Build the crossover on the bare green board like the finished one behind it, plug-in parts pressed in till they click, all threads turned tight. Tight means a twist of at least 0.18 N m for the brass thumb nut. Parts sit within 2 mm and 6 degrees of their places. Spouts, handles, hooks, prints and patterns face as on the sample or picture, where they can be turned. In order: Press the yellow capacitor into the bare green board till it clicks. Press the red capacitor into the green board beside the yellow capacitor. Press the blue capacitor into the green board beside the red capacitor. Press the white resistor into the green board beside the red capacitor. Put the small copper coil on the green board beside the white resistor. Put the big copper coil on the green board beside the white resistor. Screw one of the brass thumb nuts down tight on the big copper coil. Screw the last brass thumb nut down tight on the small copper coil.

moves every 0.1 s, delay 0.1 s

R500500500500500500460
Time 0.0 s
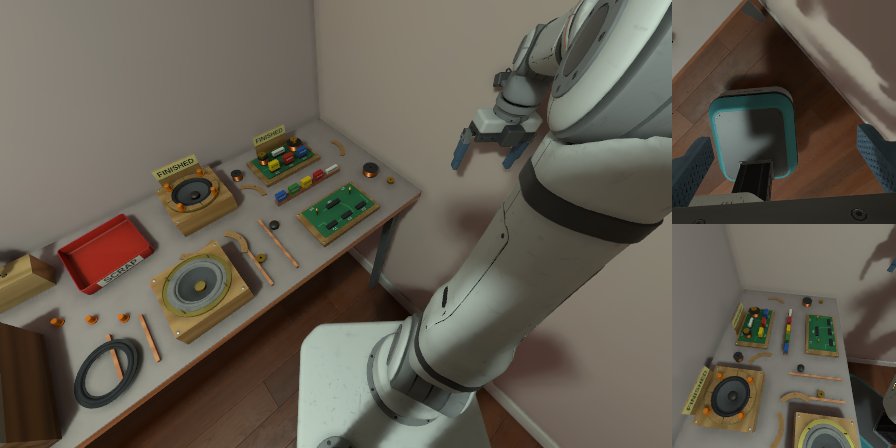C553 R581604365500600500600500504110e545514286

R495502502500499500460
R488505505500498500460
R476509510500496500460
R463514515500493500460
R455517519500492500460
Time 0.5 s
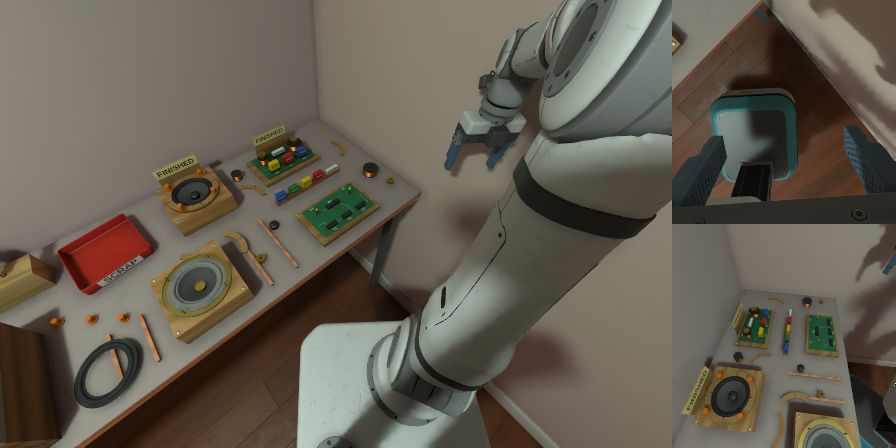C553 R574607368500600500600500508086e544514287

R452519520500492500460
R452519520500492500468
R451519520501491500500
R451519521501491500500
R452519520500491501500
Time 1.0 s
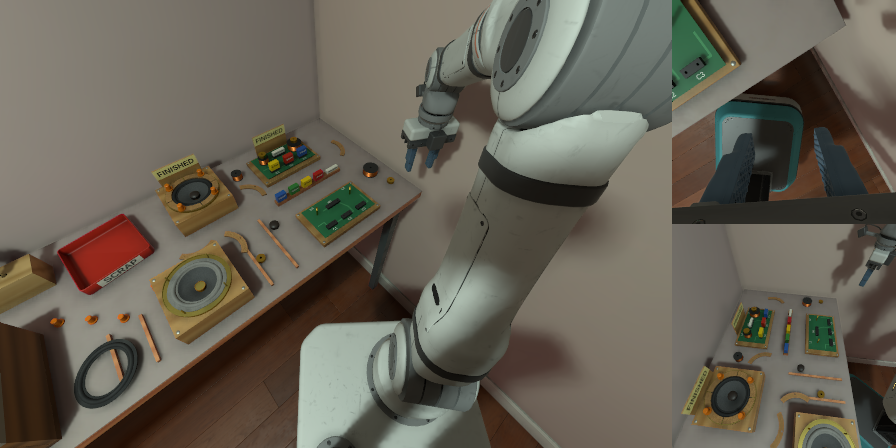C553 R549617379501600500597499524041e539516295

R452519520500491501500
R452519520500491501500
R451519520500492501500
R452519521501492501500
R452519520501491500500
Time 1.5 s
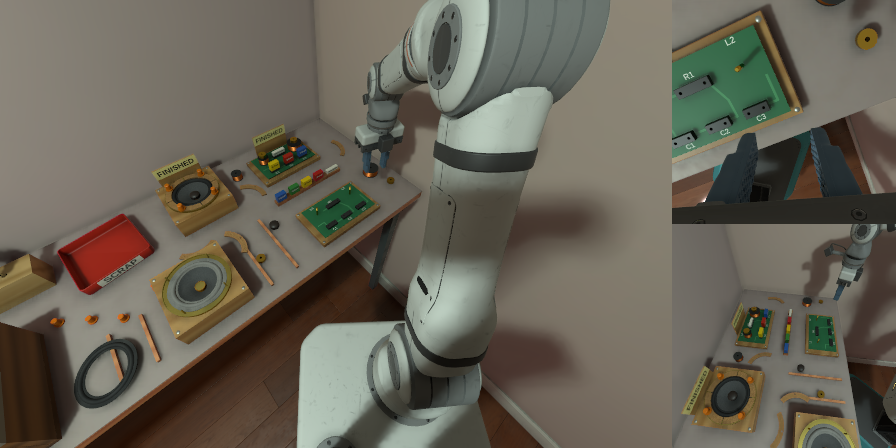C553 R520628390500600500591500540040e530523311

R452519520500491500500
R451519520500491501500
R452520520500492501500
R452519519501492500500
R452519520501491500500
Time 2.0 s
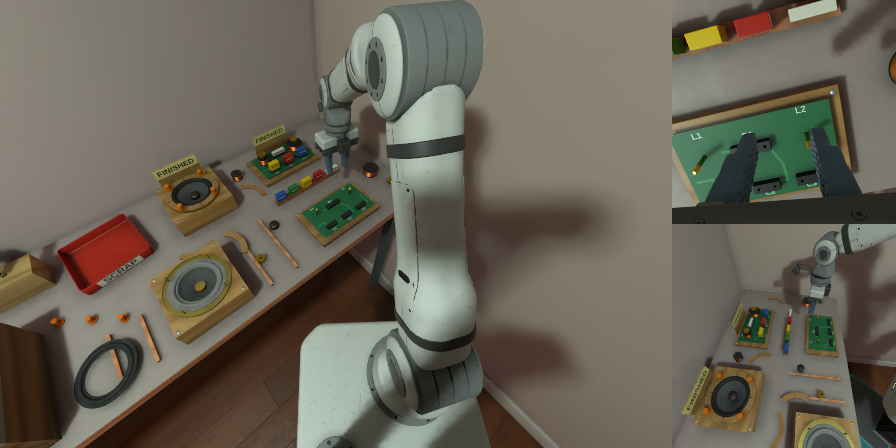C553 R497637400500600499585500553040e520530322

R455518519500492501500
R460517516500493501500
R470516512501495501500
R481515508501496500500
R491510504
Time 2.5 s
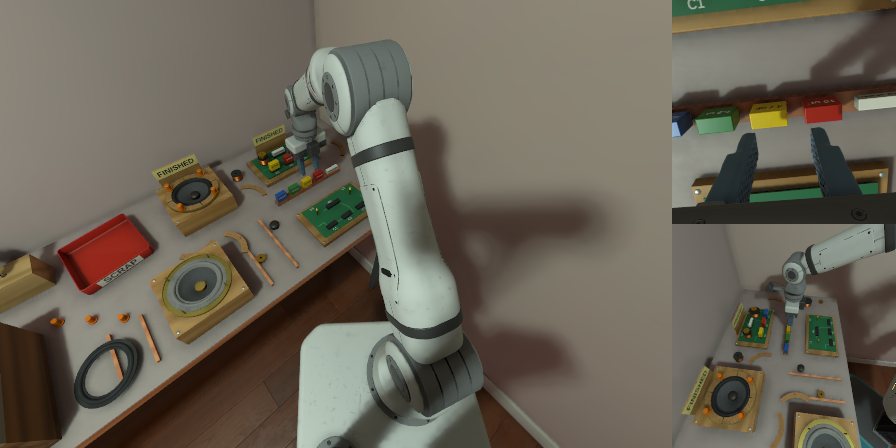C553 R477647408500600500577500563040e508542333

R497504501
hold
R500500500
hold
R499503498
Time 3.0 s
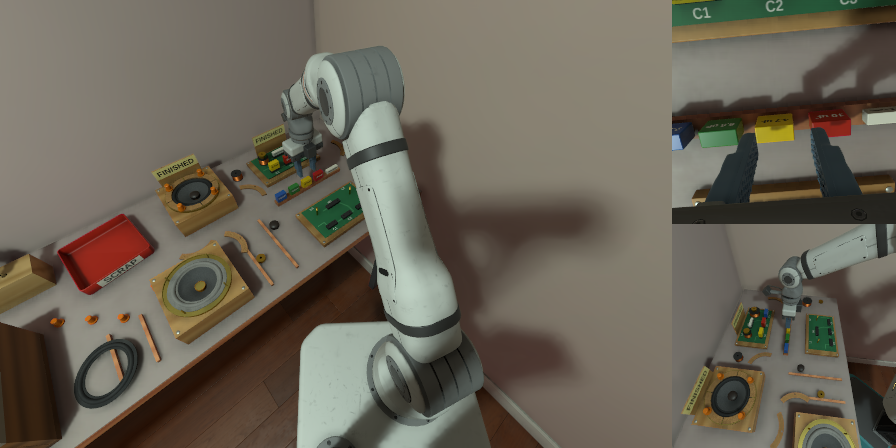C554 R475649409500600500577500564040e506545334

R498507496
R498513495500500501500
R498518495
R499518497
R499515498
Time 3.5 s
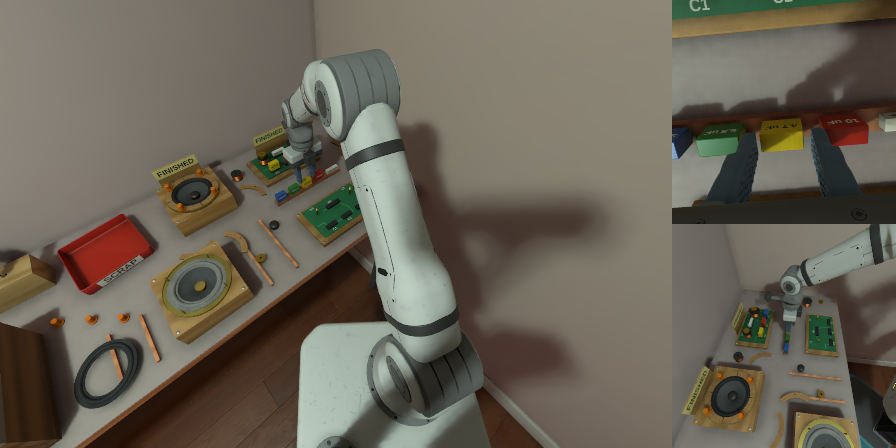C553 R474655407500600500577500564040e506546335

R500509499
R500504500
hold
R500500500500500500482
hold
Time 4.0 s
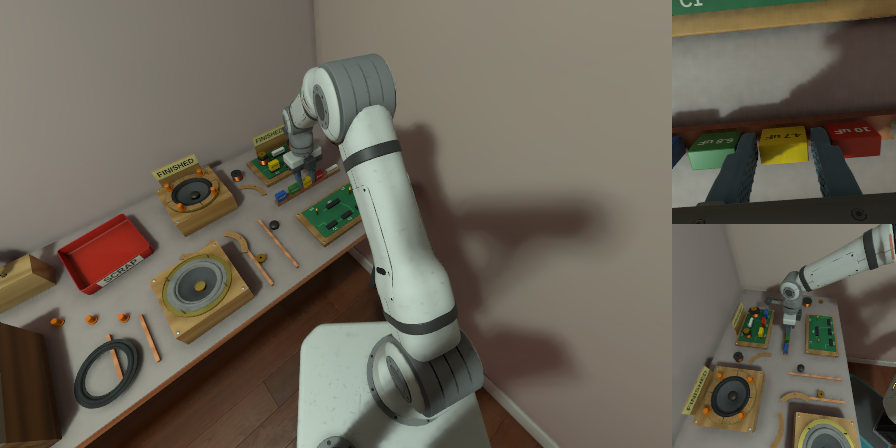C553 R474659407500600500577500564040e505548336

hold
hold
hold
hold
R500491500
R500482500
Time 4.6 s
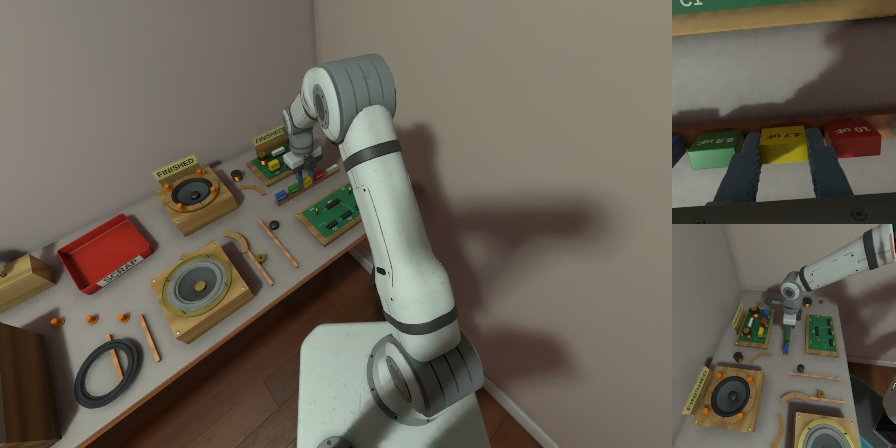C553 R474658407500600500577500564033e505547336

R501471498
R502464495
R506463487
R511469477
R517481466
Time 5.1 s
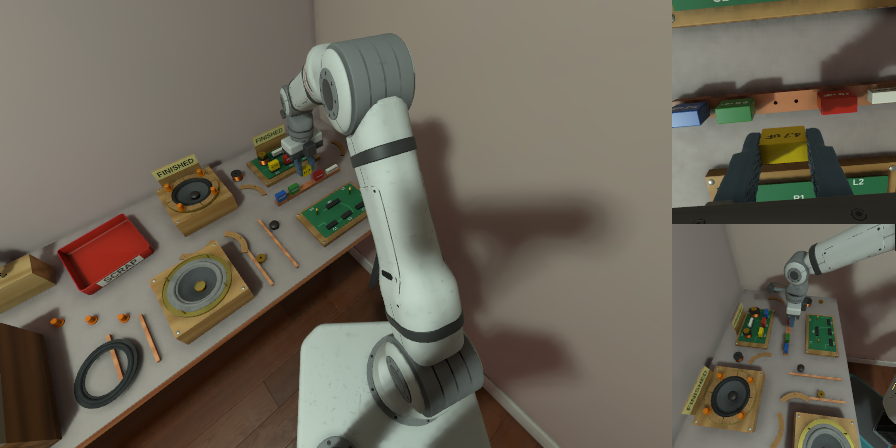C554 R476642403499600500577500564033e508540330

R521492458
R523499454
R523502453
R523503452
R522503453
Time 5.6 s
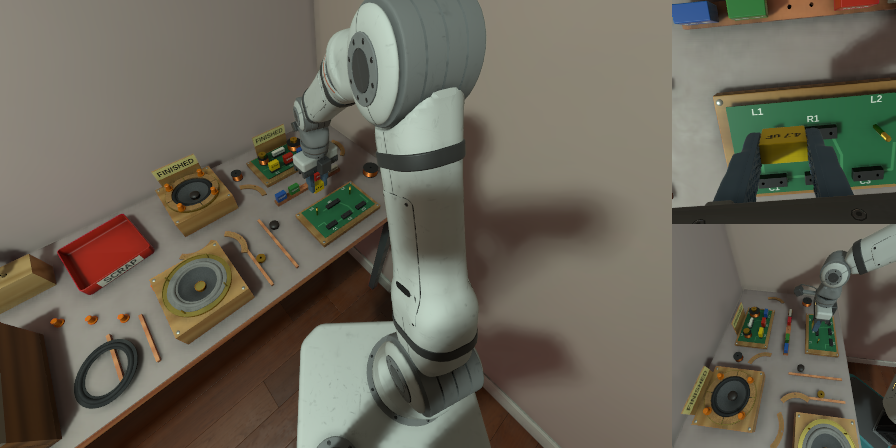C553 R487640380499600501577500564033e515526313

R520504458
R517508465
R512512477
R506514488
R502509496
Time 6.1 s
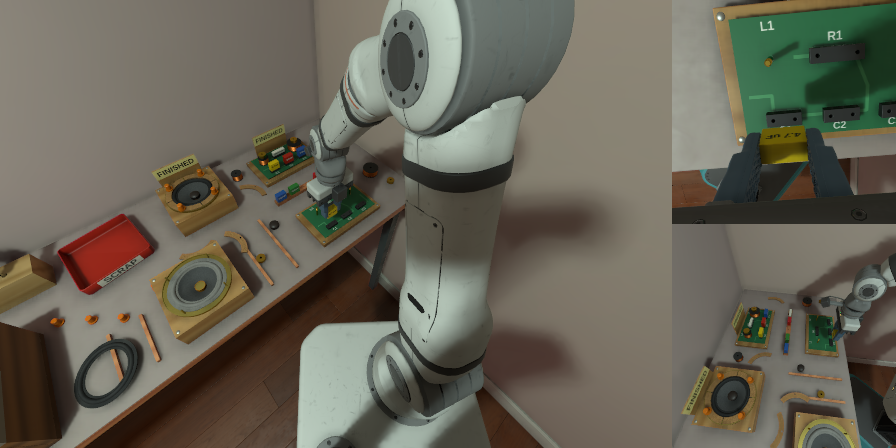C553 R496644362499600500577500564033e521519301

R500503499
hold
hold
R500505501
R500510502
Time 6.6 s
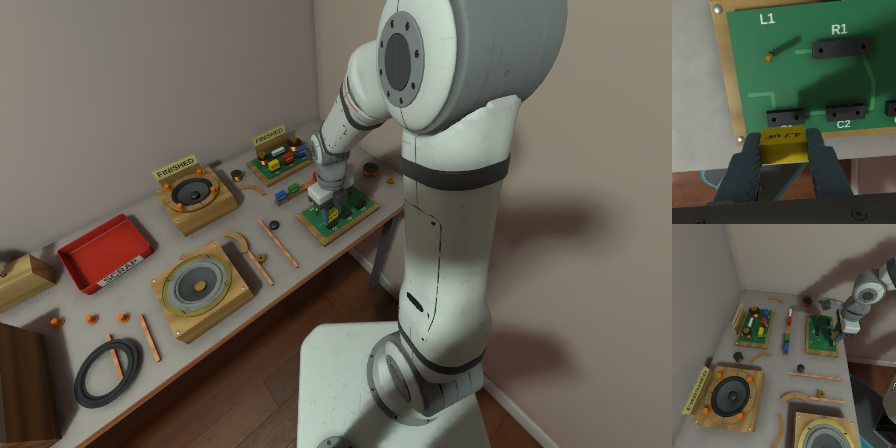C553 R496646362500600500577500564033e521520302

R500512502499500499500
R500510501
R500507500500500500500
R500505500
R500506499
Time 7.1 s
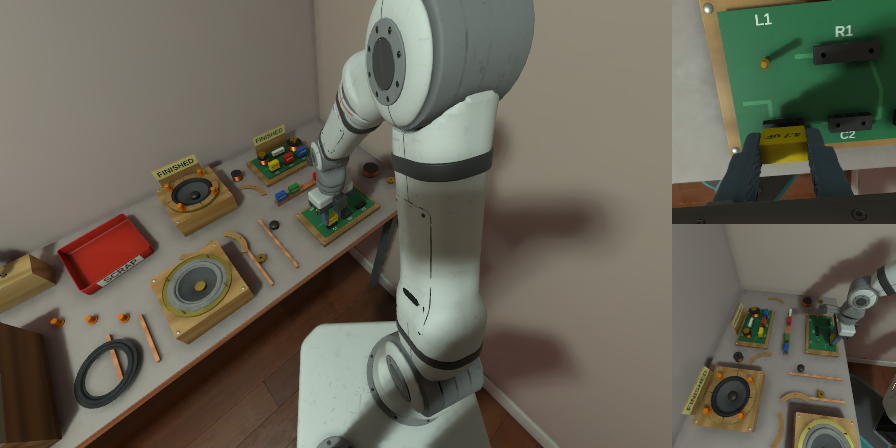C553 R496651362500600500577500564033e519522306

R500507500
R500507500
R500510500
R500514500
R500517500
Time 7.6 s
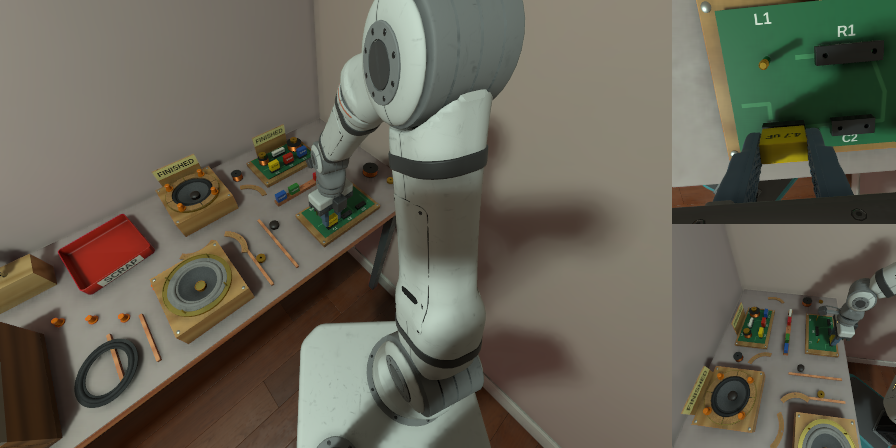C553 R496652363500600500577500564033e518522308

R500518500
R500519500
R500517500
hold
hold
R500512500
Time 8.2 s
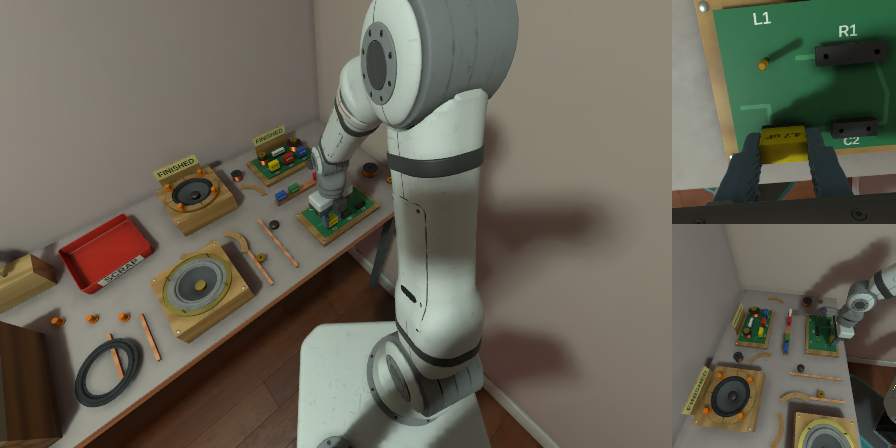C553 R496653363500600500577500564033e518523310

R500506500
R500503500
R500500500
R500499500
hold
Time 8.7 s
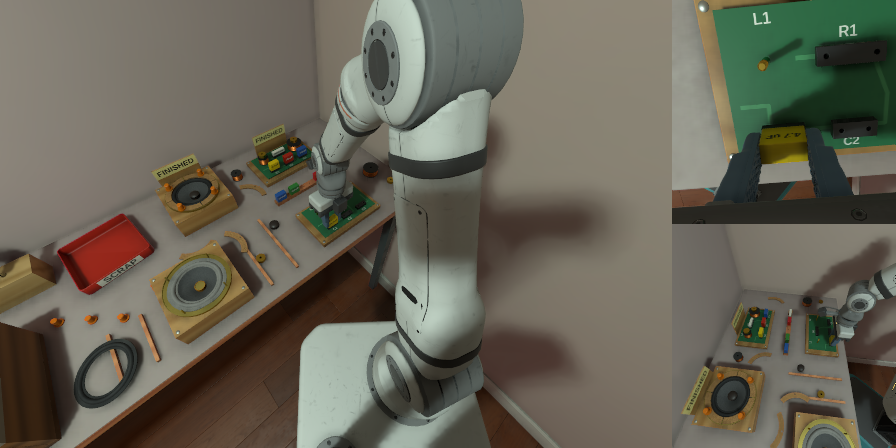C553 R496653362500600500577500564033e518523308

hold
R500499500500500500510
R500499500500500500508
hold
hold
hold
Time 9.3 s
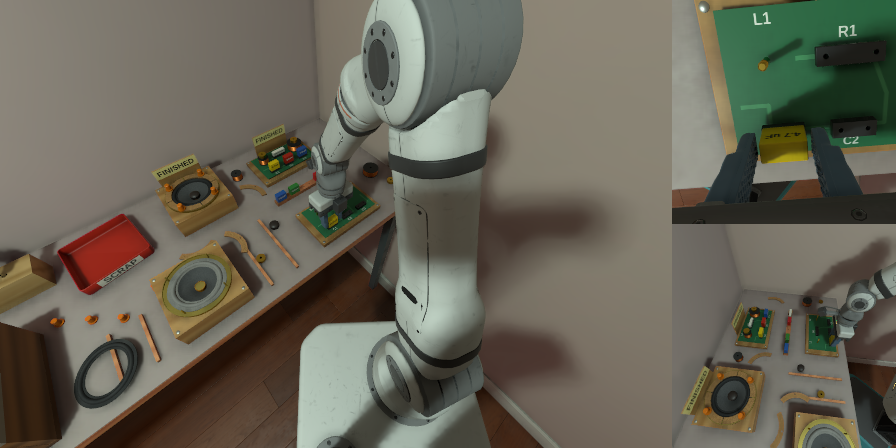C553 R496653362500600500577500564041e518523308

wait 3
R500491499
R499482501
R497477512
R494478525
R491487540
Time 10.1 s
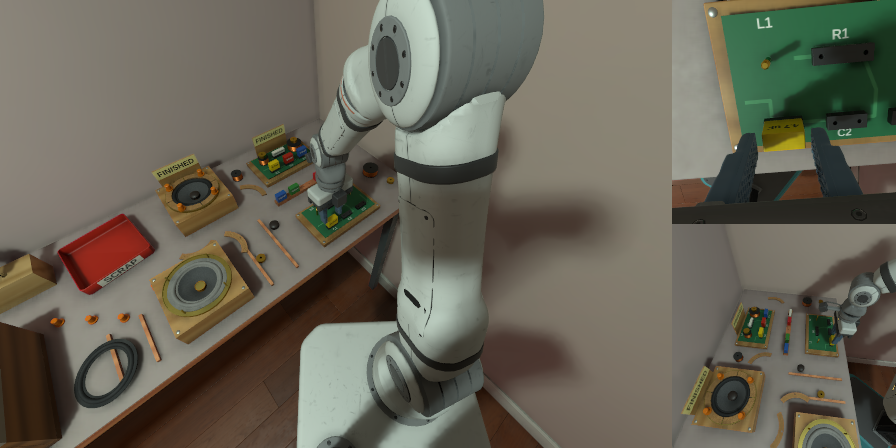C553 R496647364500600500577500564041e520521305

R488496549
R486502554
R486503555
R487503555
R487503554
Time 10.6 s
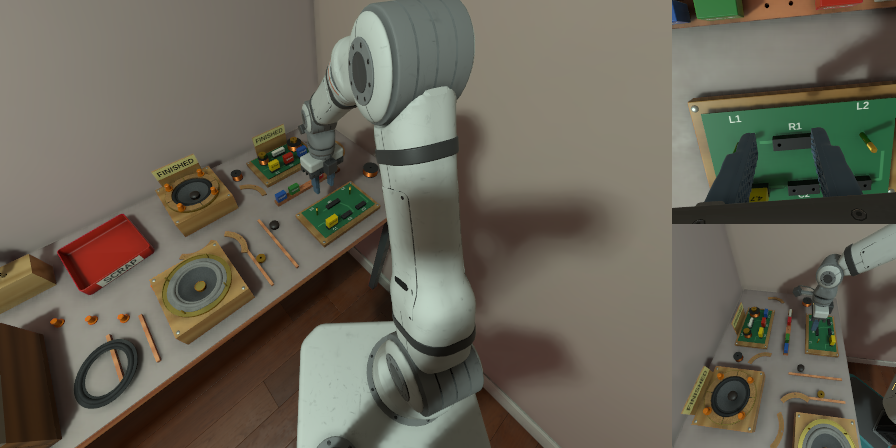C553 R489644389500600499577500564041e515530320

R488506549
R490508541
R493513527
R496515514
R499510506
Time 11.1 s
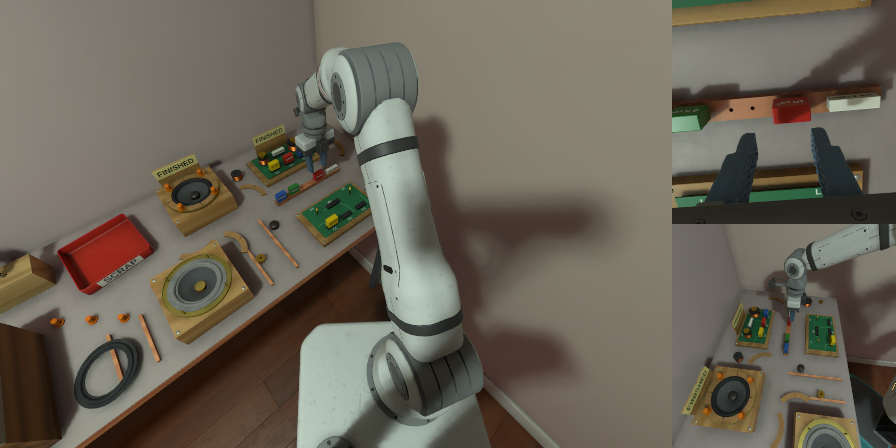C554 R484648412500600499577501564041e511545336

hold
hold
R500500499
hold
hold
R501503501
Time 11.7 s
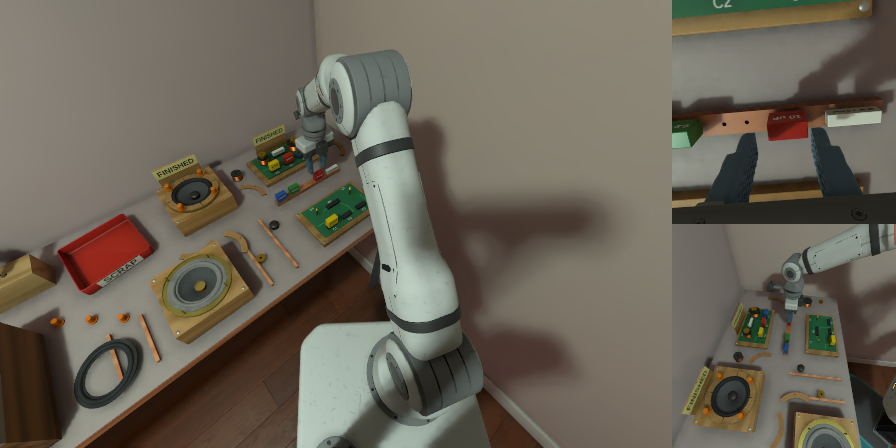C553 R483651414500600500577500564041e510547338

R501508502
R501513502500499500500
R501516501
R500514500501500500500
R500511500
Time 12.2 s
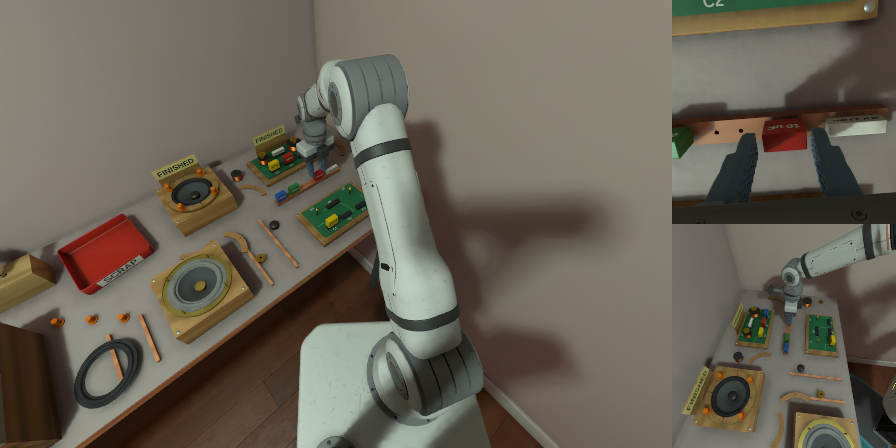C553 R484656415500600500576500565041e510550340

R500506500
hold
hold
R500499499500500500481
hold
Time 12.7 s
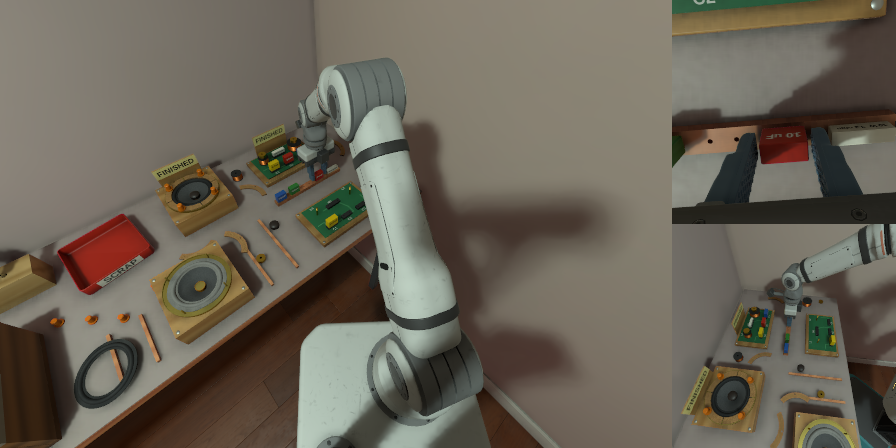C553 R484659415500600500576500565041e509550341

hold
hold
hold
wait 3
R500492500
R500483500
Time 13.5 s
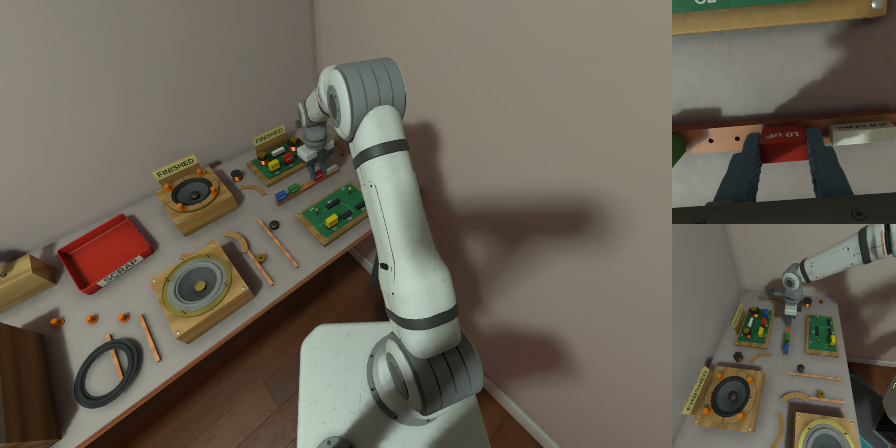C553 R484659415500600500576500565033e509550340

R501471498
R502464496
R506463488
R512470478
R518481467
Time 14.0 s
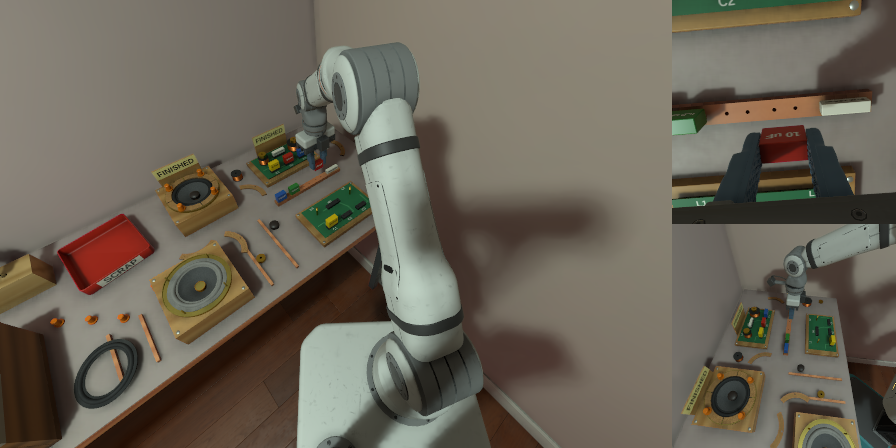C554 R485644413500600501576500565033e512542334

R522491460
R524498455
R525502454
R525503454
R525503455
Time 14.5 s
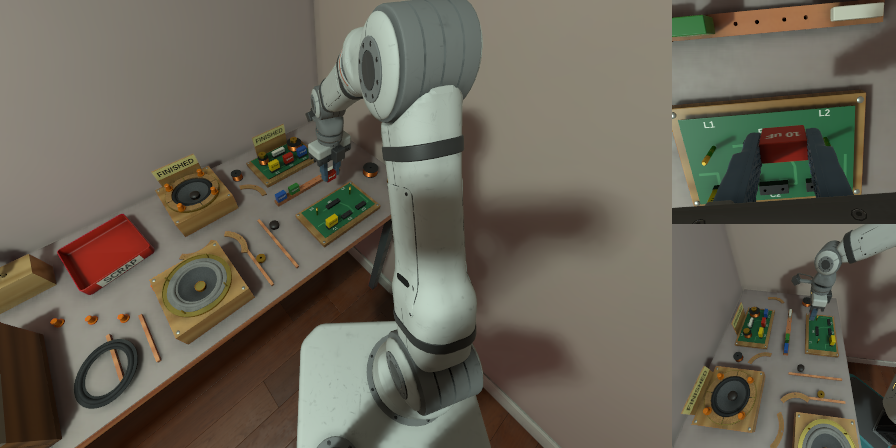C553 R496639392500600501576500565033e519528318

R522505459
R518508466
R512512479
R507513489
R502509496
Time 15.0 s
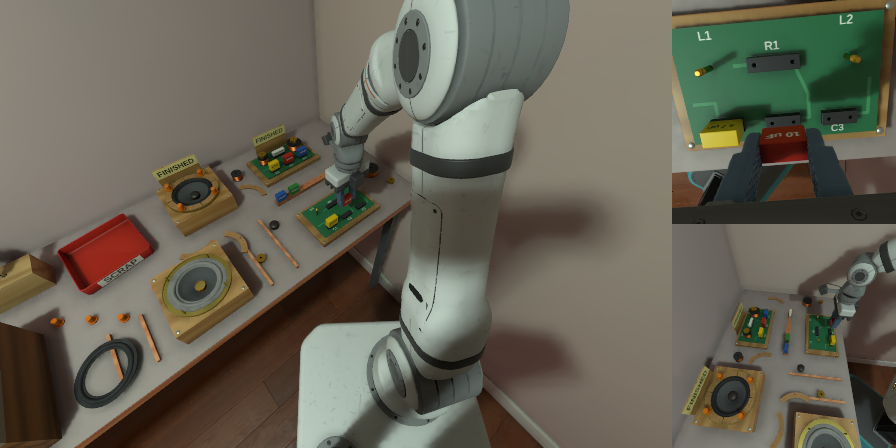C553 R507643373500600501576500565033e524521307

R500503499
hold
hold
R500504500
R500509500
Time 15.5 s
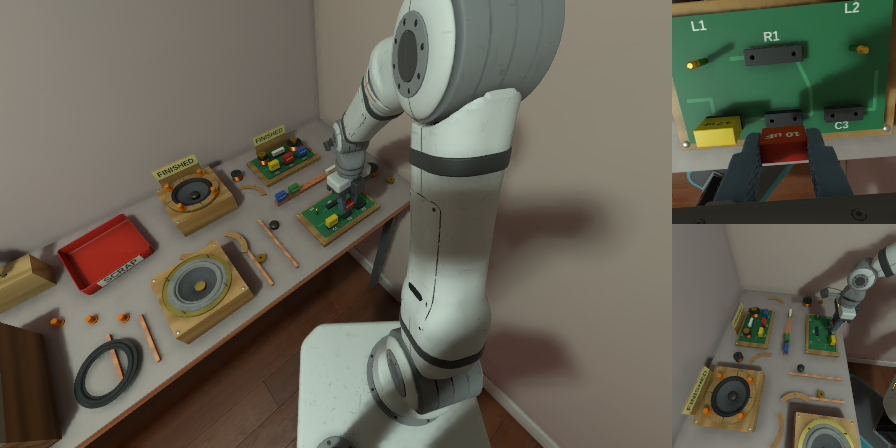C553 R507646371500600500576500565033e524522308

R500511500
R500510500
R500507500
R500506500
R500506500
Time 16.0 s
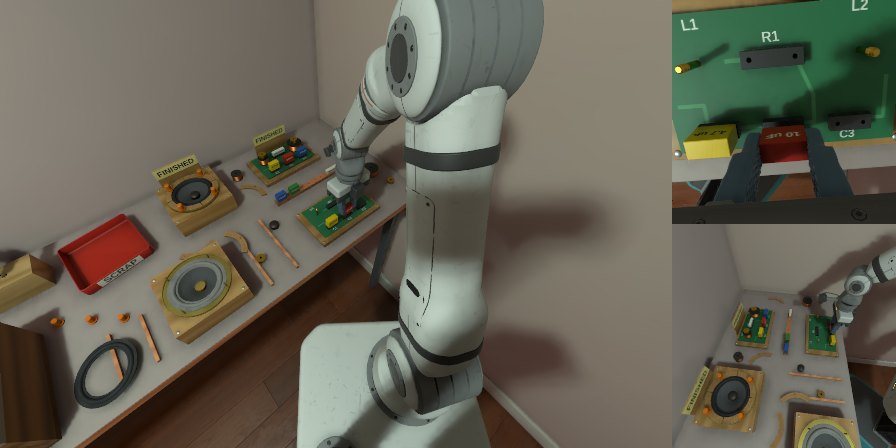C553 R507651371500600500576500565033e523523311

R500506500
R500507500
R500510500
R500513500
R500516500
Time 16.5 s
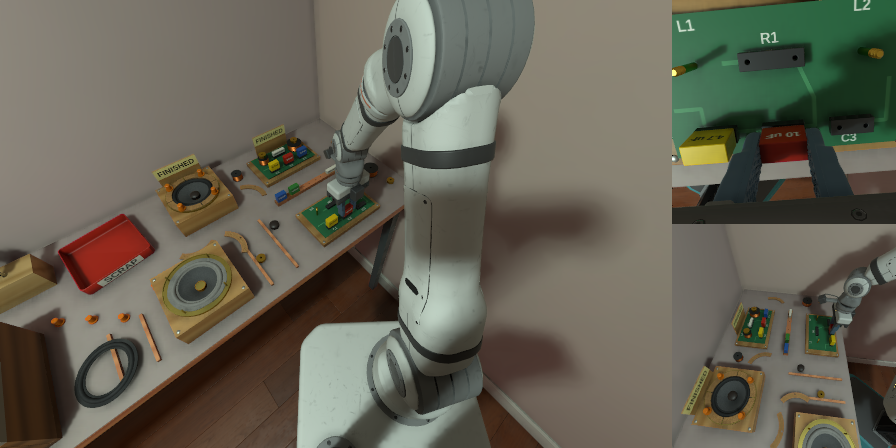C553 R507652372500600501576499565033e523524313

R500518500
R500519500
R500517500
R500517499499500499500
hold
hold
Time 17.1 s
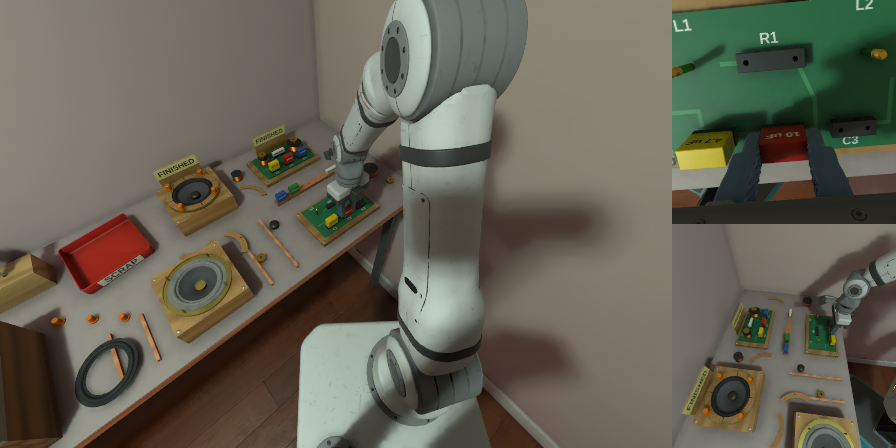C553 R507653372500600501576499564033e522525314

R500511499
R500506499
R500502499
R500499499
hold
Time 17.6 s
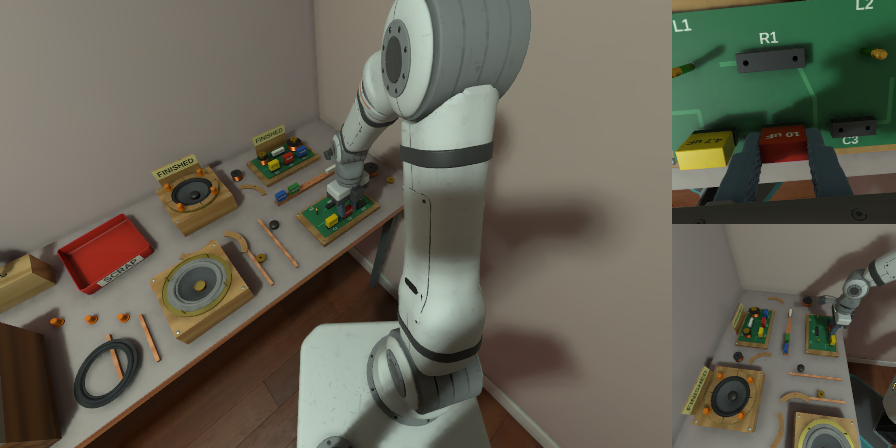C553 R507653372500600500576500564033e523524313

hold
R500499499500500500510
R500499499500500500508
hold
hold
hold
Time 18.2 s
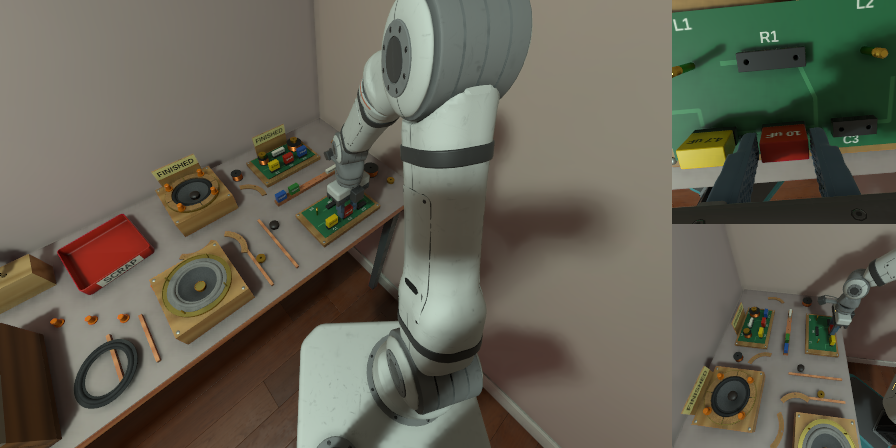C553 R507653371500600500576500564041e523524312

hold
R500492500
R499484501
R492478503
R483477506499500500500
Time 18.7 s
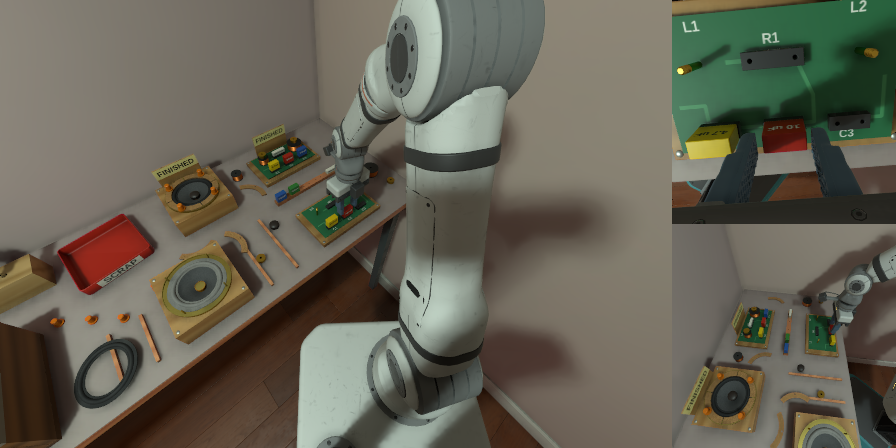C553 R506647372500600500576500564041e523522309

R470484511
R459494515
R453501517
R452502517
R452502517
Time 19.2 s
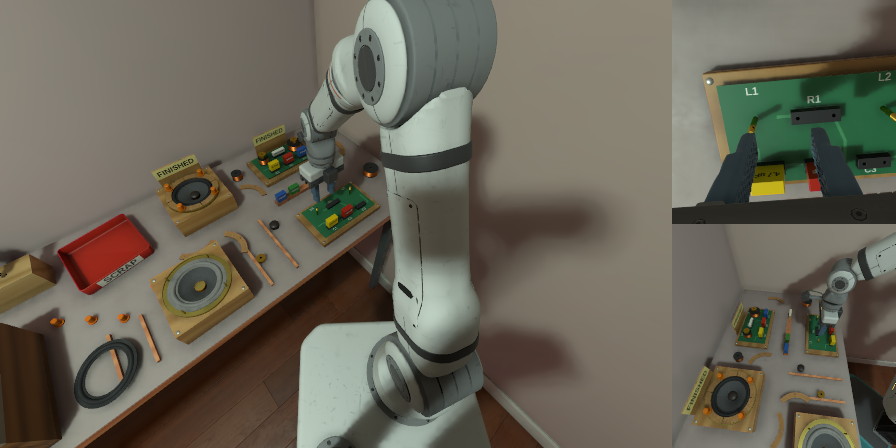C554 R488643378501600499576500564041e517525312

R452503517
R452503517
R453503516
R459506515
R467510512
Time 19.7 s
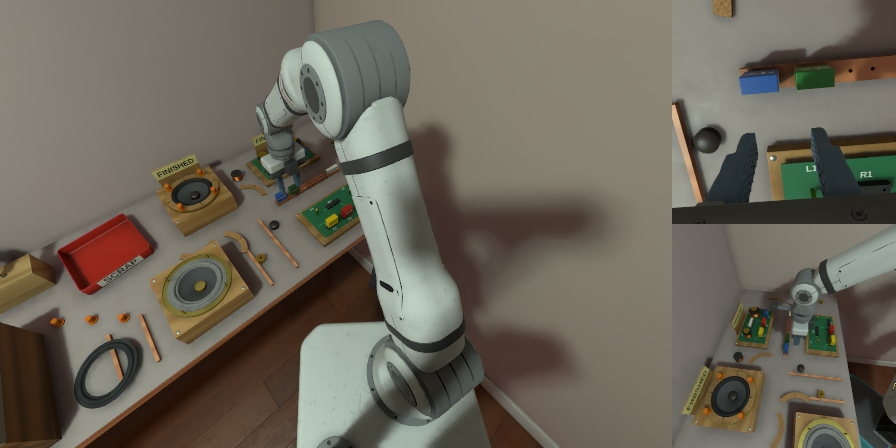C553 R463645388501600499576500564041e503534321

R479513507
R489514504
R497509502
R500503500
hold
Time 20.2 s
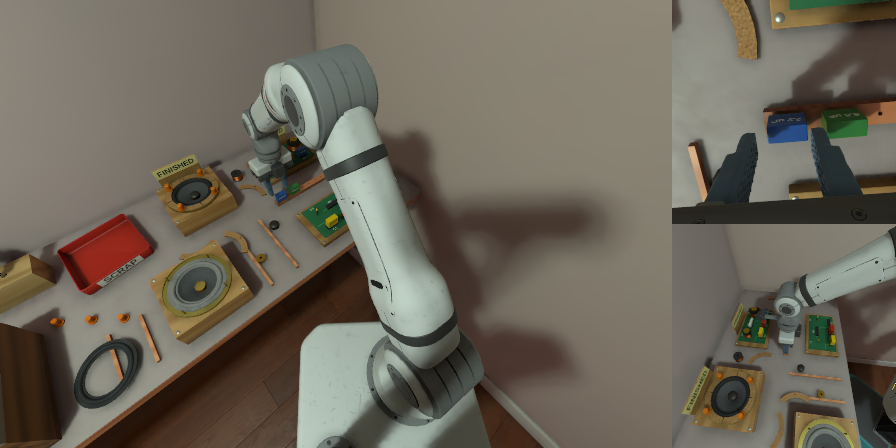C554 R455651390501600499576500564041e497541325

hold
R501503501
R502508501
R502513501501500500500
R501516500
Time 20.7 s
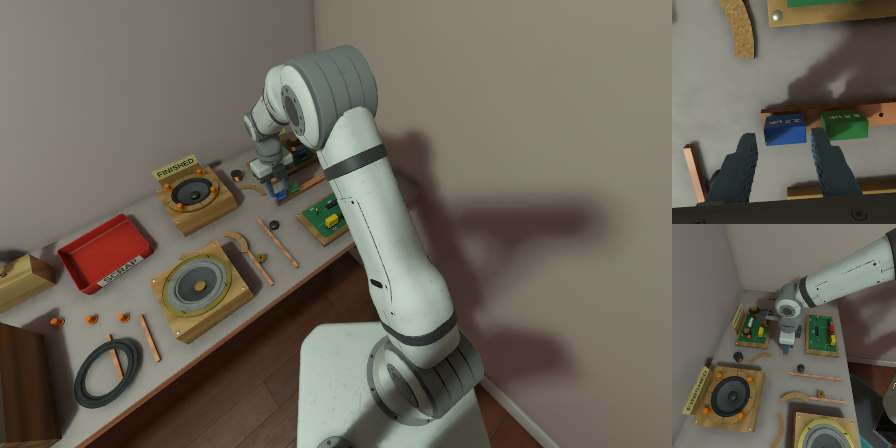C553 R455654391500600500576500564041e496542326

R500514500
R500511500
hold
hold
R500500500
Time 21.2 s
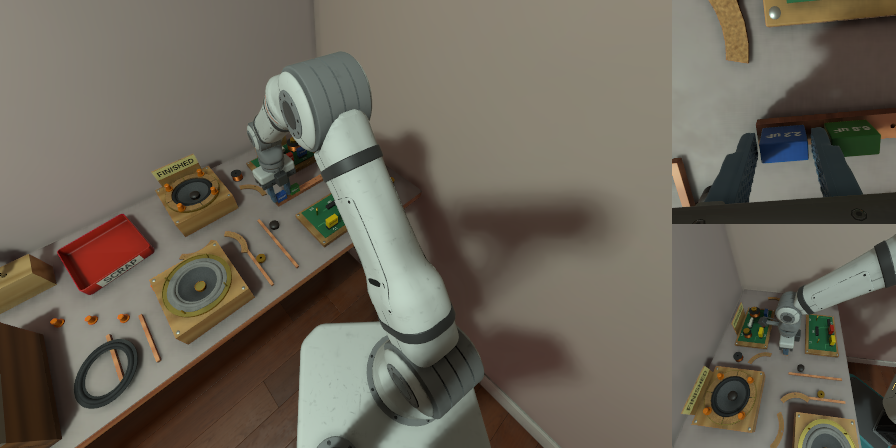C553 R455658391500600500576500564041e495544328

R500500500500500500481
hold
hold
hold
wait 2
R500492500
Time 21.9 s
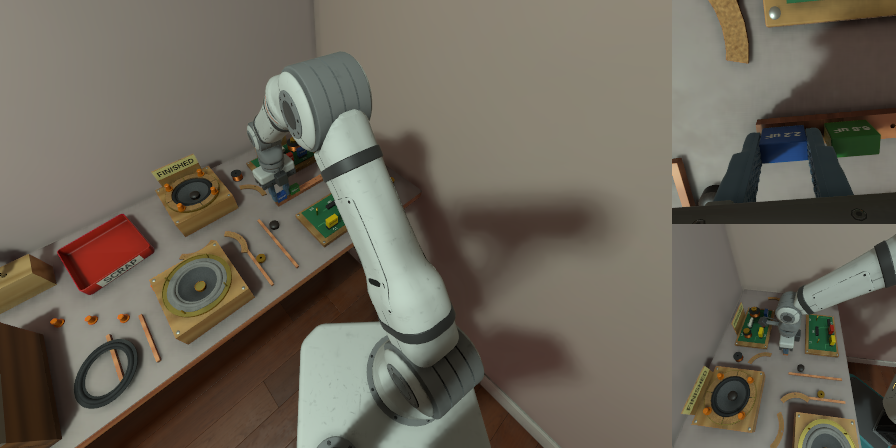C553 R455658391500600500576500564033e495544328

R500482500
R502469499
R505462498
R515463497
R527470496
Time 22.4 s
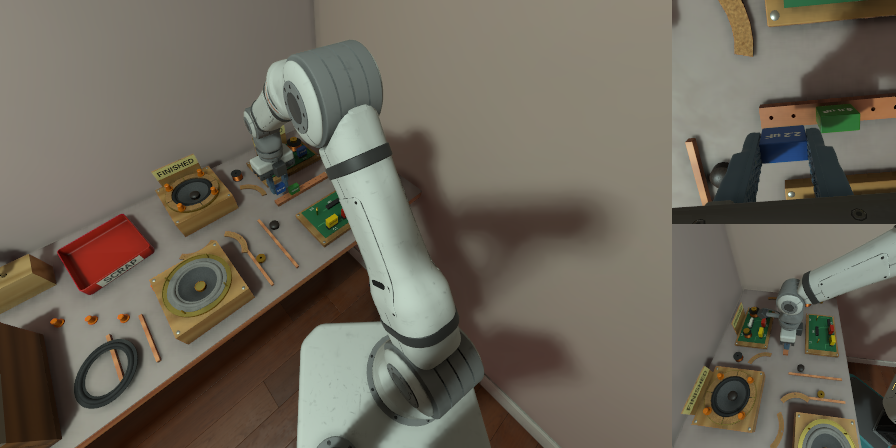C553 R456647391500600501576500565033e498539324

R539482494
R548493492
R553499492
R554501492
R554502492
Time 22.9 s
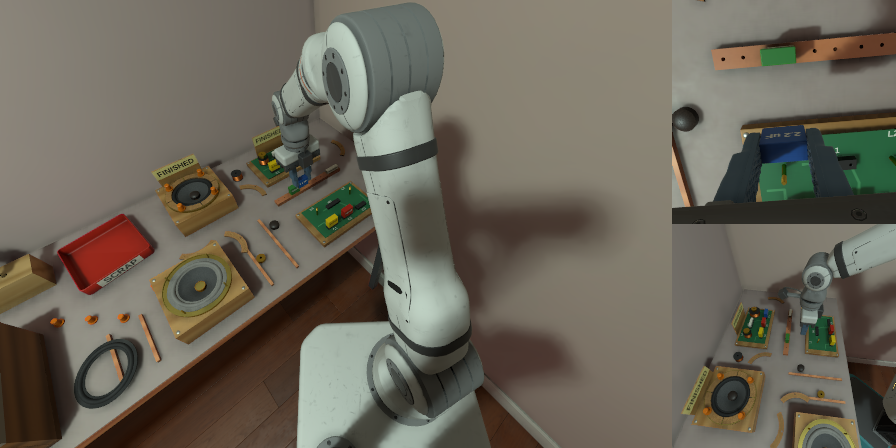C553 R477639387500600500576500565033e511529317

R554502491
R554502491
R553502491
R548505492
R540507494
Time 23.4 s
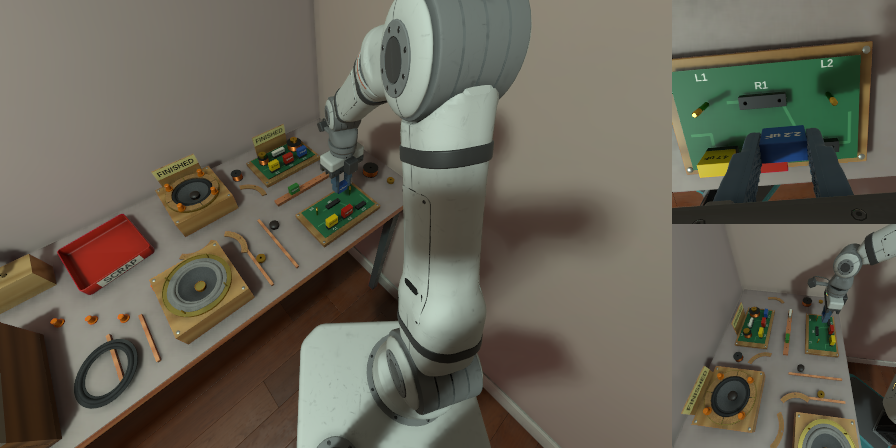C553 R506640383500600500576500565033e524524312

R526512496
R513514498
R505510499
hold
hold
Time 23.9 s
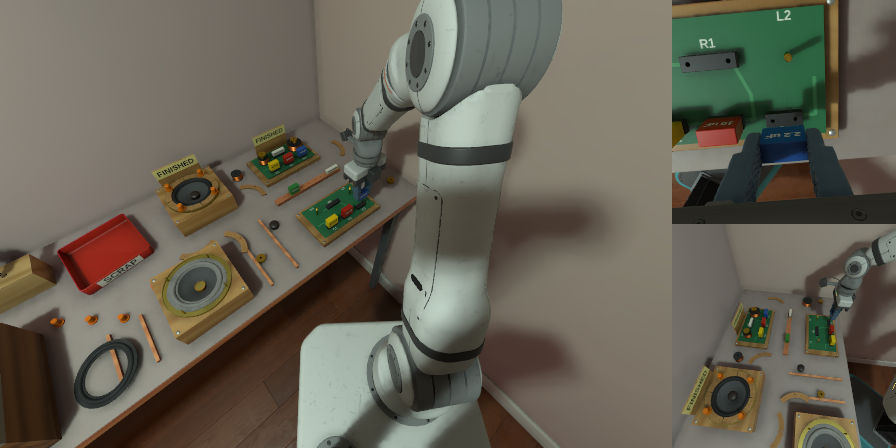C554 R518645381500600500576500565033e528524313

hold
R499504501
R499509501
R499511501
R500509500
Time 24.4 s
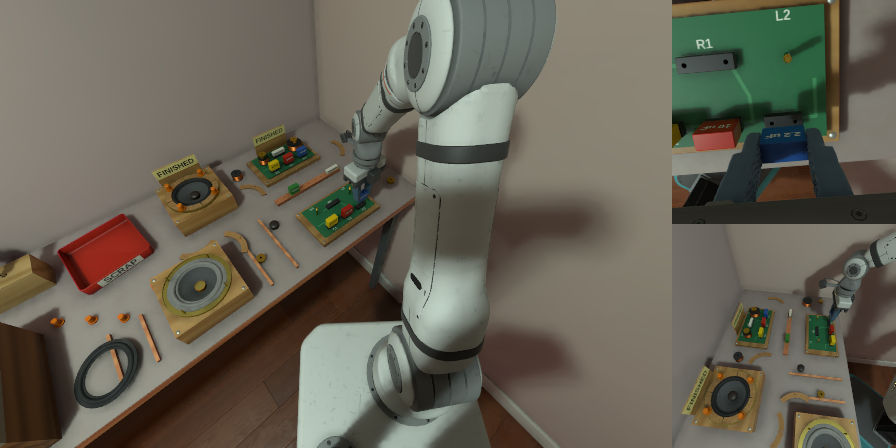C553 R518647381500600500576500564033e528524314

R500507499
R500506499
R500506500
R500506501
R500507501
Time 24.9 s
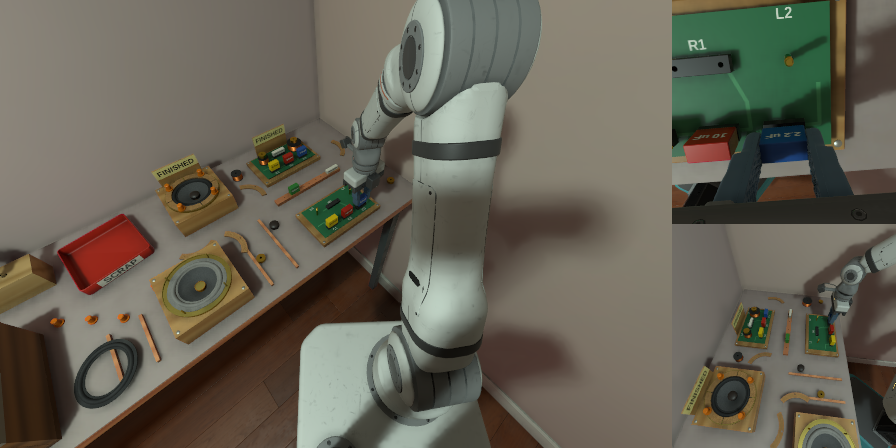C553 R518651381500600500576500564033e528526317

R500510500
R500513500
R500515500
R500517500
R500518500
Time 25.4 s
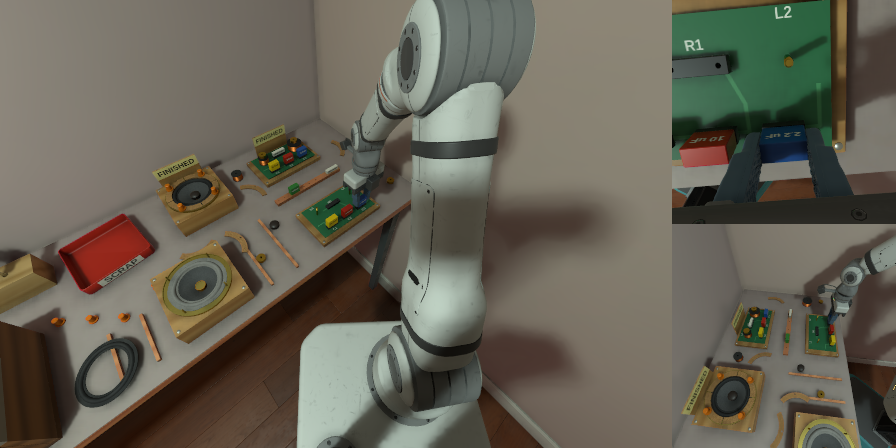C553 R518653382500600501576499564033e527527319

hold
R499516500499500500500
hold
hold
R500511500
R500506500
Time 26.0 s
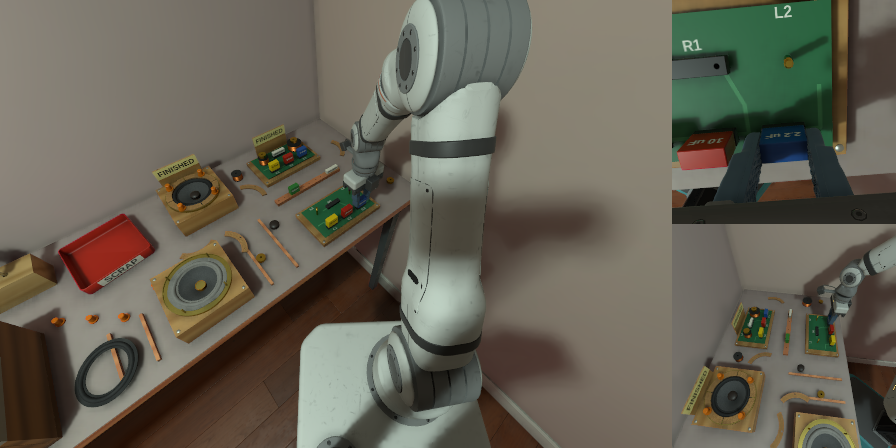C553 R518653382500600501576499564033e527527320

R500502500
R500499500
hold
hold
R500499500499500501510
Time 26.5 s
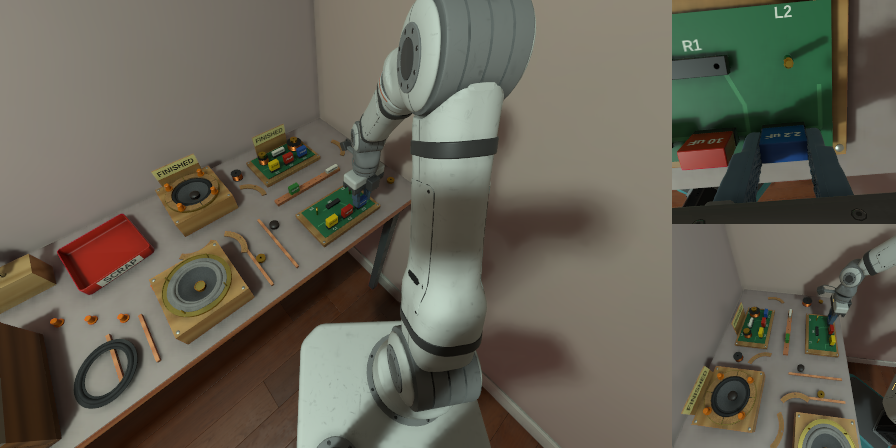C553 R518653381500600500576499564033e527527318

R500499500499500501508
hold
hold
R500500500500500500500
hold
hold
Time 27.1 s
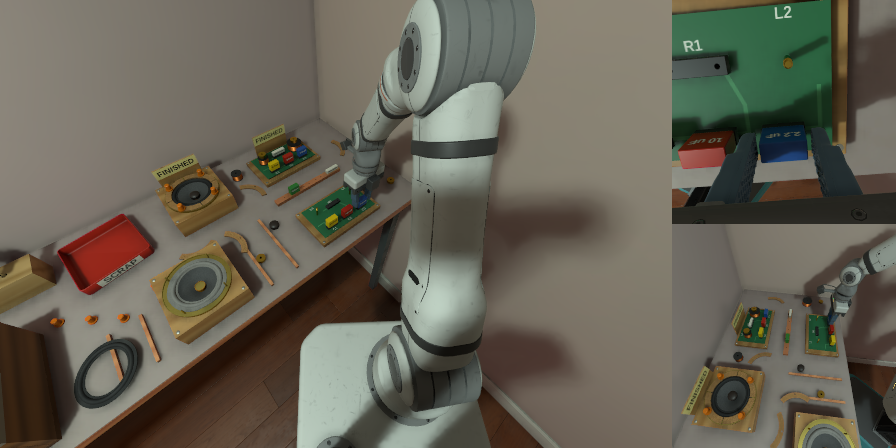C553 R518653381500600500576500564041e528527318

R500493499
R499485501
R496478507
R493476514500500500514
R487484526
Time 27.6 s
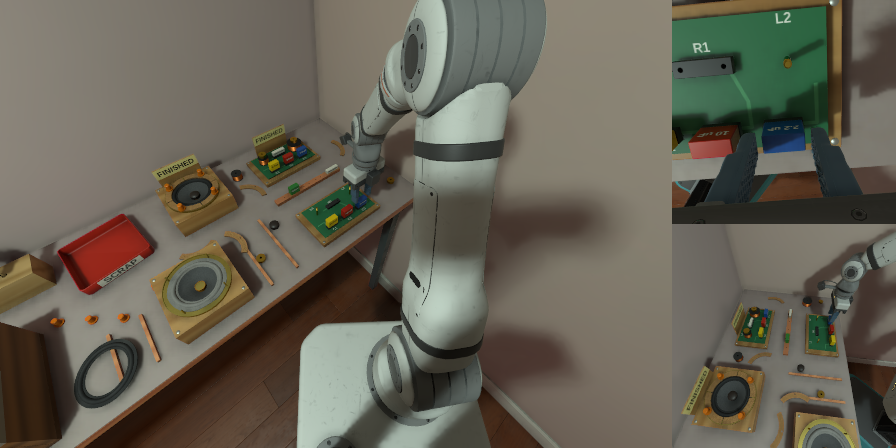C553 R517647382500600500576500564041e528525315

R481493537
R478500543
R478502544
R478503543
R478503544
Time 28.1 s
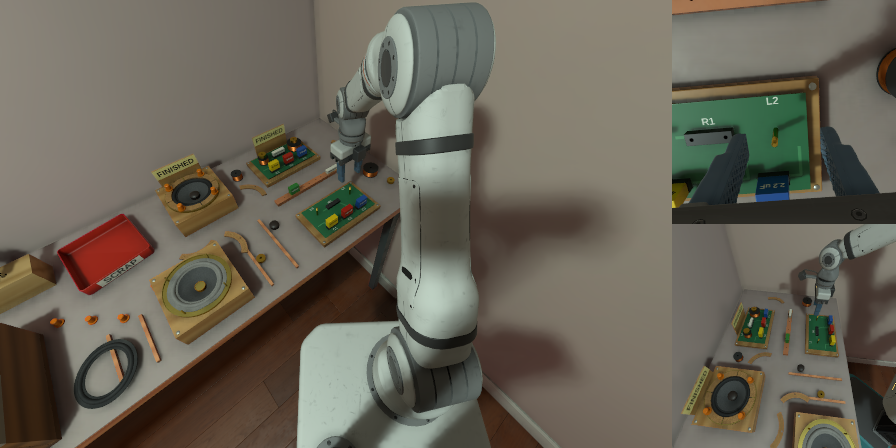C553 R508643401500600500576500564055e523532326

R479504543
R480505539
R483511532
R487517525
R493519514500501500500
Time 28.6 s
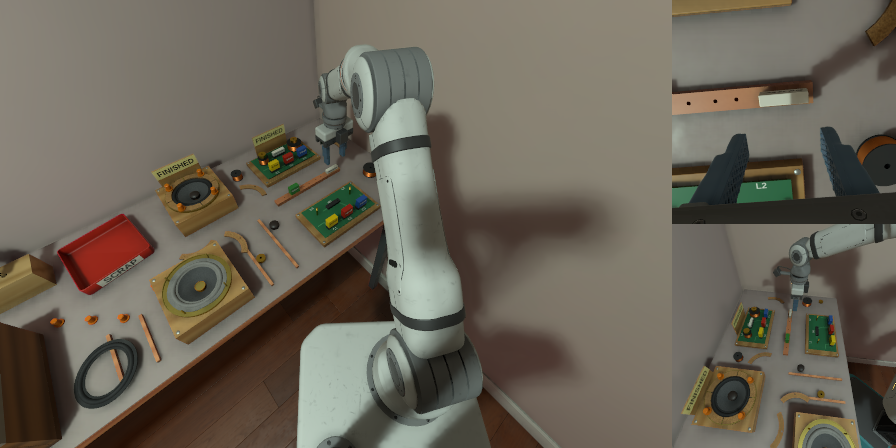C553 R497646422500600500576500565055e517548341

R497516505
R500509501
hold
hold
R500500499
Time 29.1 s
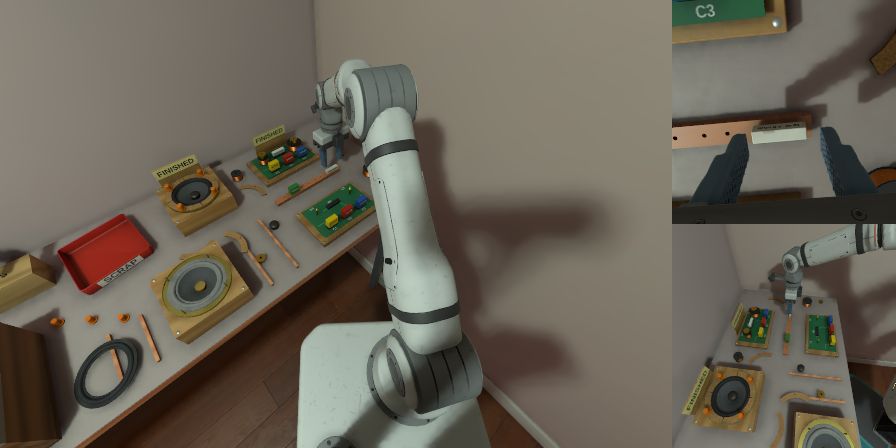C553 R495653426500600499577500564055e515554345

hold
R500503498
R500506496501499500500
R499512495
R499514496
R500514498
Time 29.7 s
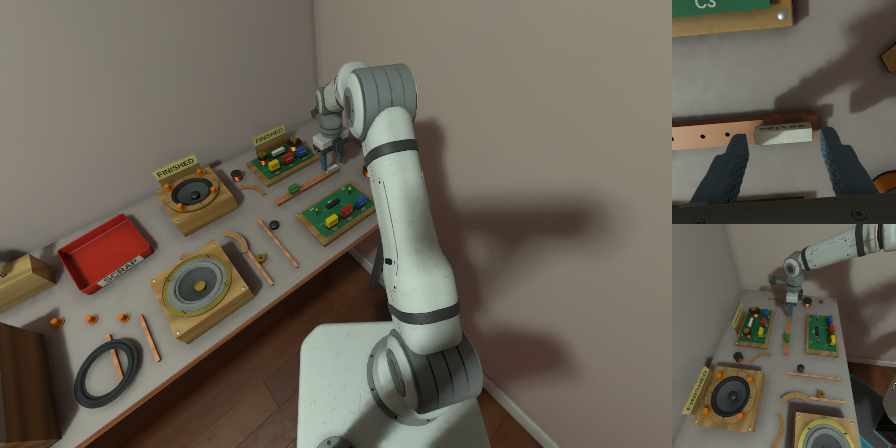C553 R495657425500600500576500565055e515554345

R500510500
R500505500
hold
hold
R500500500500500500481
hold
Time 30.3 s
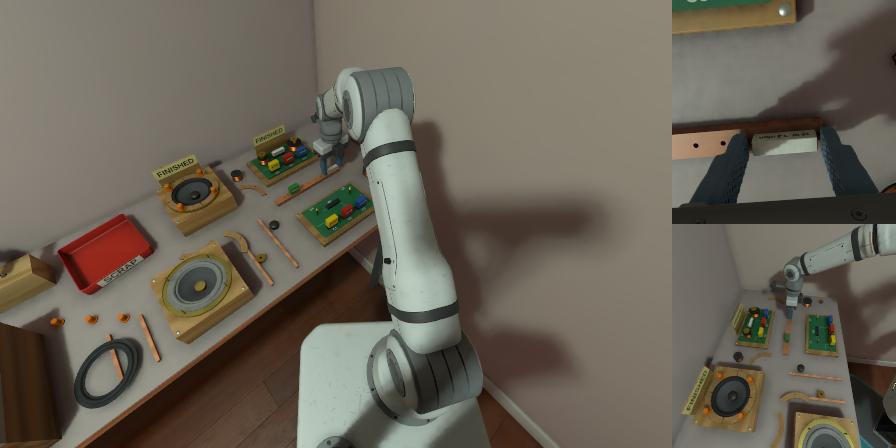C553 R495660424500600500576500565054e515555346

hold
hold
hold
hold
R500491499
R500481499
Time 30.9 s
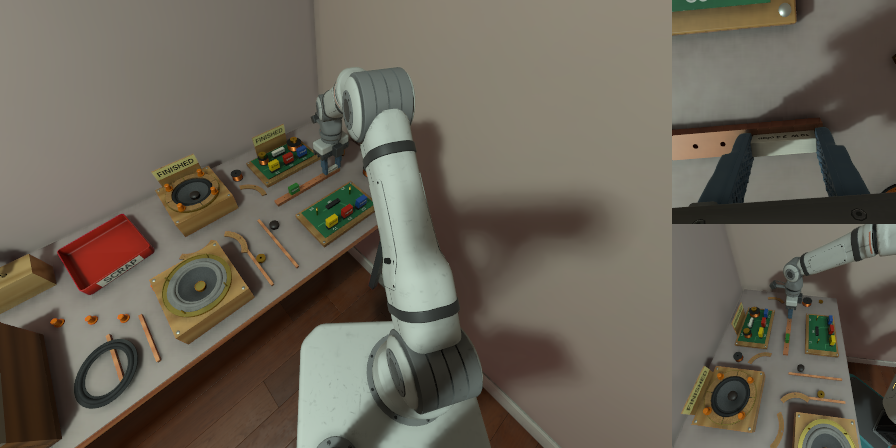C554 R495660424500600500576500565047e515555346

R500469497
R500462494
R501464483
R501471471
R502484458
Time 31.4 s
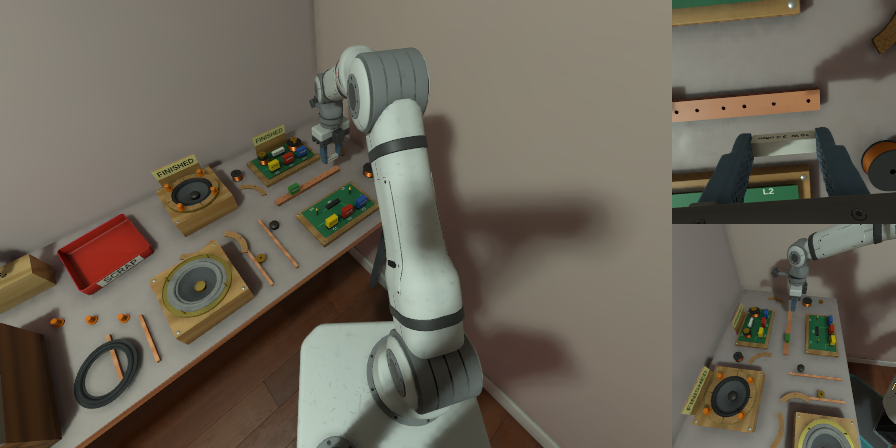C554 R495644419500600501576500565047e516547339

R502495449
R502501445
R502503446
R502505451
R502508459
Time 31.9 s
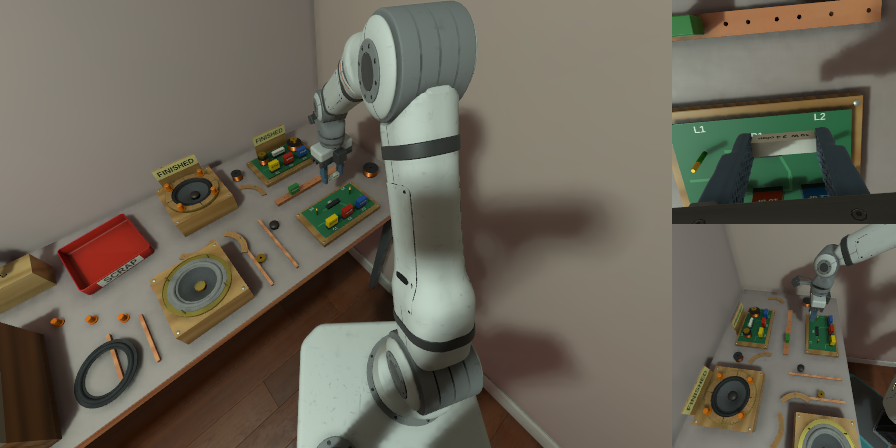C553 R496642393500600501576499565047e518530322

R501512473
R500515485
R500510495
hold
R500500500
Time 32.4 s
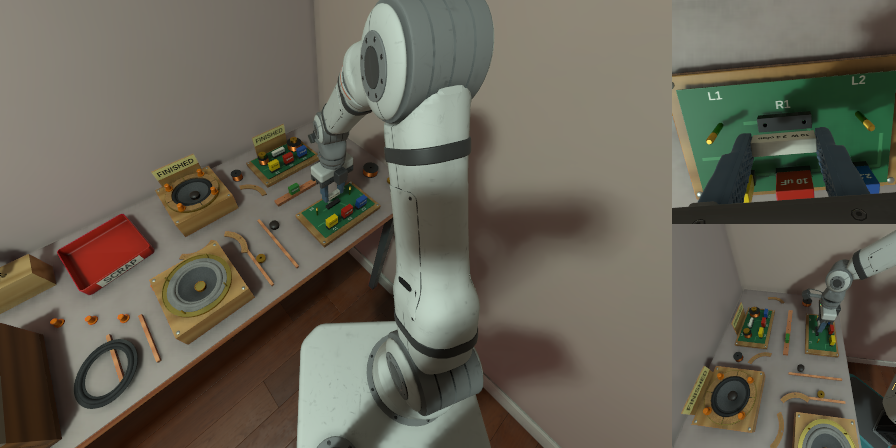C554 R497648382500600500576500565047e519527316

R500500500
R500501500
R500504501
R500509501500499500500
R500511501
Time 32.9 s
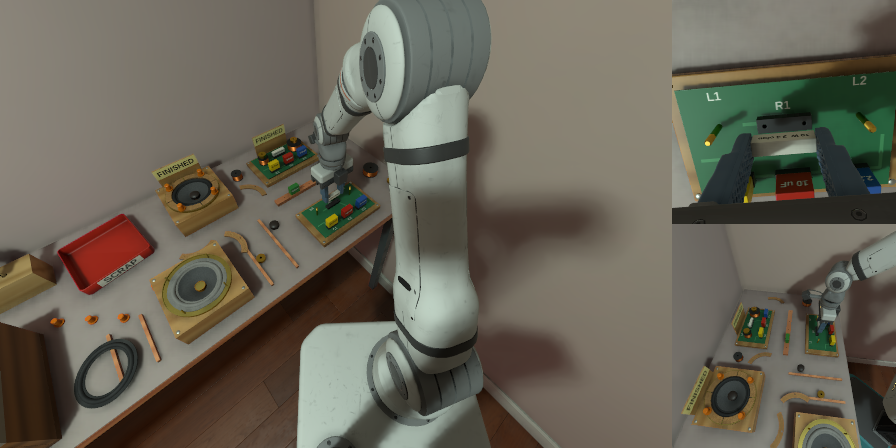C553 R497650382500600500576500565047e518528318

R500510500
R500507499
R500506500
R500505500
R500506500
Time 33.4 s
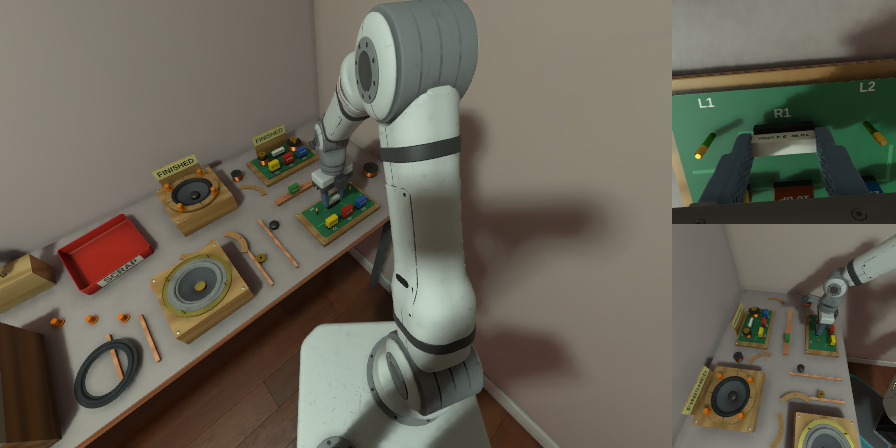C553 R497653382500600500576500565047e517529320

R500509500
R500511500
R500513500
R500514500
R500515500
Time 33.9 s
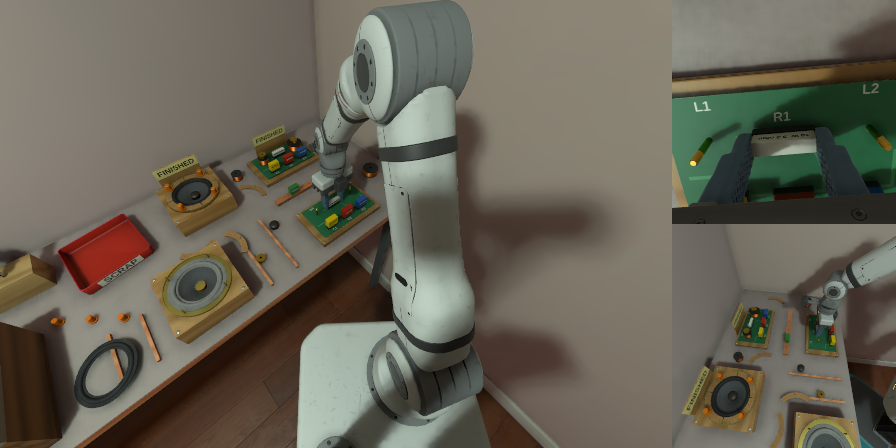C553 R497655383500600501576500565047e517530321

R500517500
R500518500
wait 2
R500512500
R500507500
R500503500
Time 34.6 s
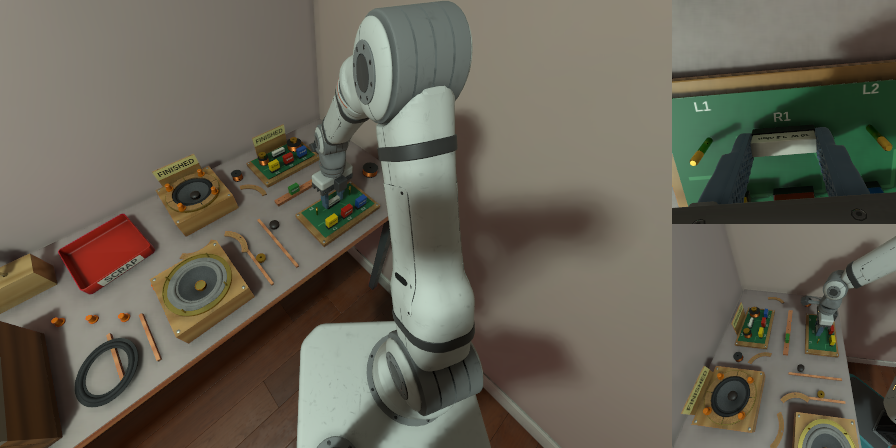C553 R497655383500600501576500565047e517530322

R500500500
R500499500
hold
hold
R500499500500500500510
R500499500500500500508
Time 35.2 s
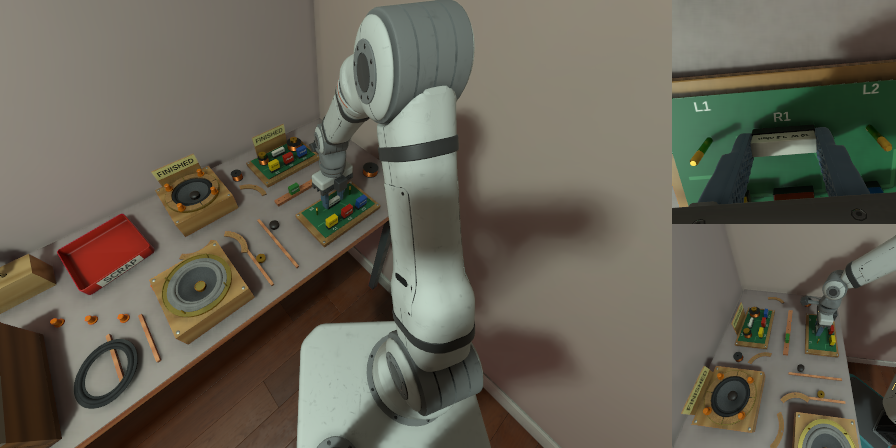C553 R497655382500600500576500565047e517530321

hold
hold
hold
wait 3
R500493500
R499484500
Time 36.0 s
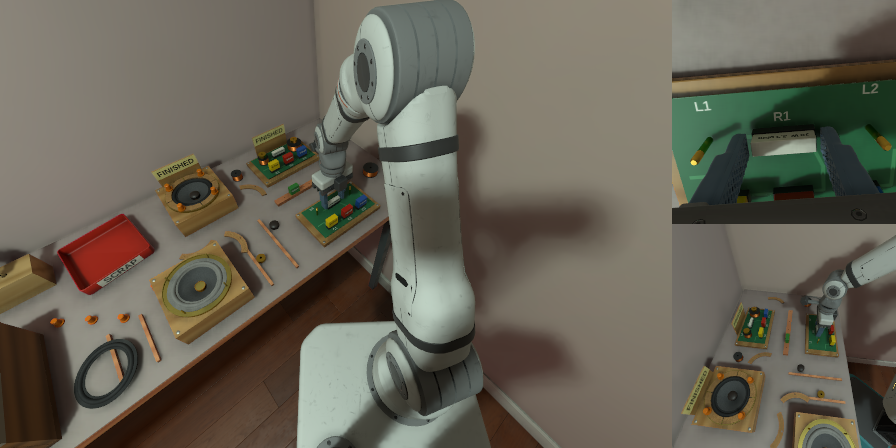C553 R497655382500600500576500565055e517530321

R497472501500499500500
R492466503500499501500
R480471508501498501500
R468481513502497502491
R458491517502496502500
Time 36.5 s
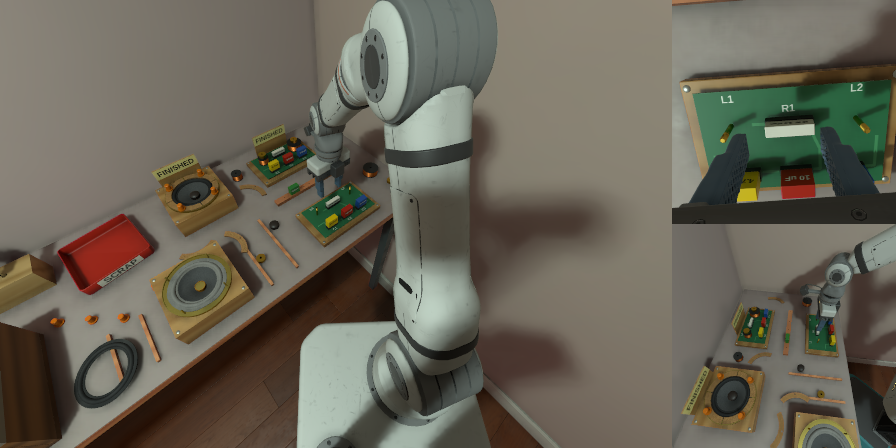C553 R491641385499600501575500567055e516527315

R454498519502496503500
R451501520503496503500
R450502520503496503500
R450502520503495503500
R451502520503495504500
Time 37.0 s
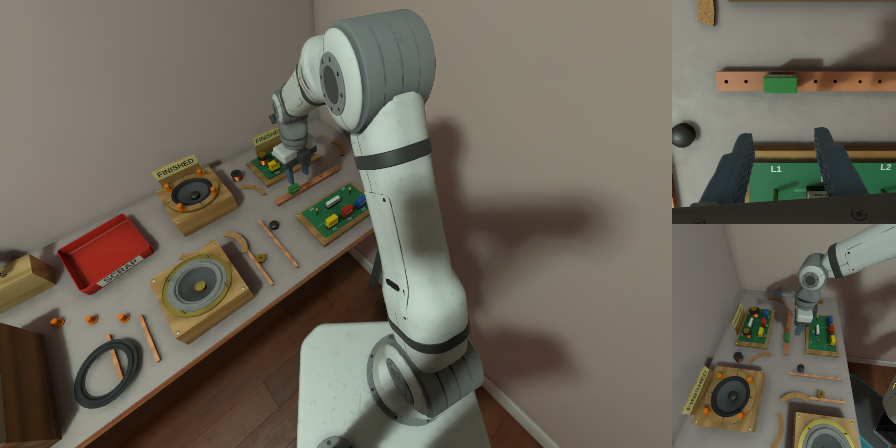C553 R468640394495600505570500571046e507533321

R451501520503496504500
R451501520503496503500
R450501520503495503500
R451501520503495504500
R452501520503496504500
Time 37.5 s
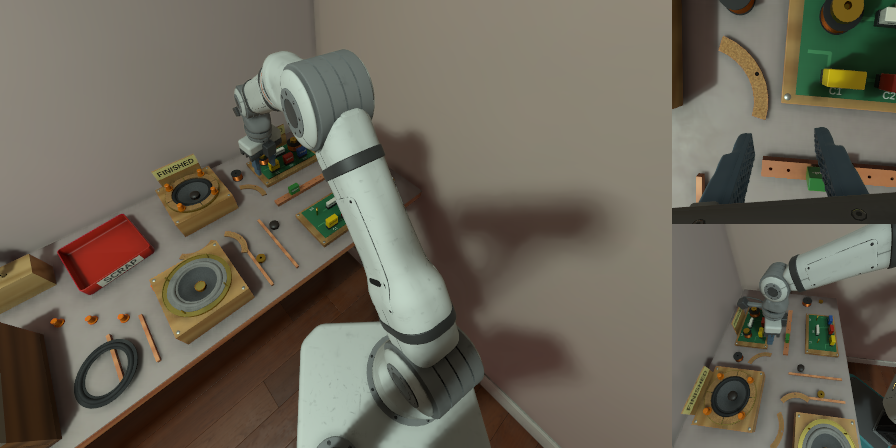C553 R442641405489599509564500577046e495545328

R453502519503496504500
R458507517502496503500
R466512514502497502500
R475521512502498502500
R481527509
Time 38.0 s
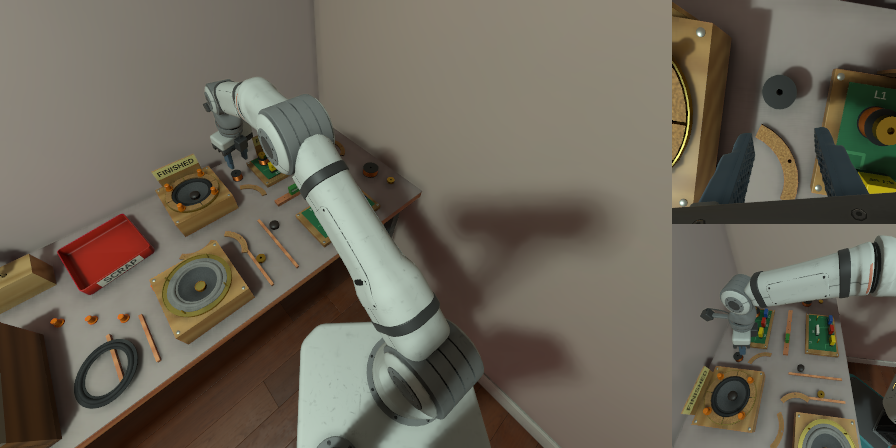C554 R419644414483598512558500582046e483562336

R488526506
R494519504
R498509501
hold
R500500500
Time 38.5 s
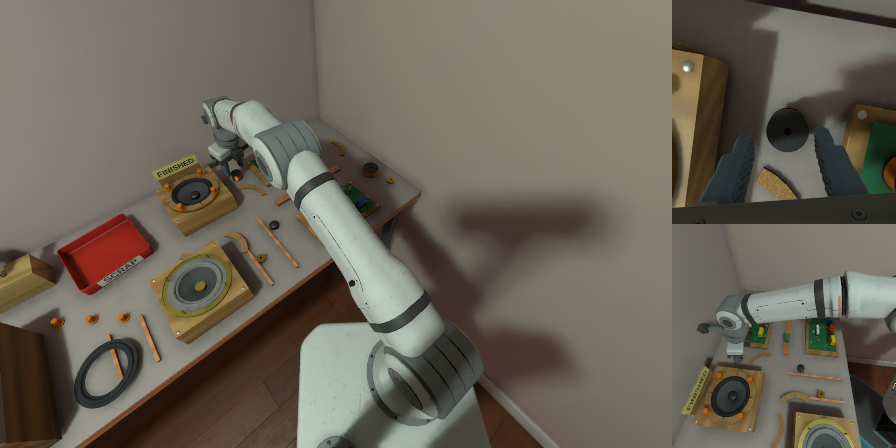C554 R413655417482598513557500582046e479573339

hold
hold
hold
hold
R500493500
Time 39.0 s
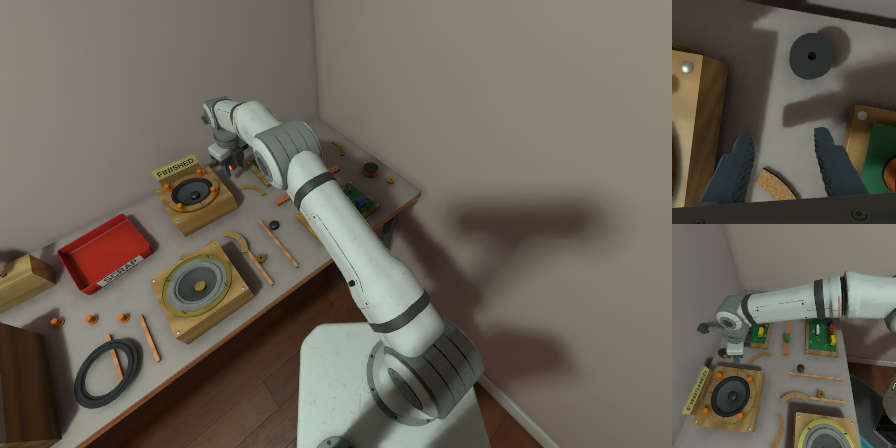C553 R413655418482597513557500582046e479573339

R500485500
R500474502501501502500
R498468505503503504500
R497472509505507506500
R495484513507509508500
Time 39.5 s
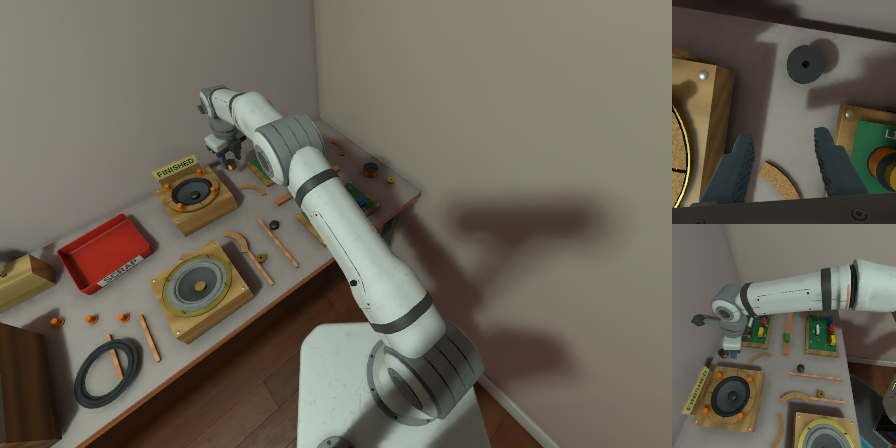C553 R412645419479597515559500581046e480569338

R493501517507509509500
R491512519507509508500
R489523517505507506500
R489526514503504503500
R492523510502501501500
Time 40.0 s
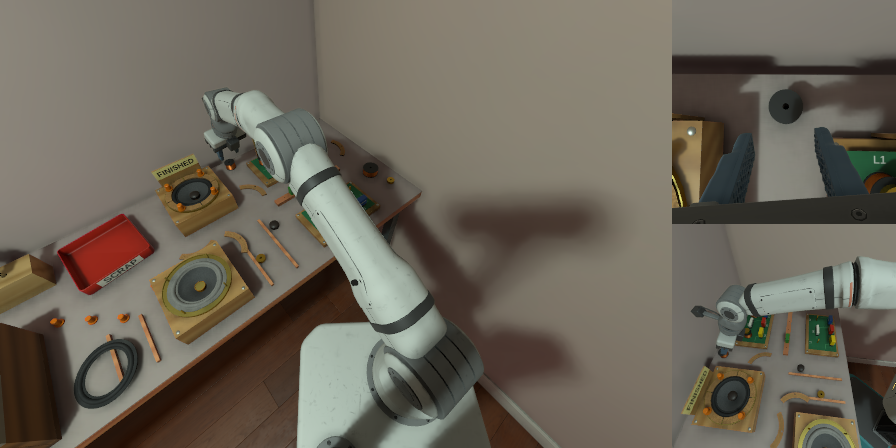C553 R408646427470591530571500571046e480569338

R494516507501500501500
R497508503
hold
hold
hold
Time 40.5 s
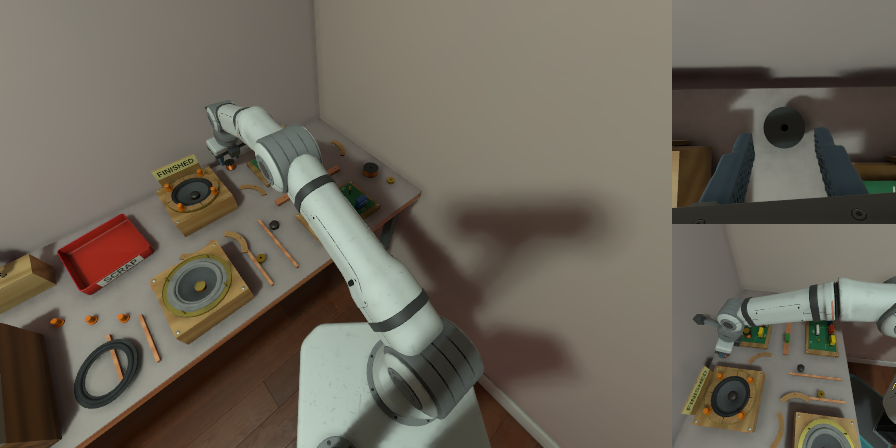C553 R406654430469590531571500570046e478577341

R500500499
hold
R498504501
R497508503500501499500
R496514505
R494515505
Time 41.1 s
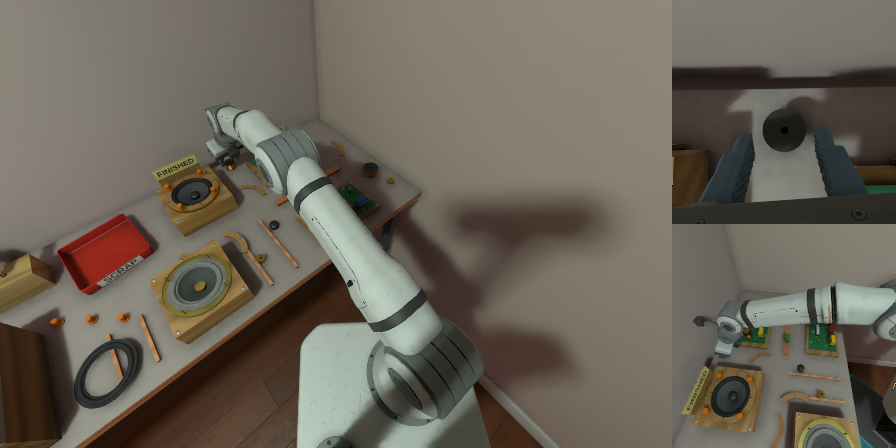C554 R405656431470590531572500569046e478579341

R495515505
R496511504
R498505502
hold
hold
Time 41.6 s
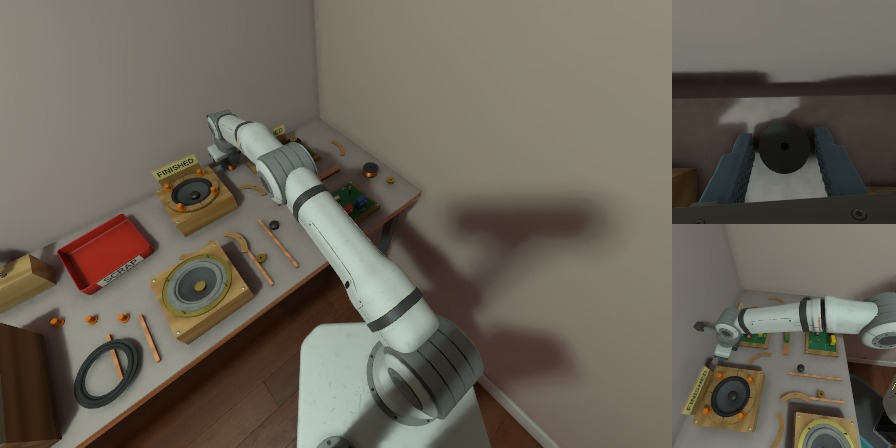C553 R403662433470590532572500569046e476588343

R500500500500500500482
R500500500
hold
hold
hold
hold
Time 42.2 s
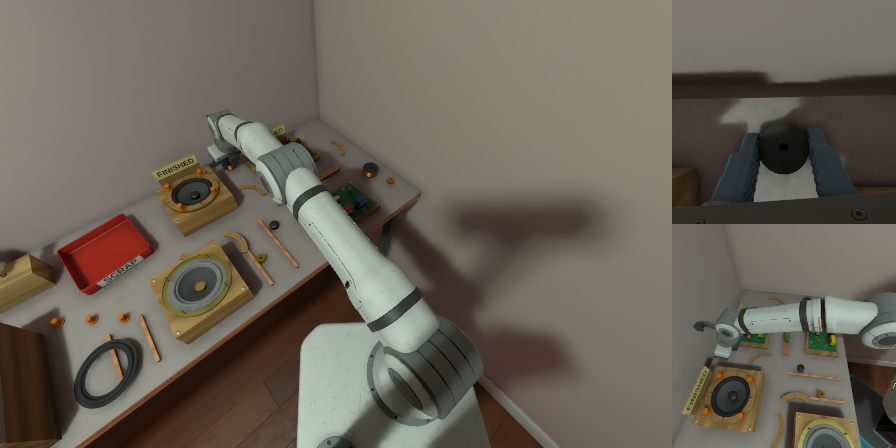C553 R403662433470590531572500569035e476588343

hold
R500499500500500500490
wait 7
R501498499
hold
hold
R500499500
R500498500
R500491500
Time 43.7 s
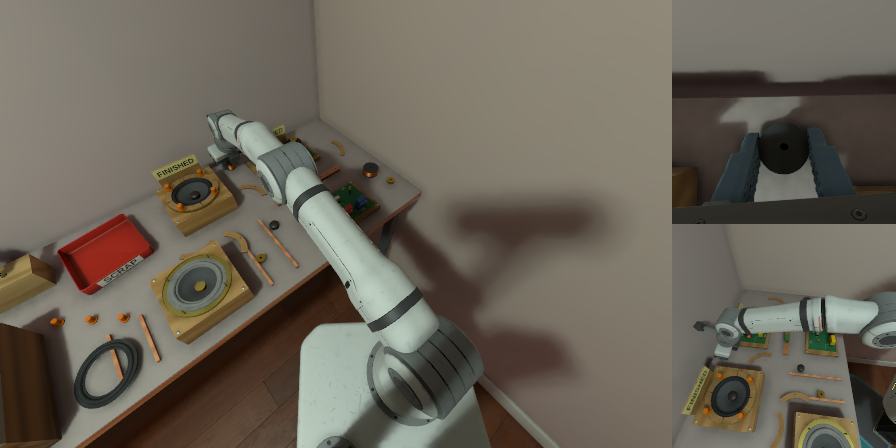C554 R403662433470590531572500569035e476587343

R500482500
R500470500
R501461499
R504458496500499500500
R510460492
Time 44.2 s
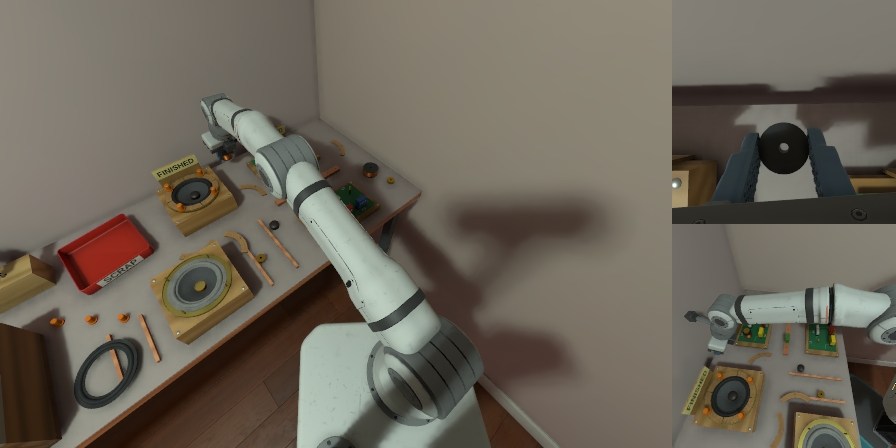C554 R404646432470590531572500570035e477580341

R519469485500497500500
R528479479500496500500
R537490473500495500500
R542497469500495500500
R543500467500495500500
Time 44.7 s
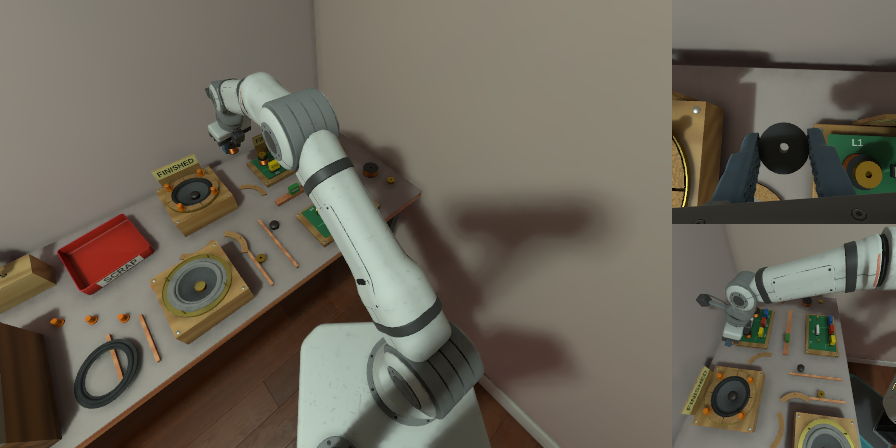C554 R417637423468590530567500574035e486558334

R543501467499494499500
R543501468499494499500
R543501468499494500500
R543501468499495500500
R543501468500495499500
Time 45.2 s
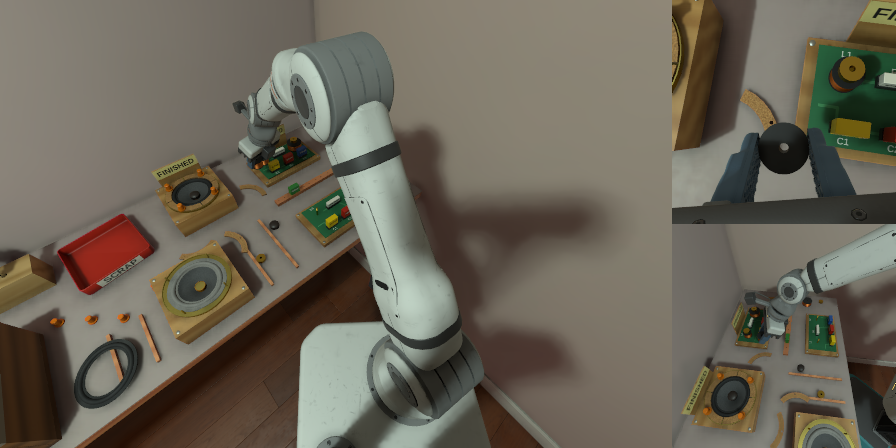C553 R440637405464590526559500581035e500538323

R543501468500494499500
R543501468499494500500
R543501468499494500500
R543501468500494500500
R542501468500494500500
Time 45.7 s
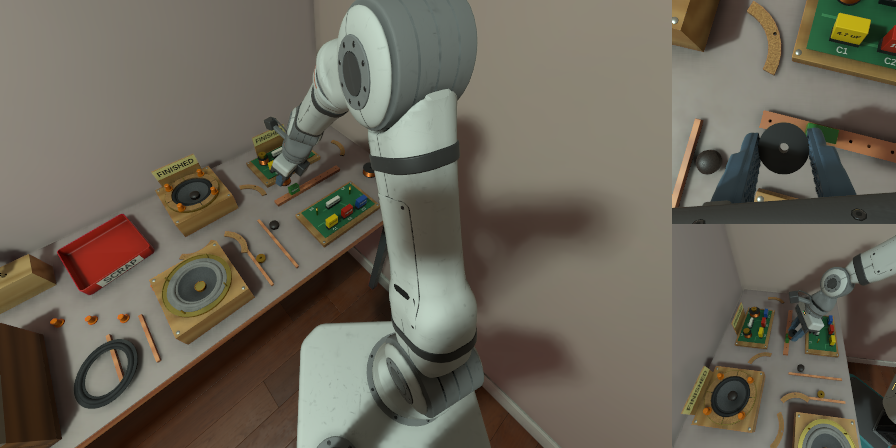C554 R463638388462590522550500586035e513526312

R542501469500495499500
R537504472499495499500
R531507477499496500500
R521511485500497500500
R511513492
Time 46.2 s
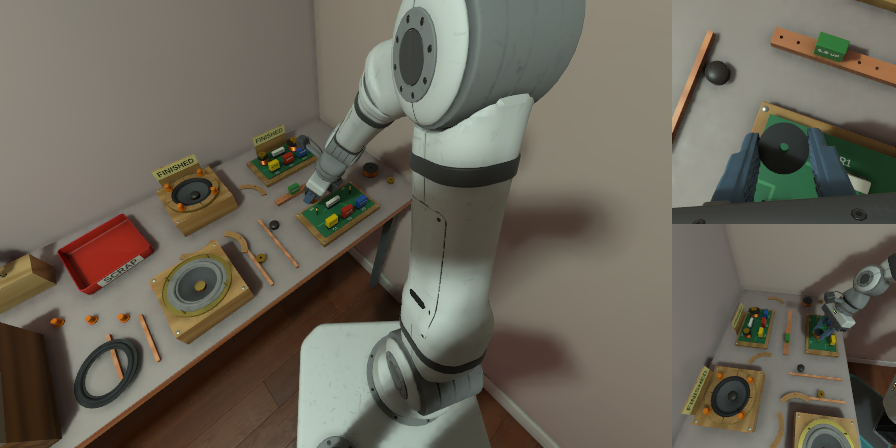C553 R482641374460590519543500590035e524520303

R504509497
hold
hold
hold
hold
R500500500
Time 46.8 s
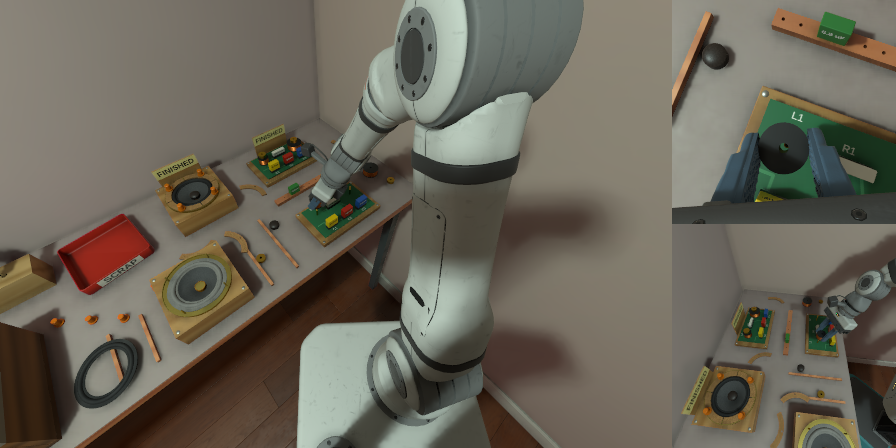C553 R484644372461590519542500591035e524520304

R500502500
R501507501
R502509501
R501508501
R500506500
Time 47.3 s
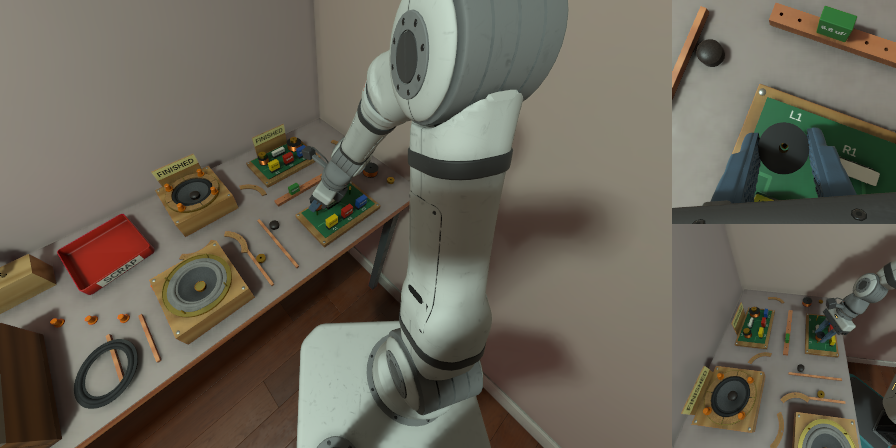C554 R484647373461590519542500591035e524521306

R500505500
hold
hold
R500500499
hold
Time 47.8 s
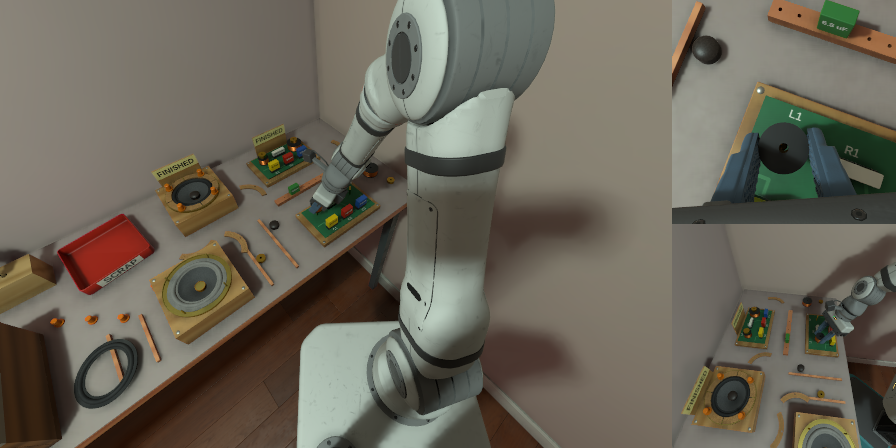C553 R484649373461590519542499591035e523522308

hold
R500504500
R500509500
R500513500
R500514500
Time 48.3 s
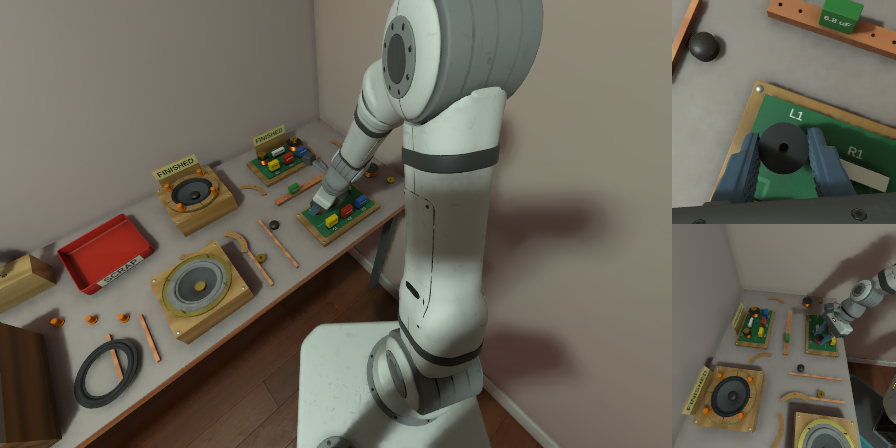C553 R484651373461590519542500591035e523523309

R501512500
R501509500
R500504499
hold
hold
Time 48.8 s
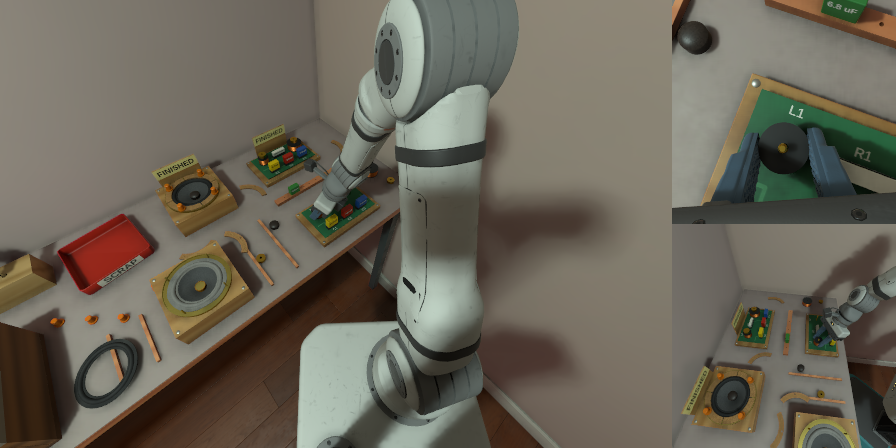C553 R484656373461590519542500591035e521525314

R500501500
R500502500499500500510
R500502500499500500508
hold
R500501500500500500500
hold
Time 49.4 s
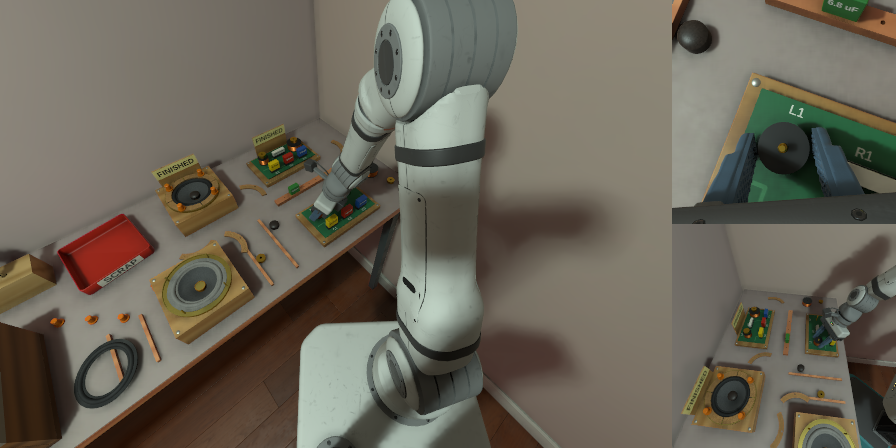C554 R484657373460590518542500591043e521525314

hold
hold
hold
hold
R500493500
R500484500
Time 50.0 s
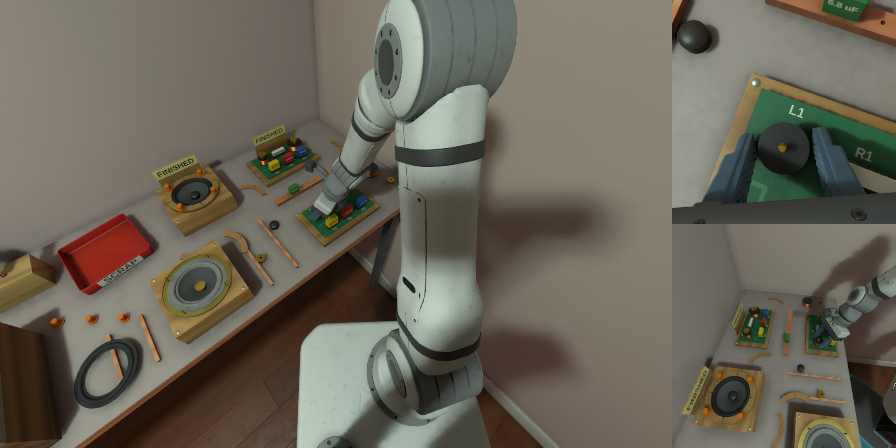C553 R484656373460590518542500591043e521525314

R503473503
R507468508500499498500
R515474517498498496500
R523484527497497494521
R530495535496496492500
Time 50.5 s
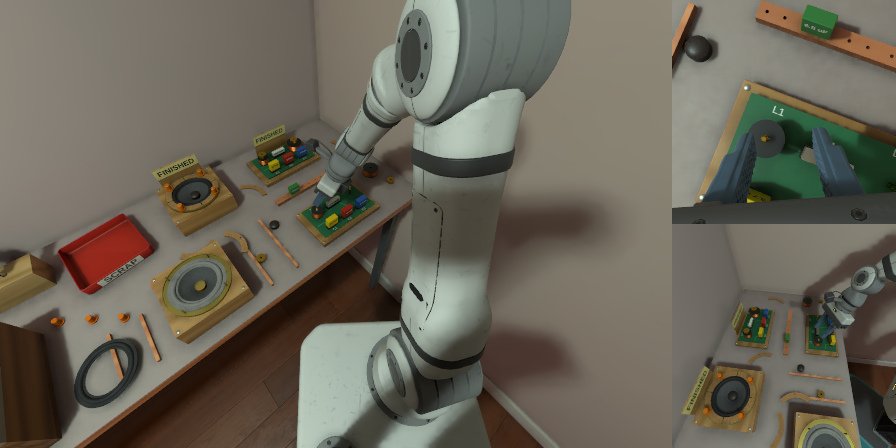C553 R489643378463592516540500591043e525521307

R533500538497495491500
R533503539497495490500
R533503540497496490500
R534503540497496491500
R534502539497495491500
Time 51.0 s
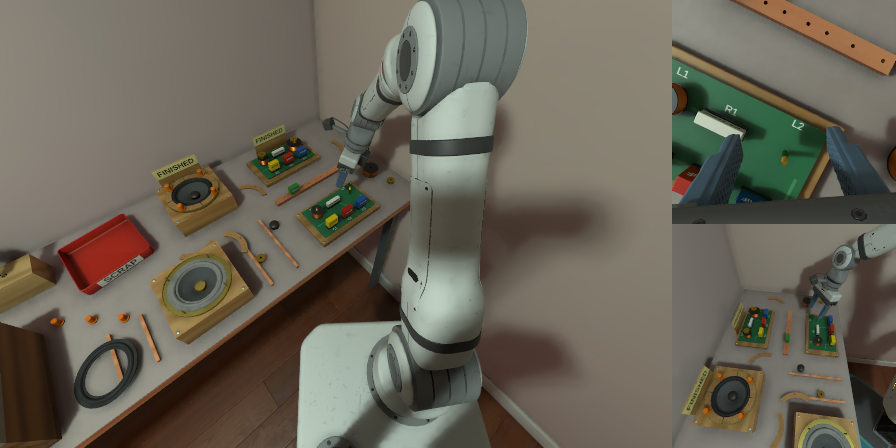C553 R506643399478597507532500595064e528528320

R534502539498495490500
R533502539498496490500
R531503537498496491500
R529506534498496492500
R522514527499497494500
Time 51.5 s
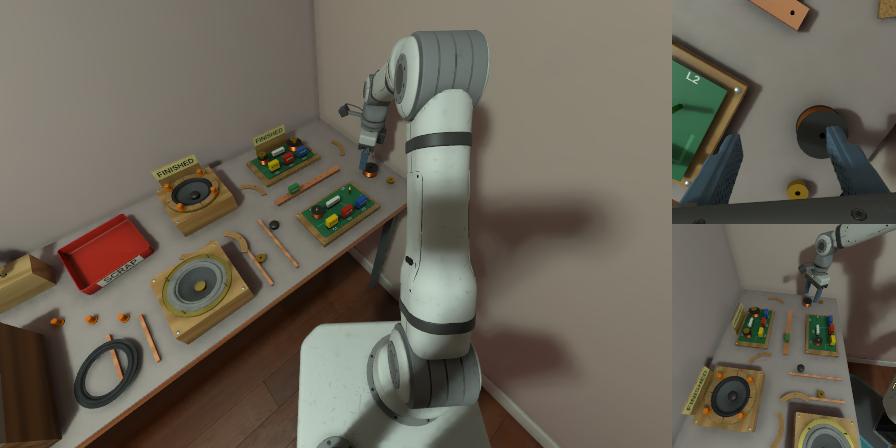C553 R523645419494600501524500597064e531540336

R516521519500498495500
R509522510500499497500
R503518504
R500510501
hold
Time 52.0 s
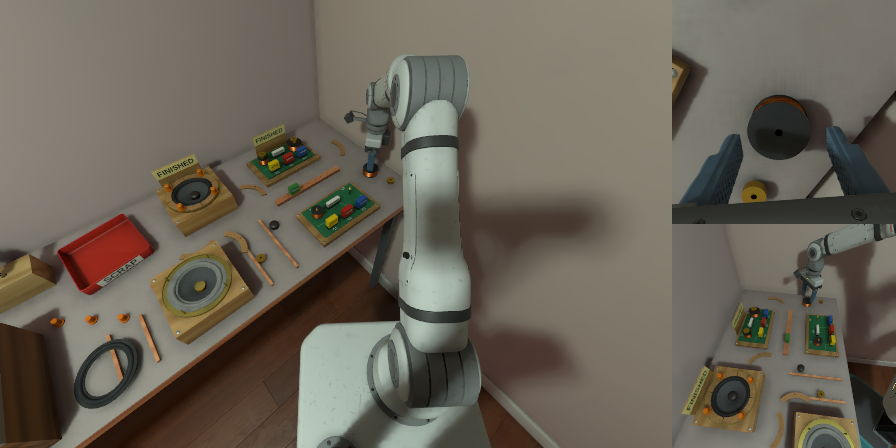C553 R529655426500600500521500598064e532550345

hold
R500502497
R500507496
R500512497
R499515498
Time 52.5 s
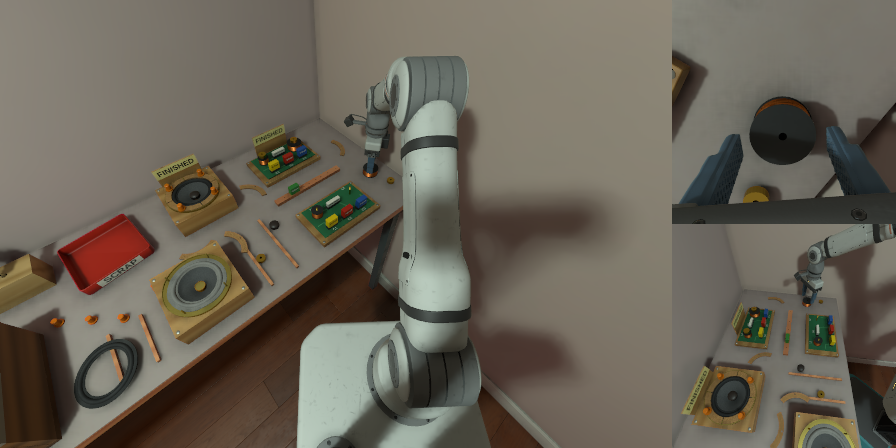C553 R529657425500600500521500598064e532551345

R500515499
R500511500
R500505500
R500501500
R500500499501499499482
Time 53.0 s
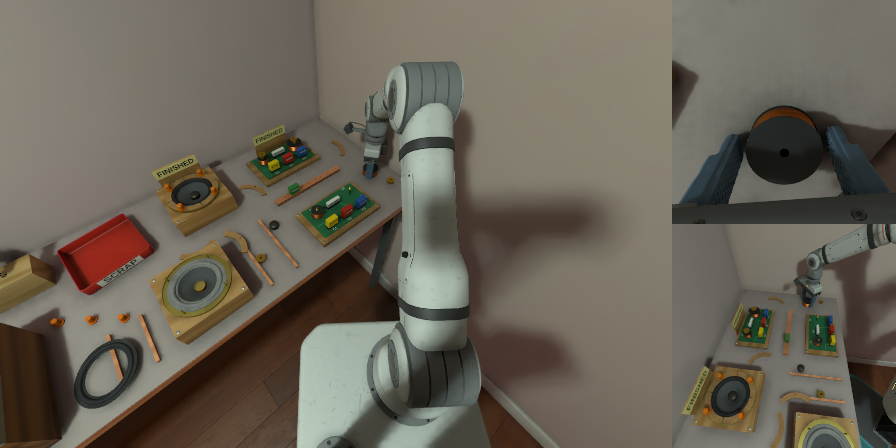C554 R529662425500600500521500598064e532553347

hold
R500499500500500500500
hold
hold
hold
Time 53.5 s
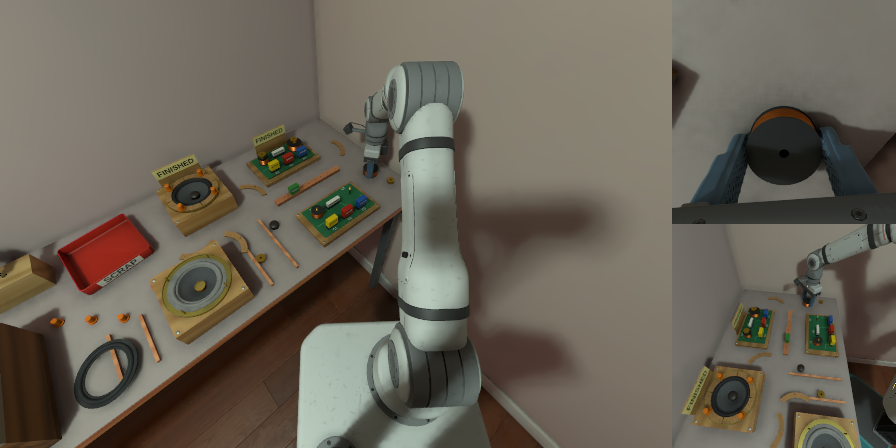C553 R529662425500600500521499598053e532553347

hold
R500499500500500500490
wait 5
R500492500
R500484500
R500472499
R499464497
R495461492500502500500
R491465484500504500500
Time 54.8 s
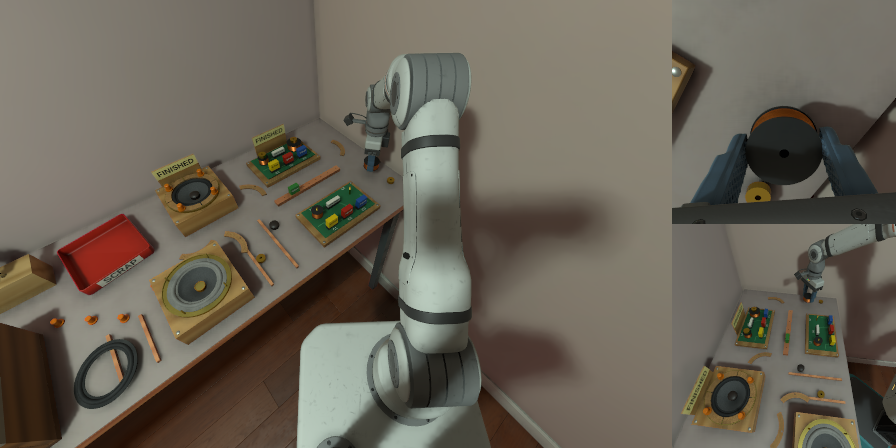C554 R529652425500600501521499598053e532548343

R484476473500507500500
R479487464500510500500
R476495459500511500500
R476500458500511500500
R477502460499510501500
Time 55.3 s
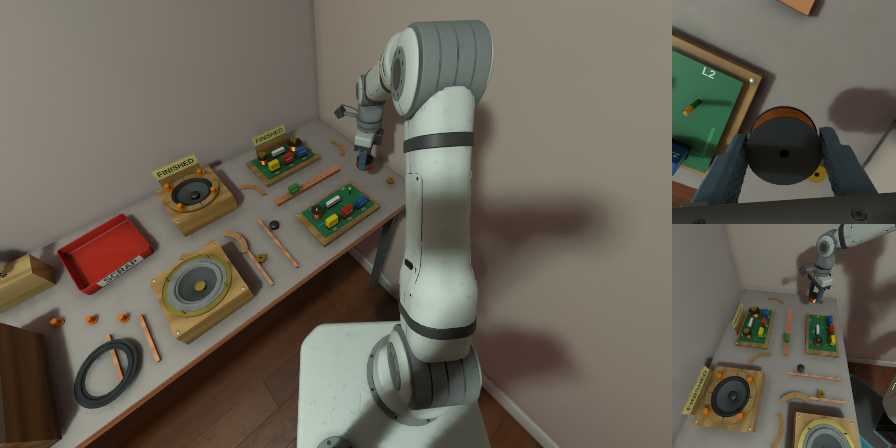C553 R519642408501600501536499593053e527533327

R479503464499509501500
R485504474500507500500
R490505484500505500500
R495503493
hold
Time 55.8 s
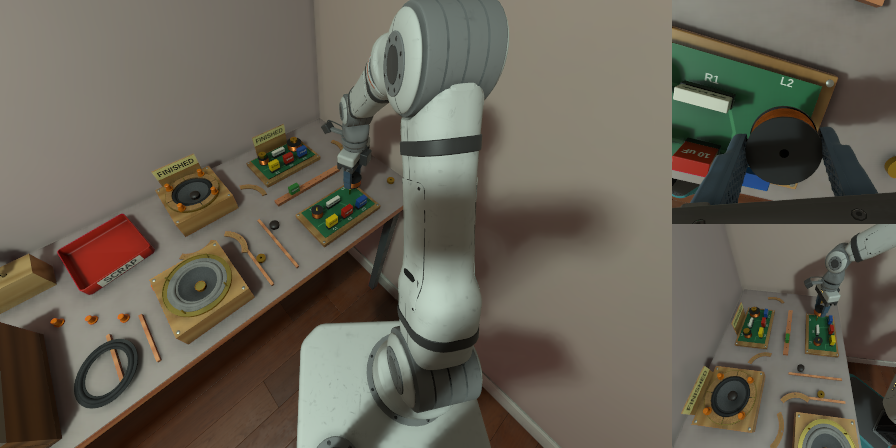C553 R511645394500600501548499588053e525529321

hold
hold
R500502501
R499506501
R498507501
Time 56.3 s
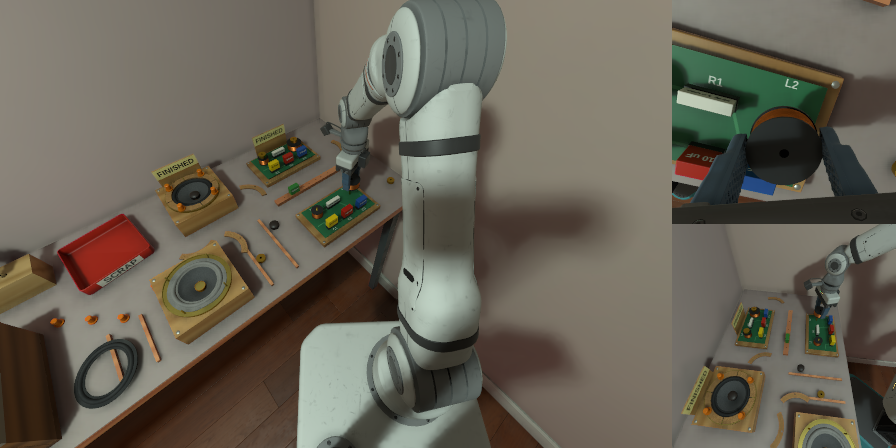C553 R511646394500600500549500587053e524529322

R499505500
R500504500
R501503500
R500501500
hold
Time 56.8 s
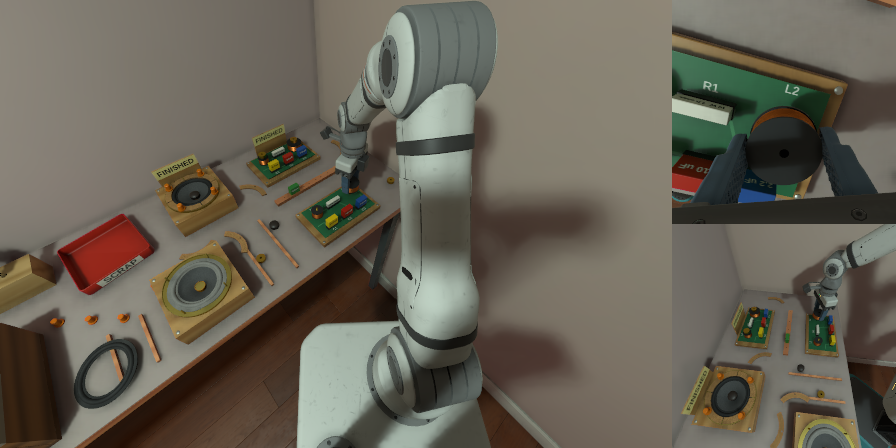C554 R510649394500600500549500587053e524531323

hold
R500504499
R500509499
R500513500
R500513500
R500511500
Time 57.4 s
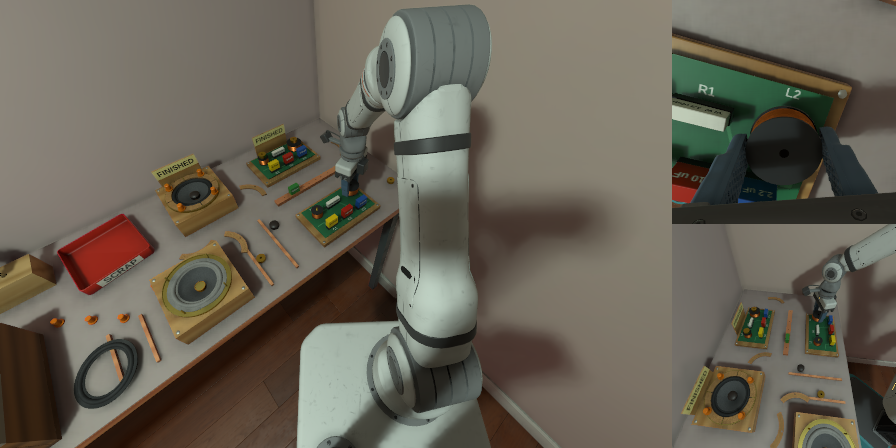C554 R510654394500600500548500587053e523533326

R500508500
hold
hold
R500500500
hold
R500501500499500500510
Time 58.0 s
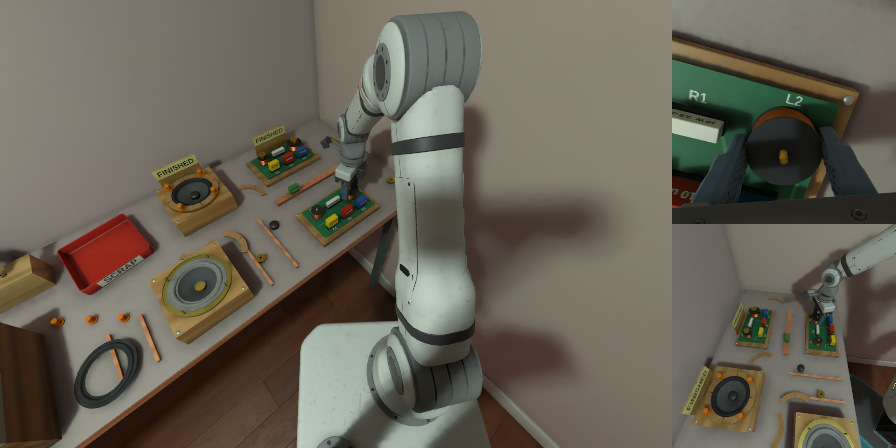C553 R510656394500600501549499587053e523534327

R500501500500500500508
R500501500500500500500
hold
hold
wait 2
R501492499
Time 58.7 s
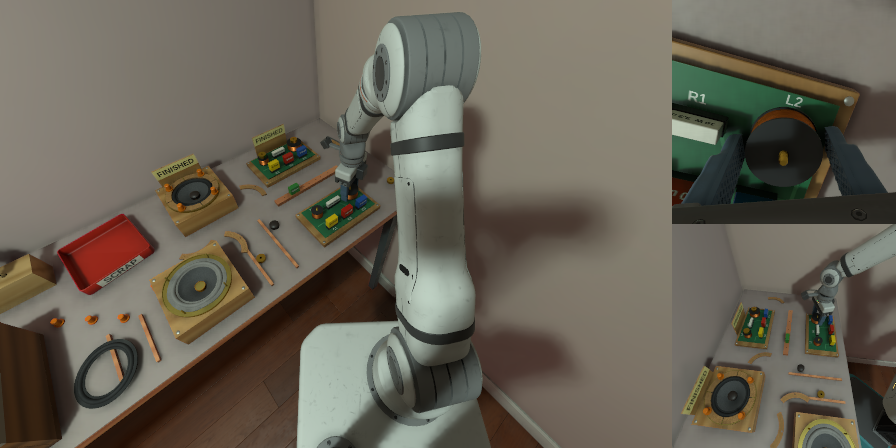C553 R510657394500600500549500587061e523534328

R501483500
R503474501500504500500
R506471503500509500500
R509478504500513500500
R511486505500516500475
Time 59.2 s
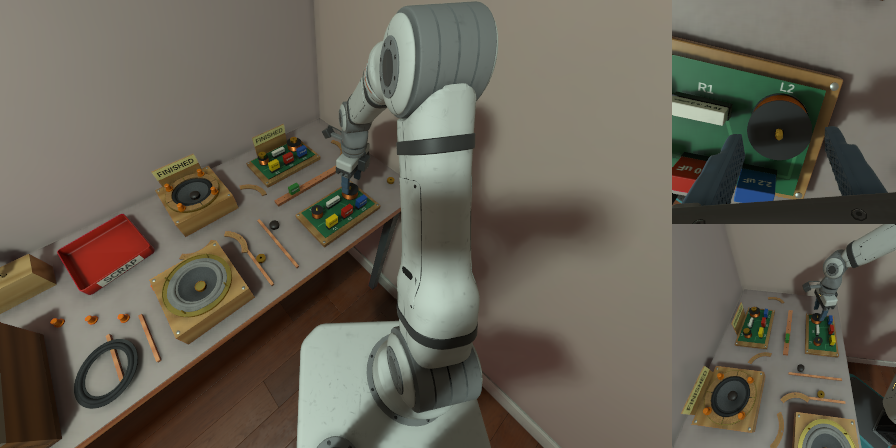C553 R511647394500600500554500584061e525530323

R513493506500517500500
R513496506500518500500
R512498506500518500500
R512499506500518500500
R513499506500518500500
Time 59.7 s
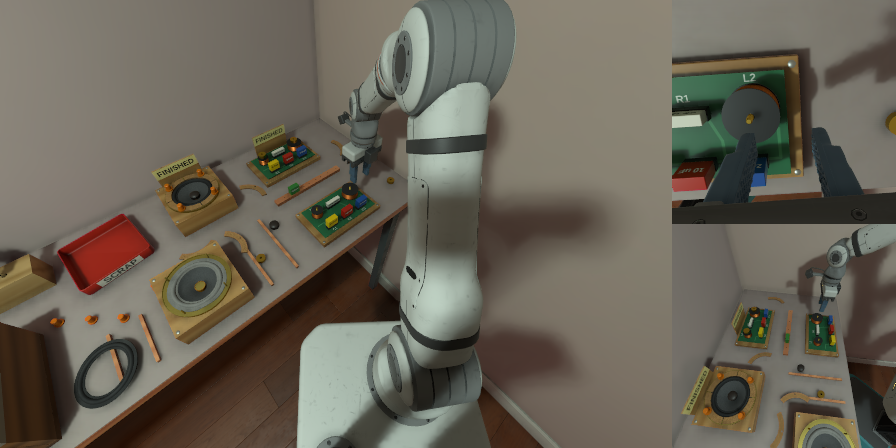C553 R518643398500600500577500563037e528530323

R513500506500517500500
R512500506500517500500
R512501506500518500500
R512500506500518500500
R513500506500517500500
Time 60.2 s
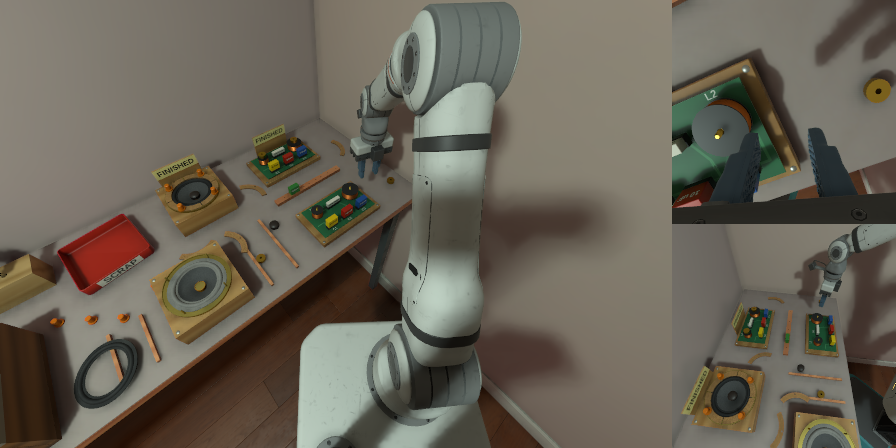C553 R524643401500600500594500535036e530531325

R513501506500517500500
R512501506500518500500
R512501506500518500500
R513501506500518500500
R512500506500517500500
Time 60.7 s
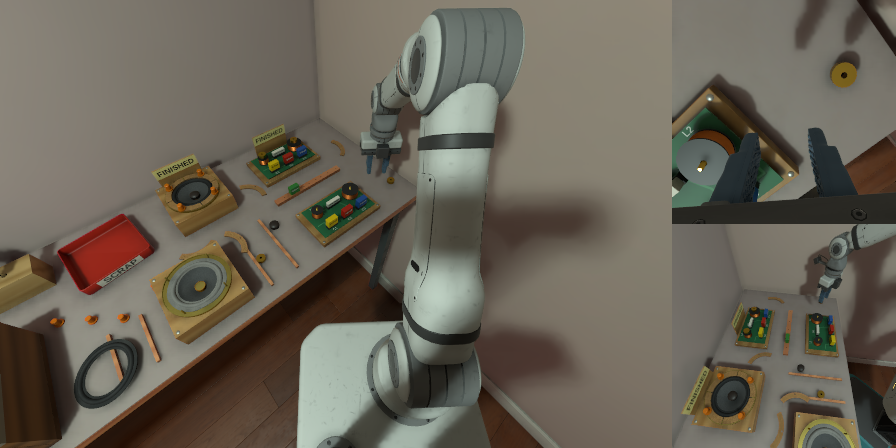C553 R531644404500600500600500502036e533533327

R512500506501517500500
R513501506501518500500
R513501505500518500500
R512501506500517500500
R512502506500517500500
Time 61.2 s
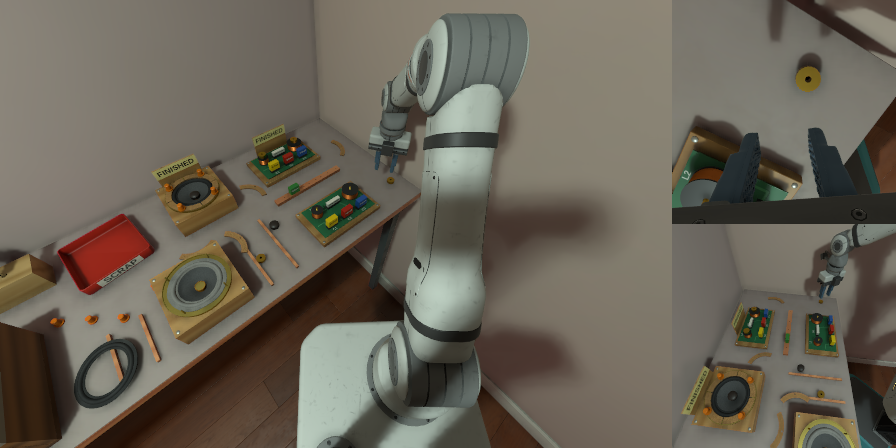C553 R538644408500600500594500467036e537535330

R512504506500518500500
R512507506500518500500
R512513506500517500500
R512518505500516500500
R508520503500511500500
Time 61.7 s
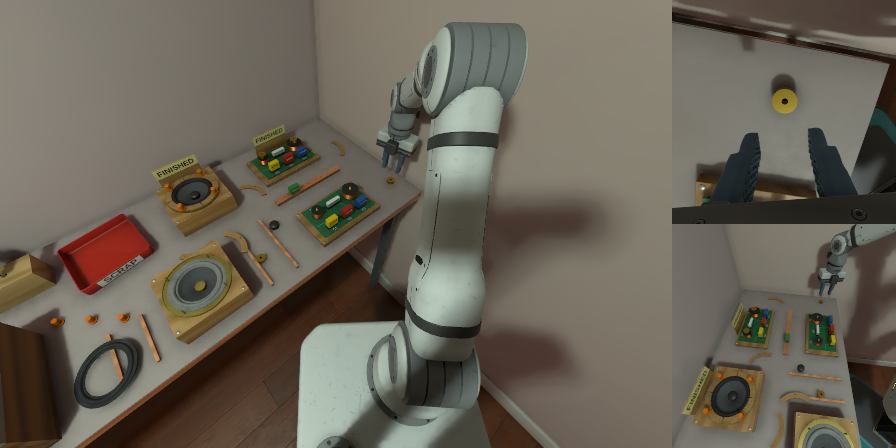C553 R544648411500600500581500441036e539538333

R503518502501505500500
R501510500
R500503500500500500500
hold
R500500500
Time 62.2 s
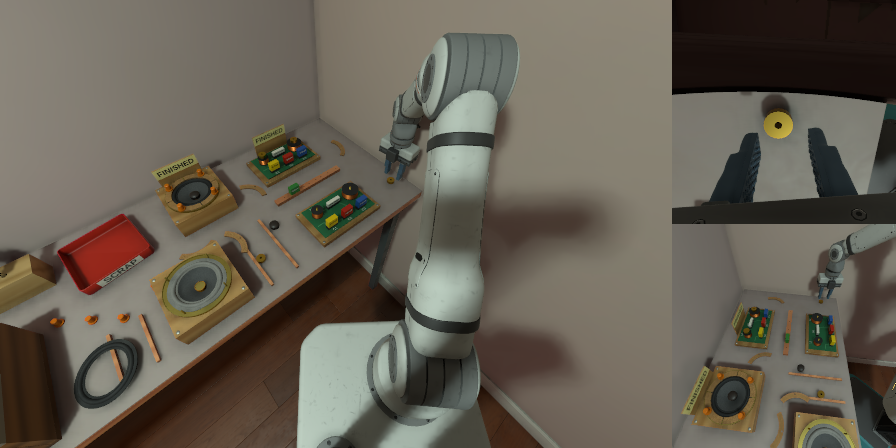C553 R546655412500600500574500433036e541541337

hold
hold
R500503501
R499508502
R499513503
R499516503
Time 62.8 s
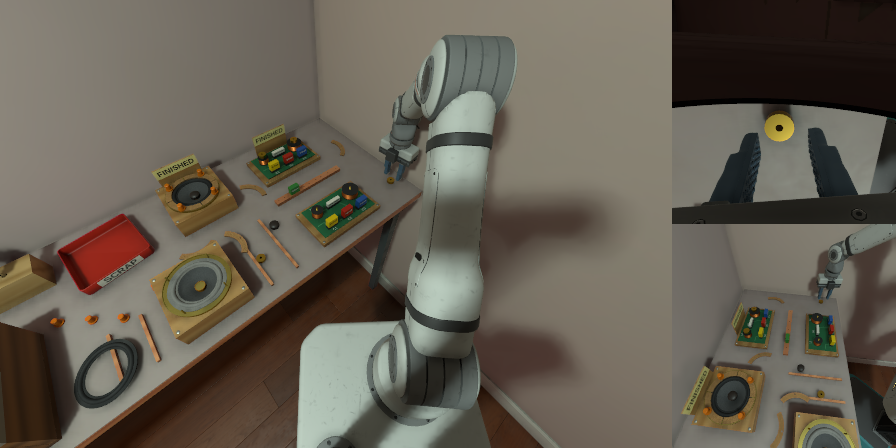C553 R546657412500600500574500433036e541543339

R500515502
R500511500
hold
R500501500
hold
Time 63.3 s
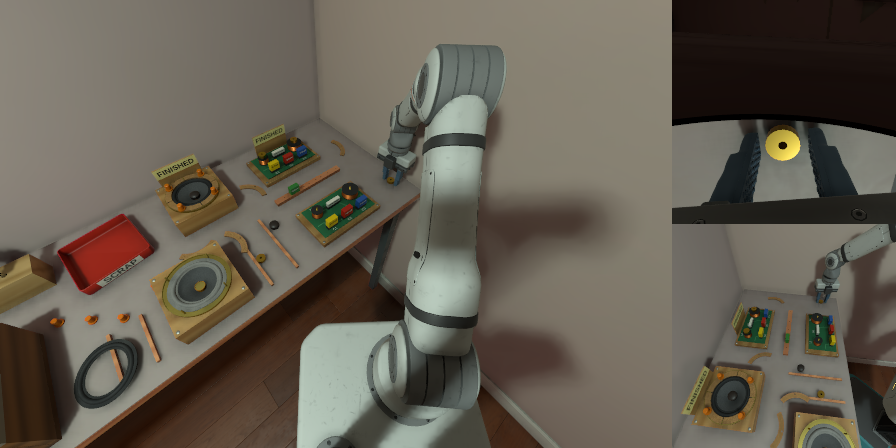C553 R546663413500600500574500433036e541546341

R500500500500500500482
hold
hold
hold
hold
hold
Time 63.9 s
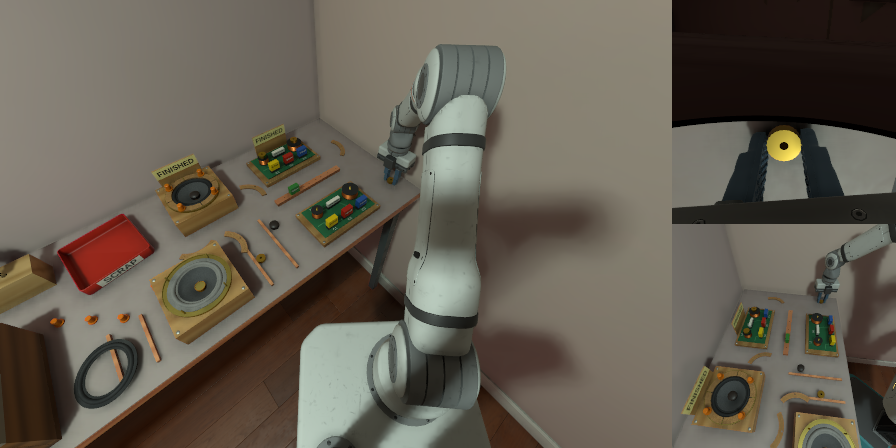C553 R546663413500600500574500433024e541546341

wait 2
R500491500500500500490
R500480500
R499467499
R496461497500498500500
R487462493500493500500
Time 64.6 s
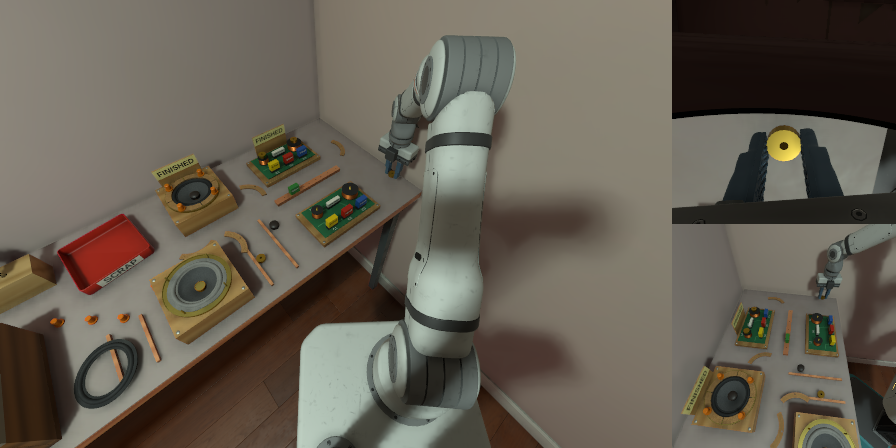C554 R546653413500600500574500433024e540542338

R478469488500487500500
R472482485500483500500
R470492483499482500500
R469499483499482500500
R469501483500481500500
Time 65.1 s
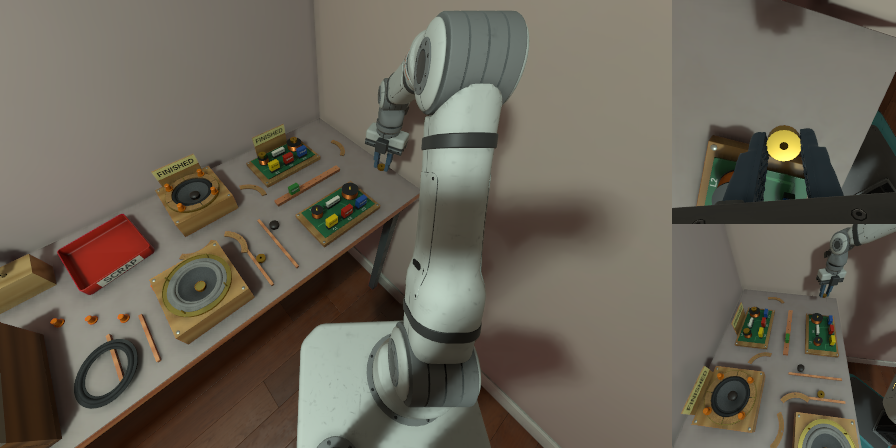C553 R533642406500600500589500455024e535533328

R469502483500481500500
R469502482500481500500
R468503483500481500500
R469503484500482500500
R476506486499485500500
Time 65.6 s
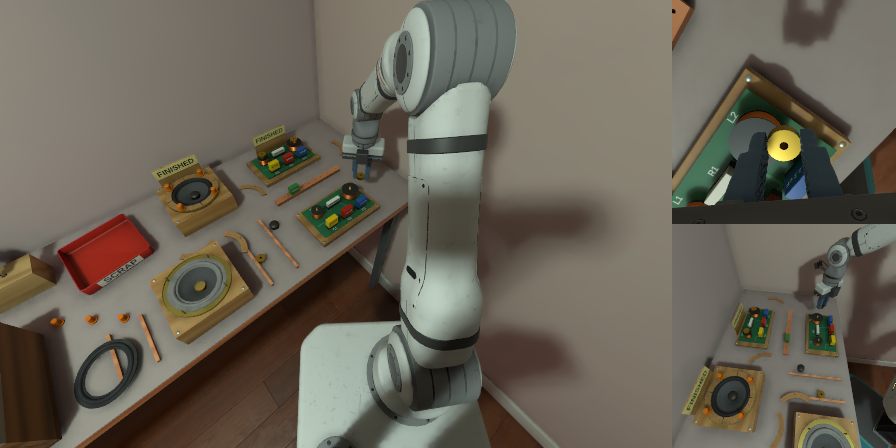C553 R515644396501600500600500492024e526529322

R483507490500490501500
R491505495500495501500
hold
R500500500
hold
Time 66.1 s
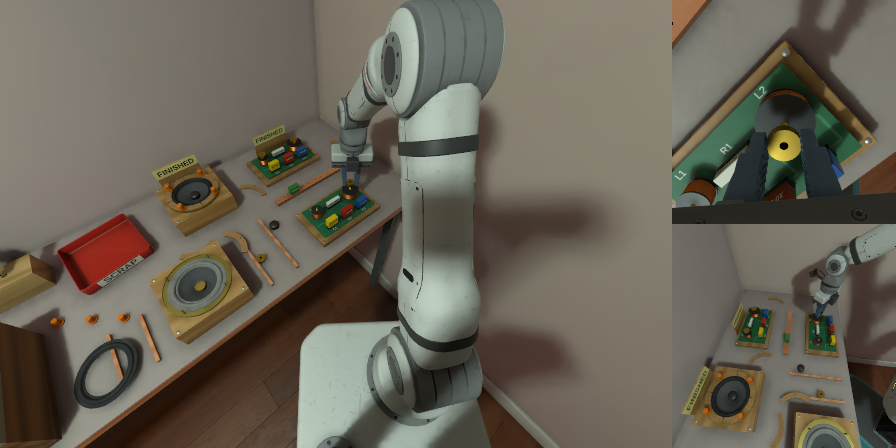C553 R510646393500600500600500502024e524529322

hold
hold
R500503501
R500506502
R500507502
R501507500
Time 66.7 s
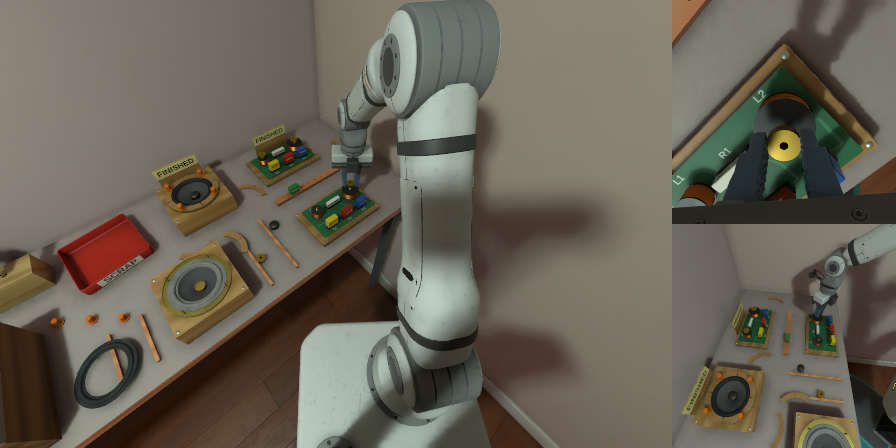C553 R510647394500600500600500501024e524530323

R501506499
R500506500
hold
R500501500500500499500
hold
hold
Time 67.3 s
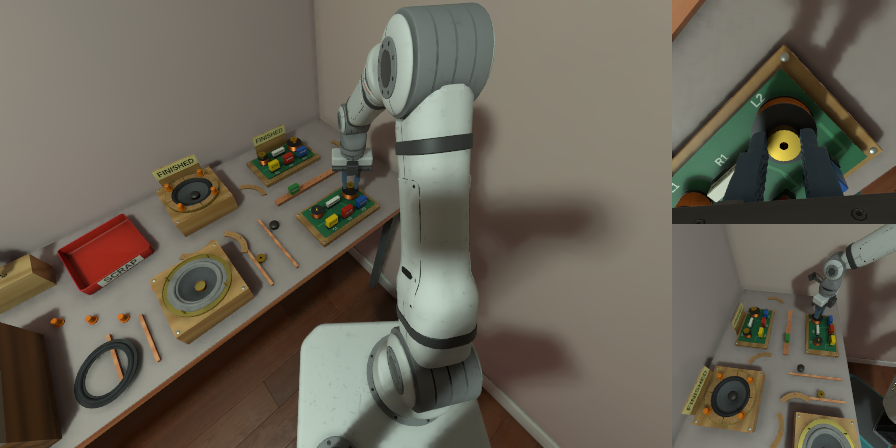C553 R510650394500600500600500501024e524531324

R500501500500521500500
R500501500500543500500
R500501500500553500500
R500501500500554500500
R500501500500554500500
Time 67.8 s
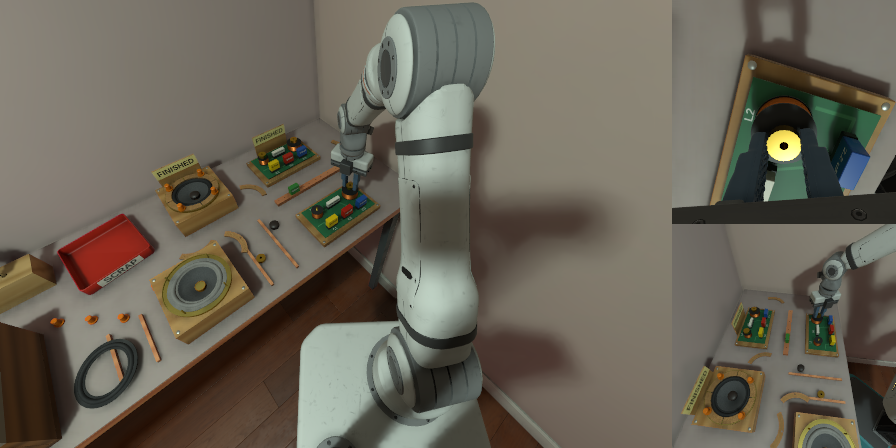C553 R510650394500600500584500445024e524531324

R500501500500554500500
R500501500500555500500
R500501500500555500500
R500502500501554500500
R500502500501554500500
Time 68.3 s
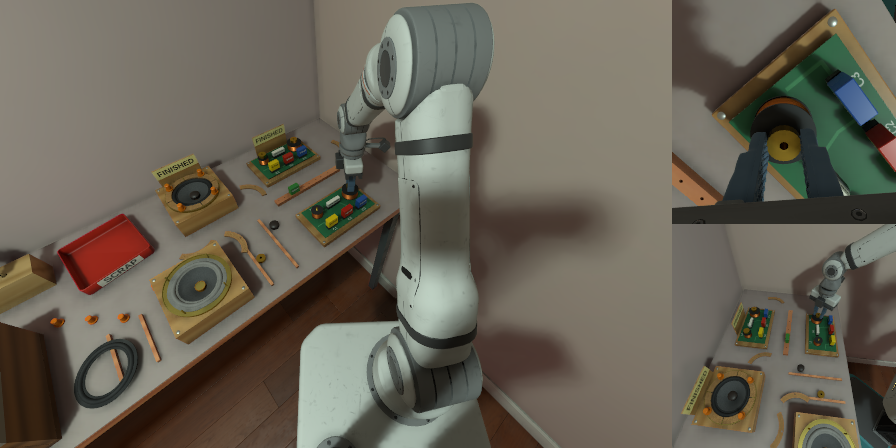C553 R510650394500600500500500400024e524531324

R500502500500554500500
R500502500501554500500
R500502500501554500500
R500502500501551500500
R500502500501532500500
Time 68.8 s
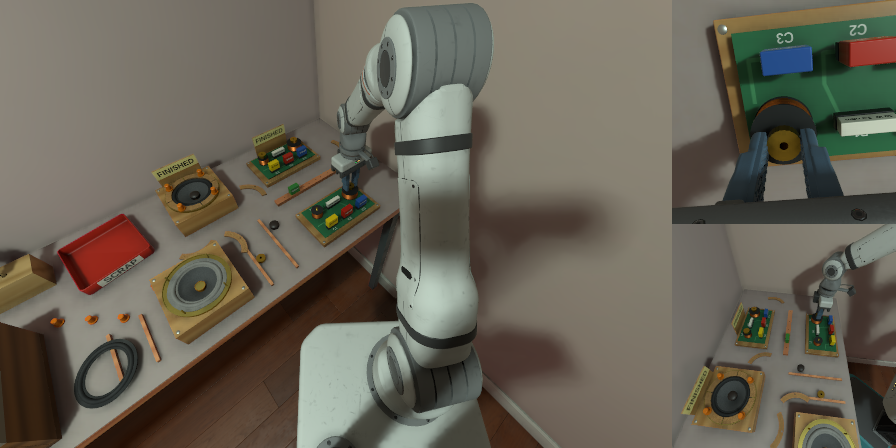C553 R510650394500600500417500444024e524531324

R500502500500512500500
R500502500500503500500
hold
hold
R500502500500500500510
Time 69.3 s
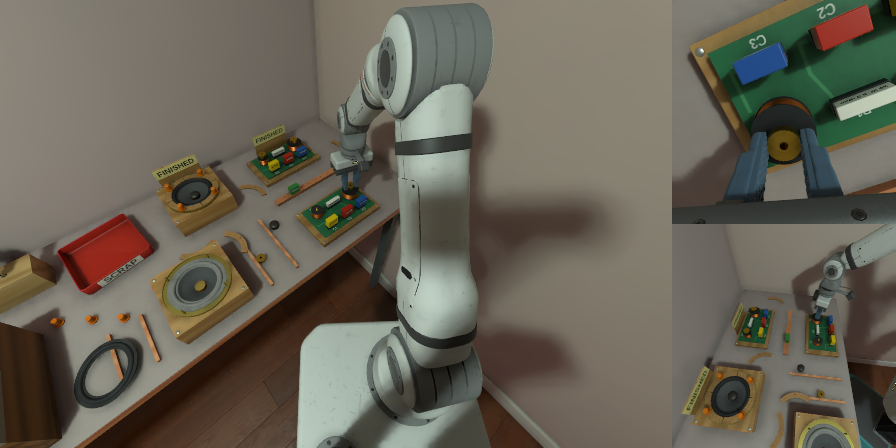C553 R510650394500600500408500462024e524531324

R500502500500500500508
hold
R500500500500496500500
R500499500500478500500
R500499500500459500500
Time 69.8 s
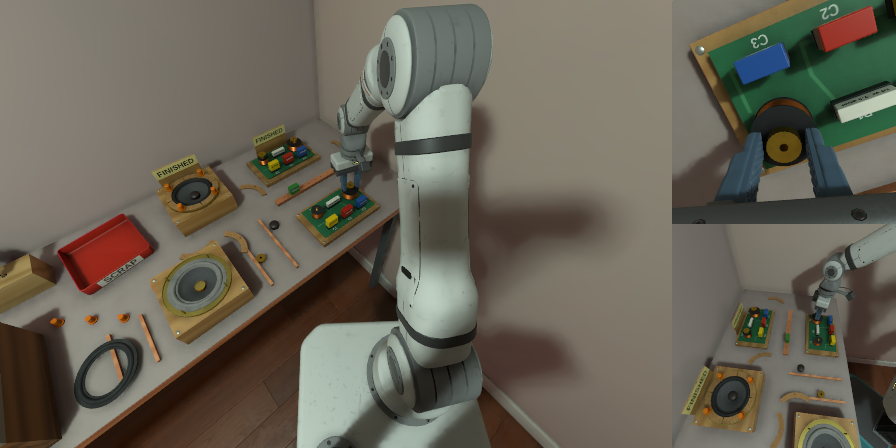C553 R510651394500600500410500456032e524532325

R500500500500449500500
R500500500500447500500
R500500500500447500500
R500499500500447500500
R500499500500447499500
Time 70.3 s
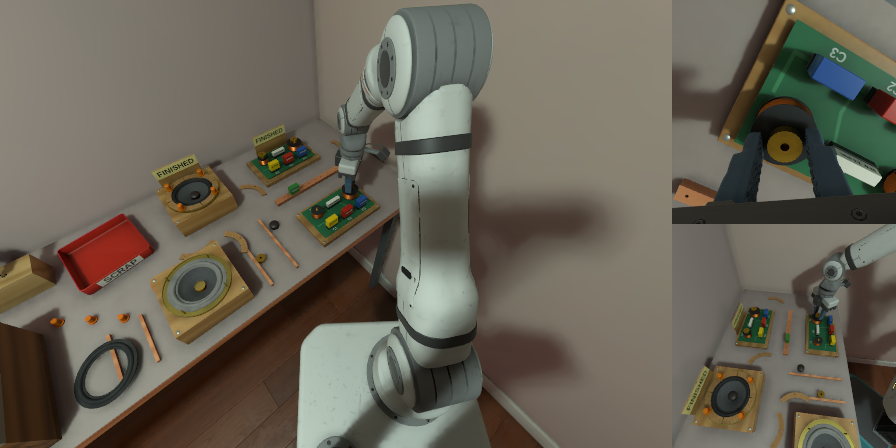C553 R510650394500600500491500400032e524531324

R500500500500447499500
R500500500500447500500
R500500499499447500500
R500500500499447500500
R500500500500447500500
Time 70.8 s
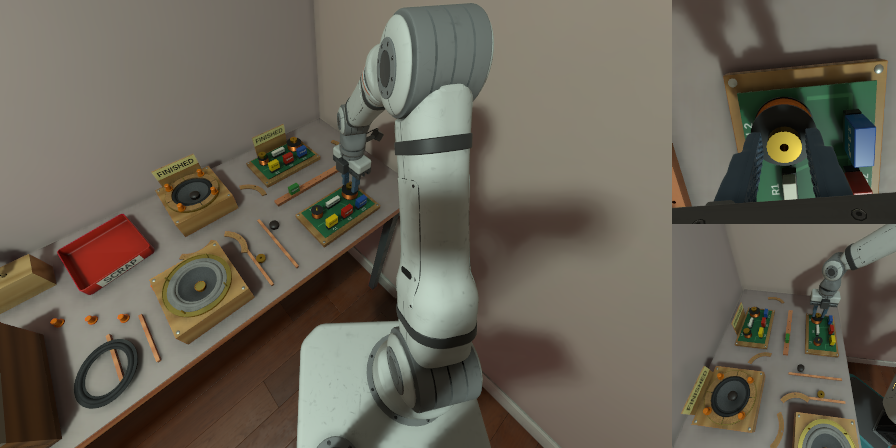C553 R510650394500600500571500430032e524531324

R501500500500447500500
R500499499500447499500
R500500500500447499500
R500500500500447500500
R500500500499447500500
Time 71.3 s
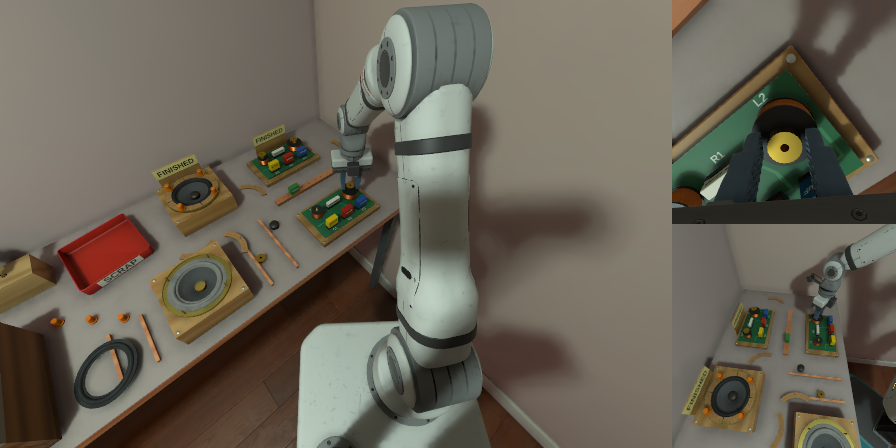C553 R510651394500600500598500520032e524531324

R500499500500447500500
R500500500500447500500
R500500500500447499500
R500500500500447499500
R500500500500447500500
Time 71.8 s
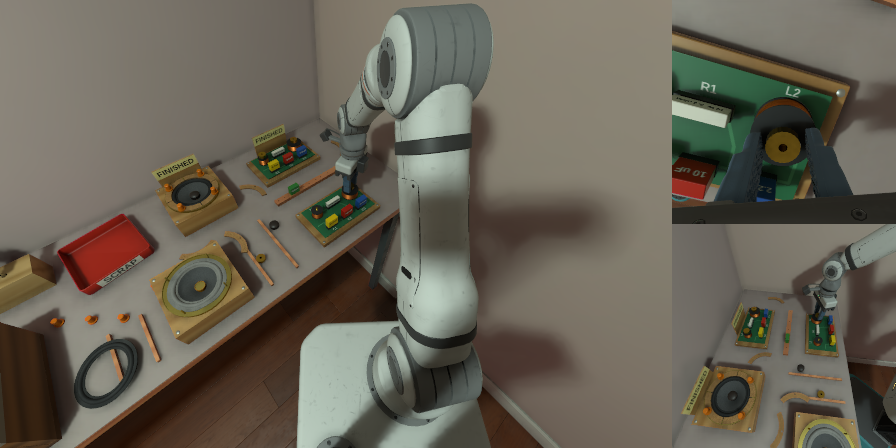C553 R510650394500600500539500592032e524531325

R500500499500447500500
R500500500500447500500
R500499500500447499500
R500499500500447499500
R500500499500447500500
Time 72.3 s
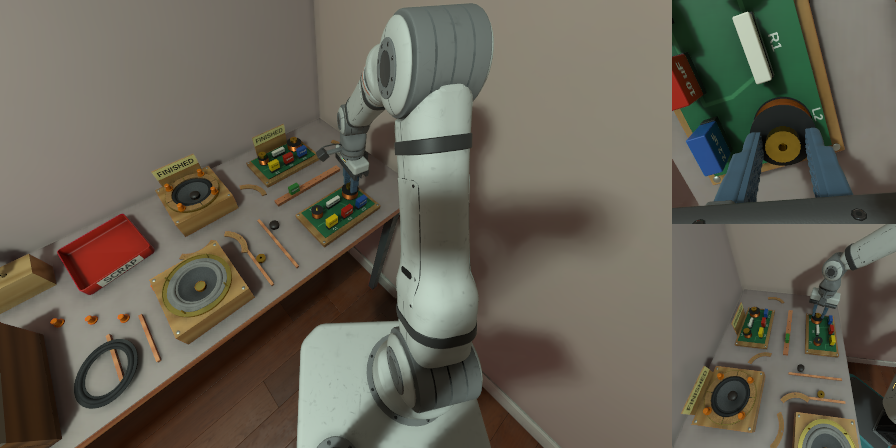C553 R510650394500600500445500584032e524531324

R500500500499447500500
R501500500500447500500
R500500500500450500489
R500500500500468500500
hold
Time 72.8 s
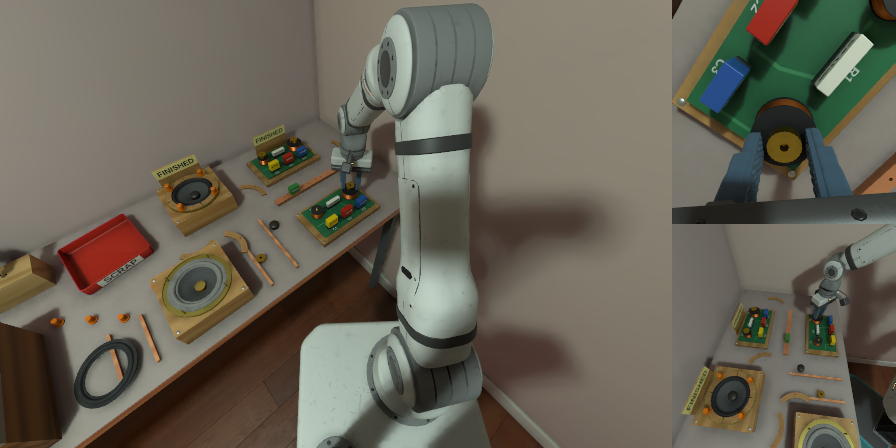C553 R510650394500600500400500506032e524531325

R500500500
R500499499500504500493
R500499499500523500500
R500499499500544500500
R500499499500555500500
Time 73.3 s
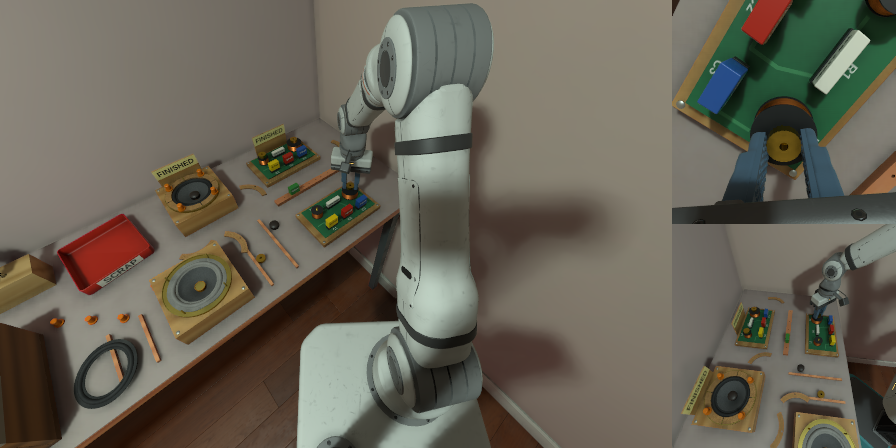C554 R510651394500600500403500525025e524531324

R500499499500557500500
R499499500500557500500
R499499500501557500500
R499499500501557500500
R499499500501557501500
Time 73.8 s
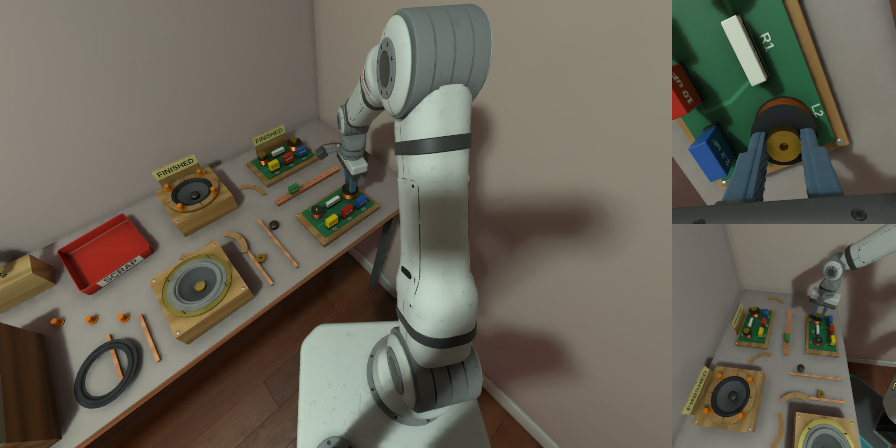C553 R510651394501600500473500596025e523532325

R499499500501557501500
R499499500501557501500
R499499501501557500500
R499499501501557500500
R499499501501556500500
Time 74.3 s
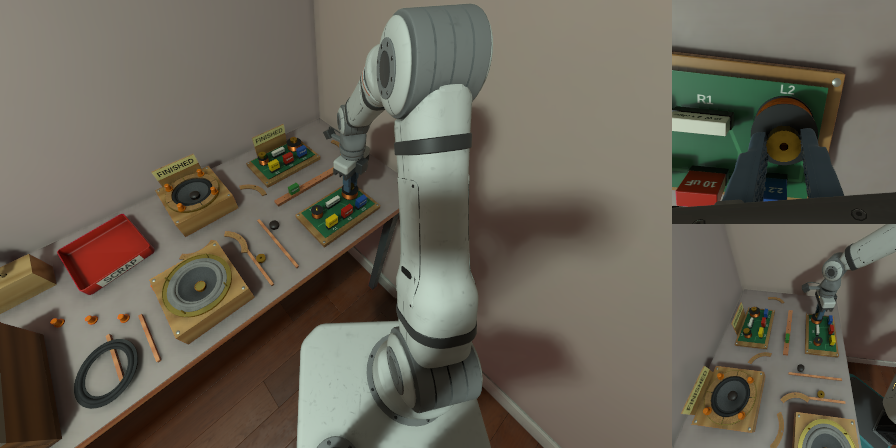C553 R510651394501600499570500572025e524532325

R499499501501556501500
R499499501501557500500
R500499501501557500500
R500499501501557500500
R500499501501557500500
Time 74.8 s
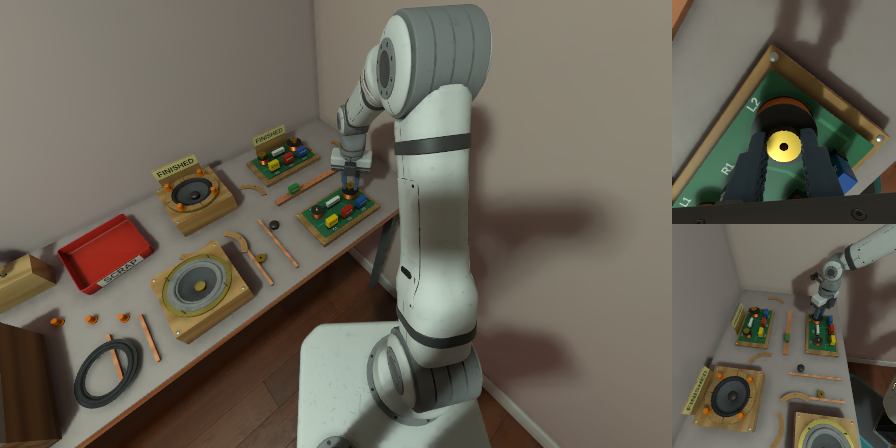C553 R510651393500600499597499476025e524532325

R500499501501557500500
R500499501501557500500
R501499501501557500500
R501499501501557500500
R501499501501557500500
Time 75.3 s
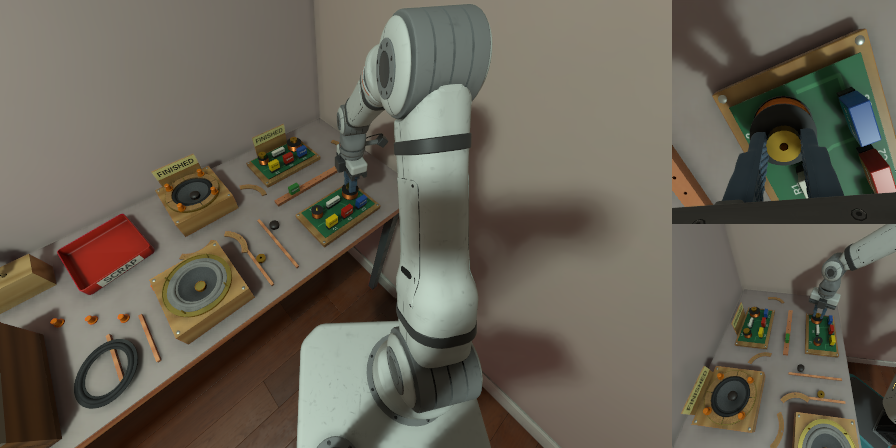C553 R510651394500600499528499404025e524532325

R501499501501557500500
R501499500501557500500
R501499500501557500500
R501499500501557500500
R501499500501553500500
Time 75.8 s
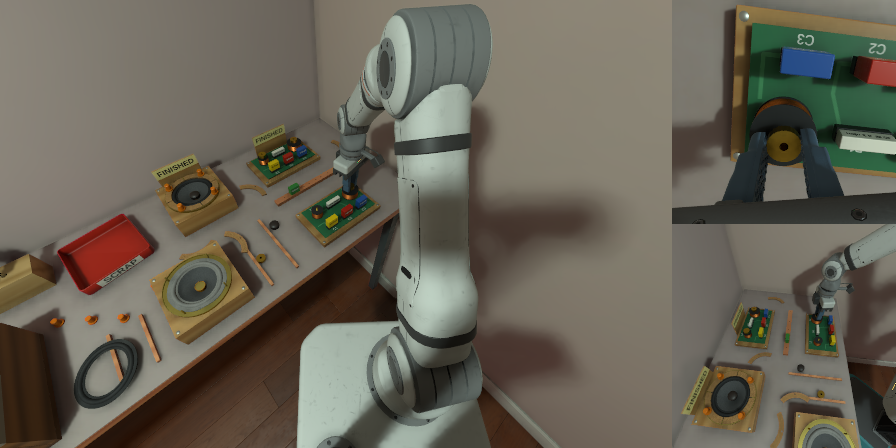C554 R510651394500600499430500428025e524532325

R500498500501533500500
R500498500500512499500
R500498500500502499500
hold
R500498500501500500510
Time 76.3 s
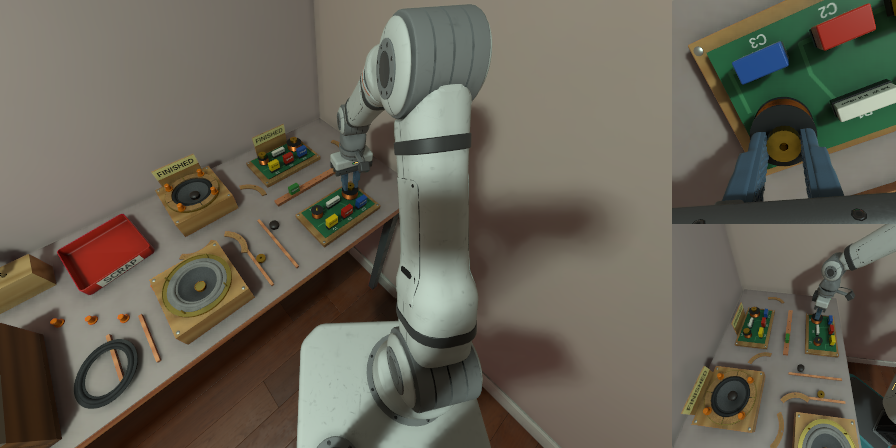C554 R510651394500600499408500461025e524532325

R500498500501500500508
hold
hold
R500501499500496500500
R500500499500477500500
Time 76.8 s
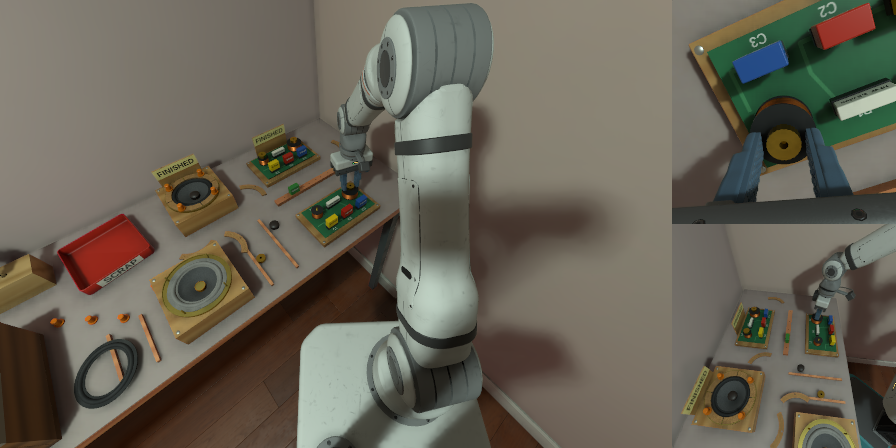C553 R510650394500600500409500459033e524531324

R500500500500456500500
R500500500500445499500
R500500500500443499500
R500499500499443500500
R501499500499443500500
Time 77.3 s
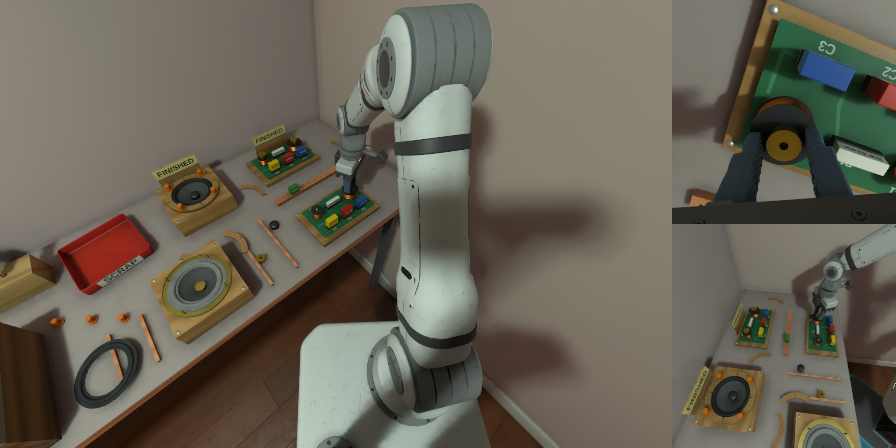C553 R510650394500600500469501405033e524531324

R501500500500443500500
R500500499500443500500
R500500500500444499500
R500500500500444499500
R500500500499443500500
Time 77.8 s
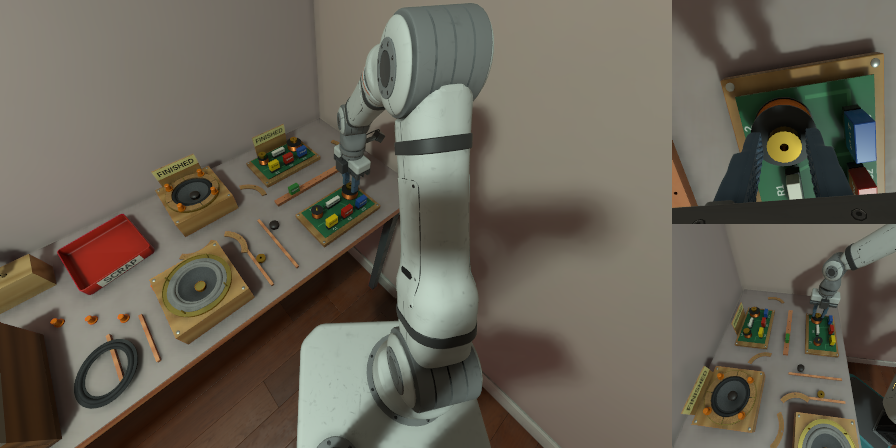C553 R510650394501600500566500425033e524531324

R500500500499443500500
R500500500500443500500
R500500499500443500500
R500499499500443499500
R500499500500443499500
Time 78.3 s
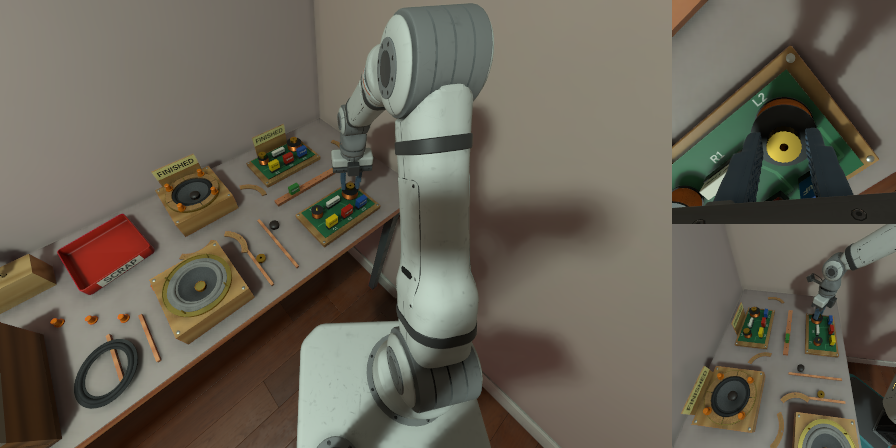C553 R510650394500600500595500530033e524531324

R499500500500443500500
R500500500499443500500
R501500500500443499500
R500500500500444500500
R500500500500444500500
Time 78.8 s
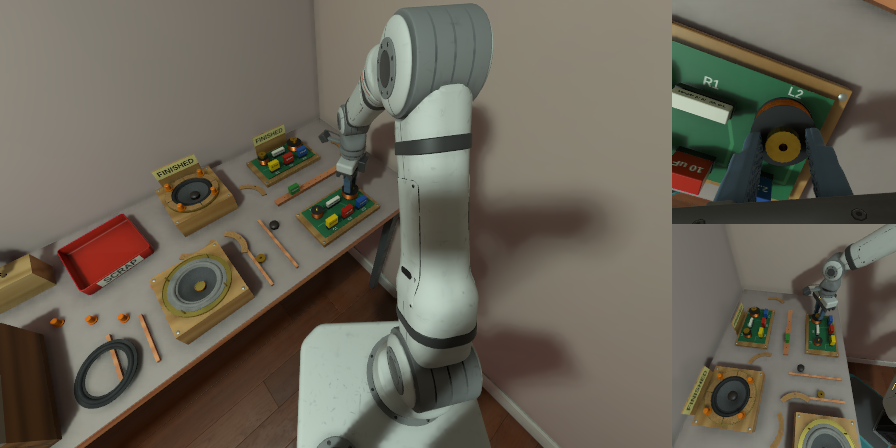C553 R510651394500600500522500598033e524531324

R500499500500443500500
R500499500500443499500
R500500500500443499500
R500500500500443500500
R500500500499443500500
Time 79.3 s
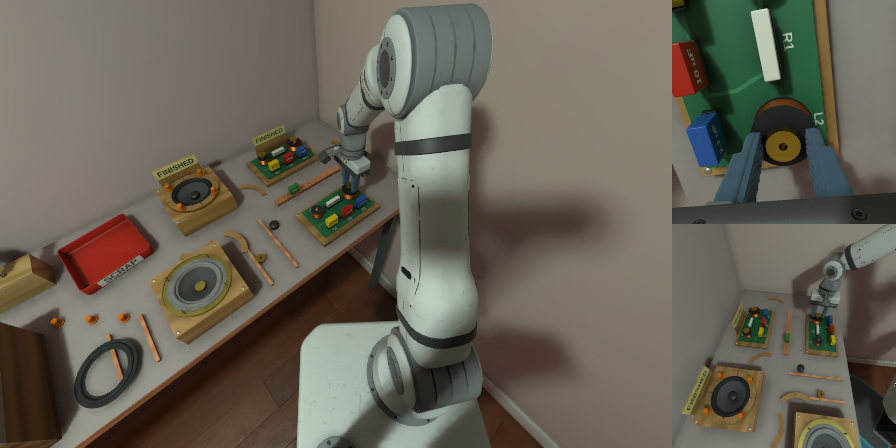C553 R510651394500600500434500575033e524531324

R500499500500443500500
R500500500500447500489
R500500499500467500500
R500500500500488500500
hold
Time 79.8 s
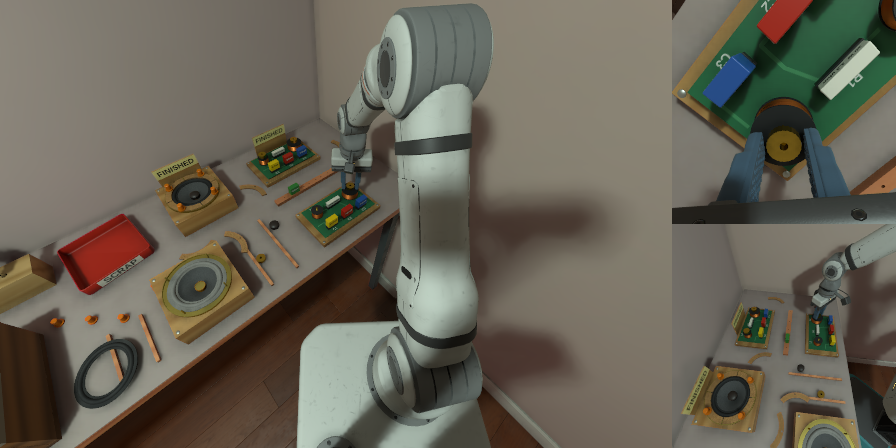C553 R510650394500600500400500503026e524531324

R500500500500504500493
R500500500500523500500
R500500500500544500500
R500500500500555500500
R500500500500557500500
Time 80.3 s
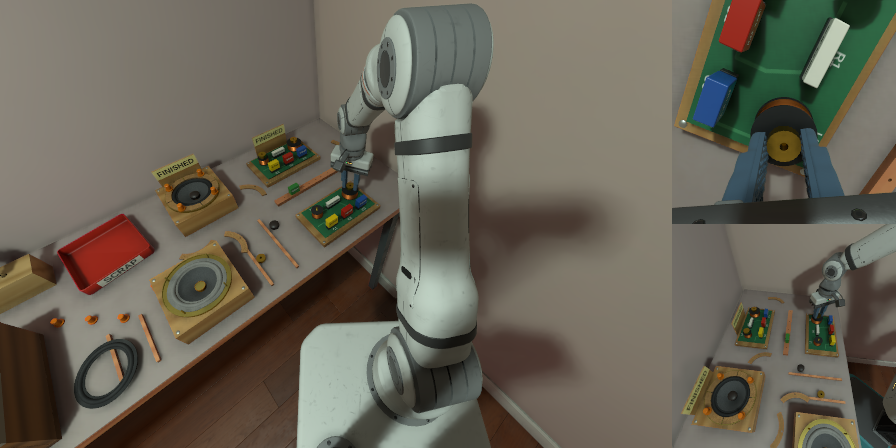C553 R510651394500600500410500544025e524531325

R500500500501557500500
R500500500501557500500
R500499500500556500500
R500499500500556501500
R500499500501557501500
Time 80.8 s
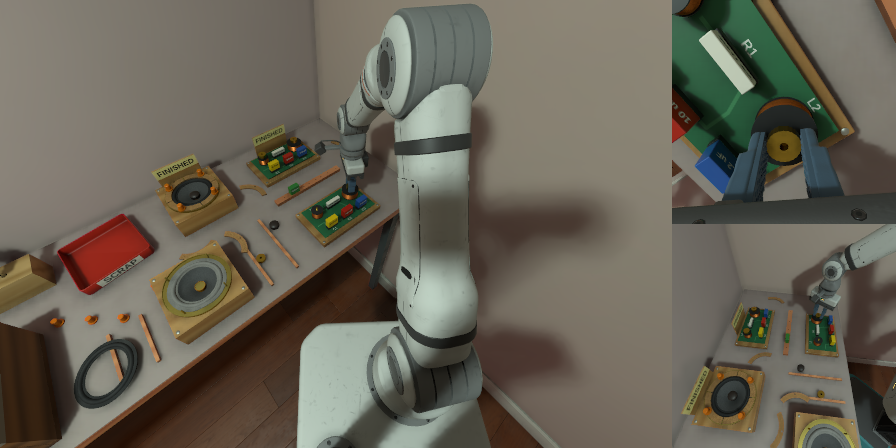C553 R510651394500600500503500600025e524531325

R500499500501557500500
R500499500501557500500
R500499501501557500500
R500499501501557500500
R500499501501557500500
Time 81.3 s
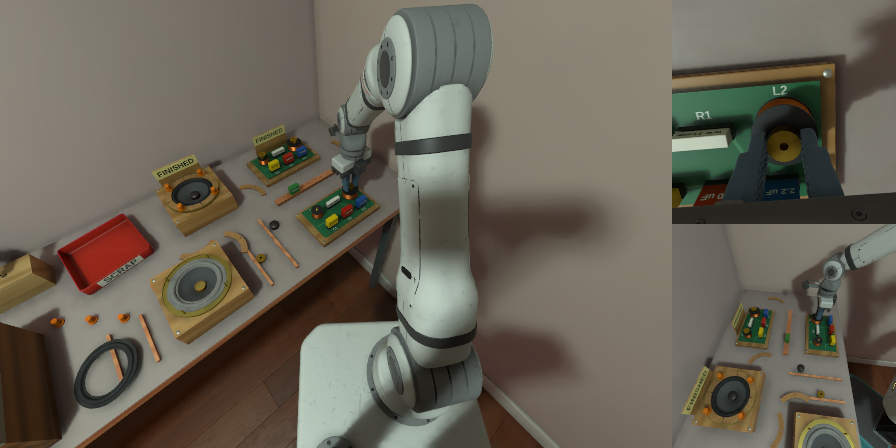C553 R510651394500600499583500556025e524531325

R500499501501557500500
R500499501501557500500
R500499501501557500500
R500499501501557500500
R500499501501557500500
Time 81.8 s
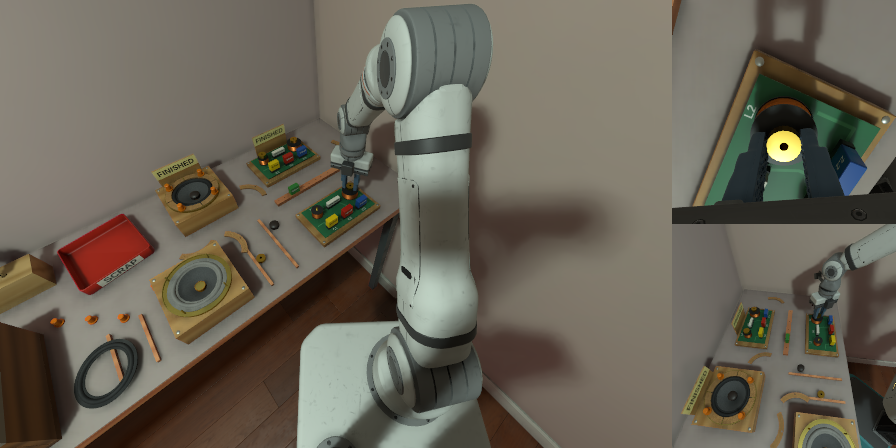C553 R510651394500600499585500447025e524532325

R500499501501556500500
R500499501501556500500
R500499501501557500500
R500499501501557500500
R500499500501557500500
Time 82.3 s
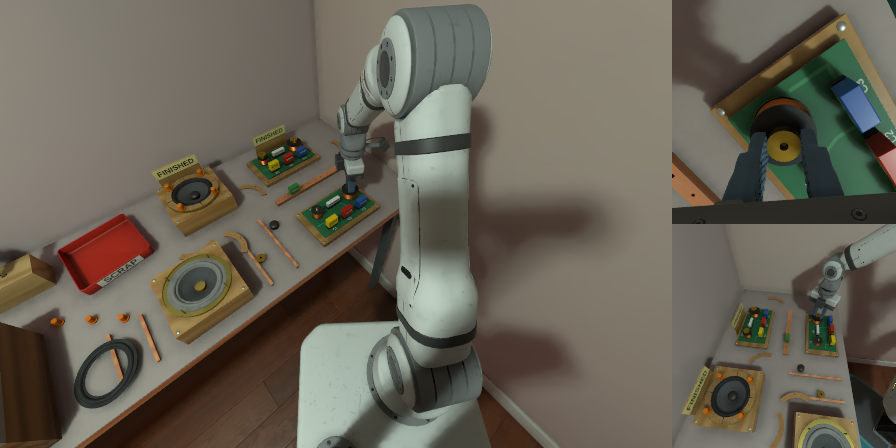C553 R510651394500600499507499400025e524532325

R500499500501557500500
R500499500501557500500
R500499500501557500500
R500499500501553500500
R500499500501534500500
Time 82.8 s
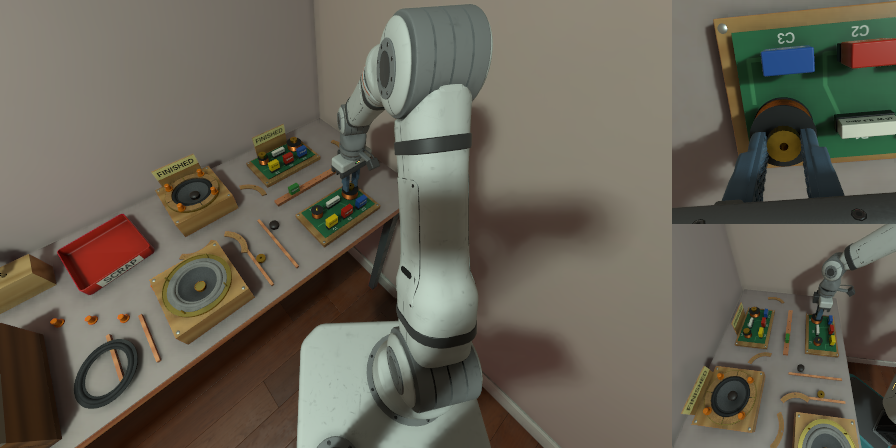C553 R510651394500600499413500451025e524532325

hold
hold
hold
R500499500501500499510
R500499500501500499507
R500499500500500500500
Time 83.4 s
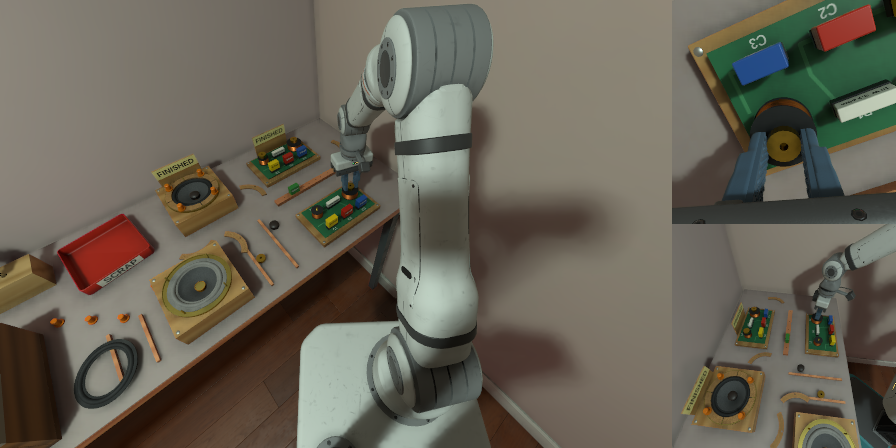C553 R510651394500600500408500461025e524531325

R500499500500496500500
R500500500500477500500
R500500500500456499500
R500500500500445499500
R500500500500443500500
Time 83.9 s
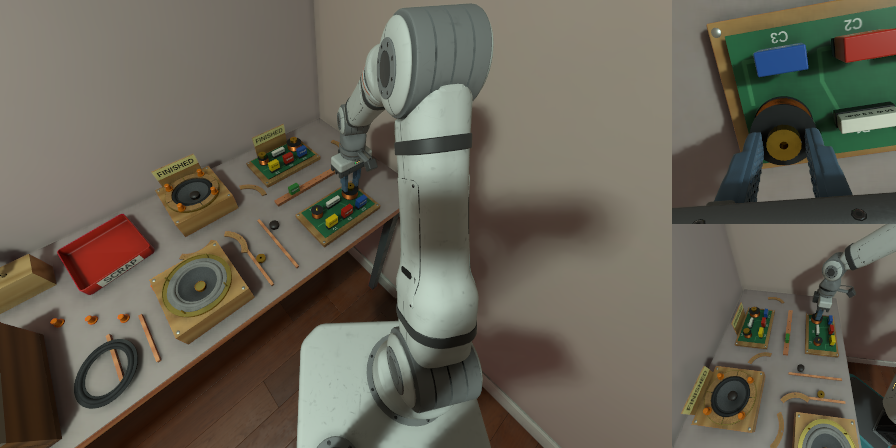C553 R510650394500600500425500434032e524531325

R501500499499443500500
R501499499500444500500
R500499500500444500500
R500500500500443500500
R500500500499443499500
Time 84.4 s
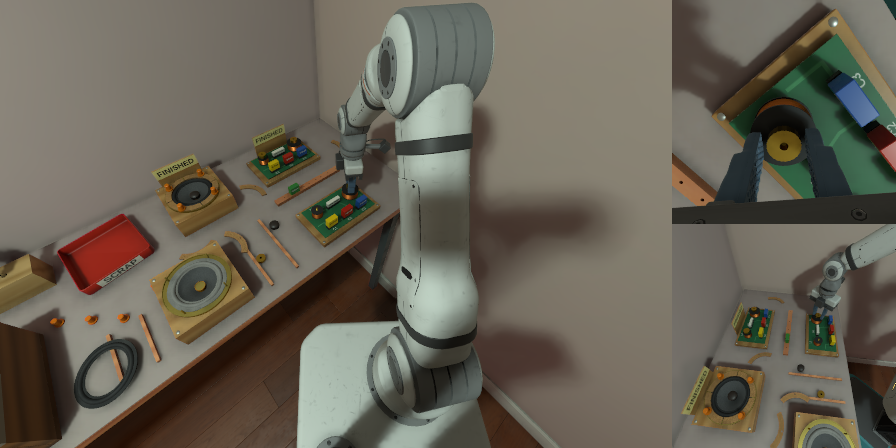C553 R510650394500600500520500402032e524531324

R500500500500443499500
R499500500500443500500
R500500500499443500500
R500499500499443500500
R500500500500443500500
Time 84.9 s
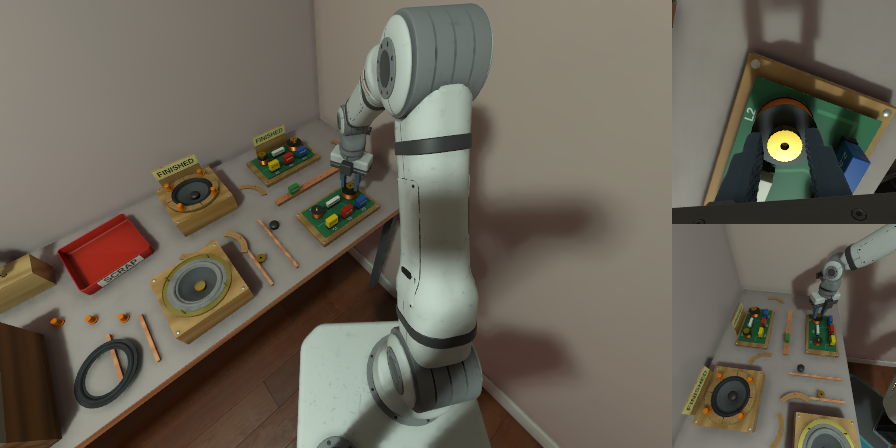C553 R510651394500600500595500468032e524531325

R500500499500444500500
R500500500500444499500
R500499500500443499500
R500499500500443500500
R501500500500443500500
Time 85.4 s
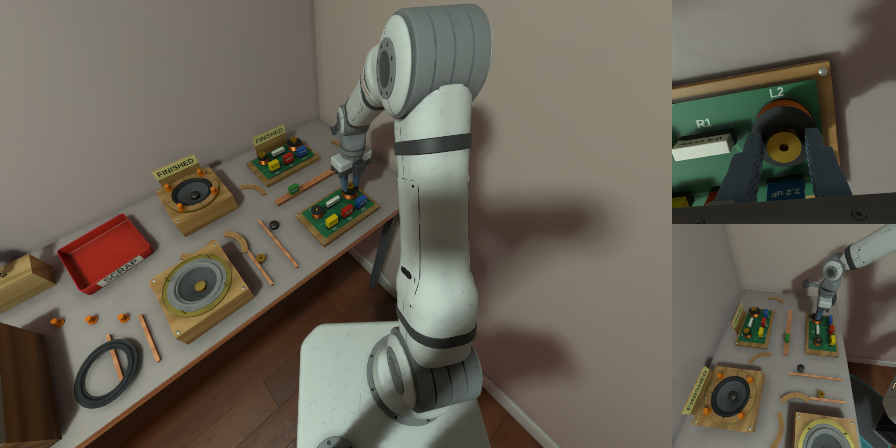C553 R510650394500600500575500566032e524531324

R500500500500443500500
R500500500500443499500
R500500500500444499500
R500500500500444500500
R500500500499443500500
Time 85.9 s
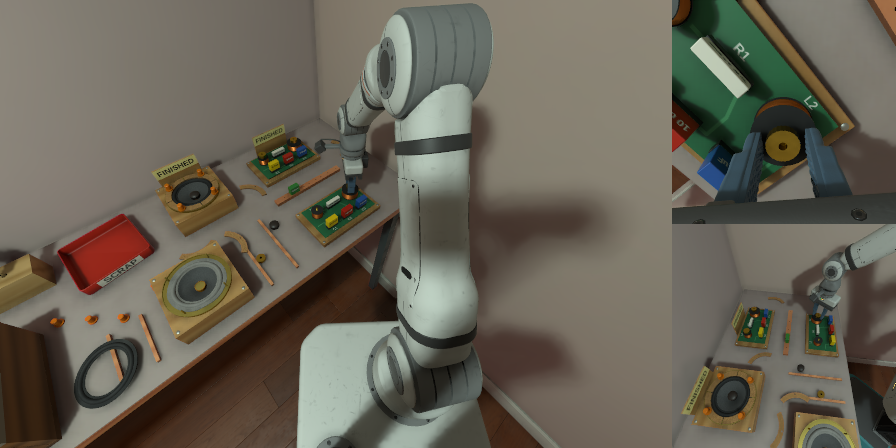C553 R510650394500600500481500598032e524531325

R500499500500443499500
R500499500500443500500
R500500499500443500500
R500500500500447500489
R500500500500467500500
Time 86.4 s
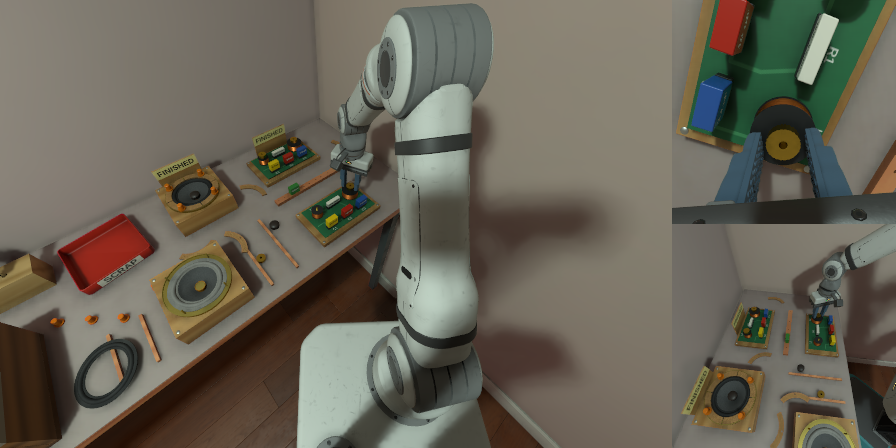C553 R510650394500600500405500532032e524531325

R500500500500488500500
R500500499500498500500
R500500500500504500500
R500500500500523500500
R500500500500544500494
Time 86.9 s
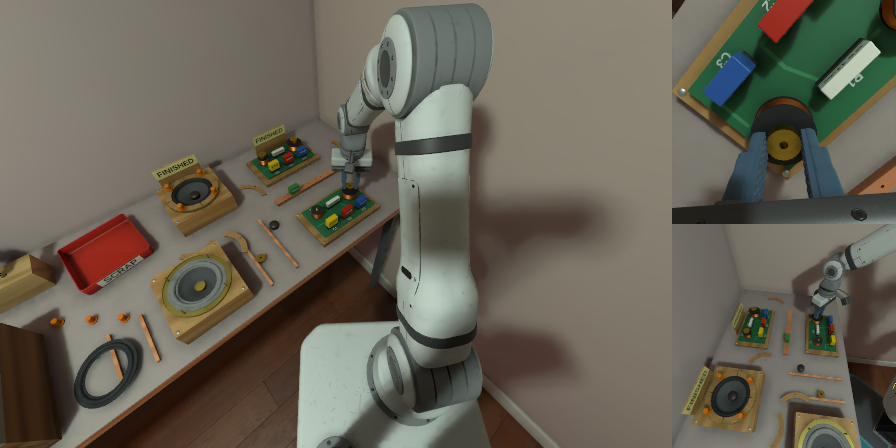C553 R510650394500600500400500505025e524531324

R500500500500555500500
R500500500500557500500
R499500500500557500500
R499500500501557500500
R499500500501557500500
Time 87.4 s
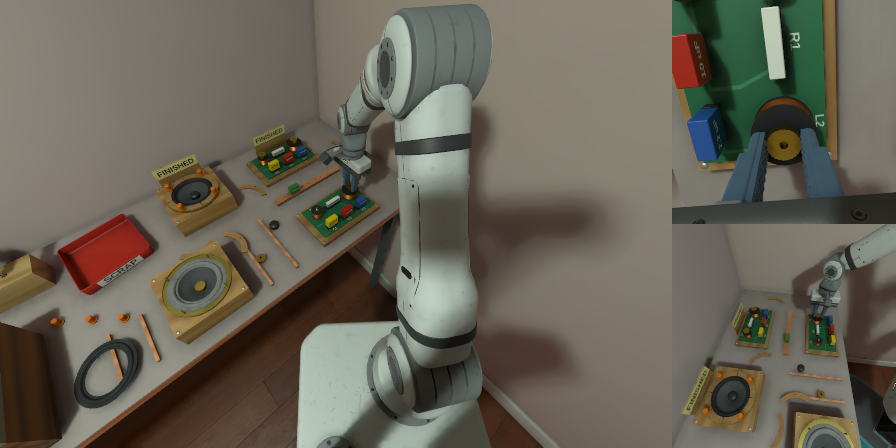C553 R510650394500600500445501583025e524532325

R499500500501556501500
R499500500501556501500
R499500500501557501500
R499500501501557500500
R499500501501557500500
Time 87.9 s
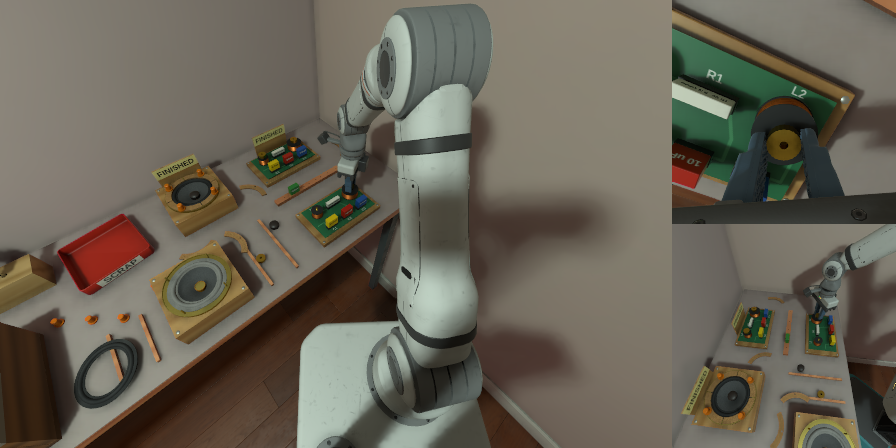C553 R510651394500600500544500590025e524531325

R499499501501557500500
R499499501501557500500
R500499501501557500500
R500499501501557500500
R500499501501557500500
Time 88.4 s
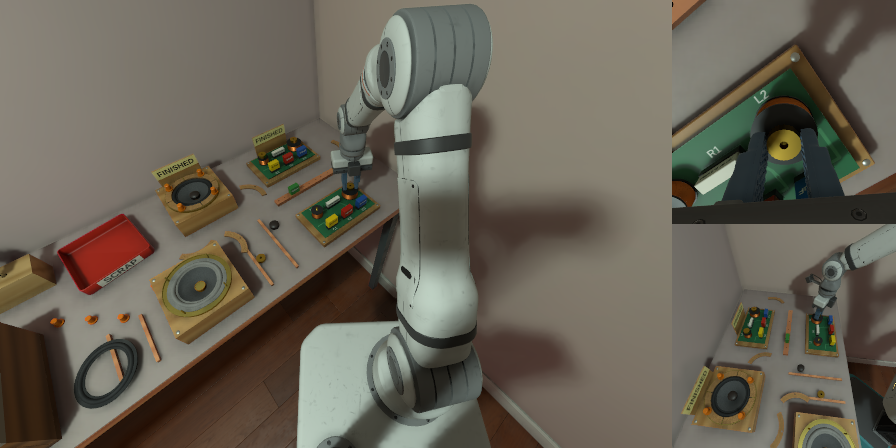C553 R510651394500600499600500506025e524532325

R500499501501557500500
R500499501501557500500
R500499501501557500500
R500499501501557500500
R501499501501556500500
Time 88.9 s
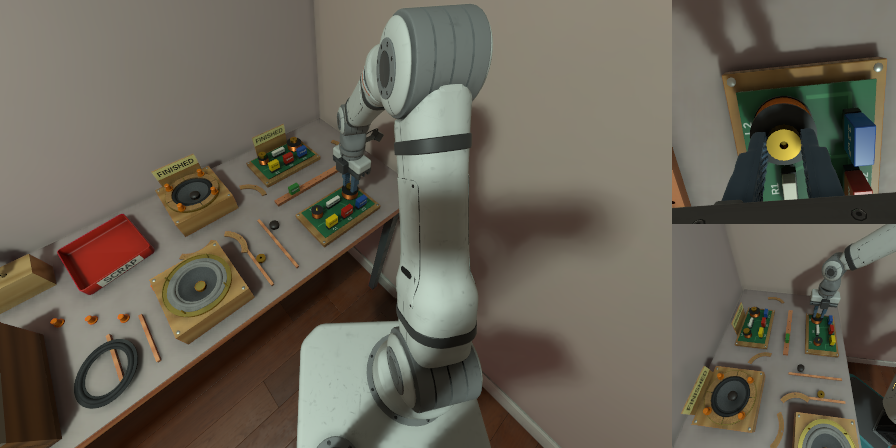C553 R510651394500600499555499417025e524532325

R501499501501556500500
R501499501501557500500
R501499500501557500500
R501499500501557500500
R501499500501557500500
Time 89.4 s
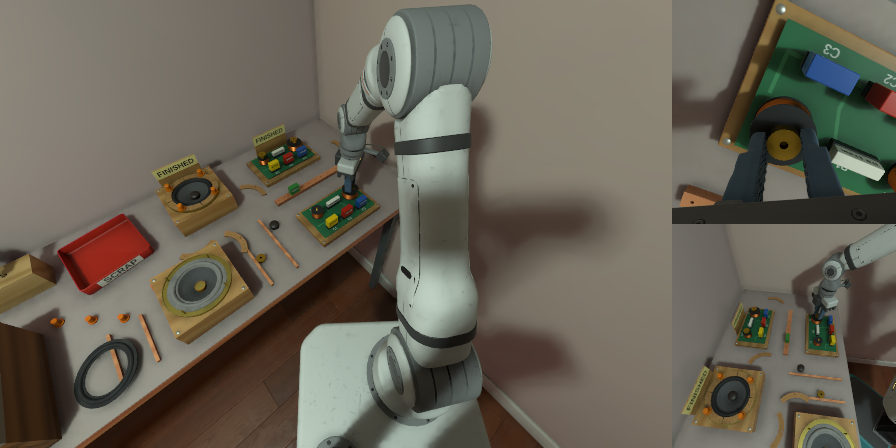C553 R510651394500600499456499410025e524532325

R501499500501553499500
R500499500501534499500
hold
hold
hold
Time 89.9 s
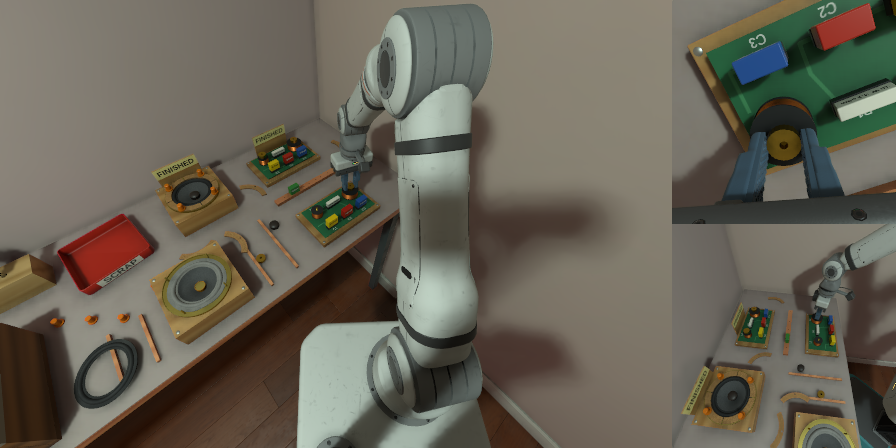C553 R510651394500600500408500462025e524532325

R500499500500500500510
R500499500500500500507
hold
R500499500500497500500
R500500499500478499500
R500500499500458499500
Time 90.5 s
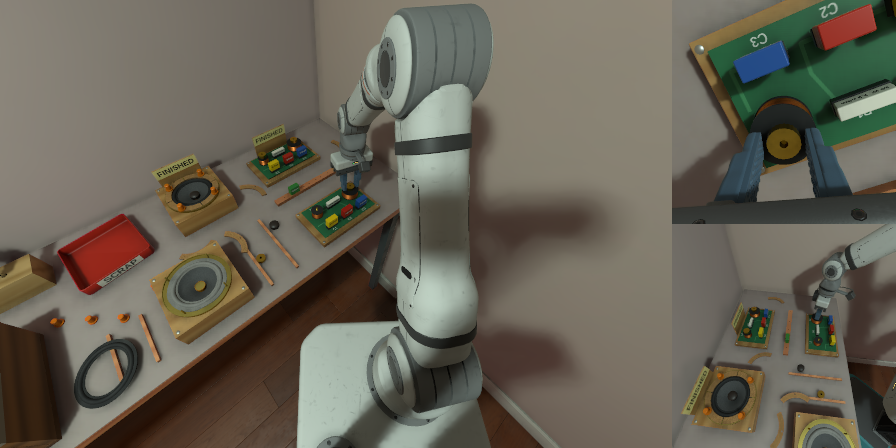C553 R510650394500600500410500457032e524531325

R500500500500449500500
R501500500500447500500
R501500500500447500500
R500499500499447500500
R500499500499447500500
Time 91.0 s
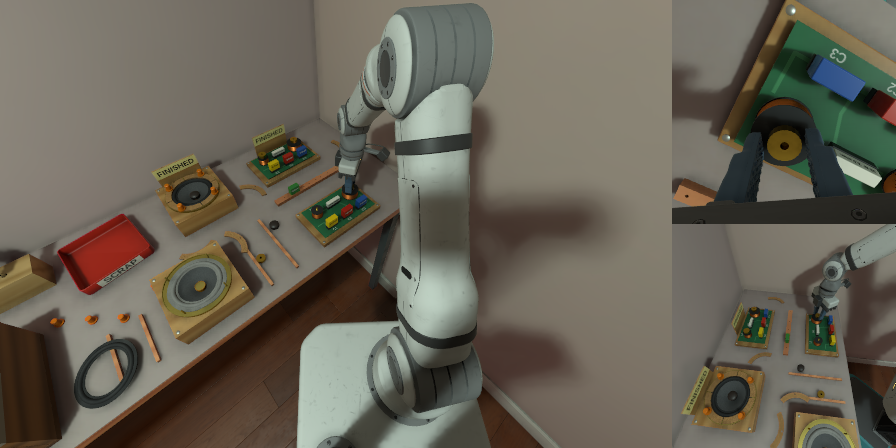C553 R510650394500600500482500402032e524531324

R500500500500447500500
R500500499500447500500
R500500500500447499500
R500500500500447499500
R500500500500446500500
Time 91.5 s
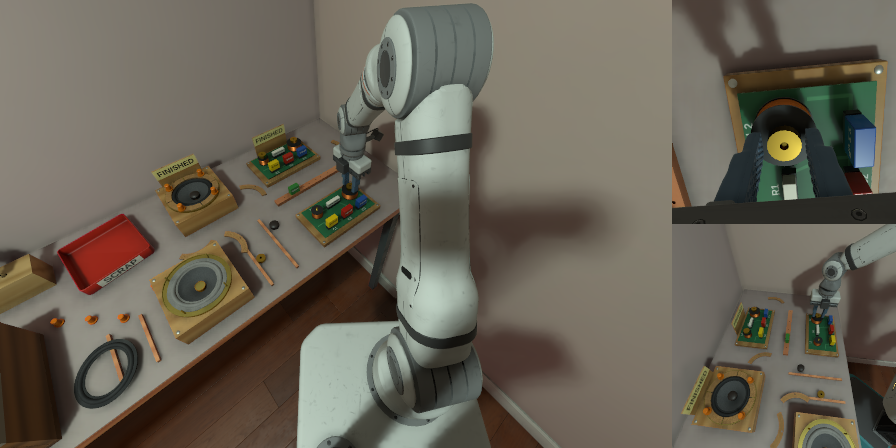C553 R510650394501600500571500430032e524531324

R500499500500446500500
R500500500500447500500
R500500500499447499500
R500500499499447499500
R500500500500447500500
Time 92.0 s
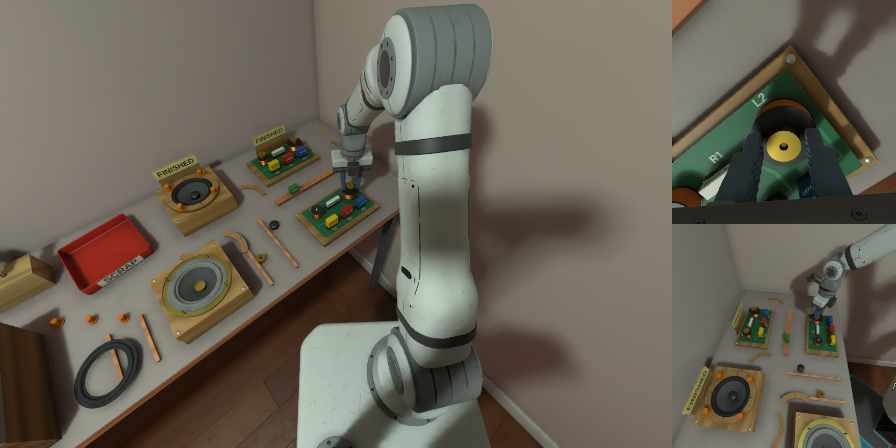C553 R510650394501600500598500521032e524531325

R500500500500447500500
R500499500500447500500
R500499500500447500500
R500500500500447499500
R500500500500446499500
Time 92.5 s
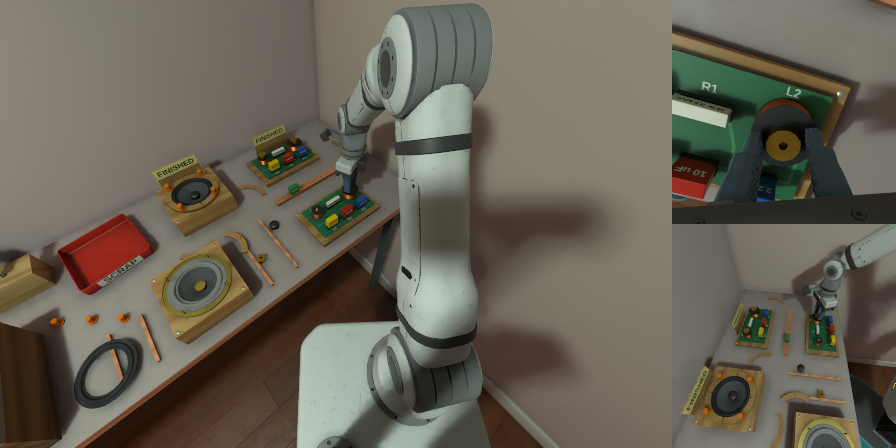C553 R510650394500600500538500593032e524531324

R500500500500446500500
R500500499500447500500
R500500499500447500500
R500499500500447499500
R500499500500447499500
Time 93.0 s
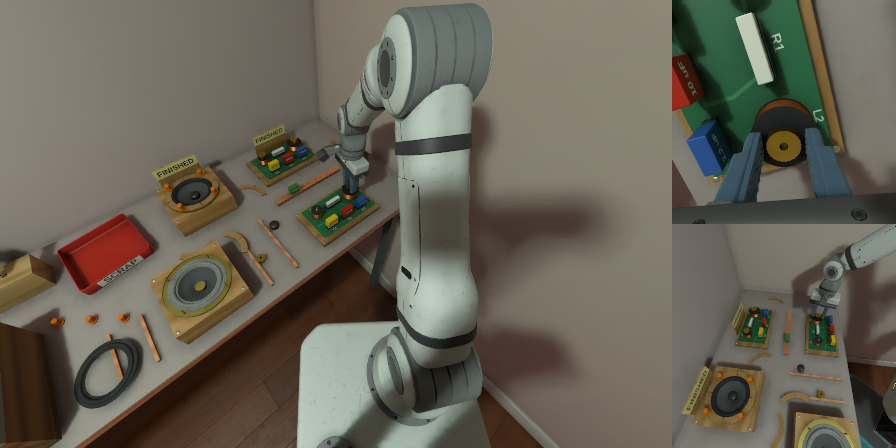C553 R510651394500600500444500583032e524531324

R500500500500447500500
R500500500499447500500
R501500500499450500481
R500500500500468500500
hold
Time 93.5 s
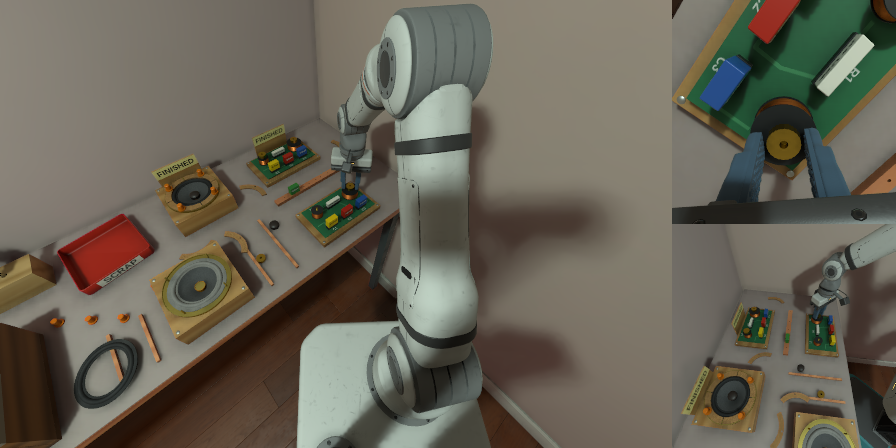C553 R510650394500600500400500505026e524532325

hold
R500500500500504500500
R500500500500522500500
R500500500500542500500
R500500500500553500500
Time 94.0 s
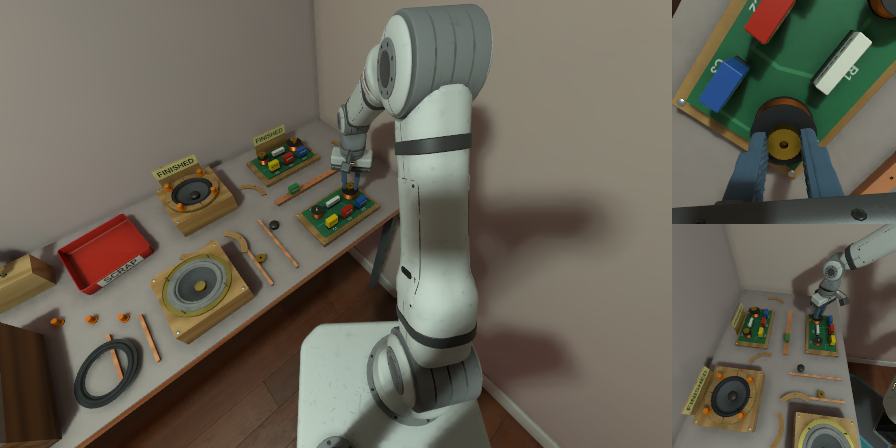C553 R510650394500600500402500522025e524532325

R500500500501555500500
R499500500501555500500
R499500500501554500500
R499499500501554501500
R499499500501555501500
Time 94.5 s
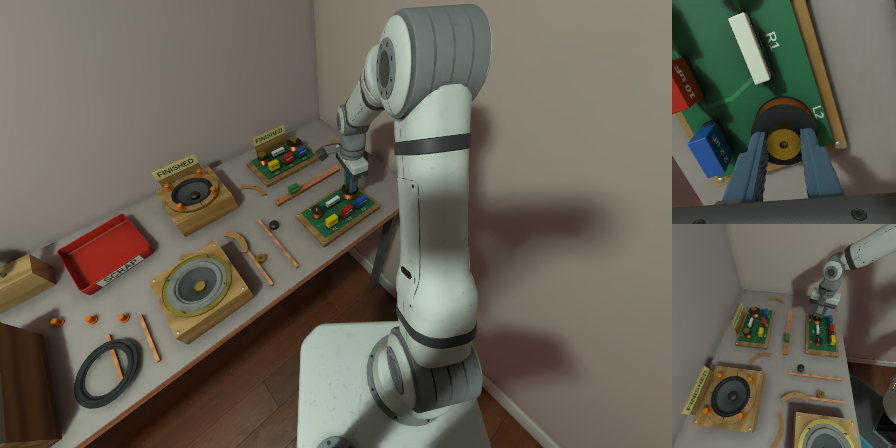C553 R510651394501600500466501594025e523532325

R499499500501555501500
R499499500501555501500
R499499501501555500500
R499499501501555500500
R499499501501555500500
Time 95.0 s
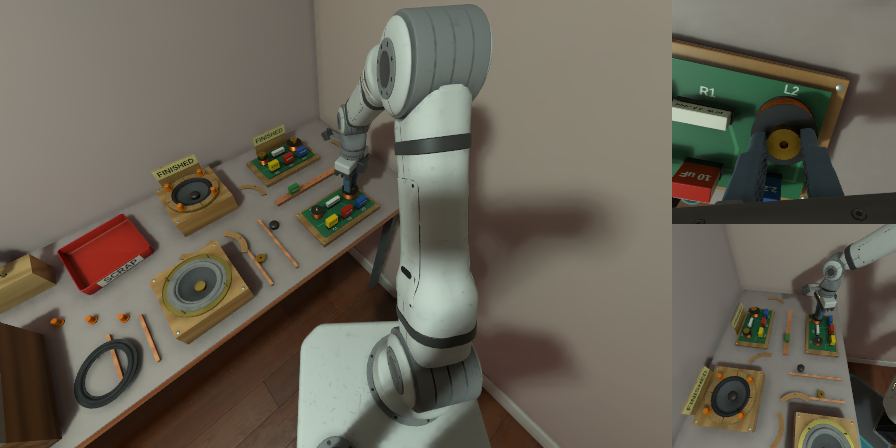C553 R510651394500600499569500572025e524532325

R499499501502555500500
R499499501502554500500
R500499501501554500500
R500499501501555500500
R500499501501555500500
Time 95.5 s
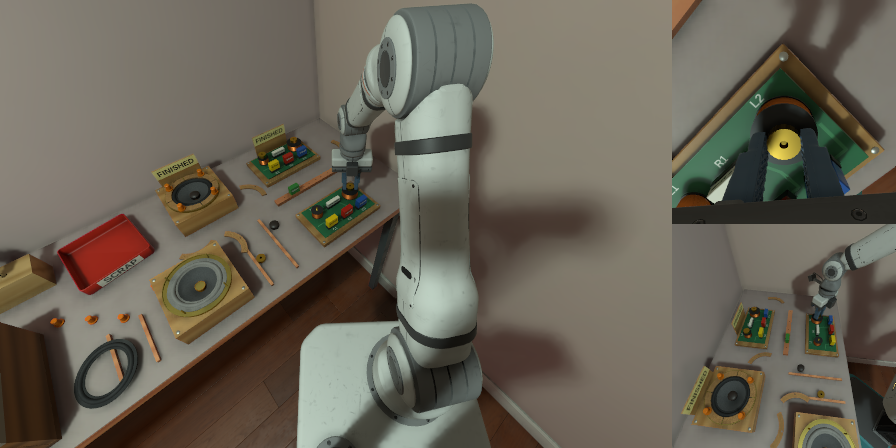C553 R510651394500600500599500490025e524531325

R500499501501555500500
R500499501501555500500
R500499501501555500500
R501499501501554500500
R501499501501554500500
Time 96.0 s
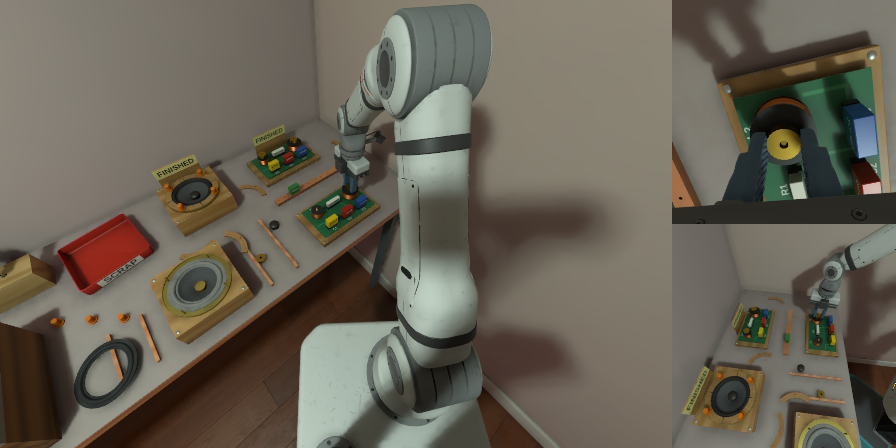C553 R510651394500600500544499410025e524532325

R501499501501555500500
R501499501501555500500
R501499500501551500500
R501499500501533500500
hold
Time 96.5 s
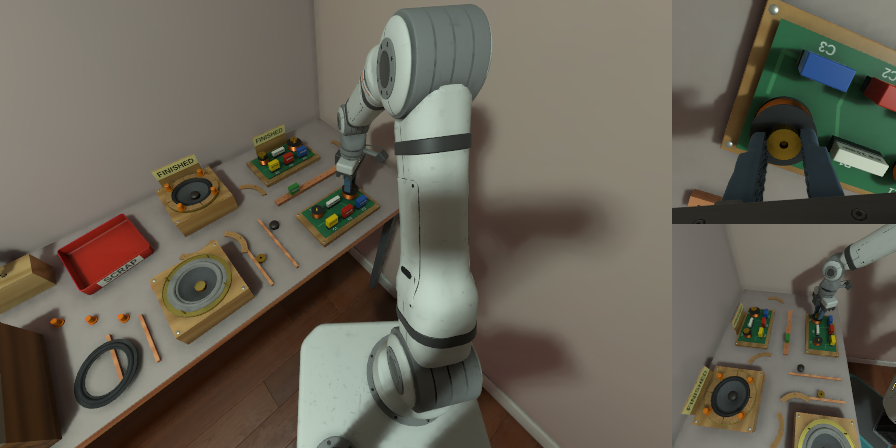C553 R510651394500600500454500411025e524532325

hold
hold
R500499500500502500510
R500499500500501500508
hold
hold
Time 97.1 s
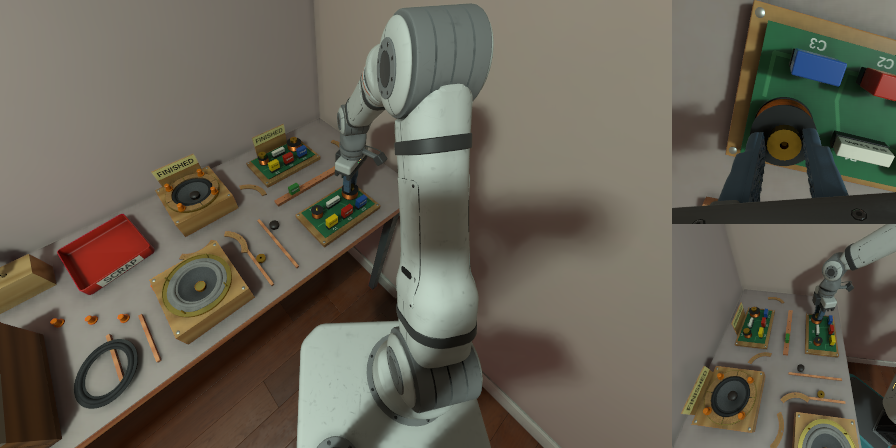C553 R510650394500600500449500414033e524531324

R500500500
hold
hold
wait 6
R500492500
R498484498
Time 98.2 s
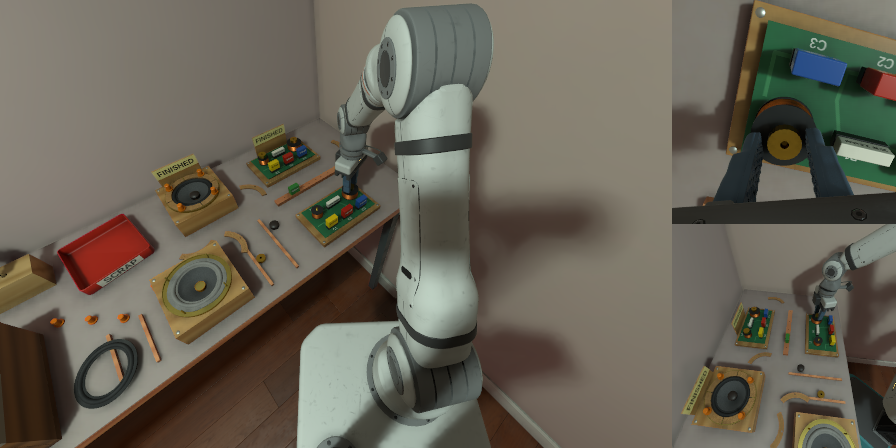C553 R510650394500600500449500414033e524531324

R491480492500496500500
R483481484500490500503
R475488477500486500500
R470496473500483500500
R468501471500482500500
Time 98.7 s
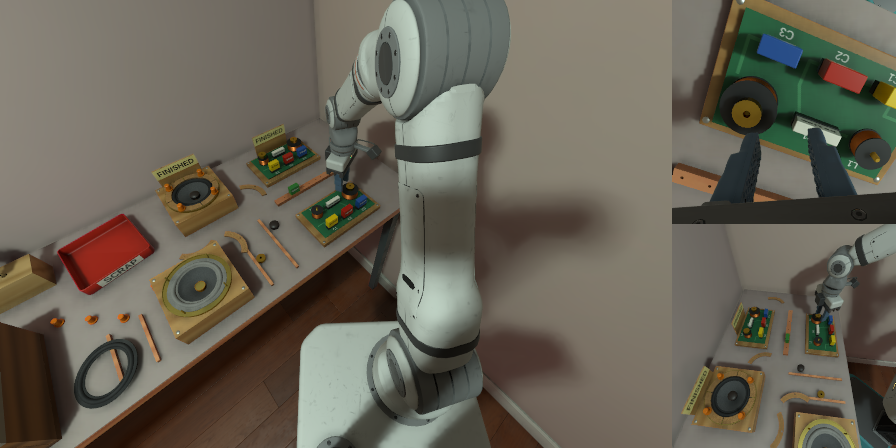C553 R502642386500600500463500407036e522527317

R467501471500482500500
R468501471500482500500
R468501471499482500500
R468502471499483500500
R468502471500483500500
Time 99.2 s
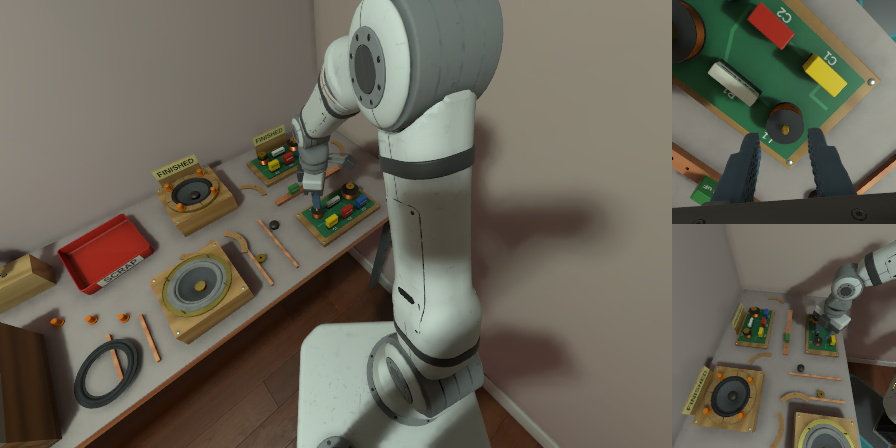C553 R485643371501600500496500400036e516523308

R468501471500482501500
R468501470499482501500
R468502471499482500500
R467502471500482500500
R467502471500482500500
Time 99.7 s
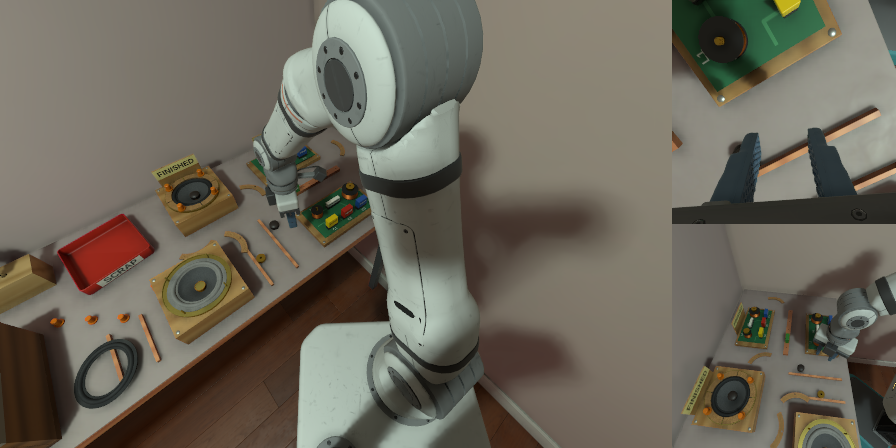C553 R468644355501600500529500404036e509522302

R468501471500482501500
R469502472499483501500
R470505473499484500500
R474513477500486500500
R480521482500489500500
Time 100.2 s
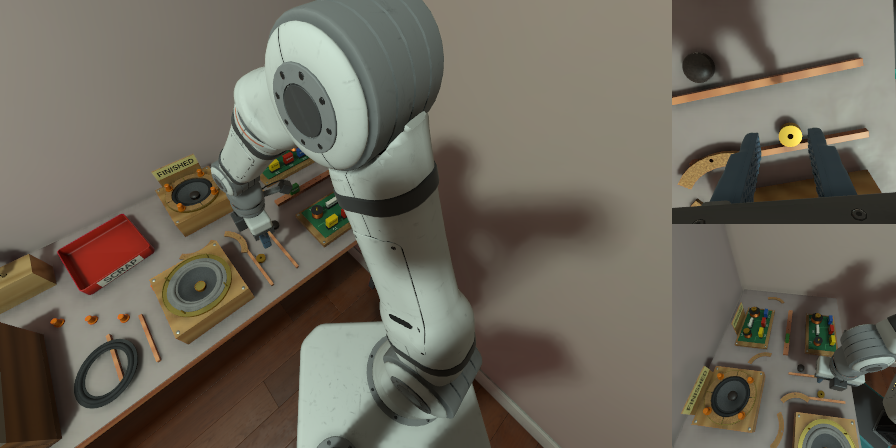C553 R451646340501600500557500418036e502523296

R489523490500493501500
R496520496
R500511499
hold
R500500500
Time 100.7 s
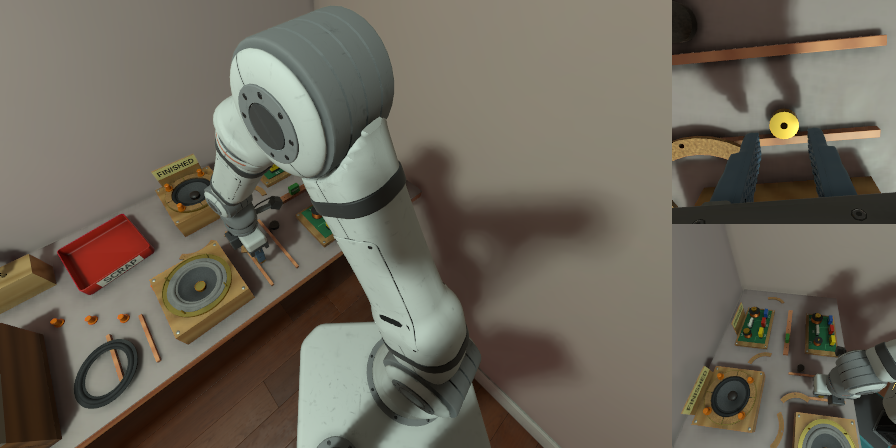C553 R447655337500600501564501423036e495526298

hold
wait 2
R501507501499500500500
R503515502
R502519502
R501516500
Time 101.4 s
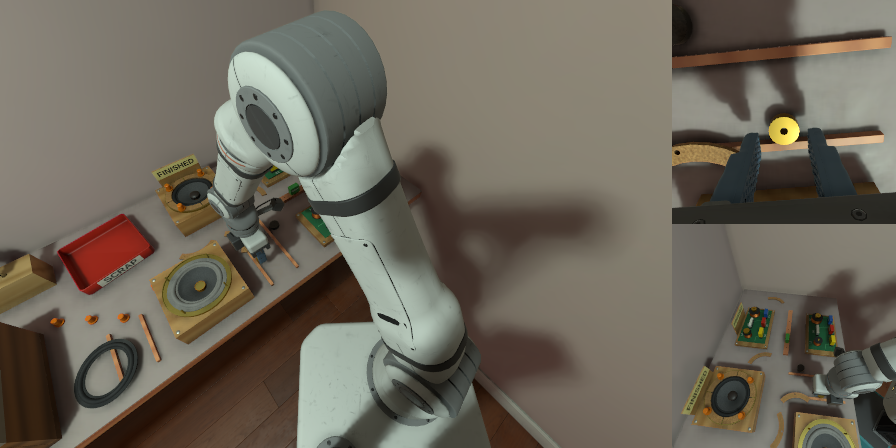C553 R448658337500600500564500423036e493528300

R500510499
hold
hold
R500499500500500500482
hold
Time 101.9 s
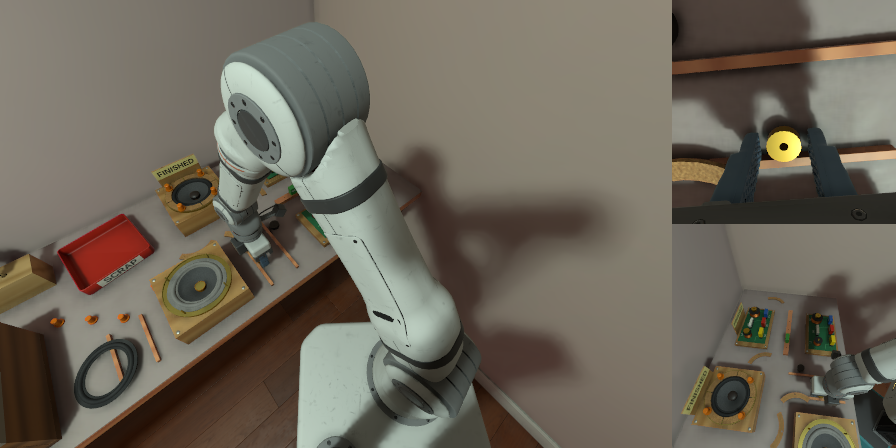C553 R448663337500600500564500423036e491530302

hold
hold
hold
hold
hold
R500500500500500500490
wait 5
R500492500
R500483500
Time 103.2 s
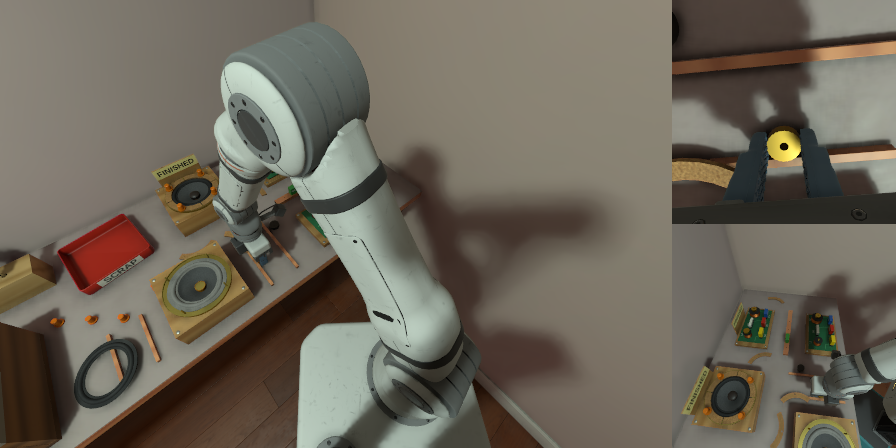C553 R448662337500600499564500423024e492529302

R501470501500499500500
R503463502500498499500
R508462508500494499500
R514468514500490500500
R520479519500486500500
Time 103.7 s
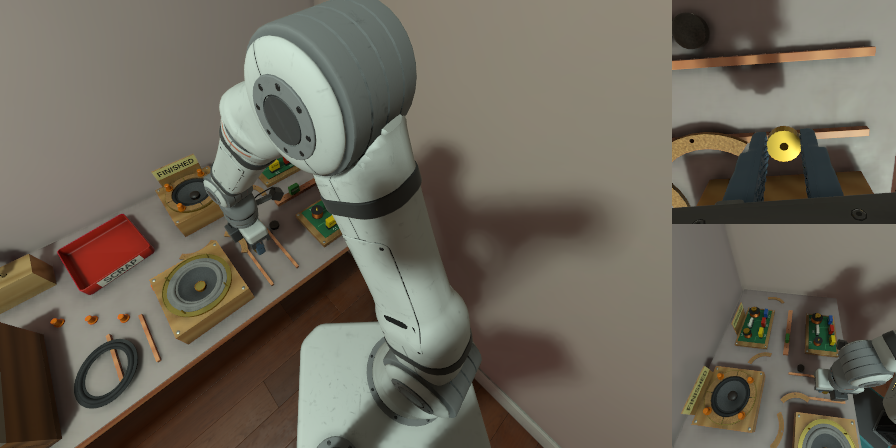C553 R449648339500600500567500426024e499524297

R524489521500483500500
R524497523500482500500
R524500523500482499500
R525501523500482499500
R525502523500482500500
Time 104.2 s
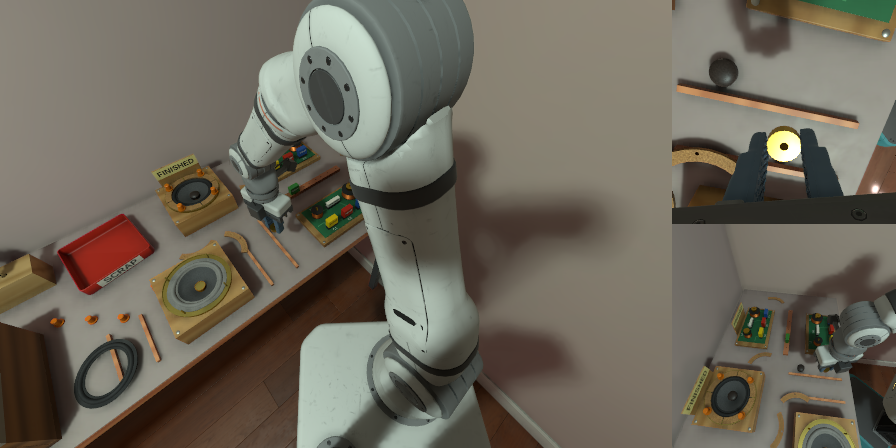C553 R461642350500600499586500449024e507522298

R524502523500483500500
R524502523500483500500
R524501522501482499500
R525501523501482500500
R524502523500482500500
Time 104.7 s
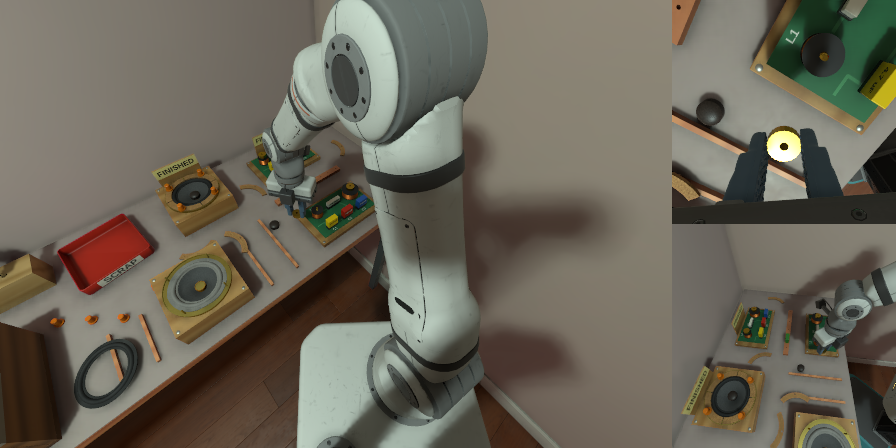C553 R475643363500600500599500483024e512523305

R523503522500483500500
R519505517500486499500
R513506512500490499500
R507504506
R502501502
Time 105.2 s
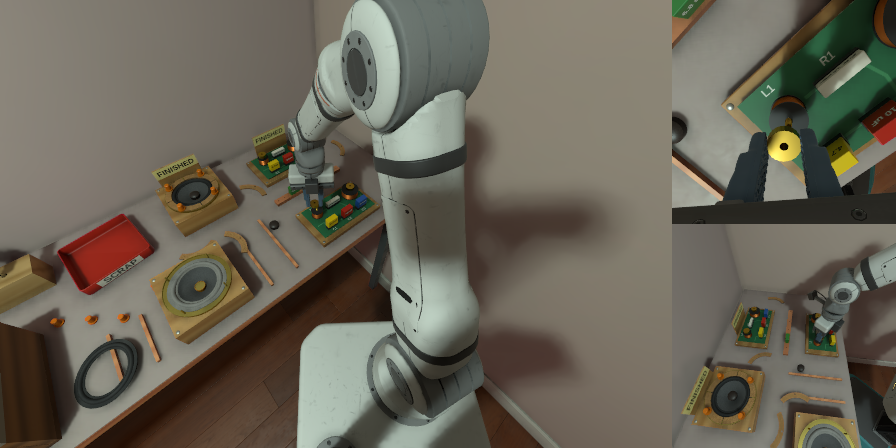C553 R484645372500600499600500507024e514525310

R500500499501500500500
hold
hold
R500503500
R500506500500500501500
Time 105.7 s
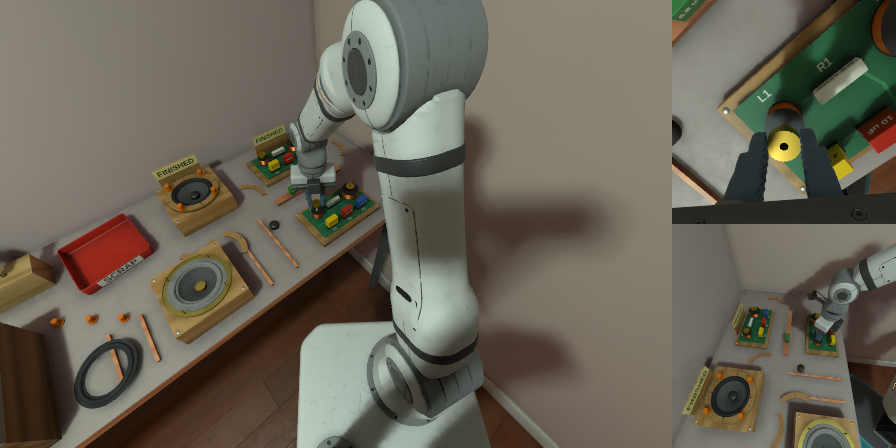C553 R485646372501600500600500509024e514525310

R500507500
R500507500
R500506500
R500505500
R500503500
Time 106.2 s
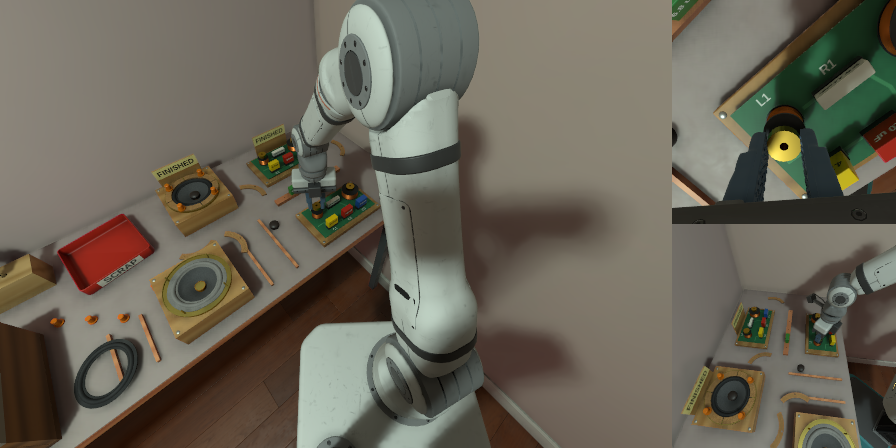C553 R485649372500600500600500509024e514526312

hold
hold
R500501500500520500500
R500501500500541500500
R500501500500550500500
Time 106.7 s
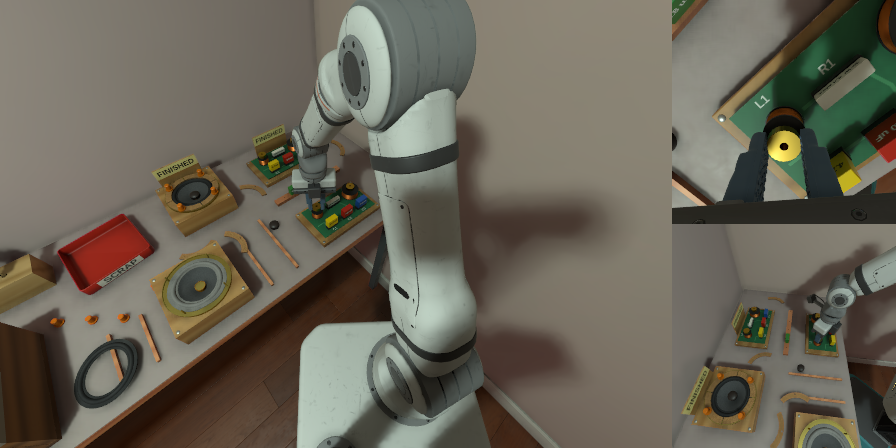C553 R485650373500600500600500498024e513526313

R500501500500551500500
R500501500500551500500
R500501500500551500500
R500501500500551500500
R500501500500550500500
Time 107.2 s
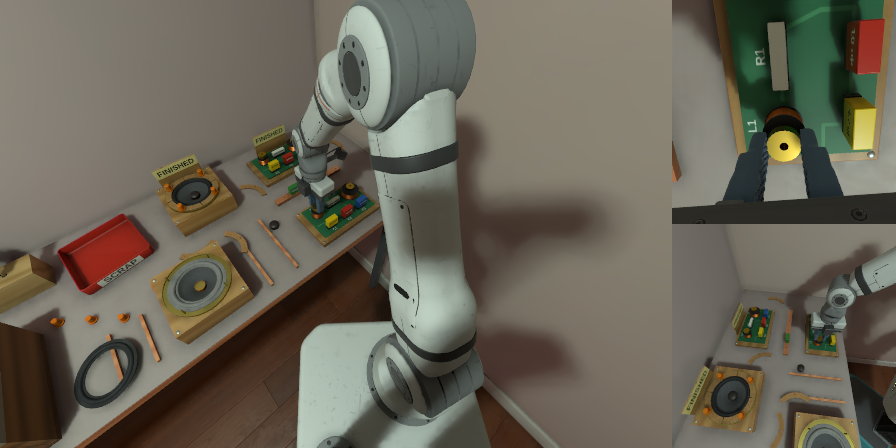C553 R485650373500600500559500419024e513526313

R500501500500550500500
R500501500500551500500
R500501500500551500500
R500501500500551500500
R499501500500551500500
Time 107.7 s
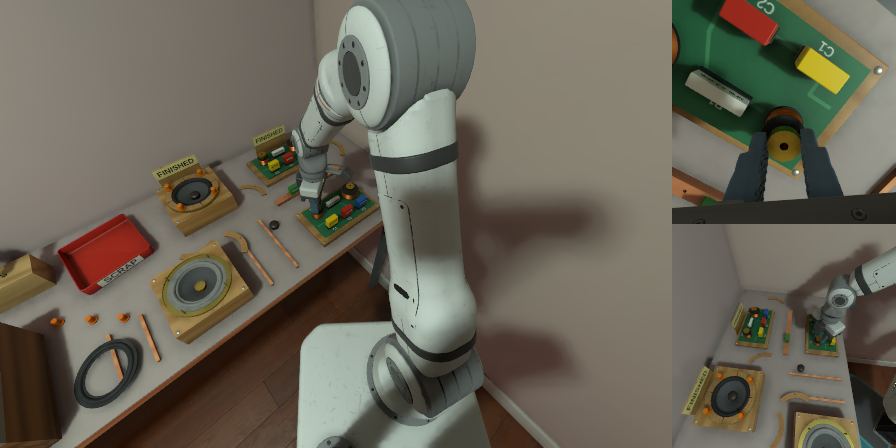C553 R485650372500600500472500404024e513526313

R499501500500548500500
R499501500500530500500
R499501500500512500500
hold
hold
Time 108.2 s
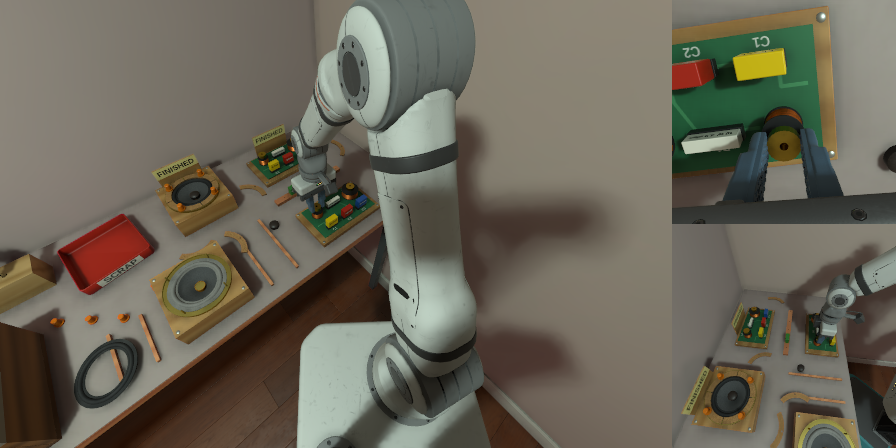C553 R485650372500600500420500440024e513526313

R500501500500500501510
R500501500500500501508
R500501500500500500500
R500500500500496500500
R499500500500478500500
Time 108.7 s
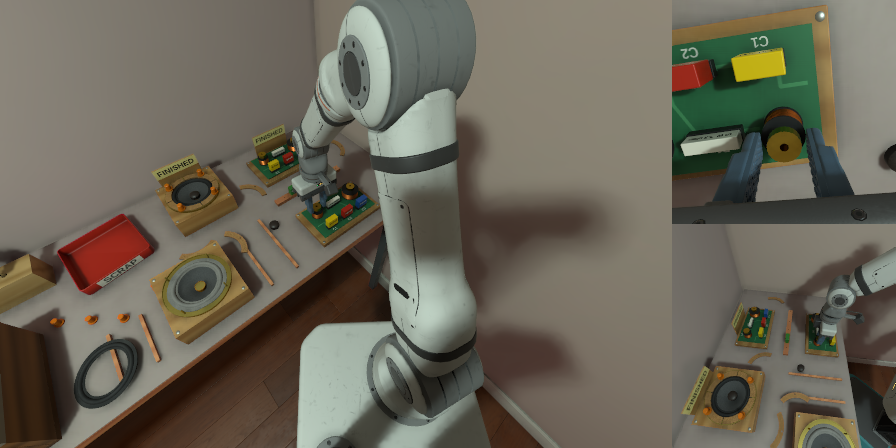C553 R485650372500600500420499440032e513526313

R500500500500459500500
R500500500500449500500
R500500500500447500500
R500500500500447500500
R500500500500447500500
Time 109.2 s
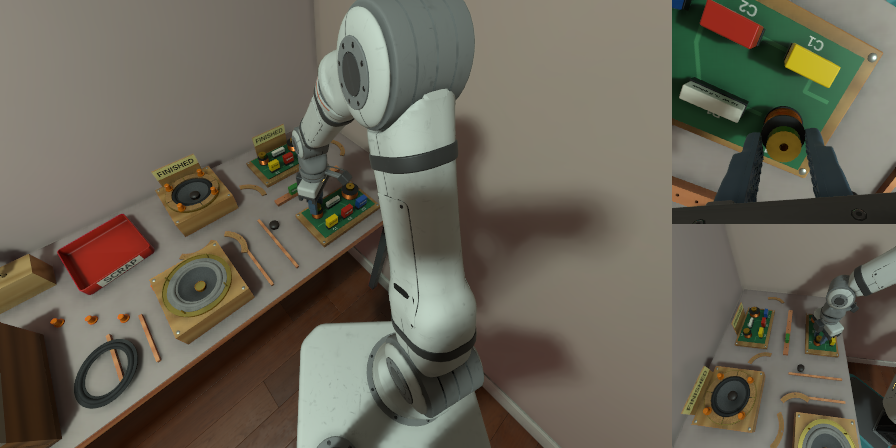C553 R485650372500600499477499403032e513526313

R500499499500447500500
R500499499500447500500
R500500500500447500500
R500500500500447500500
R500500500500447500500
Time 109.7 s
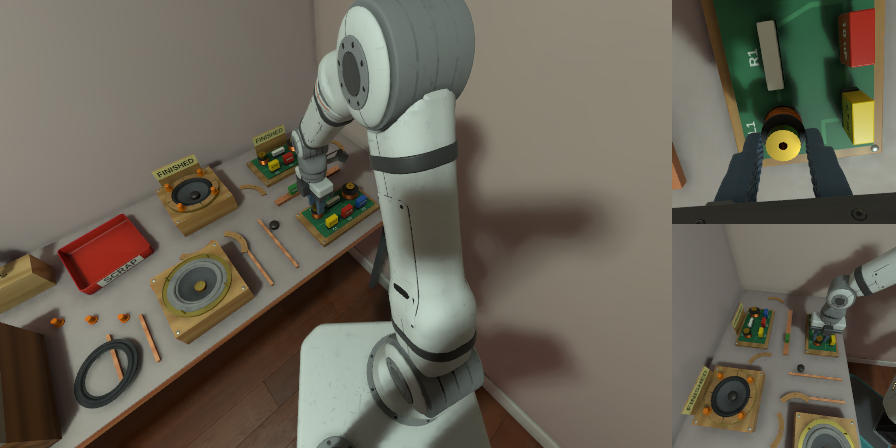C553 R485650372500600499568500427032e513526313

R500500500500447500500
R500500500500447500500
R500500500500447500500
R500500500500447500500
R500500500500447500500
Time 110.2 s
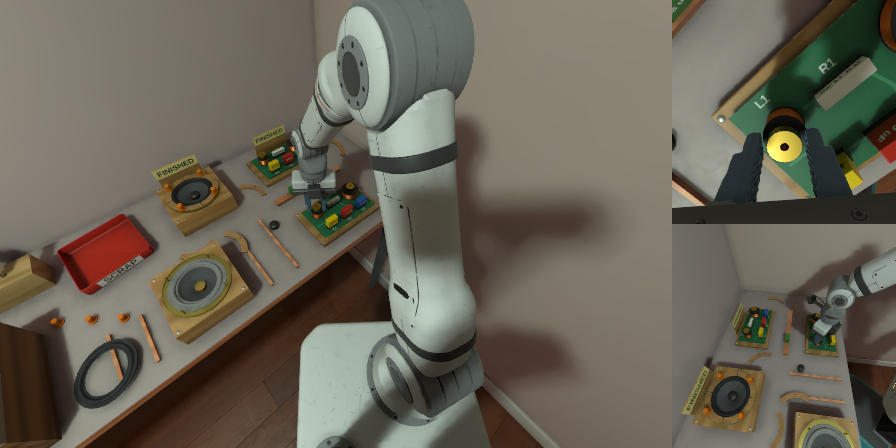C553 R485650372500600500599500515032e513526313

R500499500500447500500
R500499500500447500500
R500500500500447500500
R500500500500447500500
R500500500500447500500
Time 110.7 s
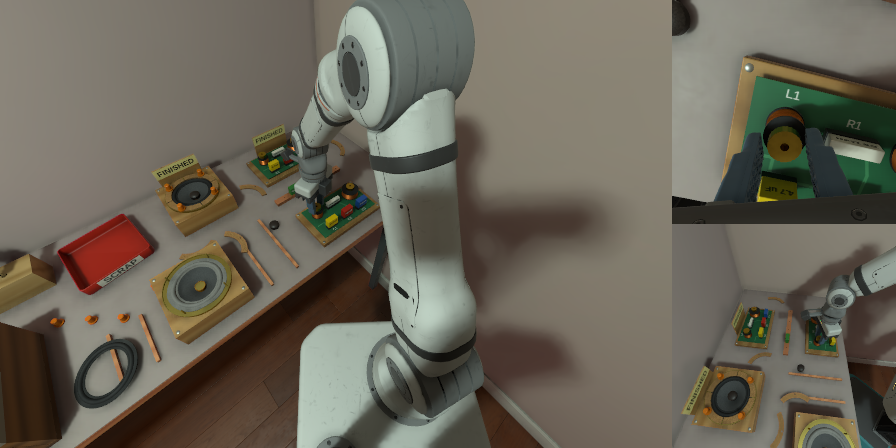C553 R485650372500600499543501590032e513526313

R500500500501447500500
R500500500501447500500
R500499499500447500500
R500499499500447500500
R500500500500447500500
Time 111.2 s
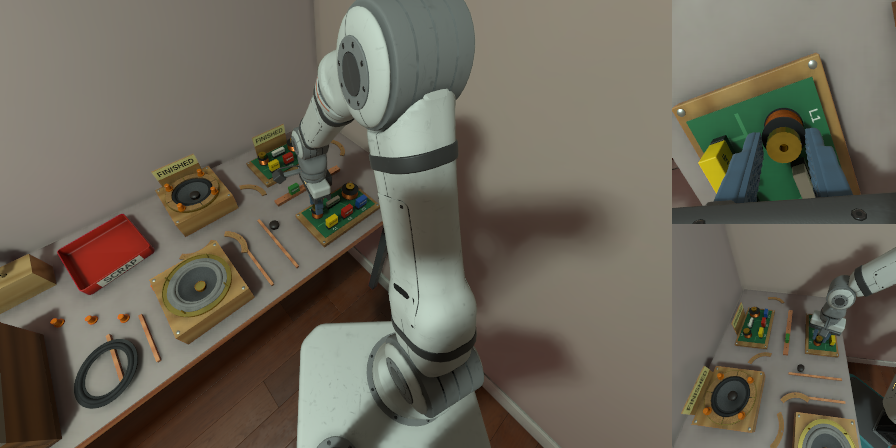C553 R485650372500600500449500586032e513526313

R501500500500447500500
R501500500500447500500
R500500500500447500500
R500500500500450500489
R500500500500469500500
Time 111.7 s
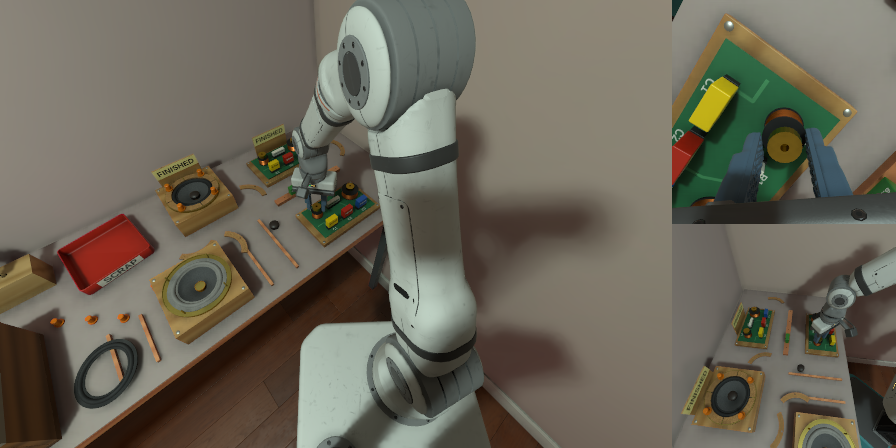C553 R485650372500600499400500506032e513526313

R500500500500489500500
hold
R500500500500503500500
R500500500500523500494
R500500500500544500500
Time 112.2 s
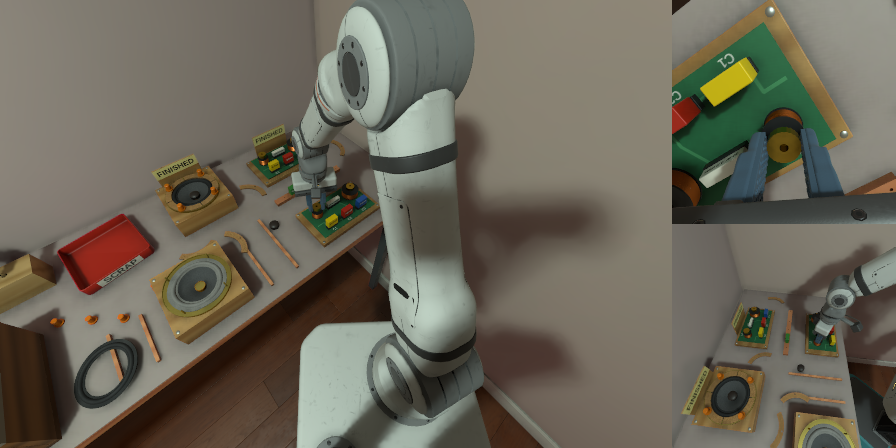C553 R485650372500600499401500483025e513526313

R500500500500555500500
R500500500500557500500
R500500500500557500500
R500499500500557500500
R500499500500557500500
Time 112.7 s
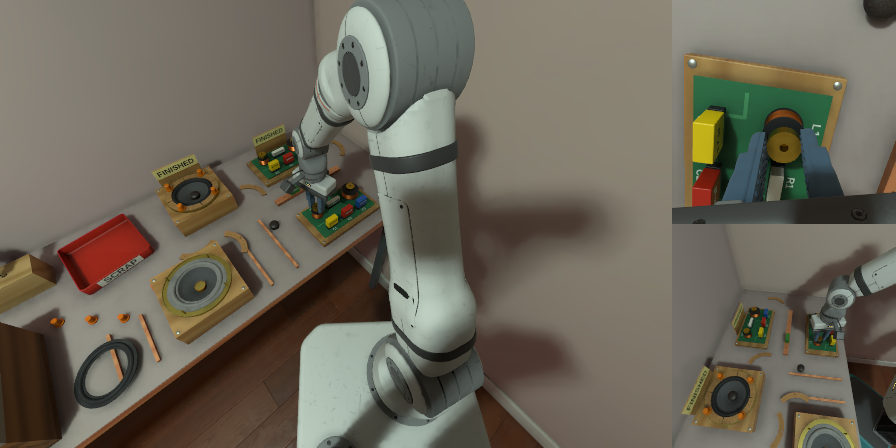C553 R485650372500600499433500574025e513526313

R500499500500557500500
R500499500500556500500
R500499500500556500500
R500499500500557500500
R500499499500557500500
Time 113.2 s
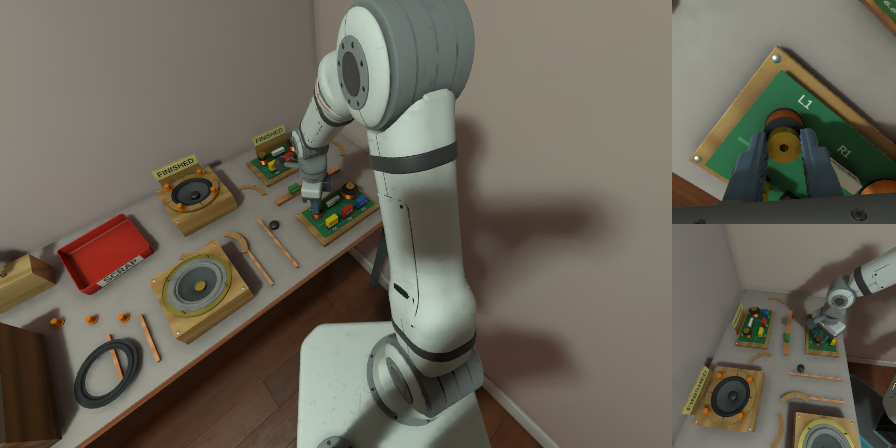C553 R485650372500600500520500598025e513526313

R500499499500557500500
R500499499500557500500
R500499499500557500500
R500499499500557500500
R500499499500557500500
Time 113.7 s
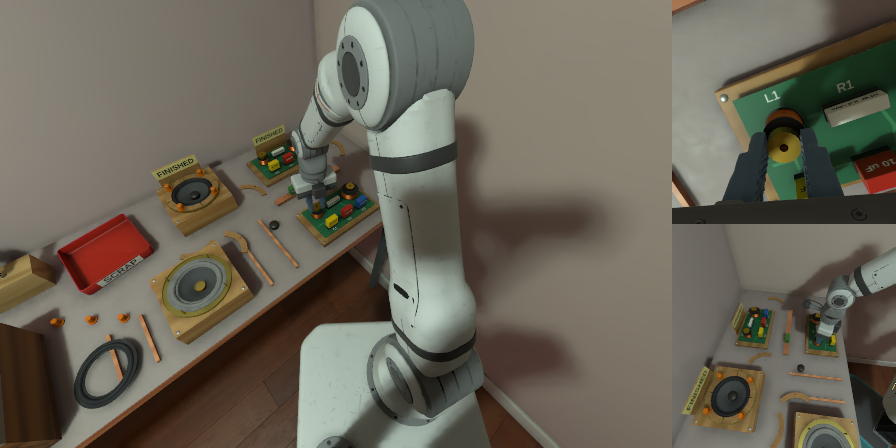C554 R485650372500600500595500531025e513526313

R500499499500557500500
R500499499500557501500
R500499499500557501500
R500499499500557500500
R500499499500557500500
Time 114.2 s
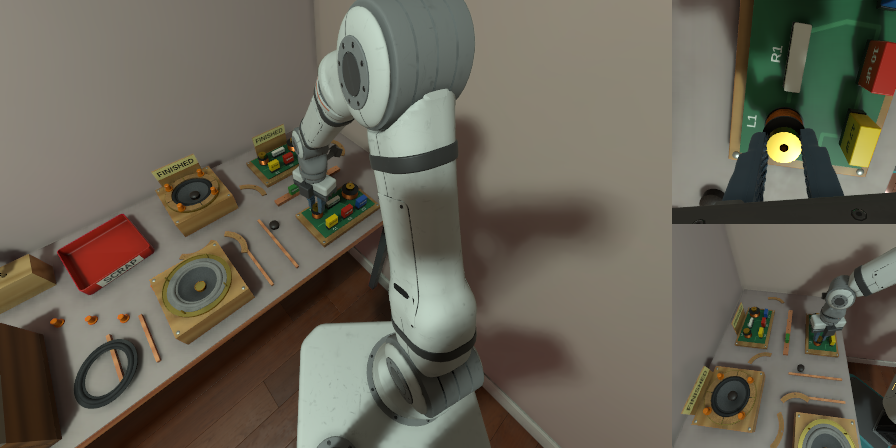C554 R485650372500600500567500426025e513526313

R499499499500557501500
R499499499500557501500
R499499499500557500500
R499499500500557500500
R499499500500556501500
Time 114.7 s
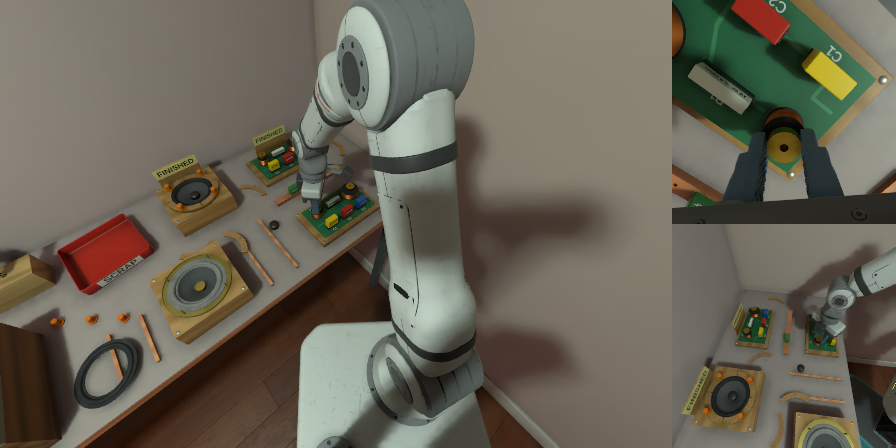C554 R485651372500600500479500402025e513526313

R499499500500553501500
R499499500500534500500
hold
R500499500500502500500
hold
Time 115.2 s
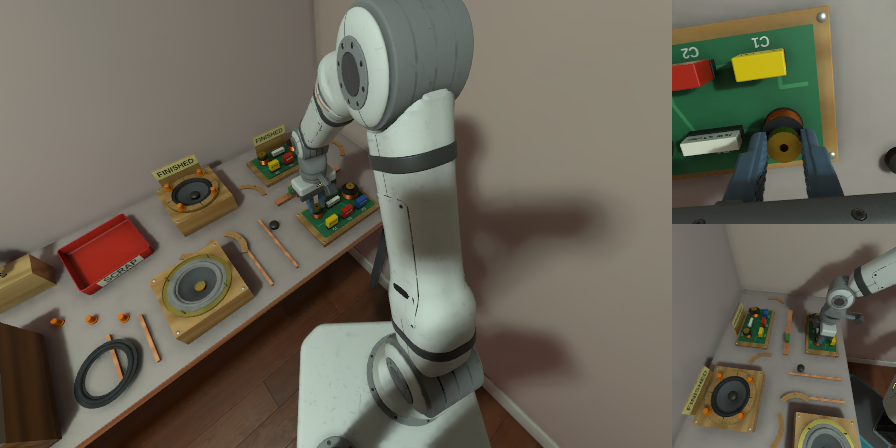C553 R485651372500600499420500440025e513526313

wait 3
R500498500
hold
hold
R500498500500500501510
R500498500500500501507
R500498500500500500500
R500498500500496500500
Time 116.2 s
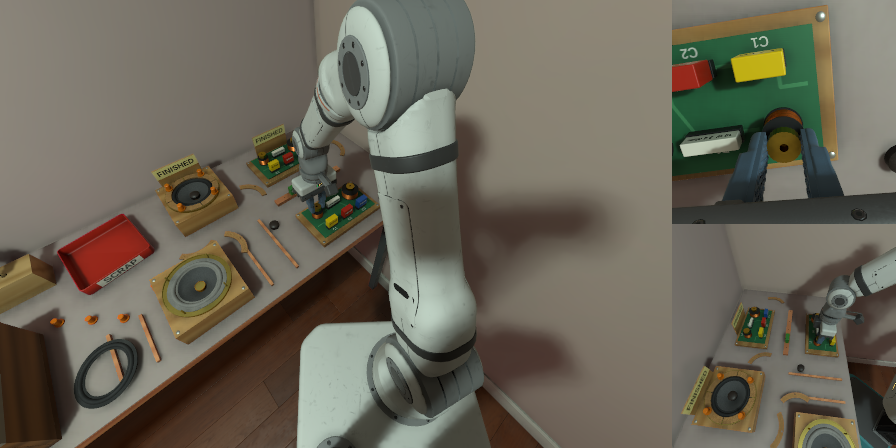C553 R485651372500600500420500440025e513526313

R500498500500477500500
R500499500500456500500
R500500500500445500500
R500500500500443500500
R500500499500443500500
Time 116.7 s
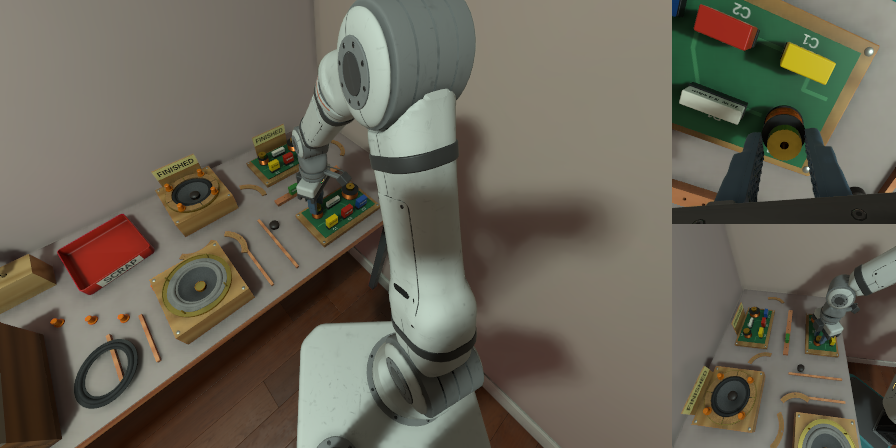C553 R485650372500600500472499404032e513526313

R500500499500443500500
R500500500500443500500
R500500500500443500500
R500500500500443500500
R500500500500443500500
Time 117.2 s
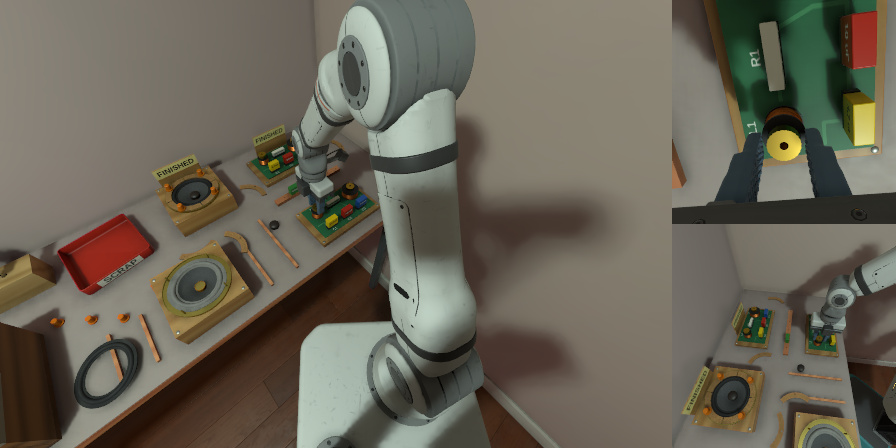C553 R485650372500600500569500428032e513526313

R500500500500443500500
R500500500500444500500
R500499500500444500500
R500499500500443500500
R500500500500443500500
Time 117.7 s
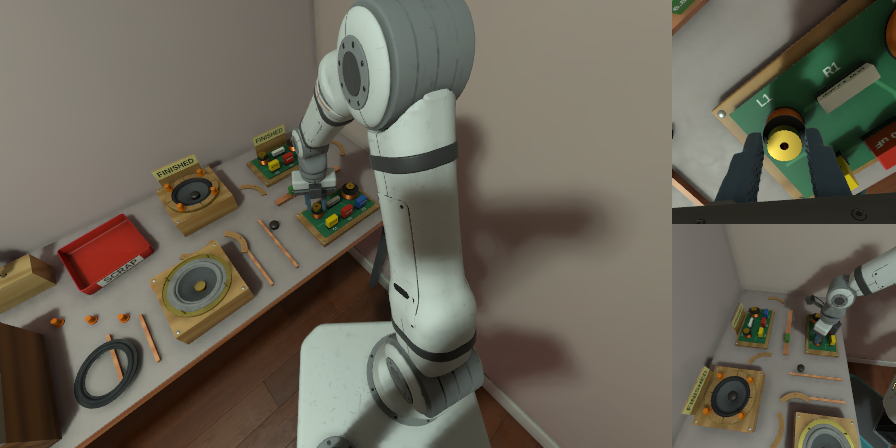C553 R485650372500600499597500523032e513526313

R500500500500443500500
R500500500500443500500
R500500500501443500500
R500500500501443500500
R500499499500443500500
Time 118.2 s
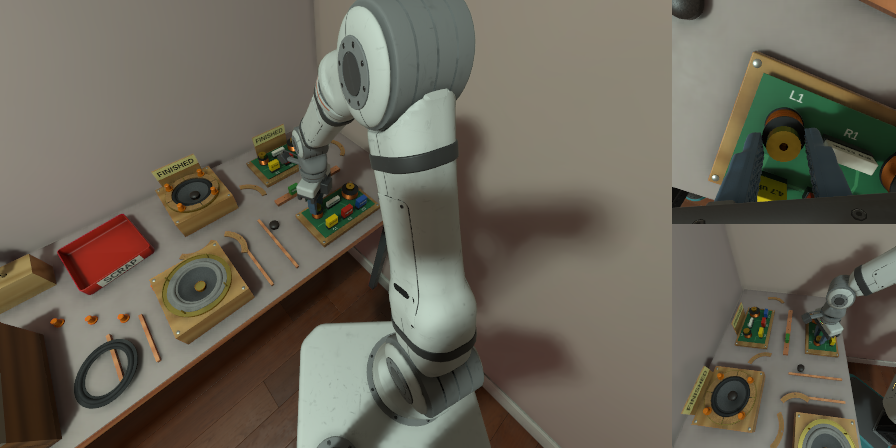C553 R485650372500600500528500596032e513526313

R500499499500443500500
R500500500500443500500
R500500500500443500500
R500500500500444500500
R501500500501444500500
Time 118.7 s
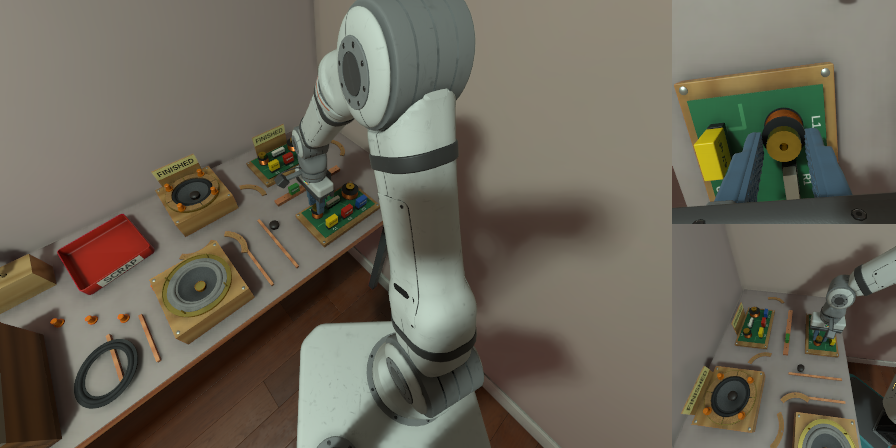C553 R485650372500600499431500572032e513526313

R501500500501443500500
R500499500500443500500
R500499500500447500489
R500500500500466500500
hold
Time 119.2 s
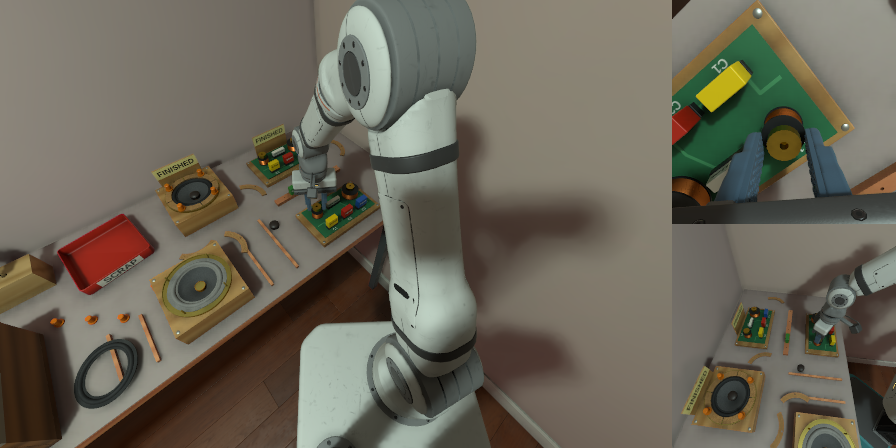C553 R485650372500600500402500482032e513526313

hold
R500500500500504500500
R500500500500523500500
R500500500500544500494
R500500500500555500500
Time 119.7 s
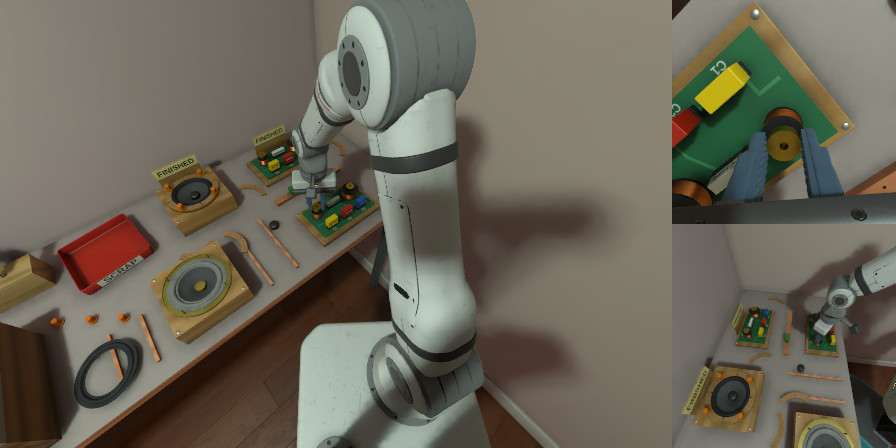C553 R485650372500600500400500500025e513526313

R500500500500557500500
R500500500500557500500
R500500500500557500500
R500500500500557500500
R500500500500557500500
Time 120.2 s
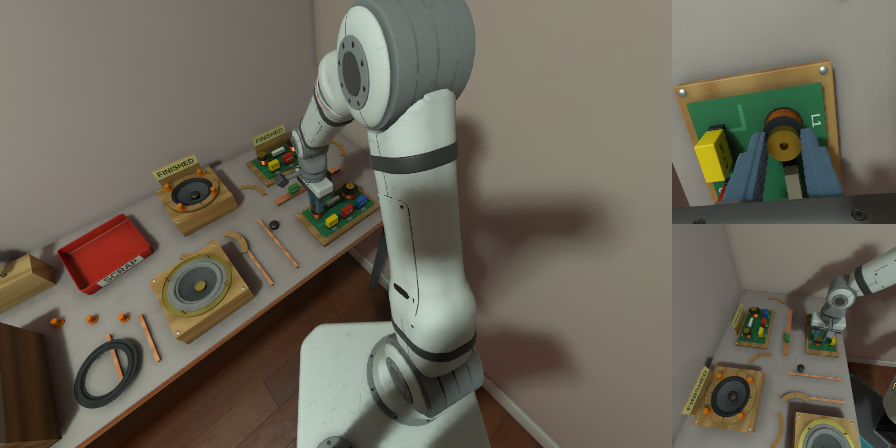C553 R485650372500600500450500587025e513526313

R500500500500557500500
R500500500500557500500
R500500500500556500500
R500500500500556500500
R500499500500557500500
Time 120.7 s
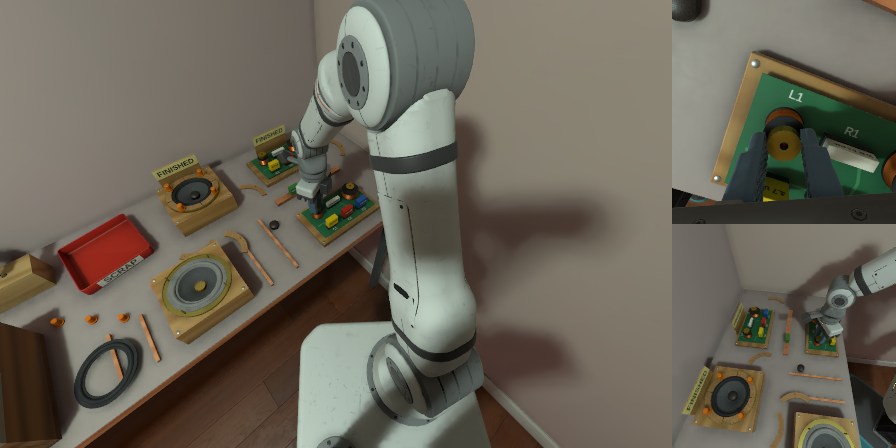C553 R485650372500600500558500581025e513526313

R500499500500557501500
R500499500500557501500
R500499500500557500500
R500499500500557500500
R500499500500557500500
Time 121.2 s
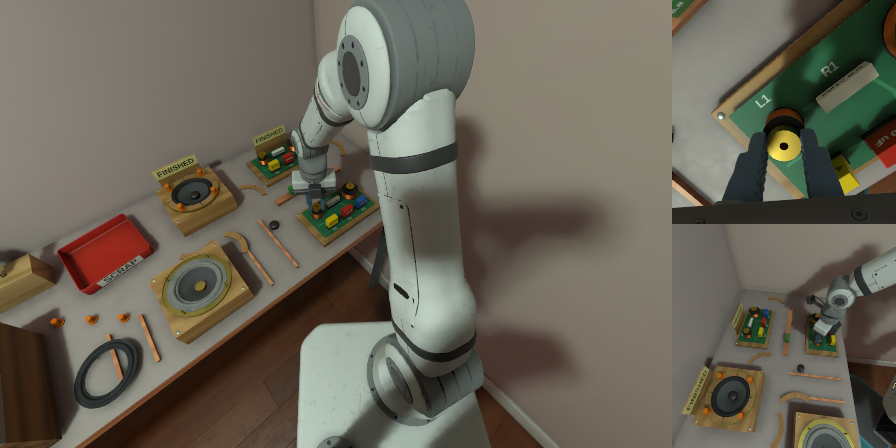C553 R485650372500600500600500500025e513526313

R500499500500557500500
R500499500500557500500
R500499500500557501500
R500499500500557501500
R500499500500557500500
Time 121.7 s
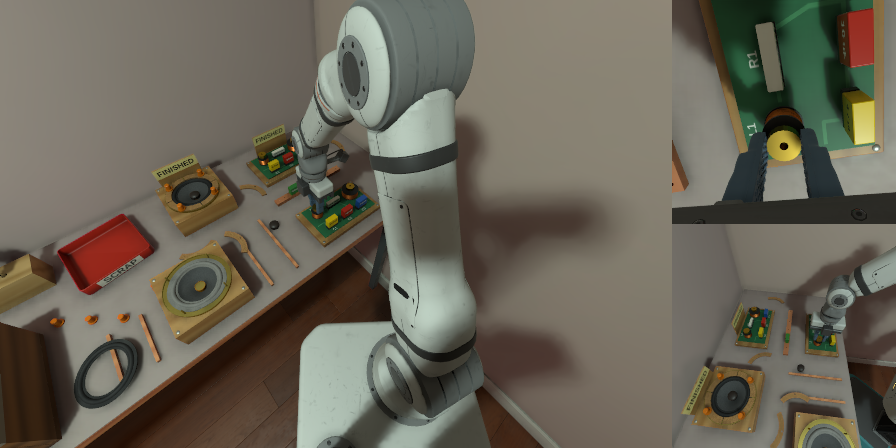C553 R485650372500600499550500413025e513526313

R500499500500557500500
R500499500500556500500
R500499500500556500500
R500499500500557500500
R500499500500553500500
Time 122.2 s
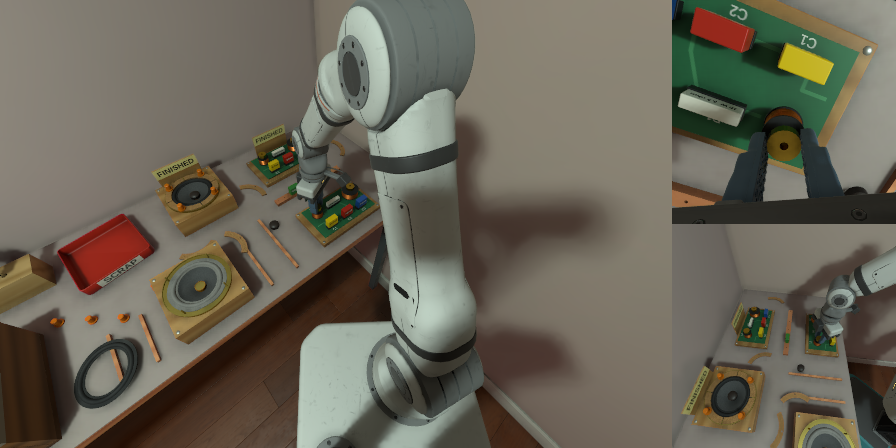C553 R485650372500600500442500419025e513526313

R500499500500534500500
R500499500500513500500
hold
hold
R500499500500500500510
R500499500500500500507
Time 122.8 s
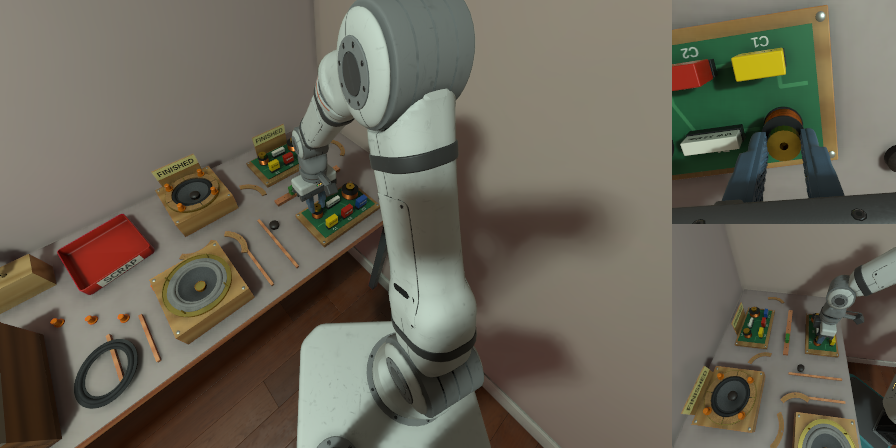C553 R485650372500600500420500440025e513526313

hold
R500500500500496500500
R500500500500477500500
R500500500500456500500
R500500499500445500500
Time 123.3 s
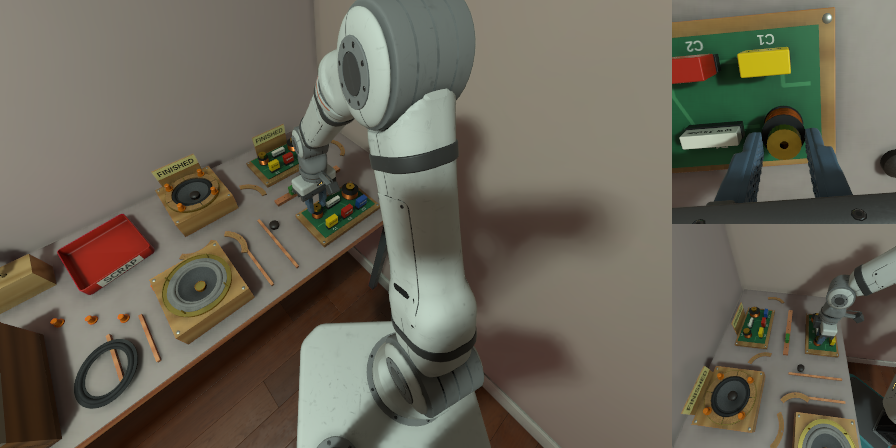C553 R485650372500600500429500430032e513526313

R500500499500443500500
R500500500500443500500
R500499500500443500500
R500499500500443500500
R500500500500443500500
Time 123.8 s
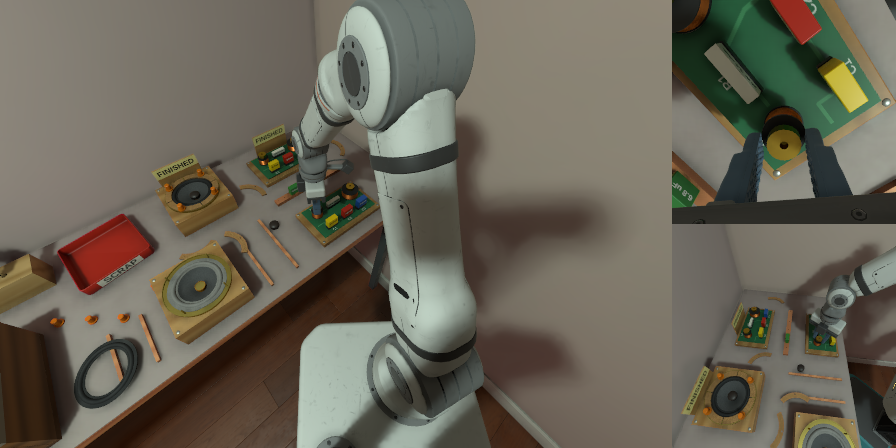C553 R485650372500600500534500406032e513526313

R500500500500444500500
R500500500500444500500
R500500500500443500500
R500500500500443500500
R500500500500443500500
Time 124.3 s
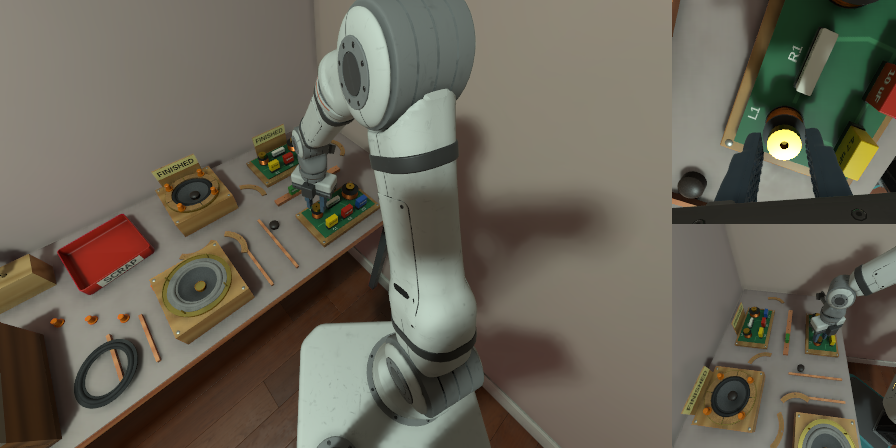C553 R485650372500600500596500472032e513526313

R500499500500443500500
R500499500500443500500
R500500500500443500500
R500500499500444500500
R500500500501444500500
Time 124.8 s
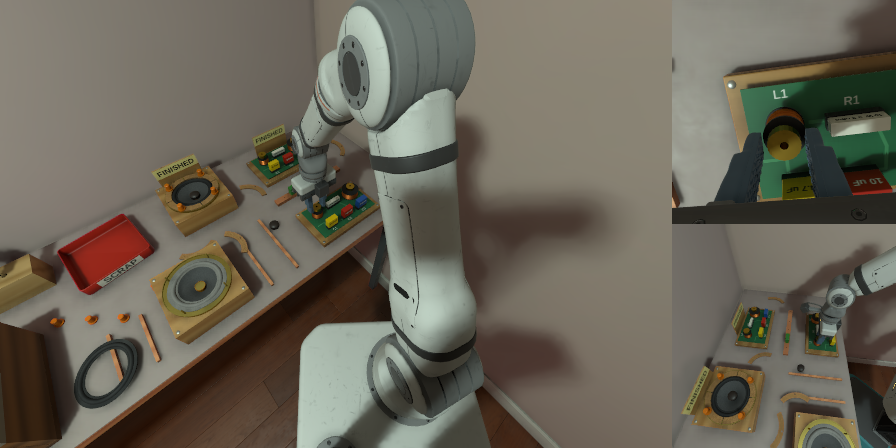C553 R485650372500600499572501569032e513526313

R500500500501443500500
R500500500500443500500
R500500500500443500500
R501499500500443500500
R501499499500443500500
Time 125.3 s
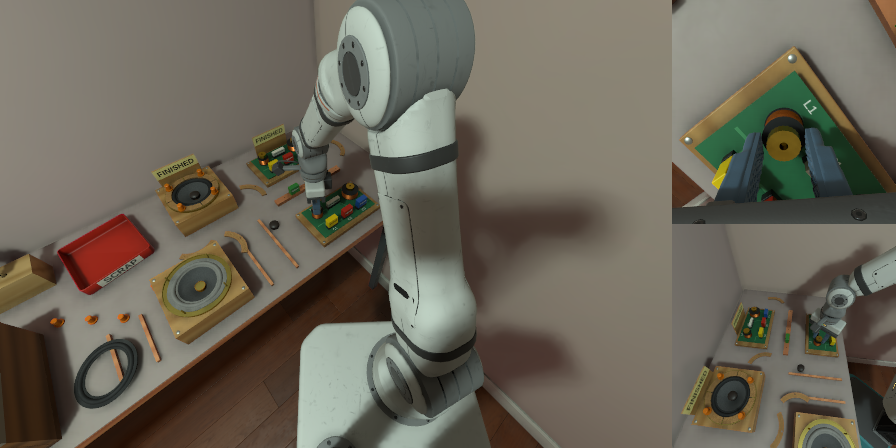C553 R485650372499600500467500594032e513526313

R500500500501443500500
R500500500501444500500
R500500500500444500500
R500500500500443500500
R500500500500447500489
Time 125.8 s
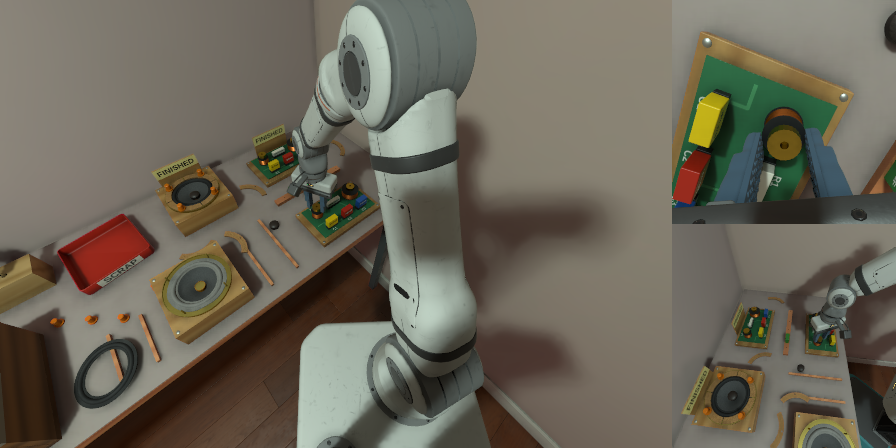C553 R485650372500600499402500519032e513526313

R500499500500466500500
hold
R500500500
R500500500500504500500
R500500500500523500494
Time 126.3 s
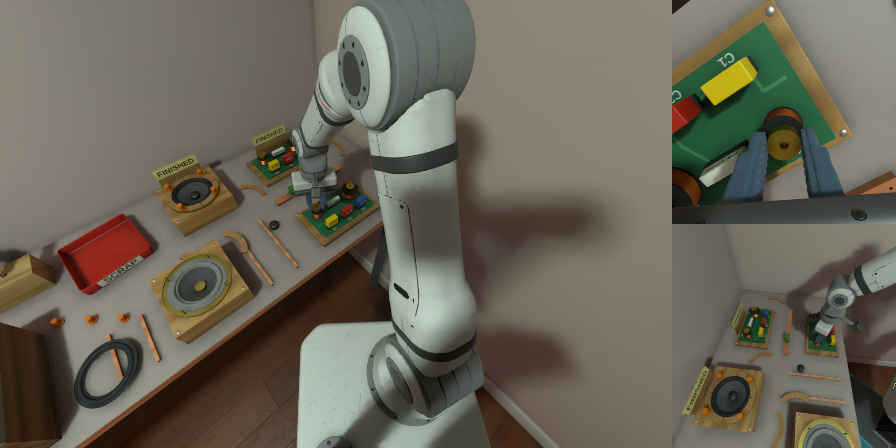C553 R485650372500600499402500479025e513526313

R500500500500544500500
R500500500500555500500
R500500500500557500500
R500500500500557500500
R500500500500557500500
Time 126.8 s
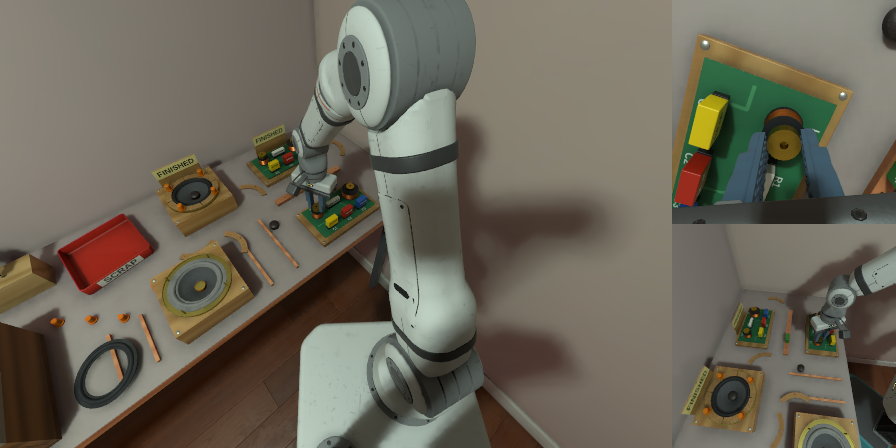C553 R485650372500600500414500551025e513526313

R500500500500557500500
R500500500500557500500
R500500500500556500500
R500500500500556500500
R500500500500557500500
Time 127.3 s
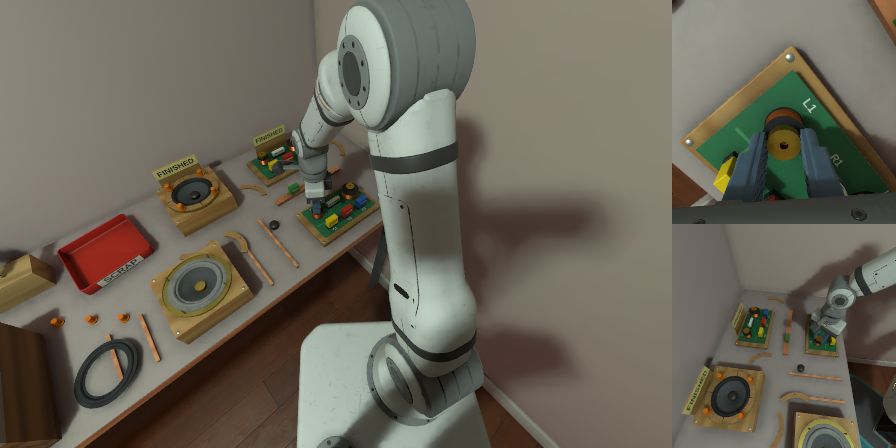C553 R485650372500600500500500600025e513526313

R500500500500557500500
R500499500500557500500
R500499500500557500500
R500499500500557500500
R500499500500557501500
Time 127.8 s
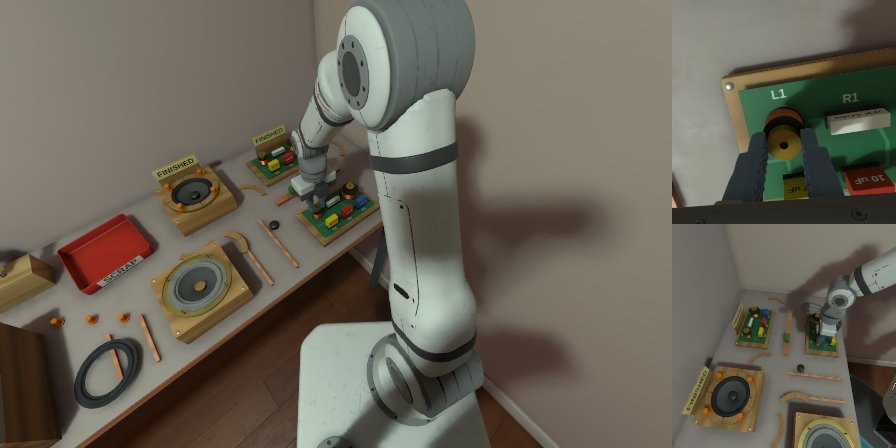C553 R485650372500600500592500540025e513526313

R500499500500557501500
R500499500500557501500
R500499500500557501500
R500499500500557501500
R500499500500557501500
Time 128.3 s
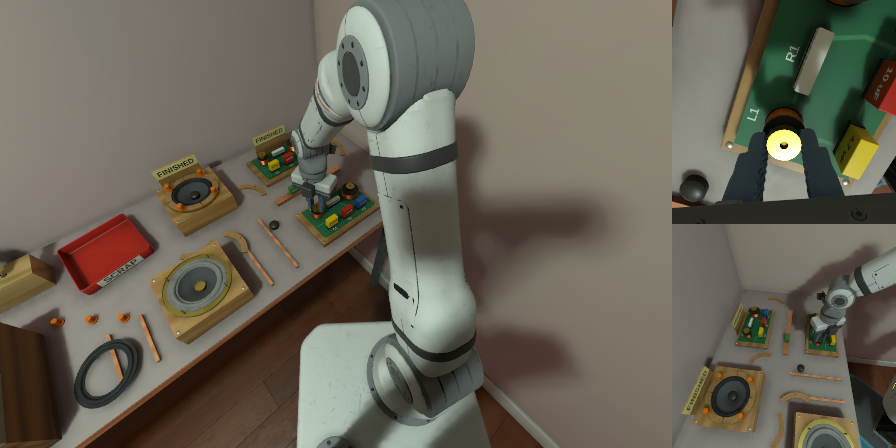C553 R485650372500600500586500450025e513526313

R500499500500557500500
R500499500500557500500
R500499500500557500500
R500499500500556500500
R500499500500556500500
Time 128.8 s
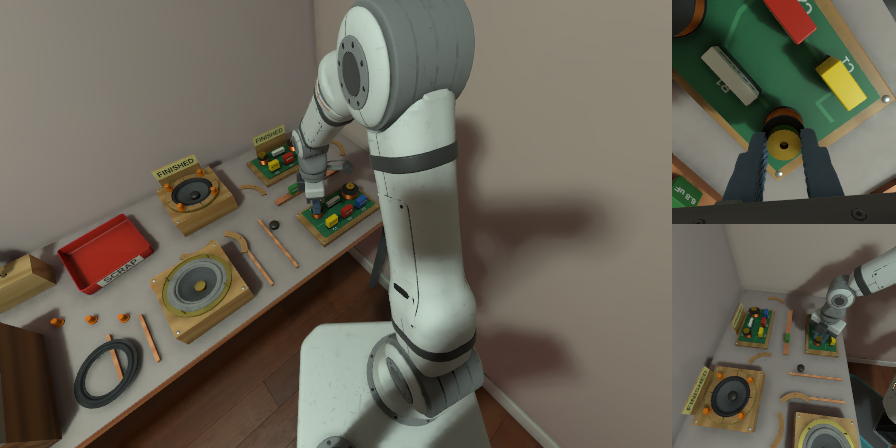C553 R485650372500600499499499400025e513526313

R500499500500557500500
R500499500500553500500
R500499500500534500500
hold
R500499500500502500500
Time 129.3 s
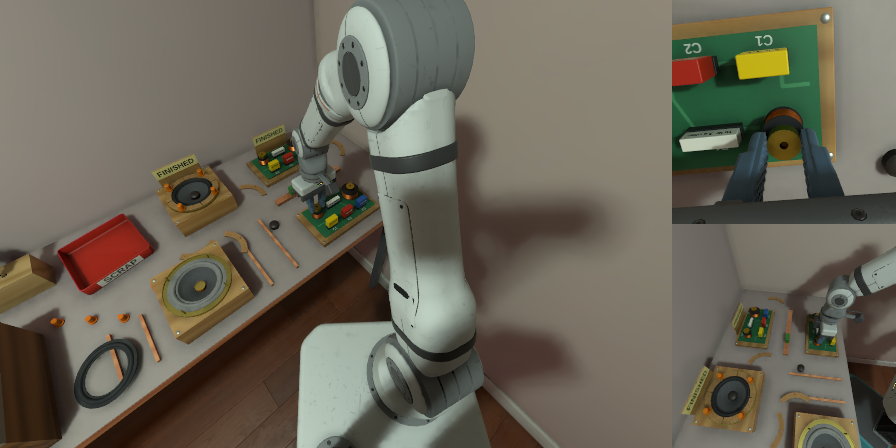C553 R485650372500600499421500439025e513526313

hold
R500499500500500500510
R500499500500500500507
hold
hold
R500500500500496500500
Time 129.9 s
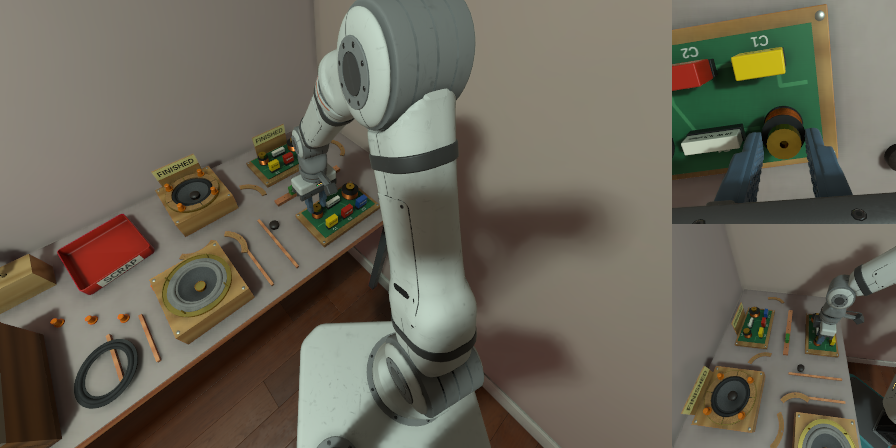C553 R485650372500600500420500441032e513526313

R500500500500477500500
R500500499500457500500
R500500499500446500500
R500500500500444500500
R500500500500444500500
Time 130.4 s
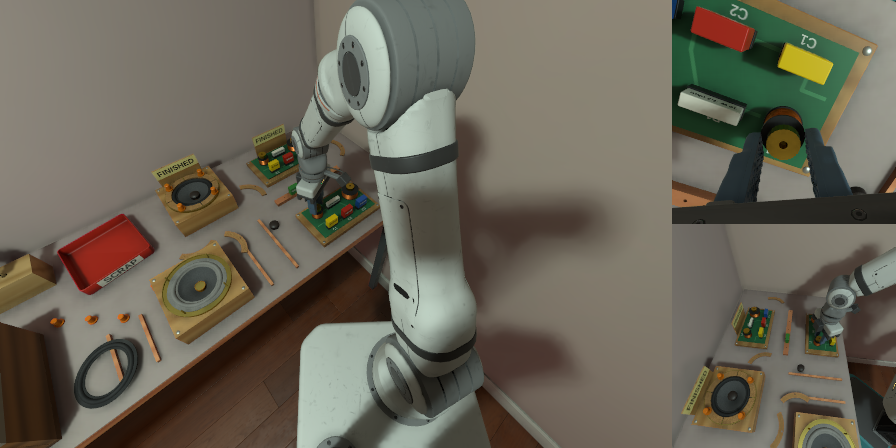C553 R485650372500600500470500404032e513526313

R500500500500444500500
R500499500500444500500
R500499500500444500500
R500500500500444500500
R500500500500444500500
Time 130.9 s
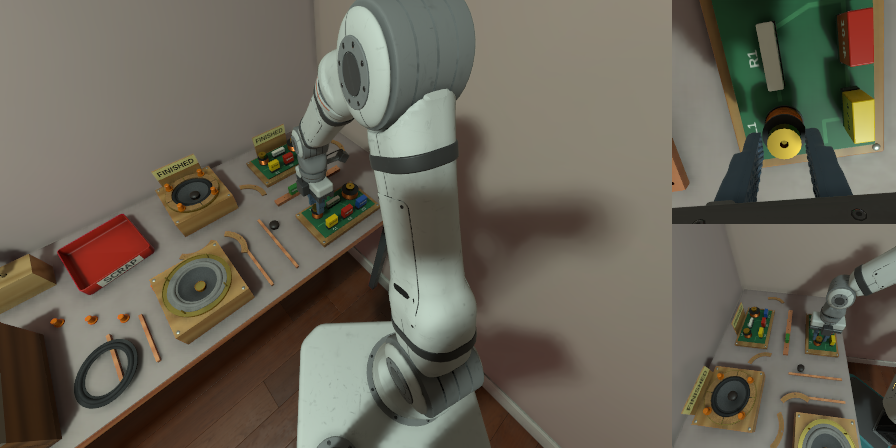C553 R485650372500600500567500426032e513526313

R500500500500445500500
R500500500500445500500
R500500500500444500500
R500500500500444500500
R500499500500444500500
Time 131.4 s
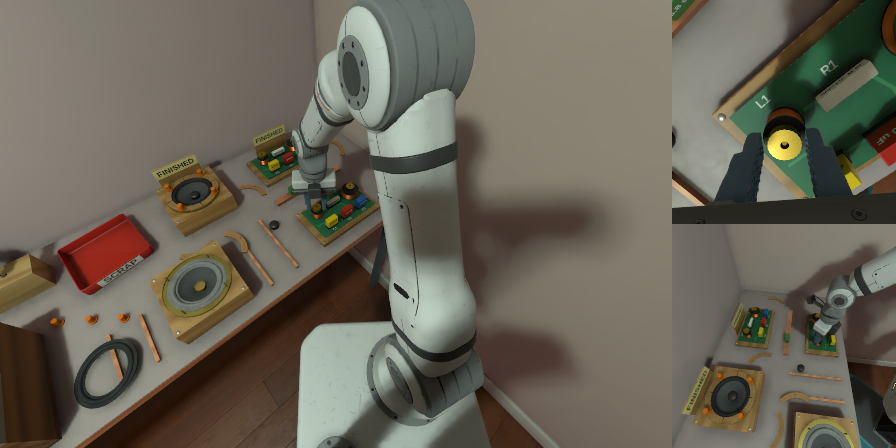C553 R485650372500600500598500518032e513526313

R501499499500444500500
R500500499500444500500
R500500500500444500500
R500500500501444500500
R500500500501444500500
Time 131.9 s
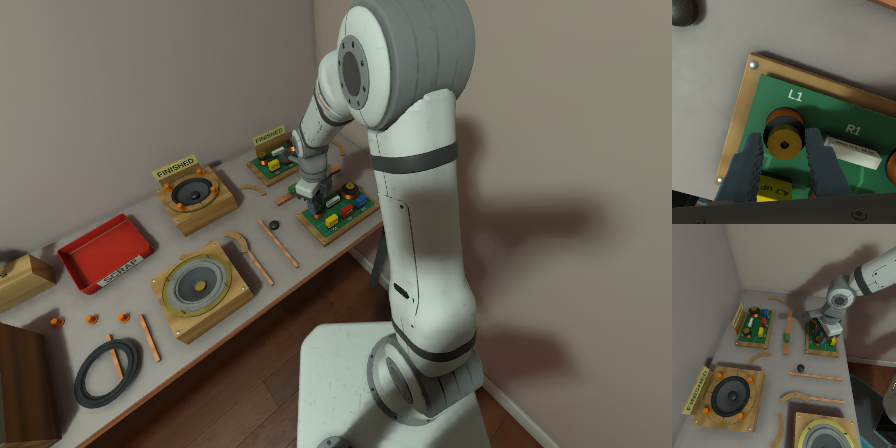C554 R485650372500600500525500597032e513526313

R500499500500444500500
R500500500500444499500
R500500500500444500500
R500500500500444500500
R500499500500445500500
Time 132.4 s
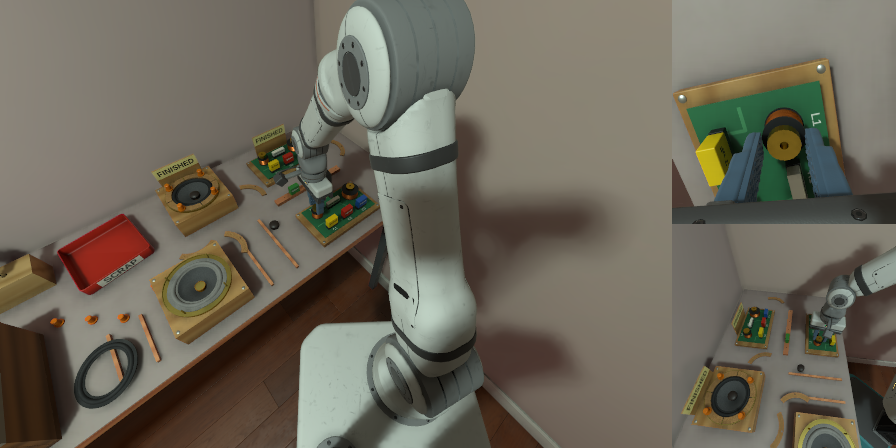C553 R485650372500600499430500571032e513526313

R500500500500445500500
R500500500500444500500
R500500500500447500481
R500500500500467500500
R500500500500488500500
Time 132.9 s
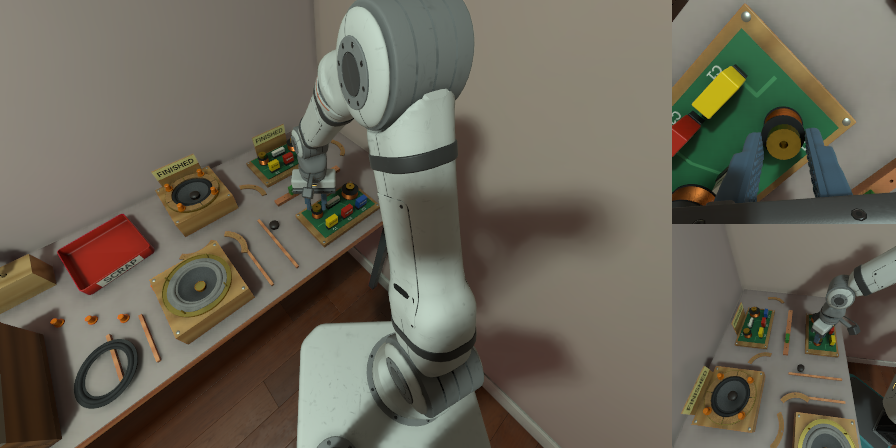C553 R485650372500600499400500492028e513526313

hold
R500500500500504501500
R500500500500523500500
R500500500500544500500
R500500500500555500500
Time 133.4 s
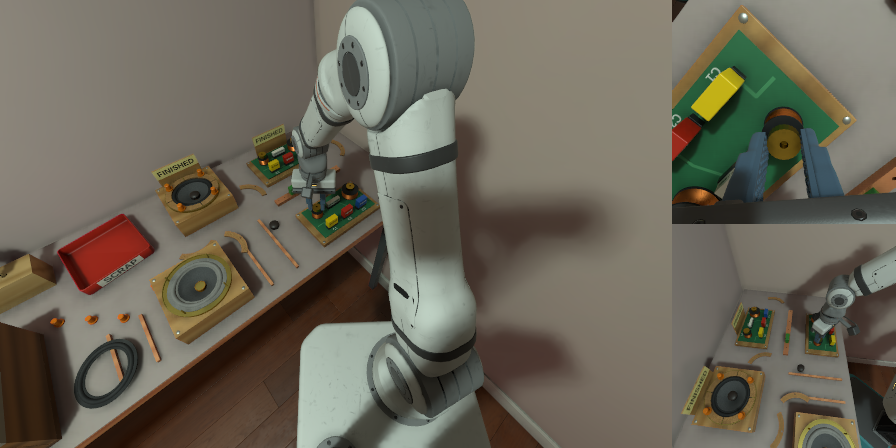C553 R485650372500600499401500511025e513526313

R500500500500557500500
R500499500500556500500
R500499500500556500500
R500499500500557500500
R500499500500557500500
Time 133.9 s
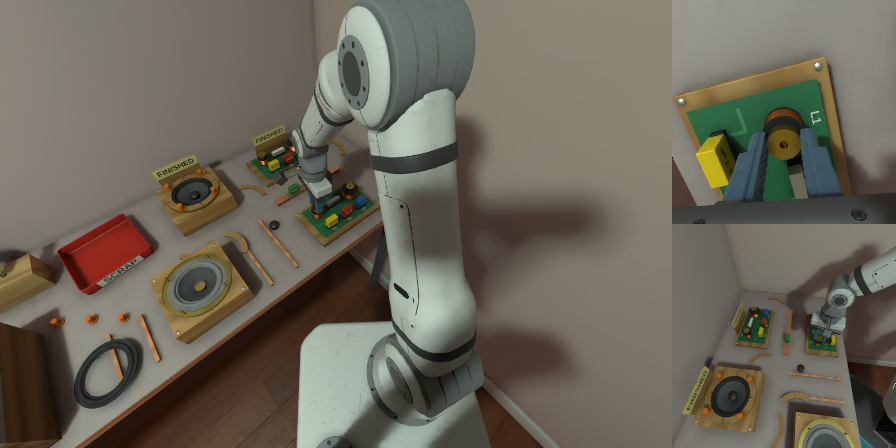C553 R485650372500600499459500591025e513526313

R500499500500556500500
R500499500500556500500
R500499500500557500500
R500499500500557500500
R500499500500556500500
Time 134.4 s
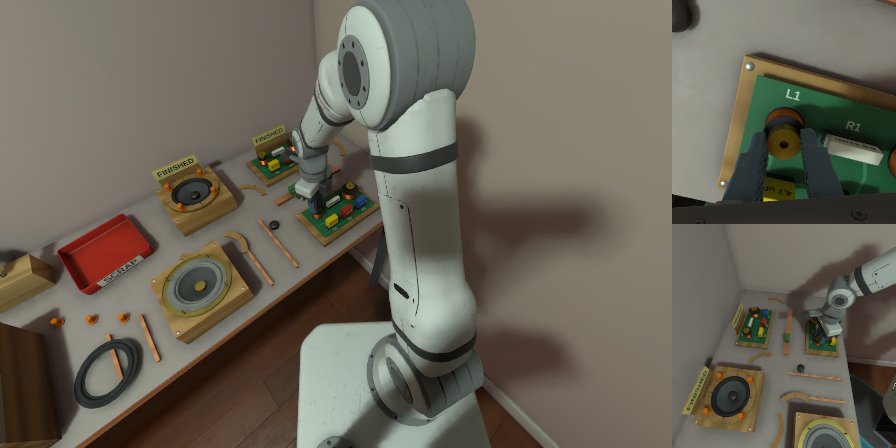C553 R485650372500600500558500582025e513526313

R500499500500556500500
R500499500500557500500
R500499500500557500500
R500499500500557500500
R500499500500556500500
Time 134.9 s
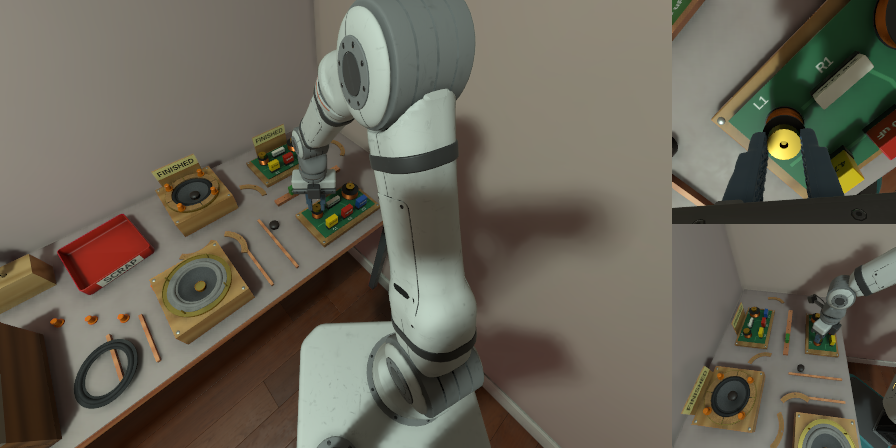C553 R485650372500600500598500481025e513526313

R500499500500556500500
R500499500500557500500
R500499500500557500500
R500499500500557500500
R500499500500556500500
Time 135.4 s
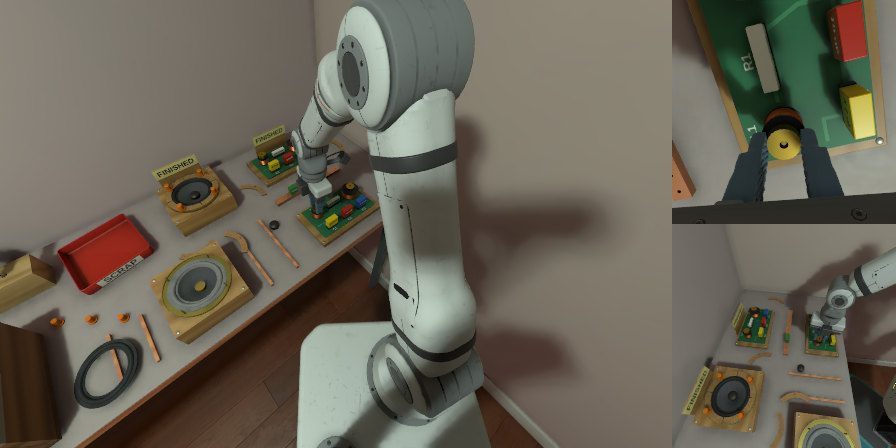C553 R485650372500600500543500410025e513526313

R500499500500556501500
R500499500500557501500
R500499500500553500500
R500499500500534500500
hold
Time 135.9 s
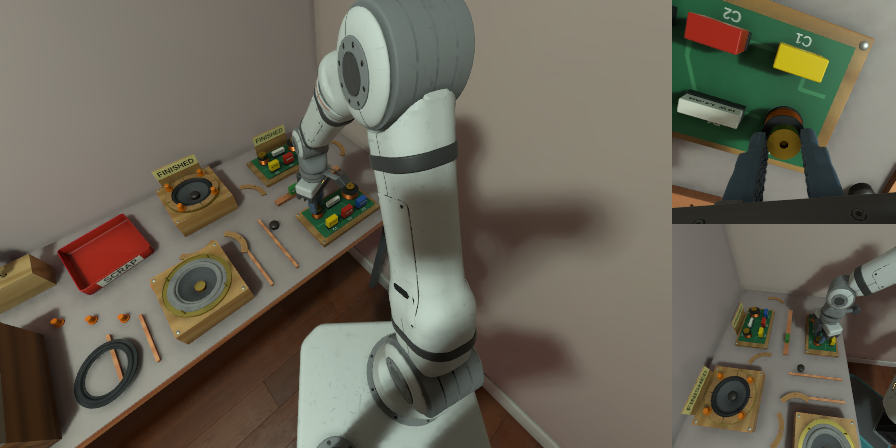C553 R485650372500600499450499414025e513526313

R500499500500503500500
hold
R500499500500502500510
R500499500500501500509
R500499500500501500500
hold
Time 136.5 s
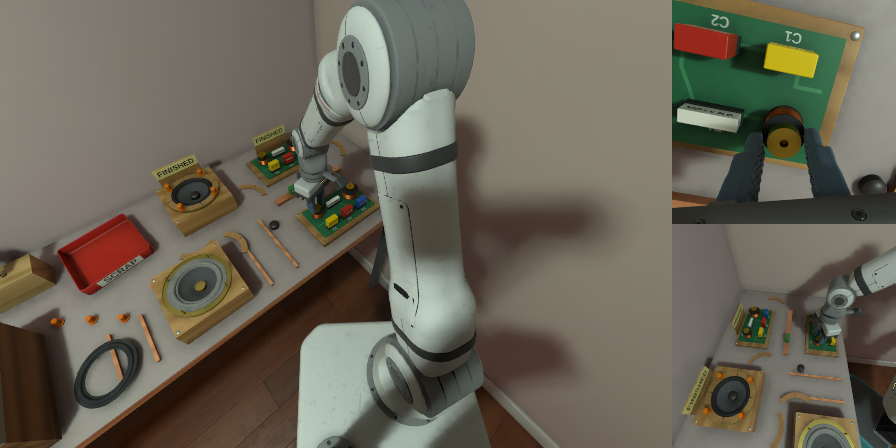C553 R485650373500600500446499416033e513526313

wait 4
R500501499
hold
hold
hold
R500491500
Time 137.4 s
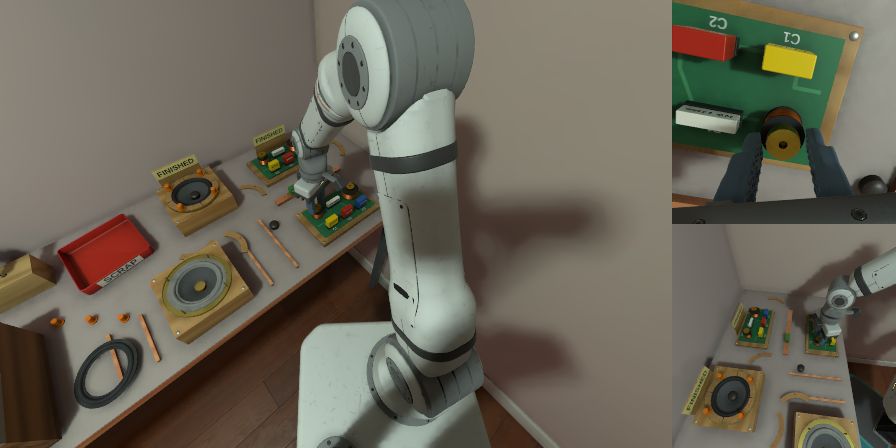C553 R485650372500600500445499417033e513526313

R501482500
R501472499
R502467497500500500517
R505463494
R509463490
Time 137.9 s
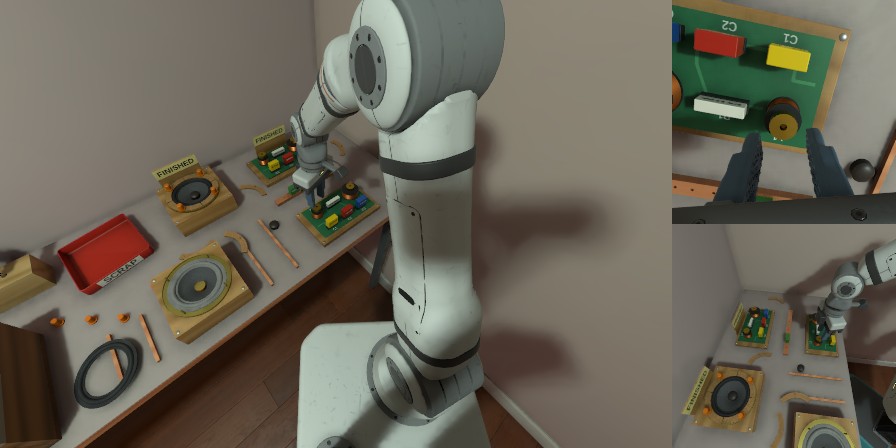C553 R485640372500600500445500417035e516522307

R509470489500500499500
R507480491
R504490495
hold
hold
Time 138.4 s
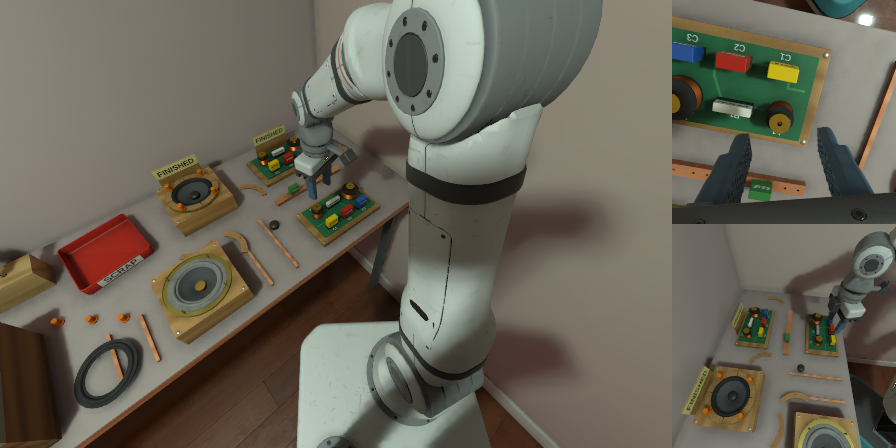C553 R489626368500600500445500417050e521518297

hold
hold
hold
hold
hold
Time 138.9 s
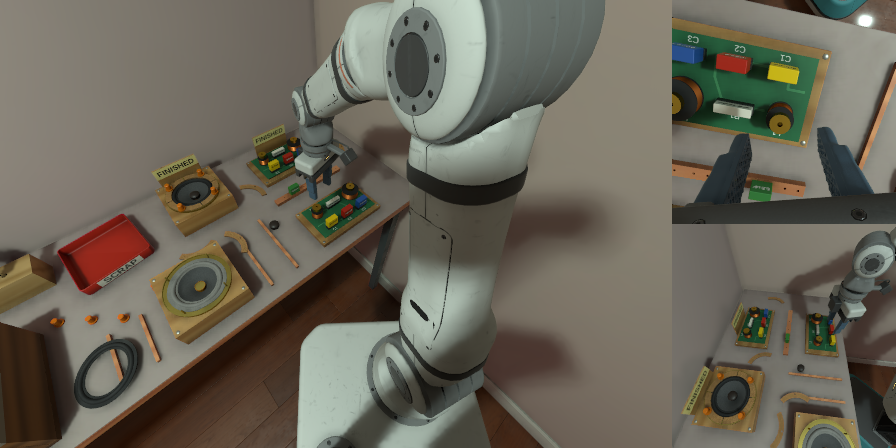C553 R489626368500600500445500417050e521518297

hold
hold
hold
hold
hold
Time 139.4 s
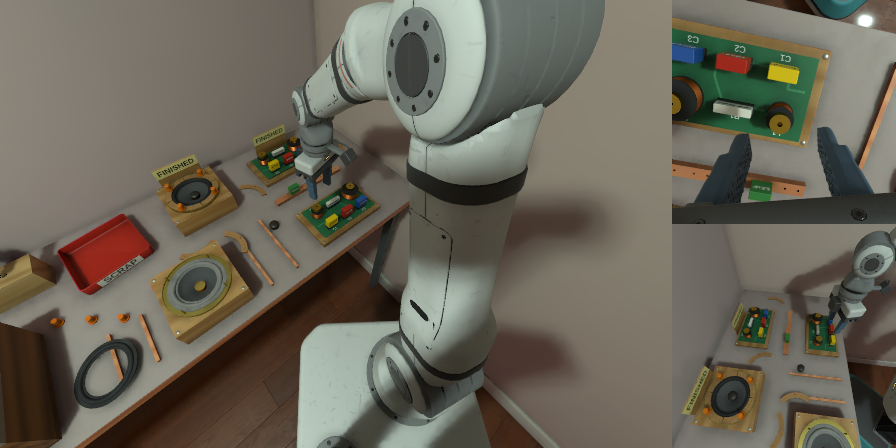C553 R489626368500600500445500417050e521518297

done
